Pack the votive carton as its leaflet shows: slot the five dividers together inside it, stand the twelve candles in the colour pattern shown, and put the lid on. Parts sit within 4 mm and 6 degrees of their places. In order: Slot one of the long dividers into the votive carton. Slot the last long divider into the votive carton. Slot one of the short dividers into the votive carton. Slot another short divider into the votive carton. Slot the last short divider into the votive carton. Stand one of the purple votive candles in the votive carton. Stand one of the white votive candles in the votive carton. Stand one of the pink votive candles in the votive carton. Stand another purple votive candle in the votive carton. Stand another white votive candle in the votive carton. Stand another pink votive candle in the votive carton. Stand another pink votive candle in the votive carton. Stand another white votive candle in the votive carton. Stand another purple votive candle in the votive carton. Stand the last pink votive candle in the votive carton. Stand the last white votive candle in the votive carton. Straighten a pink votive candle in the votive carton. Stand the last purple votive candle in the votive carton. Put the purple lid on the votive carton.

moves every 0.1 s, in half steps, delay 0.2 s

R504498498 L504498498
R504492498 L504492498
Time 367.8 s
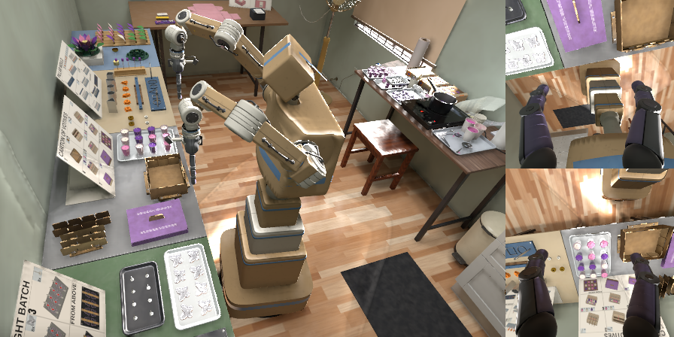C543 R436697585500600500515500401126t500426646i500574647e491627570 L465709469500600500484500599126t500575646i500426647e509630435

R504476498e503478508 L504476498e496488502
R504460498e507458509 L502462498e492474501
R504454500e505450508 L502456500e492468501
R504460498e504456506 L504460498e490470501
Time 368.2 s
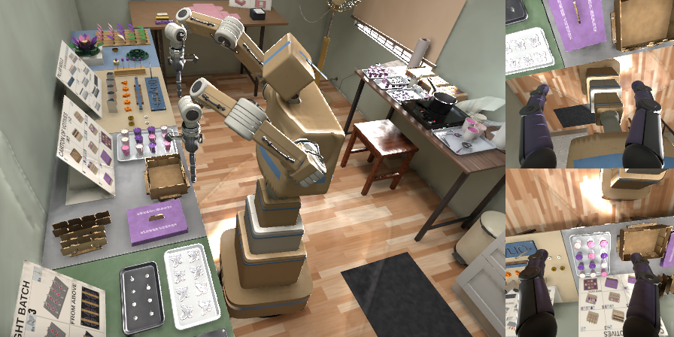C543 R436693585500600500515500401126t500426646i500574647e492625571 L465705469500600500484500599126t500575646i500426647e509629435

R502468498e504464504 L502468498e490478501
Re504482504 Le492496501
hold
hold
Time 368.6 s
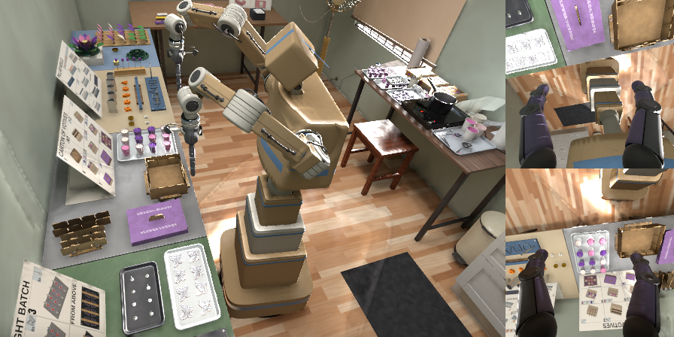C543 R436686585500600500515500401126t500426646i500574647e494614572 L465698469500600500484500599126t500575646i500426647e508622434

hold
hold
hold
R504498498 B500501495
B500503486
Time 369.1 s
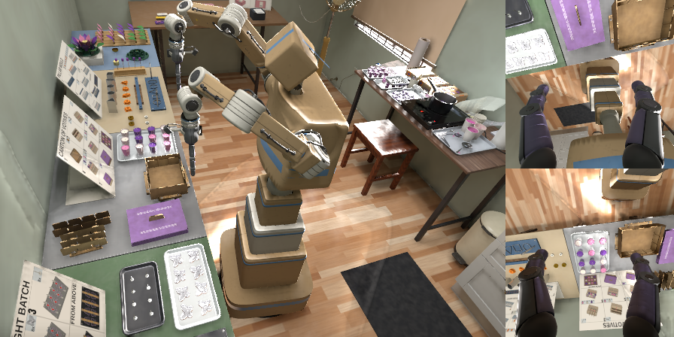C543 R436686585500600500515500401126t500426646i500574647e494614572 L465698469500600500484500599126t500575646i500426647e507622434

B500504477
B500506468
B500508460
L504498498 B500509452
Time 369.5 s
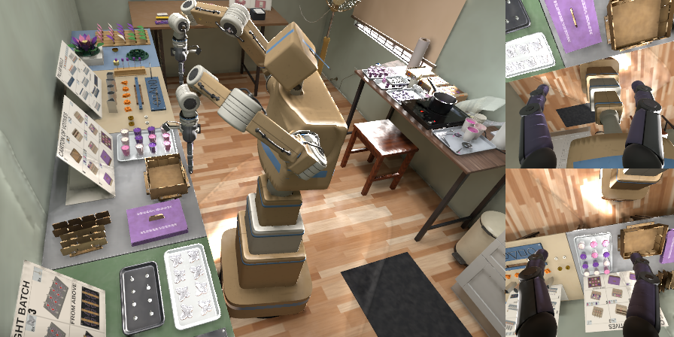C543 R440686590500600500510500401126t500426646i500574647e497614574 L463698473500600500489500599126t500575646i500426647e505622435

B500511445
B500512438
B501513431
B501514428
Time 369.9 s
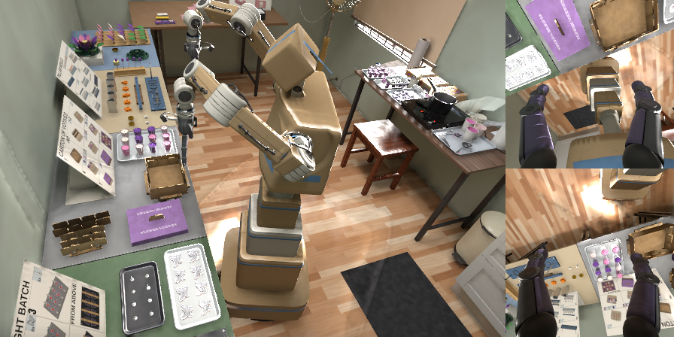C543 R454686603500600500495500400126t500426646i500574647e506614578 L459698484500600500505500600126t500575646i500426647e495622440

B500515423
B500515420
B501515420
B501516418
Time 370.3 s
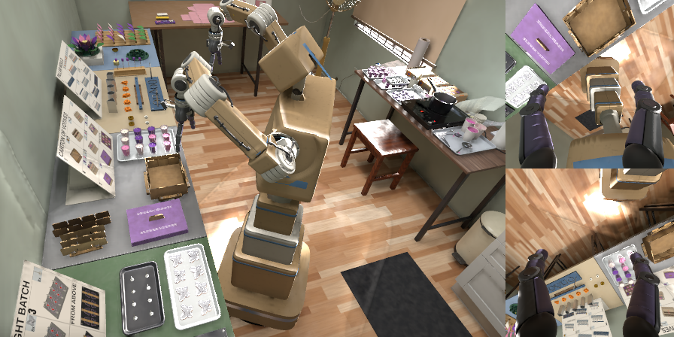C543 R477686617500600500473500404126t500426646i500574647e522614581 L455698500500600500527500596126t500575646i500426647e481622449

B501516419
B500515423
B500515424
B501514428
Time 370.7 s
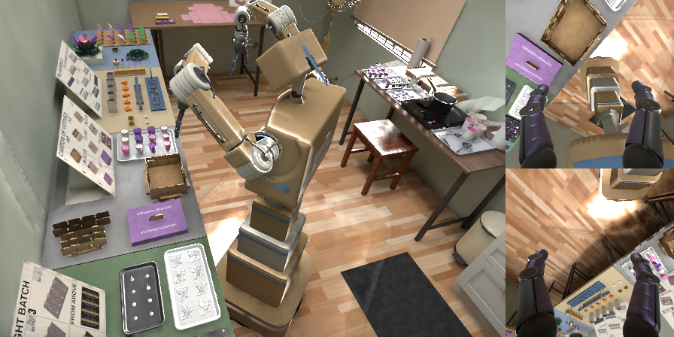C543 R506686627500600500450500413126t500426646i500574647e540614581 L456698519500600500550500587126t500575646i500426647e468622463

B501513433
B500512438
B500511445
B500509452
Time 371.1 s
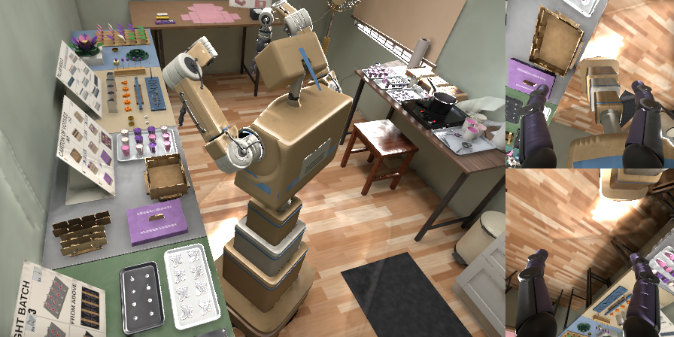C543 R532686630500600500433500426126t500426646i500574647e557614577 L460698535500600500567500574126t500575646i500426647e460622478

B500507460
B500506467
B500505476
B500503486
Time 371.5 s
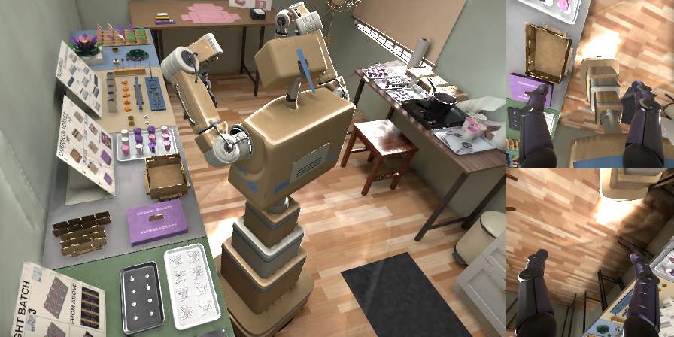C543 R549686628500600500423500436126t500426646i500574647e567614572 L465698544500600500577500564126t500575646i500426647e456622489

hold
hold
L498500494500498500500t500499500i500501500
L487506483500482500500t500488500i500512500e489498489
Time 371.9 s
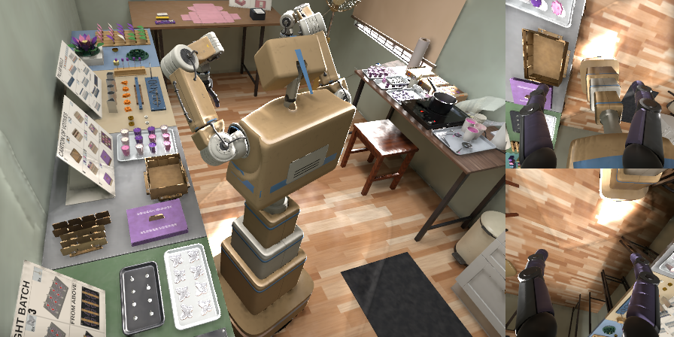C543 R553686628500600500421500439126t500426646i500574647e570614571 L466698547500600500579500561126t500575646i500426647e455622493

L472512468500464500500e476494474
L459518455500448500500t500489500i500511500e465494461
L452524446500438500500t500493499i500510499e457500457
L450526442500434500500t500494500i500511500e449512456
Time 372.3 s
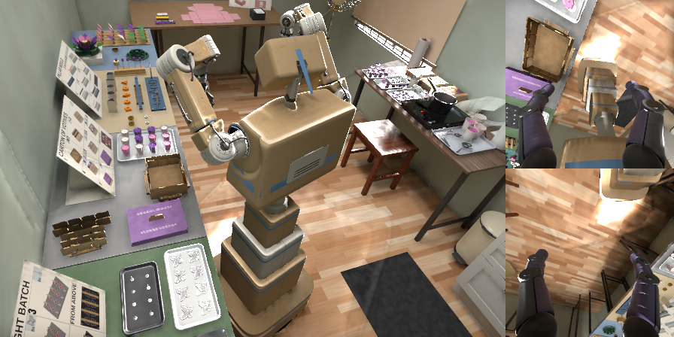C543 R553686628500600500421500439126t500426646i500574647e570614571 L462700543500600500566500575110t500564646i500437647e452622489

L450526444500434500500t500495500i500511500e447520458
L448526444500432500500t500494500i500512500e449524456
L448526444500432500500t500493500i500512500
L450526444500432500500t500492500i500512500
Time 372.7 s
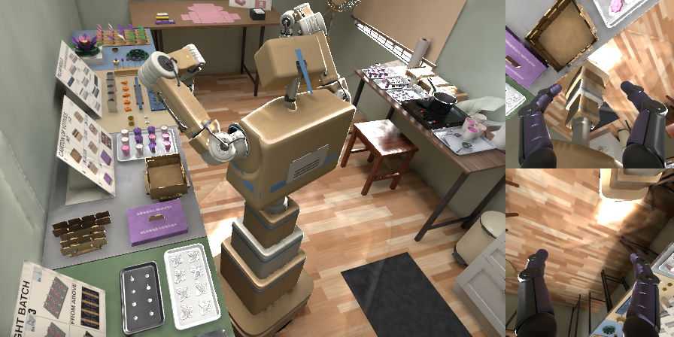C543 R553686628500600500421500439126t500426646i500574647e570614571 L450706531500600500521500598091t500557646i500449647e441623479

L450526444500432500500t500492500i500512500
L450524444498434502500t500492500i500512500e475512456
L448526444498432500500t500492500i500512500e481508454
L450526444500432500500t500492500i500512500
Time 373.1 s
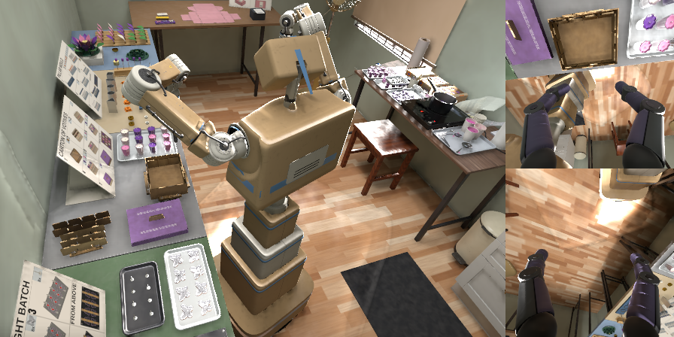C543 R553686628500600500421500439126t500426646i500574647e570614571 L439713519501600500470500595068t500547646i500463647e431629467

L450526444500432502500t500489500i500512500
L450526444498432502500t500488500i500512500
L450526444498432500500t500488500i500511500
L452524446500434500500t500488500i500506500
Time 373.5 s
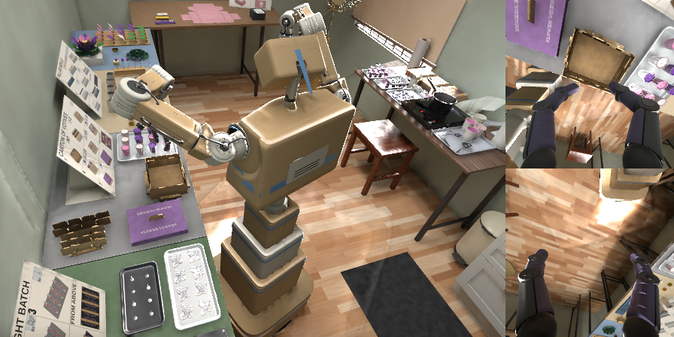C543 R553686627500600500421500439126t500426646i500574647e570614571 L427719507500600500426500568043t500536646i500476647e426633456

L450524444500432502500t500488500i500504500
L450524446500432502500t500491500e491526459
L450526446500432502500t500495498i500510496e493526463
L450526446500432502500t500495500i500501500e495526463
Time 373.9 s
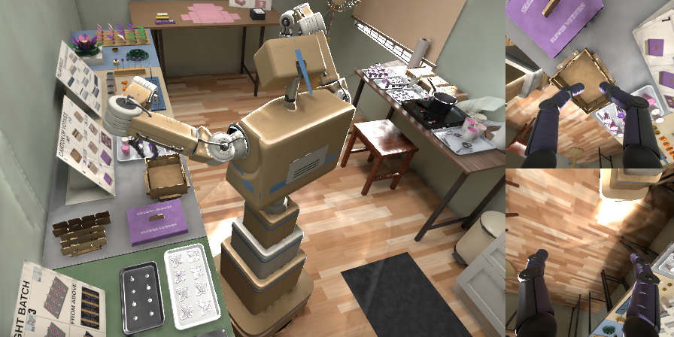C543 R553686627500600500421500439126t500426646i500574647e570614571 L416725495501600501403501523020t500521646i500484647e422641444

L452526444498434500500t500494498i500509497
L452524446498434500500t500489496i500514494
L452524446500432502500t500500501i500497501
L452524446500432502500t500503502
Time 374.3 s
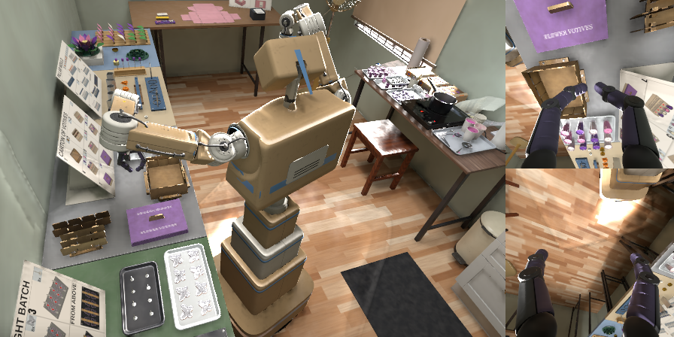C543 R553686627500600500421500439126t500426646i500574647e570614571 L405732483501600500404501472007t500514645i500491645e421647435

L452524444498432502500
L450524444498432502500
L452526446500432502500
L452526446500432502500
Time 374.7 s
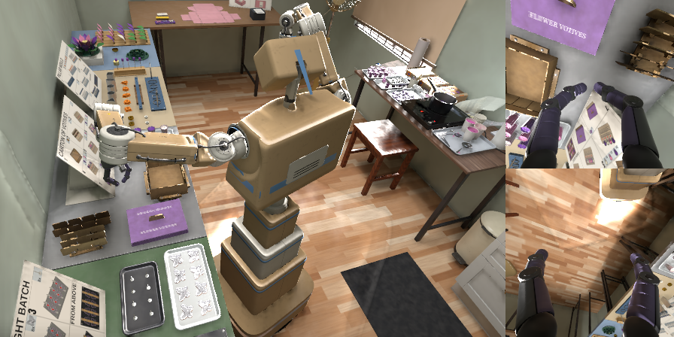C543 R553686627500600500421500439126t500426646i500574647e570614571 L393738471501600500431501428011t500515646i500487646e421654428

L450524446498432502500
L450524446498432502500
L452524446500434502500
L452524446500434502500
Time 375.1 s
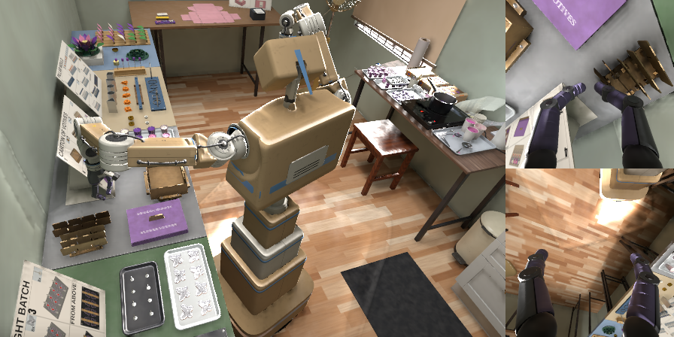C543 R553686627500600500421500439126t500426646i500574647e570614571 L382744459501600500476500403012t500515646i500486646e420658426

L452522448500436502500
L461518459500448502500
L472512470498460502500
L489504485498480504500
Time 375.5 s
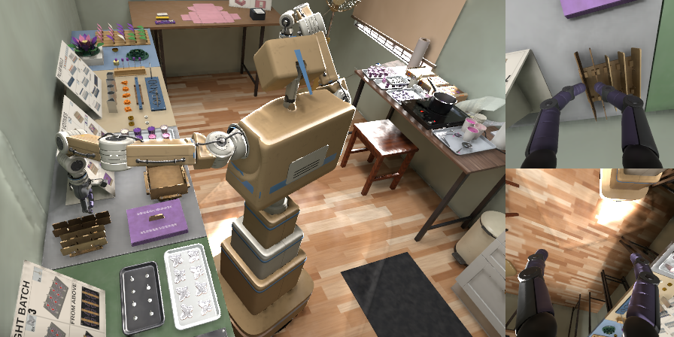C543 R553686627500600500421500439126t500426646i500574647e570614571 L371750448501600501525501403012t500515646i500486646e419662429

hold
L504496498500500502500
hold
L502500502500500500500
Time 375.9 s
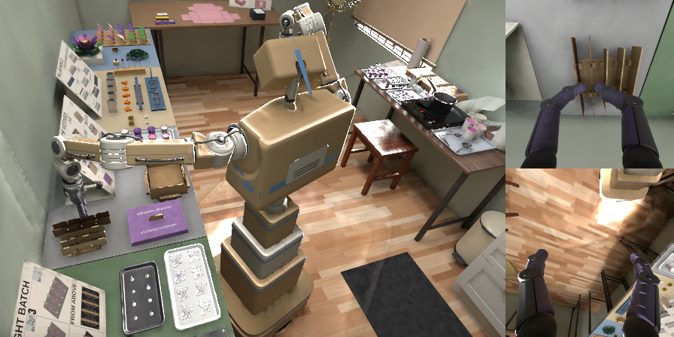C543 R553686627500600500421500439126t500426646i500574647e570614571 L368752445500600500538500407012t500515646i500486646e418664432

L495514518500498500500
L490528531500496500500
L490536527500496500500e491542560
L495538518t500495500i500505500e496546548
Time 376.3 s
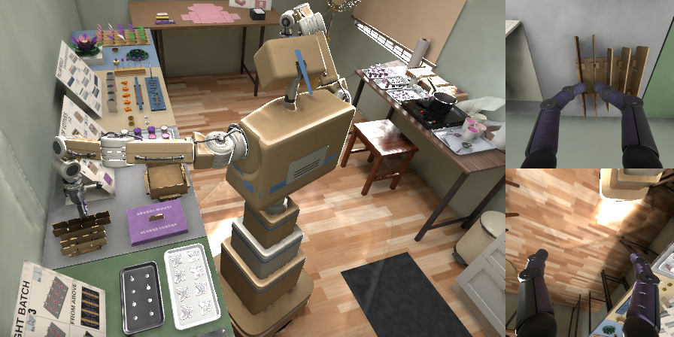C543 R553686627500600500421500439126t500426646i500574647e570614571 L367754447500600500539500408012t500515646i500486646e418665435

L502538506
L504534502t500495500
L504518500t500495500i500505500
Lt500495500i500505500
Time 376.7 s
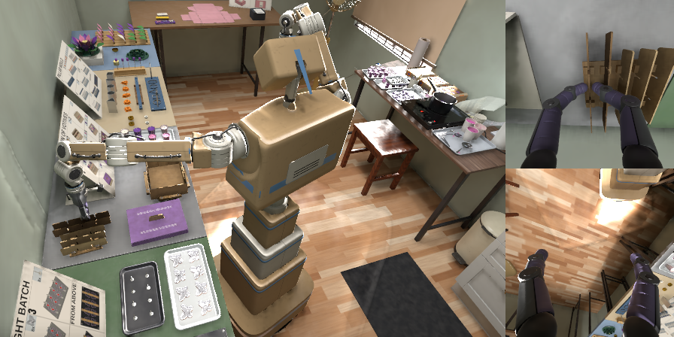C543 R553686627500600500421500439126t500426646i500574647e570614571 L365764451500600500540500408004t500511646i500490647e417673444

Lt500495500i500505500
L504496498t500493496i500511494
Lt500485491i500523486
Lt500479487i500532479
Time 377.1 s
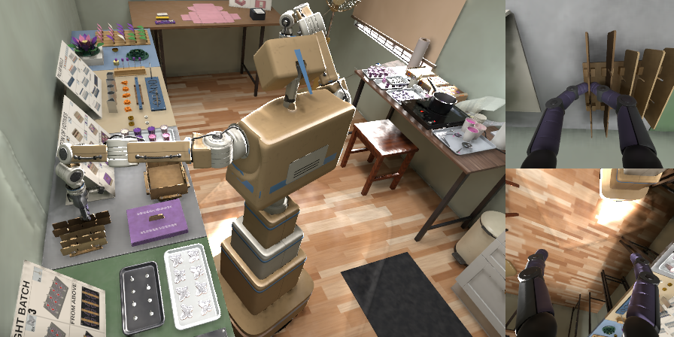C543 R553686627500600500421500439126t500426646i500574647e570614571 L365765451500600500540500408000t500507647i500492648e417675444

Lt500480488i500530481
Lt500480488
hold
Lt500480489
L506494500
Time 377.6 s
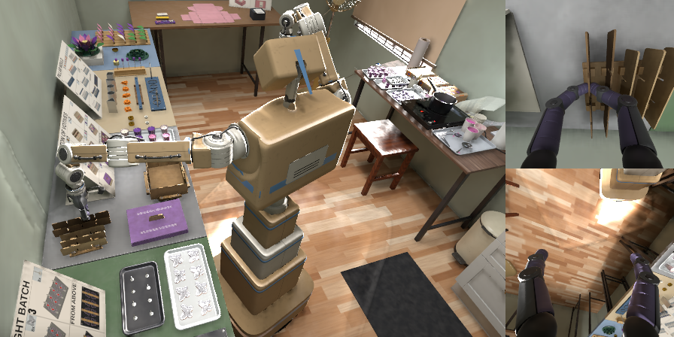C543 R553686627500600500421500439126t500426646i500574647e570614571 L365765451500600500540500408000t500506645i500494646e417675444

L508492501
L510492501
L508494501
hold
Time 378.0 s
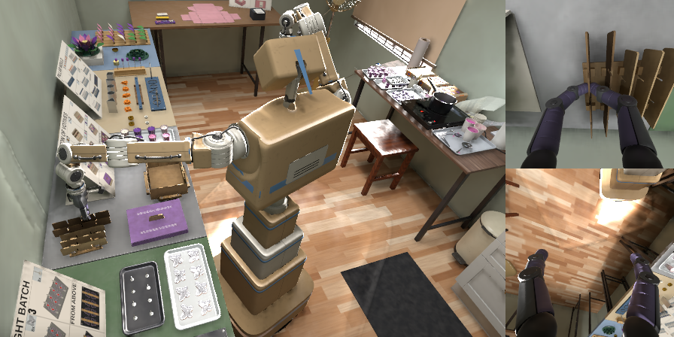C543 R553686627500600500421500439126t500426646i500574647e570614571 L365765451500600500540500408000t500506645i500494646e417675444

hold
L506470498
L508440501
L518418503500506500500
L531412508500514500500
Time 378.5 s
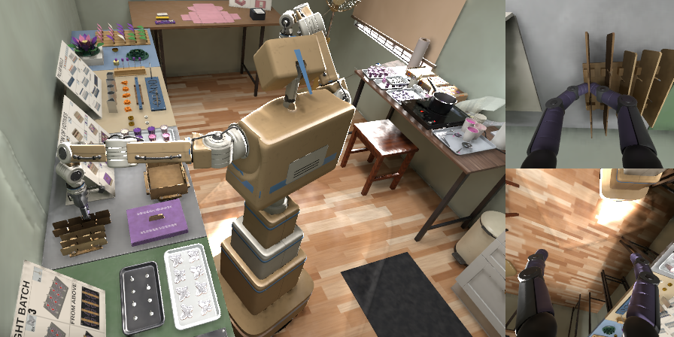C543 R553686627500600500421500439126t500426646i500574647e570614571 L365763451500600500540500408000t500506645i500494646e417673442

L555440518500528500500
L578474528500542500500
L588492533500548500500
L590496533502550500500
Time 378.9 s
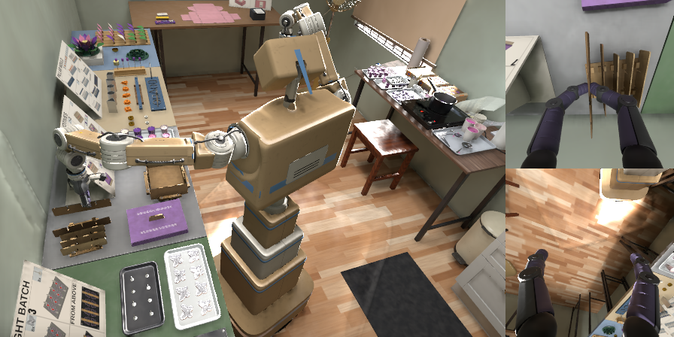C543 R553686627500600500421500439126t500426646i500574647e570614571 L373747454499600500525501403000t500506645i500494646e420664427

L588498533502550500500
L588498535502550500500
L585498541502552500500
L579500546502552498500
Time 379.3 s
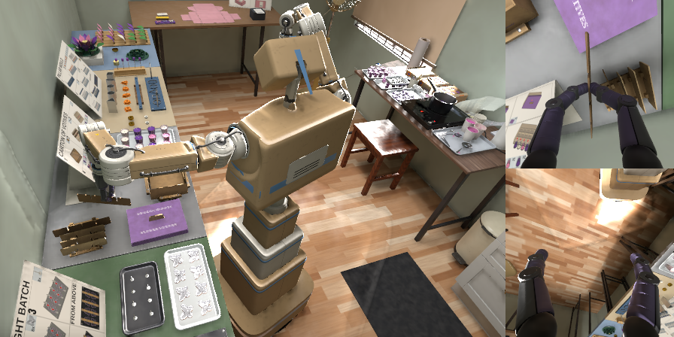C543 R553686627500600500421500439126t500426646i500574647e570614571 L392747461497600502488501401000t500506645i500494646e423666418

L572500558502554498500e490486529
L563498565502552498500e485478545
L557498573502552498500
L550498576502550498500
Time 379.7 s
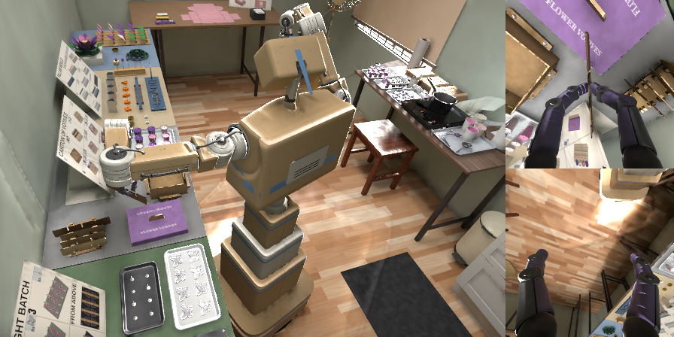C543 R553686627500600500421500439126t500426646i500574647e570614571 L406747471497600503455502411000t500506645i500494646e422665420

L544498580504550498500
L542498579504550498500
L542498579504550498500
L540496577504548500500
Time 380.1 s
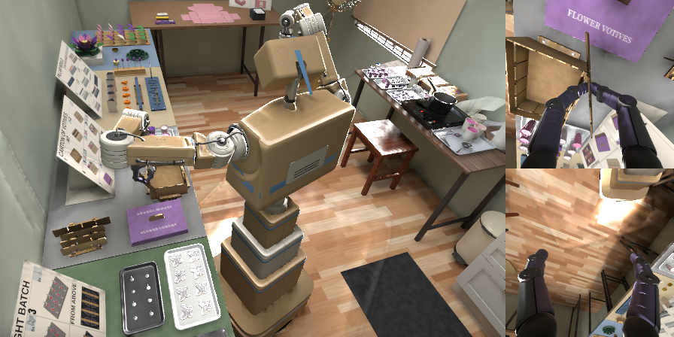C543 R553686627500600500421500439126t500426646i500574647e570614571 L417747490499600506422503438000t500506645i500494646e418660438

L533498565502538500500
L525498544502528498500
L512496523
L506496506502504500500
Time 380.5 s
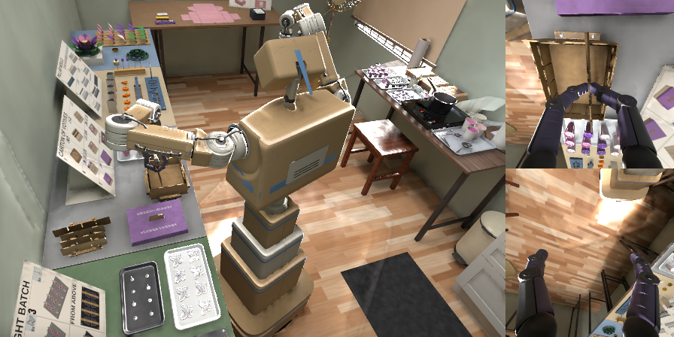C543 R553686628500600500421500439126t500426646i500574647e570614571 L424747504501600507407504464000t500506645i500494646e417659450

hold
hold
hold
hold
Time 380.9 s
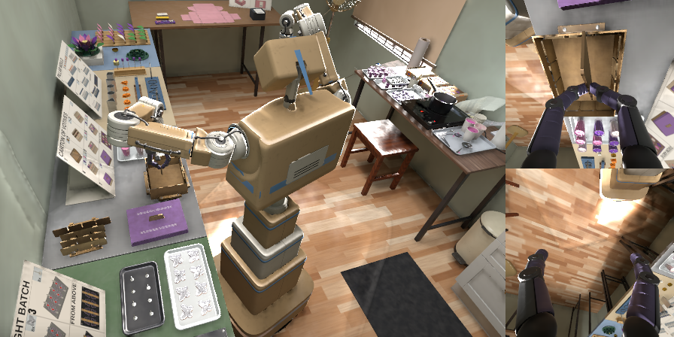C543 R553686627500600500421500439126t500426646i500574647e570614571 L425747507502600508405505470000t500506645i500494646e417658452

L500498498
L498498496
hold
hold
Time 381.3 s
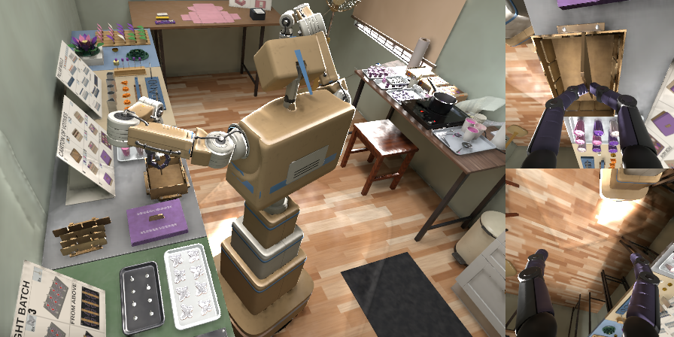C543 R553686627500600500421500439126t500426646i500574647e570614571 L425747507502600508405505470000t500506645i500494646e417658452

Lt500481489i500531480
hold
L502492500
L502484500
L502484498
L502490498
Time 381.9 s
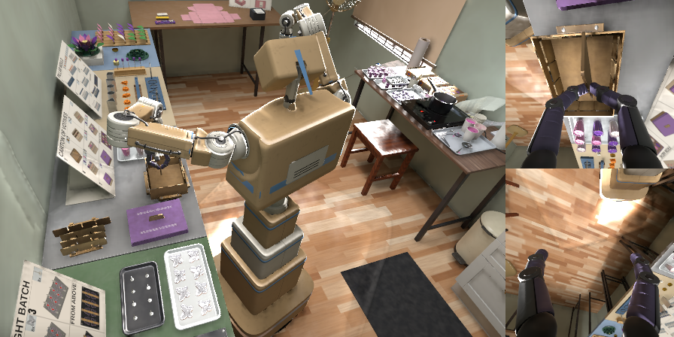C543 R553686627500600500421500439126t500426646i500574647e570614571 L425747507502600508405505470000t500506645i500494646e417658452

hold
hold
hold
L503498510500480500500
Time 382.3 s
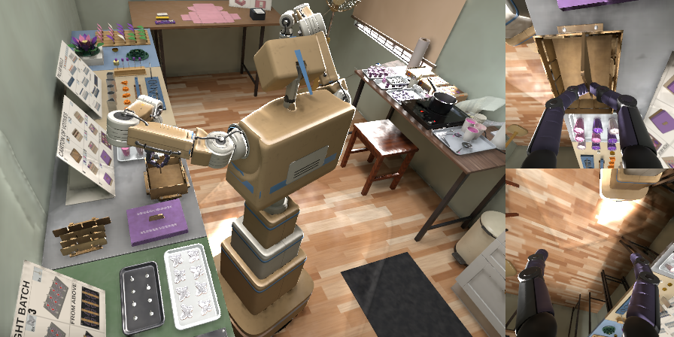C543 R553686627500600500421500439126t500426646i500574647e570614571 L424745507502600508405505470000t500506645i500494646e417658451

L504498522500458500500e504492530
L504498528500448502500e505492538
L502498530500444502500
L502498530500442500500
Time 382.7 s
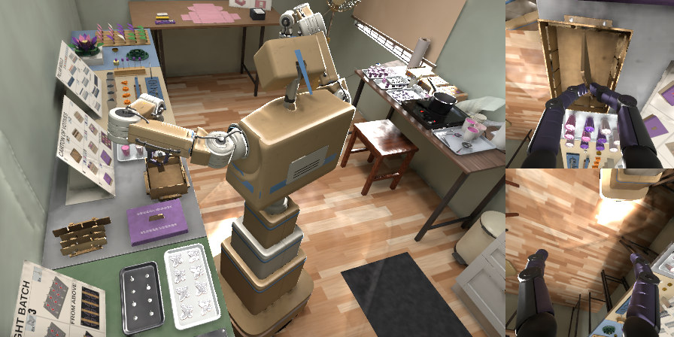C543 R553686627500600500421500439126t500426646i500574647e570614571 L425745510501600508413504451000t500506645i500494646e418657454

L504500526500446500500
L511510511500466500500
L518518497500484498500
L523522488
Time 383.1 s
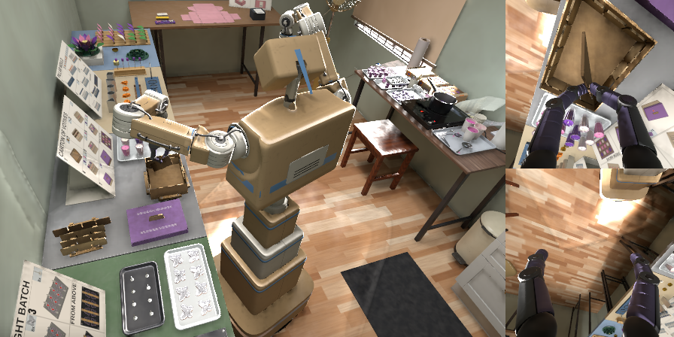C543 R553686628500600500421500439126t500426646i500574647e570614571 L425746516497600507439504421000t500506645i500494646e419657462

L523524484500500498500
L521528484498500498500
L521530484498500498500
L519530485498500496500
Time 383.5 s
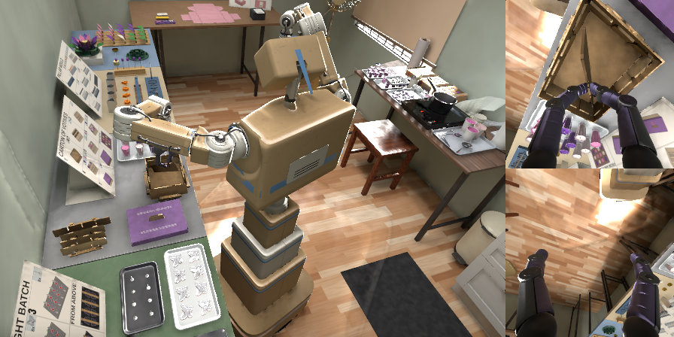C543 R553686627500600500421500439126t500426646i500574647e570614571 L429752514499600506442504418000t500506645i500494646e418661462

L517530487498500496500
L515528487496500496500
L515526489
L511524493498500498500
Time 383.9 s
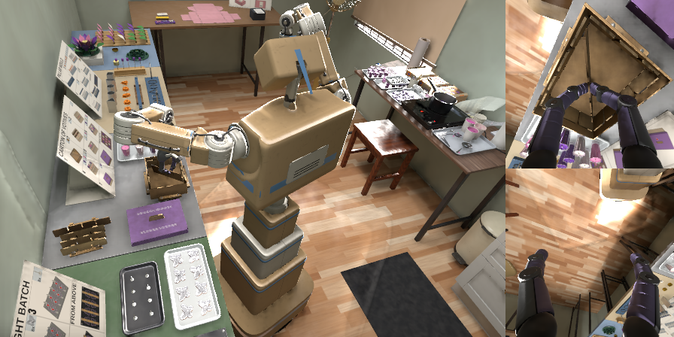C543 R553686628500600500421500439126t500426646i500574647e570614571 L433759511501600505443504418000t500506645i500494646e418665462

L508520495
L506514496500500498500
L504508496
L502506496
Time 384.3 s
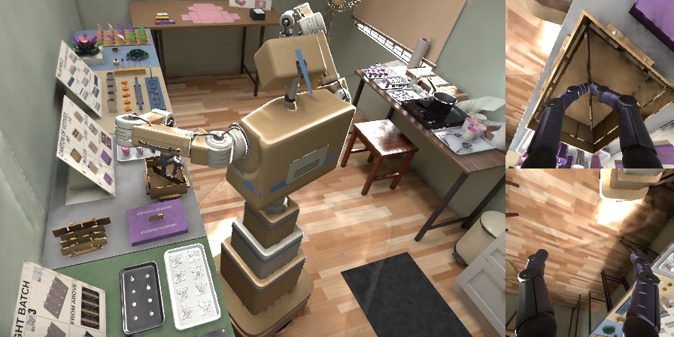C543 R553686628500600500421500439126t500426646i500574647e570614571 L435764510502600504443504418000t500506645i500494646e418668463

L504506498
hold
hold
hold
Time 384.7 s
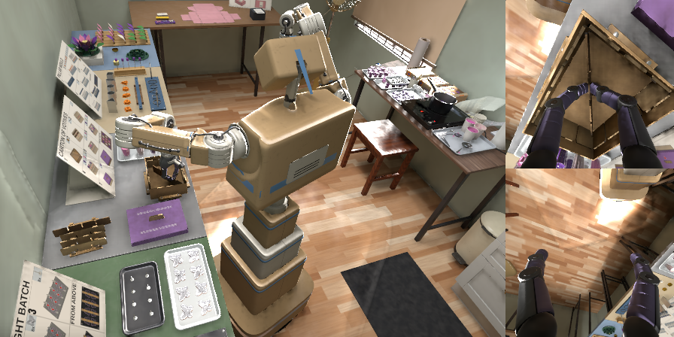C543 R553686628500600500421500439126t500426646i500574647e570614571 L435766510503600504443505418000t500506645i500494646e418670463

L502470498
Re502504506 L502442498e500462498
L502424498
L498418498498506500500
L484440497500526502500
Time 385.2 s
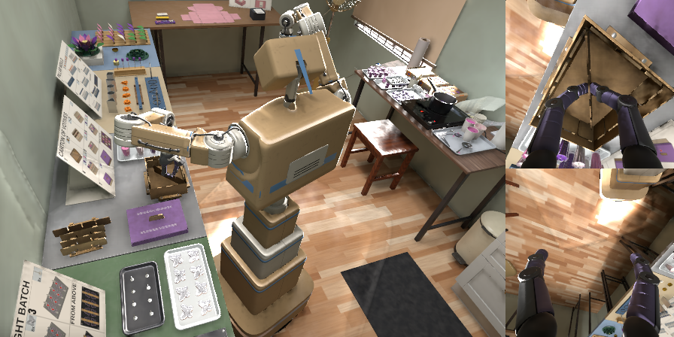C543 R553686628500600500421500439126t500426646i500574647e570614571 L435760510503600504443505418000t500506645i500494646e418666462

L470468494502548504500
L463488491504560504500
L461498491506562504500
L467500491506556502500
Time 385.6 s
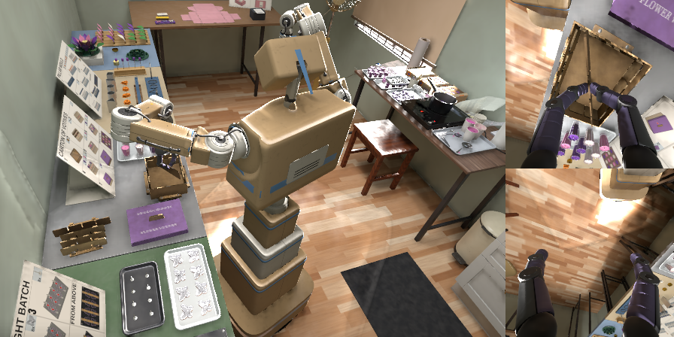C543 R553686628500600500421500439126t500426646i500574647e570614571 L432748509502600504428504431000t500506645i500494646e418659458

L474498494504546502500
L486498497502526502500
hold
L502496498500500502500
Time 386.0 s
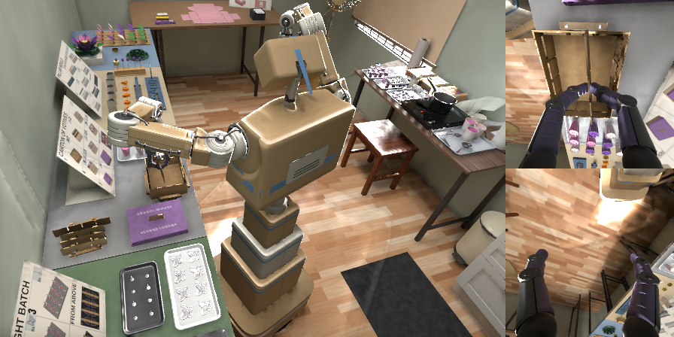C543 R553686627500600500421500439126t500426646i500574647e570614571 L424748508503600507406505466000t500506645i500494646e417659453

hold
hold
L502500498504500502500
L502502498506500502500
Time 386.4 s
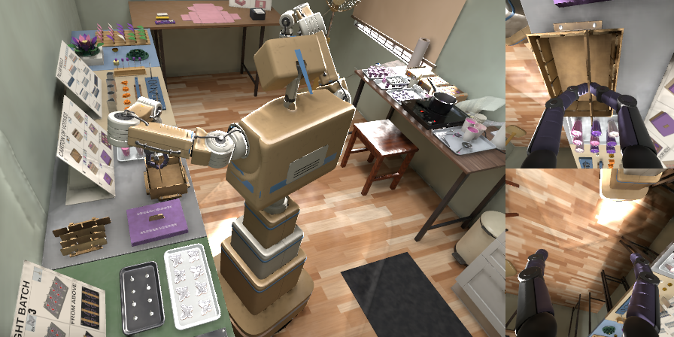C543 R553686627500600500421500439126t500426646i500574647e570614571 L423748508502600507405504469000t500506645i500494646e417659453

L504502498506500500500
L504502498506500500500
L502504498506498502500
L500506500e498500496
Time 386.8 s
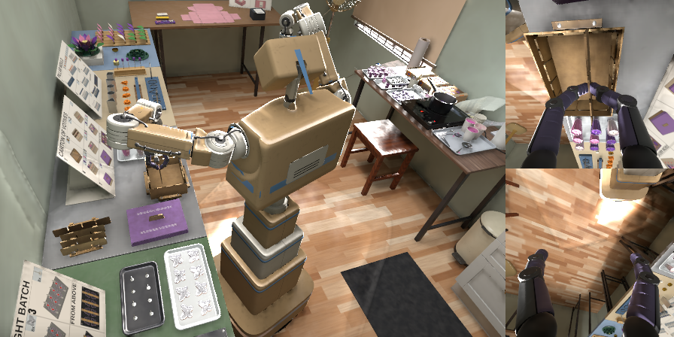C543 R553686627500600500421500439126t500426646i500574647e570614571 L423749508501599511405504469000t500506645i500494646e417660450

L502506502504500502500e500500502
L502506502e500502504
L502508500502500500500
L502508498504500500500
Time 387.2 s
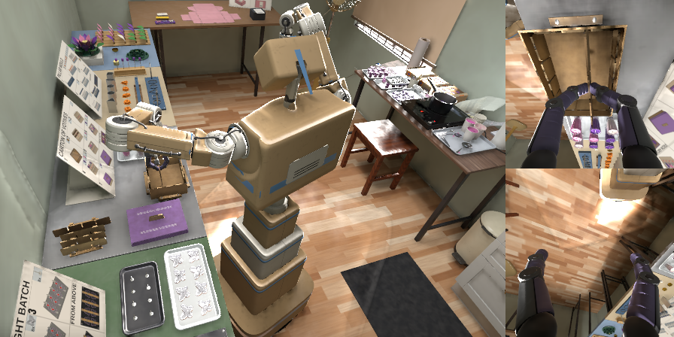C543 R553686627500600500421500439126t500426646i500574647e570614571 L423750508500599514405504469000t500506645i500494646e417661449

L502506498
L502506498504500502500
L502506496506500502500
L504506496506500502500
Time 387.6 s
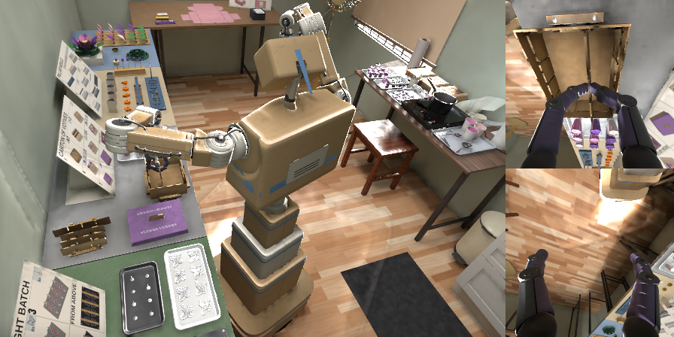C543 R553686627500600500421500439126t500426646i500574647e570614571 L423753508499599516405504469000t500506645i500494646e417662448

L504504498
L502500498
hold
hold
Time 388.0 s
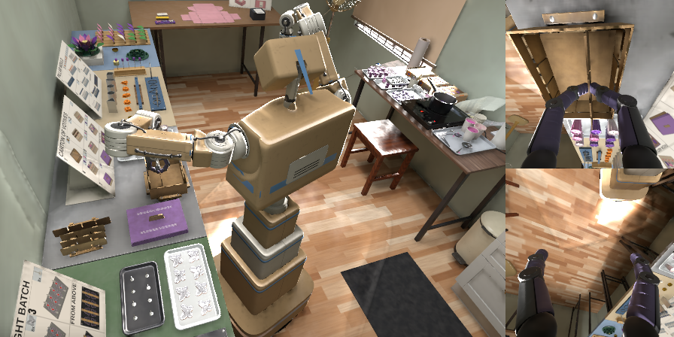C543 R553686627500600500421500439126t500426646i500574647e570614571 L423754507498598519405504469000t500506645i500494646e417663446

hold
L502500498
L502504498
L502508498
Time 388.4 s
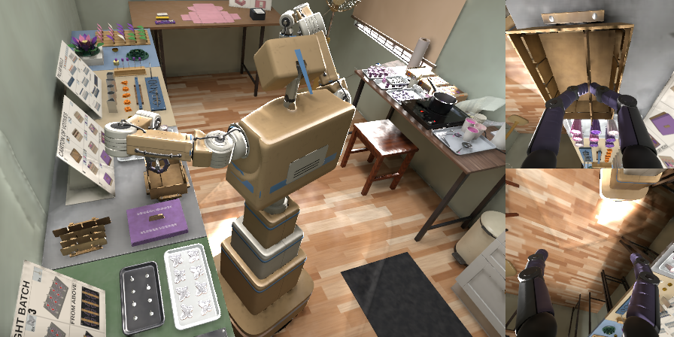C543 R553686627500600500421500439126t500426646i500574647e570614571 L423755507498598519405504469000t500506645i500494646e417663446

L504508500
L504508500
L502506498
L502506498
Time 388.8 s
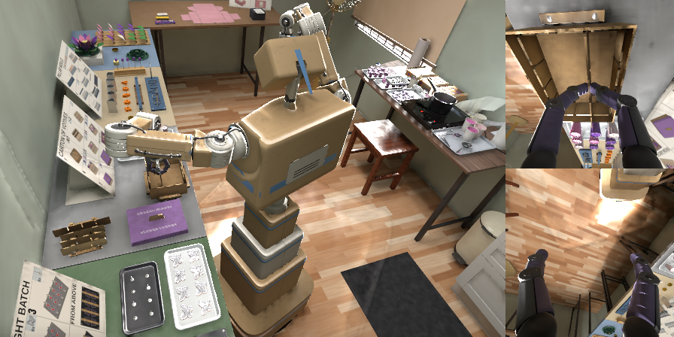C543 R553686627500600500421500439126t500426646i500574647e570614571 L423757508498598519405504469000t500506645i500494646e416664446

L502508498
L502508500
L502508500
L502508498
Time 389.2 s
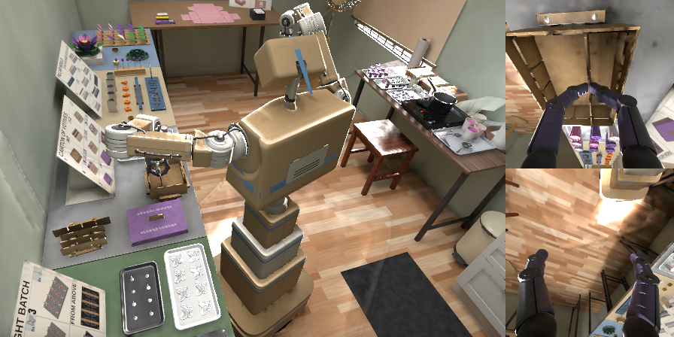C543 R553686627500600500421500439126t500426646i500574647e570614571 L423759507498598519405504469000t500506645i500494646e416666447

L502506498t500482490i500531479
L504506498
L504508500
L502508500
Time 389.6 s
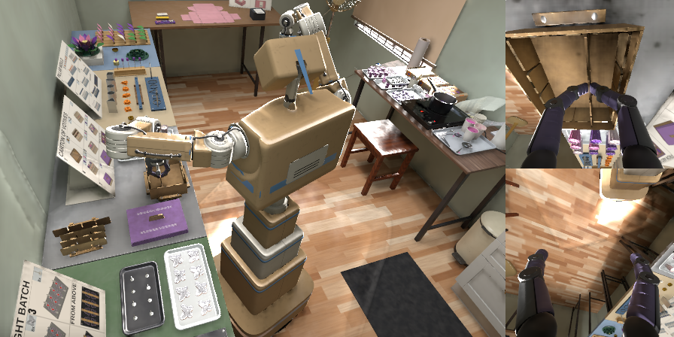C543 R553686627500600500421500439126t500426646i500574647e570614571 L423761507498598519405504469000t500506645i500494646e416667447

L502506500
L502506498
L502508498
L502508498
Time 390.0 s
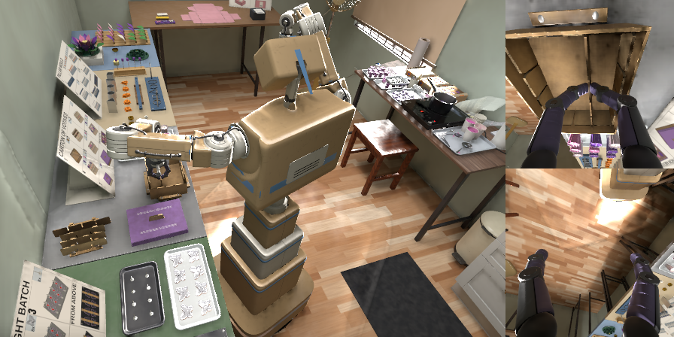C543 R553686627500600500421500439126t500426646i500574647e570614571 L423764508498598519405504469000t500506645i500494646e416668448

L502508500
L502504500
hold
hold
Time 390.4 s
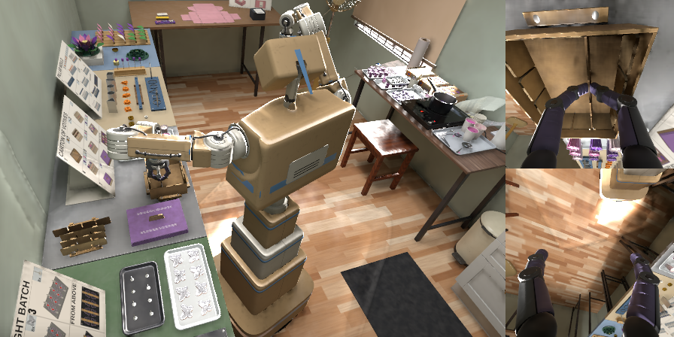C543 R553686627500600500421500439126t500426646i500574647e570614571 L423766508498598519405504469000t500506645i500494646e416669448

L502498498t500487494i500523487
L502500498t500496498i500507497
Lt500501500i500499500
Lt500503500i500497500
Lt500505500i500495500
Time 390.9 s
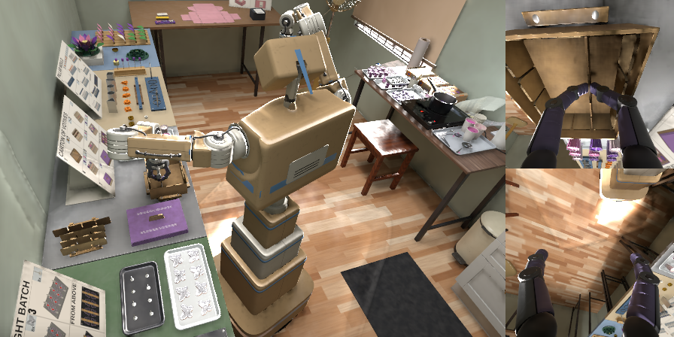C543 R553686627500600500421500439126t500426646i500574647e570614571 L423766508498598519405504469000t500507645i500493646e416669448

L502496498t500507500i500494500
L502478500494500498500
L502458500488500497500
L502440504482500497500
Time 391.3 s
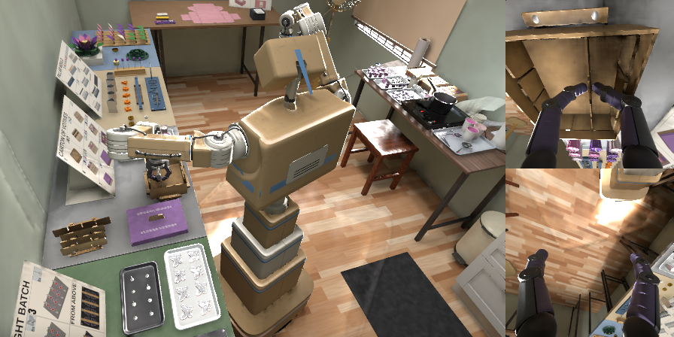C543 R553686627500600500421500439126t500426646i500574647e570614571 L423766507498598518405504469008t500513645i500488646e416670448

L500432500478498496500t500500501e506452547
L484442479480484496500
L467460455486468497500
L455480438492460499500
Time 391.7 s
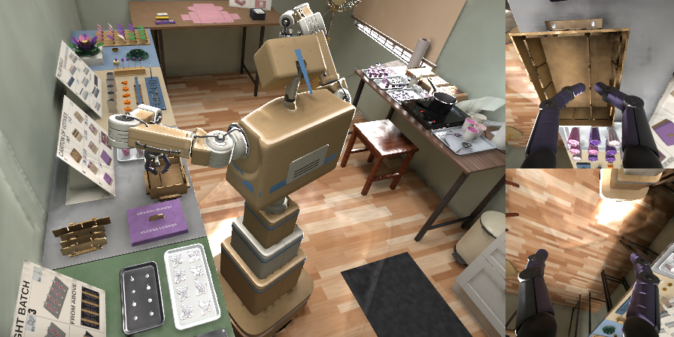C543 R553686628500600500421500439126t500426646i500574647e570614571 L422754507501600506406502467013t500515646i500486646e417662454

L449494430496456500500
L447500428498452500500
L447502428500452500500
L449500430500454502500
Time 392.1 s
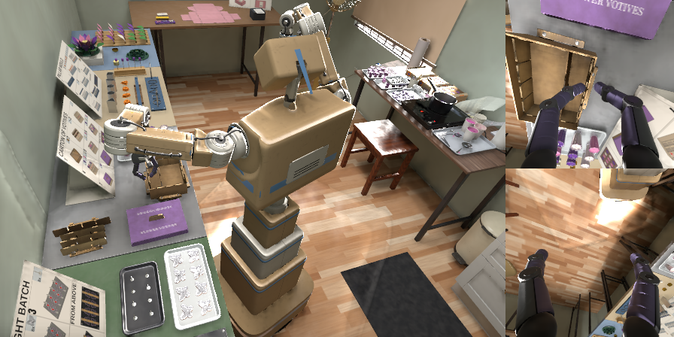C543 R553686627500600500421500439126t500426646i500574647e570614571 L412751493501600501421502439012t500515646i500486646e417660445

L449500428498454502500
L447500428498454502500
L449500430498454502500
L449500428498452502500
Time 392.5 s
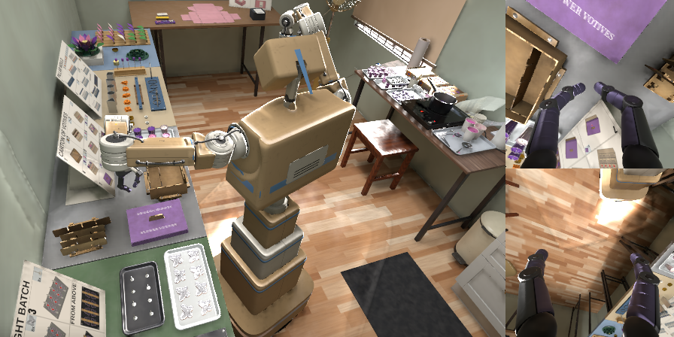C543 R553686627500600500421500439126t500426646i500574647e570614571 L399752476501600501451502413012t500515646i500486646e419664429

L449500430500454502500
L449500430500454502500
L447500428498452500500
L449500430498454500500
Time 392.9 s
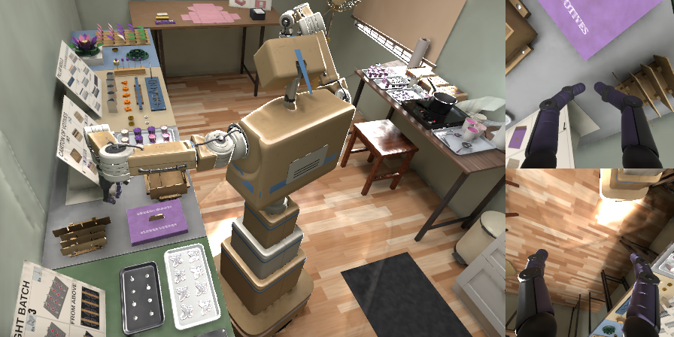C543 R553686627500600500421500439126t500426646i500574647e570614571 L387752460500600501485501401012t500515646i500486646e421666422

L449500430498454502500e498498506
L449500430498454502500e493496517
L451498434498456502500
L460498445498464502500
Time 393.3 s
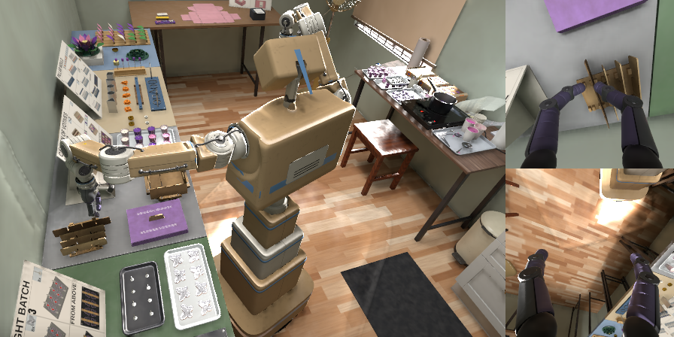C543 R553686627500600500421500439126t500426646i500574647e570614571 L377753446501600501516501401012t500515646i500486646e421666422

L473498462498474502500
L486498479498486502500
hold
L504496500500500502500
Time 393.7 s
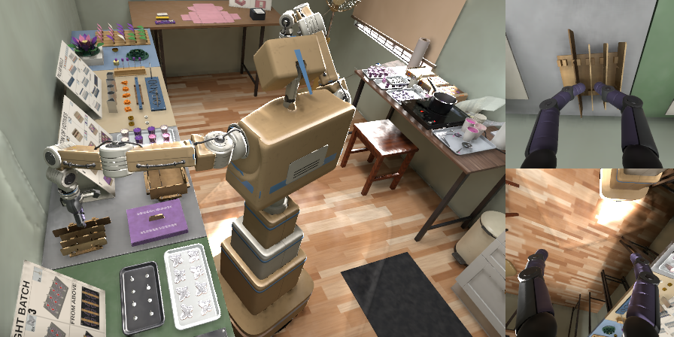C543 R553686627500600500421500439126t500426646i500574647e570614571 L368754435501600500540500408012t500515646i500486646e419667428

hold
hold
L504496500
hold
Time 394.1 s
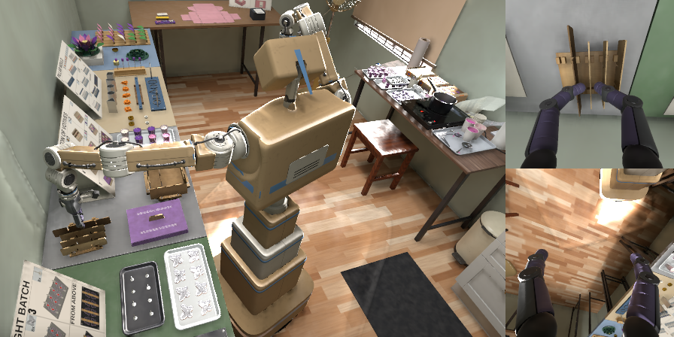C543 R553686627500600500421500439126t500426646i500574647e570614571 L368754435500600500540500408012t500515646i500486646e419667428

L506496500
L506494502
hold
hold
hold
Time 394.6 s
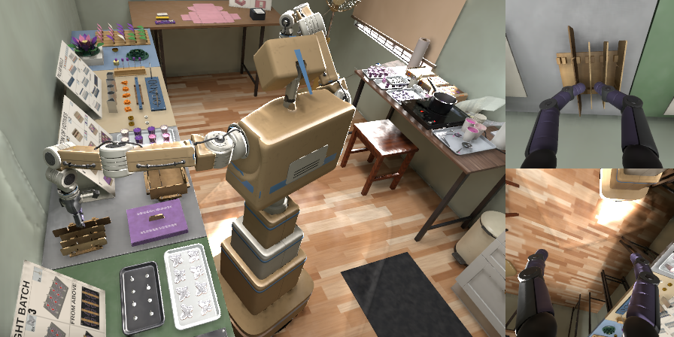C543 R553686627500600500421500439126t500426646i500574647e570614571 L368754436500600500540500408012t500515646i500486646e419667428

L497508518
L489520535
L489530533
L494532522t500494500i500504501
L499534508
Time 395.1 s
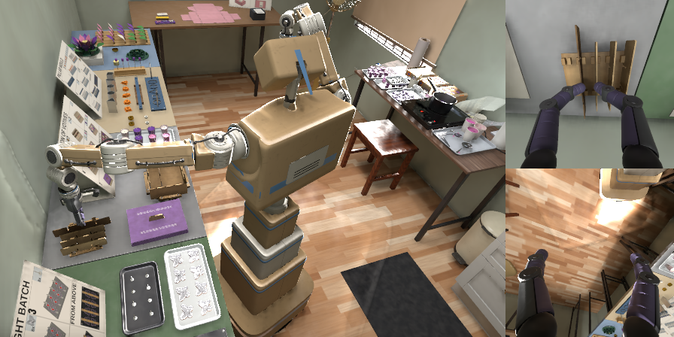C543 R553686627500600500421500439126t500426646i500574647e570614571 L366756439500600500540500408012t500515646i500486646e418669434

L504532500t500494499i500504500
L504518498t500494500i500506500
Lt500495500i500506500
L504496500i500506500
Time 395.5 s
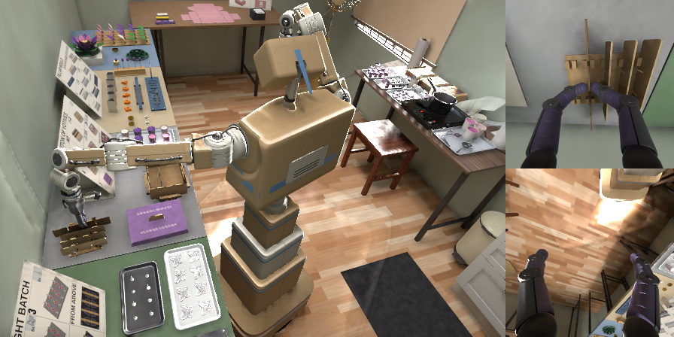C543 R553686627500600500421500439126t500426646i500574647e570614571 L365764442501600500540500408004t500509646i500489647e417675439

Lt500496497i500508496
Lt500488493i500520489
Lt500480487i500530480
Lt500478487i500530480
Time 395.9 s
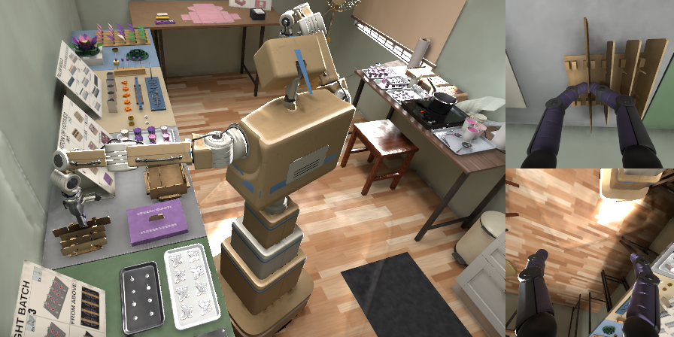C543 R553686627500600500421500439126t500426646i500574647e570614571 L365765442500600500540500408000t500507647i500491648e417675440

Li500531481
L506490500
L506468500
L506442500
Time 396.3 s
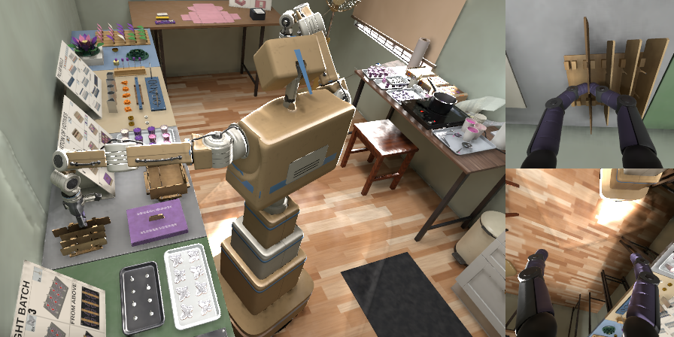C543 R553686627500600500421500439126t500426646i500574647e570614571 L365765442500600500540500408000t500505645i500493646e417675439

L514420507500504500500
L527414516498512500500
L548438534498526500500
L566470551500538502500
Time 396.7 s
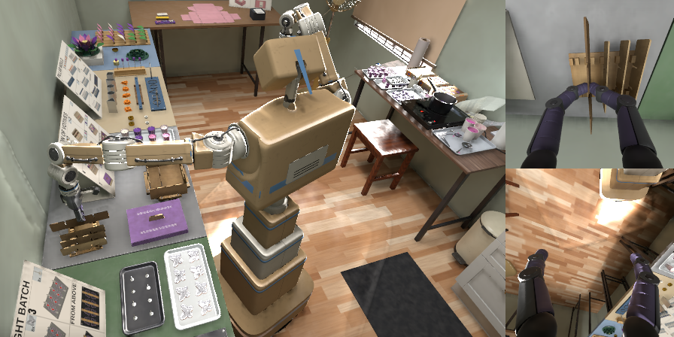C543 R553686627500600500421500439126t500426646i500574647e570614571 L365755443500600501539501408000t500505645i500493646e417669436

L574490560502542502500
L576496562502546500500e510494479
L576498562500546500500
L577498564502546500500
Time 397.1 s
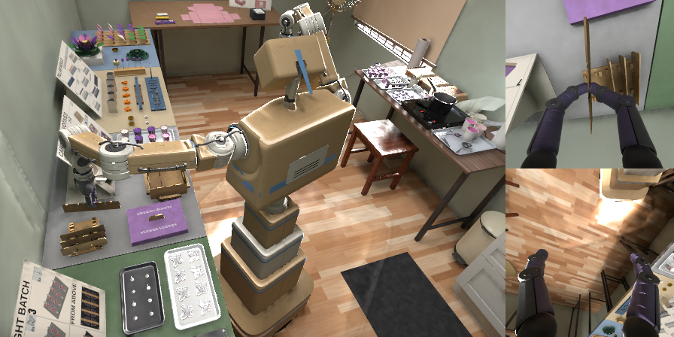C543 R553686627500600500421500439126t500426646i500574647e570614571 L377747453498600500515501401000t500505645i500493646e421665423

L576500562502544498500
L576500562502544498500
L571498564502546498500
L571498568504546498500
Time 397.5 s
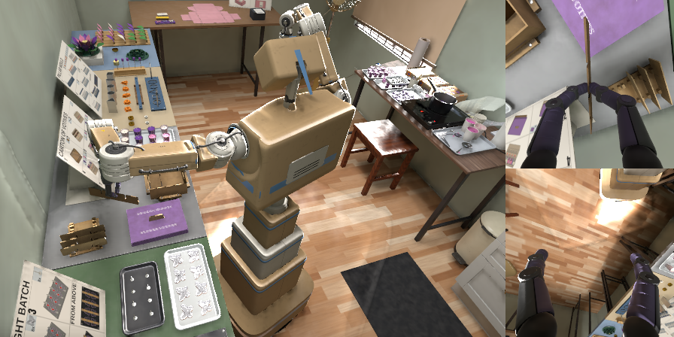C543 R553686627500600500421500439126t500426646i500574647e570614571 L394747468497600501477501403000t500505645i500493646e421664423

L569500571504546498500
L567500573502546500500e487482561
L565498573502546500500
L561496571502544498500
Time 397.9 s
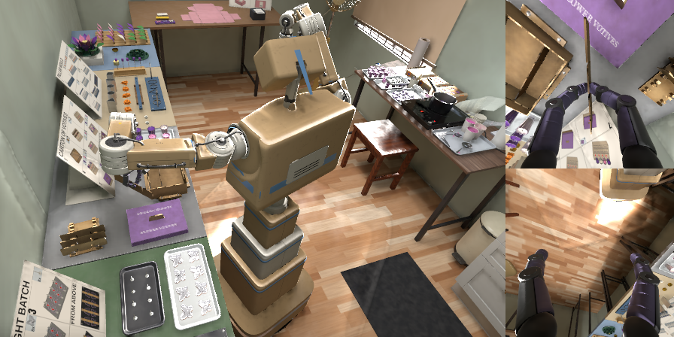C543 R553686627500600500421500439126t500426646i500574647e570614571 L407747481497600504449502414000t500505645i500493646e419662429

L561498573502544498500
L561498575504546498500
L561498573504544498500
L559498569504542498500
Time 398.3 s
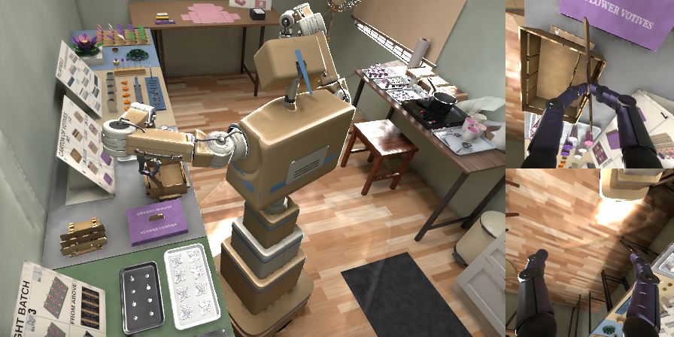C543 R553686627500600500421500439126t500426646i500574647e570614571 L421747499499600506420502440000t500505645i500493646e417659448

L548498558502536500500e509492567
L533496541502526500500e510492551
L519496519
L508498505
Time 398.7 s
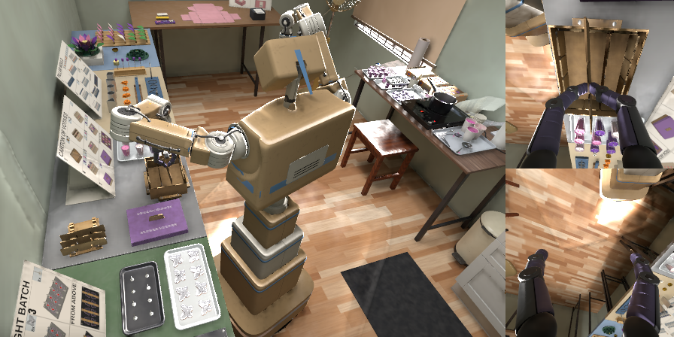C543 R553686628500600500421500439126t500426646i500574647e570614571 L432748512501600507407503464000t500505645i500493646e418658460

hold
hold
hold
hold
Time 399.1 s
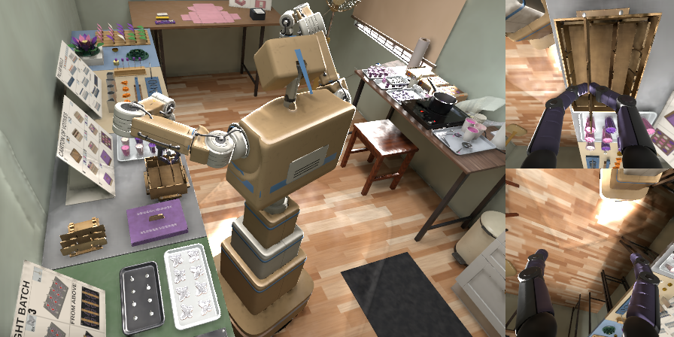C543 R553686627500600500421500439126t500426646i500574647e570614571 L434748515502600508405504468000t500505645i500493646e419657463

L500498496500502500500
hold
L500498498500500500500
L502496498
hold
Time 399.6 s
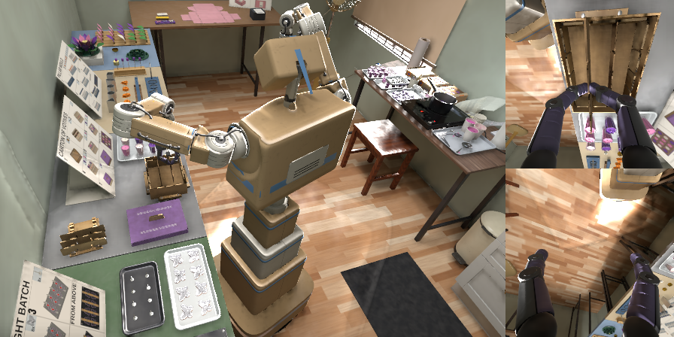C543 R553686628500600500421500439126t500426646i500574647e570614571 L433748515502600508405504469000t500505645i500493646e419657462

hold
L502500498
L502504498
L502508498
L502510498
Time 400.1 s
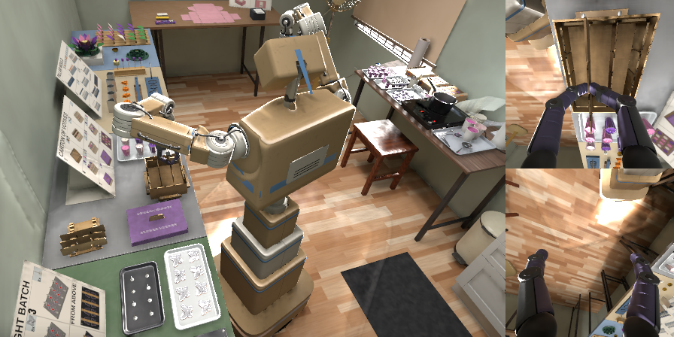C543 R553686628500600500421500439126t500426646i500574647e570614571 L433748515502600508405504469000t500505645i500493646e419657462

L502508496
L502506494
L502506494
L504508494498500500500
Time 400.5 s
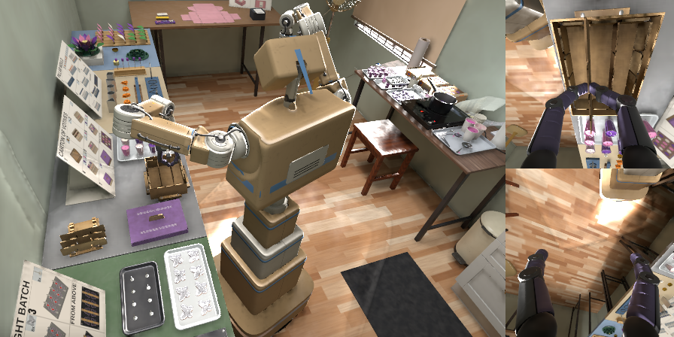C543 R553686628500600500421500439126t500426646i500574647e570614571 L433750515502600508405504469000t500505645i500493646e419659462

L502508496
L502508498496500498500
L502506500494500498500
L502504502494500500500
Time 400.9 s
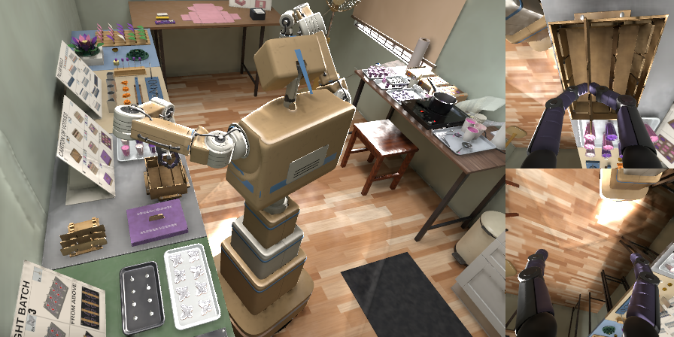C543 R553686627500600500421500439126t500426646i500574647e570614571 L434752514502600507405504469000t500505645i500493646e418660463

L500504504496500500500
L500506502496500500500
L502506500
L502508500
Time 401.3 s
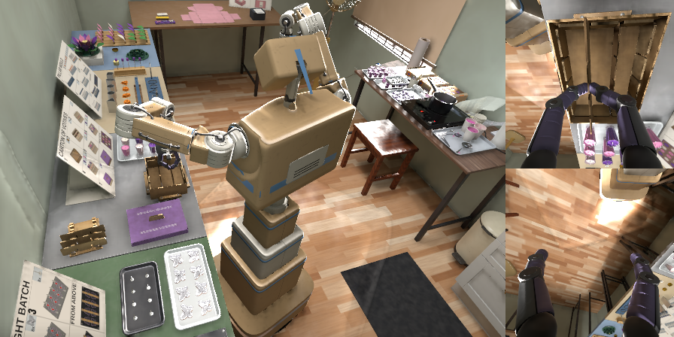C543 R553686628500600500421500439126t500426646i500574647e570614571 L434754515504600503405504469000t500505645i500493646e419661466

L502508498
L502508498
L502508498
L502508500
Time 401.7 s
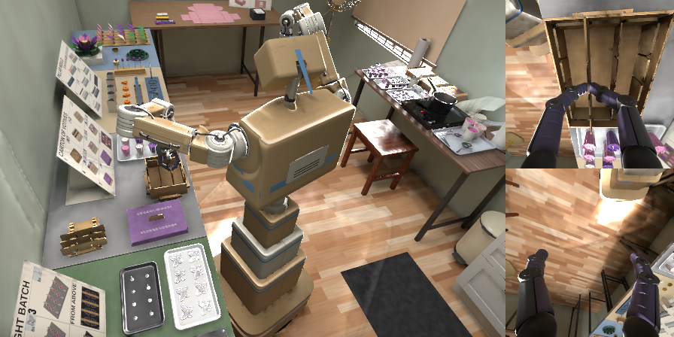C543 R553686628500600500421500439126t500426646i500574647e570614571 L433757515504600501405504469000t500505645i500493646e419662467

L502508500
L502508498
L502508498
L502508498
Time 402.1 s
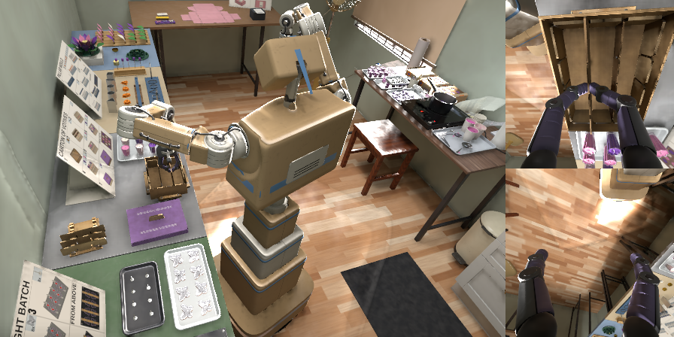C543 R553686628500600500421500439126t500426646i500574647e570614571 L433759515504600501405504469000t500505645i500493646e419664468

L502508498t500480489i500531480
L502508498
L502508498
L500508498
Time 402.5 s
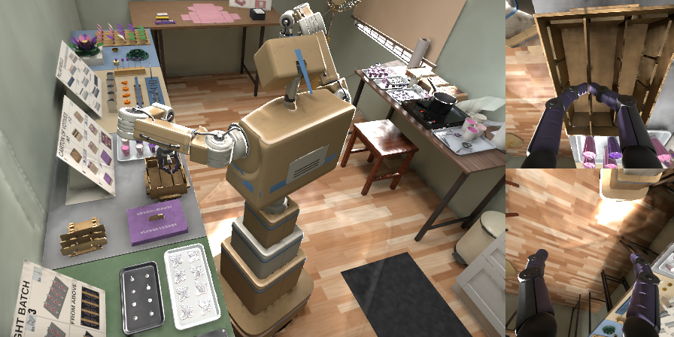C543 R553686628500600500421500439126t500426646i500574647e570614571 L434762515504600501405504469000t500505645i500493646e419665468

L500508498
L502510498
L502510498
L502508498
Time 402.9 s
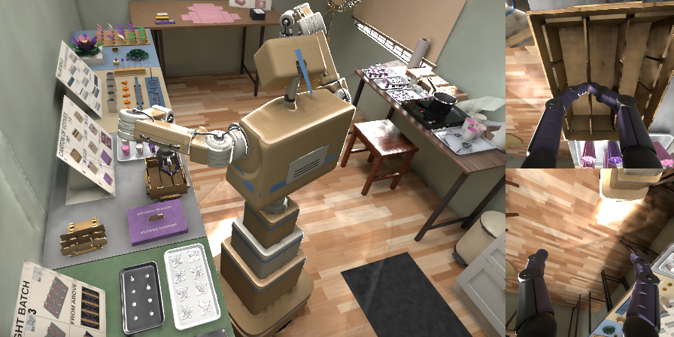C543 R553686628500600500421500439126t500426646i500574647e570614571 L433764515504600501405504469000t500505645i500493646e419667469

L502504498
hold
hold
hold
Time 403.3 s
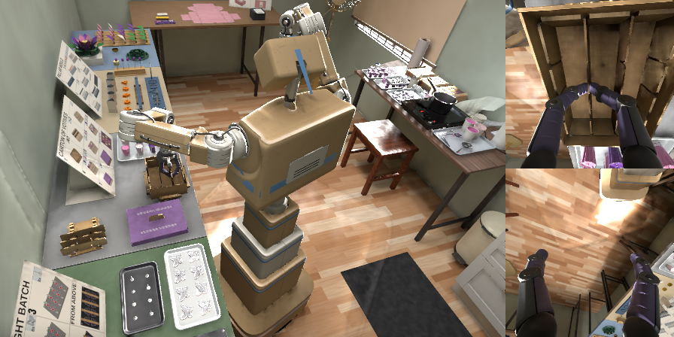C543 R553686628500600500421500439126t500426646i500574647e570614571 L433766515504600501405504469000t500505645i500493646e420668469

L502498500t500489495i500517492
L502500500t500499500i500501500
Lt500502500i500498500
L502500498t500504500i500496500
Lt500507499i500494499
L502494498t500508500i500493500
L502468498t500505500i500496500
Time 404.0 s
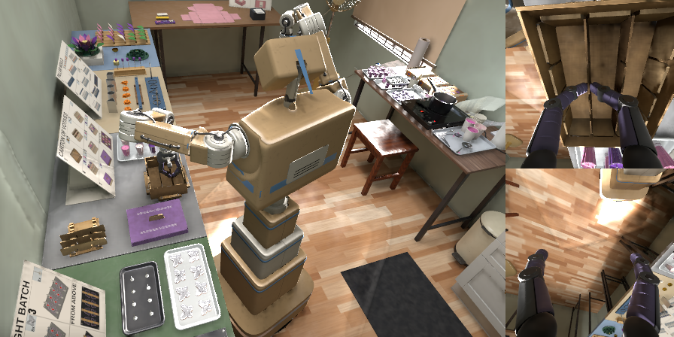C543 R553686628500600500421500439126t500426646i500574647e570614571 L433766515504600502405504469002t500509646i500490647e420668469

L500440496500498502500e502462496
L491426481498490502500e498454480
L479426464498482504500e495456462
L462454443498470502500
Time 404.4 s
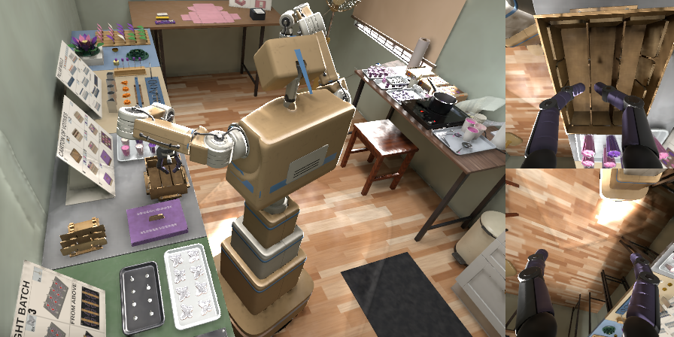C543 R553686628500600500421500439126t500426646i500574647e570614571 L433758514503600502405503467013t500515646i500485646e419664468

L447484426498462500500
L442498419498458500500
L442500419498456500500
L442502419500456502500
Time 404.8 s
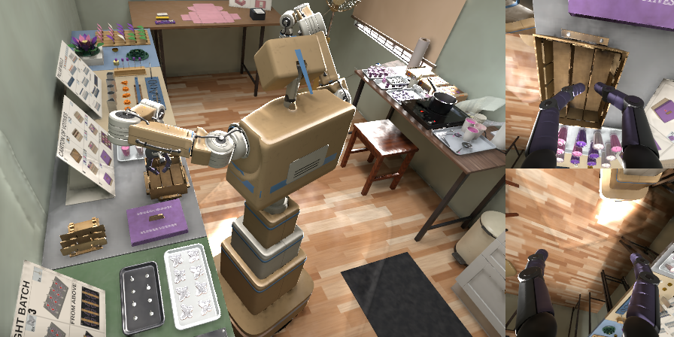C543 R553686627500600500421500439126t500426646i500574647e570614571 L424750501501600501416502446013t500515646i500485646e417659454

L442502417500456502500
L444500420498456502500
L444500420498456502500
L444500422500458502500
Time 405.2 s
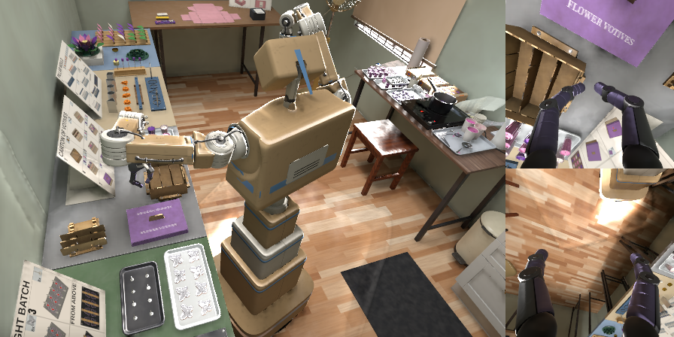C543 R553686627500600500421500439126t500426646i500574647e570614571 L410751483501600501439502421013t500515646i500485646e418662435

L444500422498458502500
L444500422498458502500
L446500422498458502500
L444500420498456502500
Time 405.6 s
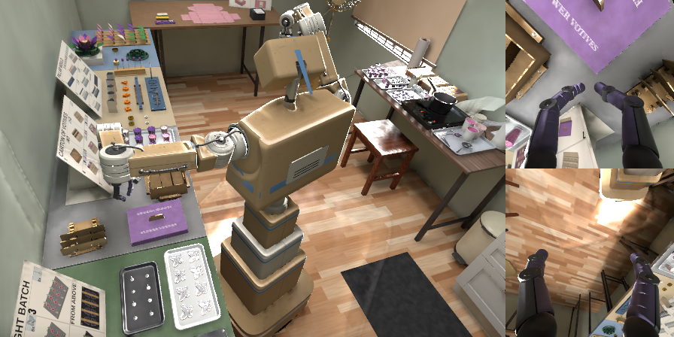C543 R553686627500600500421500439126t500426646i500574647e570614571 L397752466500600501468501405013t500515646i500485646e421666422

L444500422498456502500
L444500420498456502500
L444500420498456502500
L442500419498456502500e491494517
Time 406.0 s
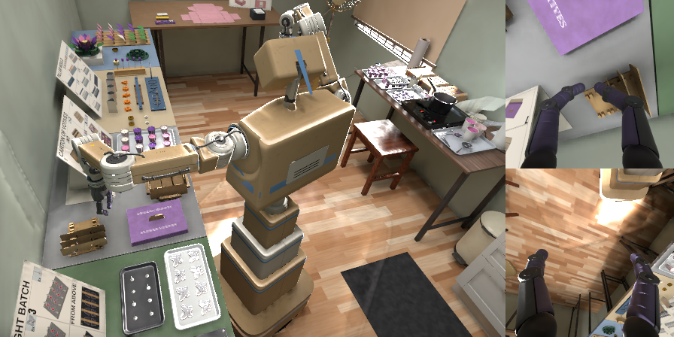C543 R553686627500600500421500439126t500426646i500574647e570614571 L383753446501600501504501400013t500515646i500485646e424668416

L445500428498460502500e483492535
L454498440498466502500
L467496455498476502500
L484496477498488502500
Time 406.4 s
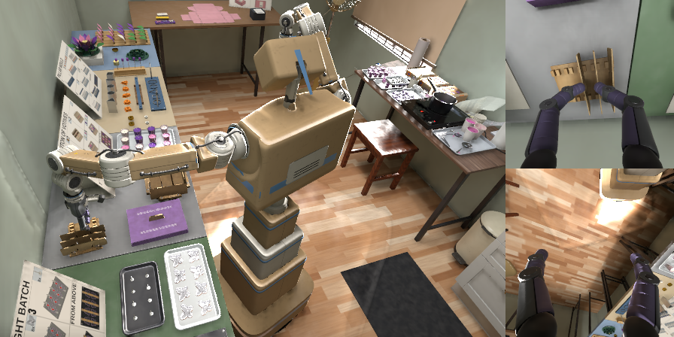C543 R553686627500600500421500439126t500426646i500574647e570614571 L372754431501600501532500405013t500515646i500485646e422667419

L497496492
hold
L504496500500500502500
hold
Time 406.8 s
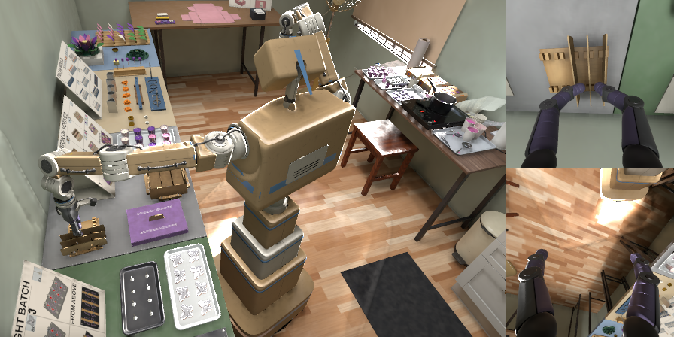C543 R553686627500600500421500439126t500426646i500574647e570614571 L369754427501600500539500408013t500515646i500485646e420668425

hold
hold
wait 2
L506494502
hold
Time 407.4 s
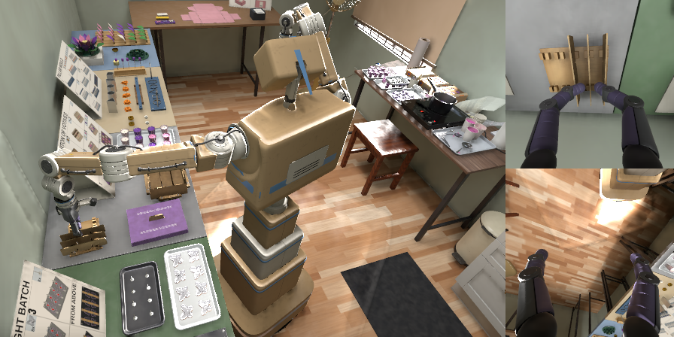C543 R553686627500600500421500439126t500426646i500574647e570614571 L369754427500600500540500408013t500515646i500485646e420668424

hold
hold
L494506520
L487518537
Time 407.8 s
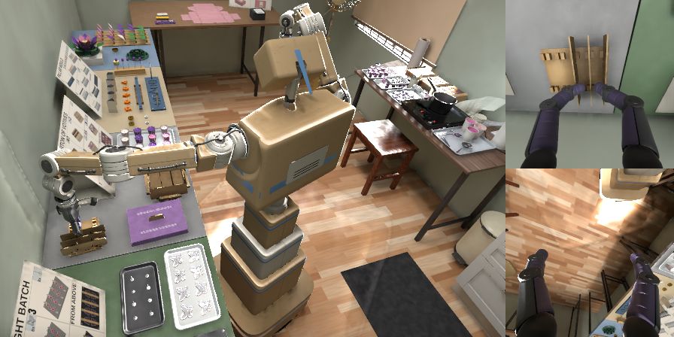C543 R553686627500600500421500439126t500426646i500574647e570614571 L369754427500600500540500408013t500515646i500485646e420668424

L491528533
L496534522t500496500i500505500
L499534508
L502530500
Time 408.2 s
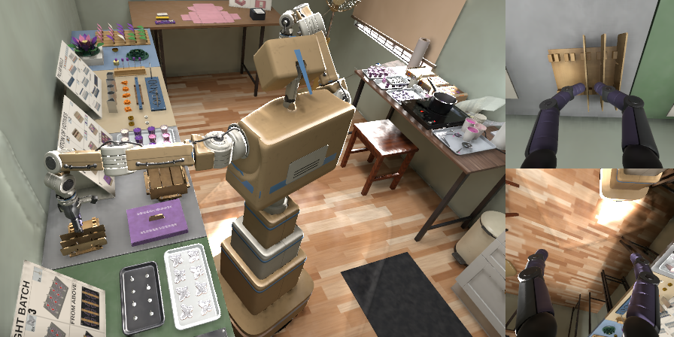C543 R553686628500600500421500439126t500426646i500574647e570614571 L366760434501600500540499408012t500514646i500486646e418672433

L504518500t500496500i500505500
Lt500496500i500505500
Li500505500
Li500502500
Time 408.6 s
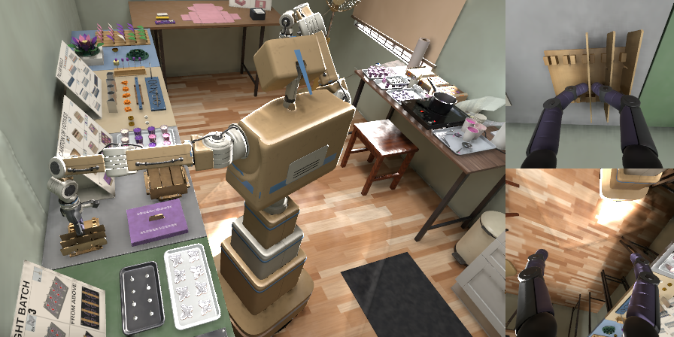C543 R553686627500600500421500439126t500426646i500574647e570614571 L366765434500600500540500408001t500509646i500491647e418675434

Lt500493497i500512494
Lt500485492i500523486
Lt500479488i500531480
hold
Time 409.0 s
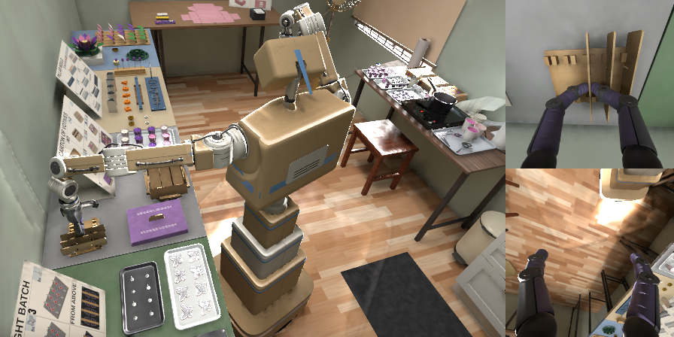C543 R553686627500600500421500439126t500426646i500574647e570614571 L366765434500600500539500408000t500508646i500493646e418675434

L504490498
L504466498
L508440503
L517418511
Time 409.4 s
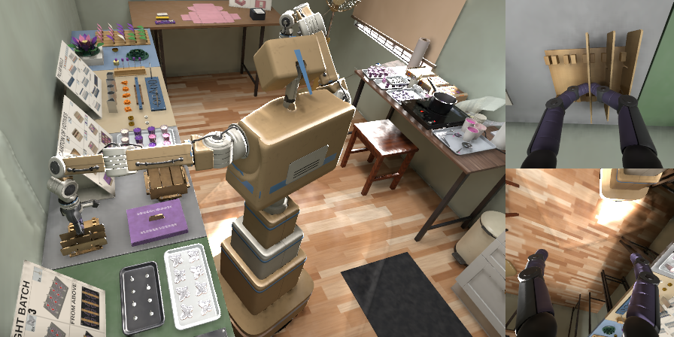C543 R553686627500600500421500439126t500426646i500574647e570614571 L366764434500600500539500408000t500507645i500494646e418674434

L530412526
L554440550500502500500
L573476570500502502500
L578492580500502504500
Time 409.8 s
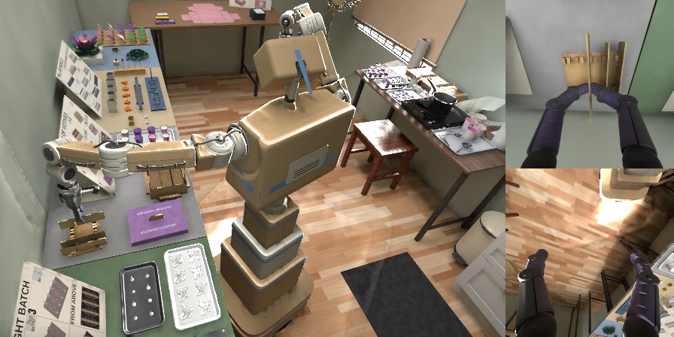C543 R553686627500600500421500439126t500426646i500574647e570614571 L369748438499600500539501408000t500507645i500494646e419666427

L580496582500504502500
L584498583502504500500
L582498584502502500500
L580500582502502500500
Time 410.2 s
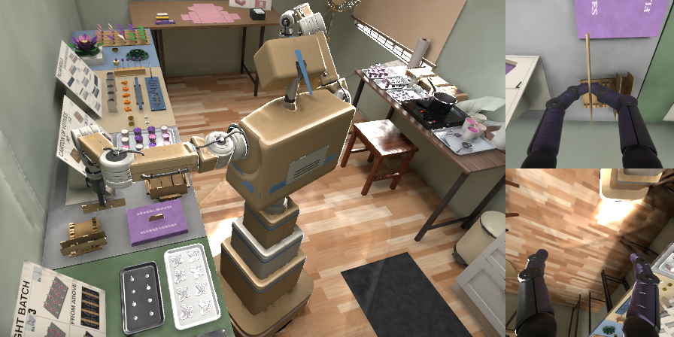C543 R553686627500600500421500439126t500426646i500574647e570614571 L386747456496600499537501407000t500507645i500494646e423666418

L582500580502504500500e487484543
L582498582502504502500e484476557
L582498582e483472567
L584500581502502500500e486470581
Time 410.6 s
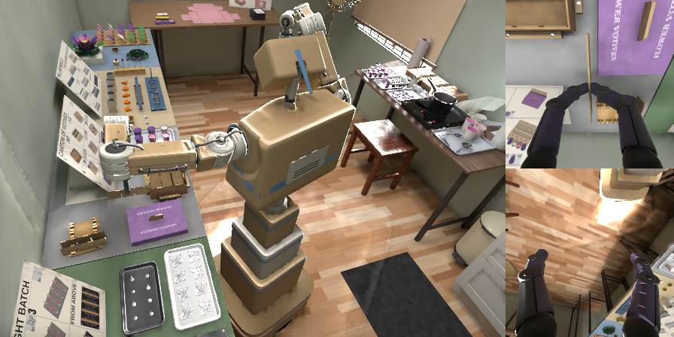C543 R553686627500600500421500439126t500426646i500574647e570614571 L402747473494600500535502406000t500507645i500494646e421664423

L580500580502504500500
L580500580502504500500
L578498576502504500500
L566498561e507486587
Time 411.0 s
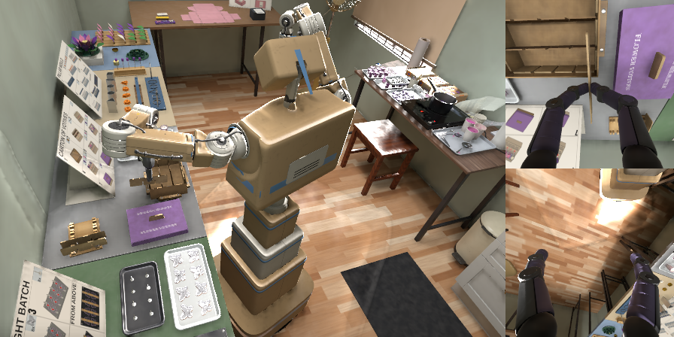C543 R553686627500600500421500439126t500426646i500574647e570614571 L419747491491600501533503406000t500507645i500494646e417658440

L549498546502502500500e513474569
L526498524
hold
L502498498
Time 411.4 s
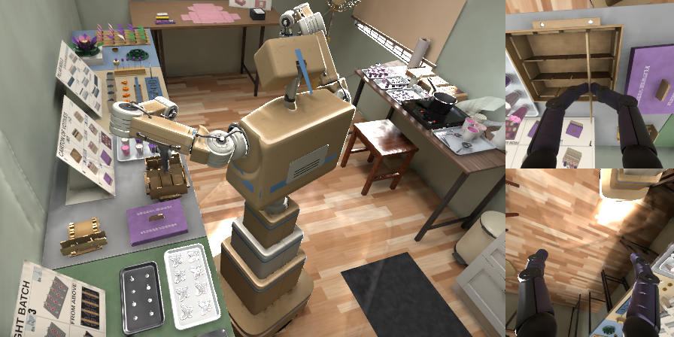C543 R553686628500600500421500439126t500426646i500574647e570614571 L431747504490600501531504405000t500507645i500494646e419654459

L502498496500500500500
L502498498
hold
L502502498
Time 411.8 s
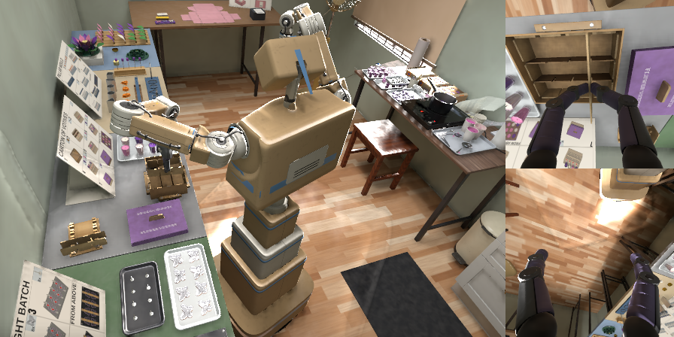C543 R553686627500600500421500439126t500426646i500574647e570614571 L431747504490600502531504405000t500507645i500494646e419654460

L500506496
L500508496
L500508498
L502506498
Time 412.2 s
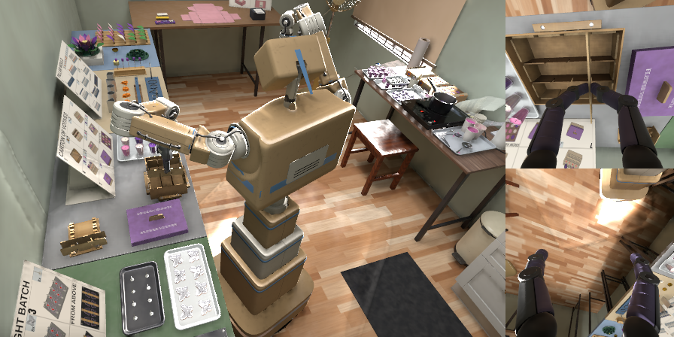C543 R553686628500600500421500439126t500426646i500574647e570614571 L431749504491600501531504405000t500507645i500494646e419655460

L506506498
L508508501
L506508500500500498500
L502506500502500496500
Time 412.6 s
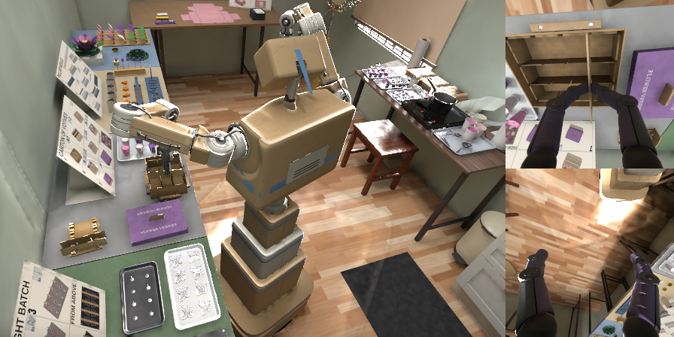C543 R553686627500600500421500439126t500426646i500574647e570614571 L432751504491600501531504405000t500507645i500494646e419656461

L500504498502498496500
L498504498502500496500
L498504498502500494500
L500504496502500494500
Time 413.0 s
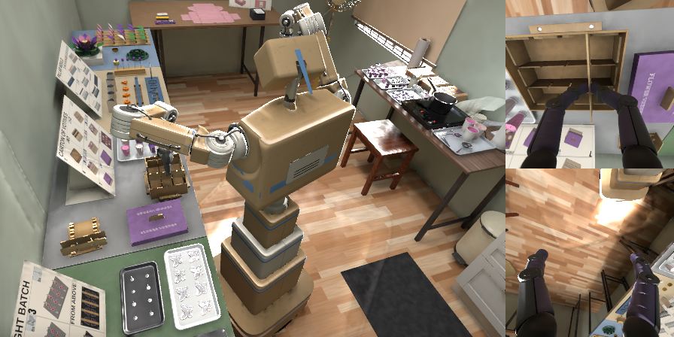C543 R553686627500600500421500439126t500426646i500574647e570614571 L432753504493600502532504405000t500507645i500494646e418657460

L500502498502500494500
L498504498
L498506498500500498500
L500506498500500498500
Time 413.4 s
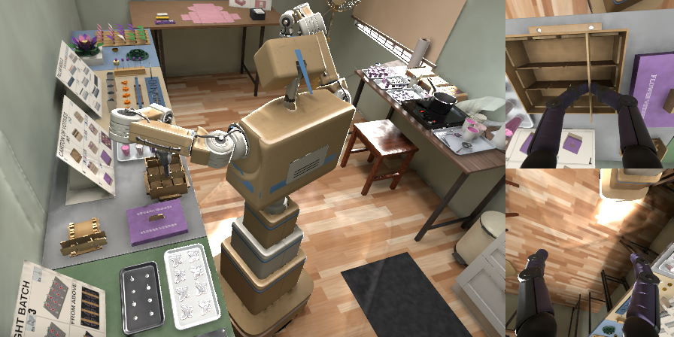C543 R553686627500600500421500439126t500426646i500574647e570614571 L431754504498600504532504405000t500507645i500494646e418659457

L502508498
L502508498
L502508500
L504508500
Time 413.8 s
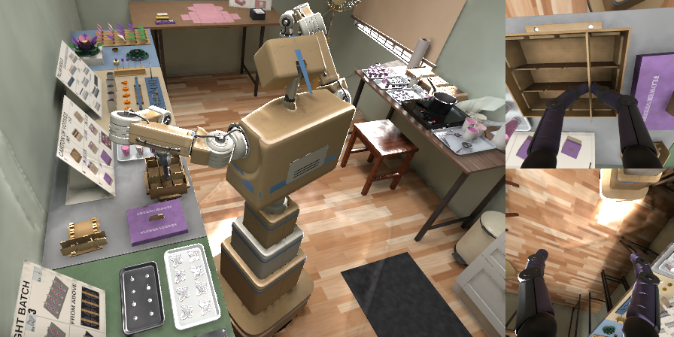C543 R553686627500600500421500439126t500426646i500574647e570614571 L431757504499600504532504405000t500507645i500494646e417660456

L504508498
L502508498
L502508498
L502508500
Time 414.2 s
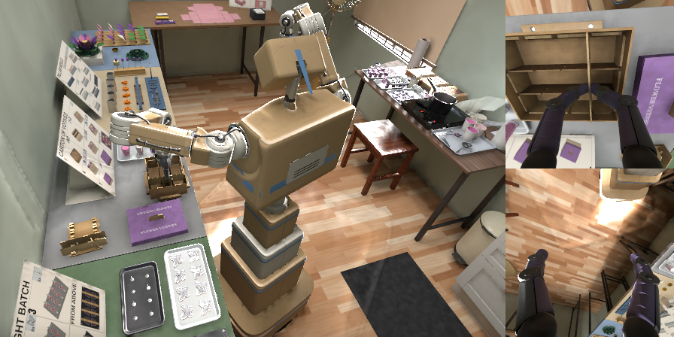C543 R553686627500600500421500439126t500426646i500574647e570614571 L431759504499600504532504405000t500507645i500494646e417662457

L502508500
L502508498
L502508498
L502508498
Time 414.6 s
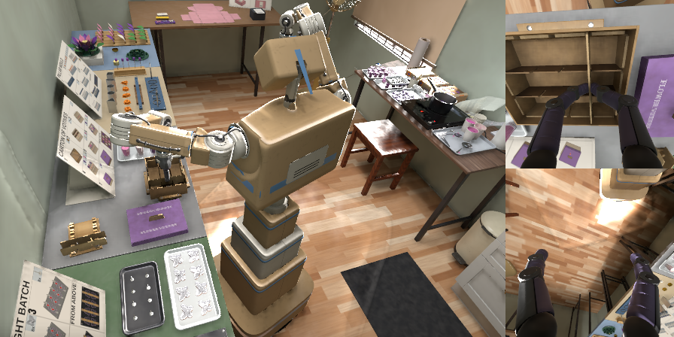C543 R553686627500600500421500439126t500426646i500574647e570614571 L431762504499600504532504405000t500507645i500494646e417663458

L502508500
L502508500
L502508498
L502508498
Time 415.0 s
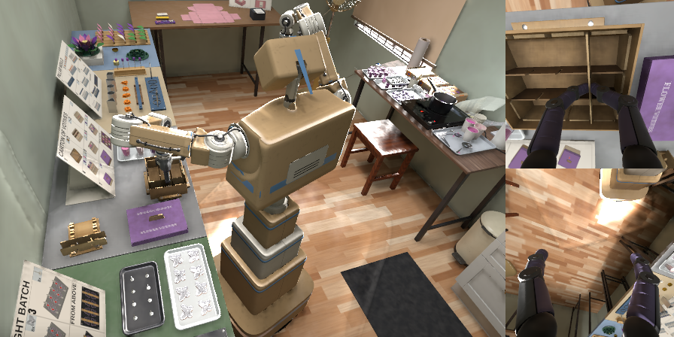C543 R553686627500600500421500439126t500426646i500574647e570614571 L431764504499600504532504405000t500507645i500494646e417665458

L502506498
L502504498
hold
hold
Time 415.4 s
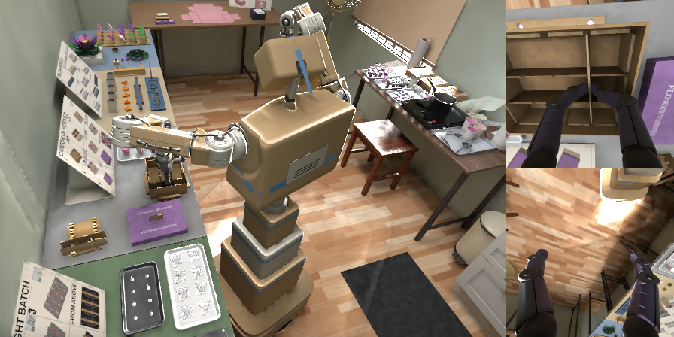C543 R553686627500600500421500439126t500426646i500574647e570614571 L431766504499600504532504405000t500507645i500494646e417666459

hold
hold
Li500529482
L502498498
L502498496
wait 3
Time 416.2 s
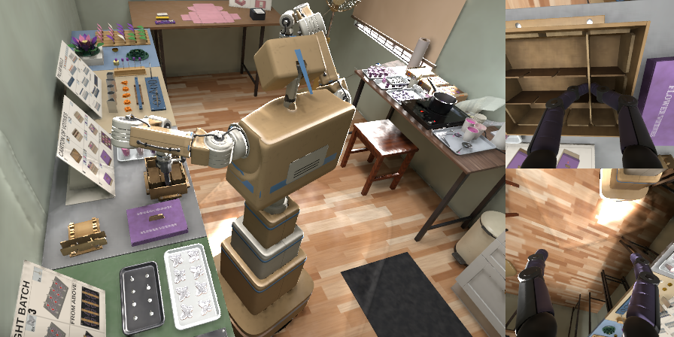C543 R553686628500600500421500439126t500426646i500574647e570614571 L431766504499600504532504405000t500507645i500494646e417667458

Lt500490495i500516493
L500500498t500499500i500501500
Lt500502500i500498500
Lt500504500i500496500
Lt500506500i500494500
L502494500t500507501i500493500
L502470500t500504501i500495500
L502444496498500500500i500498500e500464494
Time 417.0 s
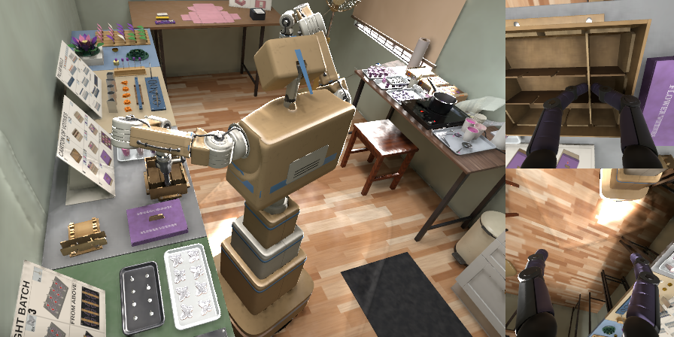C543 R553686628500600500421500439126t500426646i500574647e570614571 L431767503499600504532504405004t500511645i500490646e417667458

L493428483496500500500e501454482
L480424468496498500500
L464452445496498498500
L448480424
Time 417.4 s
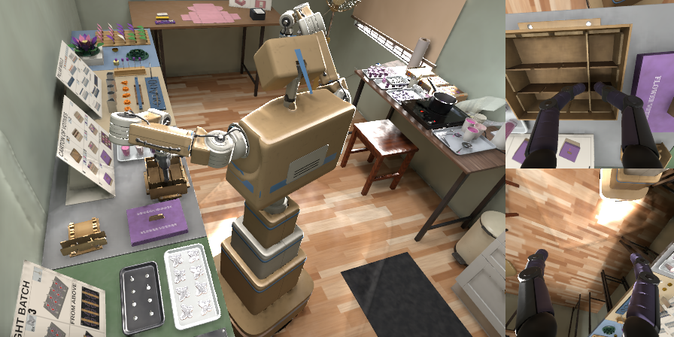C543 R553686628500600500421500439126t500426646i500574647e570614571 L430757502499600503532503405012t500515646i500486646e417660455

L438496413498498500500
L441502411498496500500
L441502411
L442502415498498502500
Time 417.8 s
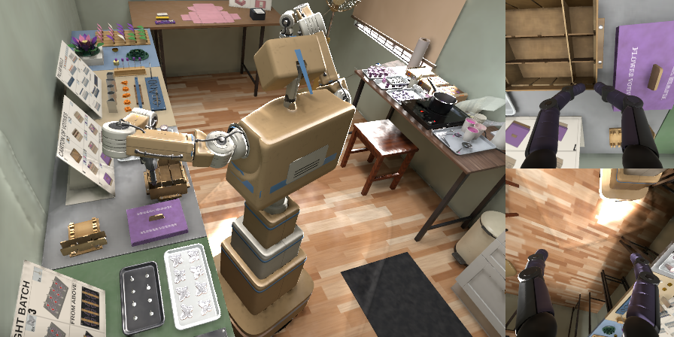C543 R553686627500600500421500439126t500426646i500574647e570614571 L419751487500600502533502406012t500515646i500486646e418660437

L442500415
L442500413498496502500
L442502415
L440502415498498502500
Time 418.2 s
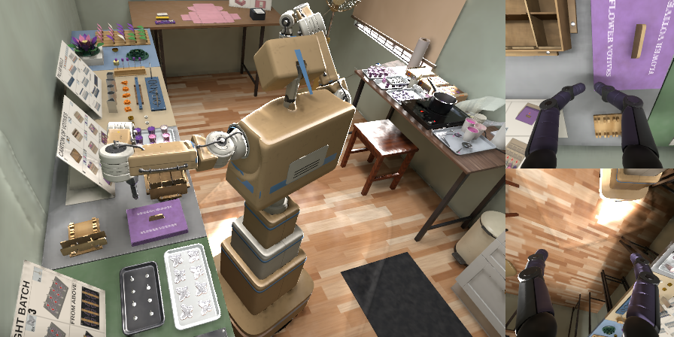C543 R553686627500600500421500439126t500426646i500574647e570614571 L406752468500600501535501406012t500515646i500486646e422665420

L442500415498498502500
L442500415498496502500
L440500415
L440500413498498502500
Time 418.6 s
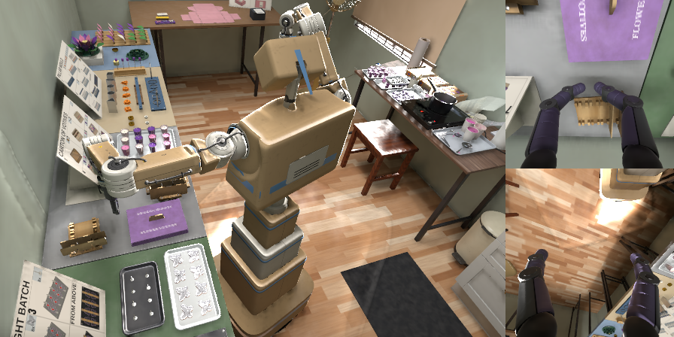C543 R553686627500600500421500439126t500426646i500574647e570614571 L393753449501600501537501407012t500515646i500486646e426669411

L440500413
L444500420496498502500
L455498436496496504500
L465496453
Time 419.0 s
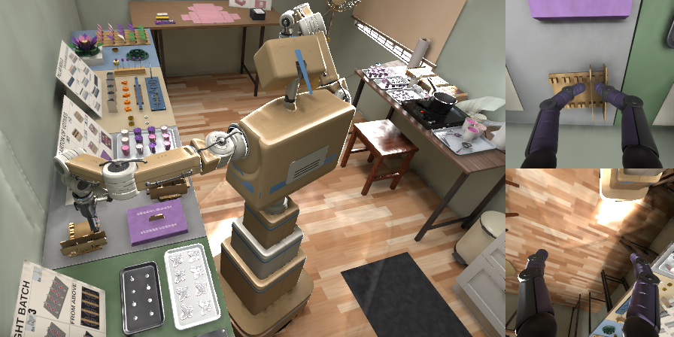C543 R553686627500600500421500439126t500426646i500574647e570614571 L380754430501600502538501408012t500515646i500486646e426669411

L482496477
L494496494
hold
hold
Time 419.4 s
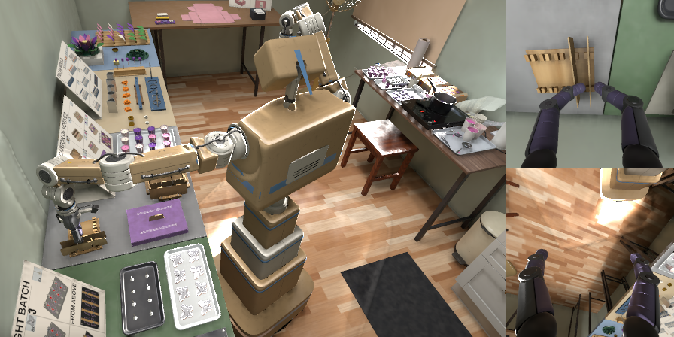C543 R553686627500600500421500439126t500426646i500574647e570614571 L372754420501600500540500408012t500515646i500486646e423669417

hold
hold
L504496502
hold
L504494502
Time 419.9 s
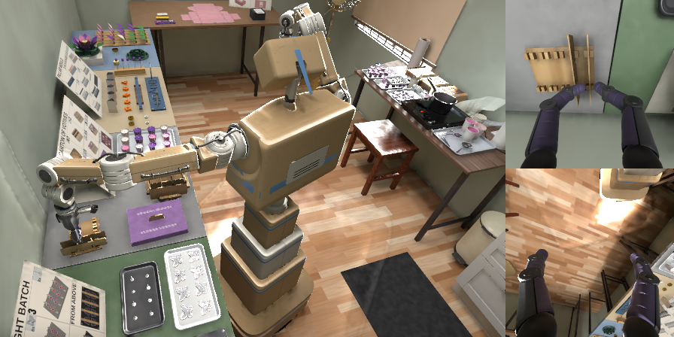C543 R553686627500600500421500439126t500426646i500574647e570614571 L372754420500600500540500408012t500515646i500486646e423669417

hold
hold
hold
L496506520
L489518537
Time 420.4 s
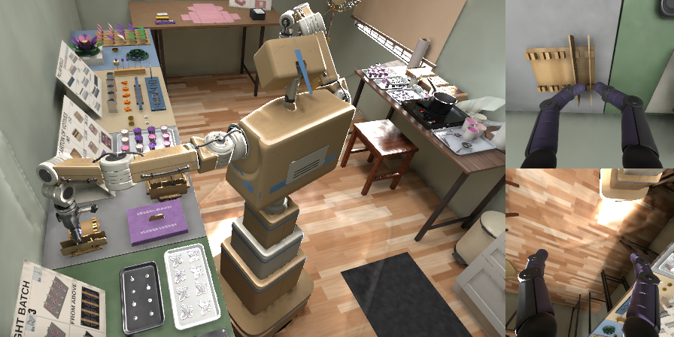C543 R553686627500600500421500439126t500426646i500574647e570614571 L372754420500600500540500408012t500515646i500486646e423668418

L489528533
L494534520t500495500i500504500
L499534508
L504532502502502500500t500495500i500504500
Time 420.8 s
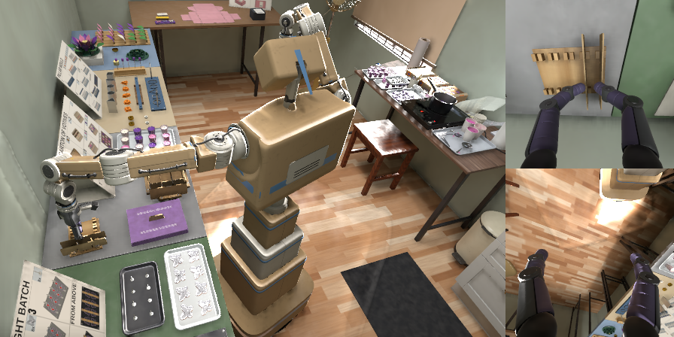C543 R553686628500600500421500439126t500426646i500574647e570614571 L369758426500600499540499408012t500515646i500486646e420670424

L504518500t500495500i500505500
Lt500495500
Li500505500
Lt500496498i500506497
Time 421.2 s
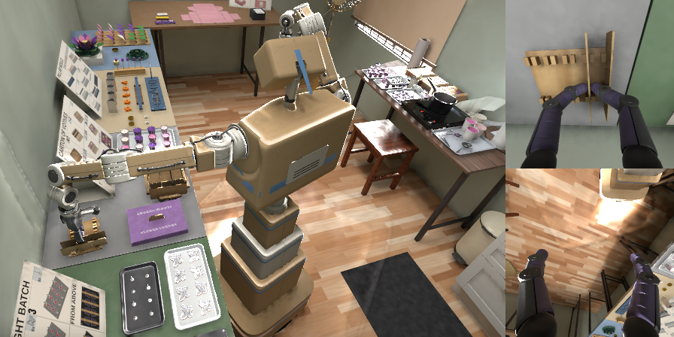C543 R553686627500600500421500439126t500426646i500574647e570614571 L369765427501600500539500408002t500509646i500490646e420674427

Lt500489494i500518491
Lt500481489i500528483
Lt500479488i500530481
Lt500479488i500530481
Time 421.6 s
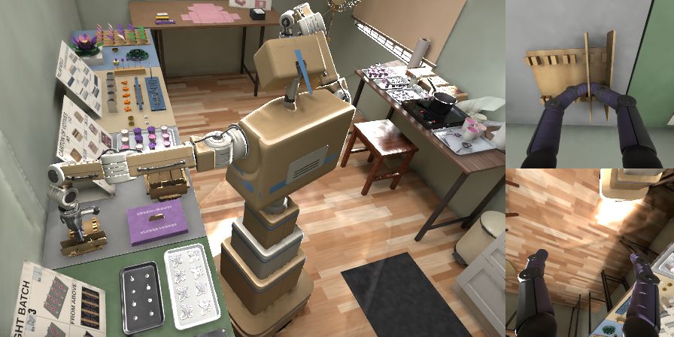C543 R553686627500600500421500439126t500426646i500574647e570614571 L369765427500600500539500408000t500507646i500492646e420673427

L504490498
L504468498
L506440502
L513418513
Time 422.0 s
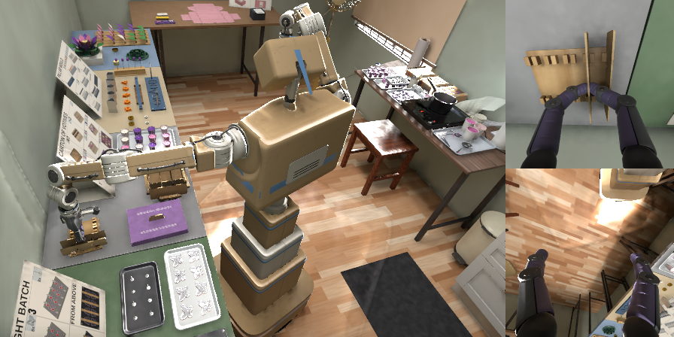C543 R553686627500600500421500439126t500426646i500574647e570614571 L369765427500600500539500408000t500505645i500493646e420673427

L524414528
L542442553500502502500
L558472579
L563490589500502502500
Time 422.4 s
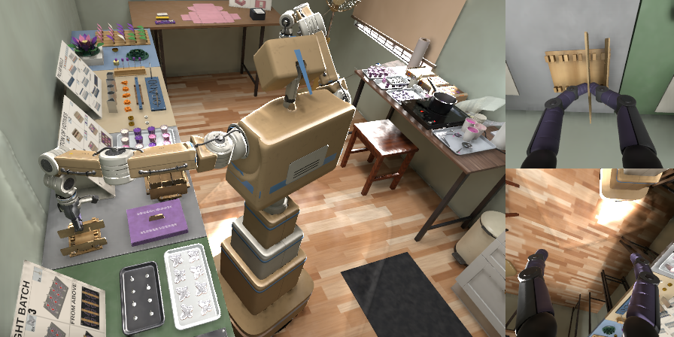C543 R553686627500600500421500439126t500426646i500574647e570614571 L370750430500600501539501408000t500505645i500493646e421667421

L565498593500502502500
L565500591500502502500e495490516
L565498591502502500500e490486527
L565498591502502500500e485484539
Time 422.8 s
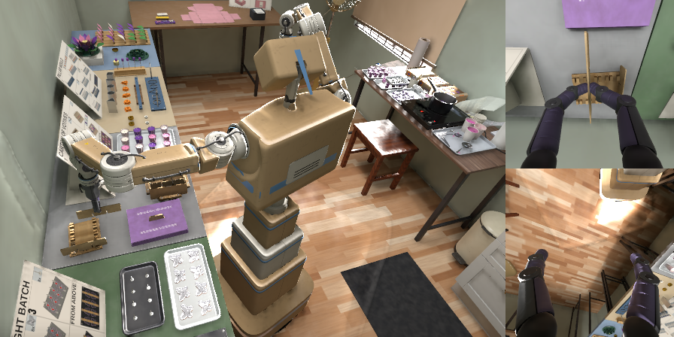C543 R553686627500600500421500439126t500426646i500574647e570614571 L383747448497600500537501407000t500505645i500493646e424667415

L565498591502504500500
L567498591502504500500
L567498589502502500500
L567498593502502502500e484476581
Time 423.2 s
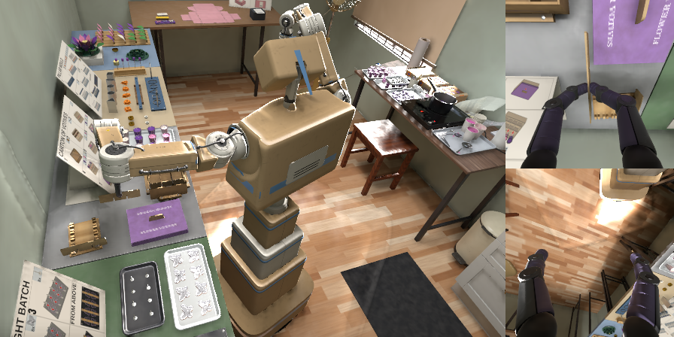C543 R553686627500600500421500439126t500426646i500574647e570614571 L396747468495600500535502406000t500505645i500493646e421664423

L567500593502502502500e487474589
L565498589502502500500e493480592
L565498589502504500500e499486596
L565498591502504502500e506490603
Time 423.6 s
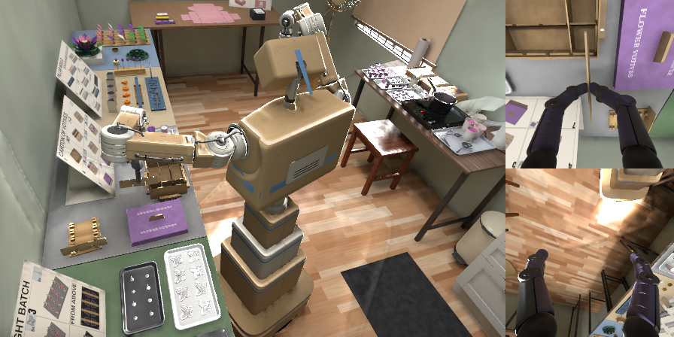C543 R553686627500600500421500439126t500426646i500574647e570614571 L409747488492600500534503406000t500505645i500493646e418659439

L562498587
L553498572502502500500
L538498551e516492559
L520498526e511490535
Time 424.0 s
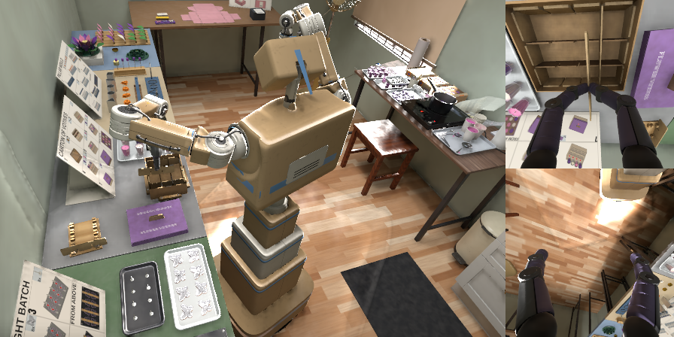C543 R553686627500600500421500439126t500426646i500574647e570614571 L422748508491600501532503405000t500505645i500493646e419656460

L506496504
L502496498
hold
hold
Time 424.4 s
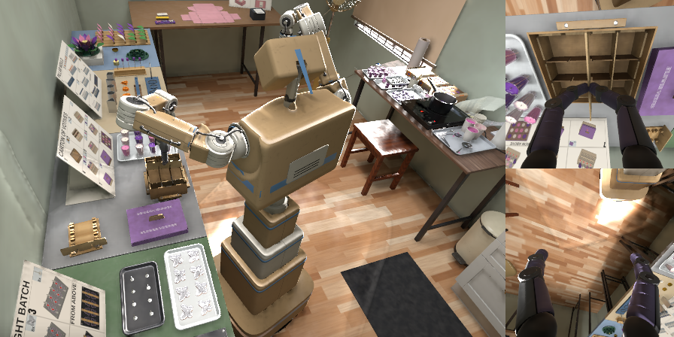C543 R553686628500600500421500439126t500426646i500574647e570614571 L427748515491600501531504405000t500505645i500493646e421655468

hold
L502498498500500502500
L500498496
hold
hold
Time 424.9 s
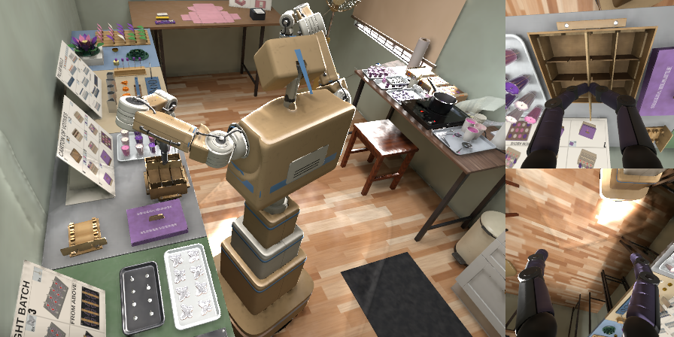C543 R553686628500600500421500439126t500426646i500574647e570614571 L427748515491600501531504405000t500505645i500493646e421655468

hold
L502500498
L502504498
L502508498
L504508498
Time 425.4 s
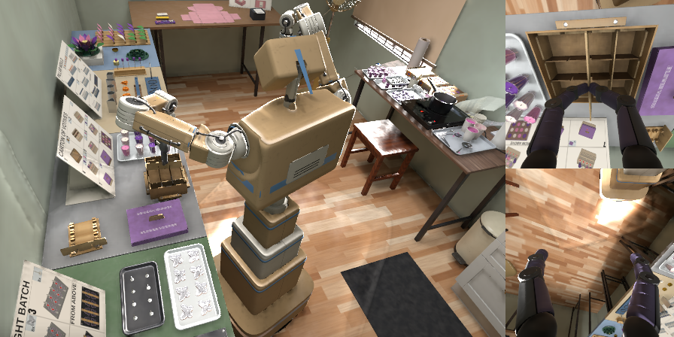C543 R553686628500600500421500439126t500426646i500574647e570614571 L427748515490600501531504405000t500505645i500493646e421655468

L506508498
L506506500
L504506500500500498500
L502506498502500496500
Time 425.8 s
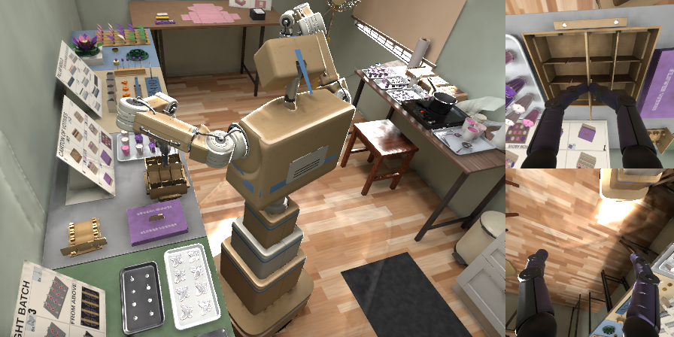C543 R553686628500600500421500439126t500426646i500574647e570614571 L428751515490600501531504405000t500505645i500493646e421657469

L500506496502500494500
L498504496502500494500
L498504498502500494500
L498504498502500494500
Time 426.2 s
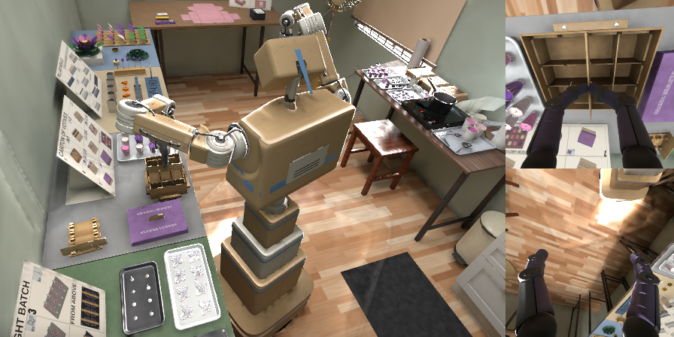C543 R553686627500600500421500439126t500426646i500574647e570614571 L427752515494600503531504405000t500505645i500493646e420658467

L498504498502500494500
L498504498
L500506498500500498500
L502508498
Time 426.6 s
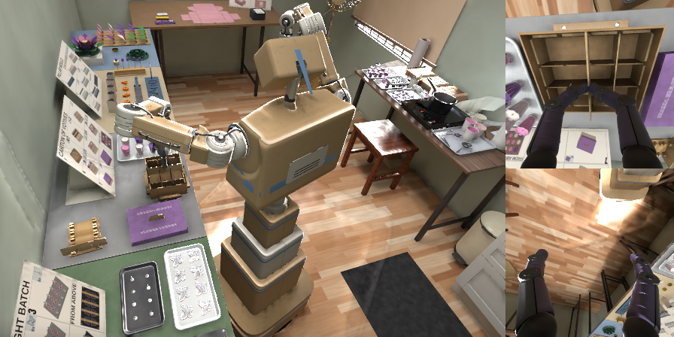C543 R553686628500600500421500439126t500426646i500574647e570614571 L427754515498600504532504405000t500505645i500493646e419659465

L502508498
L502508498
L502508498
L502508498
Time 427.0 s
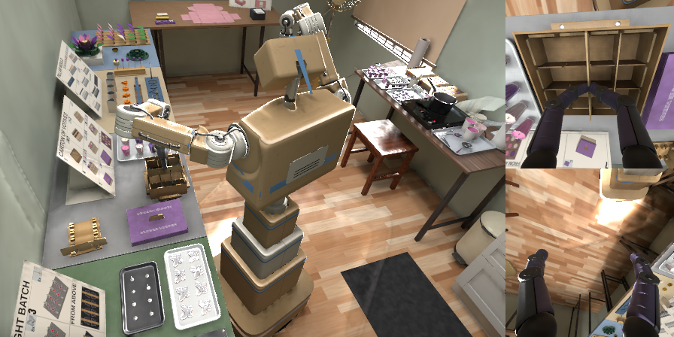C543 R553686628500600500421500439126t500426646i500574647e570614571 L427756515499600504532504405000t500505645i500493646e419661465

L502508498
L502508498
L502508498
L502508500
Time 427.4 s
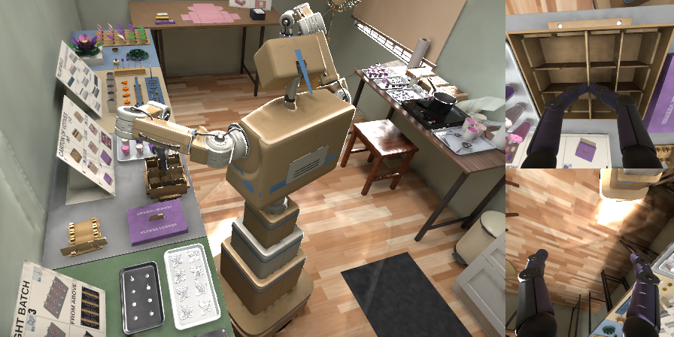C543 R553686627500600500421500439126t500426646i500574647e570614571 L427759515499600504532504405000t500505645i500493646e419662466

L502510500
L502510498
L502508498
L502508498
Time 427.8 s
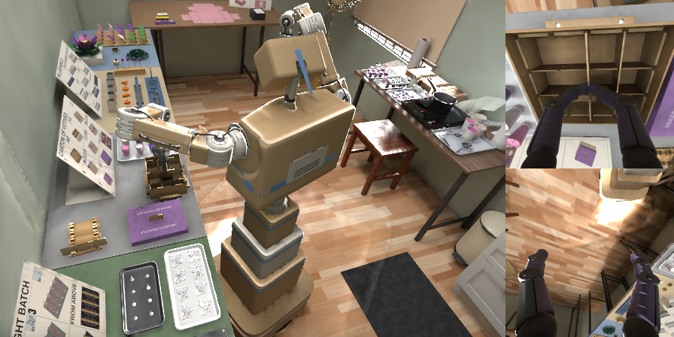C543 R553686627500600500421500439126t500426646i500574647e570614571 L427761515499600504531504405000t500505645i500493646e419664466

L502508498
L502508498
L502508498
L502508498
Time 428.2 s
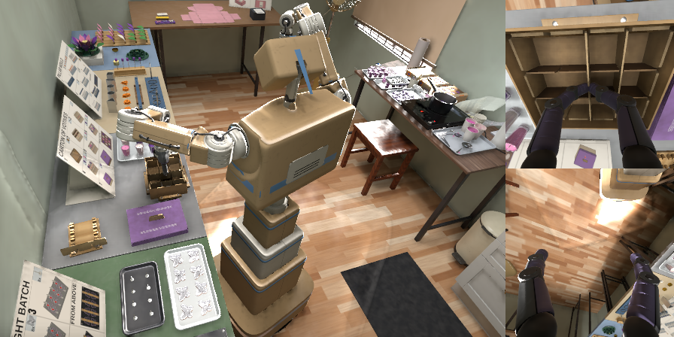C543 R553686628500600500421500439126t500426646i500574647e570614571 L427764515499600504532504405000t500505645i500493646e419666467

L502506500
hold
L502500498
hold
hold
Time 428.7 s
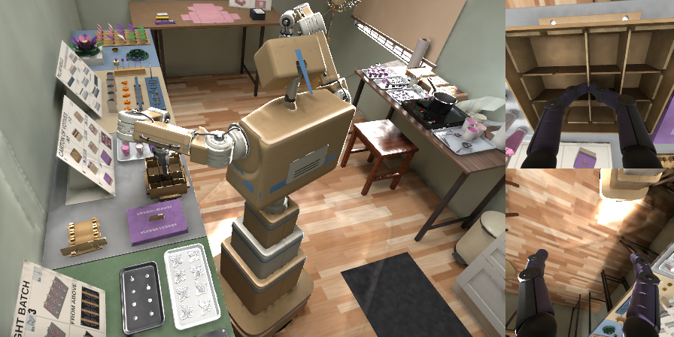C543 R553686628500600500421500439126t500426646i500574647e570614571 L427765515499600504532504405000t500505645i500493646e419667467

Lt500490495i500517492
L502502498t500499500i500501500
Lt500502500i500498500
Lt500504500i500496500
Lt500507500i500494500
L502494498t500508500i500494500
L502470498i500496500
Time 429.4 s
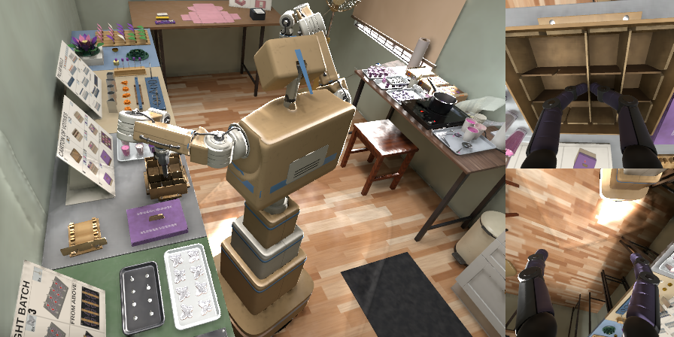C543 R553686628500600500421500439126t500426646i500574647e570614571 L427766515499600504531504405002t500509645i500490646e419667467

L500444496498500500500t500502500i500499500
L491428481496500498500e498456480
L477430462e497454462
L461456439496498500500
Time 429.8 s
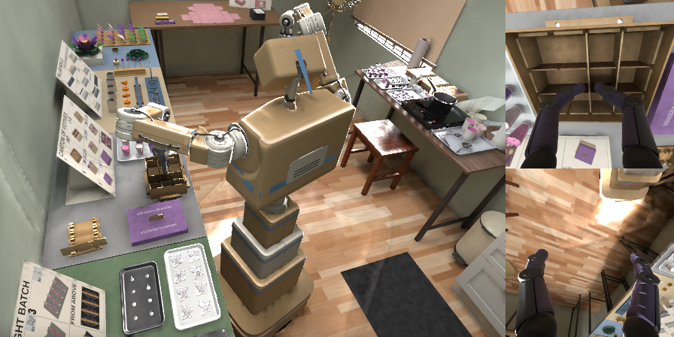C543 R553686628500600500421500439126t500426646i500574647e570614571 L426756513499600503531503405013t500515646i500485646e419661464

L450486418
L443498407498496500500
L441502407
L443502409
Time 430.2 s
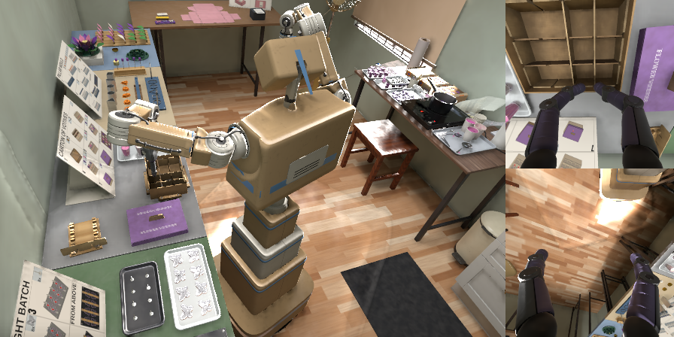C543 R553686627500600500421500439126t500426646i500574647e570614571 L415751497500600501533502406012t500515646i500486646e417659447

L443500409498498500500
L445500412498496500500
L445500410e512510443
L445500412498498502500e513506455
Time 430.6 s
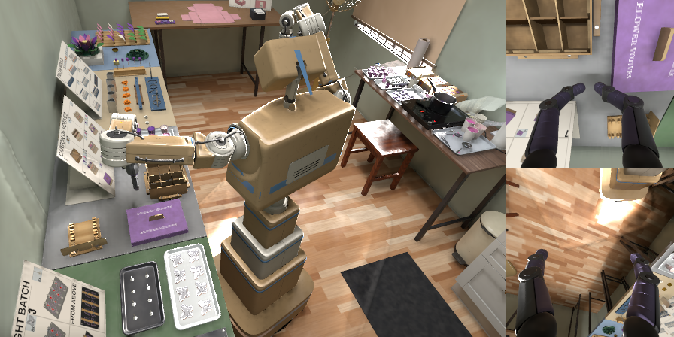C543 R553686627500600500421500439126t500426646i500574647e570614571 L402752477501600501535501406012t500515646i500486646e419662430

L445502412498498502500
L445500410498496502500
L445500412
L445500412498498502500
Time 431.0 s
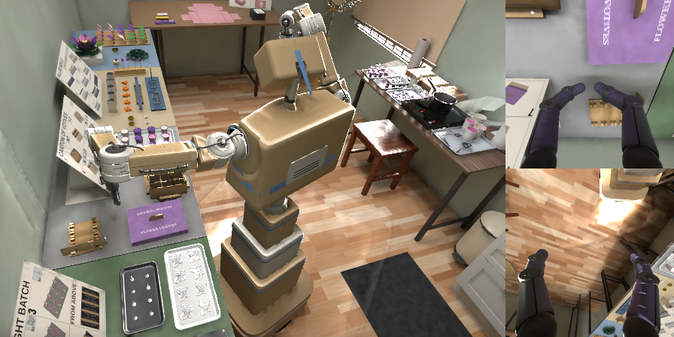C543 R553686627500600500421500439126t500426646i500574647e570614571 L389753457501600501537501407012t500515646i500486646e422665419

L443500409498498502500
L443500411498496502500
L444500414
L455498430
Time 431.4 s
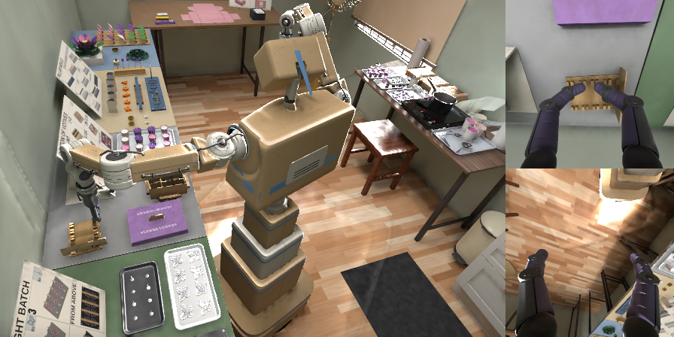C543 R553686627500600500421500439126t500426646i500574647e570614571 L378754440501600501538501408012t500515646i500486646e423667417

L468498451
L484496475
hold
L502496500498498502500
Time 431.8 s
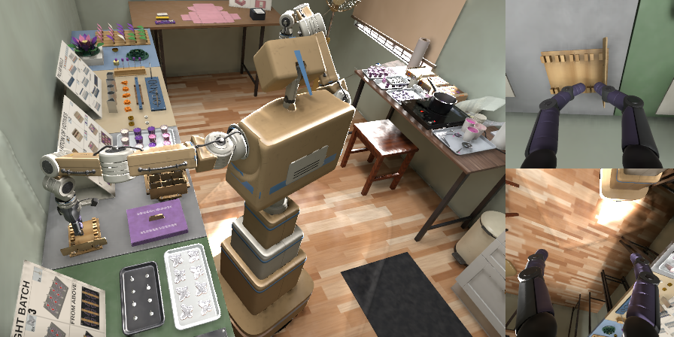C543 R553686627500600500421500439126t500426646i500574647e570614571 L369754426501600501539501408012t500515646i500486646e420667424

hold
hold
hold
hold
L506494502
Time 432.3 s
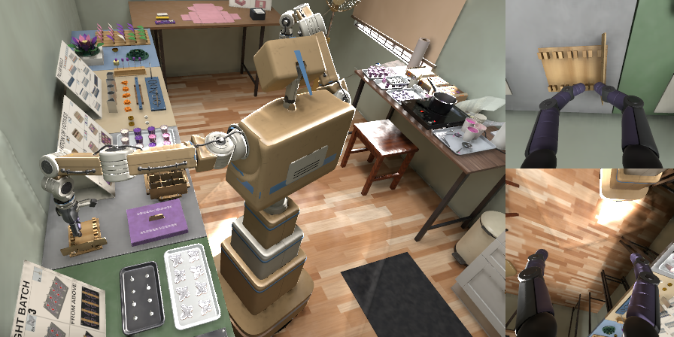C543 R553686627500600500421500439126t500426646i500574647e570614571 L369754426500600500540500408012t500515646i500486646e420667424

hold
hold
hold
L513508481
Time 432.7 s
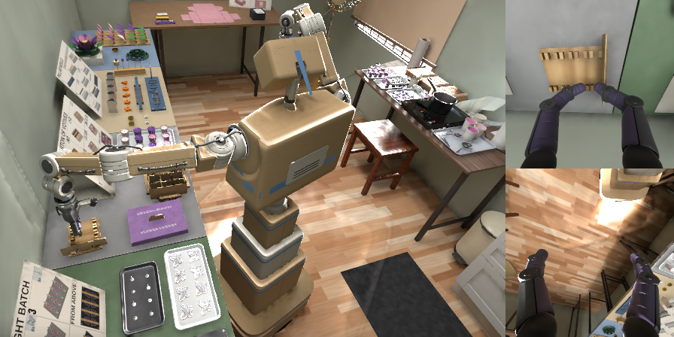C543 R553686627500600500421500439126t500426646i500574647e570614571 L369754426500600500540500408012t500515646i500486646e420667423

L523520464
L521528465
L514532477t500496501i500504501
L507534490
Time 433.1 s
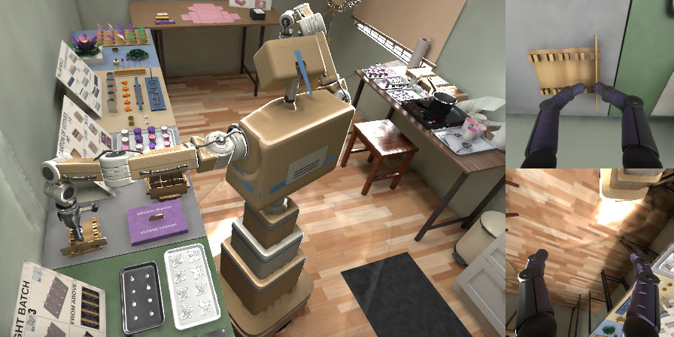C543 R553686627500600500421500439126t500426646i500574647e570614571 L372758421500600500540500408012t500515646i500486646e422669418

L504532498t500496500i500504500
L504518500t500494500i500506500
Lt500494500i500506500
Lt500495500
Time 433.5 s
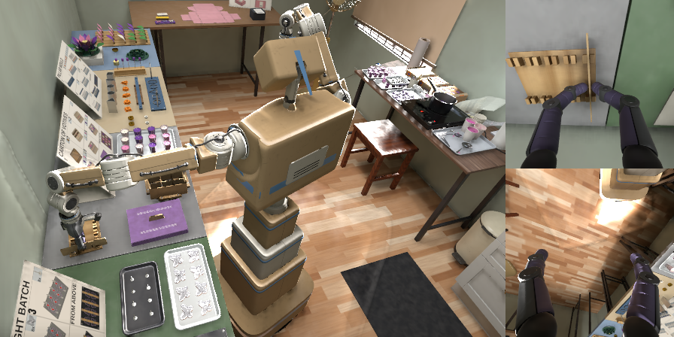C543 R553686627500600500421500439126t500426646i500574647e570614571 L372766420500600500540499408003t500510646i500490647e422672419

Lt500496498i500507497
Lt500488493i500519489
Lt500481488i500529481
Lt500479487i500531480
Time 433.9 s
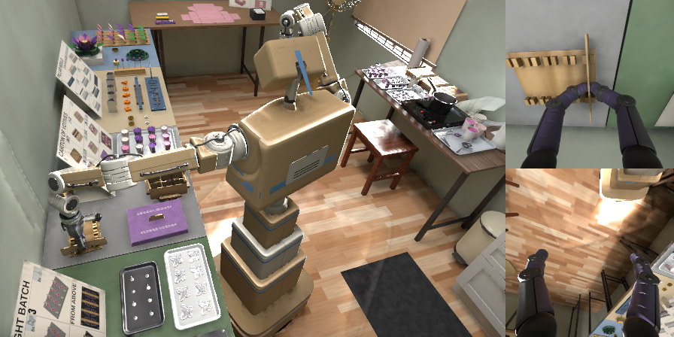C543 R553686627500600500421500439126t500426646i500574647e570614571 L372766420500600500540500408000t500507646i500493647e422672419

Lt500479488
L504492498
L504472500
L504448502
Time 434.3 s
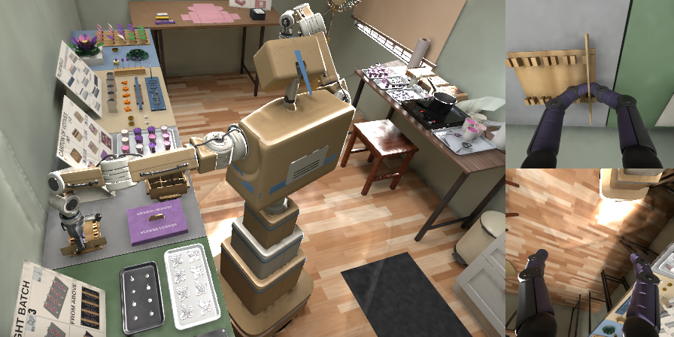C543 R553686627500600500421500439126t500426646i500574647e570614571 L372765420500600500540500408000t500506645i500493646e422672419

L507434511
L510432525
L514450553
L518470578500502500500
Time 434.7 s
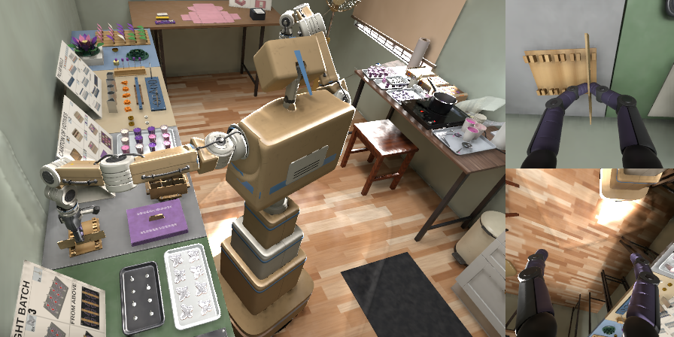C543 R553686627500600500421500439126t500426646i500574647e570614571 L372755421500600500540500408000t500506645i500493646e423669416

L521480590
L521484590500502498500
L523488592500502498500
L523490590
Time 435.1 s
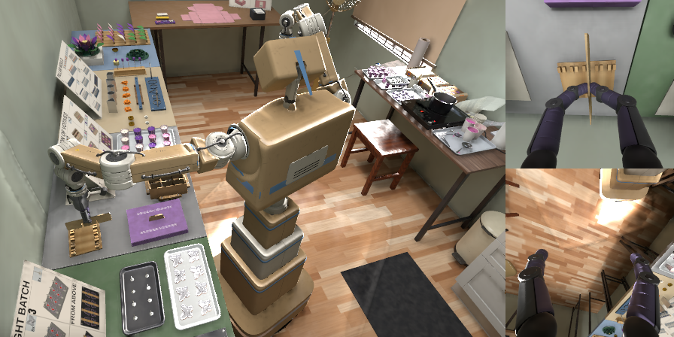C543 R553686627500600500421500439126t500426646i500574647e570614571 L376749441500600500539500408000t500506645i500493646e422666419

L527490588502502500500
L534490587502504500500
L541490589502504502500
L549494592
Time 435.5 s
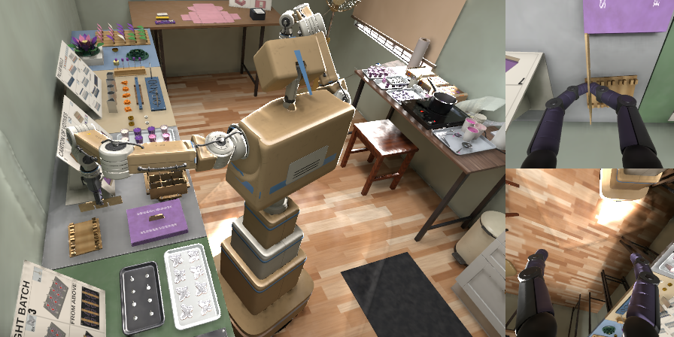C543 R553686627500600500421500439126t500426646i500574647e570614571 L381747460499600499537500407000t500506645i500493646e420664427

L555496594502502502500e490486549
L559496593502502502500e492480554
L563496589502502502500
L564498585502502504500e495488562
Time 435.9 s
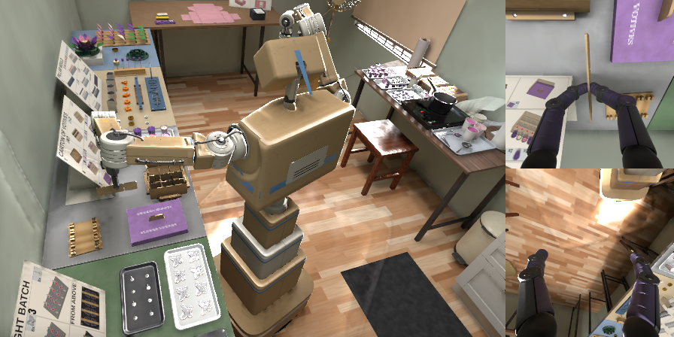C543 R553686627500600500421500439126t500426646i500574647e570614571 L392747481497600500535501406000t500506645i500493646e418661437

L564498587502504504500e499482570
L565498589e504482585
L564498587502502502500
L566498587502502504500
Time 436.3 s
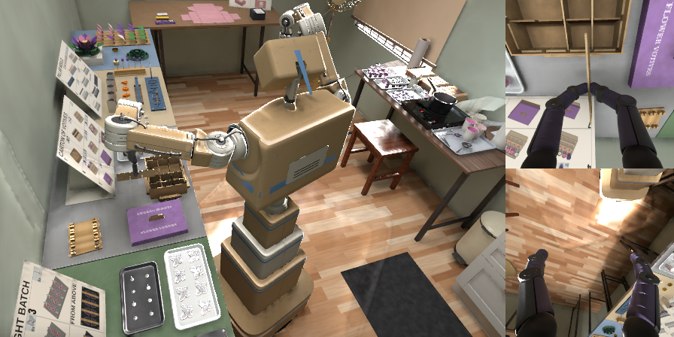C543 R553686627500600500421500439126t500426646i500574647e570614571 L404747498494600500533502406000t500506645i500493646e417659447

L564498587502502504500
L562498585502502502500
L553500570502502502500
L538498551502502502500e524490556
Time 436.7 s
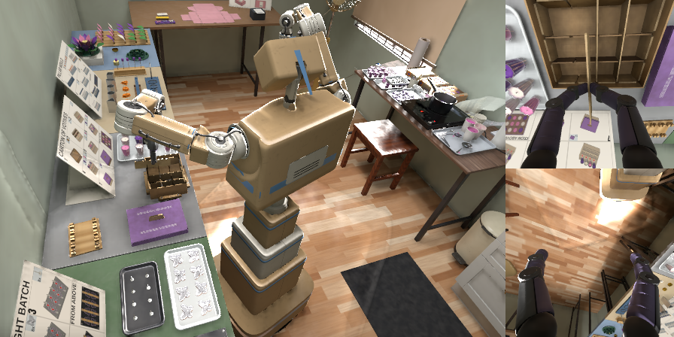C543 R553686628500600500421500439126t500426646i500574647e570614571 L417748517491600500532503405000t500506645i500493646e420657466

L520496524
L508496505
hold
hold
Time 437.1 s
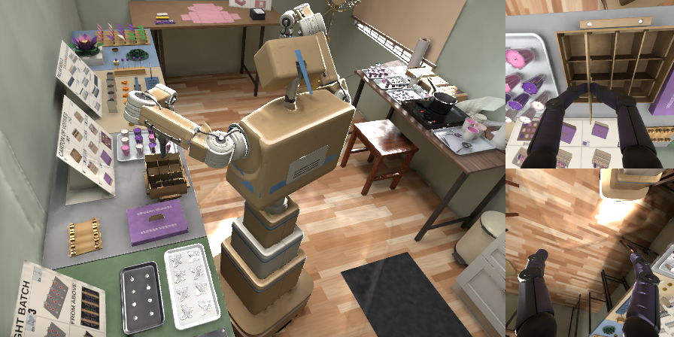C543 R553686628500600500421500439126t500426646i500574647e570614571 L424748527490600501531504405000t500506645i500493646e424656478

hold
hold
L500498496
L498498494
hold
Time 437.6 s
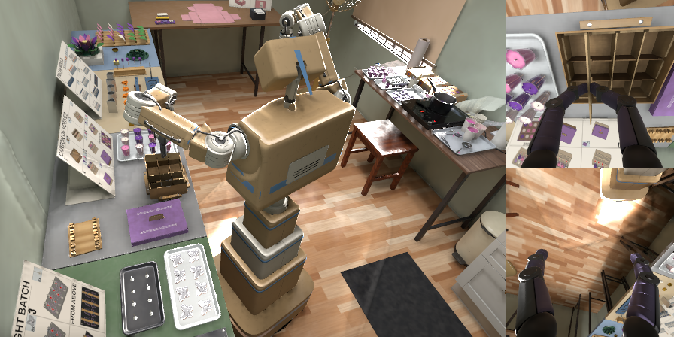C543 R553686628500600500421500439126t500426646i500574647e570614571 L424748527490600501531504405000t500506645i500493646e424656478

hold
hold
L502500498
L502504498
L502508498
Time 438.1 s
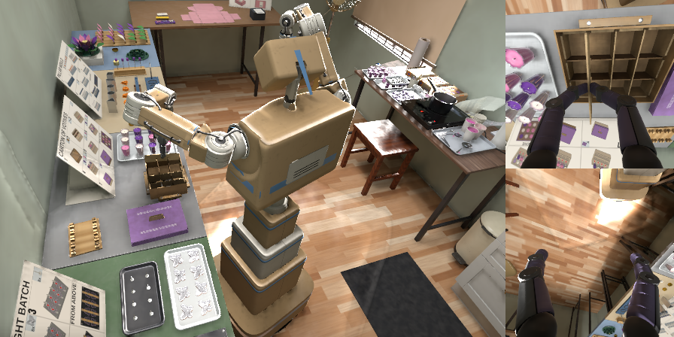C543 R553686628500600500421500439126t500426646i500574647e570614571 L423748526490600501531504405000t500506645i500493646e424656477

L500510498
L502508500
L504506500
L506506500502502500500
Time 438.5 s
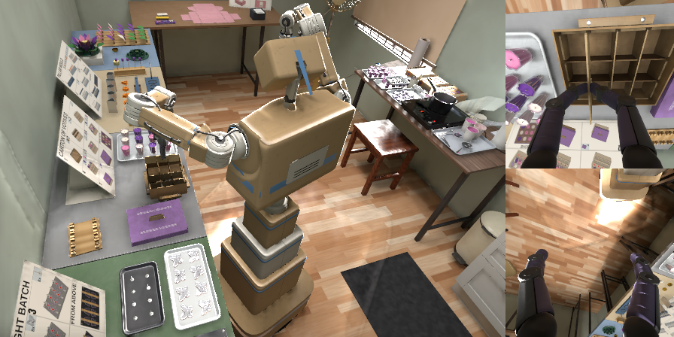C543 R553686628500600500421500439126t500426646i500574647e570614571 L423750526491600501531504405000t500506645i500493646e424658477

L506506498
L504506498502500498500
L502506498502500496500
L498506498500500494500
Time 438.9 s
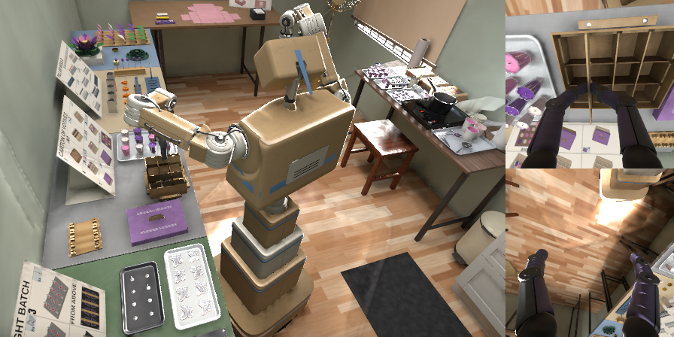C543 R553686628500600500421500439126t500426646i500574647e570614571 L424752527491600502531505405000t500506645i500493646e423659478

L498504496500500494500
L498504496502500494500
L498504498502500494500
L498504498502500496500
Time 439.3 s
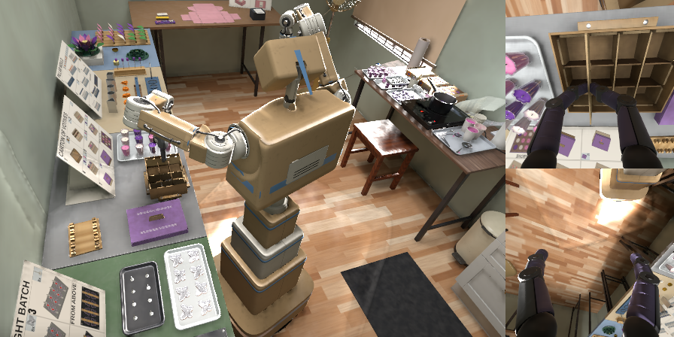C543 R553686628500600500421500439126t500426646i500574647e570614571 L423754527496600503531504405000t500506645i500493646e423661476

L498504496502500496500
L498506496
L500508498
L500510498
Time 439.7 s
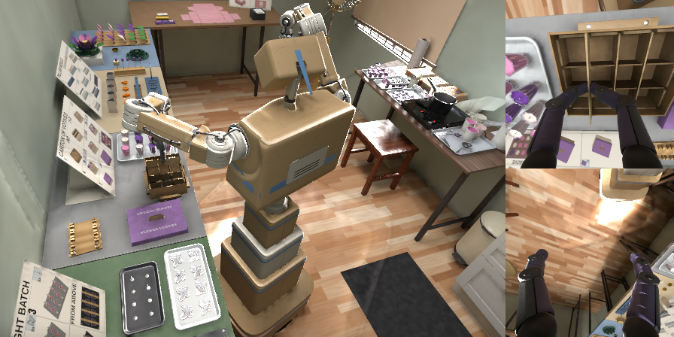C543 R553686628500600500421500439126t500426646i500574647e570614571 L423755527499600504531505405000t500506645i500493646e422662475

L500508498
L500508496
L500510496
L500510496
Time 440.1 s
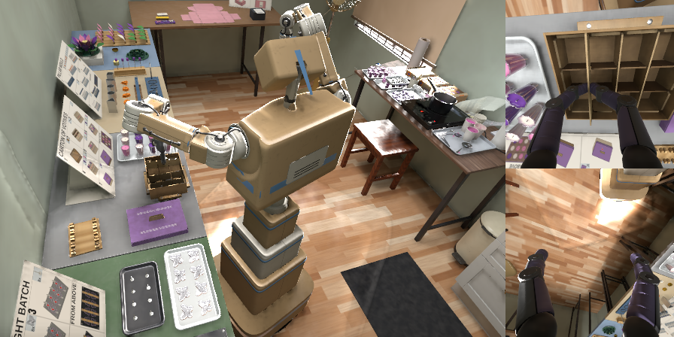C543 R553686628500600500421500439126t500426646i500574647e570614571 L423758527499600505531505405000t500506645i500493646e422663475

L498510496
L500498498
L500494500
hold
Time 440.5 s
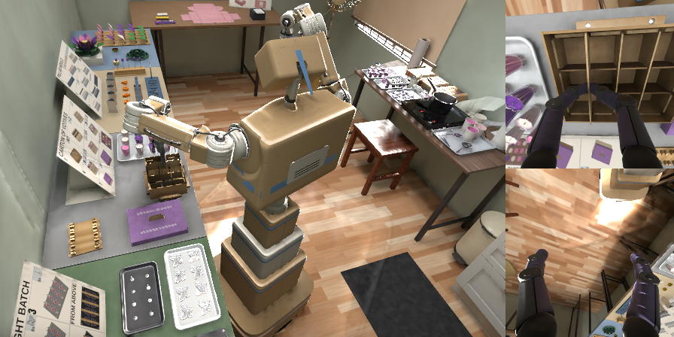C543 R553686628500600500421500439126t500426646i500574647e570614571 L423760526498600504531505405000t500506645i500493646e422664475

hold
Lt500480489i500531480
hold
L500498498
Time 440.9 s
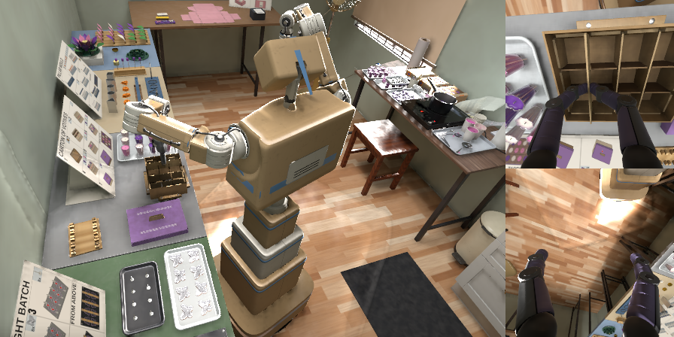C543 R553686628500600500421500439126t500426646i500574647e570614571 L423759527499600504531505405000t500506645i500493646e422664476

L500502498
L500506498
L500508498
L500508496
L500510496
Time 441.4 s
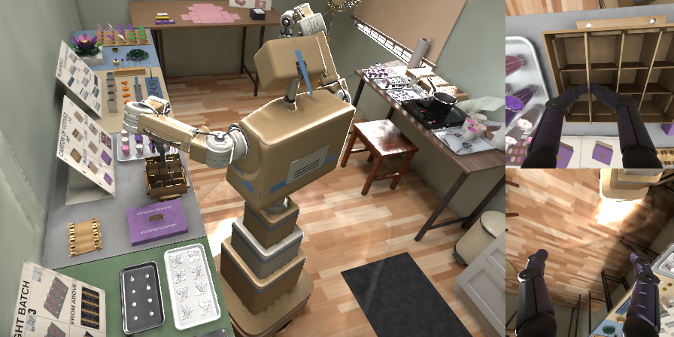C543 R553686628500600500421500439126t500426646i500574647e570614571 L423760527499600504531505405000t500506645i500493646e422665476

L498512496
L498510498
L500508498
L498508498
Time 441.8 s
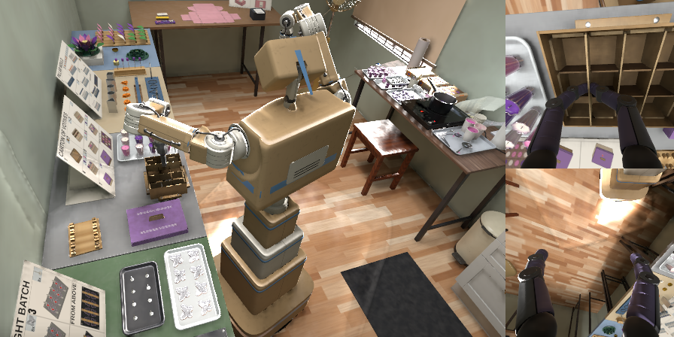C543 R553686628500600500421500439126t500426646i500574647e570614571 L423762527499600504531505405000t500506645i500493646e422666476

L498510498
L500510498
L500510498
L498510498
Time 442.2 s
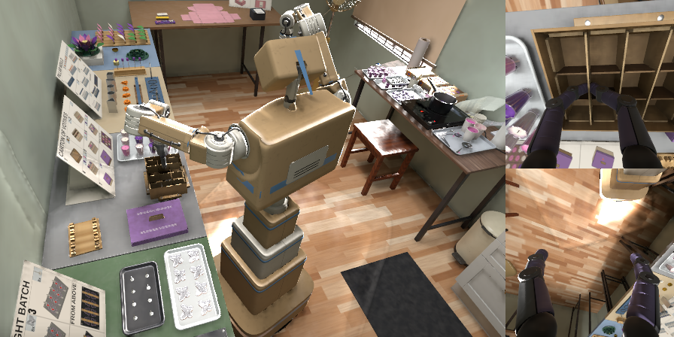C543 R553686628500600500421500439126t500426646i500574647e570614571 L423764527499600504531505405000t500506645i500494646e422667477

L500508498
hold
L500500498
hold
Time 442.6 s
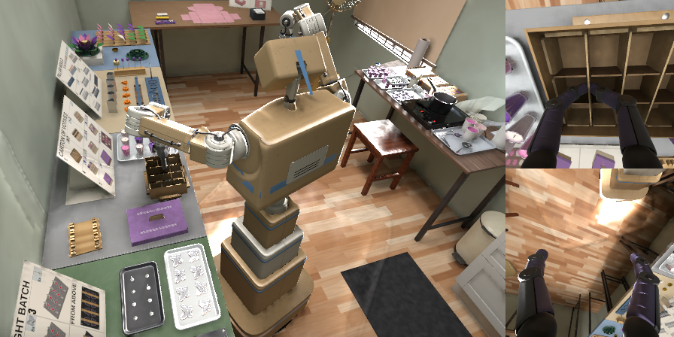C543 R553686628500600500421500439126t500426646i500574647e570614571 L423767527499600504531505405000t500506645i500493646e422669477

hold
Lt500486492i500523487
L500500498t500496498i500507497
Lt500501500i500499500
Lt500503500i500497500
Lt500505500i500495500
Rt500505500i500494500 L502496498t500507500i500493500
Rt500512500i500488500 L502474498
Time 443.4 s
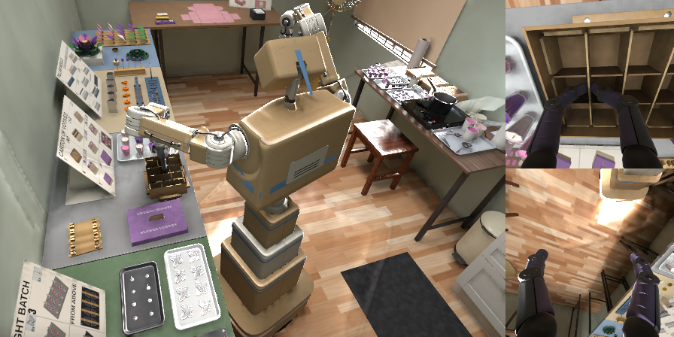C543 R553686628500600500421500439126t500426646i500574647e570614571 L423767527498600504531505405001t500509646i500491646e422669477

L502450498498500500500i500497500
Rt500510499i500490499 L504426498
Rt500507500i500489500 L506410498496502500500e504446498
Rt500506500i500489500 L511406491496508498500e506444496
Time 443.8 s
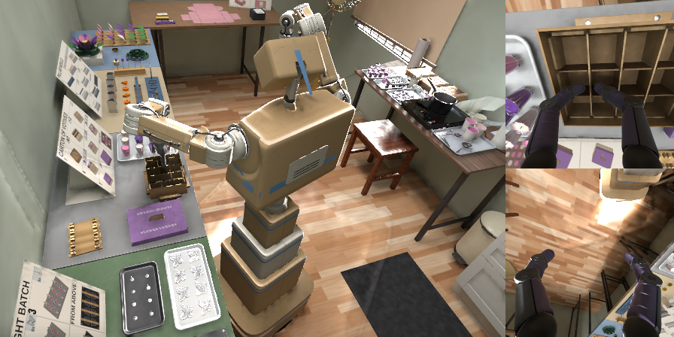C543 R553686628500600500421500439109t500437646i500562647e570614571 L423760526499600504531504405013t500515646i500486646e422666476

Rt500505500i500488500 L517410481496516498500e509436491
Rt500506500i500489500 L526418472496524500500e509434483
Rt500507500i500488500 L531426464496530500500e511438481
Rt500508500i500488500 L527442468496526498500e511448483
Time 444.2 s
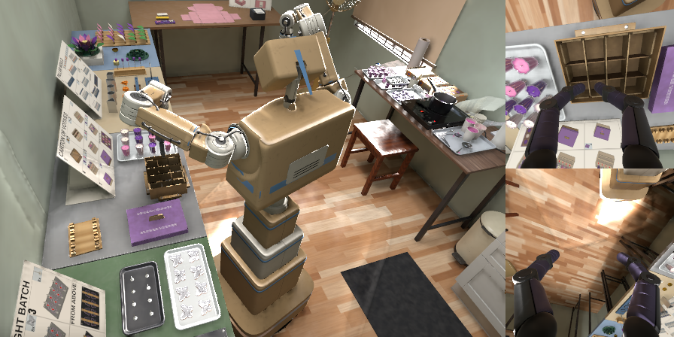C543 R553686628500600500421500439088t500445646i500549647e570614571 L425741524499600502523503403013t500515646i500486646e423653473

Rt500508500i500488500 L520458475496520498500e511464489
Rt500508500i500495500 L511478487
Rt500508500i500496500
Rt500508500i500498500
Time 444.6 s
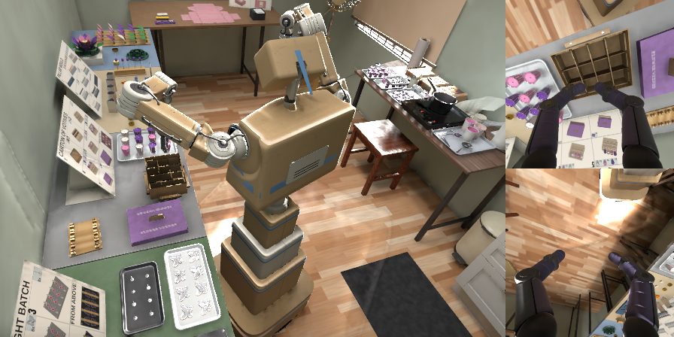C543 R553686627500600500421500439065t500454646i500536647e570614571 L430730518500600501506501400013t500515646i500486646e425642467

Rt500501500i500496500
Rt500508499i500484497
Rt500505500i500499500
R504498496 L504498498
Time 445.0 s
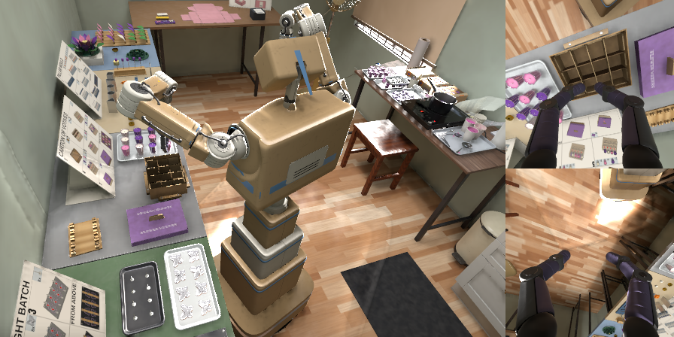C543 R553686628500600500421500439055t500461646i500533647e570614571 L430730518500600500505500400013t500515646i500486646e425642467

R504496494
hold
Ri500502500
hold
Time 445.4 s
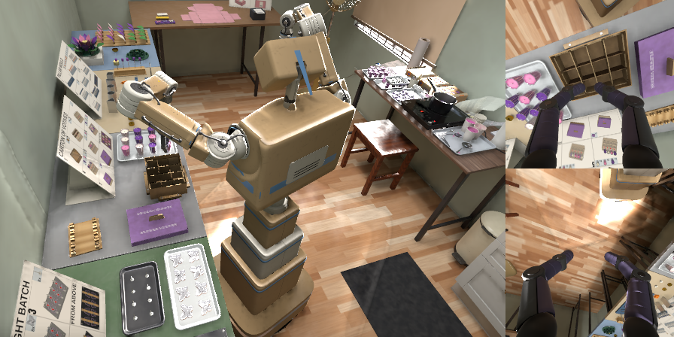C543 R553686627500600500421500439049t500466646i500532647e570614570 L430730518500600500506500400013t500515646i500486646e425642467

L502496498
B500500501
R504498498 B501499505
B502497512
L502498498 B503495519
B504493526
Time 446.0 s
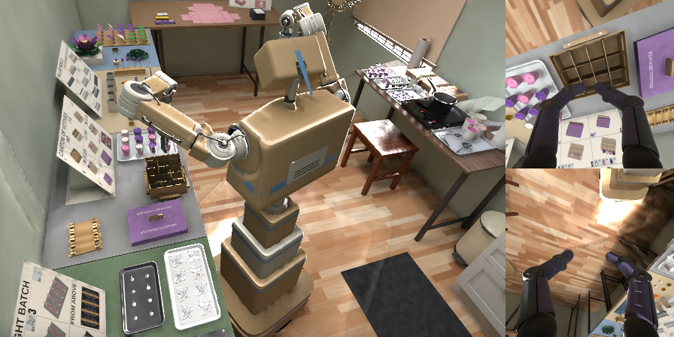C543 R552685628500600500421500438050t500466646i500533647e570614571 L430730517500600500507500400013t500515646i500486646e425642467

B505491533
B506490539
B507489546
B508487553
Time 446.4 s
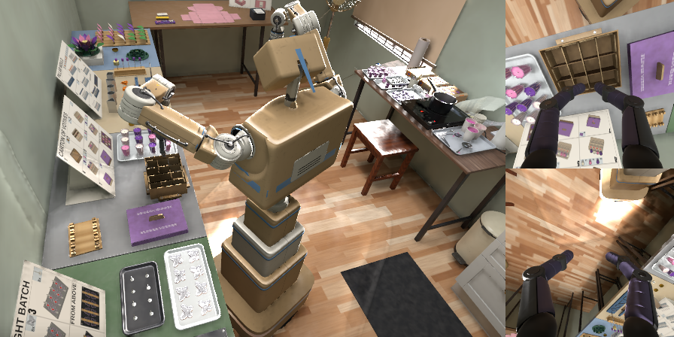C543 R541686631500600500427500432050t500466646i500533647e565614575 L429730510500600500515500401013t500515646i500486646e428642460

B509486557
B510484562
B510483567
B511483571
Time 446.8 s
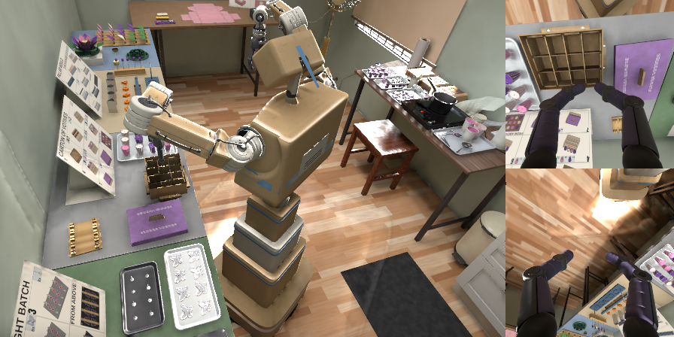C543 R520686634500600500439500421050t500466646i500533647e553614583 L429730497500600500531500405013t500515646i500486646e435642448

B512482575
B512481578
B513480580
B513480581
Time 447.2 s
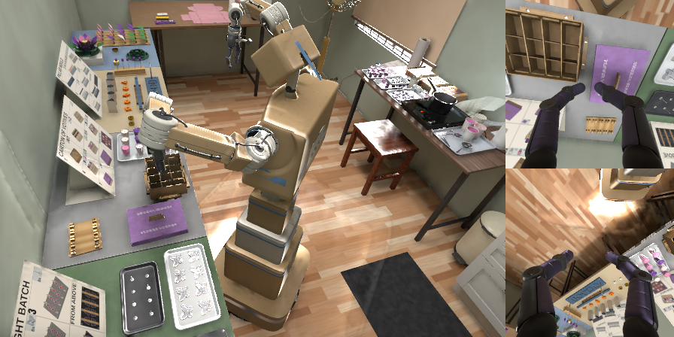C543 R490686633500600500458500409050t500466646i500533647e534614590 L432730479500600500551500414013t500515646i500486646e449642434

B513479584
B513479584
B514479585
B514480584
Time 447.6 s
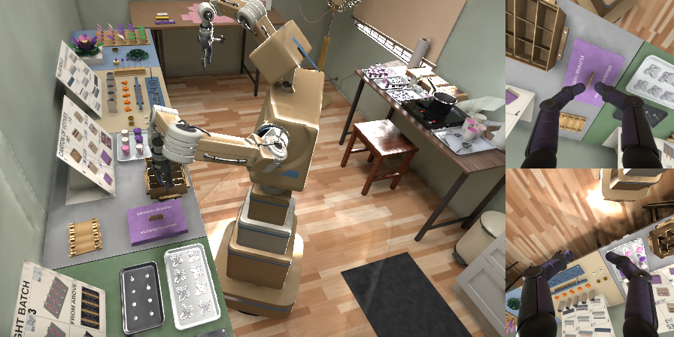C543 R455686623500600500485500401050t500466646i500533647e507614594 L442730459500600500573500432013t500515646i500486646e473642418

B513480581
B513481578
B512481576
B512482574
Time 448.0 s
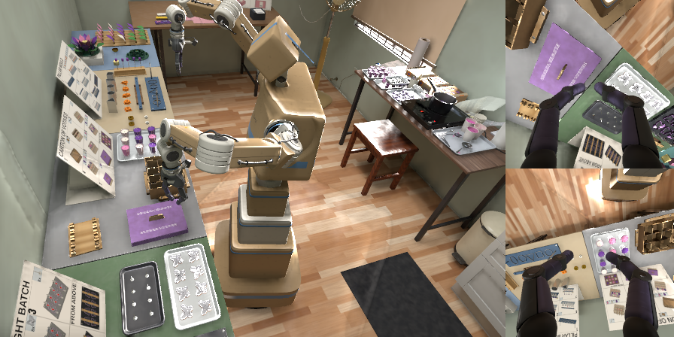C543 R427686606500600500510500401050t500466646i500533647e484614590 L455730444500600500588500452013t500515646i500486646e495642412

R504498500 B511482572
B510484565
B510485560
B509486557
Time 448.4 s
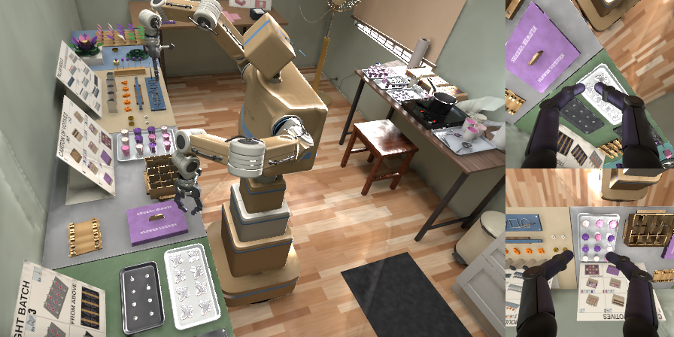C543 R409686588500600500529500404050t500466646i500533647e470614584 L467730434500600500595500470013t500515646i500486646e511642411

B507488550
B507489544
B506490539
B504492530
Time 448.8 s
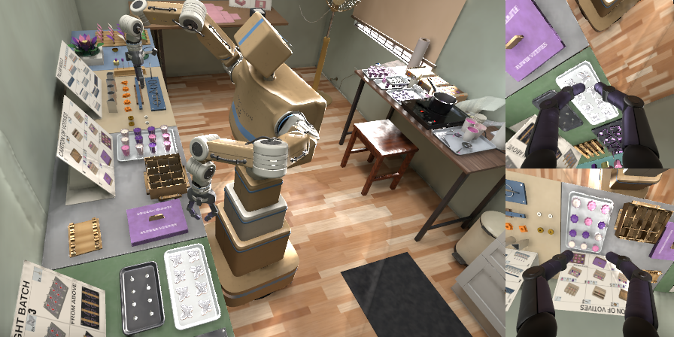C543 R396686570500600500544500410050t500466646i500533647e457614576 L479730428500600500599500486013t500515646i500486646e526642412

B504494524
B503496517
B501497510
hold
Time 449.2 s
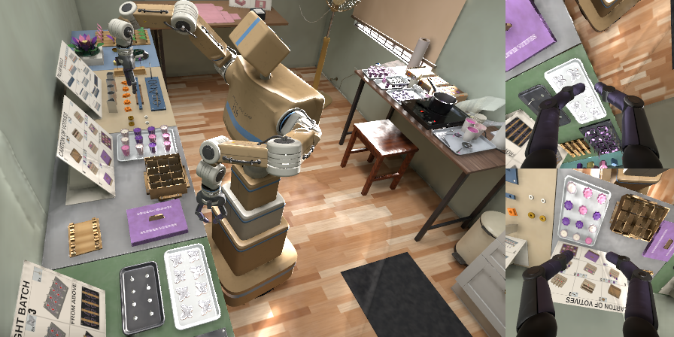C543 R391686559500600500552500415050t500466646i500533647e449614571 L486730426500600500600500495013t500515646i500486646e535642414

hold
hold
hold
B500500501
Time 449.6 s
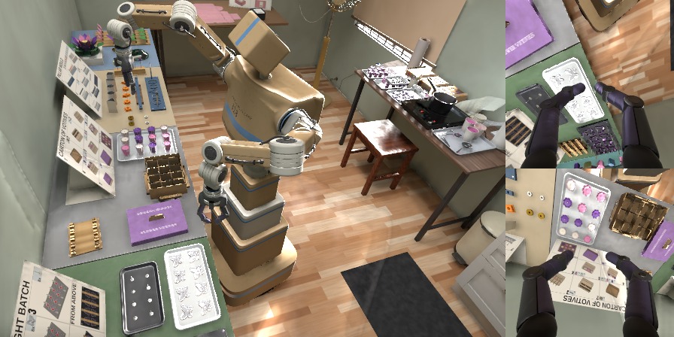C543 R390685558500600500553500415050t500466646i500533647e448614570 L487730426500600500600500496013t500515646i500486646e537642415

B498501507
B496502518
B493503529
B490504539
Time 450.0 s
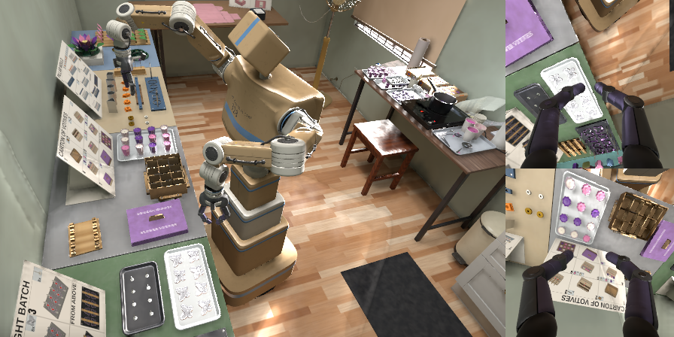C543 R390686556500600500554500416050t500466646i500533647e448614569 L489730425500600500600500497013t500515646i500486646e538642415

B488506549
B486507557
B484507565
B482507570
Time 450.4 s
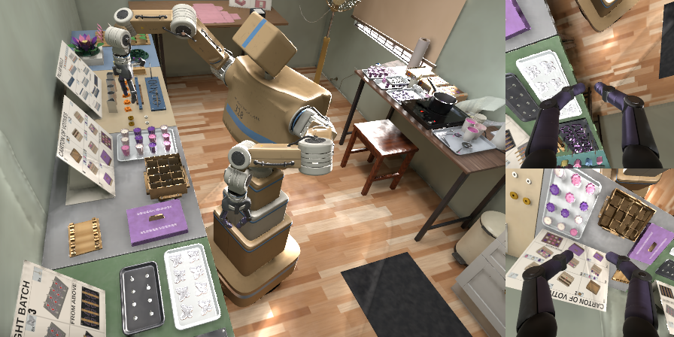C543 R395686535500600500567500426050t500466646i500533647e451614556 L513730421500600500599500513013t500515646i500486646e565642419

B481507574
B481508577
B481508578
B481508576
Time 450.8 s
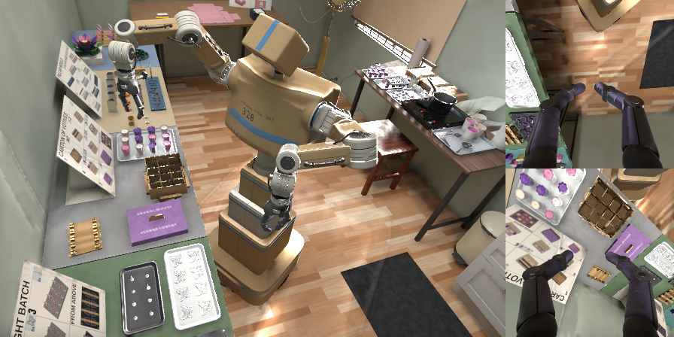C543 R406686511500600500580500440050t500466646i500533647e455614545 L544730422500600500595500532013t500515646i500486646e590642428

B481508576
B482508571
B483507565
B485506559
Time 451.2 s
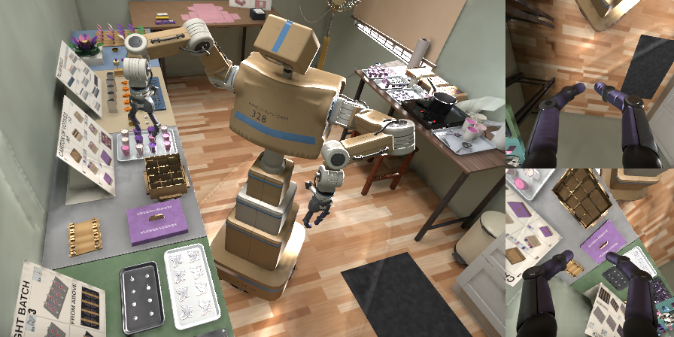C543 R427685483500600500592500462050t500466646i500533647e468614526 L583730431500600500584500555013t500515646i500486646e630642452

B488505551
B490504540
B493504529
B496503519
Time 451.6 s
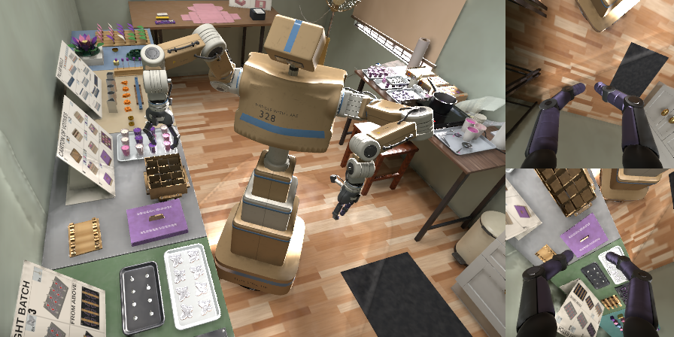C543 R442685470500600500597500476050t500466646i500533647e475614519 L604730441500600500575500566013t500515646i500486646e645642466

hold
hold
hold
R488510525500502500500 B500500500
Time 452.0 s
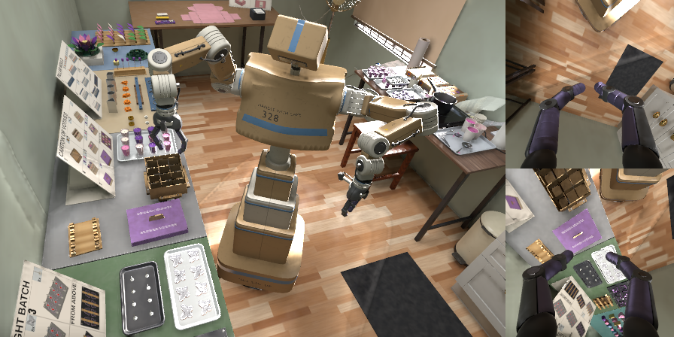C543 R447686465500600500598500480050t500466646i500533647e479614516 L610730444500600500572500570013t500515646i500486646e652642473

R476522550500506500500
R465532568500508500500
R458540579500510500500
R453544585500512500500
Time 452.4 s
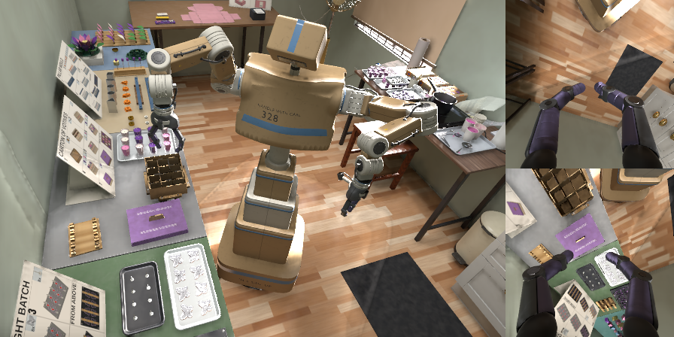C543 R443689472500600500597500477050t500466646i500533647e482614516 L610730445500600500572500570013t500515646i500486646e652642474

R453542585500512502500
R451544587502510502500
R453544587502510500500
R453544587502512500500
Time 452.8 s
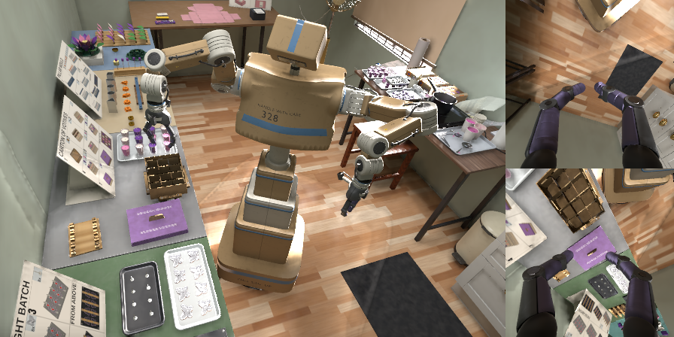C543 R433699490500600499595499469050t500466646i500533647e484615514 L610730445500600500572500570013t500515646i500486646e652642473

R453544587502512502500
R453544585502510502500
R453544585502510500500
R453544585500512500500
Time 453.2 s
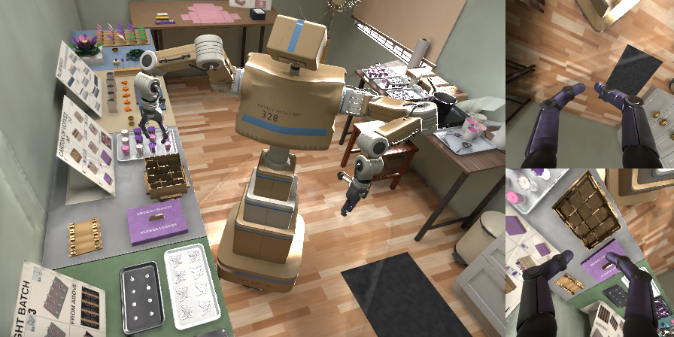C543 R423709508500600500592499461050t500466646i500533647e477618511 L610730445500600500572500570013t500515646i500486646e652642473

R453544587500512502500e429518515
R453542587502510502500
R455544587502510502500
R455544585500512502500
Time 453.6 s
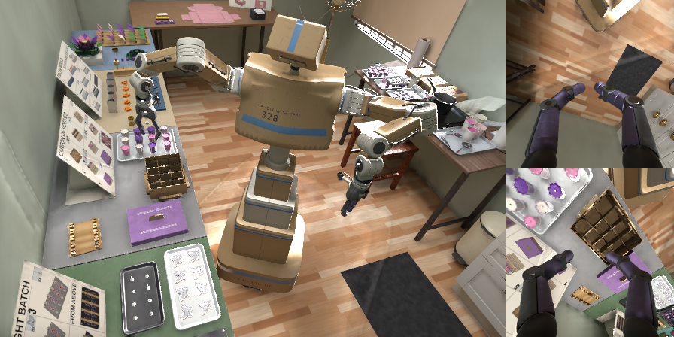C543 R412720527501600499589499454050t500466646i500533647e461622513 L610730445500600500572500570013t500515646i500486646e652642473

R456542583500512500500
R455542585502510500500
R456542583500510502500
R453542585500512502500
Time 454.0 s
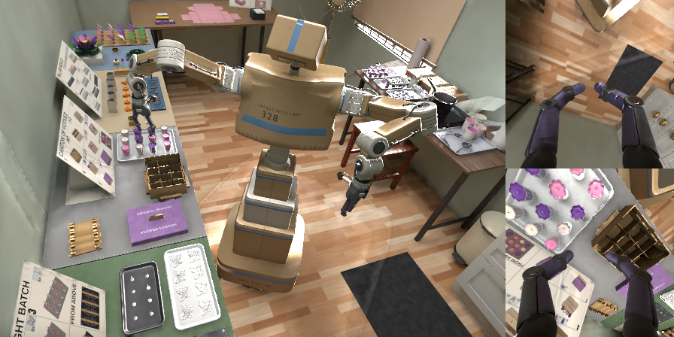C543 R402730545501600500585499447050t500466646i500533647e443629520 L610730445500600500572500570013t500515646i500486646e652642473

R455542585500512502500
R455542585500512502500
R456542583500510504500
R456542583502510504500
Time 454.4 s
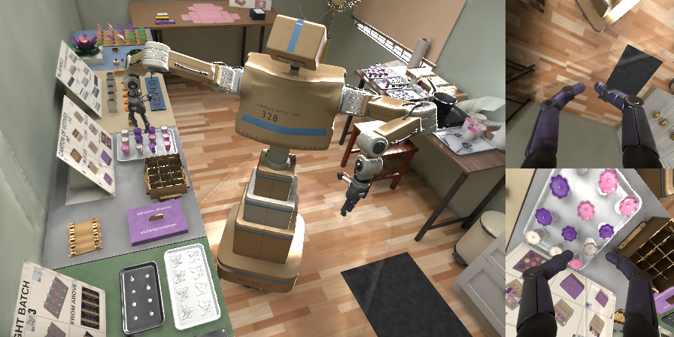C543 R392740564501600500580499440050t500466646i500533647e428637534 L610730445500600500572500570013t500515646i500486646e652642473

R458540581502510502500
R465532566500510502500
R474522546500508502500
R488510523
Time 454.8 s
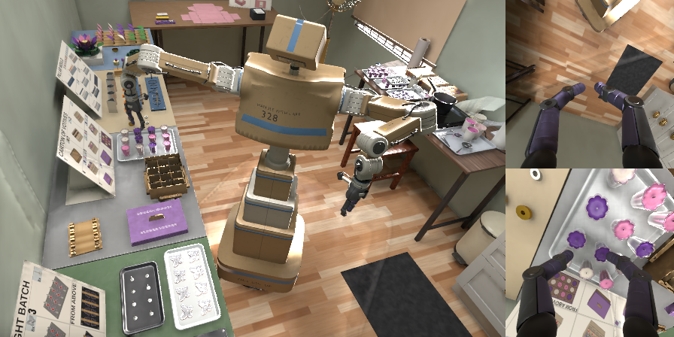C543 R381751583501600500574499433050t500466646i500533647e417650554 L610729445500600500572500570013t500515646i500486646e652642473

R499500510
R502496502
hold
R502500502
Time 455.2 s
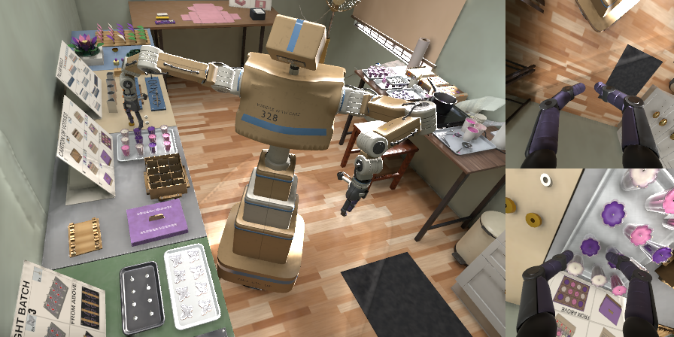C543 R379752586501600500573500432050t500466646i500533647e416652557 L610730445500600500572500570013t500515646i500486646e652642473

R504512502500498502500
R504524502t500506500i500495500
R504530502t500510500
R502528502t500505500i500495500
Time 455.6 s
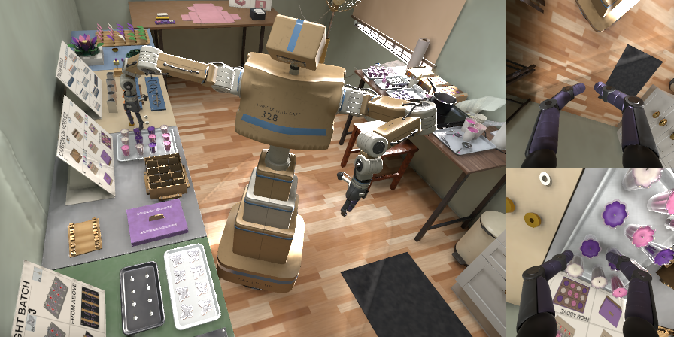C543 R379755586500600500574500432050t500466646i500533647e416653557 L610730445500600500572500570013t500515646i500486646e652642473

R502516500t500505500i500495500
Rt500501500i500499500
Rt500510497i500486496
Rt500518494i500474491
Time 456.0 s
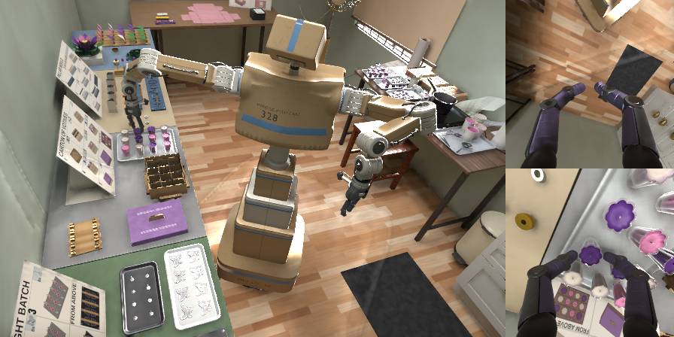C543 R379760586500600500574500432039t500473646i500529647e415656559 L610730445500600500572500570013t500515646i500486646e652642473

Rt500524490i500467486
Rt500522491i500468487
Rt500522491
Rt500516495i500476492
R504496500t500509498i500485496
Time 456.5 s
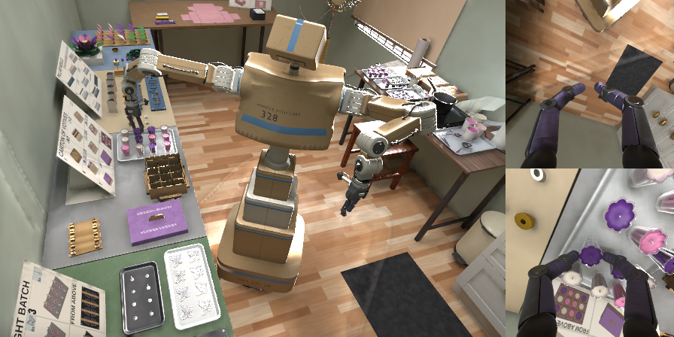C543 R379760586500600500574500433034t500476645i500527646e415656559 L610730445500600500572500570013t500515646i500486646e652642473

R504494498
Rt500510497
hold
R504498502498498500500
hold
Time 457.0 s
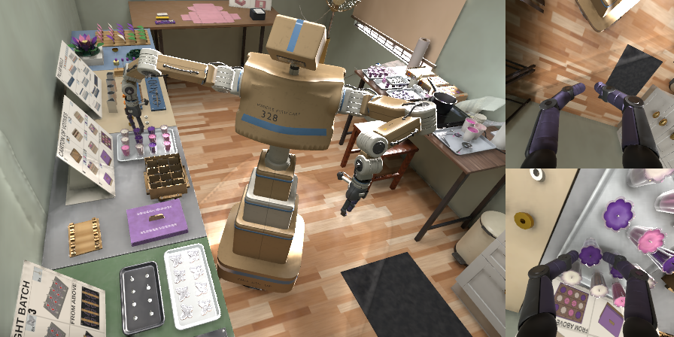C543 R379760585500600500574500433036t500475646i500527646e415656558 L610730445500600500572500570013t500515646i500486646e652642473

R502484502500500500500
R502458500
R504434496
R509414487500498500500t500512497i500484496
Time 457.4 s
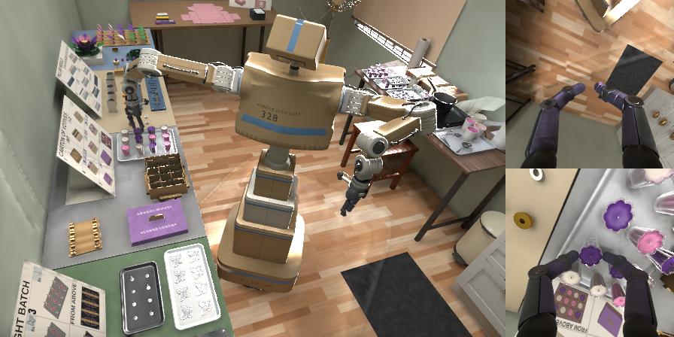C543 R379759585500600500574500433036t500475646i500527646e415655558 L610730445500600500572500570013t500515646i500486646e652642473

R521418467500496500500t500514496i500481495
R537444441500492500500t500516495i500478493
R546472419502488502500t500517494i500475491
R551492412502488502500t500518493i500472490
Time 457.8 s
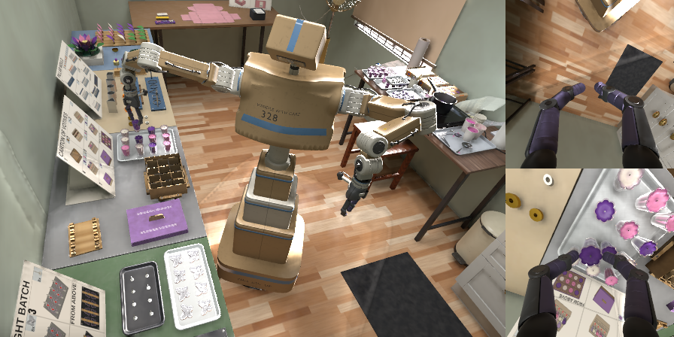C543 R381743582499600500575501434035t500475646i500527646e419645551 L610730445500600500572500570013t500515646i500486646e652642473

R551500412502488500500t500520493i500470489
R553500410502488500500t500519493i500471489
R553500412500488500500
R553500410500488500500e557486434
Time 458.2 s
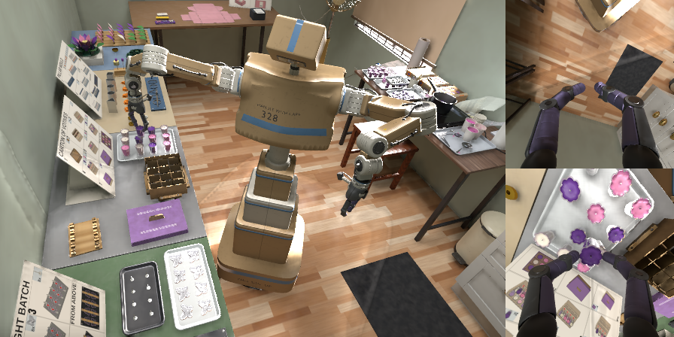C543 R391741562497600501581503441035t500476646i500527646e428640531 L610730445500600500572500570013t500515646i500486646e652642473

R551500412502488500500
R551500414502488502500
R546500423500488502500
R537500439500490500500
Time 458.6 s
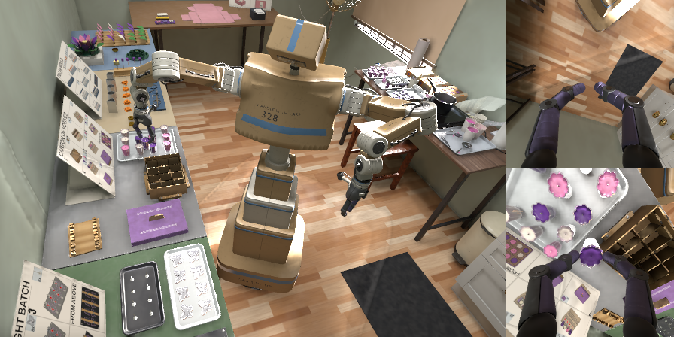C543 R404741540495600503586505450035t500476646i500527646e445637512 L610730445500600500572500570013t500515646i500486646e652642473

R523498460
R511498483
hold
hold
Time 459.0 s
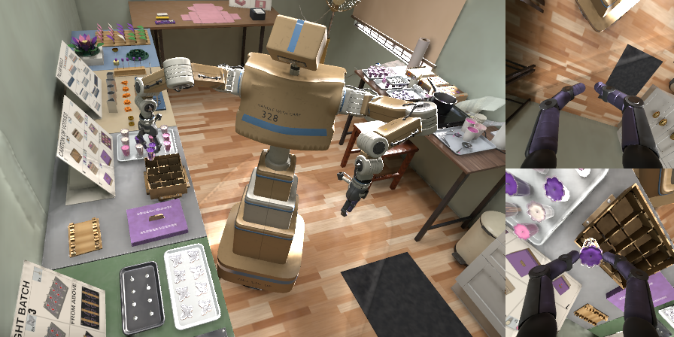C543 R410742529494600503589506455035t500476646i500527646e452637507 L610730445500600500572500570013t500515646i500486646e652642473

hold
R502496502
R502498502
R502518504
R502542506500498502500
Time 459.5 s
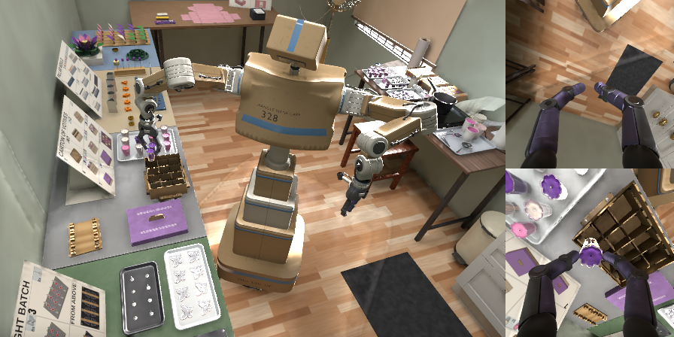C543 R410742528495600503589506455035t500476646i500527646e452637507 L610730445500600500572500570013t500515646i500486646e652642473

R500558504
R500560502
R502550502
R504534502t500515495i500477493
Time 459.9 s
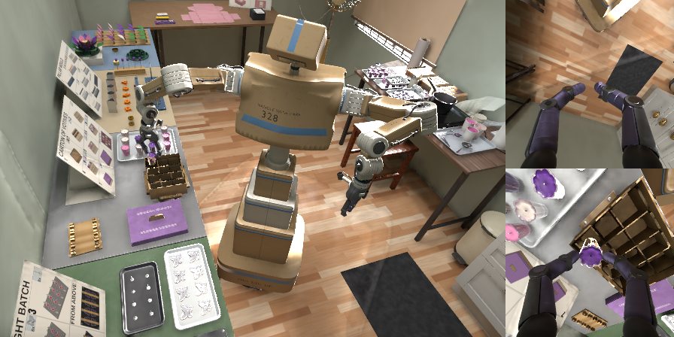C543 R410750529494600503589507455035t500476646i500527646e449644506 L610730445500600500572500570013t500515646i500486646e652642473

R504518502t500506498i500491498
R502504502t500499500i500501500
Rt500497500i500503500
Rt500496500i500503500
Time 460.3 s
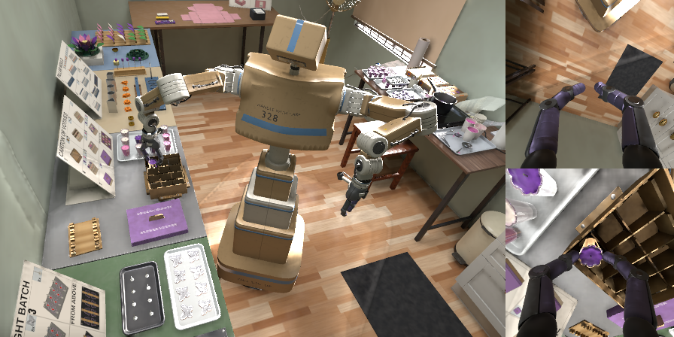C543 R410759529494600503589507455035t500476646i500528647e446651505 L610730445500600500572500570013t500515646i500486646e652642473

hold
hold
Ri500499500
R500494502
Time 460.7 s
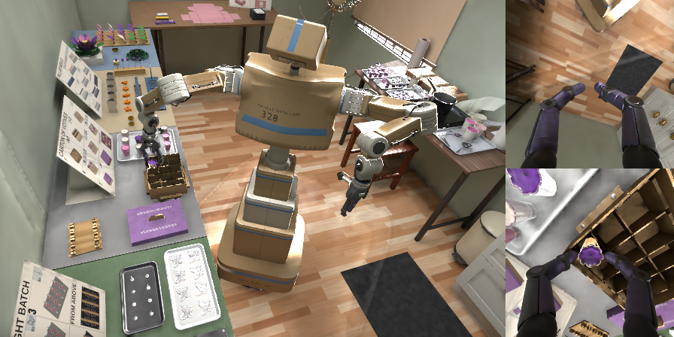C543 R410760529494600503589507455042t500472646i500531647e446651505 L610730445500600500572500570013t500515646i500486646e652642473

R496474506
R489452513500498500500t500494500i500502500
R465454535498492498500
R439472562498486496500e440488556
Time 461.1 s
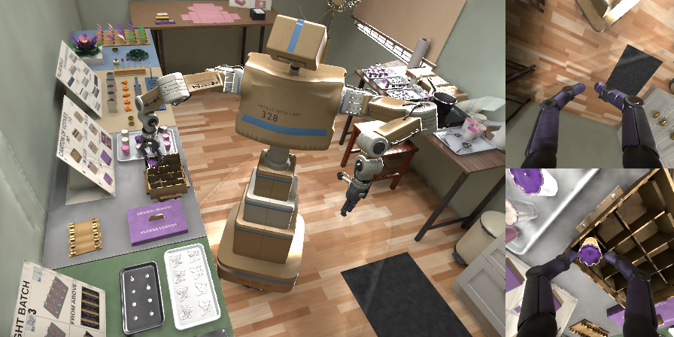C543 R410758529494600503589507455042t500472646i500530647e447649505 L610730445500600500572500570013t500515646i500486646e652642473

R422490574498482496500
R418498576498480498500i500501500
R420498574498482498500
R422498574498482498500
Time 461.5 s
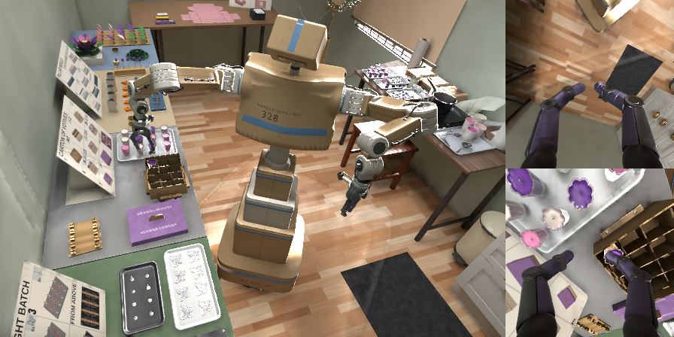C543 R396751542496600501594504466049t500466646i500532647e432648520 L610730445500600500572500570013t500515646i500486646e652642473

R422498572498482498500
R422498572500482498500
R437498559500486500500
R452498549498488502500
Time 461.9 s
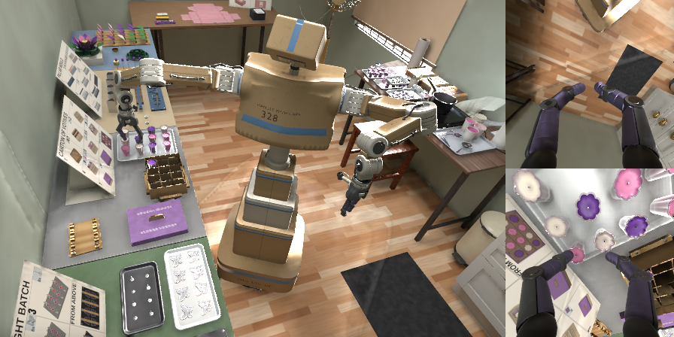C543 R378752558500600500598500479050t500466646i500533647e419654539 L610730445500600500572500570013t500515646i500486646e652642473

R476496526
hold
hold
R502496500
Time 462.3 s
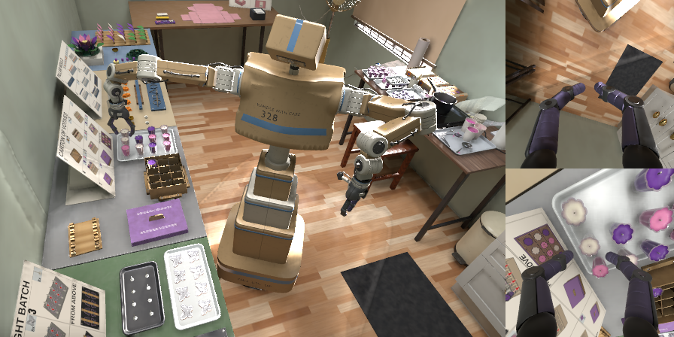C543 R369752566501600499599499486050t500466646i500533647e416657549 L610729445500600500572500570013t500515646i500486646e652642473

R502500502
R502512504502496500500
R504528504502494500500t500504500i500495500
R504534502t500510500
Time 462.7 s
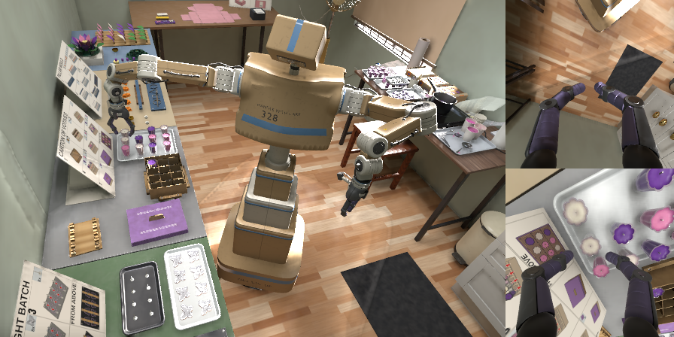C543 R369752566500600499599500486050t500466646i500533647e416657549 L610730445500600500572500570013t500515646i500486646e652642473

R504530502500498502500i500495500
R504518500t500504500i500495500
Rt500499500i500499500
R502496500500500500500t500507498i500488497
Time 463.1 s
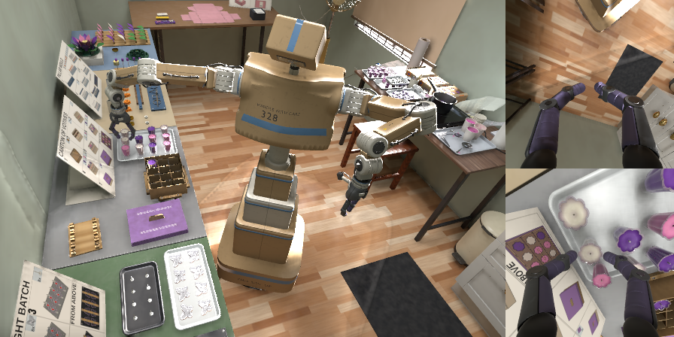C543 R369759566500600500599500489038t500474646i500529647e415662550 L610730445500600500572500570013t500515646i500486646e652642473

R502496502t500516495i500477492
Rt500524491i500467486
hold
R502492500t500522492i500469488
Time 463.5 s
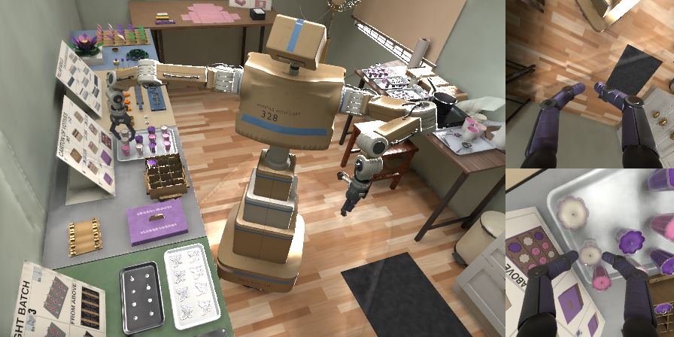C543 R369760566500600500599500489034t500475645i500526646e415662550 L610730445500600500572500570013t500515646i500486646e652642473

R502472500t500520492i500470488
R504446500t500520493
R508424497500496500500t500519493i500471489
R517414487500488500500
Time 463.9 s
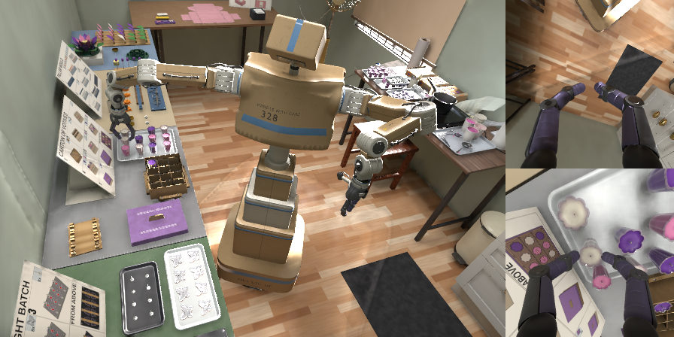C543 R369758566500600500599500489033t500476645i500526646e416661549 L610730445500600500572500570013t500515646i500486646e652642473

R534430469500474500500
R552460448500462500500
R561484438500456502500
R561496436500454502500
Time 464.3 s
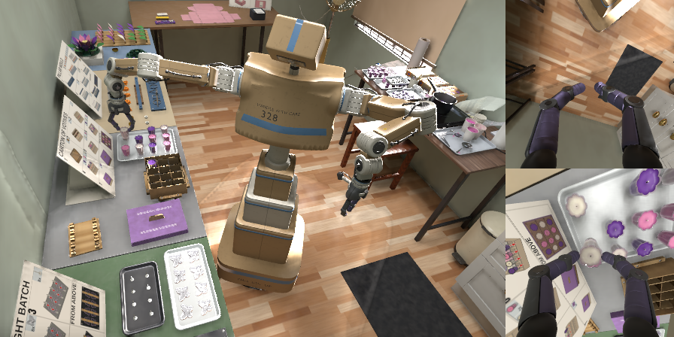C543 R373743562499600500600501500033t500476645i500526646e420651541 L610730445500600500572500570013t500515646i500486646e652642473

R563500437500452500500
R563500441498454500500
R563500439498454500500
R561500438498454500500e552492446
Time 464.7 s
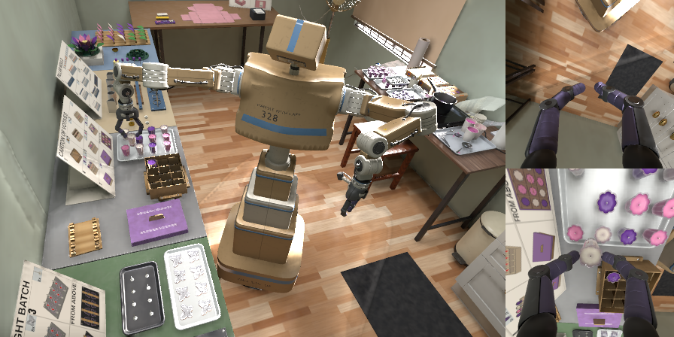C543 R386741548497600499594503534033t500476645i500526646e429650522 L610730444500600500572500570013t500515646i500486646e652642473

R561500436498452500500e556480454
R561500438498452500500e558488454
R561498438498454500500e560498454
R559500440498456500500e561502457
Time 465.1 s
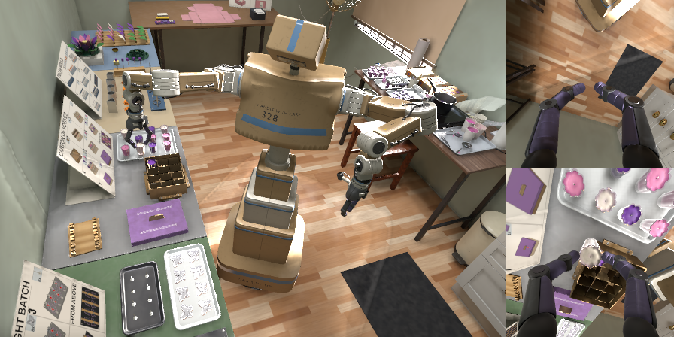C543 R399742534497600497576505565033t500476645i500526646e441648510 L610730445500600500572500570013t500515646i500486646e652642473

R550500452498464500500
R539498465498472500500
R521498482498484500500
hold
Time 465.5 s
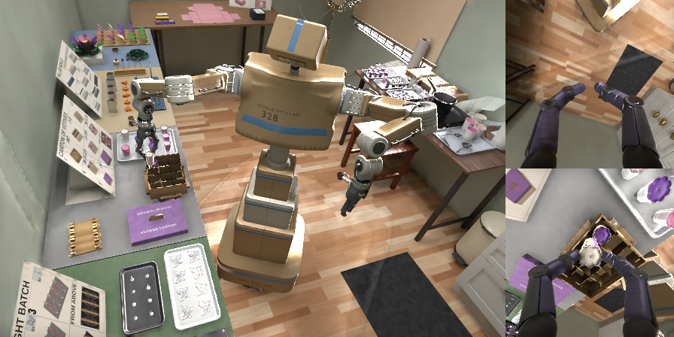C543 R411743521497600495551506586033t500476645i500526646e454648501 L610730445500600500572500570013t500515646i500486646e652642473

hold
R500496502
hold
hold
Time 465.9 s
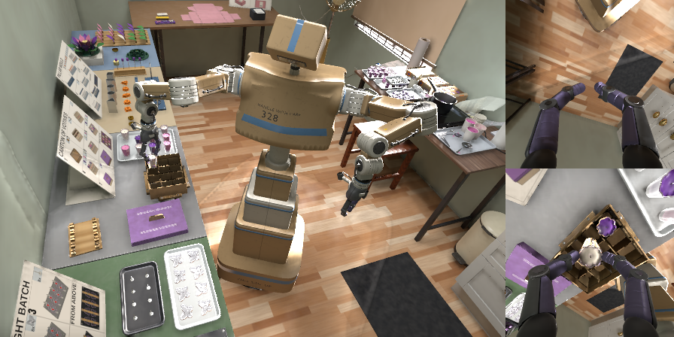C543 R414743518498600494545506589033t500476645i500526646e456649500 L610730445500600500572500570013t500515646i500486646e652642473

R500520500502500500500
R500544498i500472490
R502558500
R502562502
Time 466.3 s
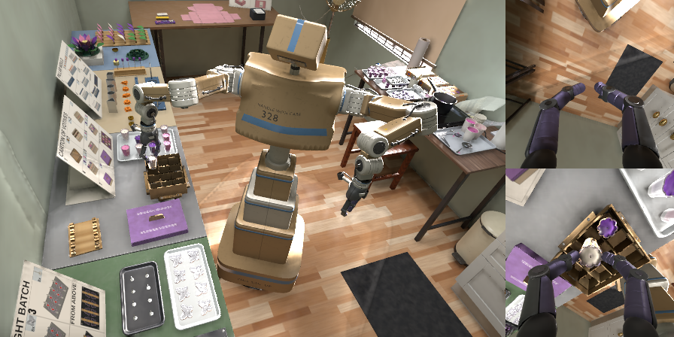C543 R414746518498600495545505589033t500476645i500526646e456650499 L610730445500600500572500570013t500515646i500486646e652642473

R502548504
R502532502t500514495i500478493
R502514502t500505499i500492499
Rt500499500i500501500
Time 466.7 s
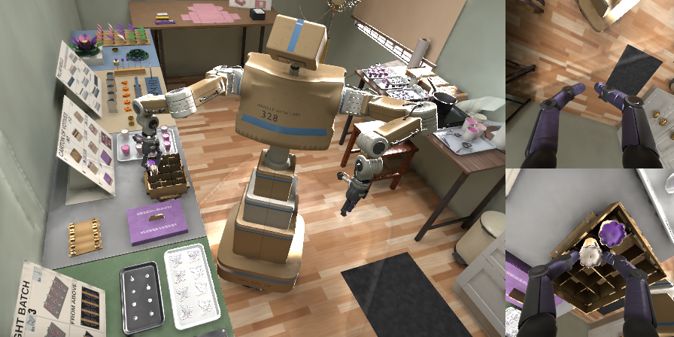C543 R414758518498600495545505589033t500476645i500526646e453660498 L610730445500600500572500570013t500515646i500486646e652642473

R502498502t500497500i500503500
Rt500497500i500503500
hold
Ri500501500
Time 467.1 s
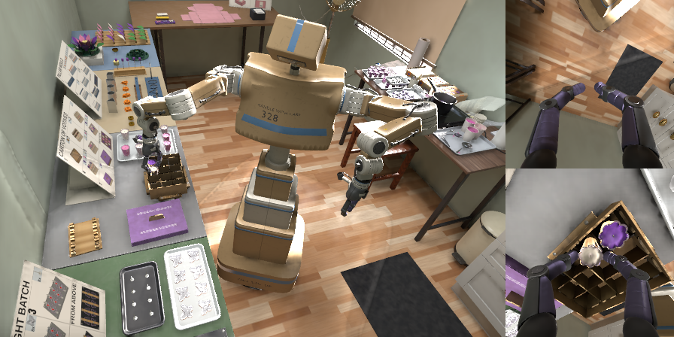C543 R414760518498600495545505589039t500474645i500529647e453662498 L610730445500600500572500570013t500515646i500486646e652642473

Rt500498500
R502492502
R500472504
R491452509500500502500t500495500i500502500
R466454531500496500500t500495500
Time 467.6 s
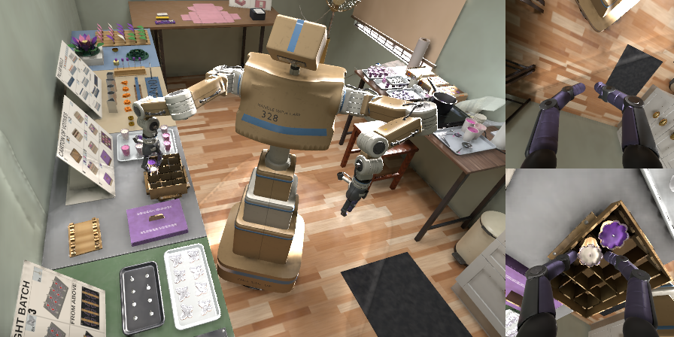C543 R414759518498600495545505589042t500472645i500530647e454660498 L610730445500600500572500570013t500515646i500486646e652642473

R440470554502492498500i500502500
R423488566502492498500i500502500
R421498568502492498500
R423500568504490500500t500500501
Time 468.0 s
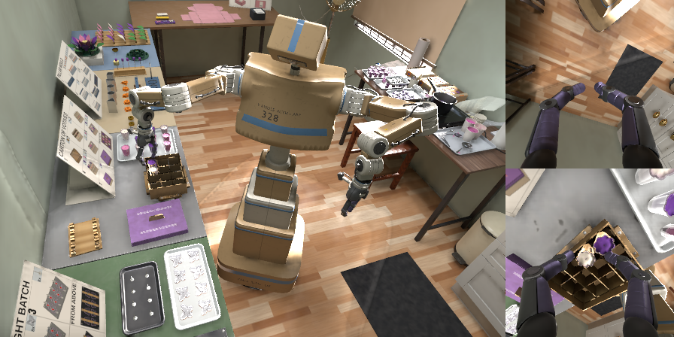C543 R406751524498600496542505590048t500467645i500532647e447657503 L610730445500600500572500570013t500515646i500486646e652642473

R422498570504490500500
R425498568502492500500
R425498566502492500500
R440498554502494502500
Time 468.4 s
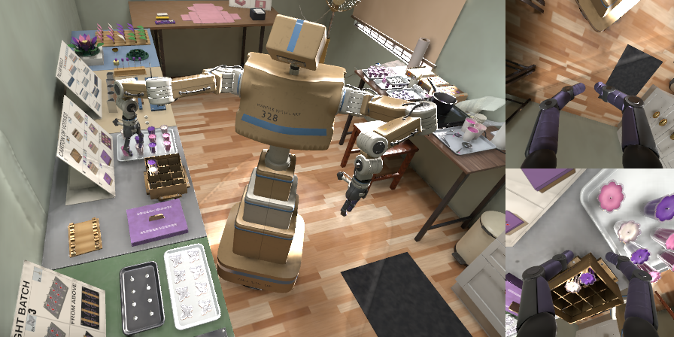C543 R389752539500600498536502593049t500467646i500533647e431660517 L610730445500600500572500570013t500515646i500486646e652642473

R457498539500496502500
R478496520500496502500
hold
hold
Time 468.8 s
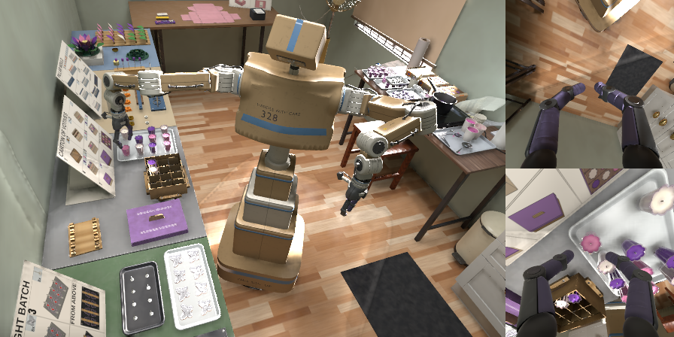C543 R375752551501600500531500595049t500467646i500533647e421662533 L610729445500600500572500570013t500515646i500486646e652642473

hold
R502514502500502500500
R502532502t500506500i500495500
R502536502500502502500
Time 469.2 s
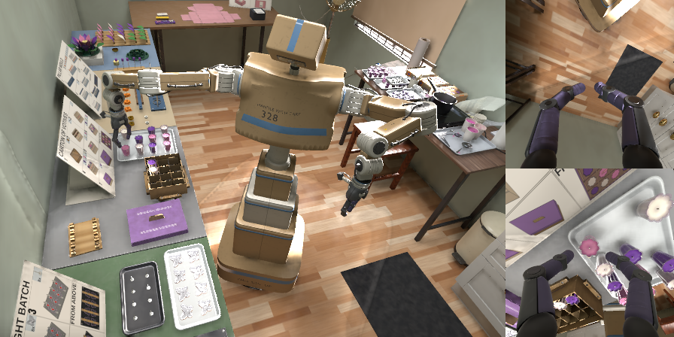C543 R374752551500600500530500595049t500467646i500533647e420662533 L610730445500600500572500570013t500515646i500486646e652642473

R502530500t500506500i500495500
R502516498t500505500i500495500
R502502500500500500500t500501500i500495500
R504496502t500504499i500495499
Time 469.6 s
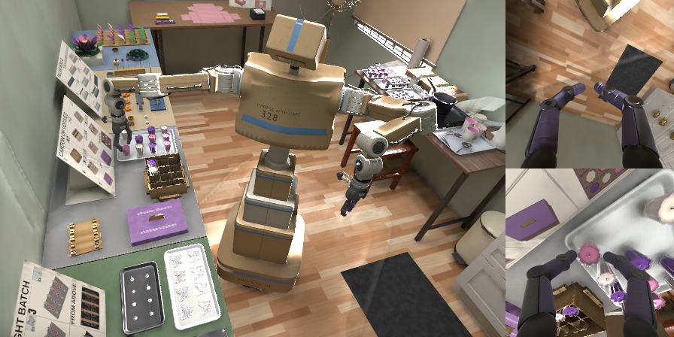C543 R374760551500600500532500595040t500472646i500529647e420667534 L610730445500600500572500570013t500515646i500486646e652642473

Rt500509497i500486496
Rt500516495i500479493
Rt500516495i500479493
R502492502t500516495i500478493
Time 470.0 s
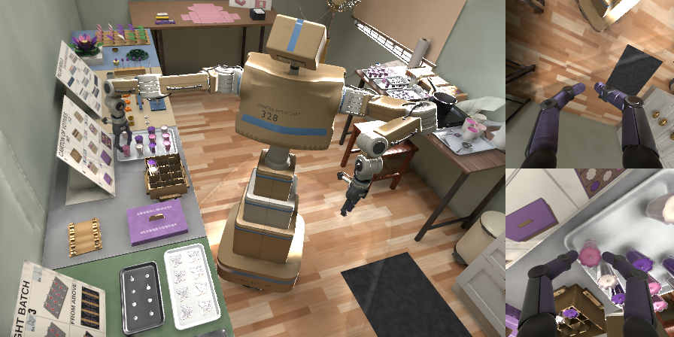C543 R374760551500600500532500595036t500474646i500527647e420667534 L610730445500600500572500570013t500515646i500486646e652642473

R502472502t500515495
R504446500i500479493
R510422495t500514495e513446483
R519414485500502500500t500515495i500477492e519430481
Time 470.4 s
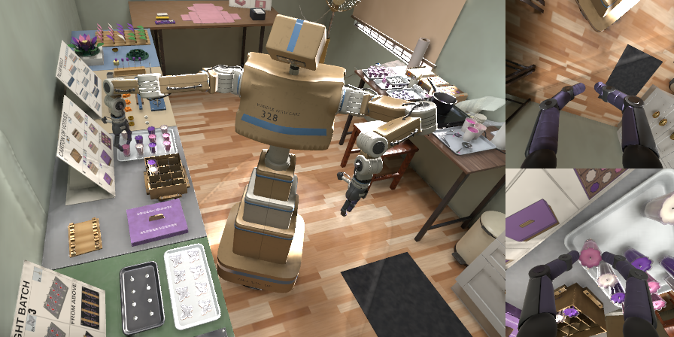C543 R374758551500600500532500595034t500476646i500526646e420666534 L610730445500600500572500570013t500515646i500486646e652642473

R539434465498504500500e533442458
R558462444498506500500e547466433
R569482433498506500500e556480424
R571496431498506500500e560488428
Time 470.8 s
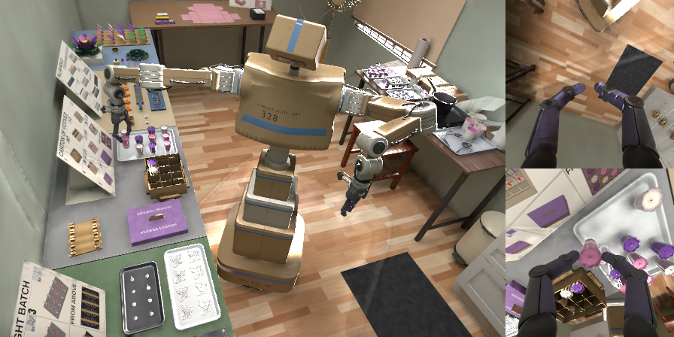C543 R378743547499600499533501594033t500476646i500526646e425653528 L610729445500600500572500570013t500515646i500486646e652642473

R573502431498508498500
R573500431498508498500
R571500431498506500500
R571500431498506500500
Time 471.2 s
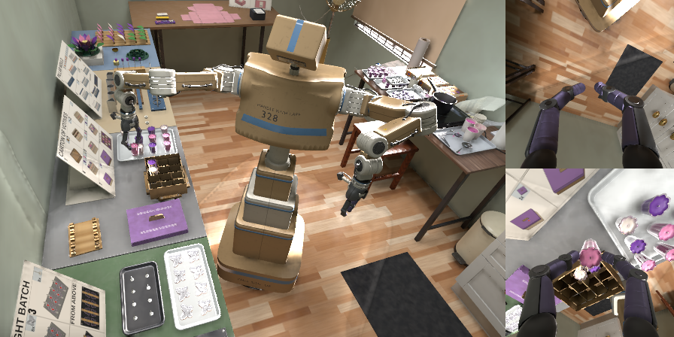C543 R393741531498600497538503592033t500476646i500526646e438650512 L610730445500600500572500570013t500515646i500486646e652642473

R574500429498506500500
R569500435498506500500
R554500450498506500500
R541500465498504500500
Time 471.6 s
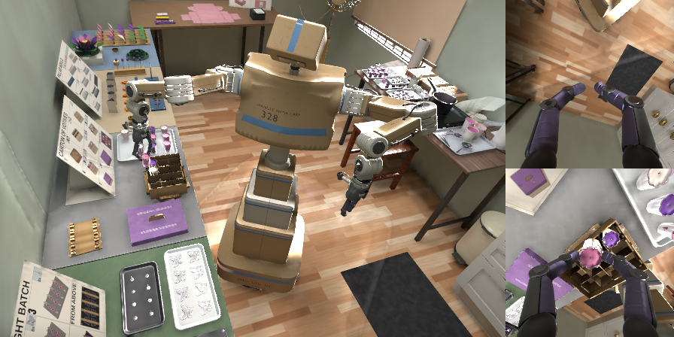C543 R408742516498600496543505590033t500476646i500526646e454648501 L610730445500600500572500570013t500515646i500486646e652642473

R521498482498502500500
hold
hold
hold
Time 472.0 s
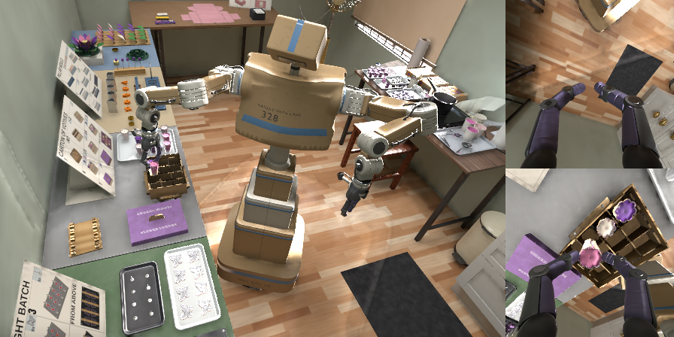C543 R417743507497600495546506589033t500476646i500526646e465648496 L610730445500600500572500570013t500515646i500486646e652642473

hold
hold
R500498502
hold
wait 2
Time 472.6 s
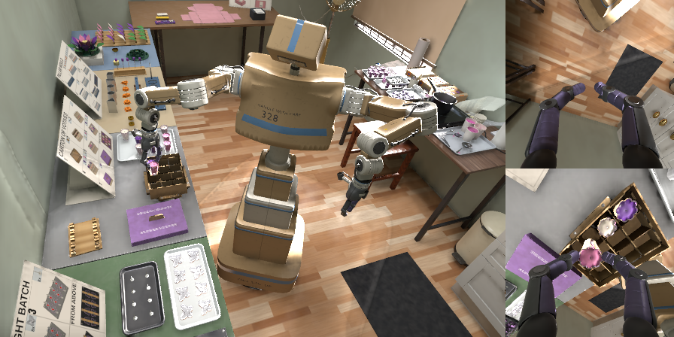C543 R417743507497600495545506589033t500476646i500526646e464648496 L610730445500600500572500570013t500515646i500486646e652642473

R500520502500502500500
R500546502
R500560502500502500500
R500560502
R502548502
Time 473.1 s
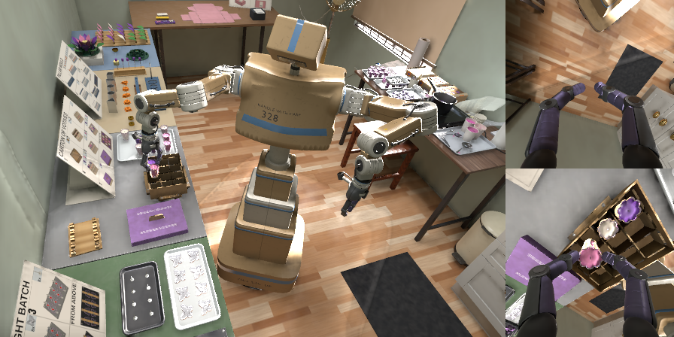C543 R417748507497600495546506588033t500476646i500526646e463652496 L610730445500600500572500570013t500515646i500486646e652642473

R502530502t500511497i500482495
R502514504t500504499i500494499
R502504502t500499500i500501500
Rt500497500i500503500
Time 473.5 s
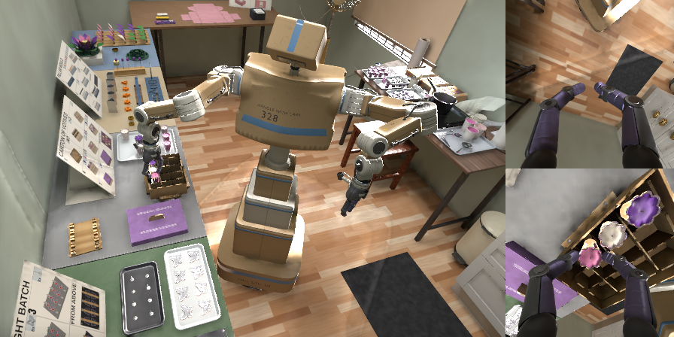C543 R417760507497600495547505588034t500476646i500526646e461661495 L610730445500600500572500570013t500515646i500486646e652642473

Rt500496500i500504500
Rt500496500
Rt500496500
Rt500496500i500499500
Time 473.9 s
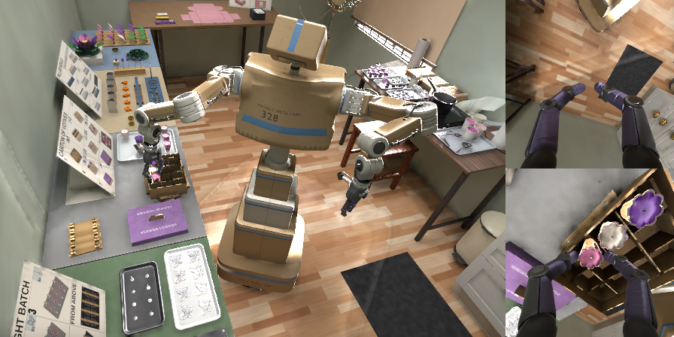C543 R417760507497600495547506588039t500474646i500530647e461661495 L610730445500600500572500570013t500515646i500486646e652642473

Ri500499500
R498486504t500495501e496488504
R498464506e502466504
R490452521t500491501i500503500e495466508
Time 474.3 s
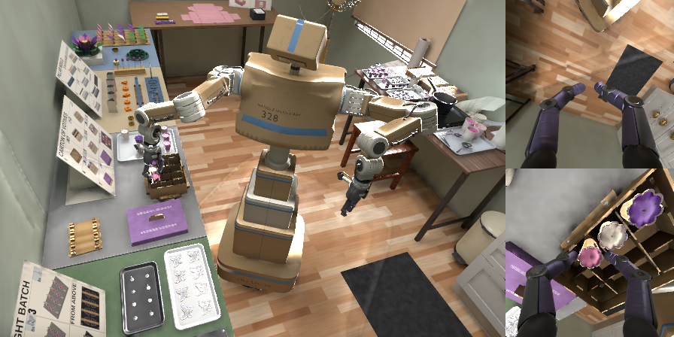C543 R417760507497600495547506588040t500473645i500530647e461661495 L610730445500600500572500570013t500515646i500486646e652642473

R476460554
R462474579502500498500t500497500
R455488593t500501500
R453498595502500498500
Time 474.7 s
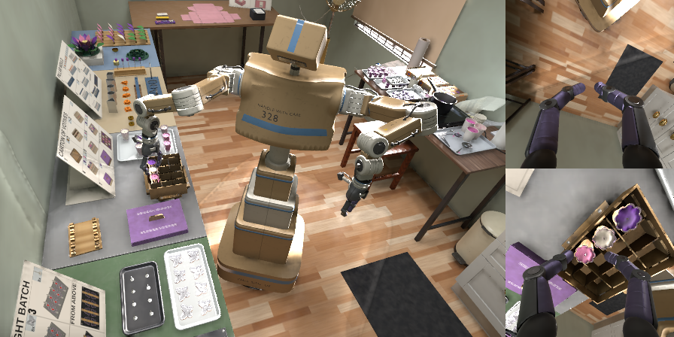C543 R413752514497600495547506588051t500465646i500532647e454655499 L610730444500600500572500570013t500515646i500486646e652642473

R455500593
R455498591502502498500
R457498591
R457498593502500500500
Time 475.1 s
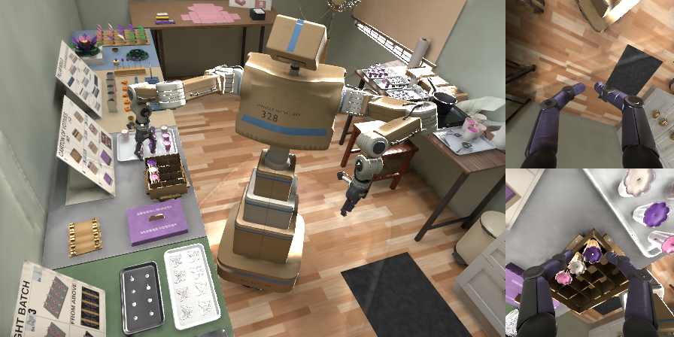C543 R404752532498600496547504588050t500466646i500533647e442656506 L610730445500600500572500570013t500515646i500486646e652642473

R457498591502500500500
R455498593504500500500e448490578
R457498589e456488577
R464498577e465502570
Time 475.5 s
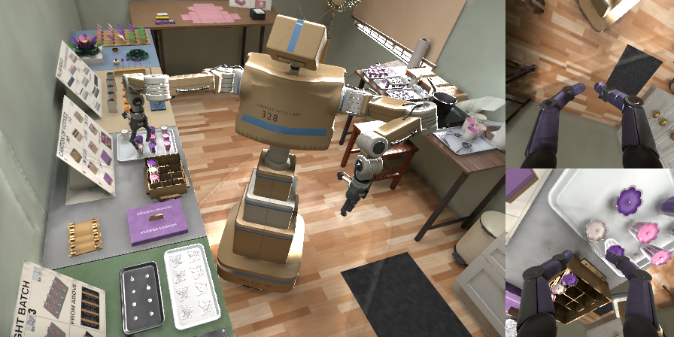C543 R394752552500600498547502588050t500466646i500533647e428659520 L610730445500600500572500570013t500515646i500486646e652642473

R471498562
R483496541502502500500
R493496517
R500496504
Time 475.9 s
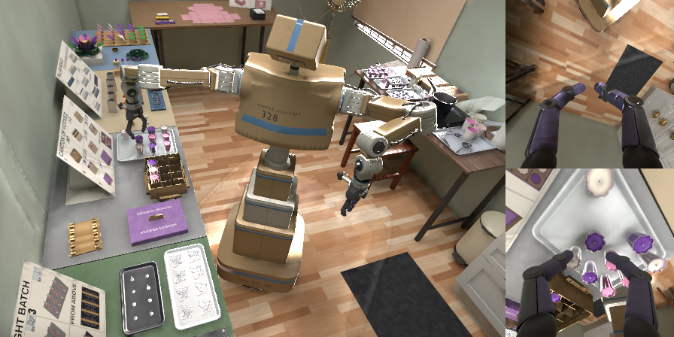C543 R385752570500600499547501588050t500466646i500533647e419658538 L610730445500600500572500570013t500515646i500486646e652642473

hold
hold
R504514502500500502500
R504530502500498502500t500505500i500495500
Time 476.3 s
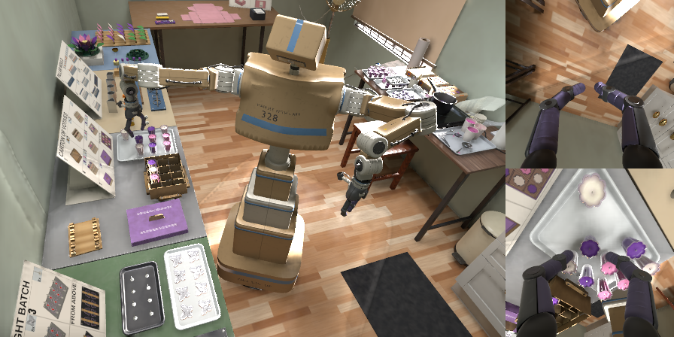C543 R384752571500600500548500588050t500466646i500533647e419658538 L610730445500600500572500570013t500515646i500486646e652642473

R502534502
R502530500t500505500i500495500
R504516500t500506500i500495500
R502502500t500506500i500495500
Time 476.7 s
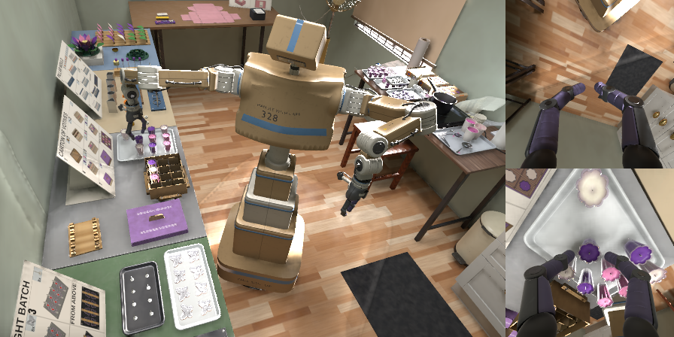C543 R384758571500600500547500588044t500469646i500530647e418661539 L610730445500600500572500570013t500515646i500486646e652642473

Rt500503499i500495499
Rt500511497i500483495
Rt500518493i500472489
Rt500519493i500472489
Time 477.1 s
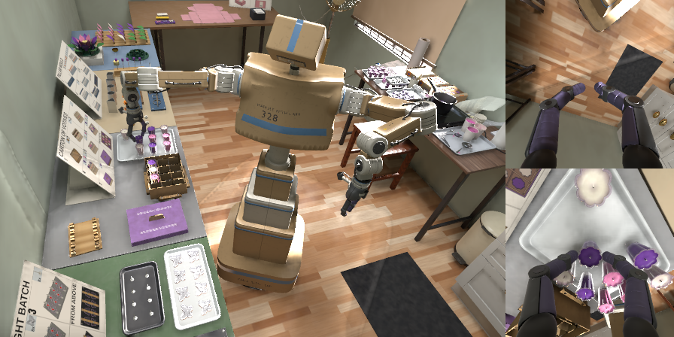C543 R384760571500600500547500588036t500474647i500527647e418663539 L610730445500600500572500570013t500515646i500486646e652642473

R504492502i500474490
R504466502t500517494i500475491
R502438498
R509418485
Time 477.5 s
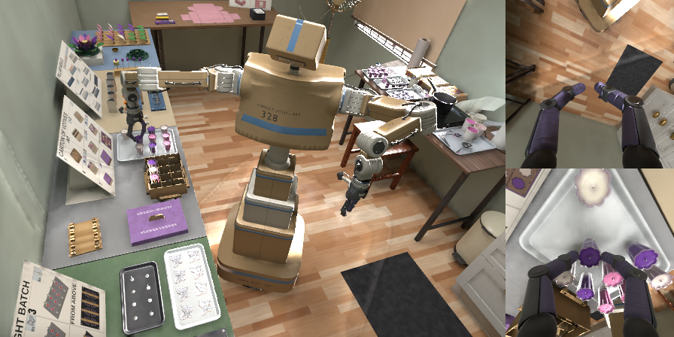C543 R385760571500600500547500588033t500475646i500525646e418663539 L610730445500600500572500570013t500515646i500486646e652642473

R518412469t500516495i500476492e527438466
R533436440e538442449
R544470417498500500500
R550488401498498500500
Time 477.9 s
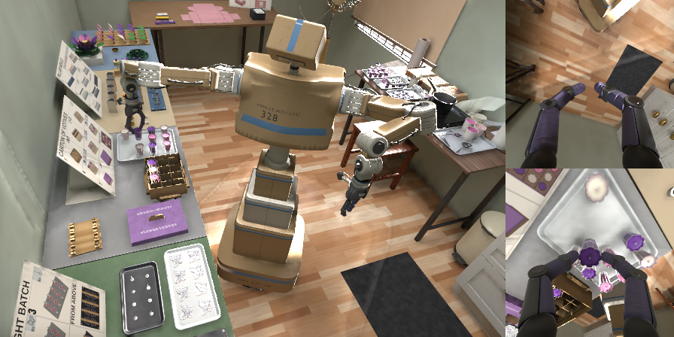C543 R386744567499600500547501588033t500475646i500525646e422653534 L610730445500600500572500570013t500515646i500486646e652642473

R550498401498498500500
R550500401
R552500402496500500500
R552500402496498500500
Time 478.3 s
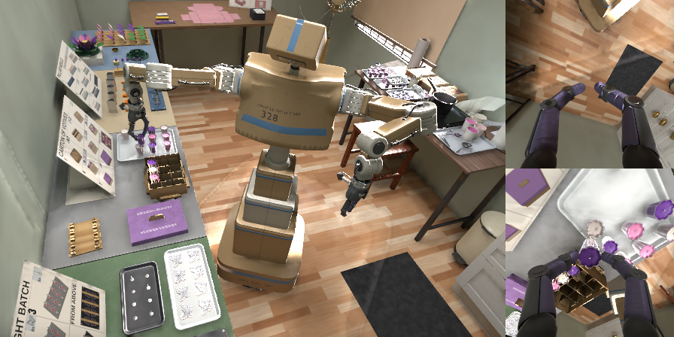C543 R397741544498600499546502589033t500475646i500525646e437647514 L610730444500600500572500570013t500515646i500486646e652642473

R552500402
R549500403498500500500
R550500401496500502500
R549498403
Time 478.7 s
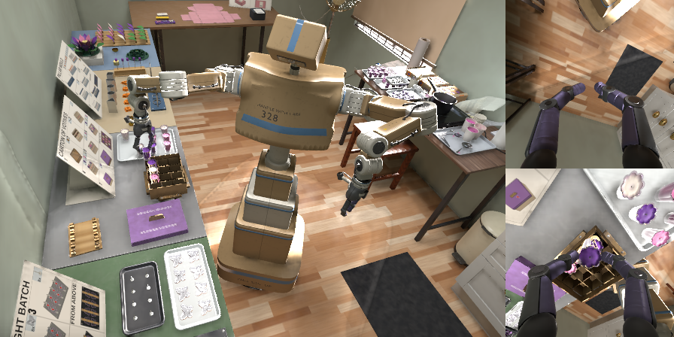C543 R406742525498600497546503589033t500475646i500525646e449647504 L610730445500600500572500570013t500515646i500486646e652642473

R549498407498498500500
R540500425498498500500t500515495i500477492
R528500444
R514498471
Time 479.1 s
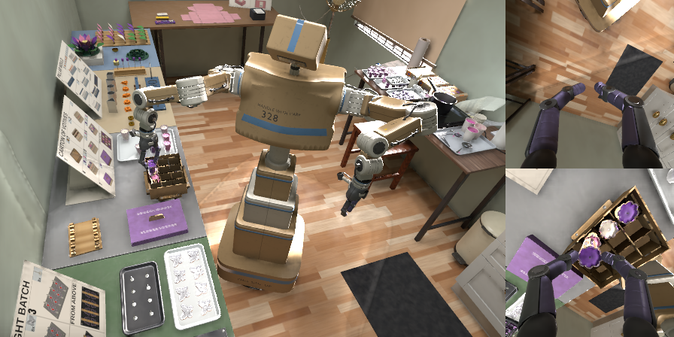C543 R417742504497600496545505589033t500475646i500525646e465647497 L610730445500600500572500570013t500515646i500486646e652642473

R505496492e502494502
R502496502496500500500
hold
hold
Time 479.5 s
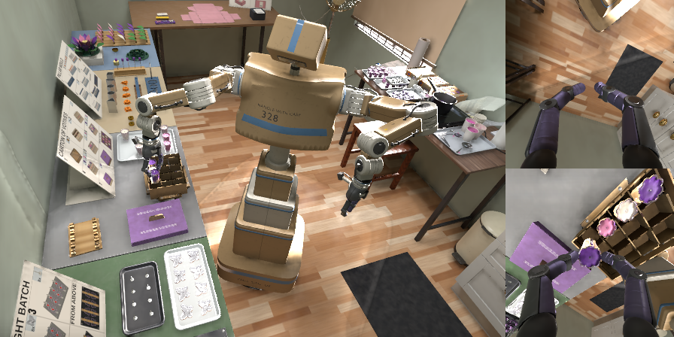C543 R421743495497600495545506589033t500475646i500525646e470646496 L610730445500600500572500570013t500515646i500486646e652642473

R500522502
R500546502502502500500
R500560502
R500560502
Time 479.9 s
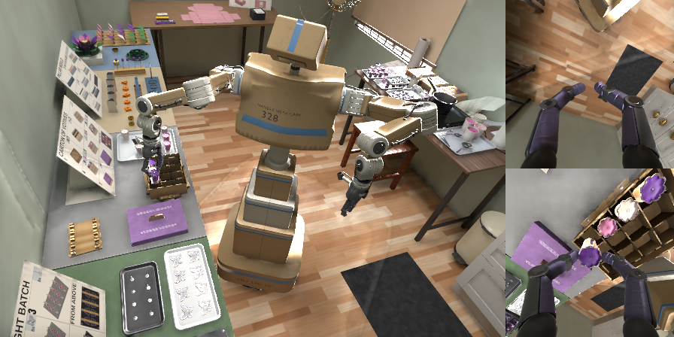C543 R421745496497600494545507589033t500475646i500525646e469647495 L610730445500600500572500570013t500515646i500486646e652642473

R500548502
R502532502t500512496i500482494
R502516502t500504499i500494499
Rt500499500i500501500
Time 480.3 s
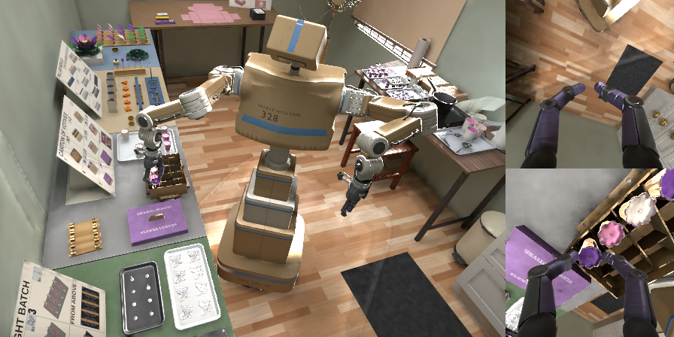C543 R421758495497600495546505589033t500475646i500525646e467657493 L610730445500600500572500570013t500515646i500486646e652642473

R502498502t500497500i500503500
Rt500496500i500504500
hold
Rt500497500
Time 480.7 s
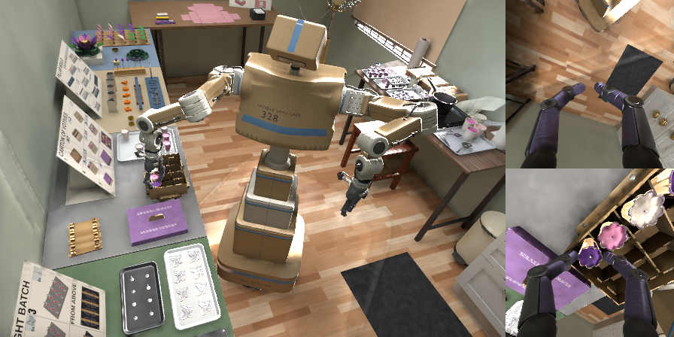C543 R421760495497600495546506589037t500474646i500528647e466659493 L610730445500600500572500570013t500515646i500486646e652642473

Rt500496500
hold
hold
R498480506t500496501
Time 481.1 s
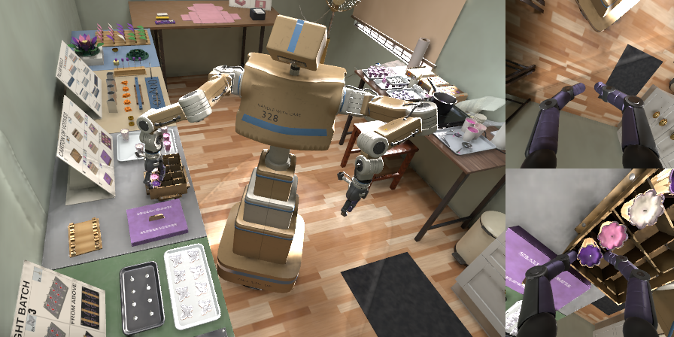C543 R421760496497600495546506589041t500472645i500530647e466659493 L610730445500600500572500570013t500515646i500486646e652642473

R495454510t500495501
R481450535500498500500t500492501i500503500
R465464570502496500500t500496500
R453482593502496498500t500499500
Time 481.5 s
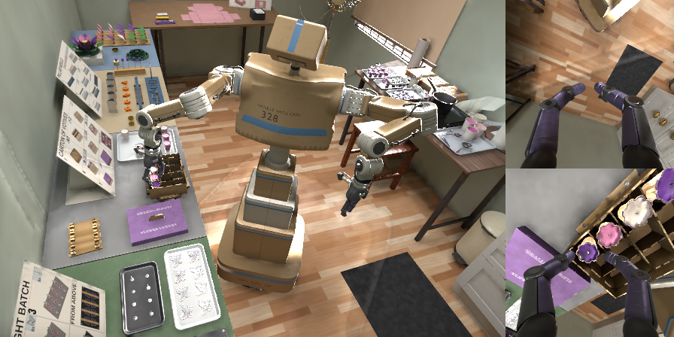C543 R419753499497600495545506589047t500467646i500530647e466654494 L610730444500600500572500570013t500515646i500486646e652642473

R450494601502496498500e425498534
R450500599502496498500e425506538
R450500601502496498500t500501500e425512542
R450500601504496498500
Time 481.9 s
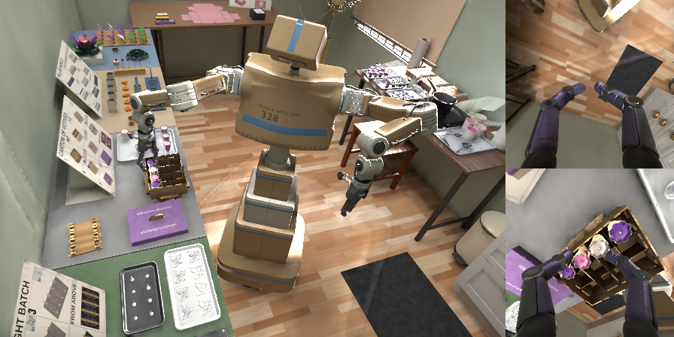C543 R410751517498600496543504590050t500466646i500533647e455653499 L610730445500600500572500570013t500515646i500486646e652642473

R450498599504496500500
R450498601
R452498599502496500500
R459498585
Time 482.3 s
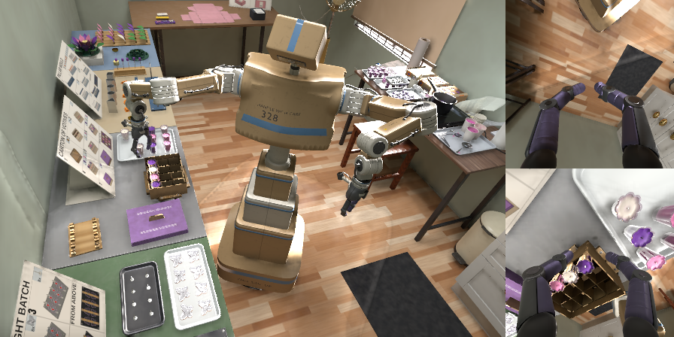C543 R398752538499600498540502592050t500466646i500533647e438656510 L610730445500600500572500570013t500515646i500486646e652642473

R469498568502498500500
R481498541
R495496516
R502496504
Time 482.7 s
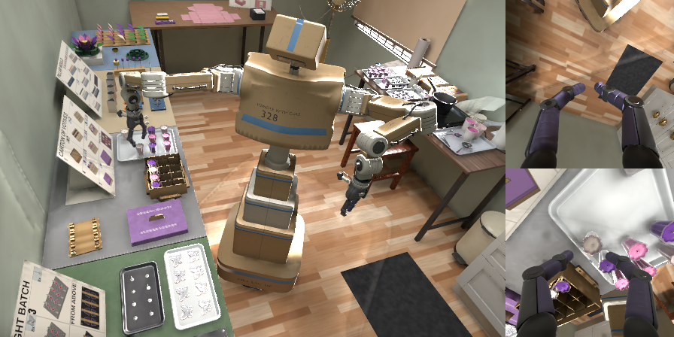C543 R390752555500600499538500592050t500466646i500533647e426659523 L610729445500600500572500570013t500515646i500486646e652642473

hold
hold
R502508500500496500500
R502524500502492500500t500501500i500499500
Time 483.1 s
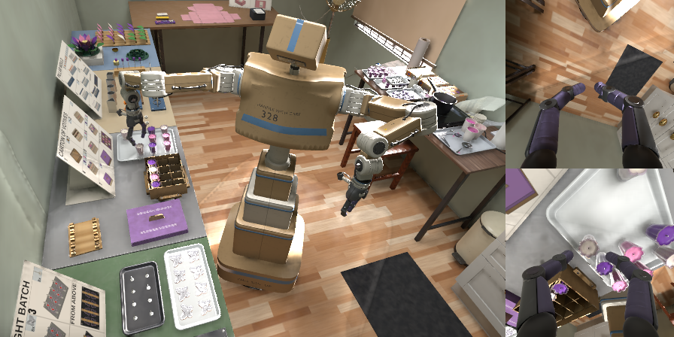C543 R389752556500600500538500592050t500466646i500533647e425659525 L610730445500600500572500570013t500515646i500486646e652642473

R500532500502492500500t500510500i500495500
R502532498
R504522500t500505500i500495500
R504508502i500495500
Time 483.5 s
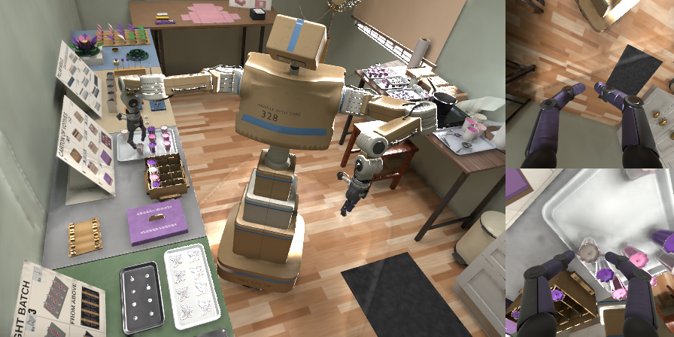C543 R389758556500600501534499594043t500471646i500531647e425662525 L610730445500600500572500570013t500515646i500486646e652642473

R502498502t500505498i500492498
Rt500515496i500480494
Rt500523492i500470488
Rt500523491i500469487
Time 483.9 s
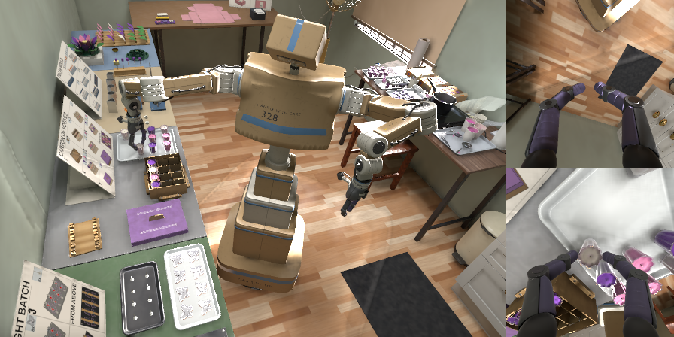C543 R389760556500600501534499594036t500474646i500527646e424664525 L610730445500600500572500570013t500515646i500486646e652642473

Rt500522492
Rt500519493i500471489
Rt500518494i500472490
Rt500517494i500473491
R504496502i500474491
Rt500517494i500475491
Rt500516495
Ri500476492
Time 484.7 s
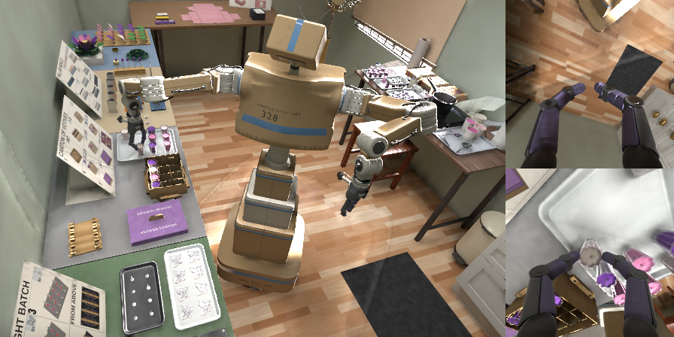C543 R389760556500600501534499594033t500477646i500527646e424664525 L610730445500600500572500570013t500515646i500486646e652642473

R502490500
R502464500
R504436498498500500500i500477492
R515416487t500515495e521434486
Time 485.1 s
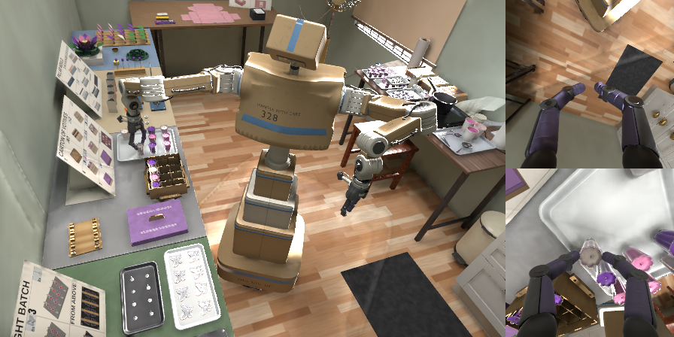C543 R389759556500600501534499594033t500477646i500527646e425664525 L610730445500600500572500570013t500515646i500486646e652642473

R528416472498502500500e536422475
R546440447498504500500i500478493
R560470424498504500500
R567490413498506500500
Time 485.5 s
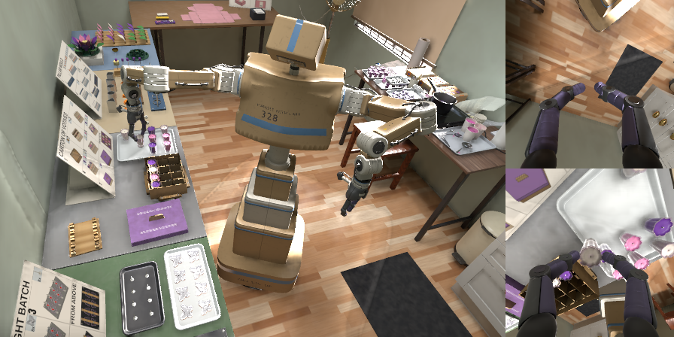C543 R395742549499600499535501594033t500477646i500527646e432649519 L610730445500600500572500570013t500515646i500486646e652642473

R569498415498506500500
R571500413498506500500
R568500417498506500500
R568500417498506500500
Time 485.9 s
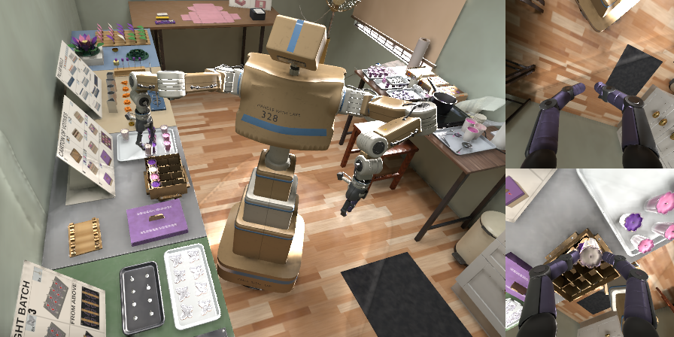C543 R408741532498600498539503592033t500477646i500527646e445647507 L610730444500600500572500570013t500515646i500486646e652642473

R569502413496504500500
R569502413496504500500
R564500421498506500500
R553500434498504500500
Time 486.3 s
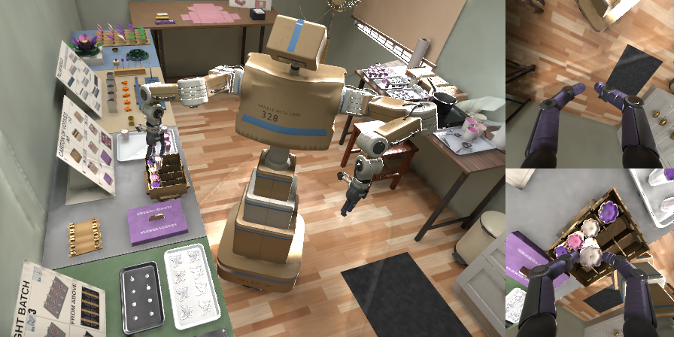C543 R422742513497600496542504591033t500477646i500527646e464647497 L610730445500600500572500570013t500515646i500486646e652642473

R538498453498502500500
R518498477498502500500
hold
R500498502
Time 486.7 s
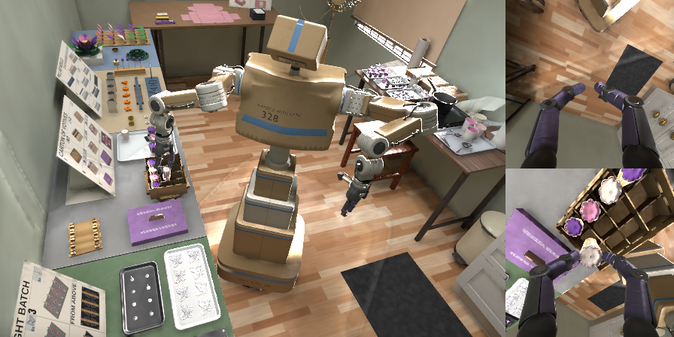C543 R432742499497600496545505589033t500477646i500527646e480647493 L610730444500600500572500570013t500515646i500486646e652642473

hold
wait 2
R500498504
R498498504
hold
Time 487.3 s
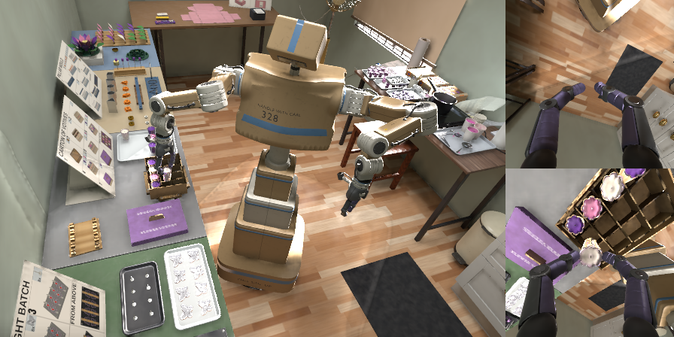C543 R433743499497600495545506589033t500477646i500527646e481647493 L610730445500600500572500570013t500515646i500486646e652642473

hold
R500502502
R502522502e492512497
R502544502498502500500
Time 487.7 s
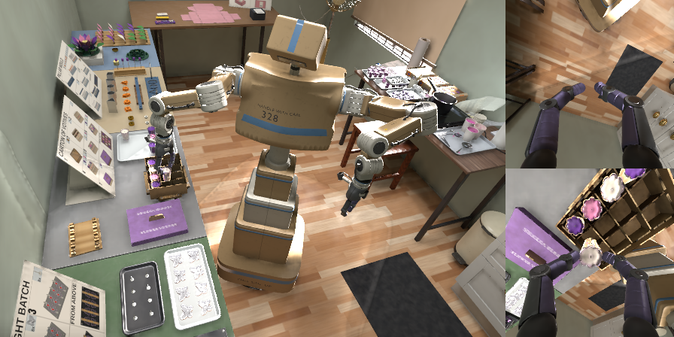C543 R432743499497600495545506589033t500477646i500527646e480647493 L610730445500600500572500570013t500515646i500486646e652642473

R502556500
R500560502
R500548502500500500500
R500532502t500511496i500483495
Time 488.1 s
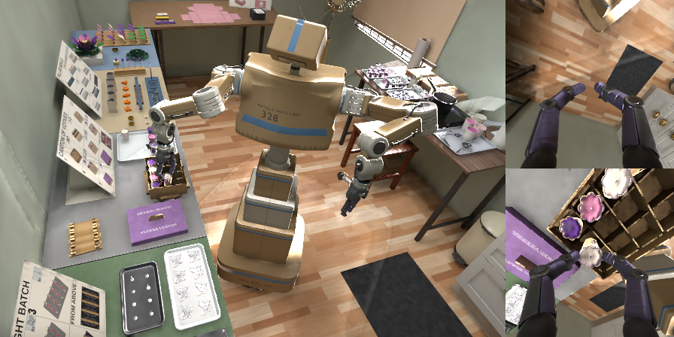C543 R432753499497600495546506589033t500477646i500527646e478653492 L610730445500600500572500570013t500515646i500486646e652642473

R502514502t500504499i500494499
R502504502t500499500i500501500
Rt500497500i500503500
Rt500496500i500504500
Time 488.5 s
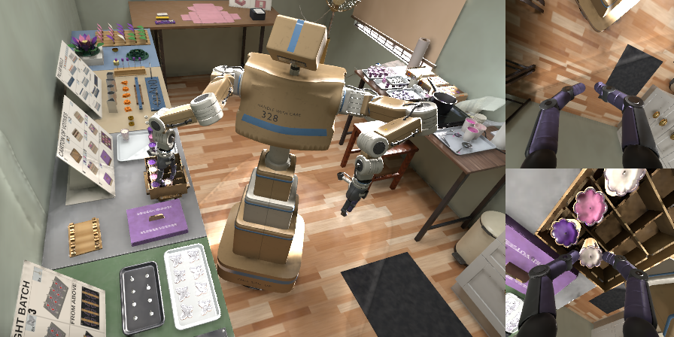C543 R432760499498600495546506589035t500476646i500527647e476659491 L610730445500600500572500570013t500515646i500486646e652642473

hold
Ri500501500
Ri500499500
R500492504i500499500
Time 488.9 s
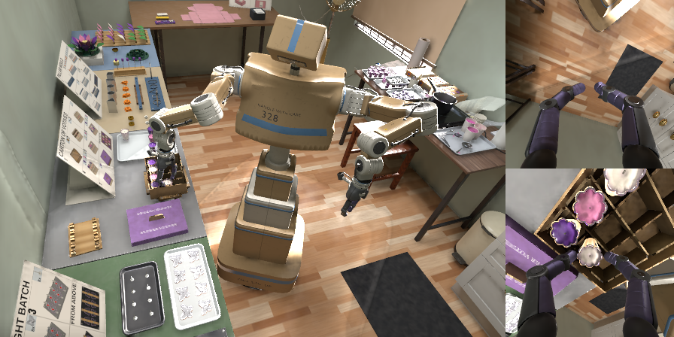C543 R432760499497600495546506589043t500472646i500531647e477660491 L610730445500600500572500570013t500515646i500486646e652642473

R499470508
R499450518500498500500t500496500i500502500
R492456554502496500500t500495500
R483472589502494498500i500503500
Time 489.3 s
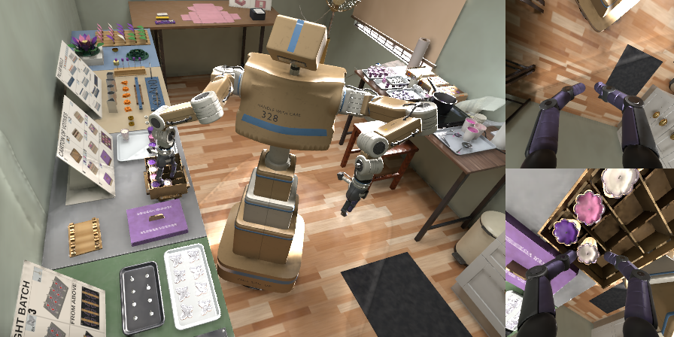C543 R432756500497600495546506589042t500471646i500530647e477658491 L610730444500600500572500570013t500515646i500486646e652642473

R480488605502492498500
R480496609502492498500i500501500e422498524
R480500609504492498500
R480500611504492498500
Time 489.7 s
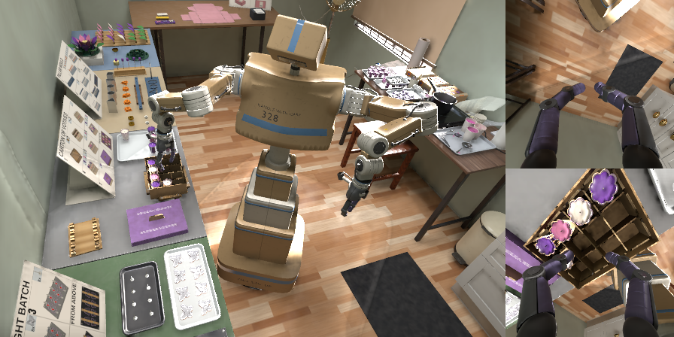C543 R429751518498600496541505591049t500467646i500533647e468654494 L610730445500600500572500570013t500515646i500486646e652642473

R482500609502492498500
R482500611504492498500
R480498611504492500500
R482498603502492500500
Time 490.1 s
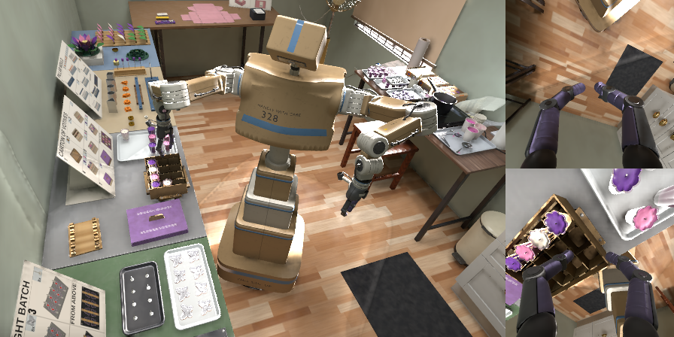C543 R424752542499600497536503593049t500467646i500533647e448655502 L610730445500600500572500570013t500515646i500486646e652642474

R485500587502492500500
R491498564502494500500
R497496534
R501496512502500500500
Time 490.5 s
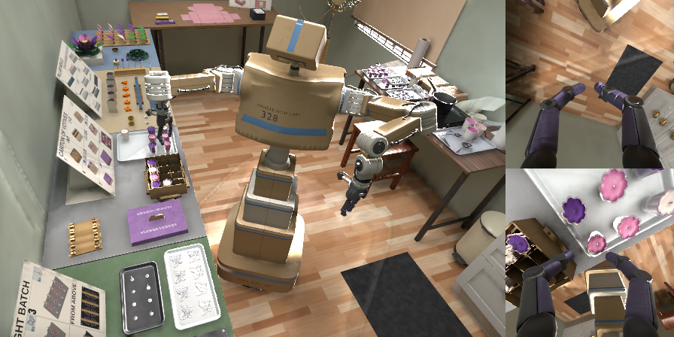C543 R420752562500600499531501595049t500467646i500533647e431658517 L610729445500600500572500570013t500515646i500486646e652642473

hold
hold
R502498502
hold
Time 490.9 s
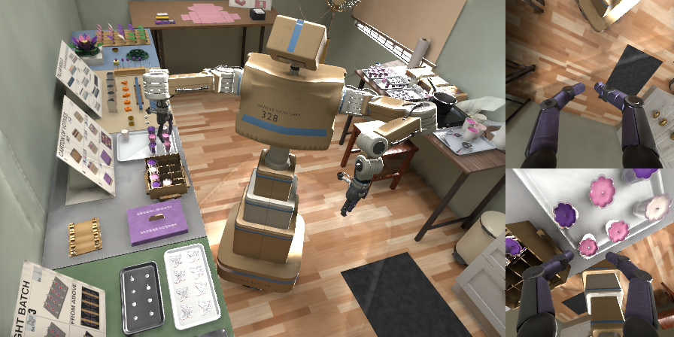C543 R420752565500600500530500595049t500467646i500533647e429658520 L610730445500600500572500570013t500515646i500486646e652642473

R500506500
R500524500
R500534500t500505500i500495500
R502534500
R502524500t500505500i500495500
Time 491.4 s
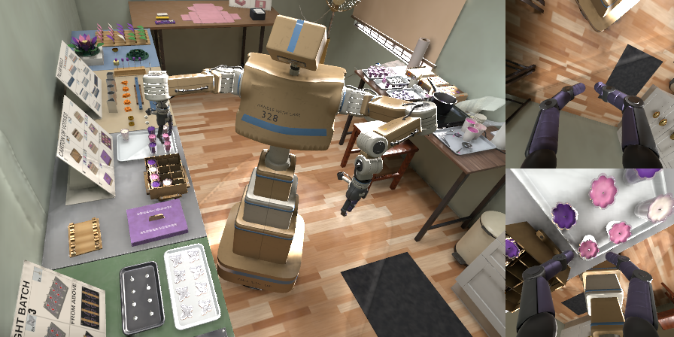C543 R420756565500600500530500595049t500467646i500533647e428661520 L610730445500600500572500570013t500515646i500486646e652642473

Rt500505500i500495500
Rt500505500i500495500
Rt500501500i500499500
Rt500508497i500487496
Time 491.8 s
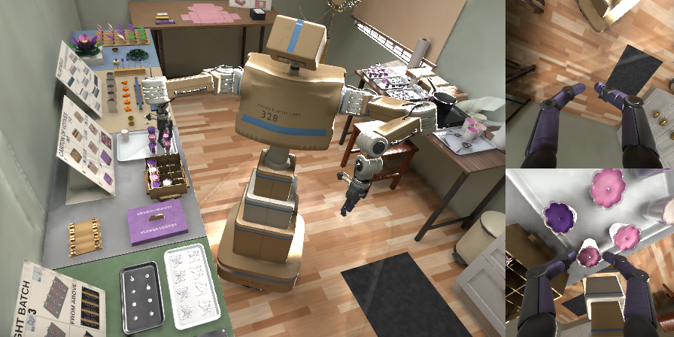C543 R420760565500600500530500595039t500472646i500528647e427664521 L610730445500600500572500570013t500515646i500486646e652642473

R502498502t500516494i500475491
Rt500521492i500470487
R502482502t500519493i500471488
R502456502t500520493
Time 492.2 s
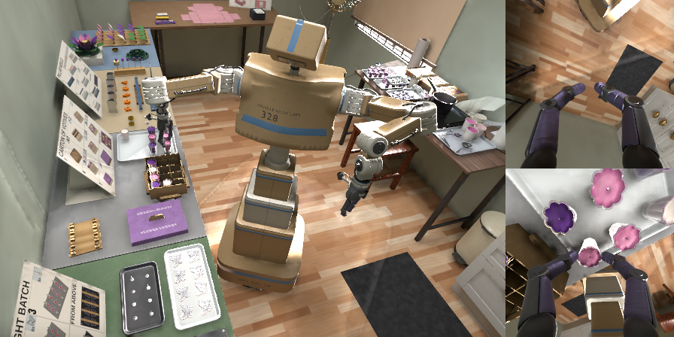C543 R420760565500600500530500595034t500475645i500525646e427664521 L610730445500600500572500570013t500515646i500486646e652642473

R504432494i500472489e519448483
R506412480e536416479
R509422457500504500500e555422462
R514450427500508498500
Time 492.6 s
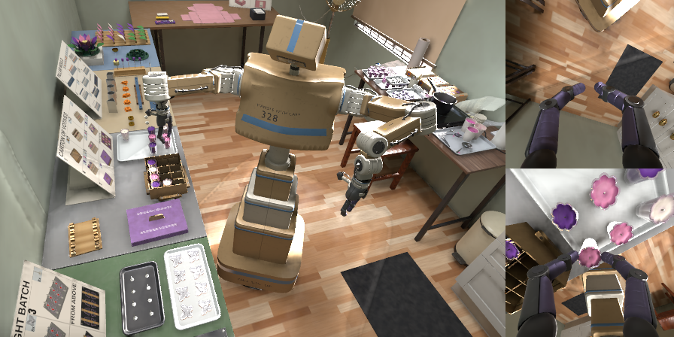C543 R420752564500600500530500595033t500475645i500525646e429658519 L610729445500600500572500570013t500515646i500486646e652642473

R515478405500508498500
R518494395500508500500
R518500397500510500500
R518502397498510500500
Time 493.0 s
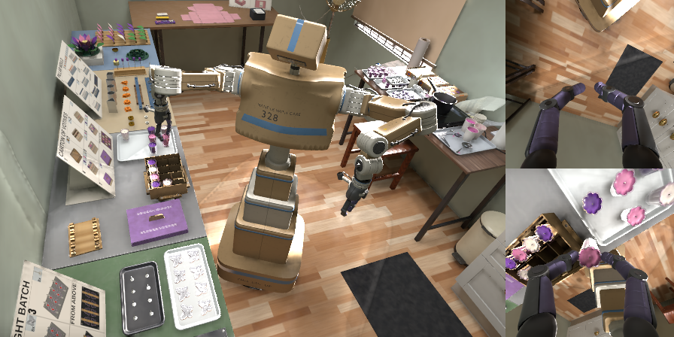C543 R422741546500600500535500594033t500475645i500525646e449647505 L610730444500600500572500570013t500515646i500486646e652642473

R518502399498508500500
R518502399498508500500
R517500409498508500500
R513500429500506500500
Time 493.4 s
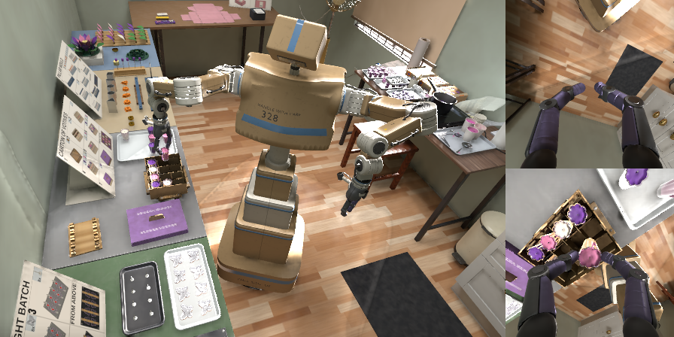C543 R425742526500600500541500591033t500475645i500525646e462648497 L610730445500600500572500570013t500515646i500486646e652642473

R509500457500504500500
R503498482498502500500
hold
hold
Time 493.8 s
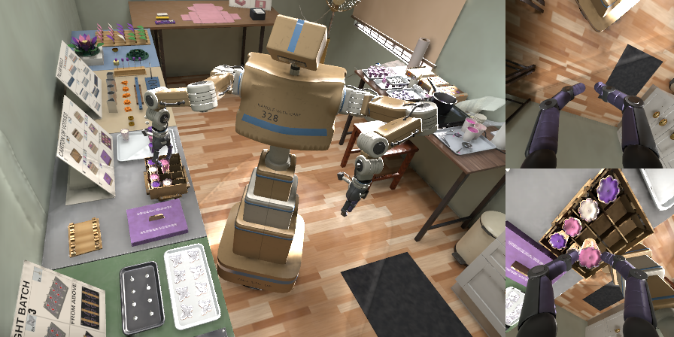C543 R429743510500600501545499589033t500475645i500525646e473649494 L610730444500600500572500570013t500515646i500486646e652642473

hold
R500522504
R498546504e484534495
R498558504e486540493
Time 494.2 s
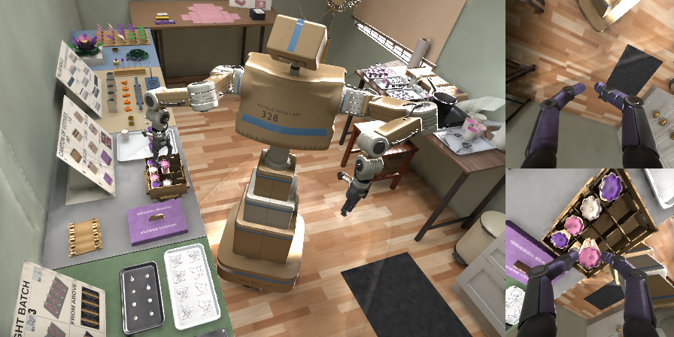C543 R428743510500600500545500589033t500475645i500525646e473648494 L610730445500600500572500570013t500515646i500486646e652642473

R500562502e488546493
R502548502
R502532502t500514496i500479493
R502516502t500505499i500492499
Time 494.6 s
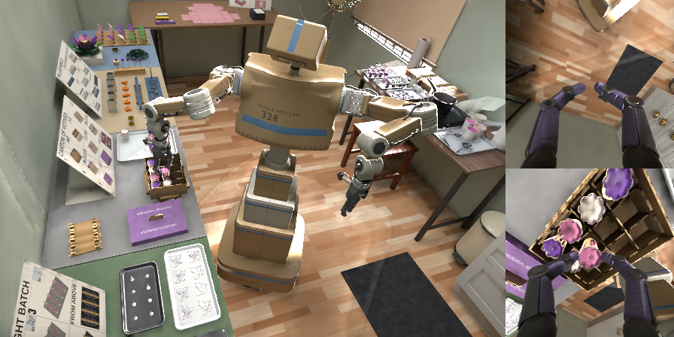C543 R428755510500600500545499589033t500475645i500525646e469657493 L610730445500600500572500570013t500515646i500486646e652642473

Rt500499500i500501500
Rt500497500i500503500
hold
hold
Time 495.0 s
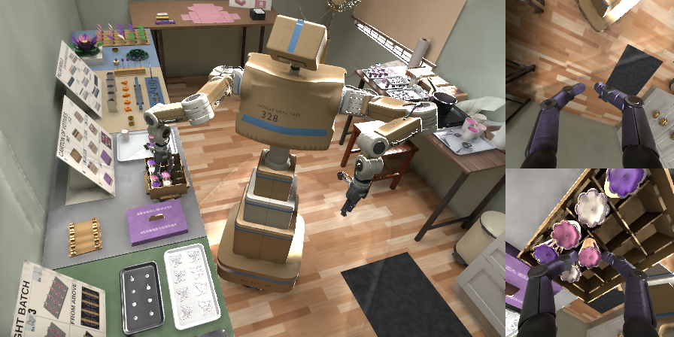C543 R428760510500600500545500589035t500474646i500526647e469661492 L610730445500600500572500570013t500515646i500486646e652642473

hold
R500498502
R500494504t500499500i500501500
R500474506
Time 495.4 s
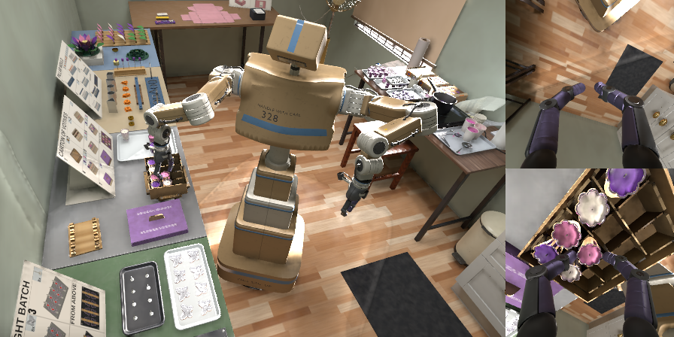C543 R428760510500600500545500589040t500472646i500528646e469661492 L610730445500600500572500570013t500515646i500486646e652642473

R497452512498502500500t500495500i500505500
R483456541500508500500
R470468574500514500500
R461484591500518500500
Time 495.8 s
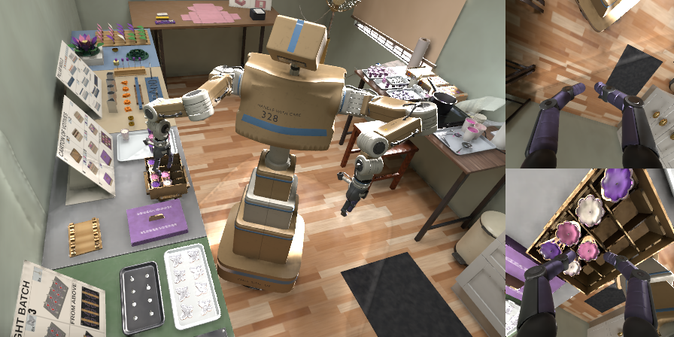C543 R426753514500600500547500588047t500468646i500531646e467656494 L610730444500600500572500570013t500515646i500486646e652642473

R461496593500518500500
R461500593500518500500
R463500593502518500500
R463498595502518500500
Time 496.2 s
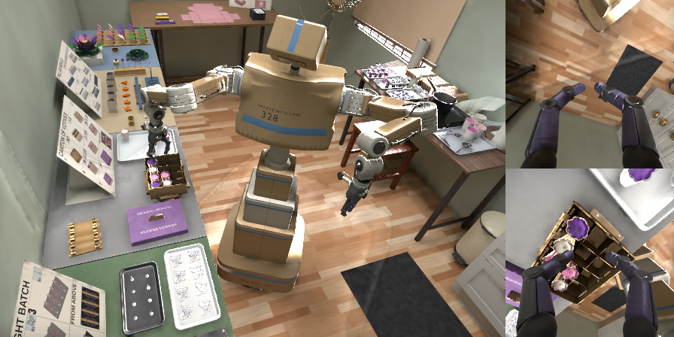C543 R419751531500600499557501582049t500467646i500533646e454655499 L610730445500600500572500570013t500515646i500486646e652642473

R463498593500518500500e427502561
R463498593500518500500e431502569
R463498595500518500500
R463498593500518502500
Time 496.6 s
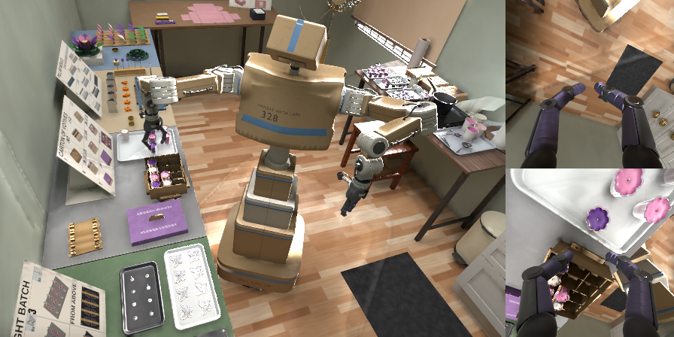C543 R410752551500600499568500573049t500467646i500533646e437657511 L610730445500600500572500570013t500515646i500486646e652642473

R463498589502516502500
R472498572502514500500
R482498551500510502500
R492496529500506502500
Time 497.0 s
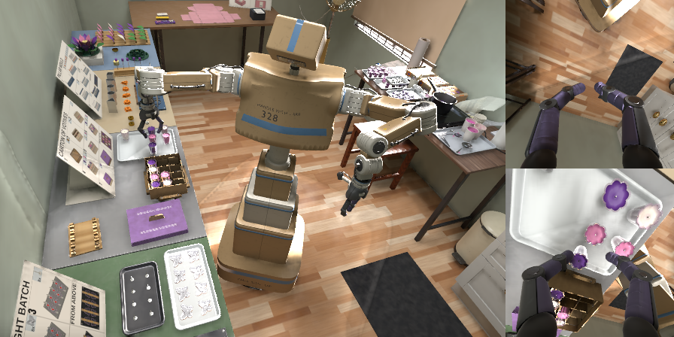C543 R402752571501600500577500564049t500467646i500533646e424658527 L610729445500600500572500570013t500515646i500486646e652642473

R499496510
hold
hold
hold
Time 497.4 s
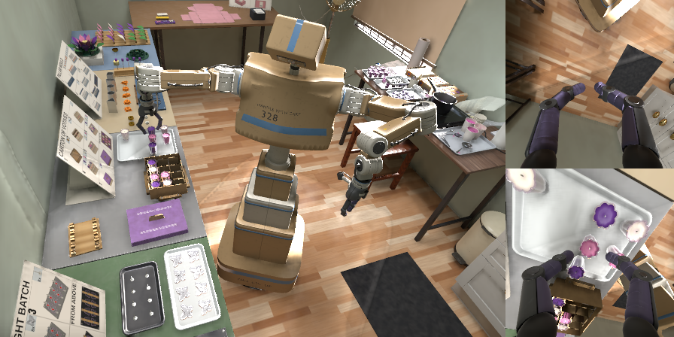C543 R400752576500600500579500561049t500467646i500533646e421659534 L610730445500600500572500570013t500515646i500486646e652642473

hold
hold
hold
R504496500
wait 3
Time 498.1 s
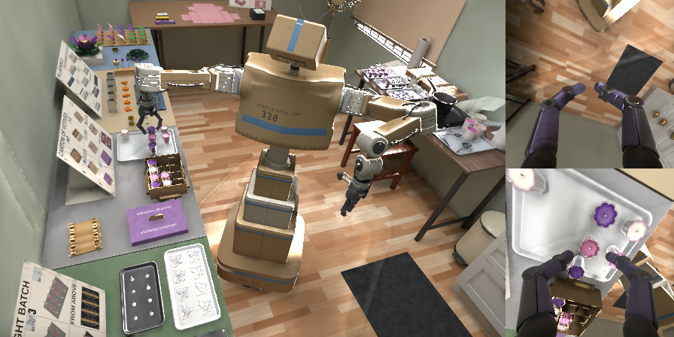C543 R400752576500600500579500561049t500467646i500533646e421659533 L610730445500600500572500570013t500515646i500486646e652642473

R500514500
R500532500t500505500i500495500
R502534502t500502500i500497500
R504530502t500509498i500486497
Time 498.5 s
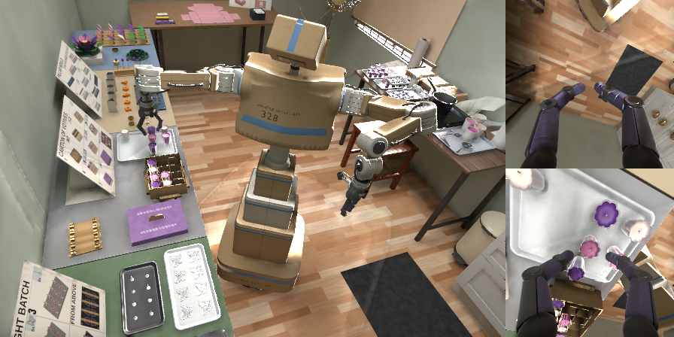C543 R400755575500600500579500561049t500467646i500533646e421660534 L610730445500600500572500570013t500515646i500486646e652642473

R502516502t500504500i500496500
Rt500504501i500497501
Rt500503500i500494500
Rt500512497i500480494
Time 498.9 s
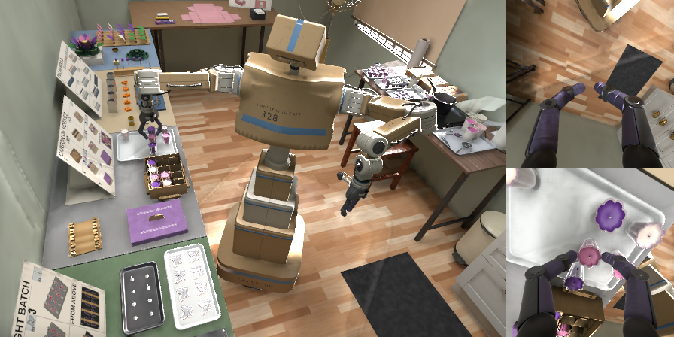C543 R400760576500600500579500561037t500472645i500526645e420663535 L610730445500600500572500570013t500515646i500486646e652642473

Rt500520492i500469487
Rt500520492i500469487
R504492502t500522492i500469487
R504472502
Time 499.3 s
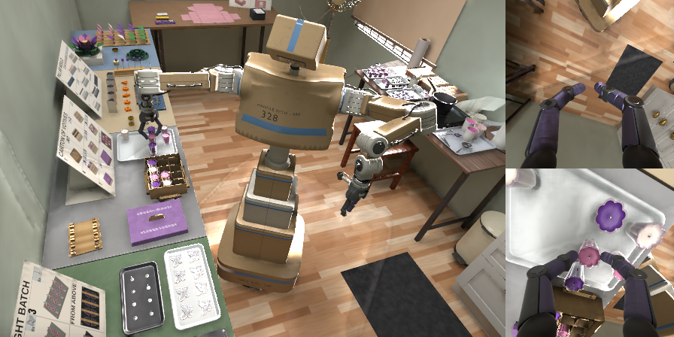C543 R400760576500600500579500561033t500474645i500524646e420663535 L610730445500600500572500570013t500515646i500486646e652642473

R502448500
R505426492500498500500e515446487
R511416483500494500500e526424480
R523434456500490500500e537436463
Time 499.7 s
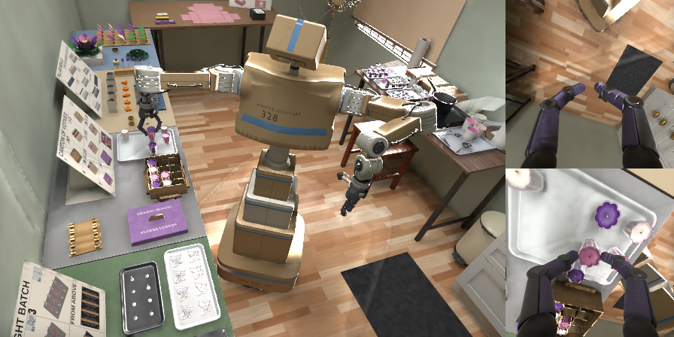C543 R400753575500600500579500561033t500475645i500524646e420660534 L610730445500600500572500570013t500515646i500486646e652642473

R533460430500484500500e549460440
R540480417500480500500
R543496415500480498500
R543500413500480498500
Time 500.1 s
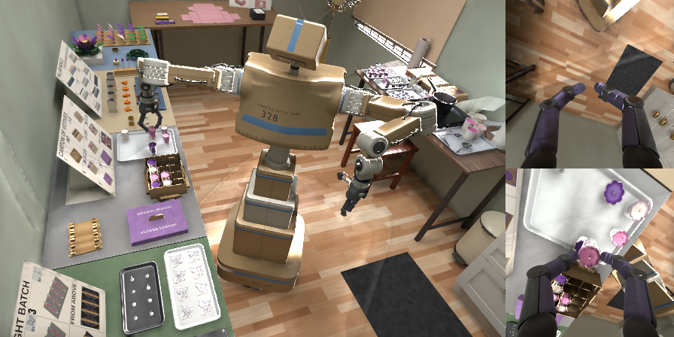C543 R405741564499600500573501568033t500475645i500524646e428647525 L610730445500600500572500570013t500515646i500486646e652642473

R543500415498480498500
R543500415498478498500
R543502413498478500500
R541502413498480500500
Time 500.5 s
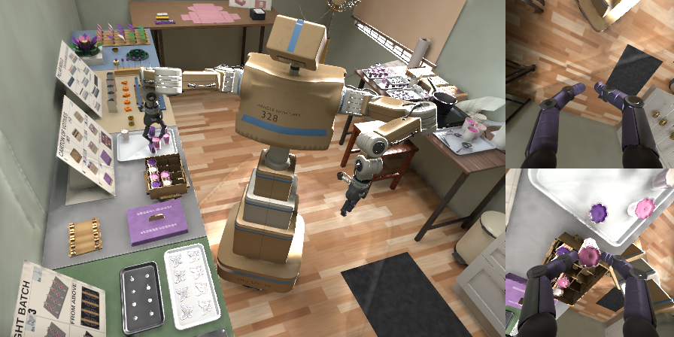C543 R414742545500600500561500579033t500475645i500524646e442646510 L610730445500600500572500570013t500515646i500486646e652642473

R540500419500482500500
R533500434500484500500
R524500454498488500500
R512498477
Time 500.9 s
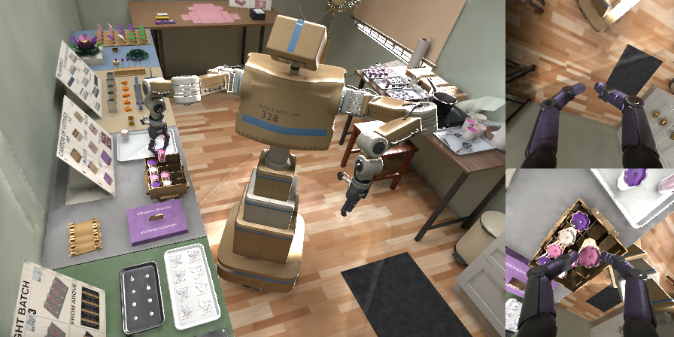C543 R422742526499600500549500587033t500475645i500524646e458647499 L610730445500600500572500570013t500515646i500486646e652642473

hold
hold
hold
hold
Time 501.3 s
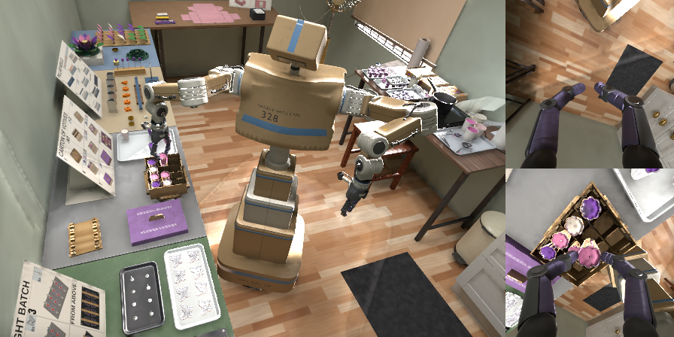C543 R425743521500600500546500589033t500475645i500524646e464647497 L610730445500600500572500570013t500515646i500486646e652642473

hold
R502522502500498498500
R502546502
R502560502
R502560502
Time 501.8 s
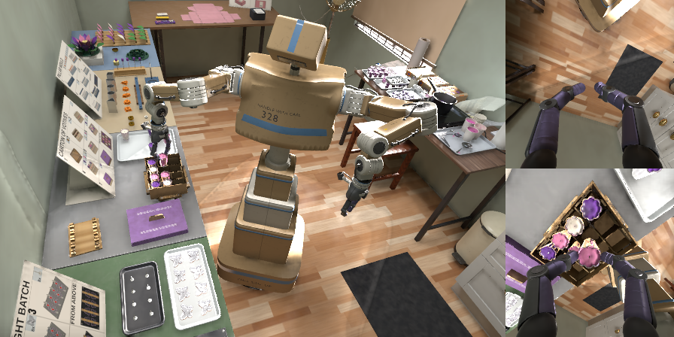C543 R425745521500600500545500589033t500475645i500524646e463649497 L610730445500600500572500570013t500515646i500486646e652642473

R502548502
R502532502t500516495i500476492e494524498
R502516502500500502500t500505499i500492498e500510498
R500504502t500499500i500501500
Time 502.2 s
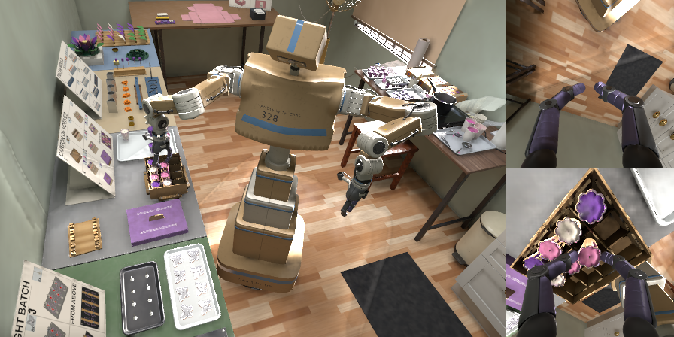C543 R425758521501600500545500589033t500475645i500524646e460659495 L610730445500600500572500570013t500515646i500486646e652642473

Rt500497500i500503500
Ri500502500
hold
hold
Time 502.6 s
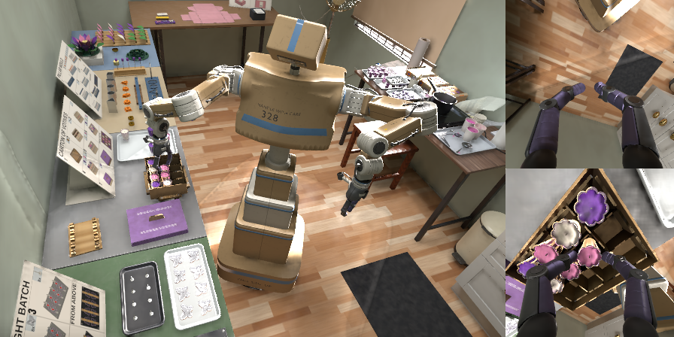C543 R425760521500600500545500589038t500472646i500527646e460660495 L610730445500600500572500570013t500515646i500486646e652642473

R498470506500502500500t500501500
R491448513500506500500t500497500i500504500
R469452536500516500500t500496500i500505500
R443472560500528500500
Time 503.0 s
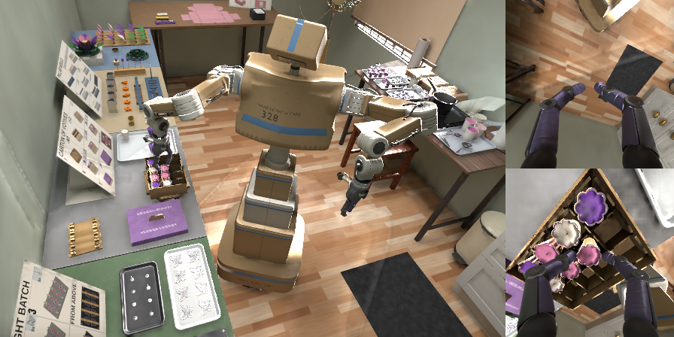C543 R424758522500600500545500589039t500471645i500527646e460658495 L610730445500600500572500570013t500515646i500486646e652642473

R430488571500534500500
R428496575500536500500t500499501
R430498573500534500500
R430498573500534500500i500501500
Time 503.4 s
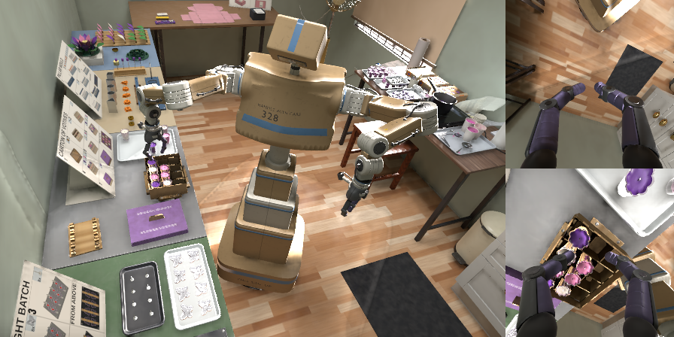C543 R414751532500600500561500579048t500468645i500532646e448654503 L610730445500600500572500570013t500515646i500486646e652642473

R428498575500536502500
R430498573500536502500
R432498571500536502500
R430498573500536502500
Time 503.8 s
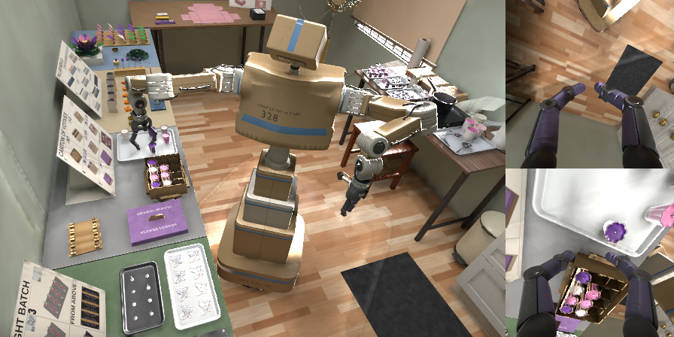C543 R397751548501600500580499560049t500467646i500532646e431655517 L610730445500600500572500570013t500515646i500486646e652642473

R430498573500534502500
R430498573500534502500
R432498573500536502500
R432496571500534502500
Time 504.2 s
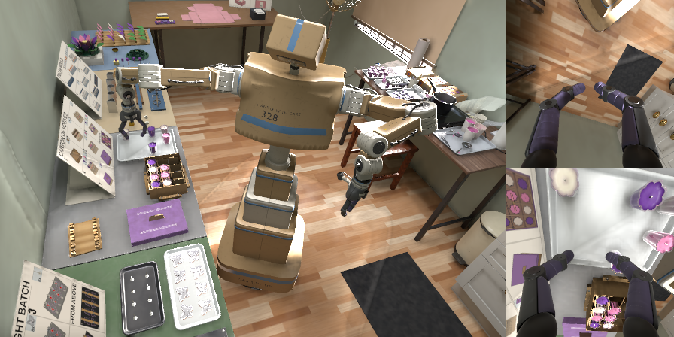C543 R380752566501600500594499533049t500467646i500533646e418657542 L610730445500600500572500570013t500515646i500486646e652642473

R445496558500528504500
R461496541500520504500
R480496521500510502500
hold
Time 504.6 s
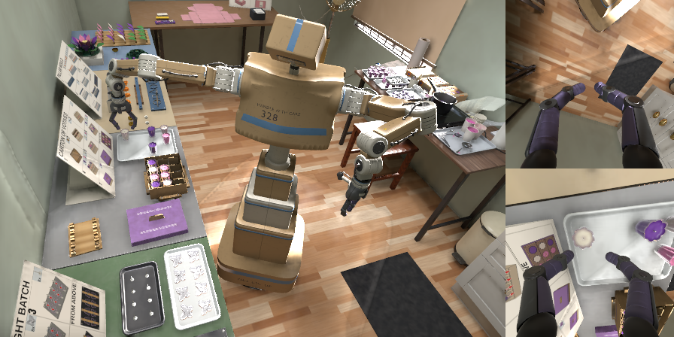C543 R367752579501600500599499512049t500467646i500533646e414661560 L610729445500600500572500570013t500515646i500486646e652642473

R500496502
R502496500500500502500
hold
hold
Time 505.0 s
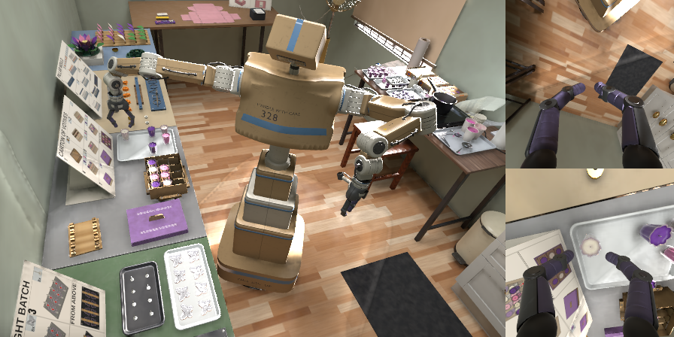C543 R365752581501600500600499507049t500467646i500533646e414663565 L610730445500600500572500570013t500515646i500486646e652642473

R504512504
R506530504t500506500i500495501
R504534504i500490501
R502528502i500495500
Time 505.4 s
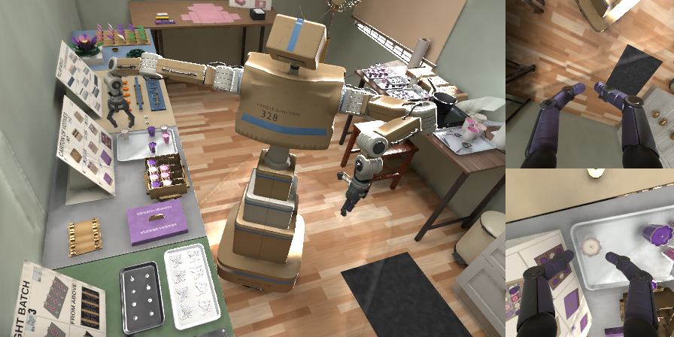C543 R365753581500600500600500507049t500467646i500533646e414663565 L610730445500600500572500570013t500515646i500486646e652642473

R504516502t500505500i500494500
Rt500505499i500494499
Rt500508498i500489497
R502496500t500509497i500486496
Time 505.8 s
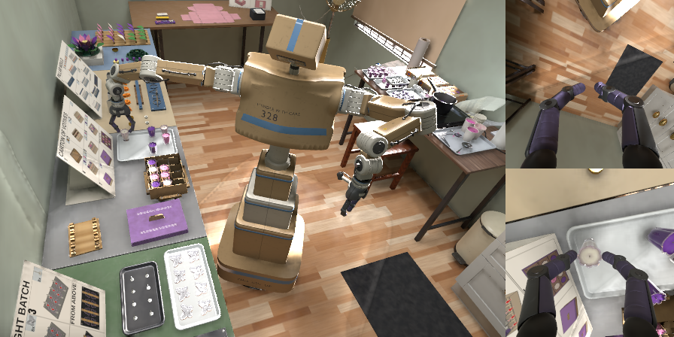C543 R365760582500600500600500507038t500472646i500527647e414666566 L610730445500600500572500570013t500515646i500486646e652642473

Rt500510497i500485496
Rt500510497i500484495
R502492502t500511497i500483495
R502470502t500512496i500482494
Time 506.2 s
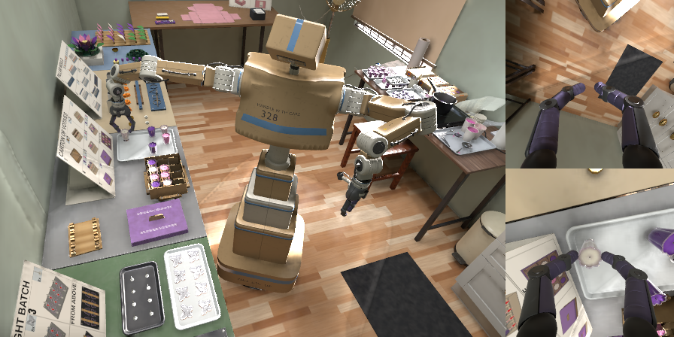C543 R365760582500600500600500507035t500474646i500526647e414666566 L610730445500600500572500570013t500515646i500486646e652642473

R504444500t500513496i500481494
R513422493500502500500t500514496i500480494
R523412484500506500500i500478493
R547432463500512500500t500515495i500477492
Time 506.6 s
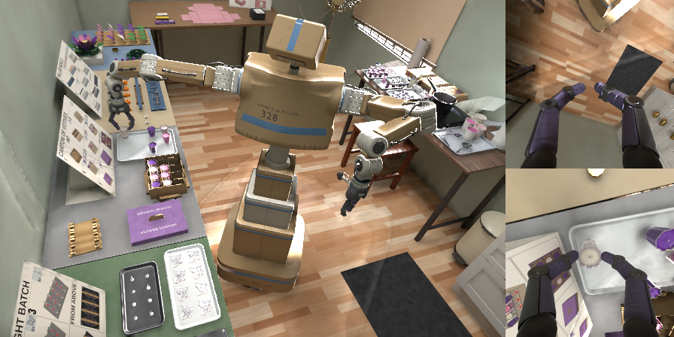C543 R365754582500600500600500507034t500475646i500525646e414663564 L610730445500600500572500570013t500515646i500486646e652642473

R568464445500518500500
R579484436500520500500
R581496434500520500500i500478493e540474401
R581502434500520500500t500514496i500479493e545478411
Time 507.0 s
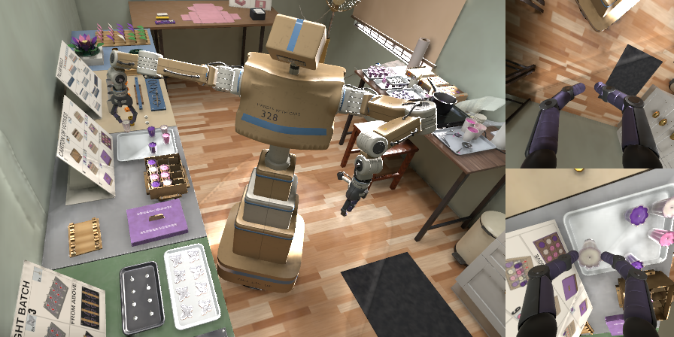C543 R375741572498600500600502497033t500475646i500525646e420650541 L610730445500600500572500570013t500515646i500486646e652642473

R583502434500522500500
R581502436500522500500i500480493
R583502434500520498500
R581502434500520498500
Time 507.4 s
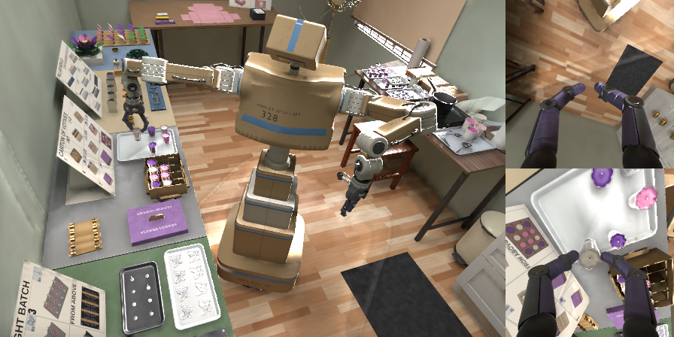C543 R390741559496600500598504483033t500475646i500525646e428647526 L610730445500600500572500570013t500515646i500486646e652642473

R579502434500520500500t500513496i500481494
R581500434502520500500
R577500438502520500500
R562500451500516500500
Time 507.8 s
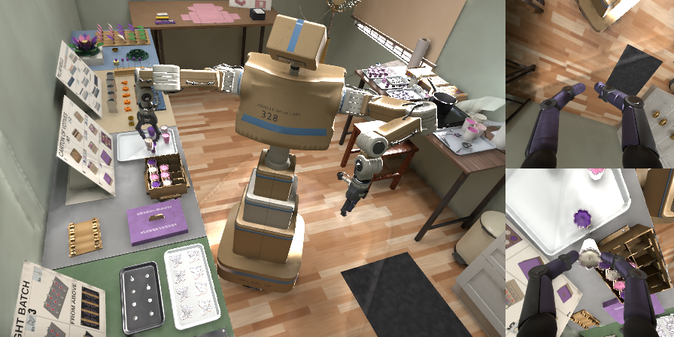C543 R407742545495600501595505468033t500475646i500525646e442645510 L610730445500600500572500570013t500515646i500486646e652642473

R545500467500512498500
R523498484
R506498496498502500500
R500498500498500500500
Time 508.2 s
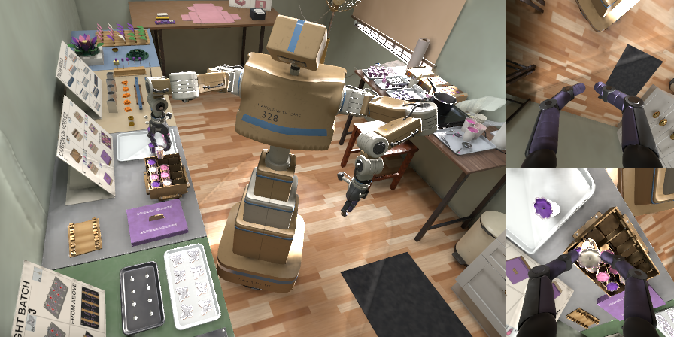C543 R421743533494600503590506456033t500475646i500525646e458644500 L610730444500600500572500570013t500515646i500486646e652642473

hold
R502500502
R502520502500506500500
R504542502500510500500
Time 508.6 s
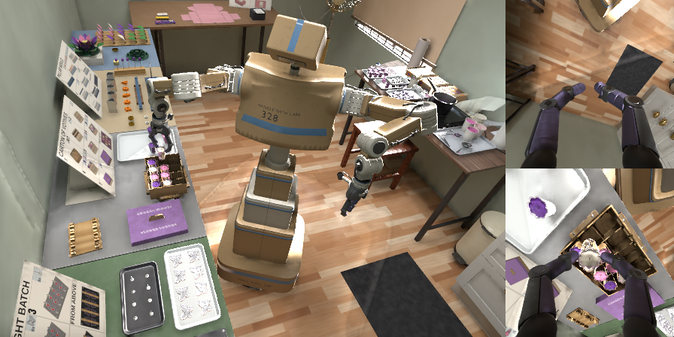C543 R422743532495600503589506456033t500475646i500525646e458644500 L610730445500600500572500570013t500515646i500486646e652642473

R504556504
R502560504
R500548502
R502532502t500509497i500486496
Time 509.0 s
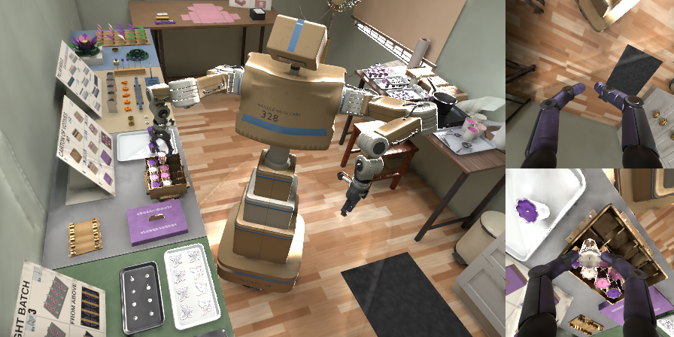C543 R422753533495600503587506452033t500475646i500525646e455654498 L610730445500600500572500570013t500515646i500486646e652642473

R502516502t500503499i500495499
R502504502t500499500i500501500
Rt500497500i500503500
Rt500495500i500504500
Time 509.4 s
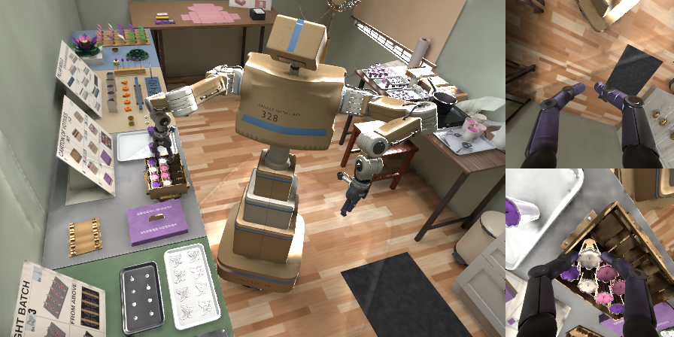C543 R422760533495600503587506452034t500474646i500525647e454659498 L610730445500600500572500570013t500515646i500486646e652642473

Rt500496500
Rt500496500
Rt500496501
Rt500495501
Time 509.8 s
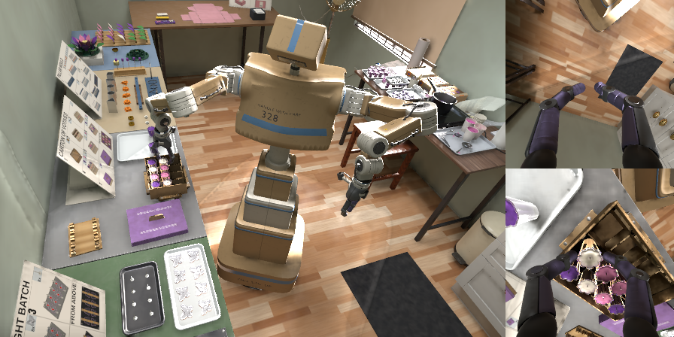C543 R422760532495600503587506452040t500473645i500529647e454659498 L610730445500600500572500570013t500515646i500486646e652642473

hold
Rt500494501
hold
R498494504
R498490504t500494501
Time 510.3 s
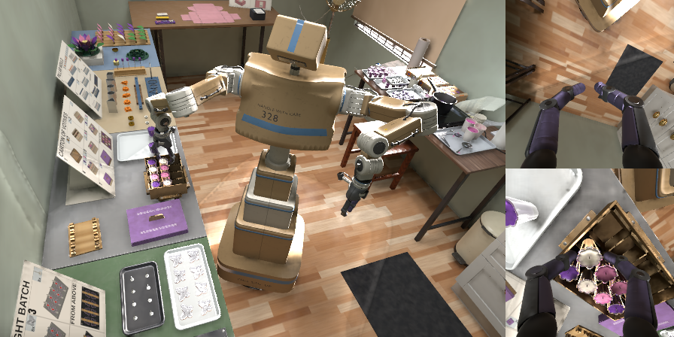C543 R422760532495600503587506452041t500472646i500530647e454659498 L610730445500600500572500570013t500515646i500486646e652642473

R500488504t500493501
R500486504t500494500
R500482504t500494500
R500478504
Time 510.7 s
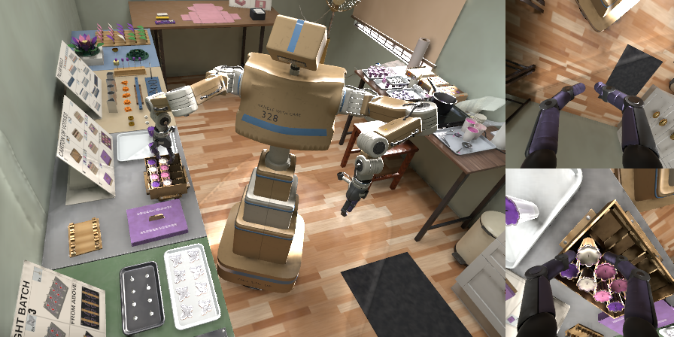C543 R422758532495600503588505452044t500469646i500530647e455657498 L610730445500600500572500570013t500515646i500486646e652642473

R502470504
R502462502t500502500i500501500e510464505
R500470500t500504500
R500486502
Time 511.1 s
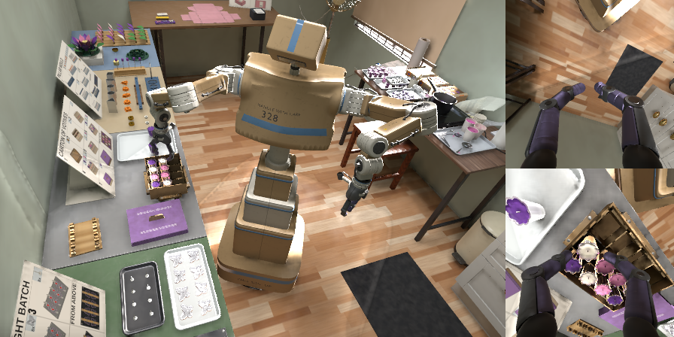C543 R422752532495600503587506452048t500465646i500530647e456652499 L610730445500600500572500570013t500515646i500486646e652642473

hold
hold
R490498523500510498500t500498500i500503500
R480500549498522498500
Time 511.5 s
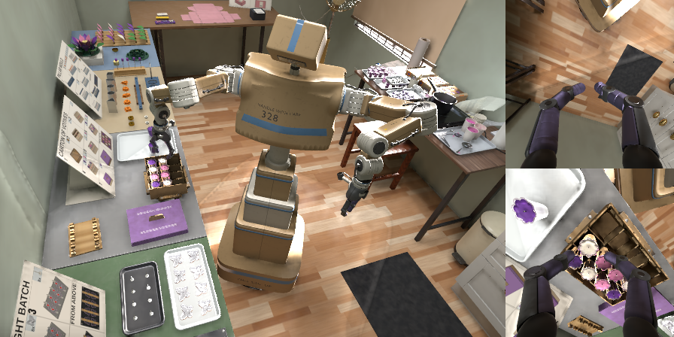C543 R422751532495600503587506452045t500468646i500530647e456650499 L610730445500600500572500570013t500515646i500486646e652642473

R471500570498532500500
R464500583498540500500i500501500
R461498587498542498500
R461498587498542498500
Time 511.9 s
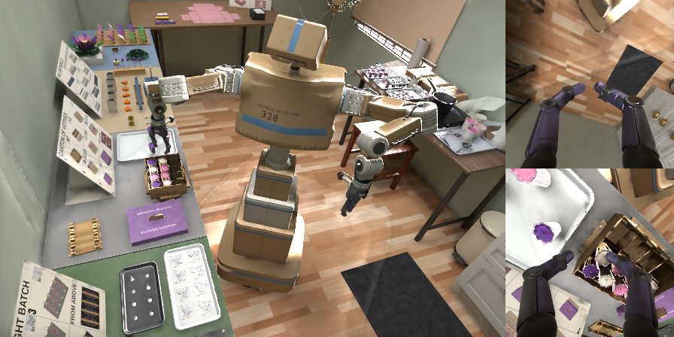C543 R417751544496600503577504436050t500467646i500533647e447651504 L610730445500600500572500570013t500515646i500486646e652642473

R461498589498542500500
R463500587500542500500
R463500587500542500500
R463498589498542500500
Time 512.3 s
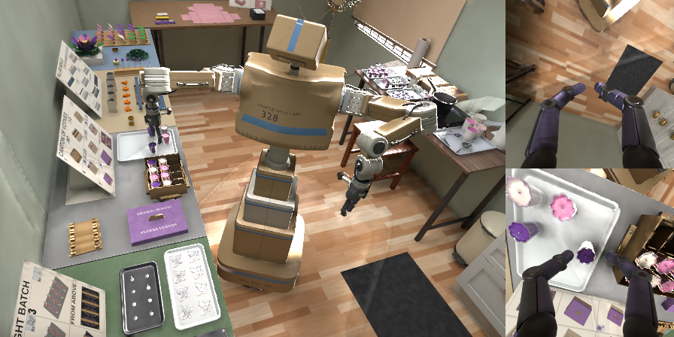C543 R408752563499600502553502415050t500466646i500533647e430652520 L610730445500600500572500570013t500515646i500486646e652642473

R463498589498542500500
R463498585498540502500
R471496568498532502500
R480496551500524502500
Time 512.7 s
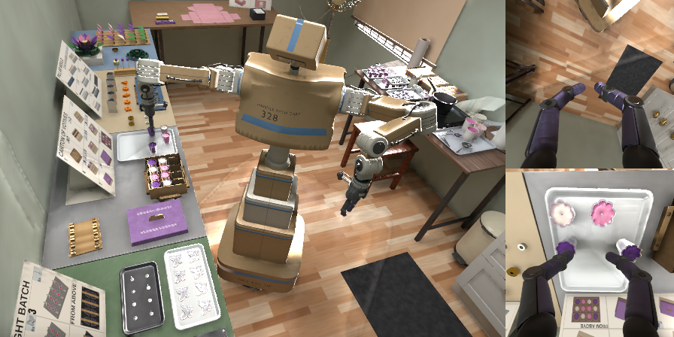C543 R400752582501600501523501403050t500466646i500533647e420654538 L610730445500600500572500570013t500515646i500486646e652642473

R490498527500512502500
hold
hold
hold
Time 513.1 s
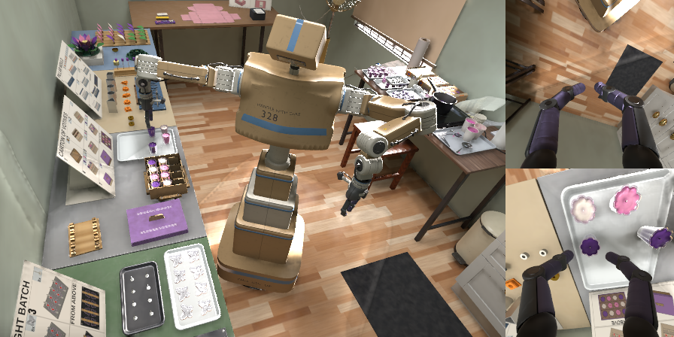C543 R395752591500600500508500400050t500466646i500533647e416656549 L610730445500600500572500570013t500515646i500486646e652642473

R504514502
R504530500500502500500t500506500i500495500
R504534500t500510500
R502528502t500505500i500495500
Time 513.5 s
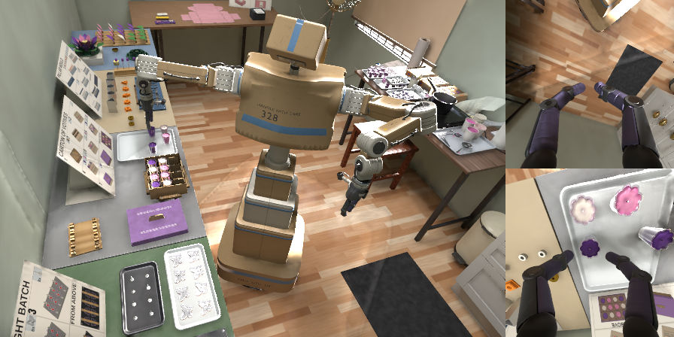C543 R396755591500600500508500400050t500467646i500533647e416656550 L610730445500600500572500570013t500515646i500486646e652642473

R502516502t500505500i500495500
Rt500501500i500499500
Rt500509498i500487497
Rt500517494i500475491
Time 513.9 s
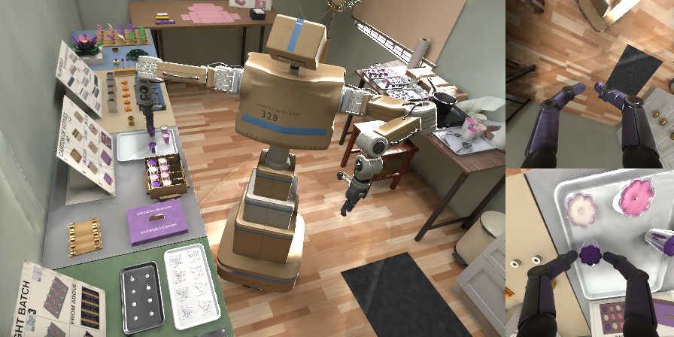C543 R396760591500600500508500400037t500474646i500528647e415659552 L610730445500600500572500570013t500515646i500486646e652642473

Rt500522491i500468487
Rt500520492i500471488
R504492502t500519494i500473490
R504470502t500518494
R502442498i500474490
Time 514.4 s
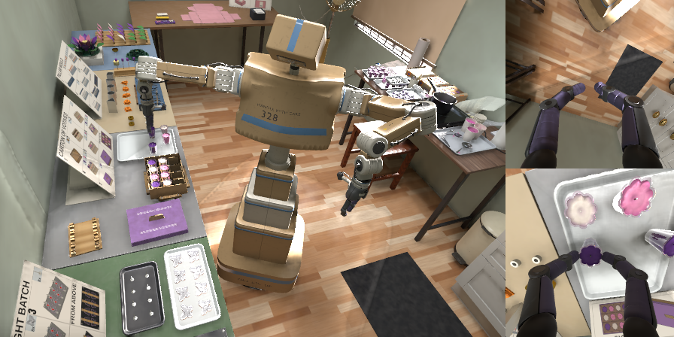C543 R396760591500600500508500400033t500476645i500526646e416659552 L610730445500600500572500570013t500515646i500486646e652642473

R509420489500502500500t500517494i500474491
R520414477502508500500i500475491
R536434451502516500500
R550464428502522500500t500516495i500476492
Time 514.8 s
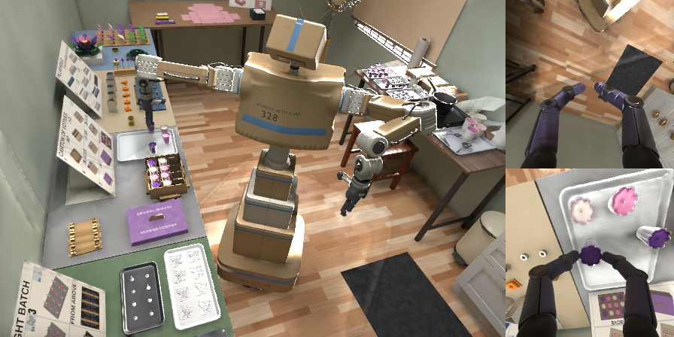C543 R396750590500600500507500400033t500476646i500526646e417654547 L610730445500600500572500570013t500515646i500486646e652642473

R559488416502524498500
R561498414502524496500
R559502416500524498500
R561502414500526498500i500477492
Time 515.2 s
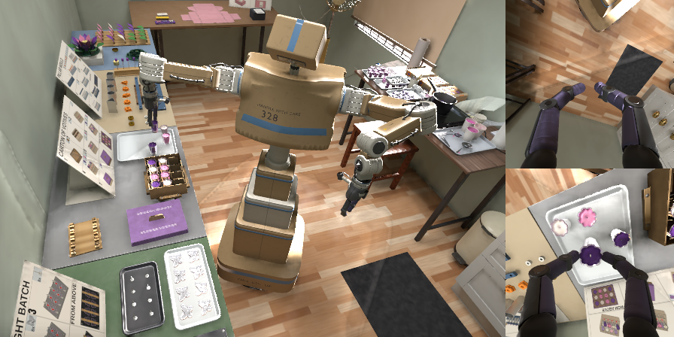C543 R406741575499600502492502400033t500476646i500526646e425647530 L610730445500600500572500570013t500515646i500486646e652642473

R561500416502526496500
R559500416502524498500t500515495
R559502416502524498500
R556502418502524498500
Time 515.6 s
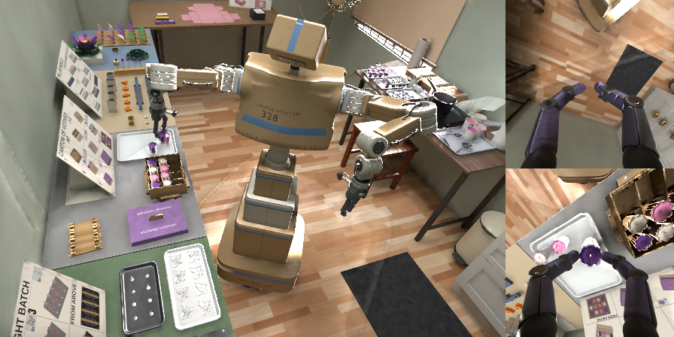C543 R418742556501600504473504404033t500476646i500526646e439645513 L610730445500600500572500570013t500515646i500486646e652642473

R545500435500518498500
R534498454500514498500
R518498477
R506498494
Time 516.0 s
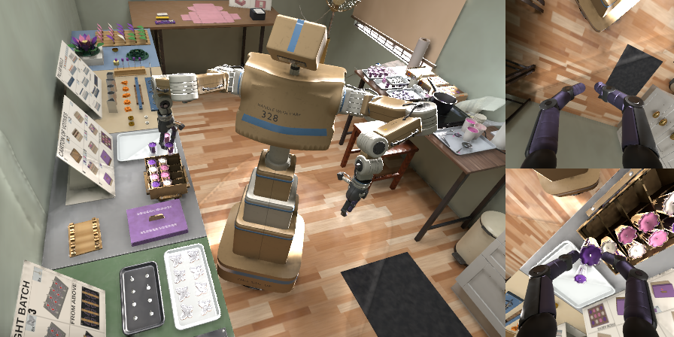C543 R431743538502600506457506410033t500476646i500526646e460646499 L610730444500600500572500570013t500515646i500486646e652642473

R500498502498500498500
hold
hold
hold
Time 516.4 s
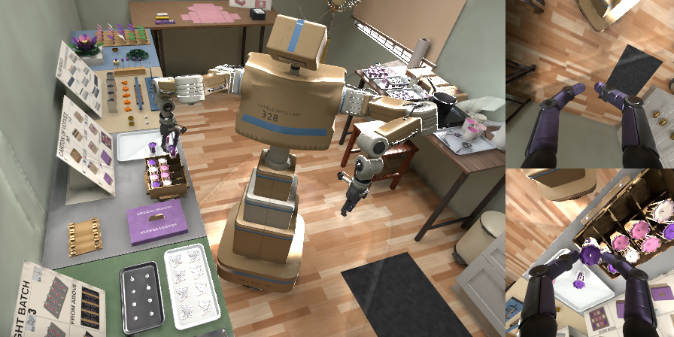C543 R432743536503600506455506411033t500476646i500526646e461645498 L610730445500600500572500570013t500515646i500486646e652642473

hold
R502520502
R502546502500502502500
R502560502
R502558502
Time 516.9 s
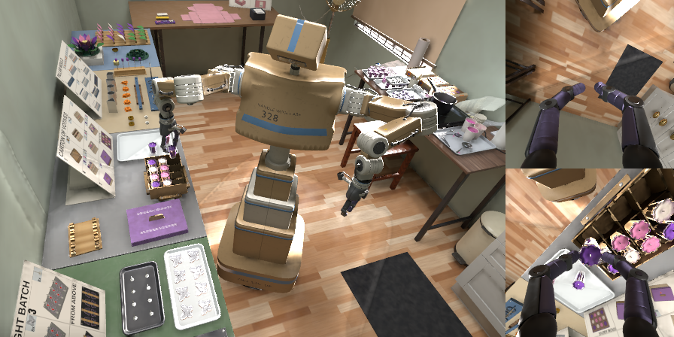C543 R432745536504600506455507411033t500476646i500526646e460647498 L610730445500600500572500570013t500515646i500486646e652642473

R502548502
R502530502t500512496i500483495
R502516502t500504499i500494499
R500504502t500499500i500501500
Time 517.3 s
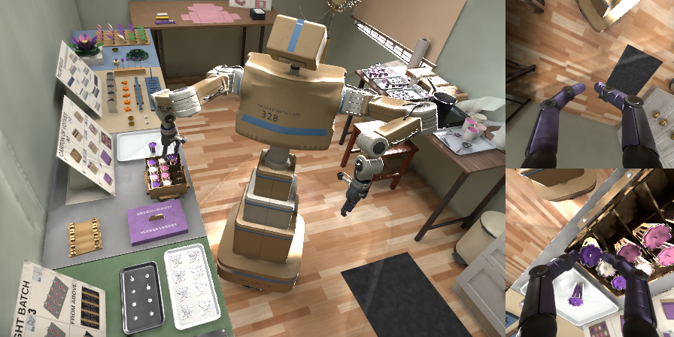C543 R432757536503600506454506411033t500476646i500526646e457658497 L610730445500600500572500570013t500515646i500486646e652642473

Rt500497500i500503500
Rt500497500i500503500
hold
Ri500500499
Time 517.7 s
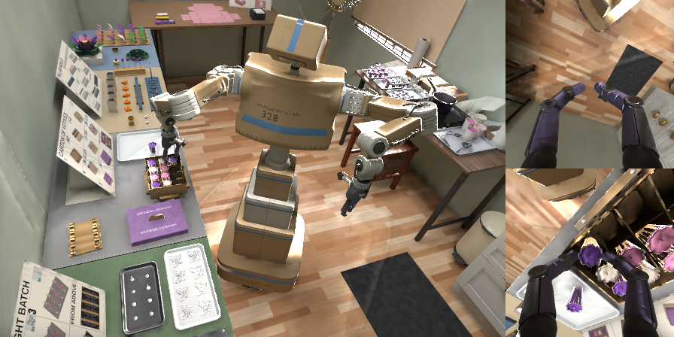C543 R432760536503600506454506411038t500474646i500528647e457661497 L610730445500600500572500570013t500515646i500486646e652642473

Ri500499500
R502494502
R502474504500498500500
R499454508500490500500t500495500i500503500
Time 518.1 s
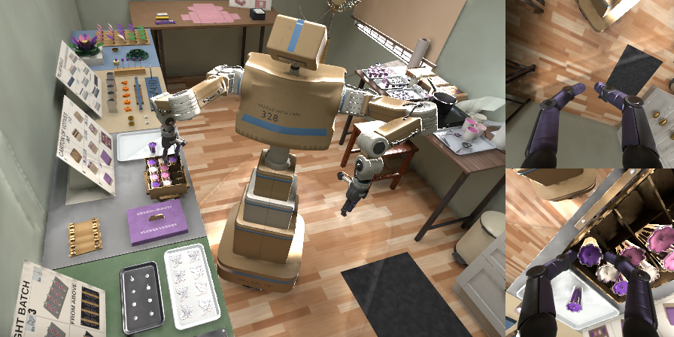C543 R432760536503600505454506411041t500472646i500529646e457661497 L610730445500600500572500570013t500515646i500486646e652642473

R494456522498466500500i500504500
R487470537498442500500t500495500
R484486547498428500500
R484496549500424500500
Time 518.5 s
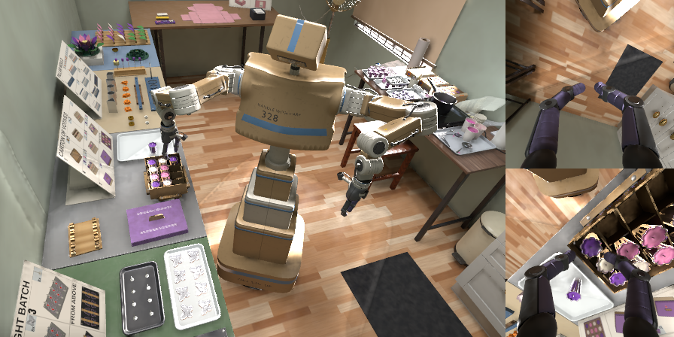C543 R431753537502600505465505406046t500469646i500531647e456655498 L610730445500600500572500570013t500515646i500486646e652642473

R484498551500422500500
R484498549498424500500e454498531
R484498549498424500500
R484498549498424500500
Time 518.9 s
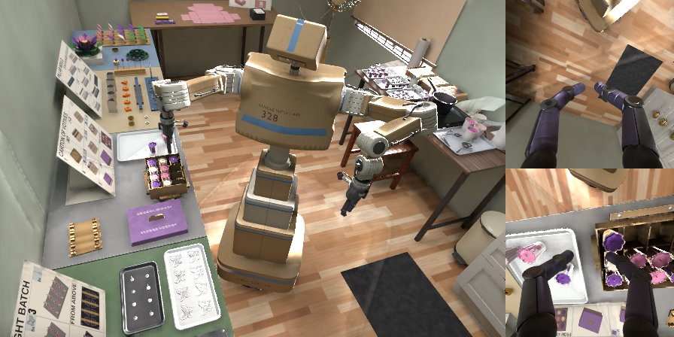C543 R428751548499600504520505402049t500467646i500533647e447655503 L610730445500600500572500570013t500515646i500486646e652642473

R484500549498422500500
R484500549500424500500
R484498549500422500500
R486498549500422498500
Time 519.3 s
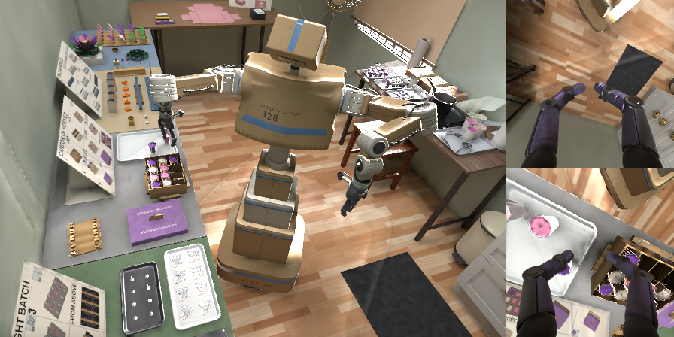C543 R424752558498600502570503429050t500467646i500533647e435655513 L610730445500600500572500570013t500515646i500486646e652642473

R486498551500422498500
R486498547498424498500
R484498547500424500500
R484498547500426500500e479488545
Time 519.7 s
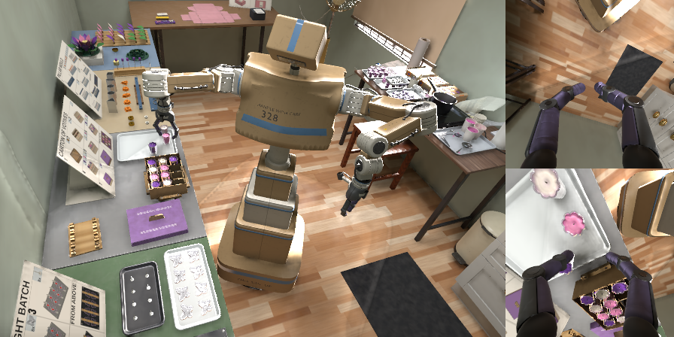C543 R420752568499600500598501480050t500467646i500533647e427657523 L610730445500600500572500570013t500515646i500486646e652642473

R489498537500440500500e485482537
R494498528500458500500
R499496516502478500500
hold
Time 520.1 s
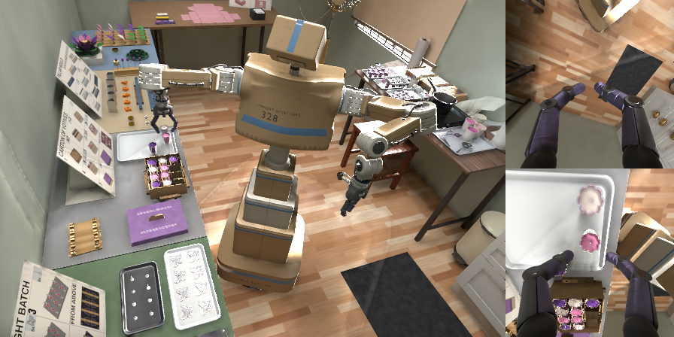C543 R417752578500600499595500532050t500467646i500533647e422656533 L610730445500600500572500570013t500515646i500486646e652642473

hold
R502514502500504502500
R500530502500506502500t500506500i500495500
R500534502t500510500
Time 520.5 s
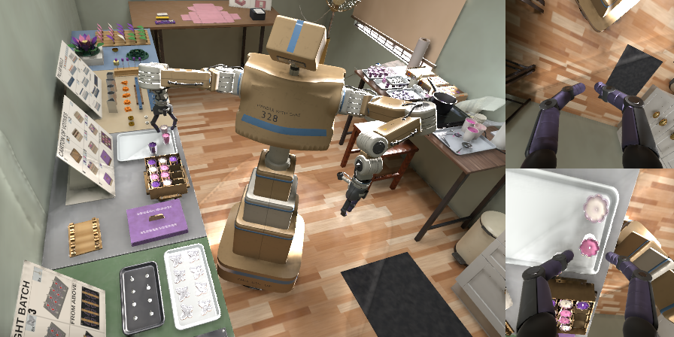C543 R416752579500600500591500541050t500467646i500533647e421657534 L610730445500600500572500570013t500515646i500486646e652642473

R502530502500502500500t500505500i500495500
R502516502t500505500i500495500
R504504500t500501500i500499500
R504498500t500508498i500489497
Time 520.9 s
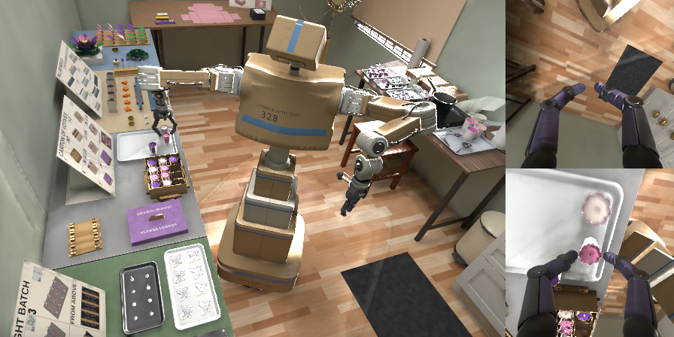C543 R416759580500600500592500539038t500474646i500529647e420660536 L610730445500600500572500570013t500515646i500486646e652642473

Rt500511497i500484496
hold
Rt500512496i500484495
R502492502
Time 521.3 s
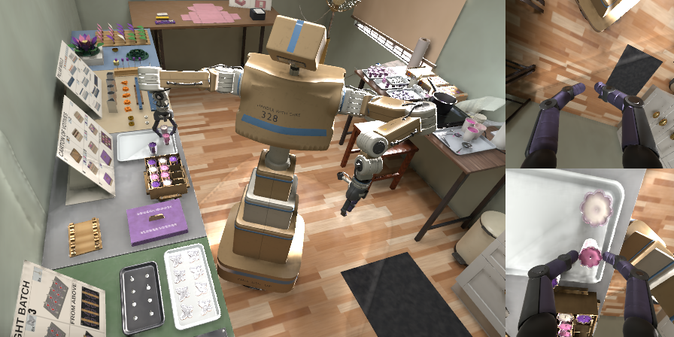C543 R416760580500600500592500539035t500475646i500527646e420660536 L610730445500600500572500570013t500515646i500486646e652642473

R502468502
R502440500498498500500i500483496
R505420490498488500500t500513496i500482494e520448475
R509414481500476500500t500515495i500479493e530434470
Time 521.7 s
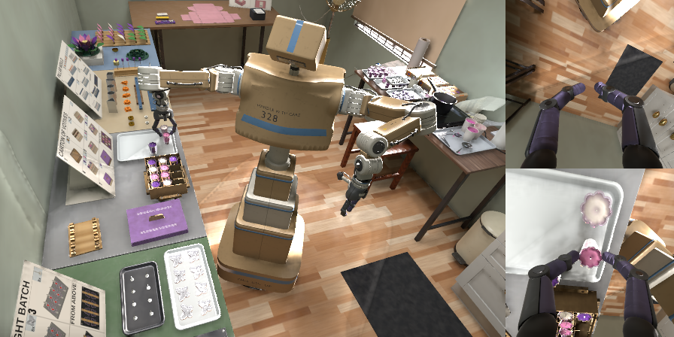C543 R416758580500600500592500539034t500476646i500527646e420659535 L610730445500600500572500570013t500515646i500486646e652642473

R517436465500454500500t500516495i500476492e535454457
R522466448498434500500t500518494i500473491
R525488440498426502500t500519493i500472489
R525496440498424502500i500472490
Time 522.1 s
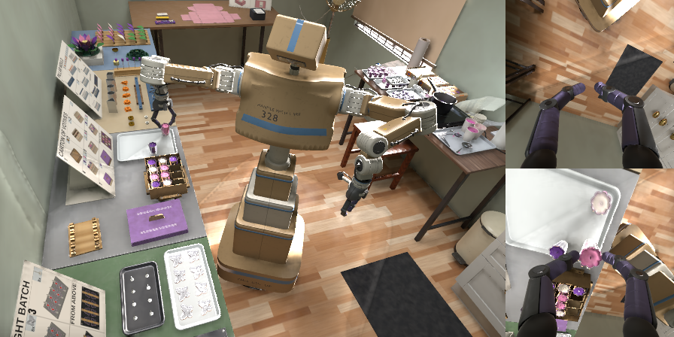C543 R418742575499600500583501556034t500476646i500527646e426648529 L610730445500600500572500570013t500515646i500486646e652642473

R525500440498422500500t500518493i500473490
R524500442498426500500
R525500440496426500500
R525500438496424500500t500517494i500474491
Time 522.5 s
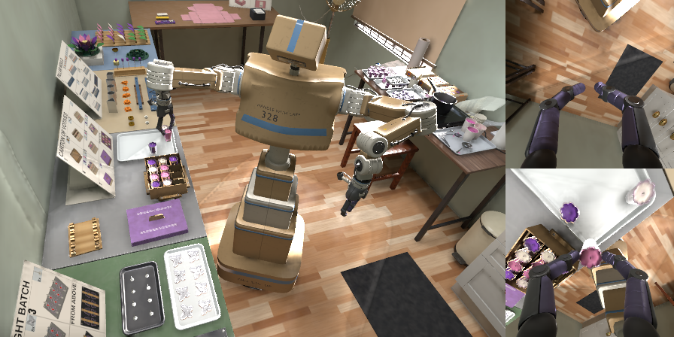C543 R423741559499600498532502595033t500476645i500526646e437647514 L610730445500600500572500570013t500515646i500486646e652642473

R525500440498424500500
R525500440498422500500
R523498440496426498500
R523498440496426498500
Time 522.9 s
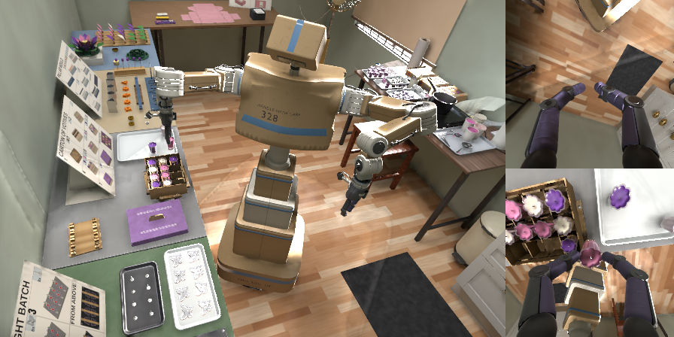C543 R428742546500600497475503597033t500476645i500526646e448647505 L610730445500600500572500570013t500515646i500486646e652642473

R523500440498424500500
R522500444498428500500
R520500451498440498500
R513498467498456498500e533496488
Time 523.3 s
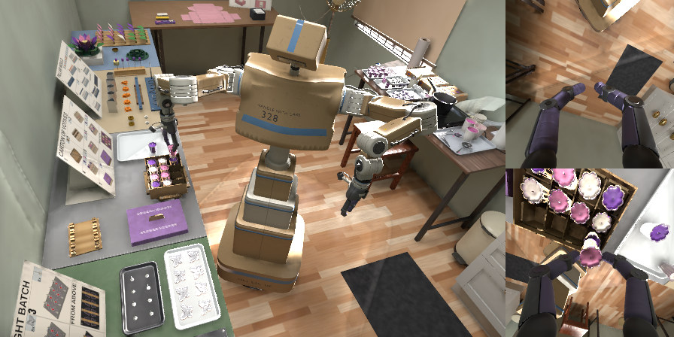C543 R432742533503600497431505573033t500476645i500526646e458648499 L610730445500600500572500570013t500515646i500486646e652642473

R507498485498476498500
hold
R500498502
hold
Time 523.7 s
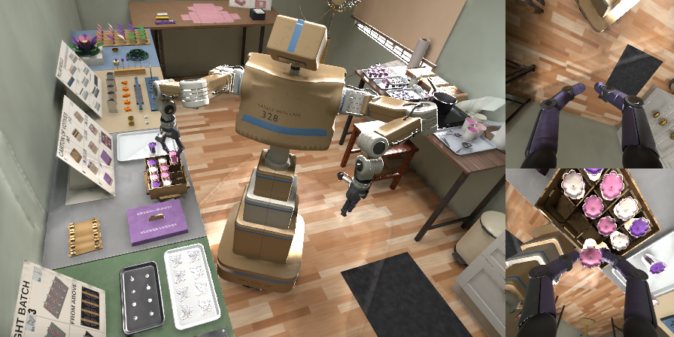C543 R436743525505600497411506545033t500476645i500526646e466648496 L610730444500600500572500570013t500515646i500486646e652642473

R500500502
R502520500500502502500
R502544498500504502500
R500558500
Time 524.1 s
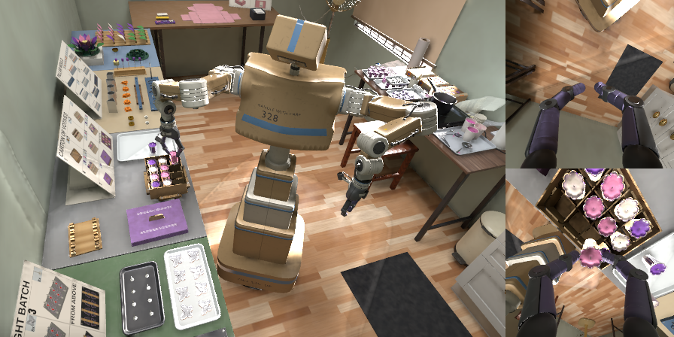C543 R435743525506600497411506545033t500476645i500526646e465648496 L610730445500600500572500570013t500515646i500486646e652642473

R500560502
R500548502
R502530502t500513496i500480494
R502514502t500504499i500493499
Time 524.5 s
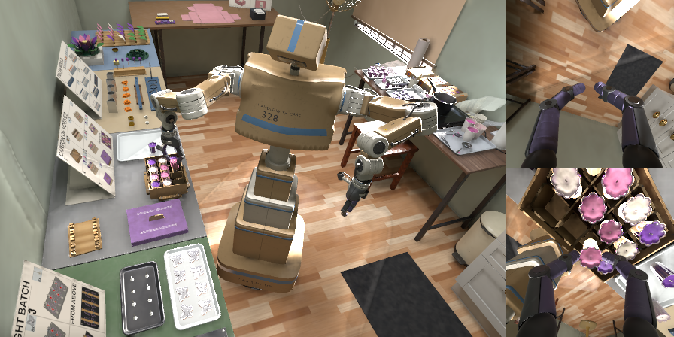C543 R435755525505600497412506546033t500476645i500526646e463659494 L610730445500600500572500570013t500515646i500486646e652642473

R500504502t500499500i500501500
Rt500497500i500503500
hold
hold
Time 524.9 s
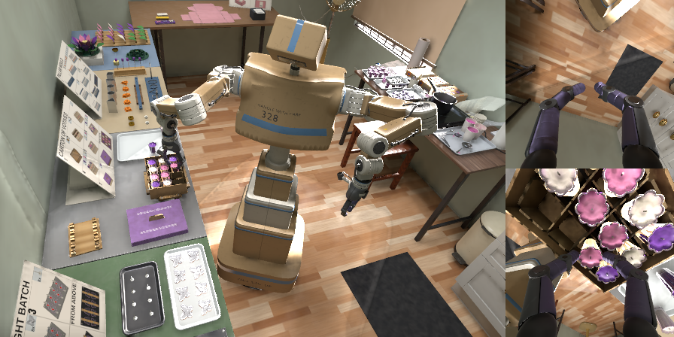C543 R435760525505600497412506546037t500475646i500528647e462663494 L610730445500600500572500570013t500515646i500486646e652642473

hold
R500470506500502500500i500499500
R497446518500504500500t500495500i500503500
R486452549500516500500t500494500
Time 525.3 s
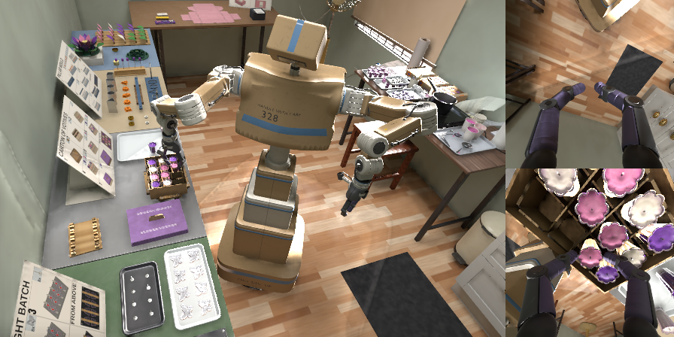C543 R435760525505600497412506546040t500473646i500530646e462661494 L610730445500600500572500570013t500515646i500486646e652642473

R474472582502528500500e427466541
R466488598502532500500i500502500e405468561
R466498600502532500500e409488563
R468500600502532502500
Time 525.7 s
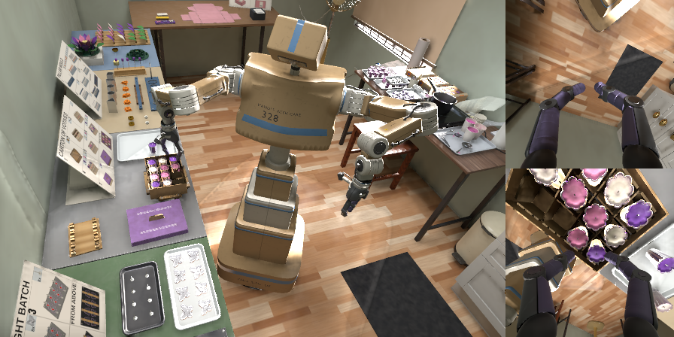C543 R432751534504600497418505556047t500468646i500532646e454655499 L610730444500600500572500570013t500515646i500486646e652642473

R468498600502532502500
R468498600502532502500
R468500598504532502500
R468500598504534502500
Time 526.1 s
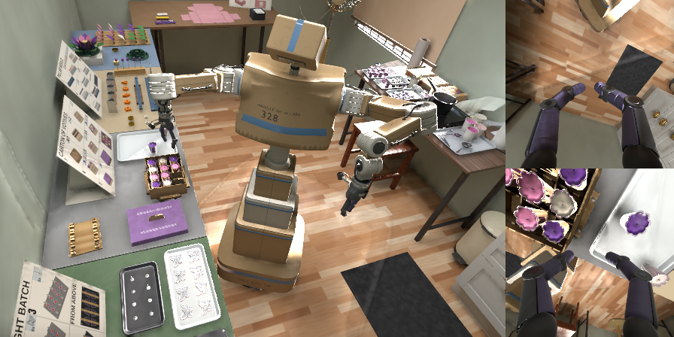C543 R424752559503600497436504577049t500467646i500533646e430655520 L610730445500600500572500570013t500515646i500486646e652642473

R468498600502534502500
R468498600502532502500
R469498594504530502500e474492582
R476498578504526502500
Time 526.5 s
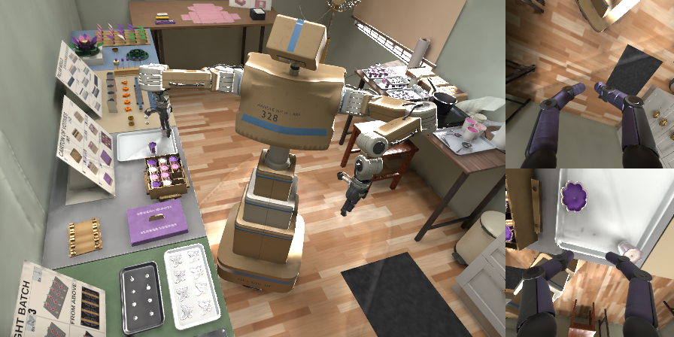C543 R417752578501600498455503589049t500467646i500533646e421657534 L610730445500600500572500570013t500515646i500486646e652642473

R486498557502520502500
R492496531
hold
hold
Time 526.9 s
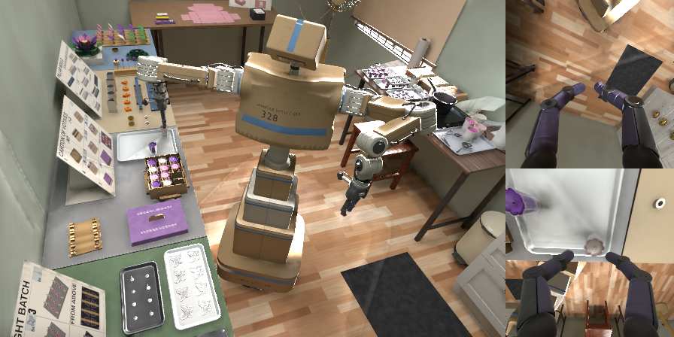C543 R411752594501600499473501596049t500467646i500533646e416657549 L610730445500600500572500570013t500515646i500486646e652642473

hold
R502514502502500502500
R502530500t500505500i500495500
R502534500t500509500
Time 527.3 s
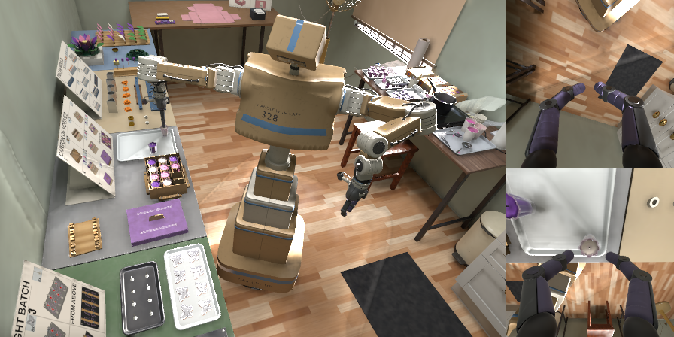C543 R411753595500600500474500596049t500467646i500533646e416658550 L610730445500600500572500570013t500515646i500486646e652642473

R502532500t500504500
R502518502t500504500i500495500
Rt500499500i500499500
R502496500t500509498i500488497
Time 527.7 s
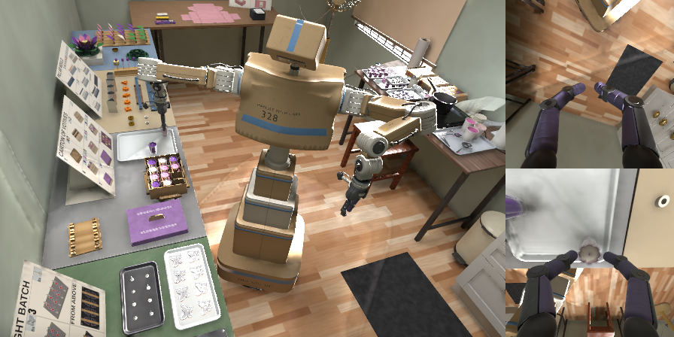C543 R411760595500600500474500597039t500473646i500529646e415660552 L610730445500600500572500570013t500515646i500486646e652642473

Rt500517495i500476492
Rt500523491i500467486
Ri500469487
R502492502t500521492i500470488
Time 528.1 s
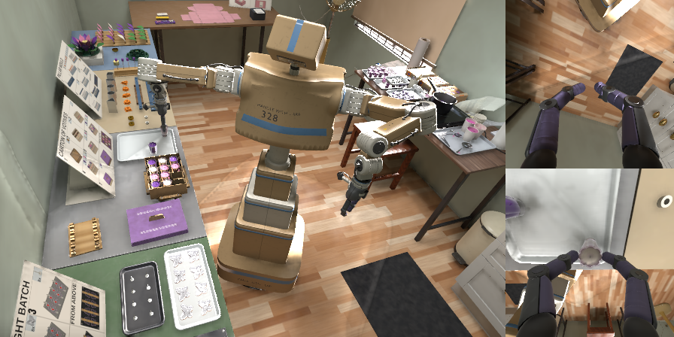C543 R411760595500600500474500597034t500475646i500526646e415660552 L610730445500600500572500570013t500515646i500486646e652642473

R502470502t500520493
R504444500i500471489
R507420488500496500500t500519493e512464469
R512412475498492500500i500472489e521436463
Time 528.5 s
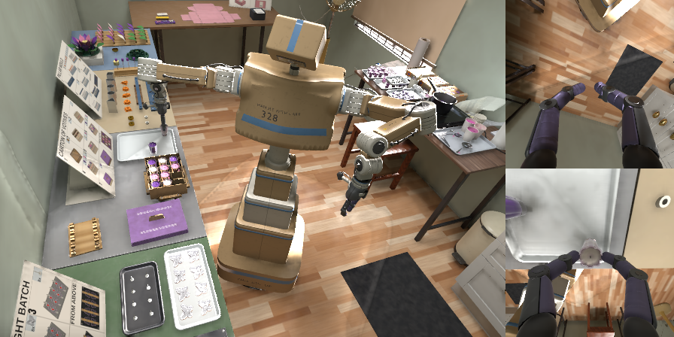C543 R411758595500600500474500597033t500476645i500526646e416659551 L610730445500600500572500570013t500515646i500486646e652642473

R520436447498484498500e530436450
R530466422498476498500e537454431
R533486410496474498500
R535496408496472498500
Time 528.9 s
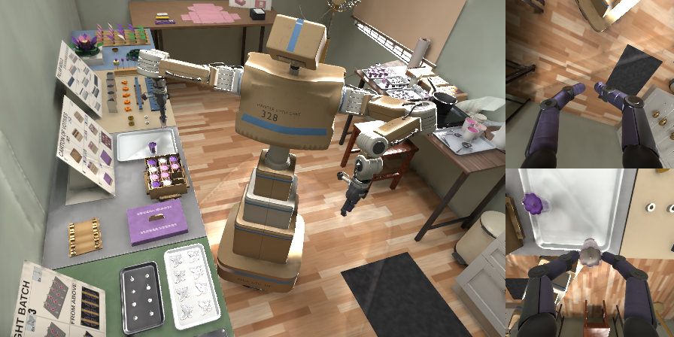C543 R414742586500600500465500594033t500476645i500526646e422646538 L610730445500600500572500570013t500515646i500486646e652642473

R535500408498472498500
R535500406498472498500
R535498406498472498500
R535498406496472498500
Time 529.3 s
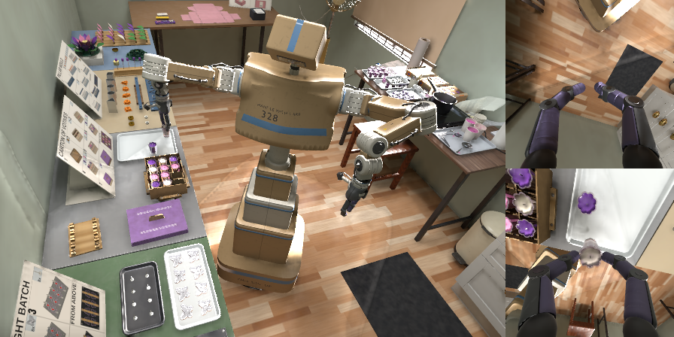C543 R421741566501600499446501584033t500476645i500526646e433644521 L610730445500600500572500570013t500515646i500486646e652642473

R535500406496472498500
R535500408498472498500
R535500406498472498500
R533500406496472498500
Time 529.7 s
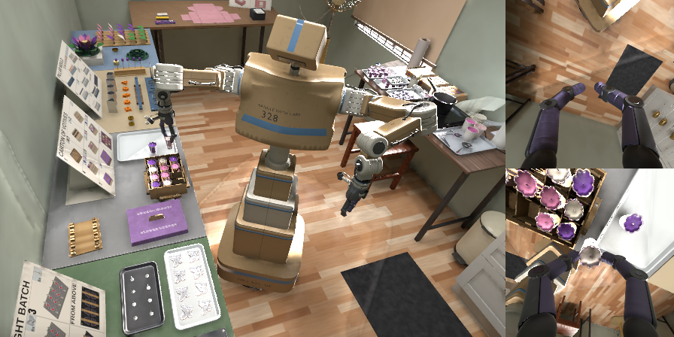C543 R427742547502600498431503573033t500476645i500526646e445643509 L610730445500600500572500570013t500515646i500486646e652642473

R533500406496472498500
R533500412498474498500
R527498430498478498500e563498483
R520498447498484498500e543496491
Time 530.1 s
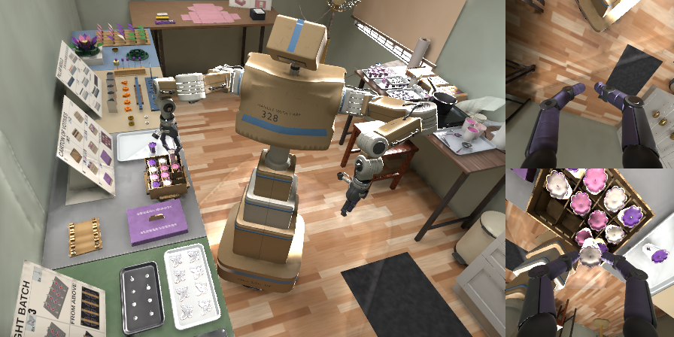C543 R435743526504600497417505556033t500476645i500526646e465644498 L610730445500600500572500570013t500515646i500486646e652642473

R510498473498492500500
hold
hold
R498496504498500500500
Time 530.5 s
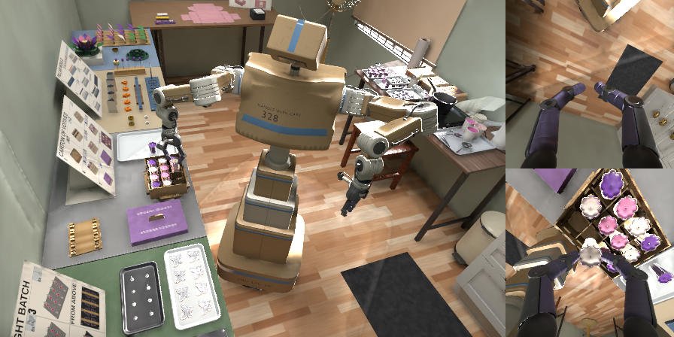C543 R439743514505600498411506546033t500476645i500526646e475644495 L610730444500600500572500570013t500515646i500486646e652642473

hold
R500498502
hold
hold
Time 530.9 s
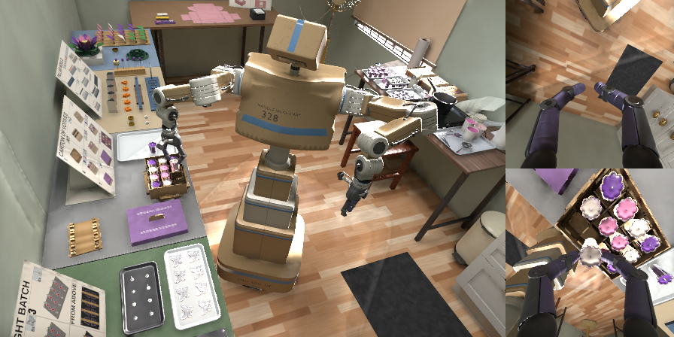C543 R439743514505600497411506545033t500476645i500526646e475644495 L610730445500600500572500570013t500515646i500486646e652642473

R500498504
R498498504
hold
hold
hold
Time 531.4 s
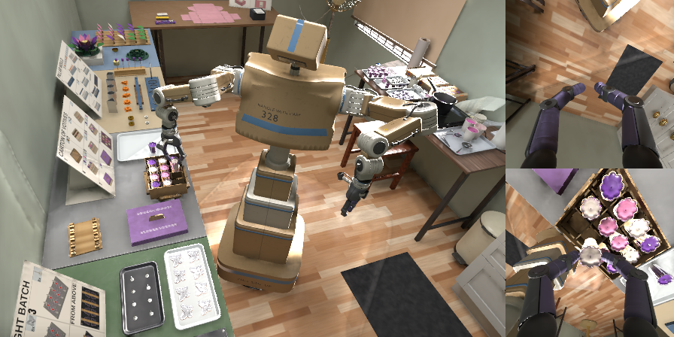C543 R439743514505600497411506546033t500476645i500526646e474644495 L610730445500600500572500570013t500515646i500486646e652642473

R504520502500504500500
R504544500500508500500
R502558502500506500500
R502560502
R500550502
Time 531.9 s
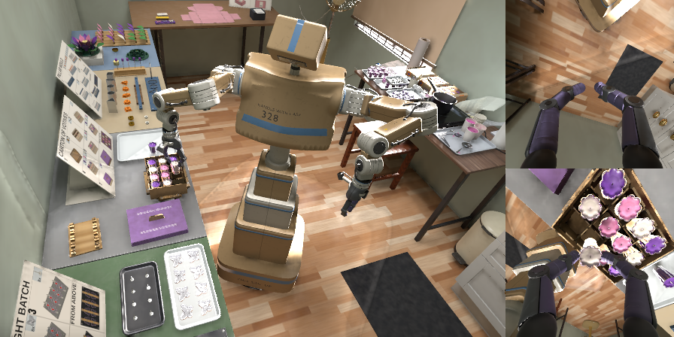C543 R439750514505600497413506549033t500476645i500526646e472651493 L610730445500600500572500570013t500515646i500486646e652642473

R500532502t500514496i500479493
R502514502t500505499i500492499
R502504502t500499500i500501500
Rt500497500i500503500
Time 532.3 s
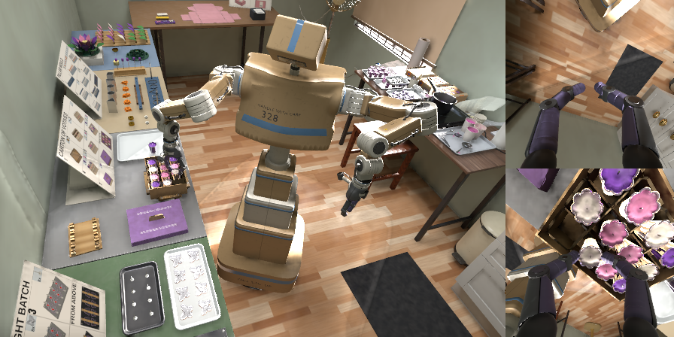C543 R439760514506600497413506549033t500476645i500526646e471659492 L610730445500600500572500570013t500515646i500486646e652642473

hold
hold
hold
hold
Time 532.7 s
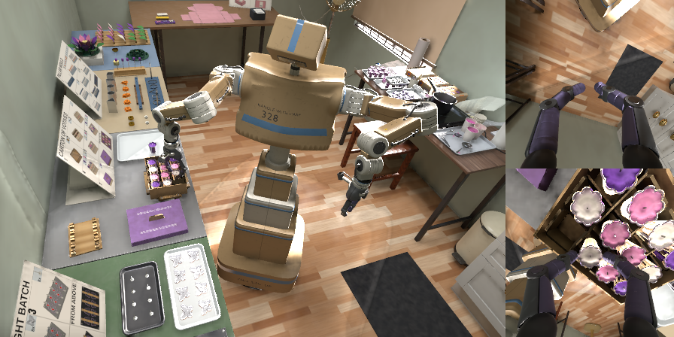C543 R439760514505600497413506549039t500473646i500528646e471659492 L610730445500600500572500570013t500515646i500486646e652642473

R500476502
R494458502t500499500i500501500
R472464494502498504500t500498500
R451480486504494506500t500497500i500502500
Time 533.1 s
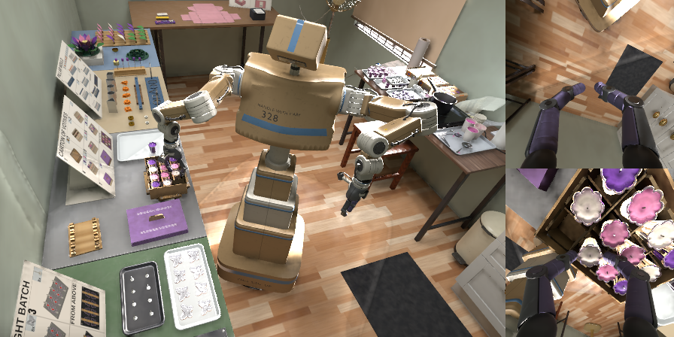C543 R439757514505600497413506549040t500472646i500529646e471655493 L610730445500600500572500570013t500515646i500486646e652642473

R447494486504494506500
R457500491504496506500t500498500e484502505
R476500494e494502502
R494498500e500502500
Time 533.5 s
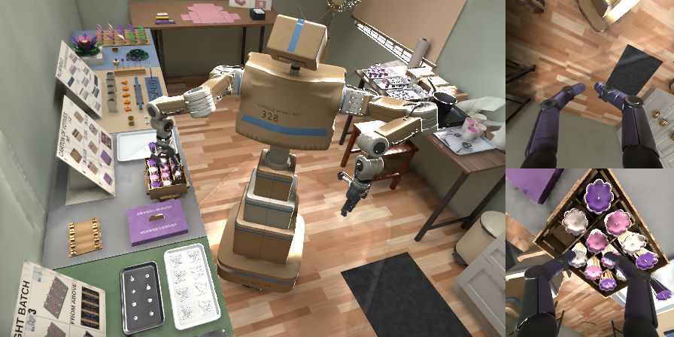C543 R431754511502600499411502546044t500470646i500530646e470655493 L610730445500600500572500570013t500515646i500486646e652642473

hold
hold
R502512500
R502526500t500504500i500496500
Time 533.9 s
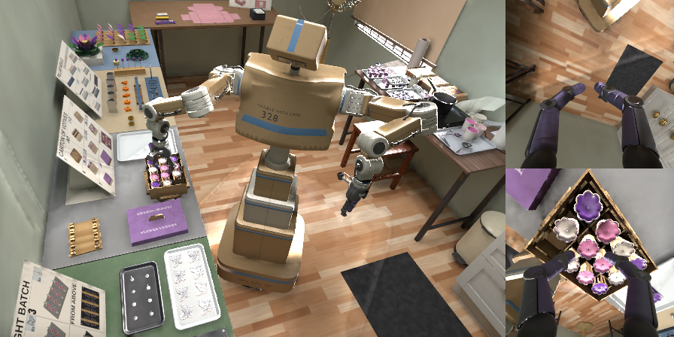C543 R427754510500600500411500545045t500469646i500531646e468655493 L610730445500600500572500570013t500515646i500486646e652642473

R502526502
R502522502t500504500i500496500
Rt500504500i500496500
R500500502t500499500i500496500
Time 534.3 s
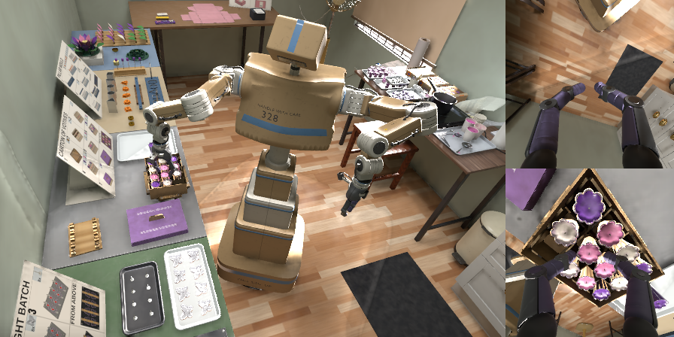C543 R428759510500600500411500545040t500471646i500528646e468658493 L610730445500600500572500570013t500515646i500486646e652642473

R500498502t500507498i500489497
Rt500516495i500477492
Rt500524491i500469486
Ri500470487
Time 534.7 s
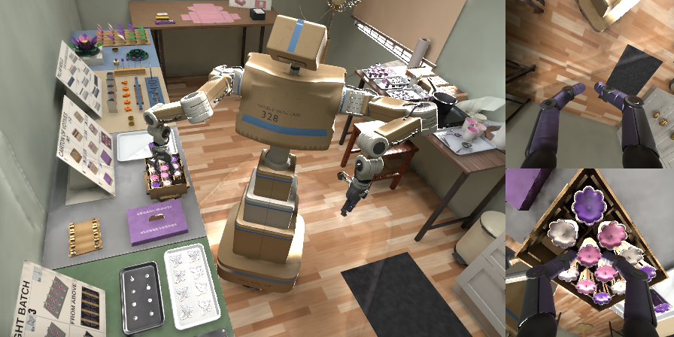C543 R428760510500600500411500545034t500473645i500525646e468660493 L610730445500600500572500570013t500515646i500486646e652642473

R502496502t500523492i500469487
R504492502t500522492
R504490500
R504494500t500521493
R504500500t500516495i500477492
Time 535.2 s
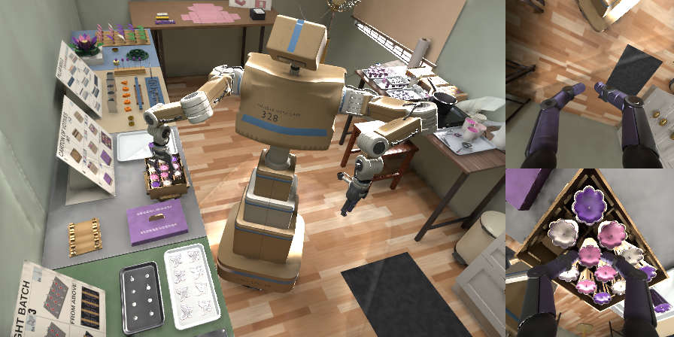C543 R428760510500600500411500545033t500475645i500525646e468659493 L610730445500600500572500570013t500515646i500486646e652642473

R502502502t500505499i500492498
R502500502t500499500i500501500
Rt500497500i500503500
R502498502
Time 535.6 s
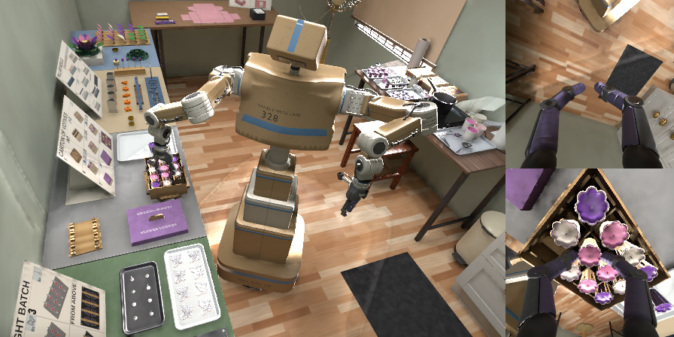C543 R428760510500600500411500545034t500474645i500525646e468659492 L610730445500600500572500570013t500515646i500486646e652642473

hold
hold
R500474504
R497454510t500496500i500504500
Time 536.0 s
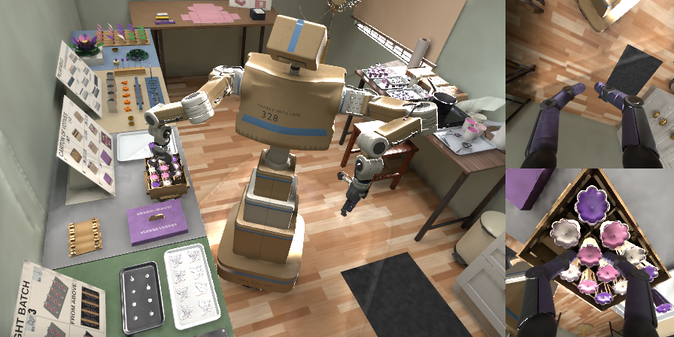C543 R428760510500600500411500545040t500471646i500528646e469660492 L610730445500600500572500570013t500515646i500486646e652642473

R483454535500504500500i500505500
R469466564500510500500t500496500
R460482579500512500500i500503501
R457494585500514500500
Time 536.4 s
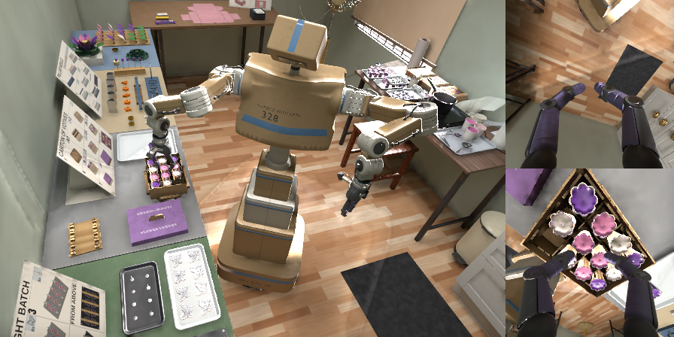C543 R425752517500600500413500549047t500468646i500532646e464654495 L610730445500600500572500570013t500515646i500486646e652642473

R457500587500514498500e421504538
R457500587500512500500e420502548
R457500587500512500500
R459500587500514500500
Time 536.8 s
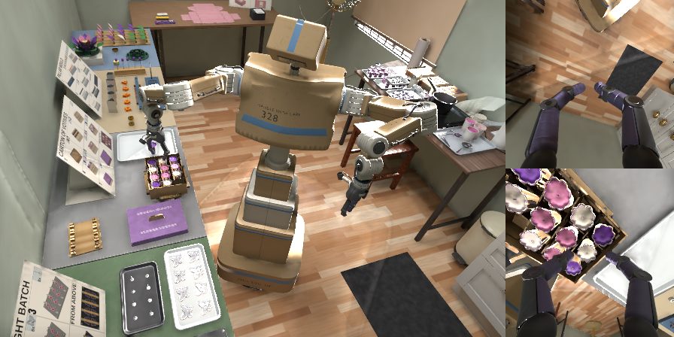C543 R417752533501600499417501556050t500467646i500533647e451654501 L610730445500600500572500570013t500515646i500486646e652642473

R459500585502514502500
R462498581502512502500
R471498566500510500500
R480498547500508500500
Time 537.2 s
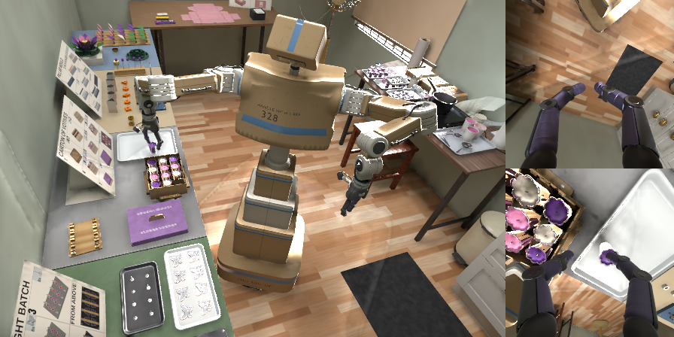C543 R406752553500600500424500565050t500467646i500533647e432656516 L610730445500600500572500570013t500515646i500486646e652642473

R490498525
R499496508
R502496502500500502500
hold
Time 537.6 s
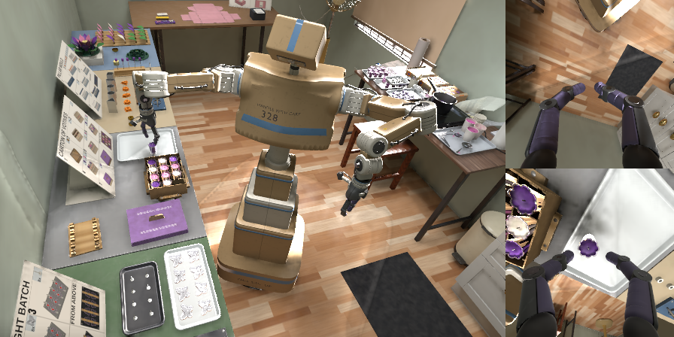C543 R403752560501600500426501567050t500467646i500533647e428657521 L610730445500600500572500570013t500515646i500486646e652642473

R502500500
R504514500
R504528498t500505501i500495500
R502532498t500509501
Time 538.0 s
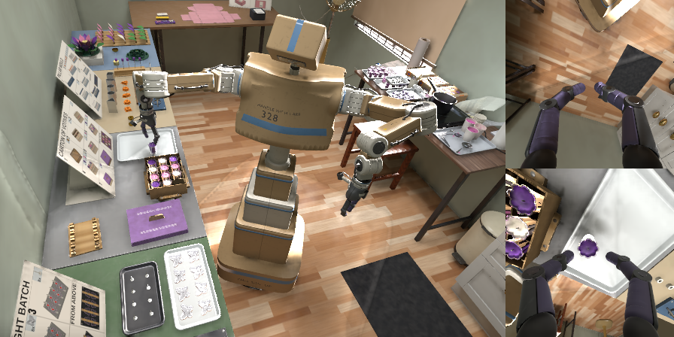C543 R403753559500600500426500567050t500467646i500533647e428657521 L610730445500600500572500570013t500515646i500486646e652642473

R502528500t500504501i500495500
R502516502t500505500i500494500
Rt500500499i500494500
Rt500502499i500498499
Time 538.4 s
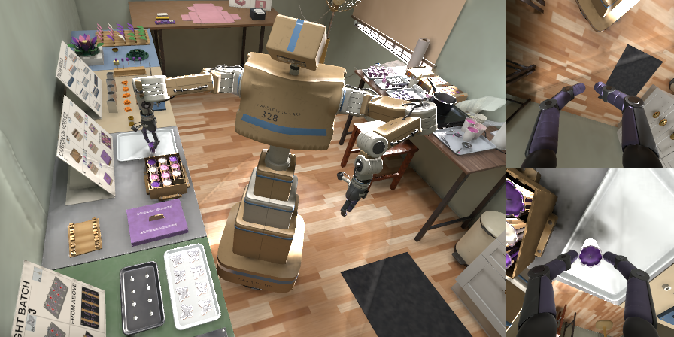C543 R403760559500600500426500567039t500473647i500529647e427661521 L610730445500600500572500570013t500515646i500486646e652642473

R504496502t500508498i500490497
Rt500515496i500483494
Rt500517495i500478493
Rt500515495i500478493
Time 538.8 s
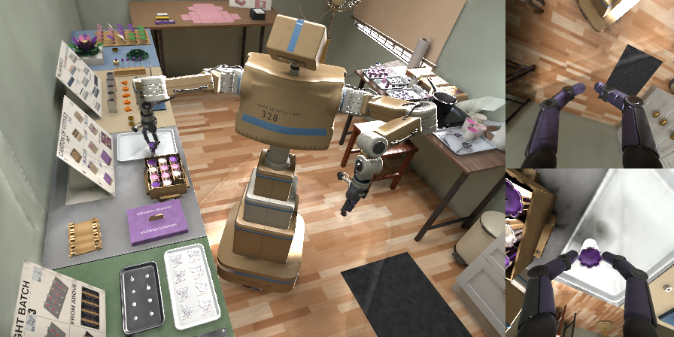C543 R403760559500600500426500567035t500475646i500526646e427662522 L610730445500600500572500570013t500515646i500486646e652642473

hold
Ri500479493
R504496500t500513496
hold
Ri500480494
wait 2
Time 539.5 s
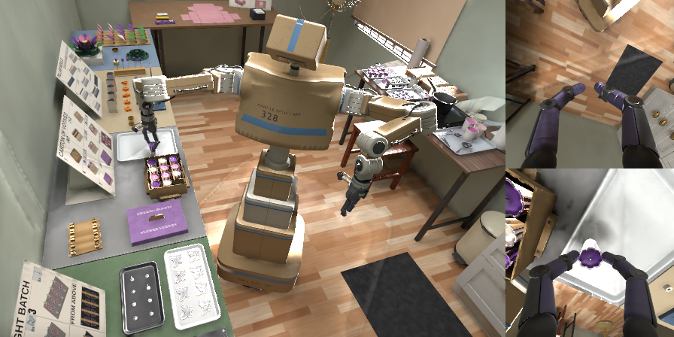C543 R403760559500600500426500567033t500476646i500526646e427662521 L610730445500600500572500570013t500515646i500486646e652642473

R502468502
R504438500
R511418489500498500500t500514495i500478493
R522412474500496500500e540430475
R540436447498492498500e555430464
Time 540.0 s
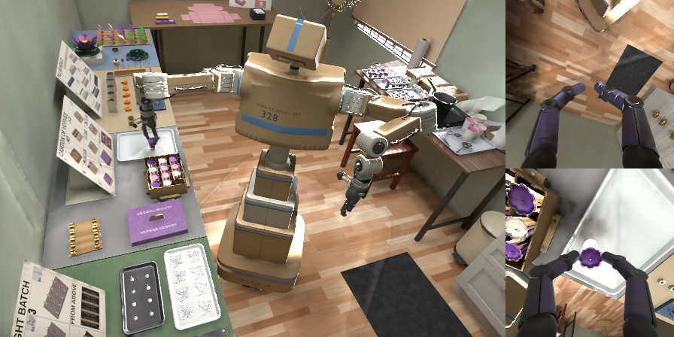C543 R404752559500600500426500567033t500476646i500526646e428658520 L610730445500600500572500570013t500515646i500486646e652642473

R554466426498490498500e568456449
R561488416498488498500
R563498413498488496500
R563500415498488496500
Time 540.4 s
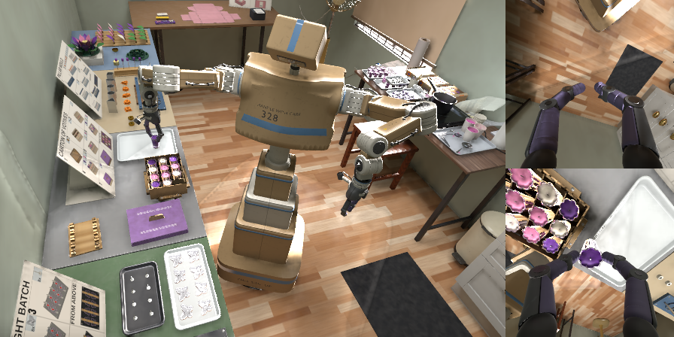C543 R413741546500600499422501562033t500476646i500526646e440645512 L610730445500600500572500570013t500515646i500486646e652642473

R565500415498488496500
R565500413498488496500
R563502413498488496500
R561502414498488498500t500513496i500481494
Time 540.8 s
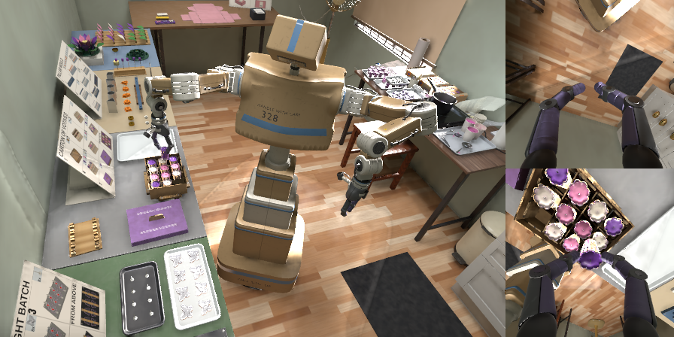C543 R426742526503600498417503555031t500477645i500525646e458645500 L610730445500600500572500570013t500515646i500486646e652642473

R558500418496488498500
R549500434496490496500
R536500453498492498500t500512496i500482494e542496497
R518498475e522496500
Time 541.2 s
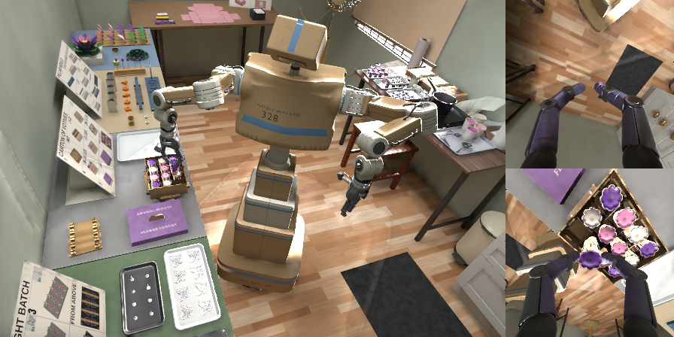C543 R439742507505600497412505547031t500477646i500525646e478646494 L610730444500600500572500570013t500515646i500486646e652642473

R504496494
hold
hold
R500498502
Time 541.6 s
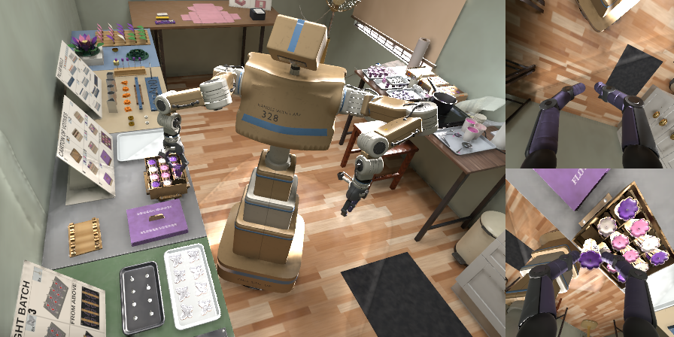C543 R443743503505600497411506545031t500477645i500525646e483645494 L610730445500600500572500570013t500515646i500486646e652642473

hold
R500510500500498500500
R500532498500494500500
R500550500500494500500
R500562500
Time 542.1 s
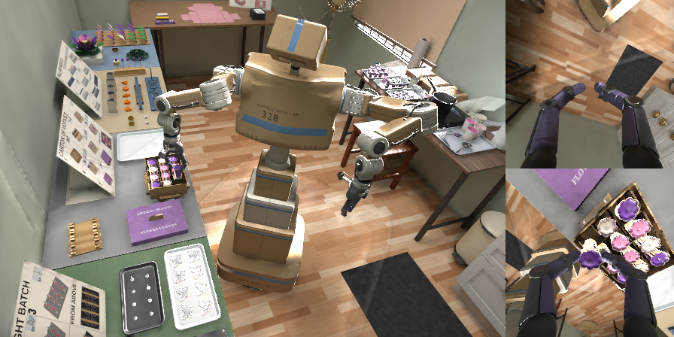C543 R443744502505600497411506544031t500477645i500525646e483646493 L610730445500600500572500570013t500515646i500486646e652642473

R500556502
R500542504
R502524504t500506499i500491498
R502508502t500499500i500499500
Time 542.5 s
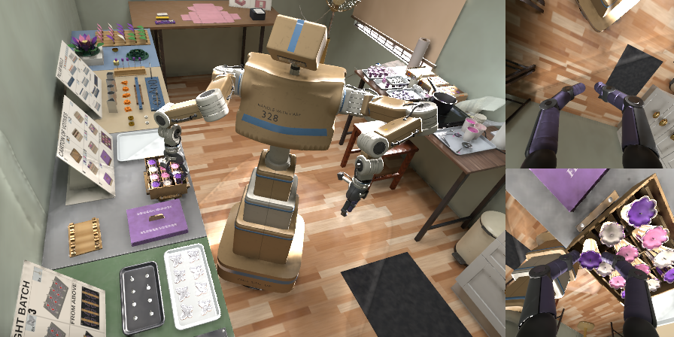C543 R443757502506600498409506542031t500477645i500525646e480658491 L610730444500600500572500570013t500515646i500486646e652642473

R502500502t500498500i500502500
Rt500496500i500504500
R500498502
hold
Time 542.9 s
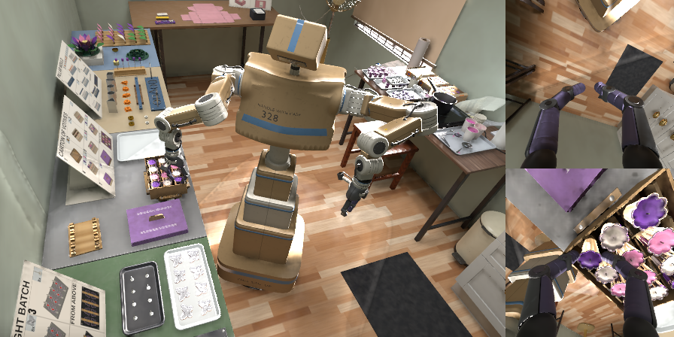C543 R443760502505600497409506542035t500475646i500526647e480659490 L610730445500600500572500570013t500515646i500486646e652642473

Ri500501500
hold
hold
R500498502
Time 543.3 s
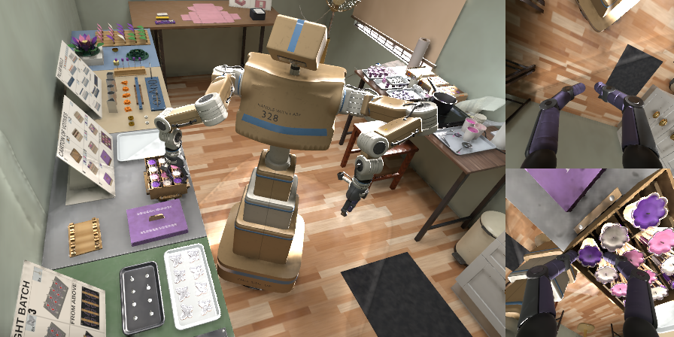C543 R443760502505600497409506542040t500472646i500529647e480659490 L610730445500600500572500570013t500515646i500486646e652642473

Rt500499499
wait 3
R500498502t500503501i500495500
R500500502
hold
Ri500495499
Rt500512496i500482494
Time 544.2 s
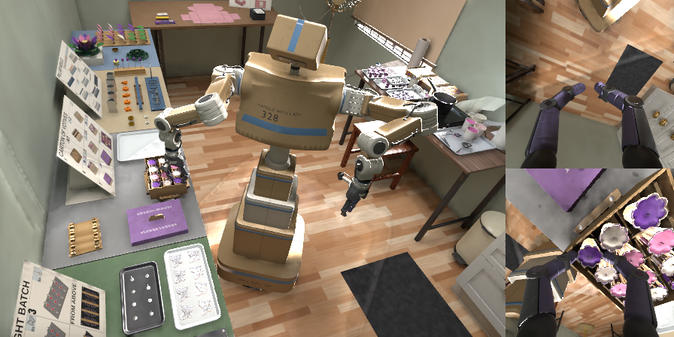C543 R443760502505600497409506542037t500473646i500527647e480659490 L610730445500600500572500570013t500515646i500486646e652642473

Rt500520492i500471488
Rt500523491i500468487
Rt500523491i500468486
R500492502
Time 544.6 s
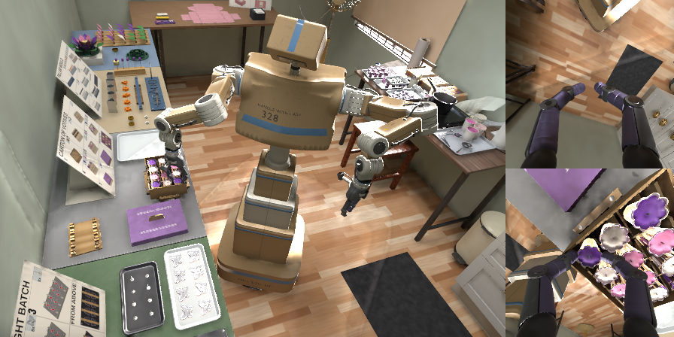C543 R443760502505600497409506542034t500475646i500525646e480659490 L610730445500600500572500570013t500515646i500486646e652642473

R500470502500500502500
R500444502502500502500
R502420502502500502500e523440512
R497408510502502502500e521430518
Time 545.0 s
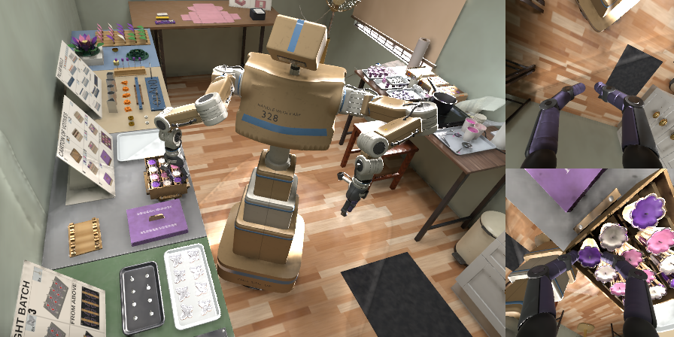C543 R443758502505600497409506542033t500475645i500525646e481658491 L610730445500600500572500570013t500515646i500486646e652642473

R483430541502506502500e493448517
R466460576502510500500
R455484593502512500500
R453494595502512500500
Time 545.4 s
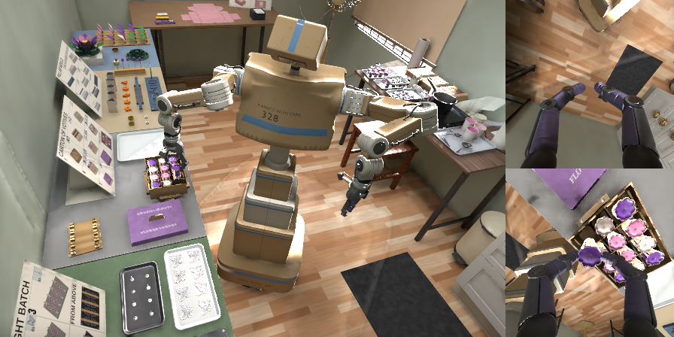C543 R441742505502600498410503544033t500475645i500525646e484645494 L610730445500600500572500570013t500515646i500486646e652642473

R455498595502512502500
R457498595502512502500
R459498593502512502500
R457498595502514502500
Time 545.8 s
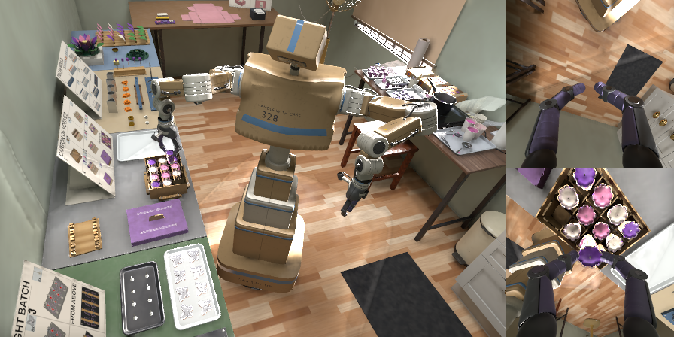C543 R431740525502600498415502552033t500475645i500525646e466643498 L610730445500600500572500570013t500515646i500486646e652642473

R455498597502514502500
R457500593502512502500e423498560
R461508587502512502500e429508561
R466522580502510502500e435524557
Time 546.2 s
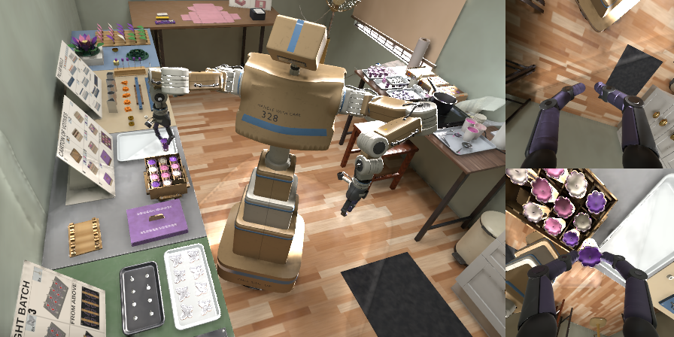C543 R422740546501600499420501560033t500475645i500525646e446644508 L610730445500600500572500570013t500515646i500486646e652642473

R476540554502508502500
R488554529
R497560512
R502558504
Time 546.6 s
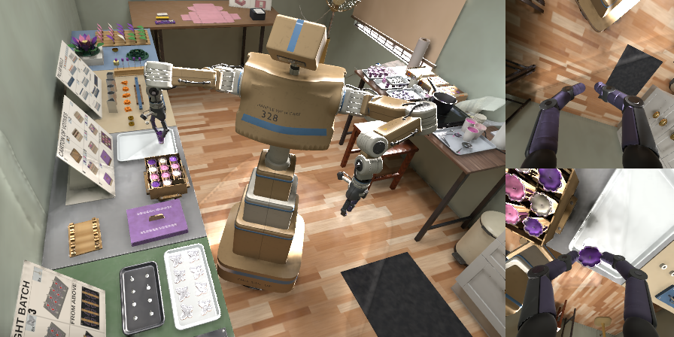C543 R414746562500600500425500566033t500475645i500525646e431648520 L610730445500600500572500570013t500515646i500486646e652642473

R504540502
R504526500t500517494i500475491
R504512502t500506499i500491498
R502502502t500499500i500501500
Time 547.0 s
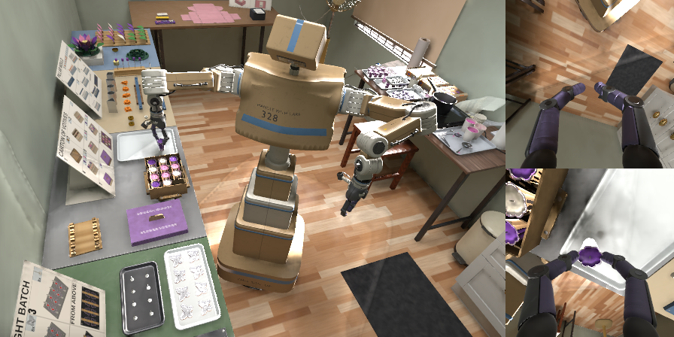C543 R413758563500600500425500566033t500475645i500525646e427656523 L610730445500600500572500570013t500515646i500486646e652642473

Rt500497500i500503500
R502498500500498500500t500495500i500505500
R502496500500484500500t500493500i500506500
R502496502500470500500
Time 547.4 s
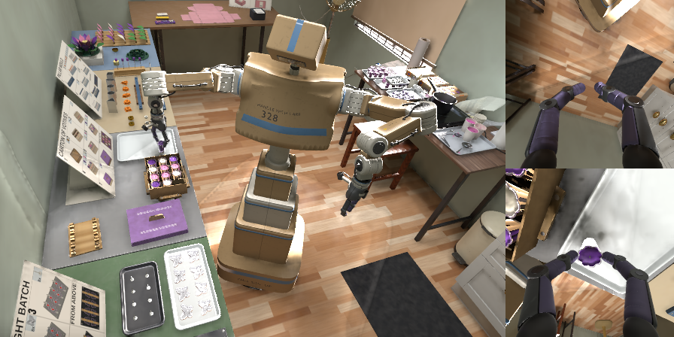C543 R413760563500600500425500566037t500473646i500527646e426658523 L610730445500600500572500570013t500515646i500486646e652642473

R502496502498466500500
R502498502498470500500
R502498502500482500500
hold
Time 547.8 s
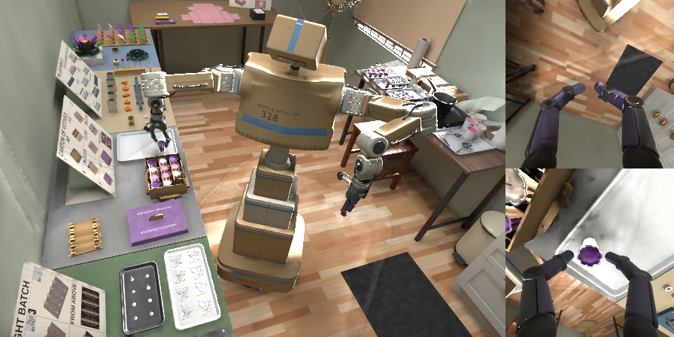C543 R413760563500600500414500552049t500467646i500532646e426659523 L610730445500600500572500570013t500515646i500486646e652642473

R504496500
hold
Rt500505500i500495500
Rt500502500i500497500
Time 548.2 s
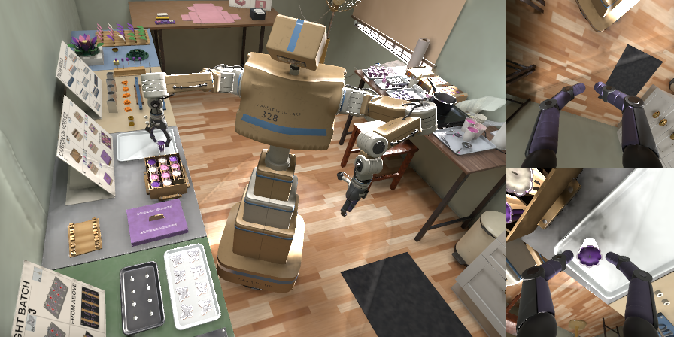C543 R413760563500600500411500545050t500466646i500533646e427659523 L610730445500600500572500570013t500515646i500486646e652642473

Rt500509498i500486497
Rt500504500i500496500
Ri500496501
Rt500504500i500494499
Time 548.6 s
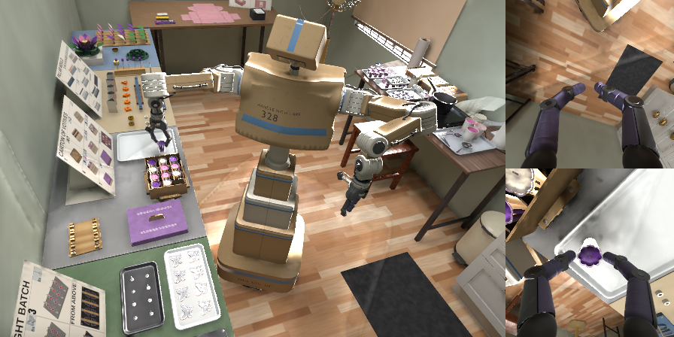C543 R413760563500600500411500545038t500472645i500526645e427659523 L610730445500600500572500570013t500515646i500486646e652642473

Rt500512497i500479494
Rt500521493i500468487
Rt500521492i500469486
Rt500524491i500468486
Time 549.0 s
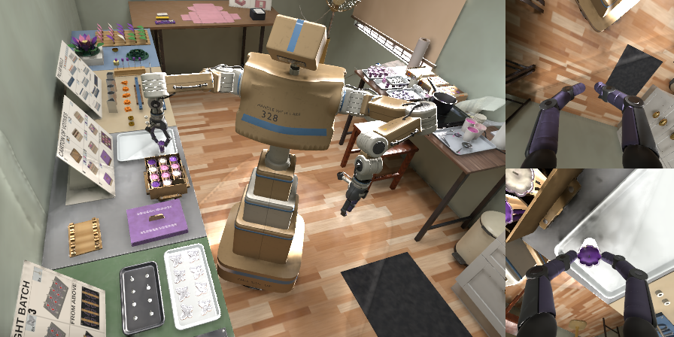C543 R413760563500600500411500545035t500473646i500525646e427659523 L610730445500600500572500570013t500515646i500486646e652642473

hold
Rt500517495i500476492
Rt500510498i500486496
hold
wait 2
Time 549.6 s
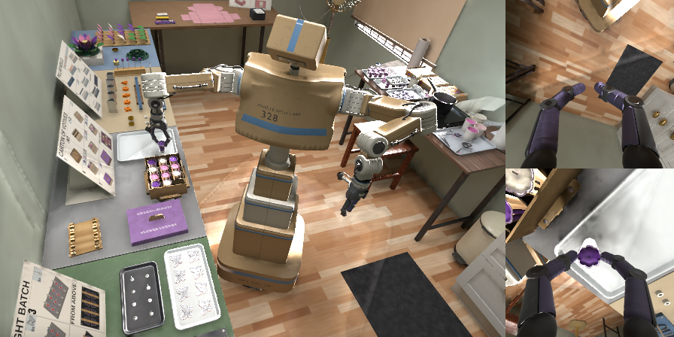C543 R413760563500600500411500545035t500473645i500524646e427659523 L610730445500600500572500570013t500515646i500486646e652642473

hold
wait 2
R504470500
R504440498
R507418490t500512497
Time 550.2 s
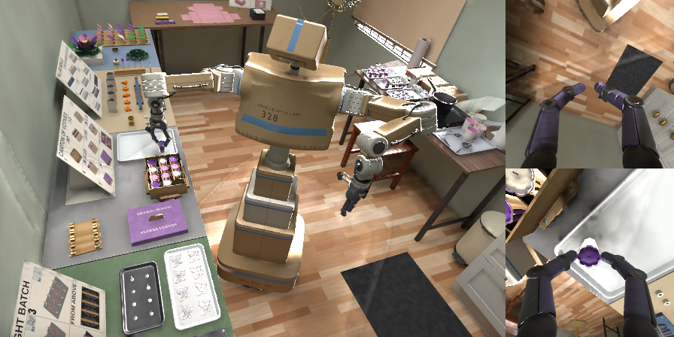C543 R413760563500600500411500545035t500473646i500524646e427659523 L610730445500600500572500570013t500515646i500486646e652642473

R514412475t500514496i500482494e545438467
R528436446498500498500t500516495i500479493e560448452
R542466421t500517494i500476491
R547486407500500496500t500519494i500473490
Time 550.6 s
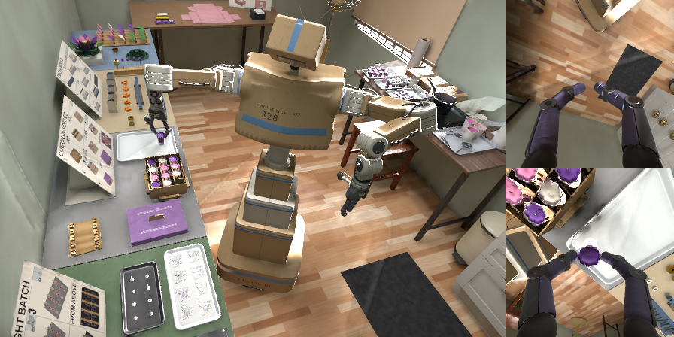C543 R415743559500600500411500545035t500473646i500525646e433649518 L610730445500600500572500570013t500515646i500486646e652642473

R547496407t500520493i500471488
R547500409498500496500
R547502409496502496500
R547502407
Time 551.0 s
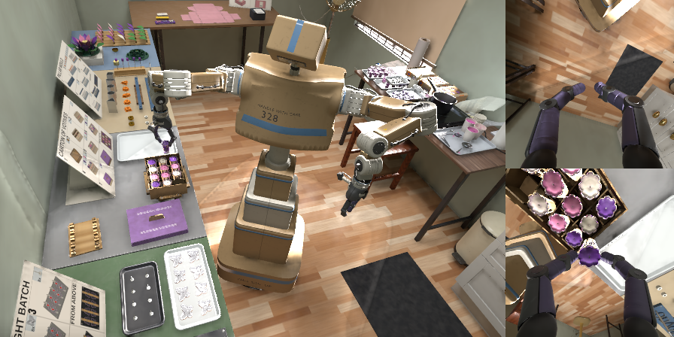C543 R425741538502600500411502545034t500474646i500524646e450645504 L610730444500600500572500570013t500515646i500486646e652642473

R547500407498500496500
R547500407
R545502411496500498500e571496487
R536500428496500498500e551496494
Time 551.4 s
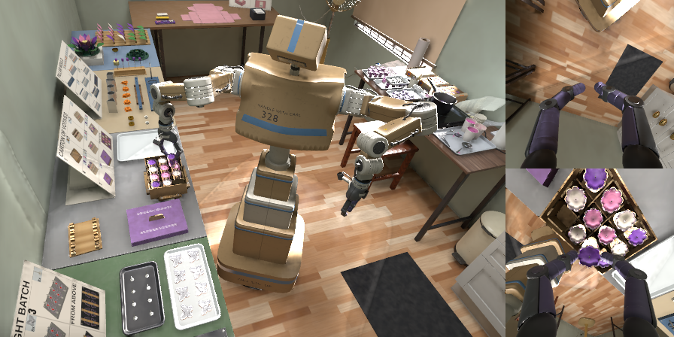C543 R436742517504600499411504545034t500474646i500524646e470645496 L610730445500600500572500570013t500515646i500486646e652642473

R524498448
R512498475
R505498492
hold
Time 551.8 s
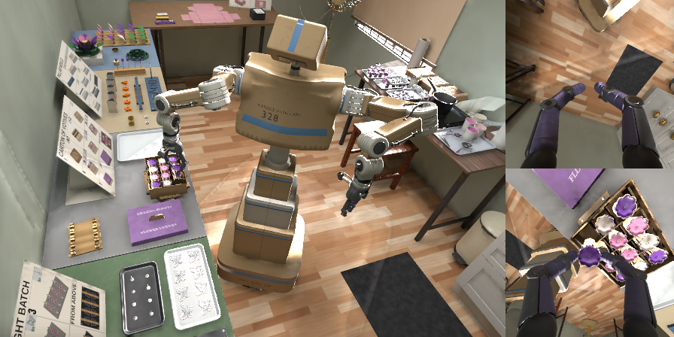C543 R443743503506600498411506545034t500474646i500524646e482645494 L610730445500600500572500570013t500515646i500486646e652642473

hold
hold
hold
R498498504
R496498504
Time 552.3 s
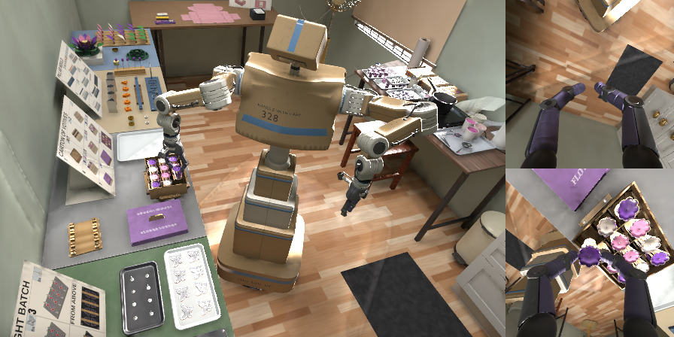C543 R443743502506600497411506545034t500474646i500524646e483645494 L610730445500600500572500570013t500515646i500486646e652642473

hold
hold
hold
R502520504500502500500
R502544502500504500500
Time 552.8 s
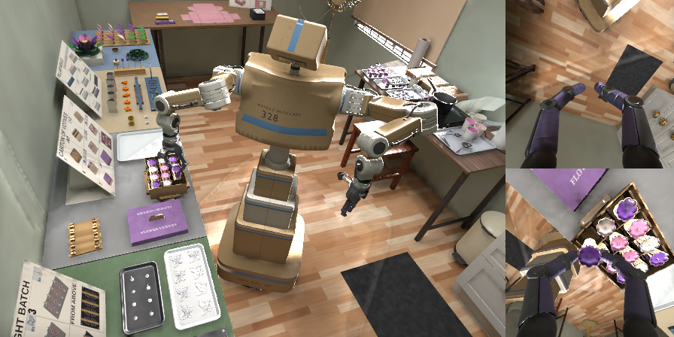C543 R442743502506600497411506545034t500474646i500524646e483645494 L610730445500600500572500570013t500515646i500486646e652642473

R500560502
R500560502
R500548502
R500532502t500515495i500478492
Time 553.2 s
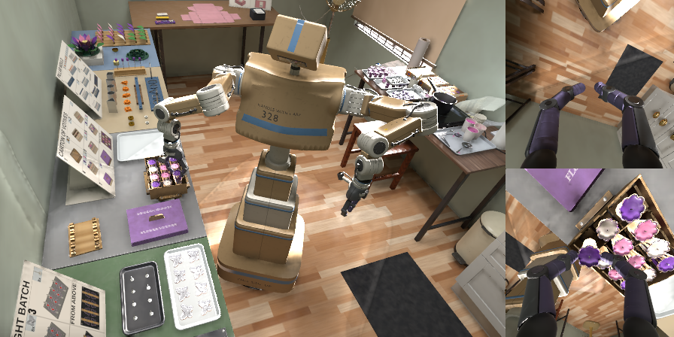C543 R442752502506600498412506547034t500474646i500524646e481652492 L610730445500600500572500570013t500515646i500486646e652642473

R502514502t500505499i500492498
R502504504t500499500i500501500
Rt500497500i500503500
hold
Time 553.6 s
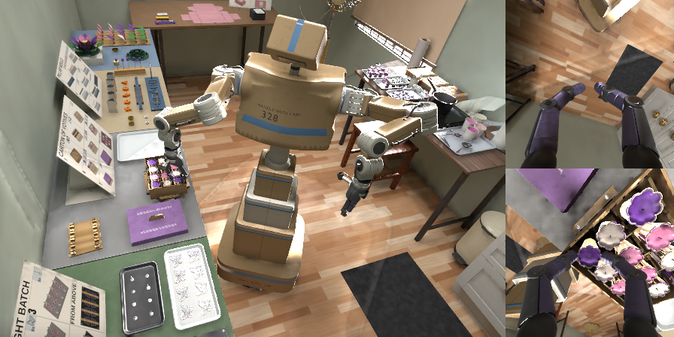C543 R442760502506600498412506547035t500473646i500525646e479659491 L610730445500600500572500570013t500515646i500486646e652642473

hold
hold
hold
R498472498500502500500
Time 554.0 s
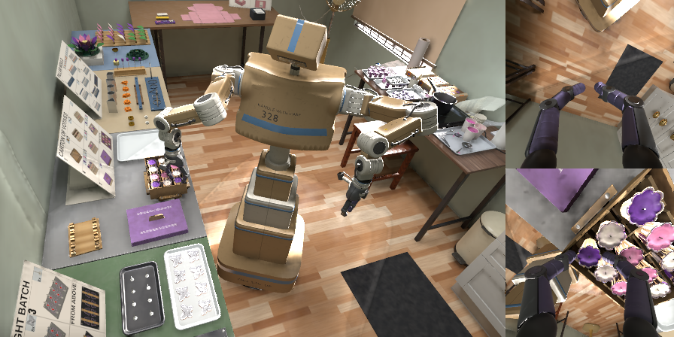C543 R442760503506600497412506547041t500470646i500528646e479659491 L610730445500600500572500570013t500515646i500486646e652642473

R495448488500506500500t500505500i500496500
R487456459500520502500t500510500e510462507
R478476426502532502500i500496500
R475490412502538502500t500504500i500496500
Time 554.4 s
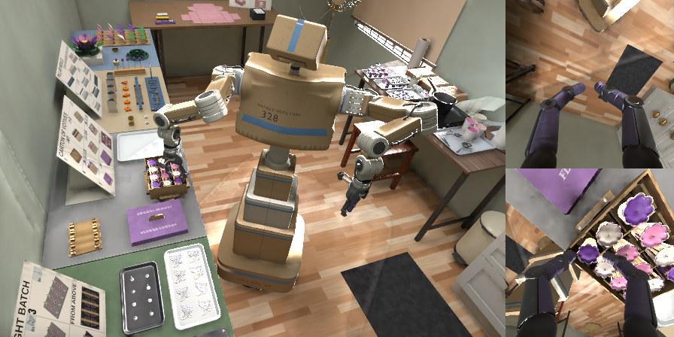C543 R442755501505600497413506549040t500471646i500527646e480655491 L610730445500600500572500570013t500515646i500486646e652642473

R473498408502542502500t500502500i500496500
R475500408502542502500i500496500
R473500410502542504500t500502499i500497499
R473502408502542504500t500508498i500489497
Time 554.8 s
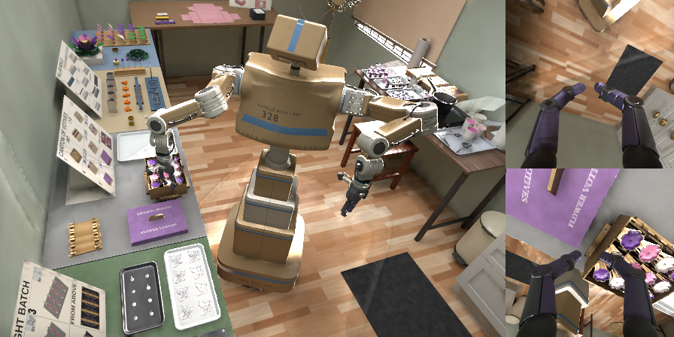C543 R437752483503600498429504571026t500479646i500522646e479652492 L610730444500600500572500570013t500515646i500486646e652642473

R475502412500540502500t500502500i500497500
R478502426500532502500t500506499i500491498e439538509
R484500449500524502500t500496502i500504502e451542508
R492498475498514502500t500496501
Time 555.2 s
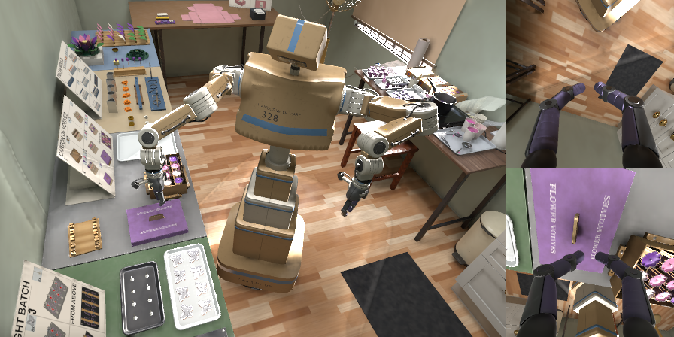C543 R431753462501600500454500589013t500485644i500515645e469656493 L610730444500600500572500570013t500515646i500486646e652642473

R498498496
hold
hold
hold
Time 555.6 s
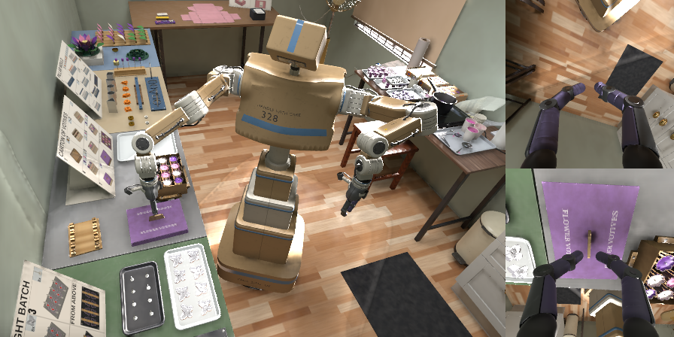C543 R428753455500600500465500594021t500481646i500518646e463661494 L610730445500600500572500570013t500515646i500486646e652642474

hold
R504498504
hold
hold
hold
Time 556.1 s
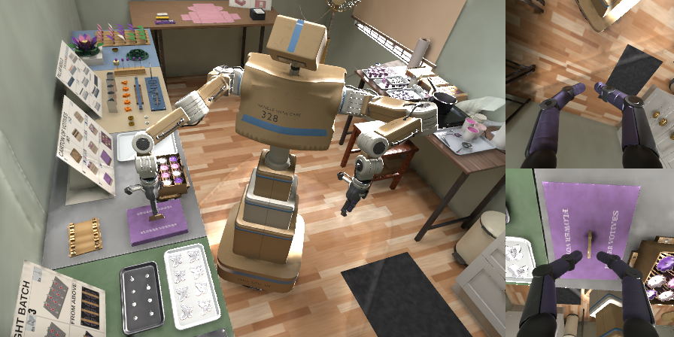C543 R429753455500600500465500594021t500480646i500518647e464661494 L610730445500600500572500570013t500515646i500486646e652642474

R502514506
R502532506500500498500e486538503
R502538506e484544503
R502534504t500505500i500495500
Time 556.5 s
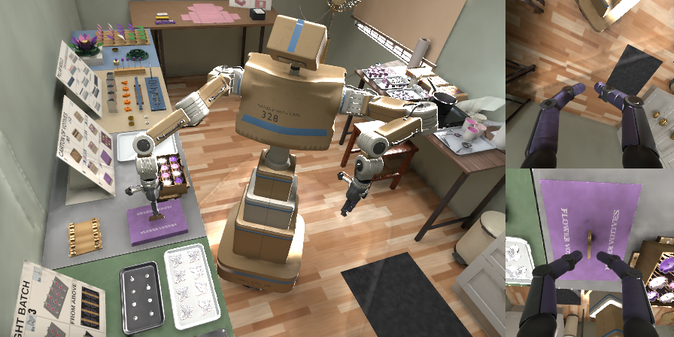C543 R429757455500600500465500594021t500480646i500518647e463664494 L610730445500600500572500570013t500515646i500486646e652642474

R502530504
R502528504i500495500
R500514502t500505500i500495500
R502504504t500505500i500495500
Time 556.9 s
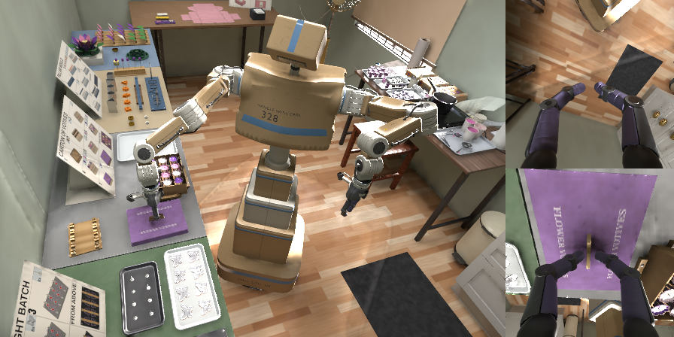C543 R429764455501600500465500594013t500485646i500514647e461670494 L610730445500600500572500570013t500515646i500486646e652642474

Ri500495500
Rt500505500i500495500
Rt500502500i500495500
Rt500507497i500488495
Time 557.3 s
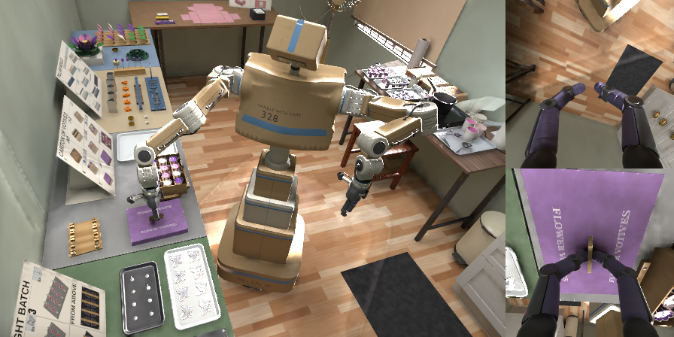C543 R429765455501600500465500594004t500490646i500510647e461671494 L610730445500600500572500570013t500515646i500486646e652642474

Rt500515492i500477487
Rt500522487i500469479
Rt500521488i500470481
Rt500521488i500469481
R502492504
R502468504
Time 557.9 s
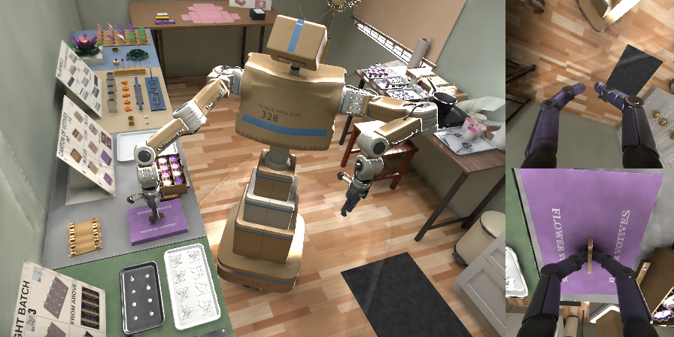C543 R429765455501600500465500594000t500492645i500508646e461671494 L610730445500600500572500570013t500515646i500486646e652642474

R502438504
R501412508500502500500
R503404516500508500500
R503434544502530500500
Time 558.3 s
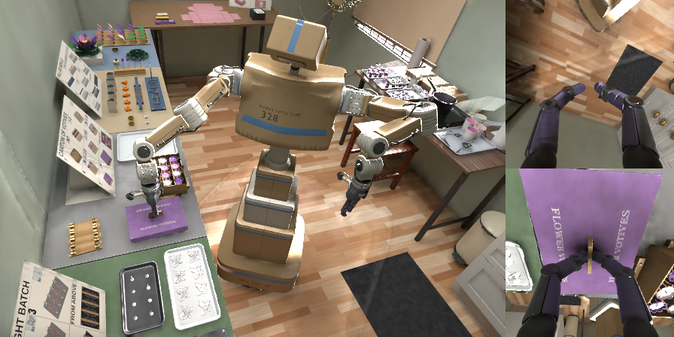C543 R429757455501600500465501594000t500492645i500508646e464662494 L610730445500600500572500570013t500515646i500486646e652642474

R501472572502552500500
R498492584502562500500
R497500586502564500500
R497502586502564500500
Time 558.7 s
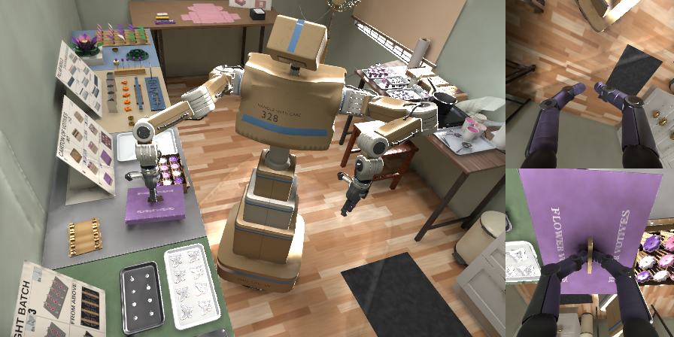C543 R428745464500600499486501599000t500492645i500508646e470654493 L610730445500600500572500570013t500515646i500486646e652642473

R497504586502564498500
R497504586502566498500
R497502586502564500500
R497502586502562500500
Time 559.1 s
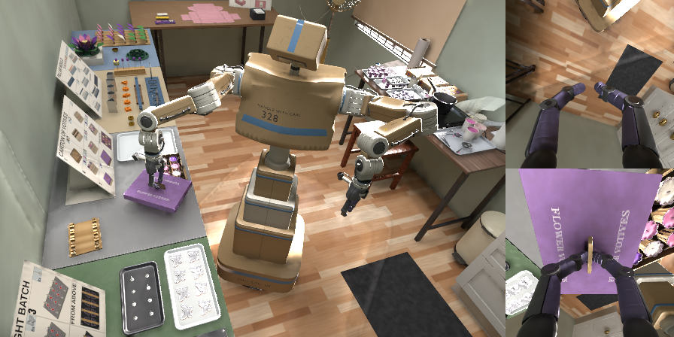C543 R428746484500600499540500592000t500492645i500508646e474649494 L610730445500600500572500570013t500515646i500486646e652642473

R498502584502564500500
R498502584502564500500
R498502582502562500500
R499502570500552500500
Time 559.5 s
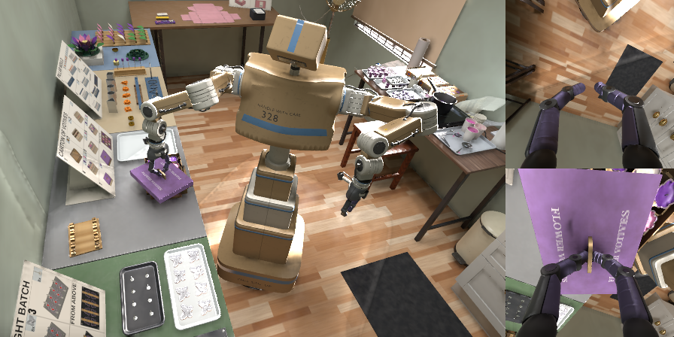C543 R427747500500600499574500567000t500492645i500508646e472647495 L610730445500600500572500570013t500515646i500486646e652642473

R498500550500536500500
R500500528502520498500
hold
hold
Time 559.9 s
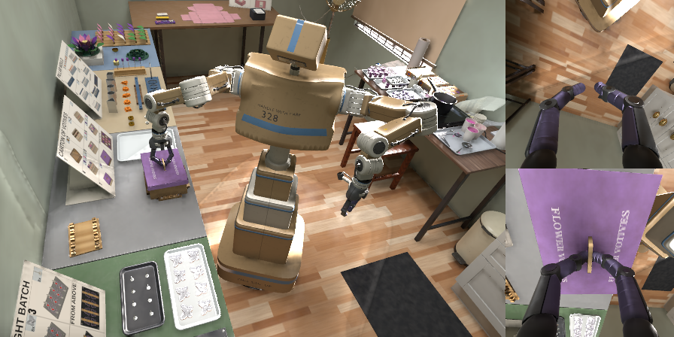C543 R426748515500600499594501534000t500492645i500508646e466646496 L610730445500600500572500570013t500515646i500486646e652642473

hold
hold
hold
R500496502
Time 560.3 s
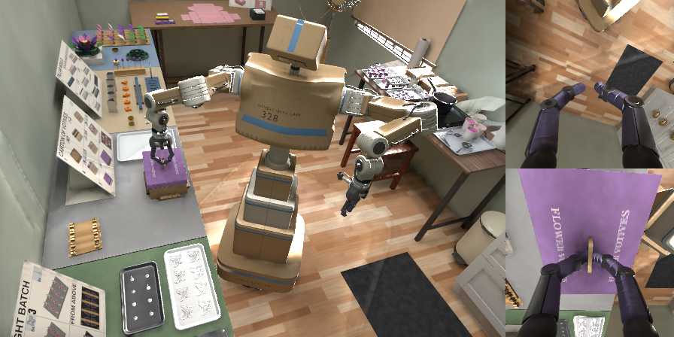C543 R427748516500600500595499531000t500492645i500508646e465646497 L610730445500600500572500570013t500515646i500486646e652642473

R500496500
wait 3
R500498502
hold
R500500504498500498500
R500500504498500496500
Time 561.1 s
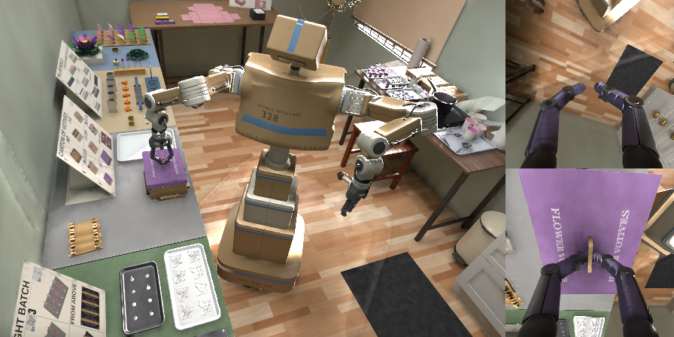C543 R426748515500600500595499531000t500492645i500508646e466646497 L610730445500600500572500570013t500515646i500486646e652642473

R500500502500500496500
R500502502500500496500
R502502504
R502504502
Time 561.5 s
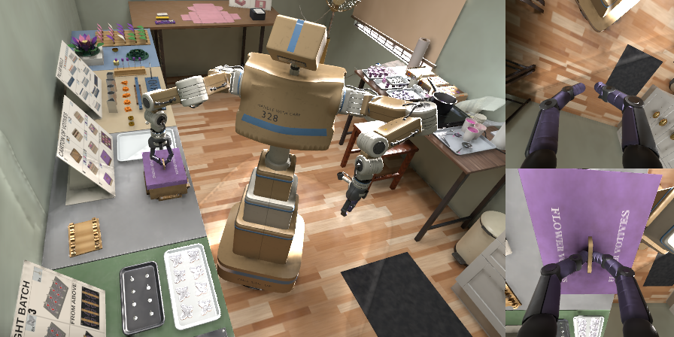C543 R426749515503600500595497531000t500492645i500508646e464647497 L610730445500600500572500570013t500515646i500486646e652642473

R500506502
R500506502
R500506502
R502508502
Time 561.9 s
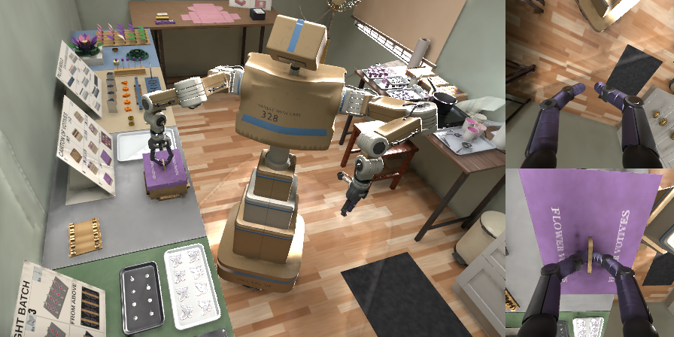C543 R426750516504600500595496531000t500492645i500508646e462648497 L610730445500600500572500570013t500515646i500486646e652642473

R502508502
R500508502
R500508502
R502506502
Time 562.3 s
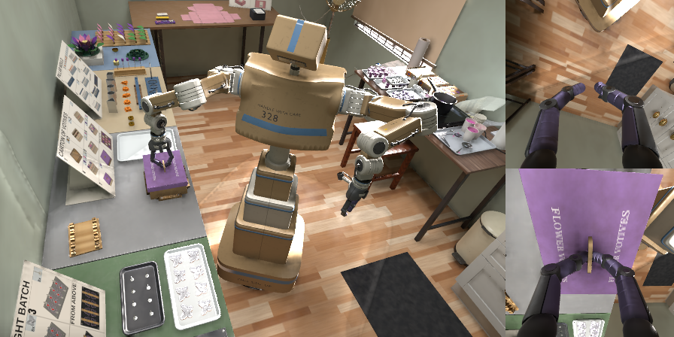C543 R426753516504600500595496531000t500492645i500508646e462650497 L610730445500600500572500570013t500515646i500486646e652642473

R502506502
R500508502500500500500
R500506502
hold
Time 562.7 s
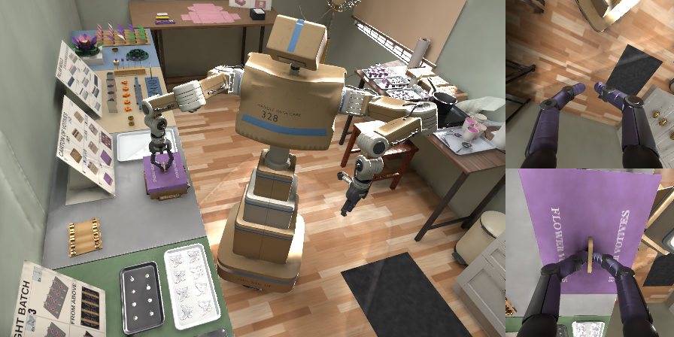C543 R426755516504600500595496531000t500492645i500508646e461651496 L610730445500600500572500570013t500515646i500486646e652642473

hold
Rt500511496i500483492
R500502502t500501500i500499500
Rt500498500i500502500
Rt500496500i500504500
R502502502t500489500i500510500
R502496502t500497500i500503500
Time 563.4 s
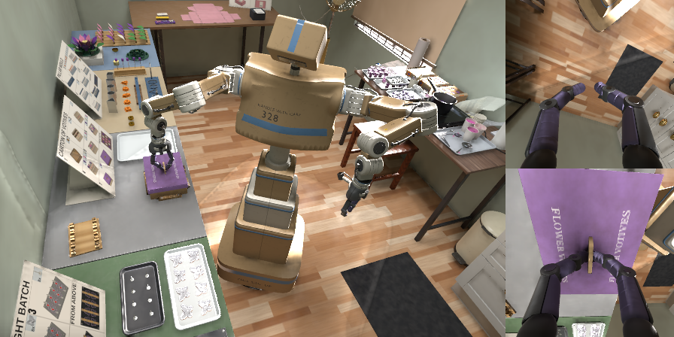C543 R426756516504600500595496531003t500490645i500510647e461652496 L610730445500600500572500570013t500515646i500486646e652642473

R502478502t500485501i500514500
R502458502500500502500t500476500i500521499
R508438505500500506500t500473501i500527500
R517428507500500506500t500482500i500520500e542442507
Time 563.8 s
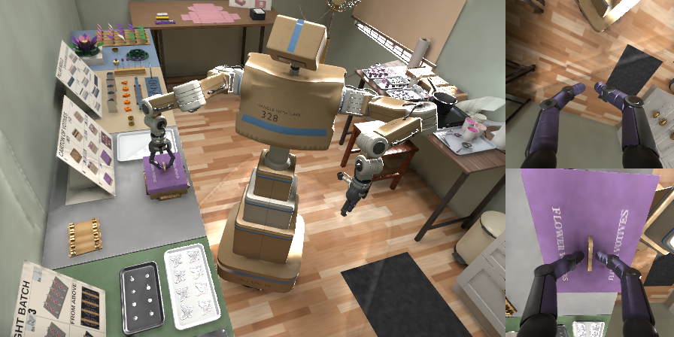C543 R426753516504600500595497531023t500480646i500519647e461651497 L610730445500600500572500570013t500515646i500486646e652642473

R535432513500500504500
R553444518
R549462516
R537476513
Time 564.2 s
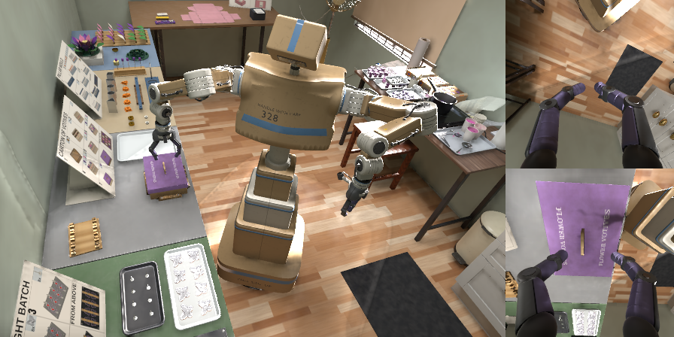C543 R431739517499600499595501531068t500457646i500542647e470640498 L610730445500600500572500570013t500515646i500486646e652642473

R519488507
R506494504
hold
hold
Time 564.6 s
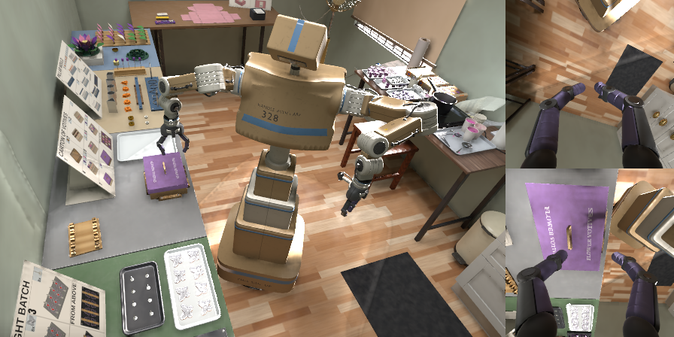C543 R438735519500600500595501531069t500457646i500543647e478635499 L610730445500600500572500570013t500515646i500486646e652642473

hold
hold
hold
hold
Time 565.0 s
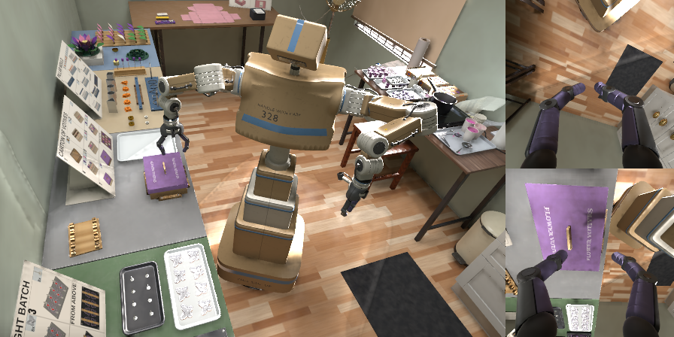C543 R438735519500600500595500531069t500457646i500543647e478635499 L610730445500600500572500570013t500515646i500486646e652642473

hold
hold
hold
hold
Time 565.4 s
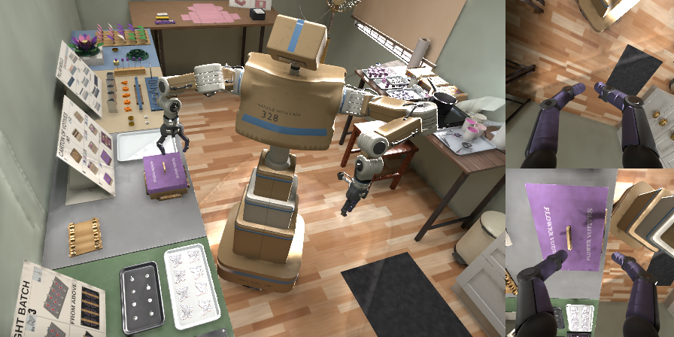C543 R438735519500600500595500531069t500457646i500543647e478635499 L610730445500600500572500570013t500515646i500486646e652642473

done
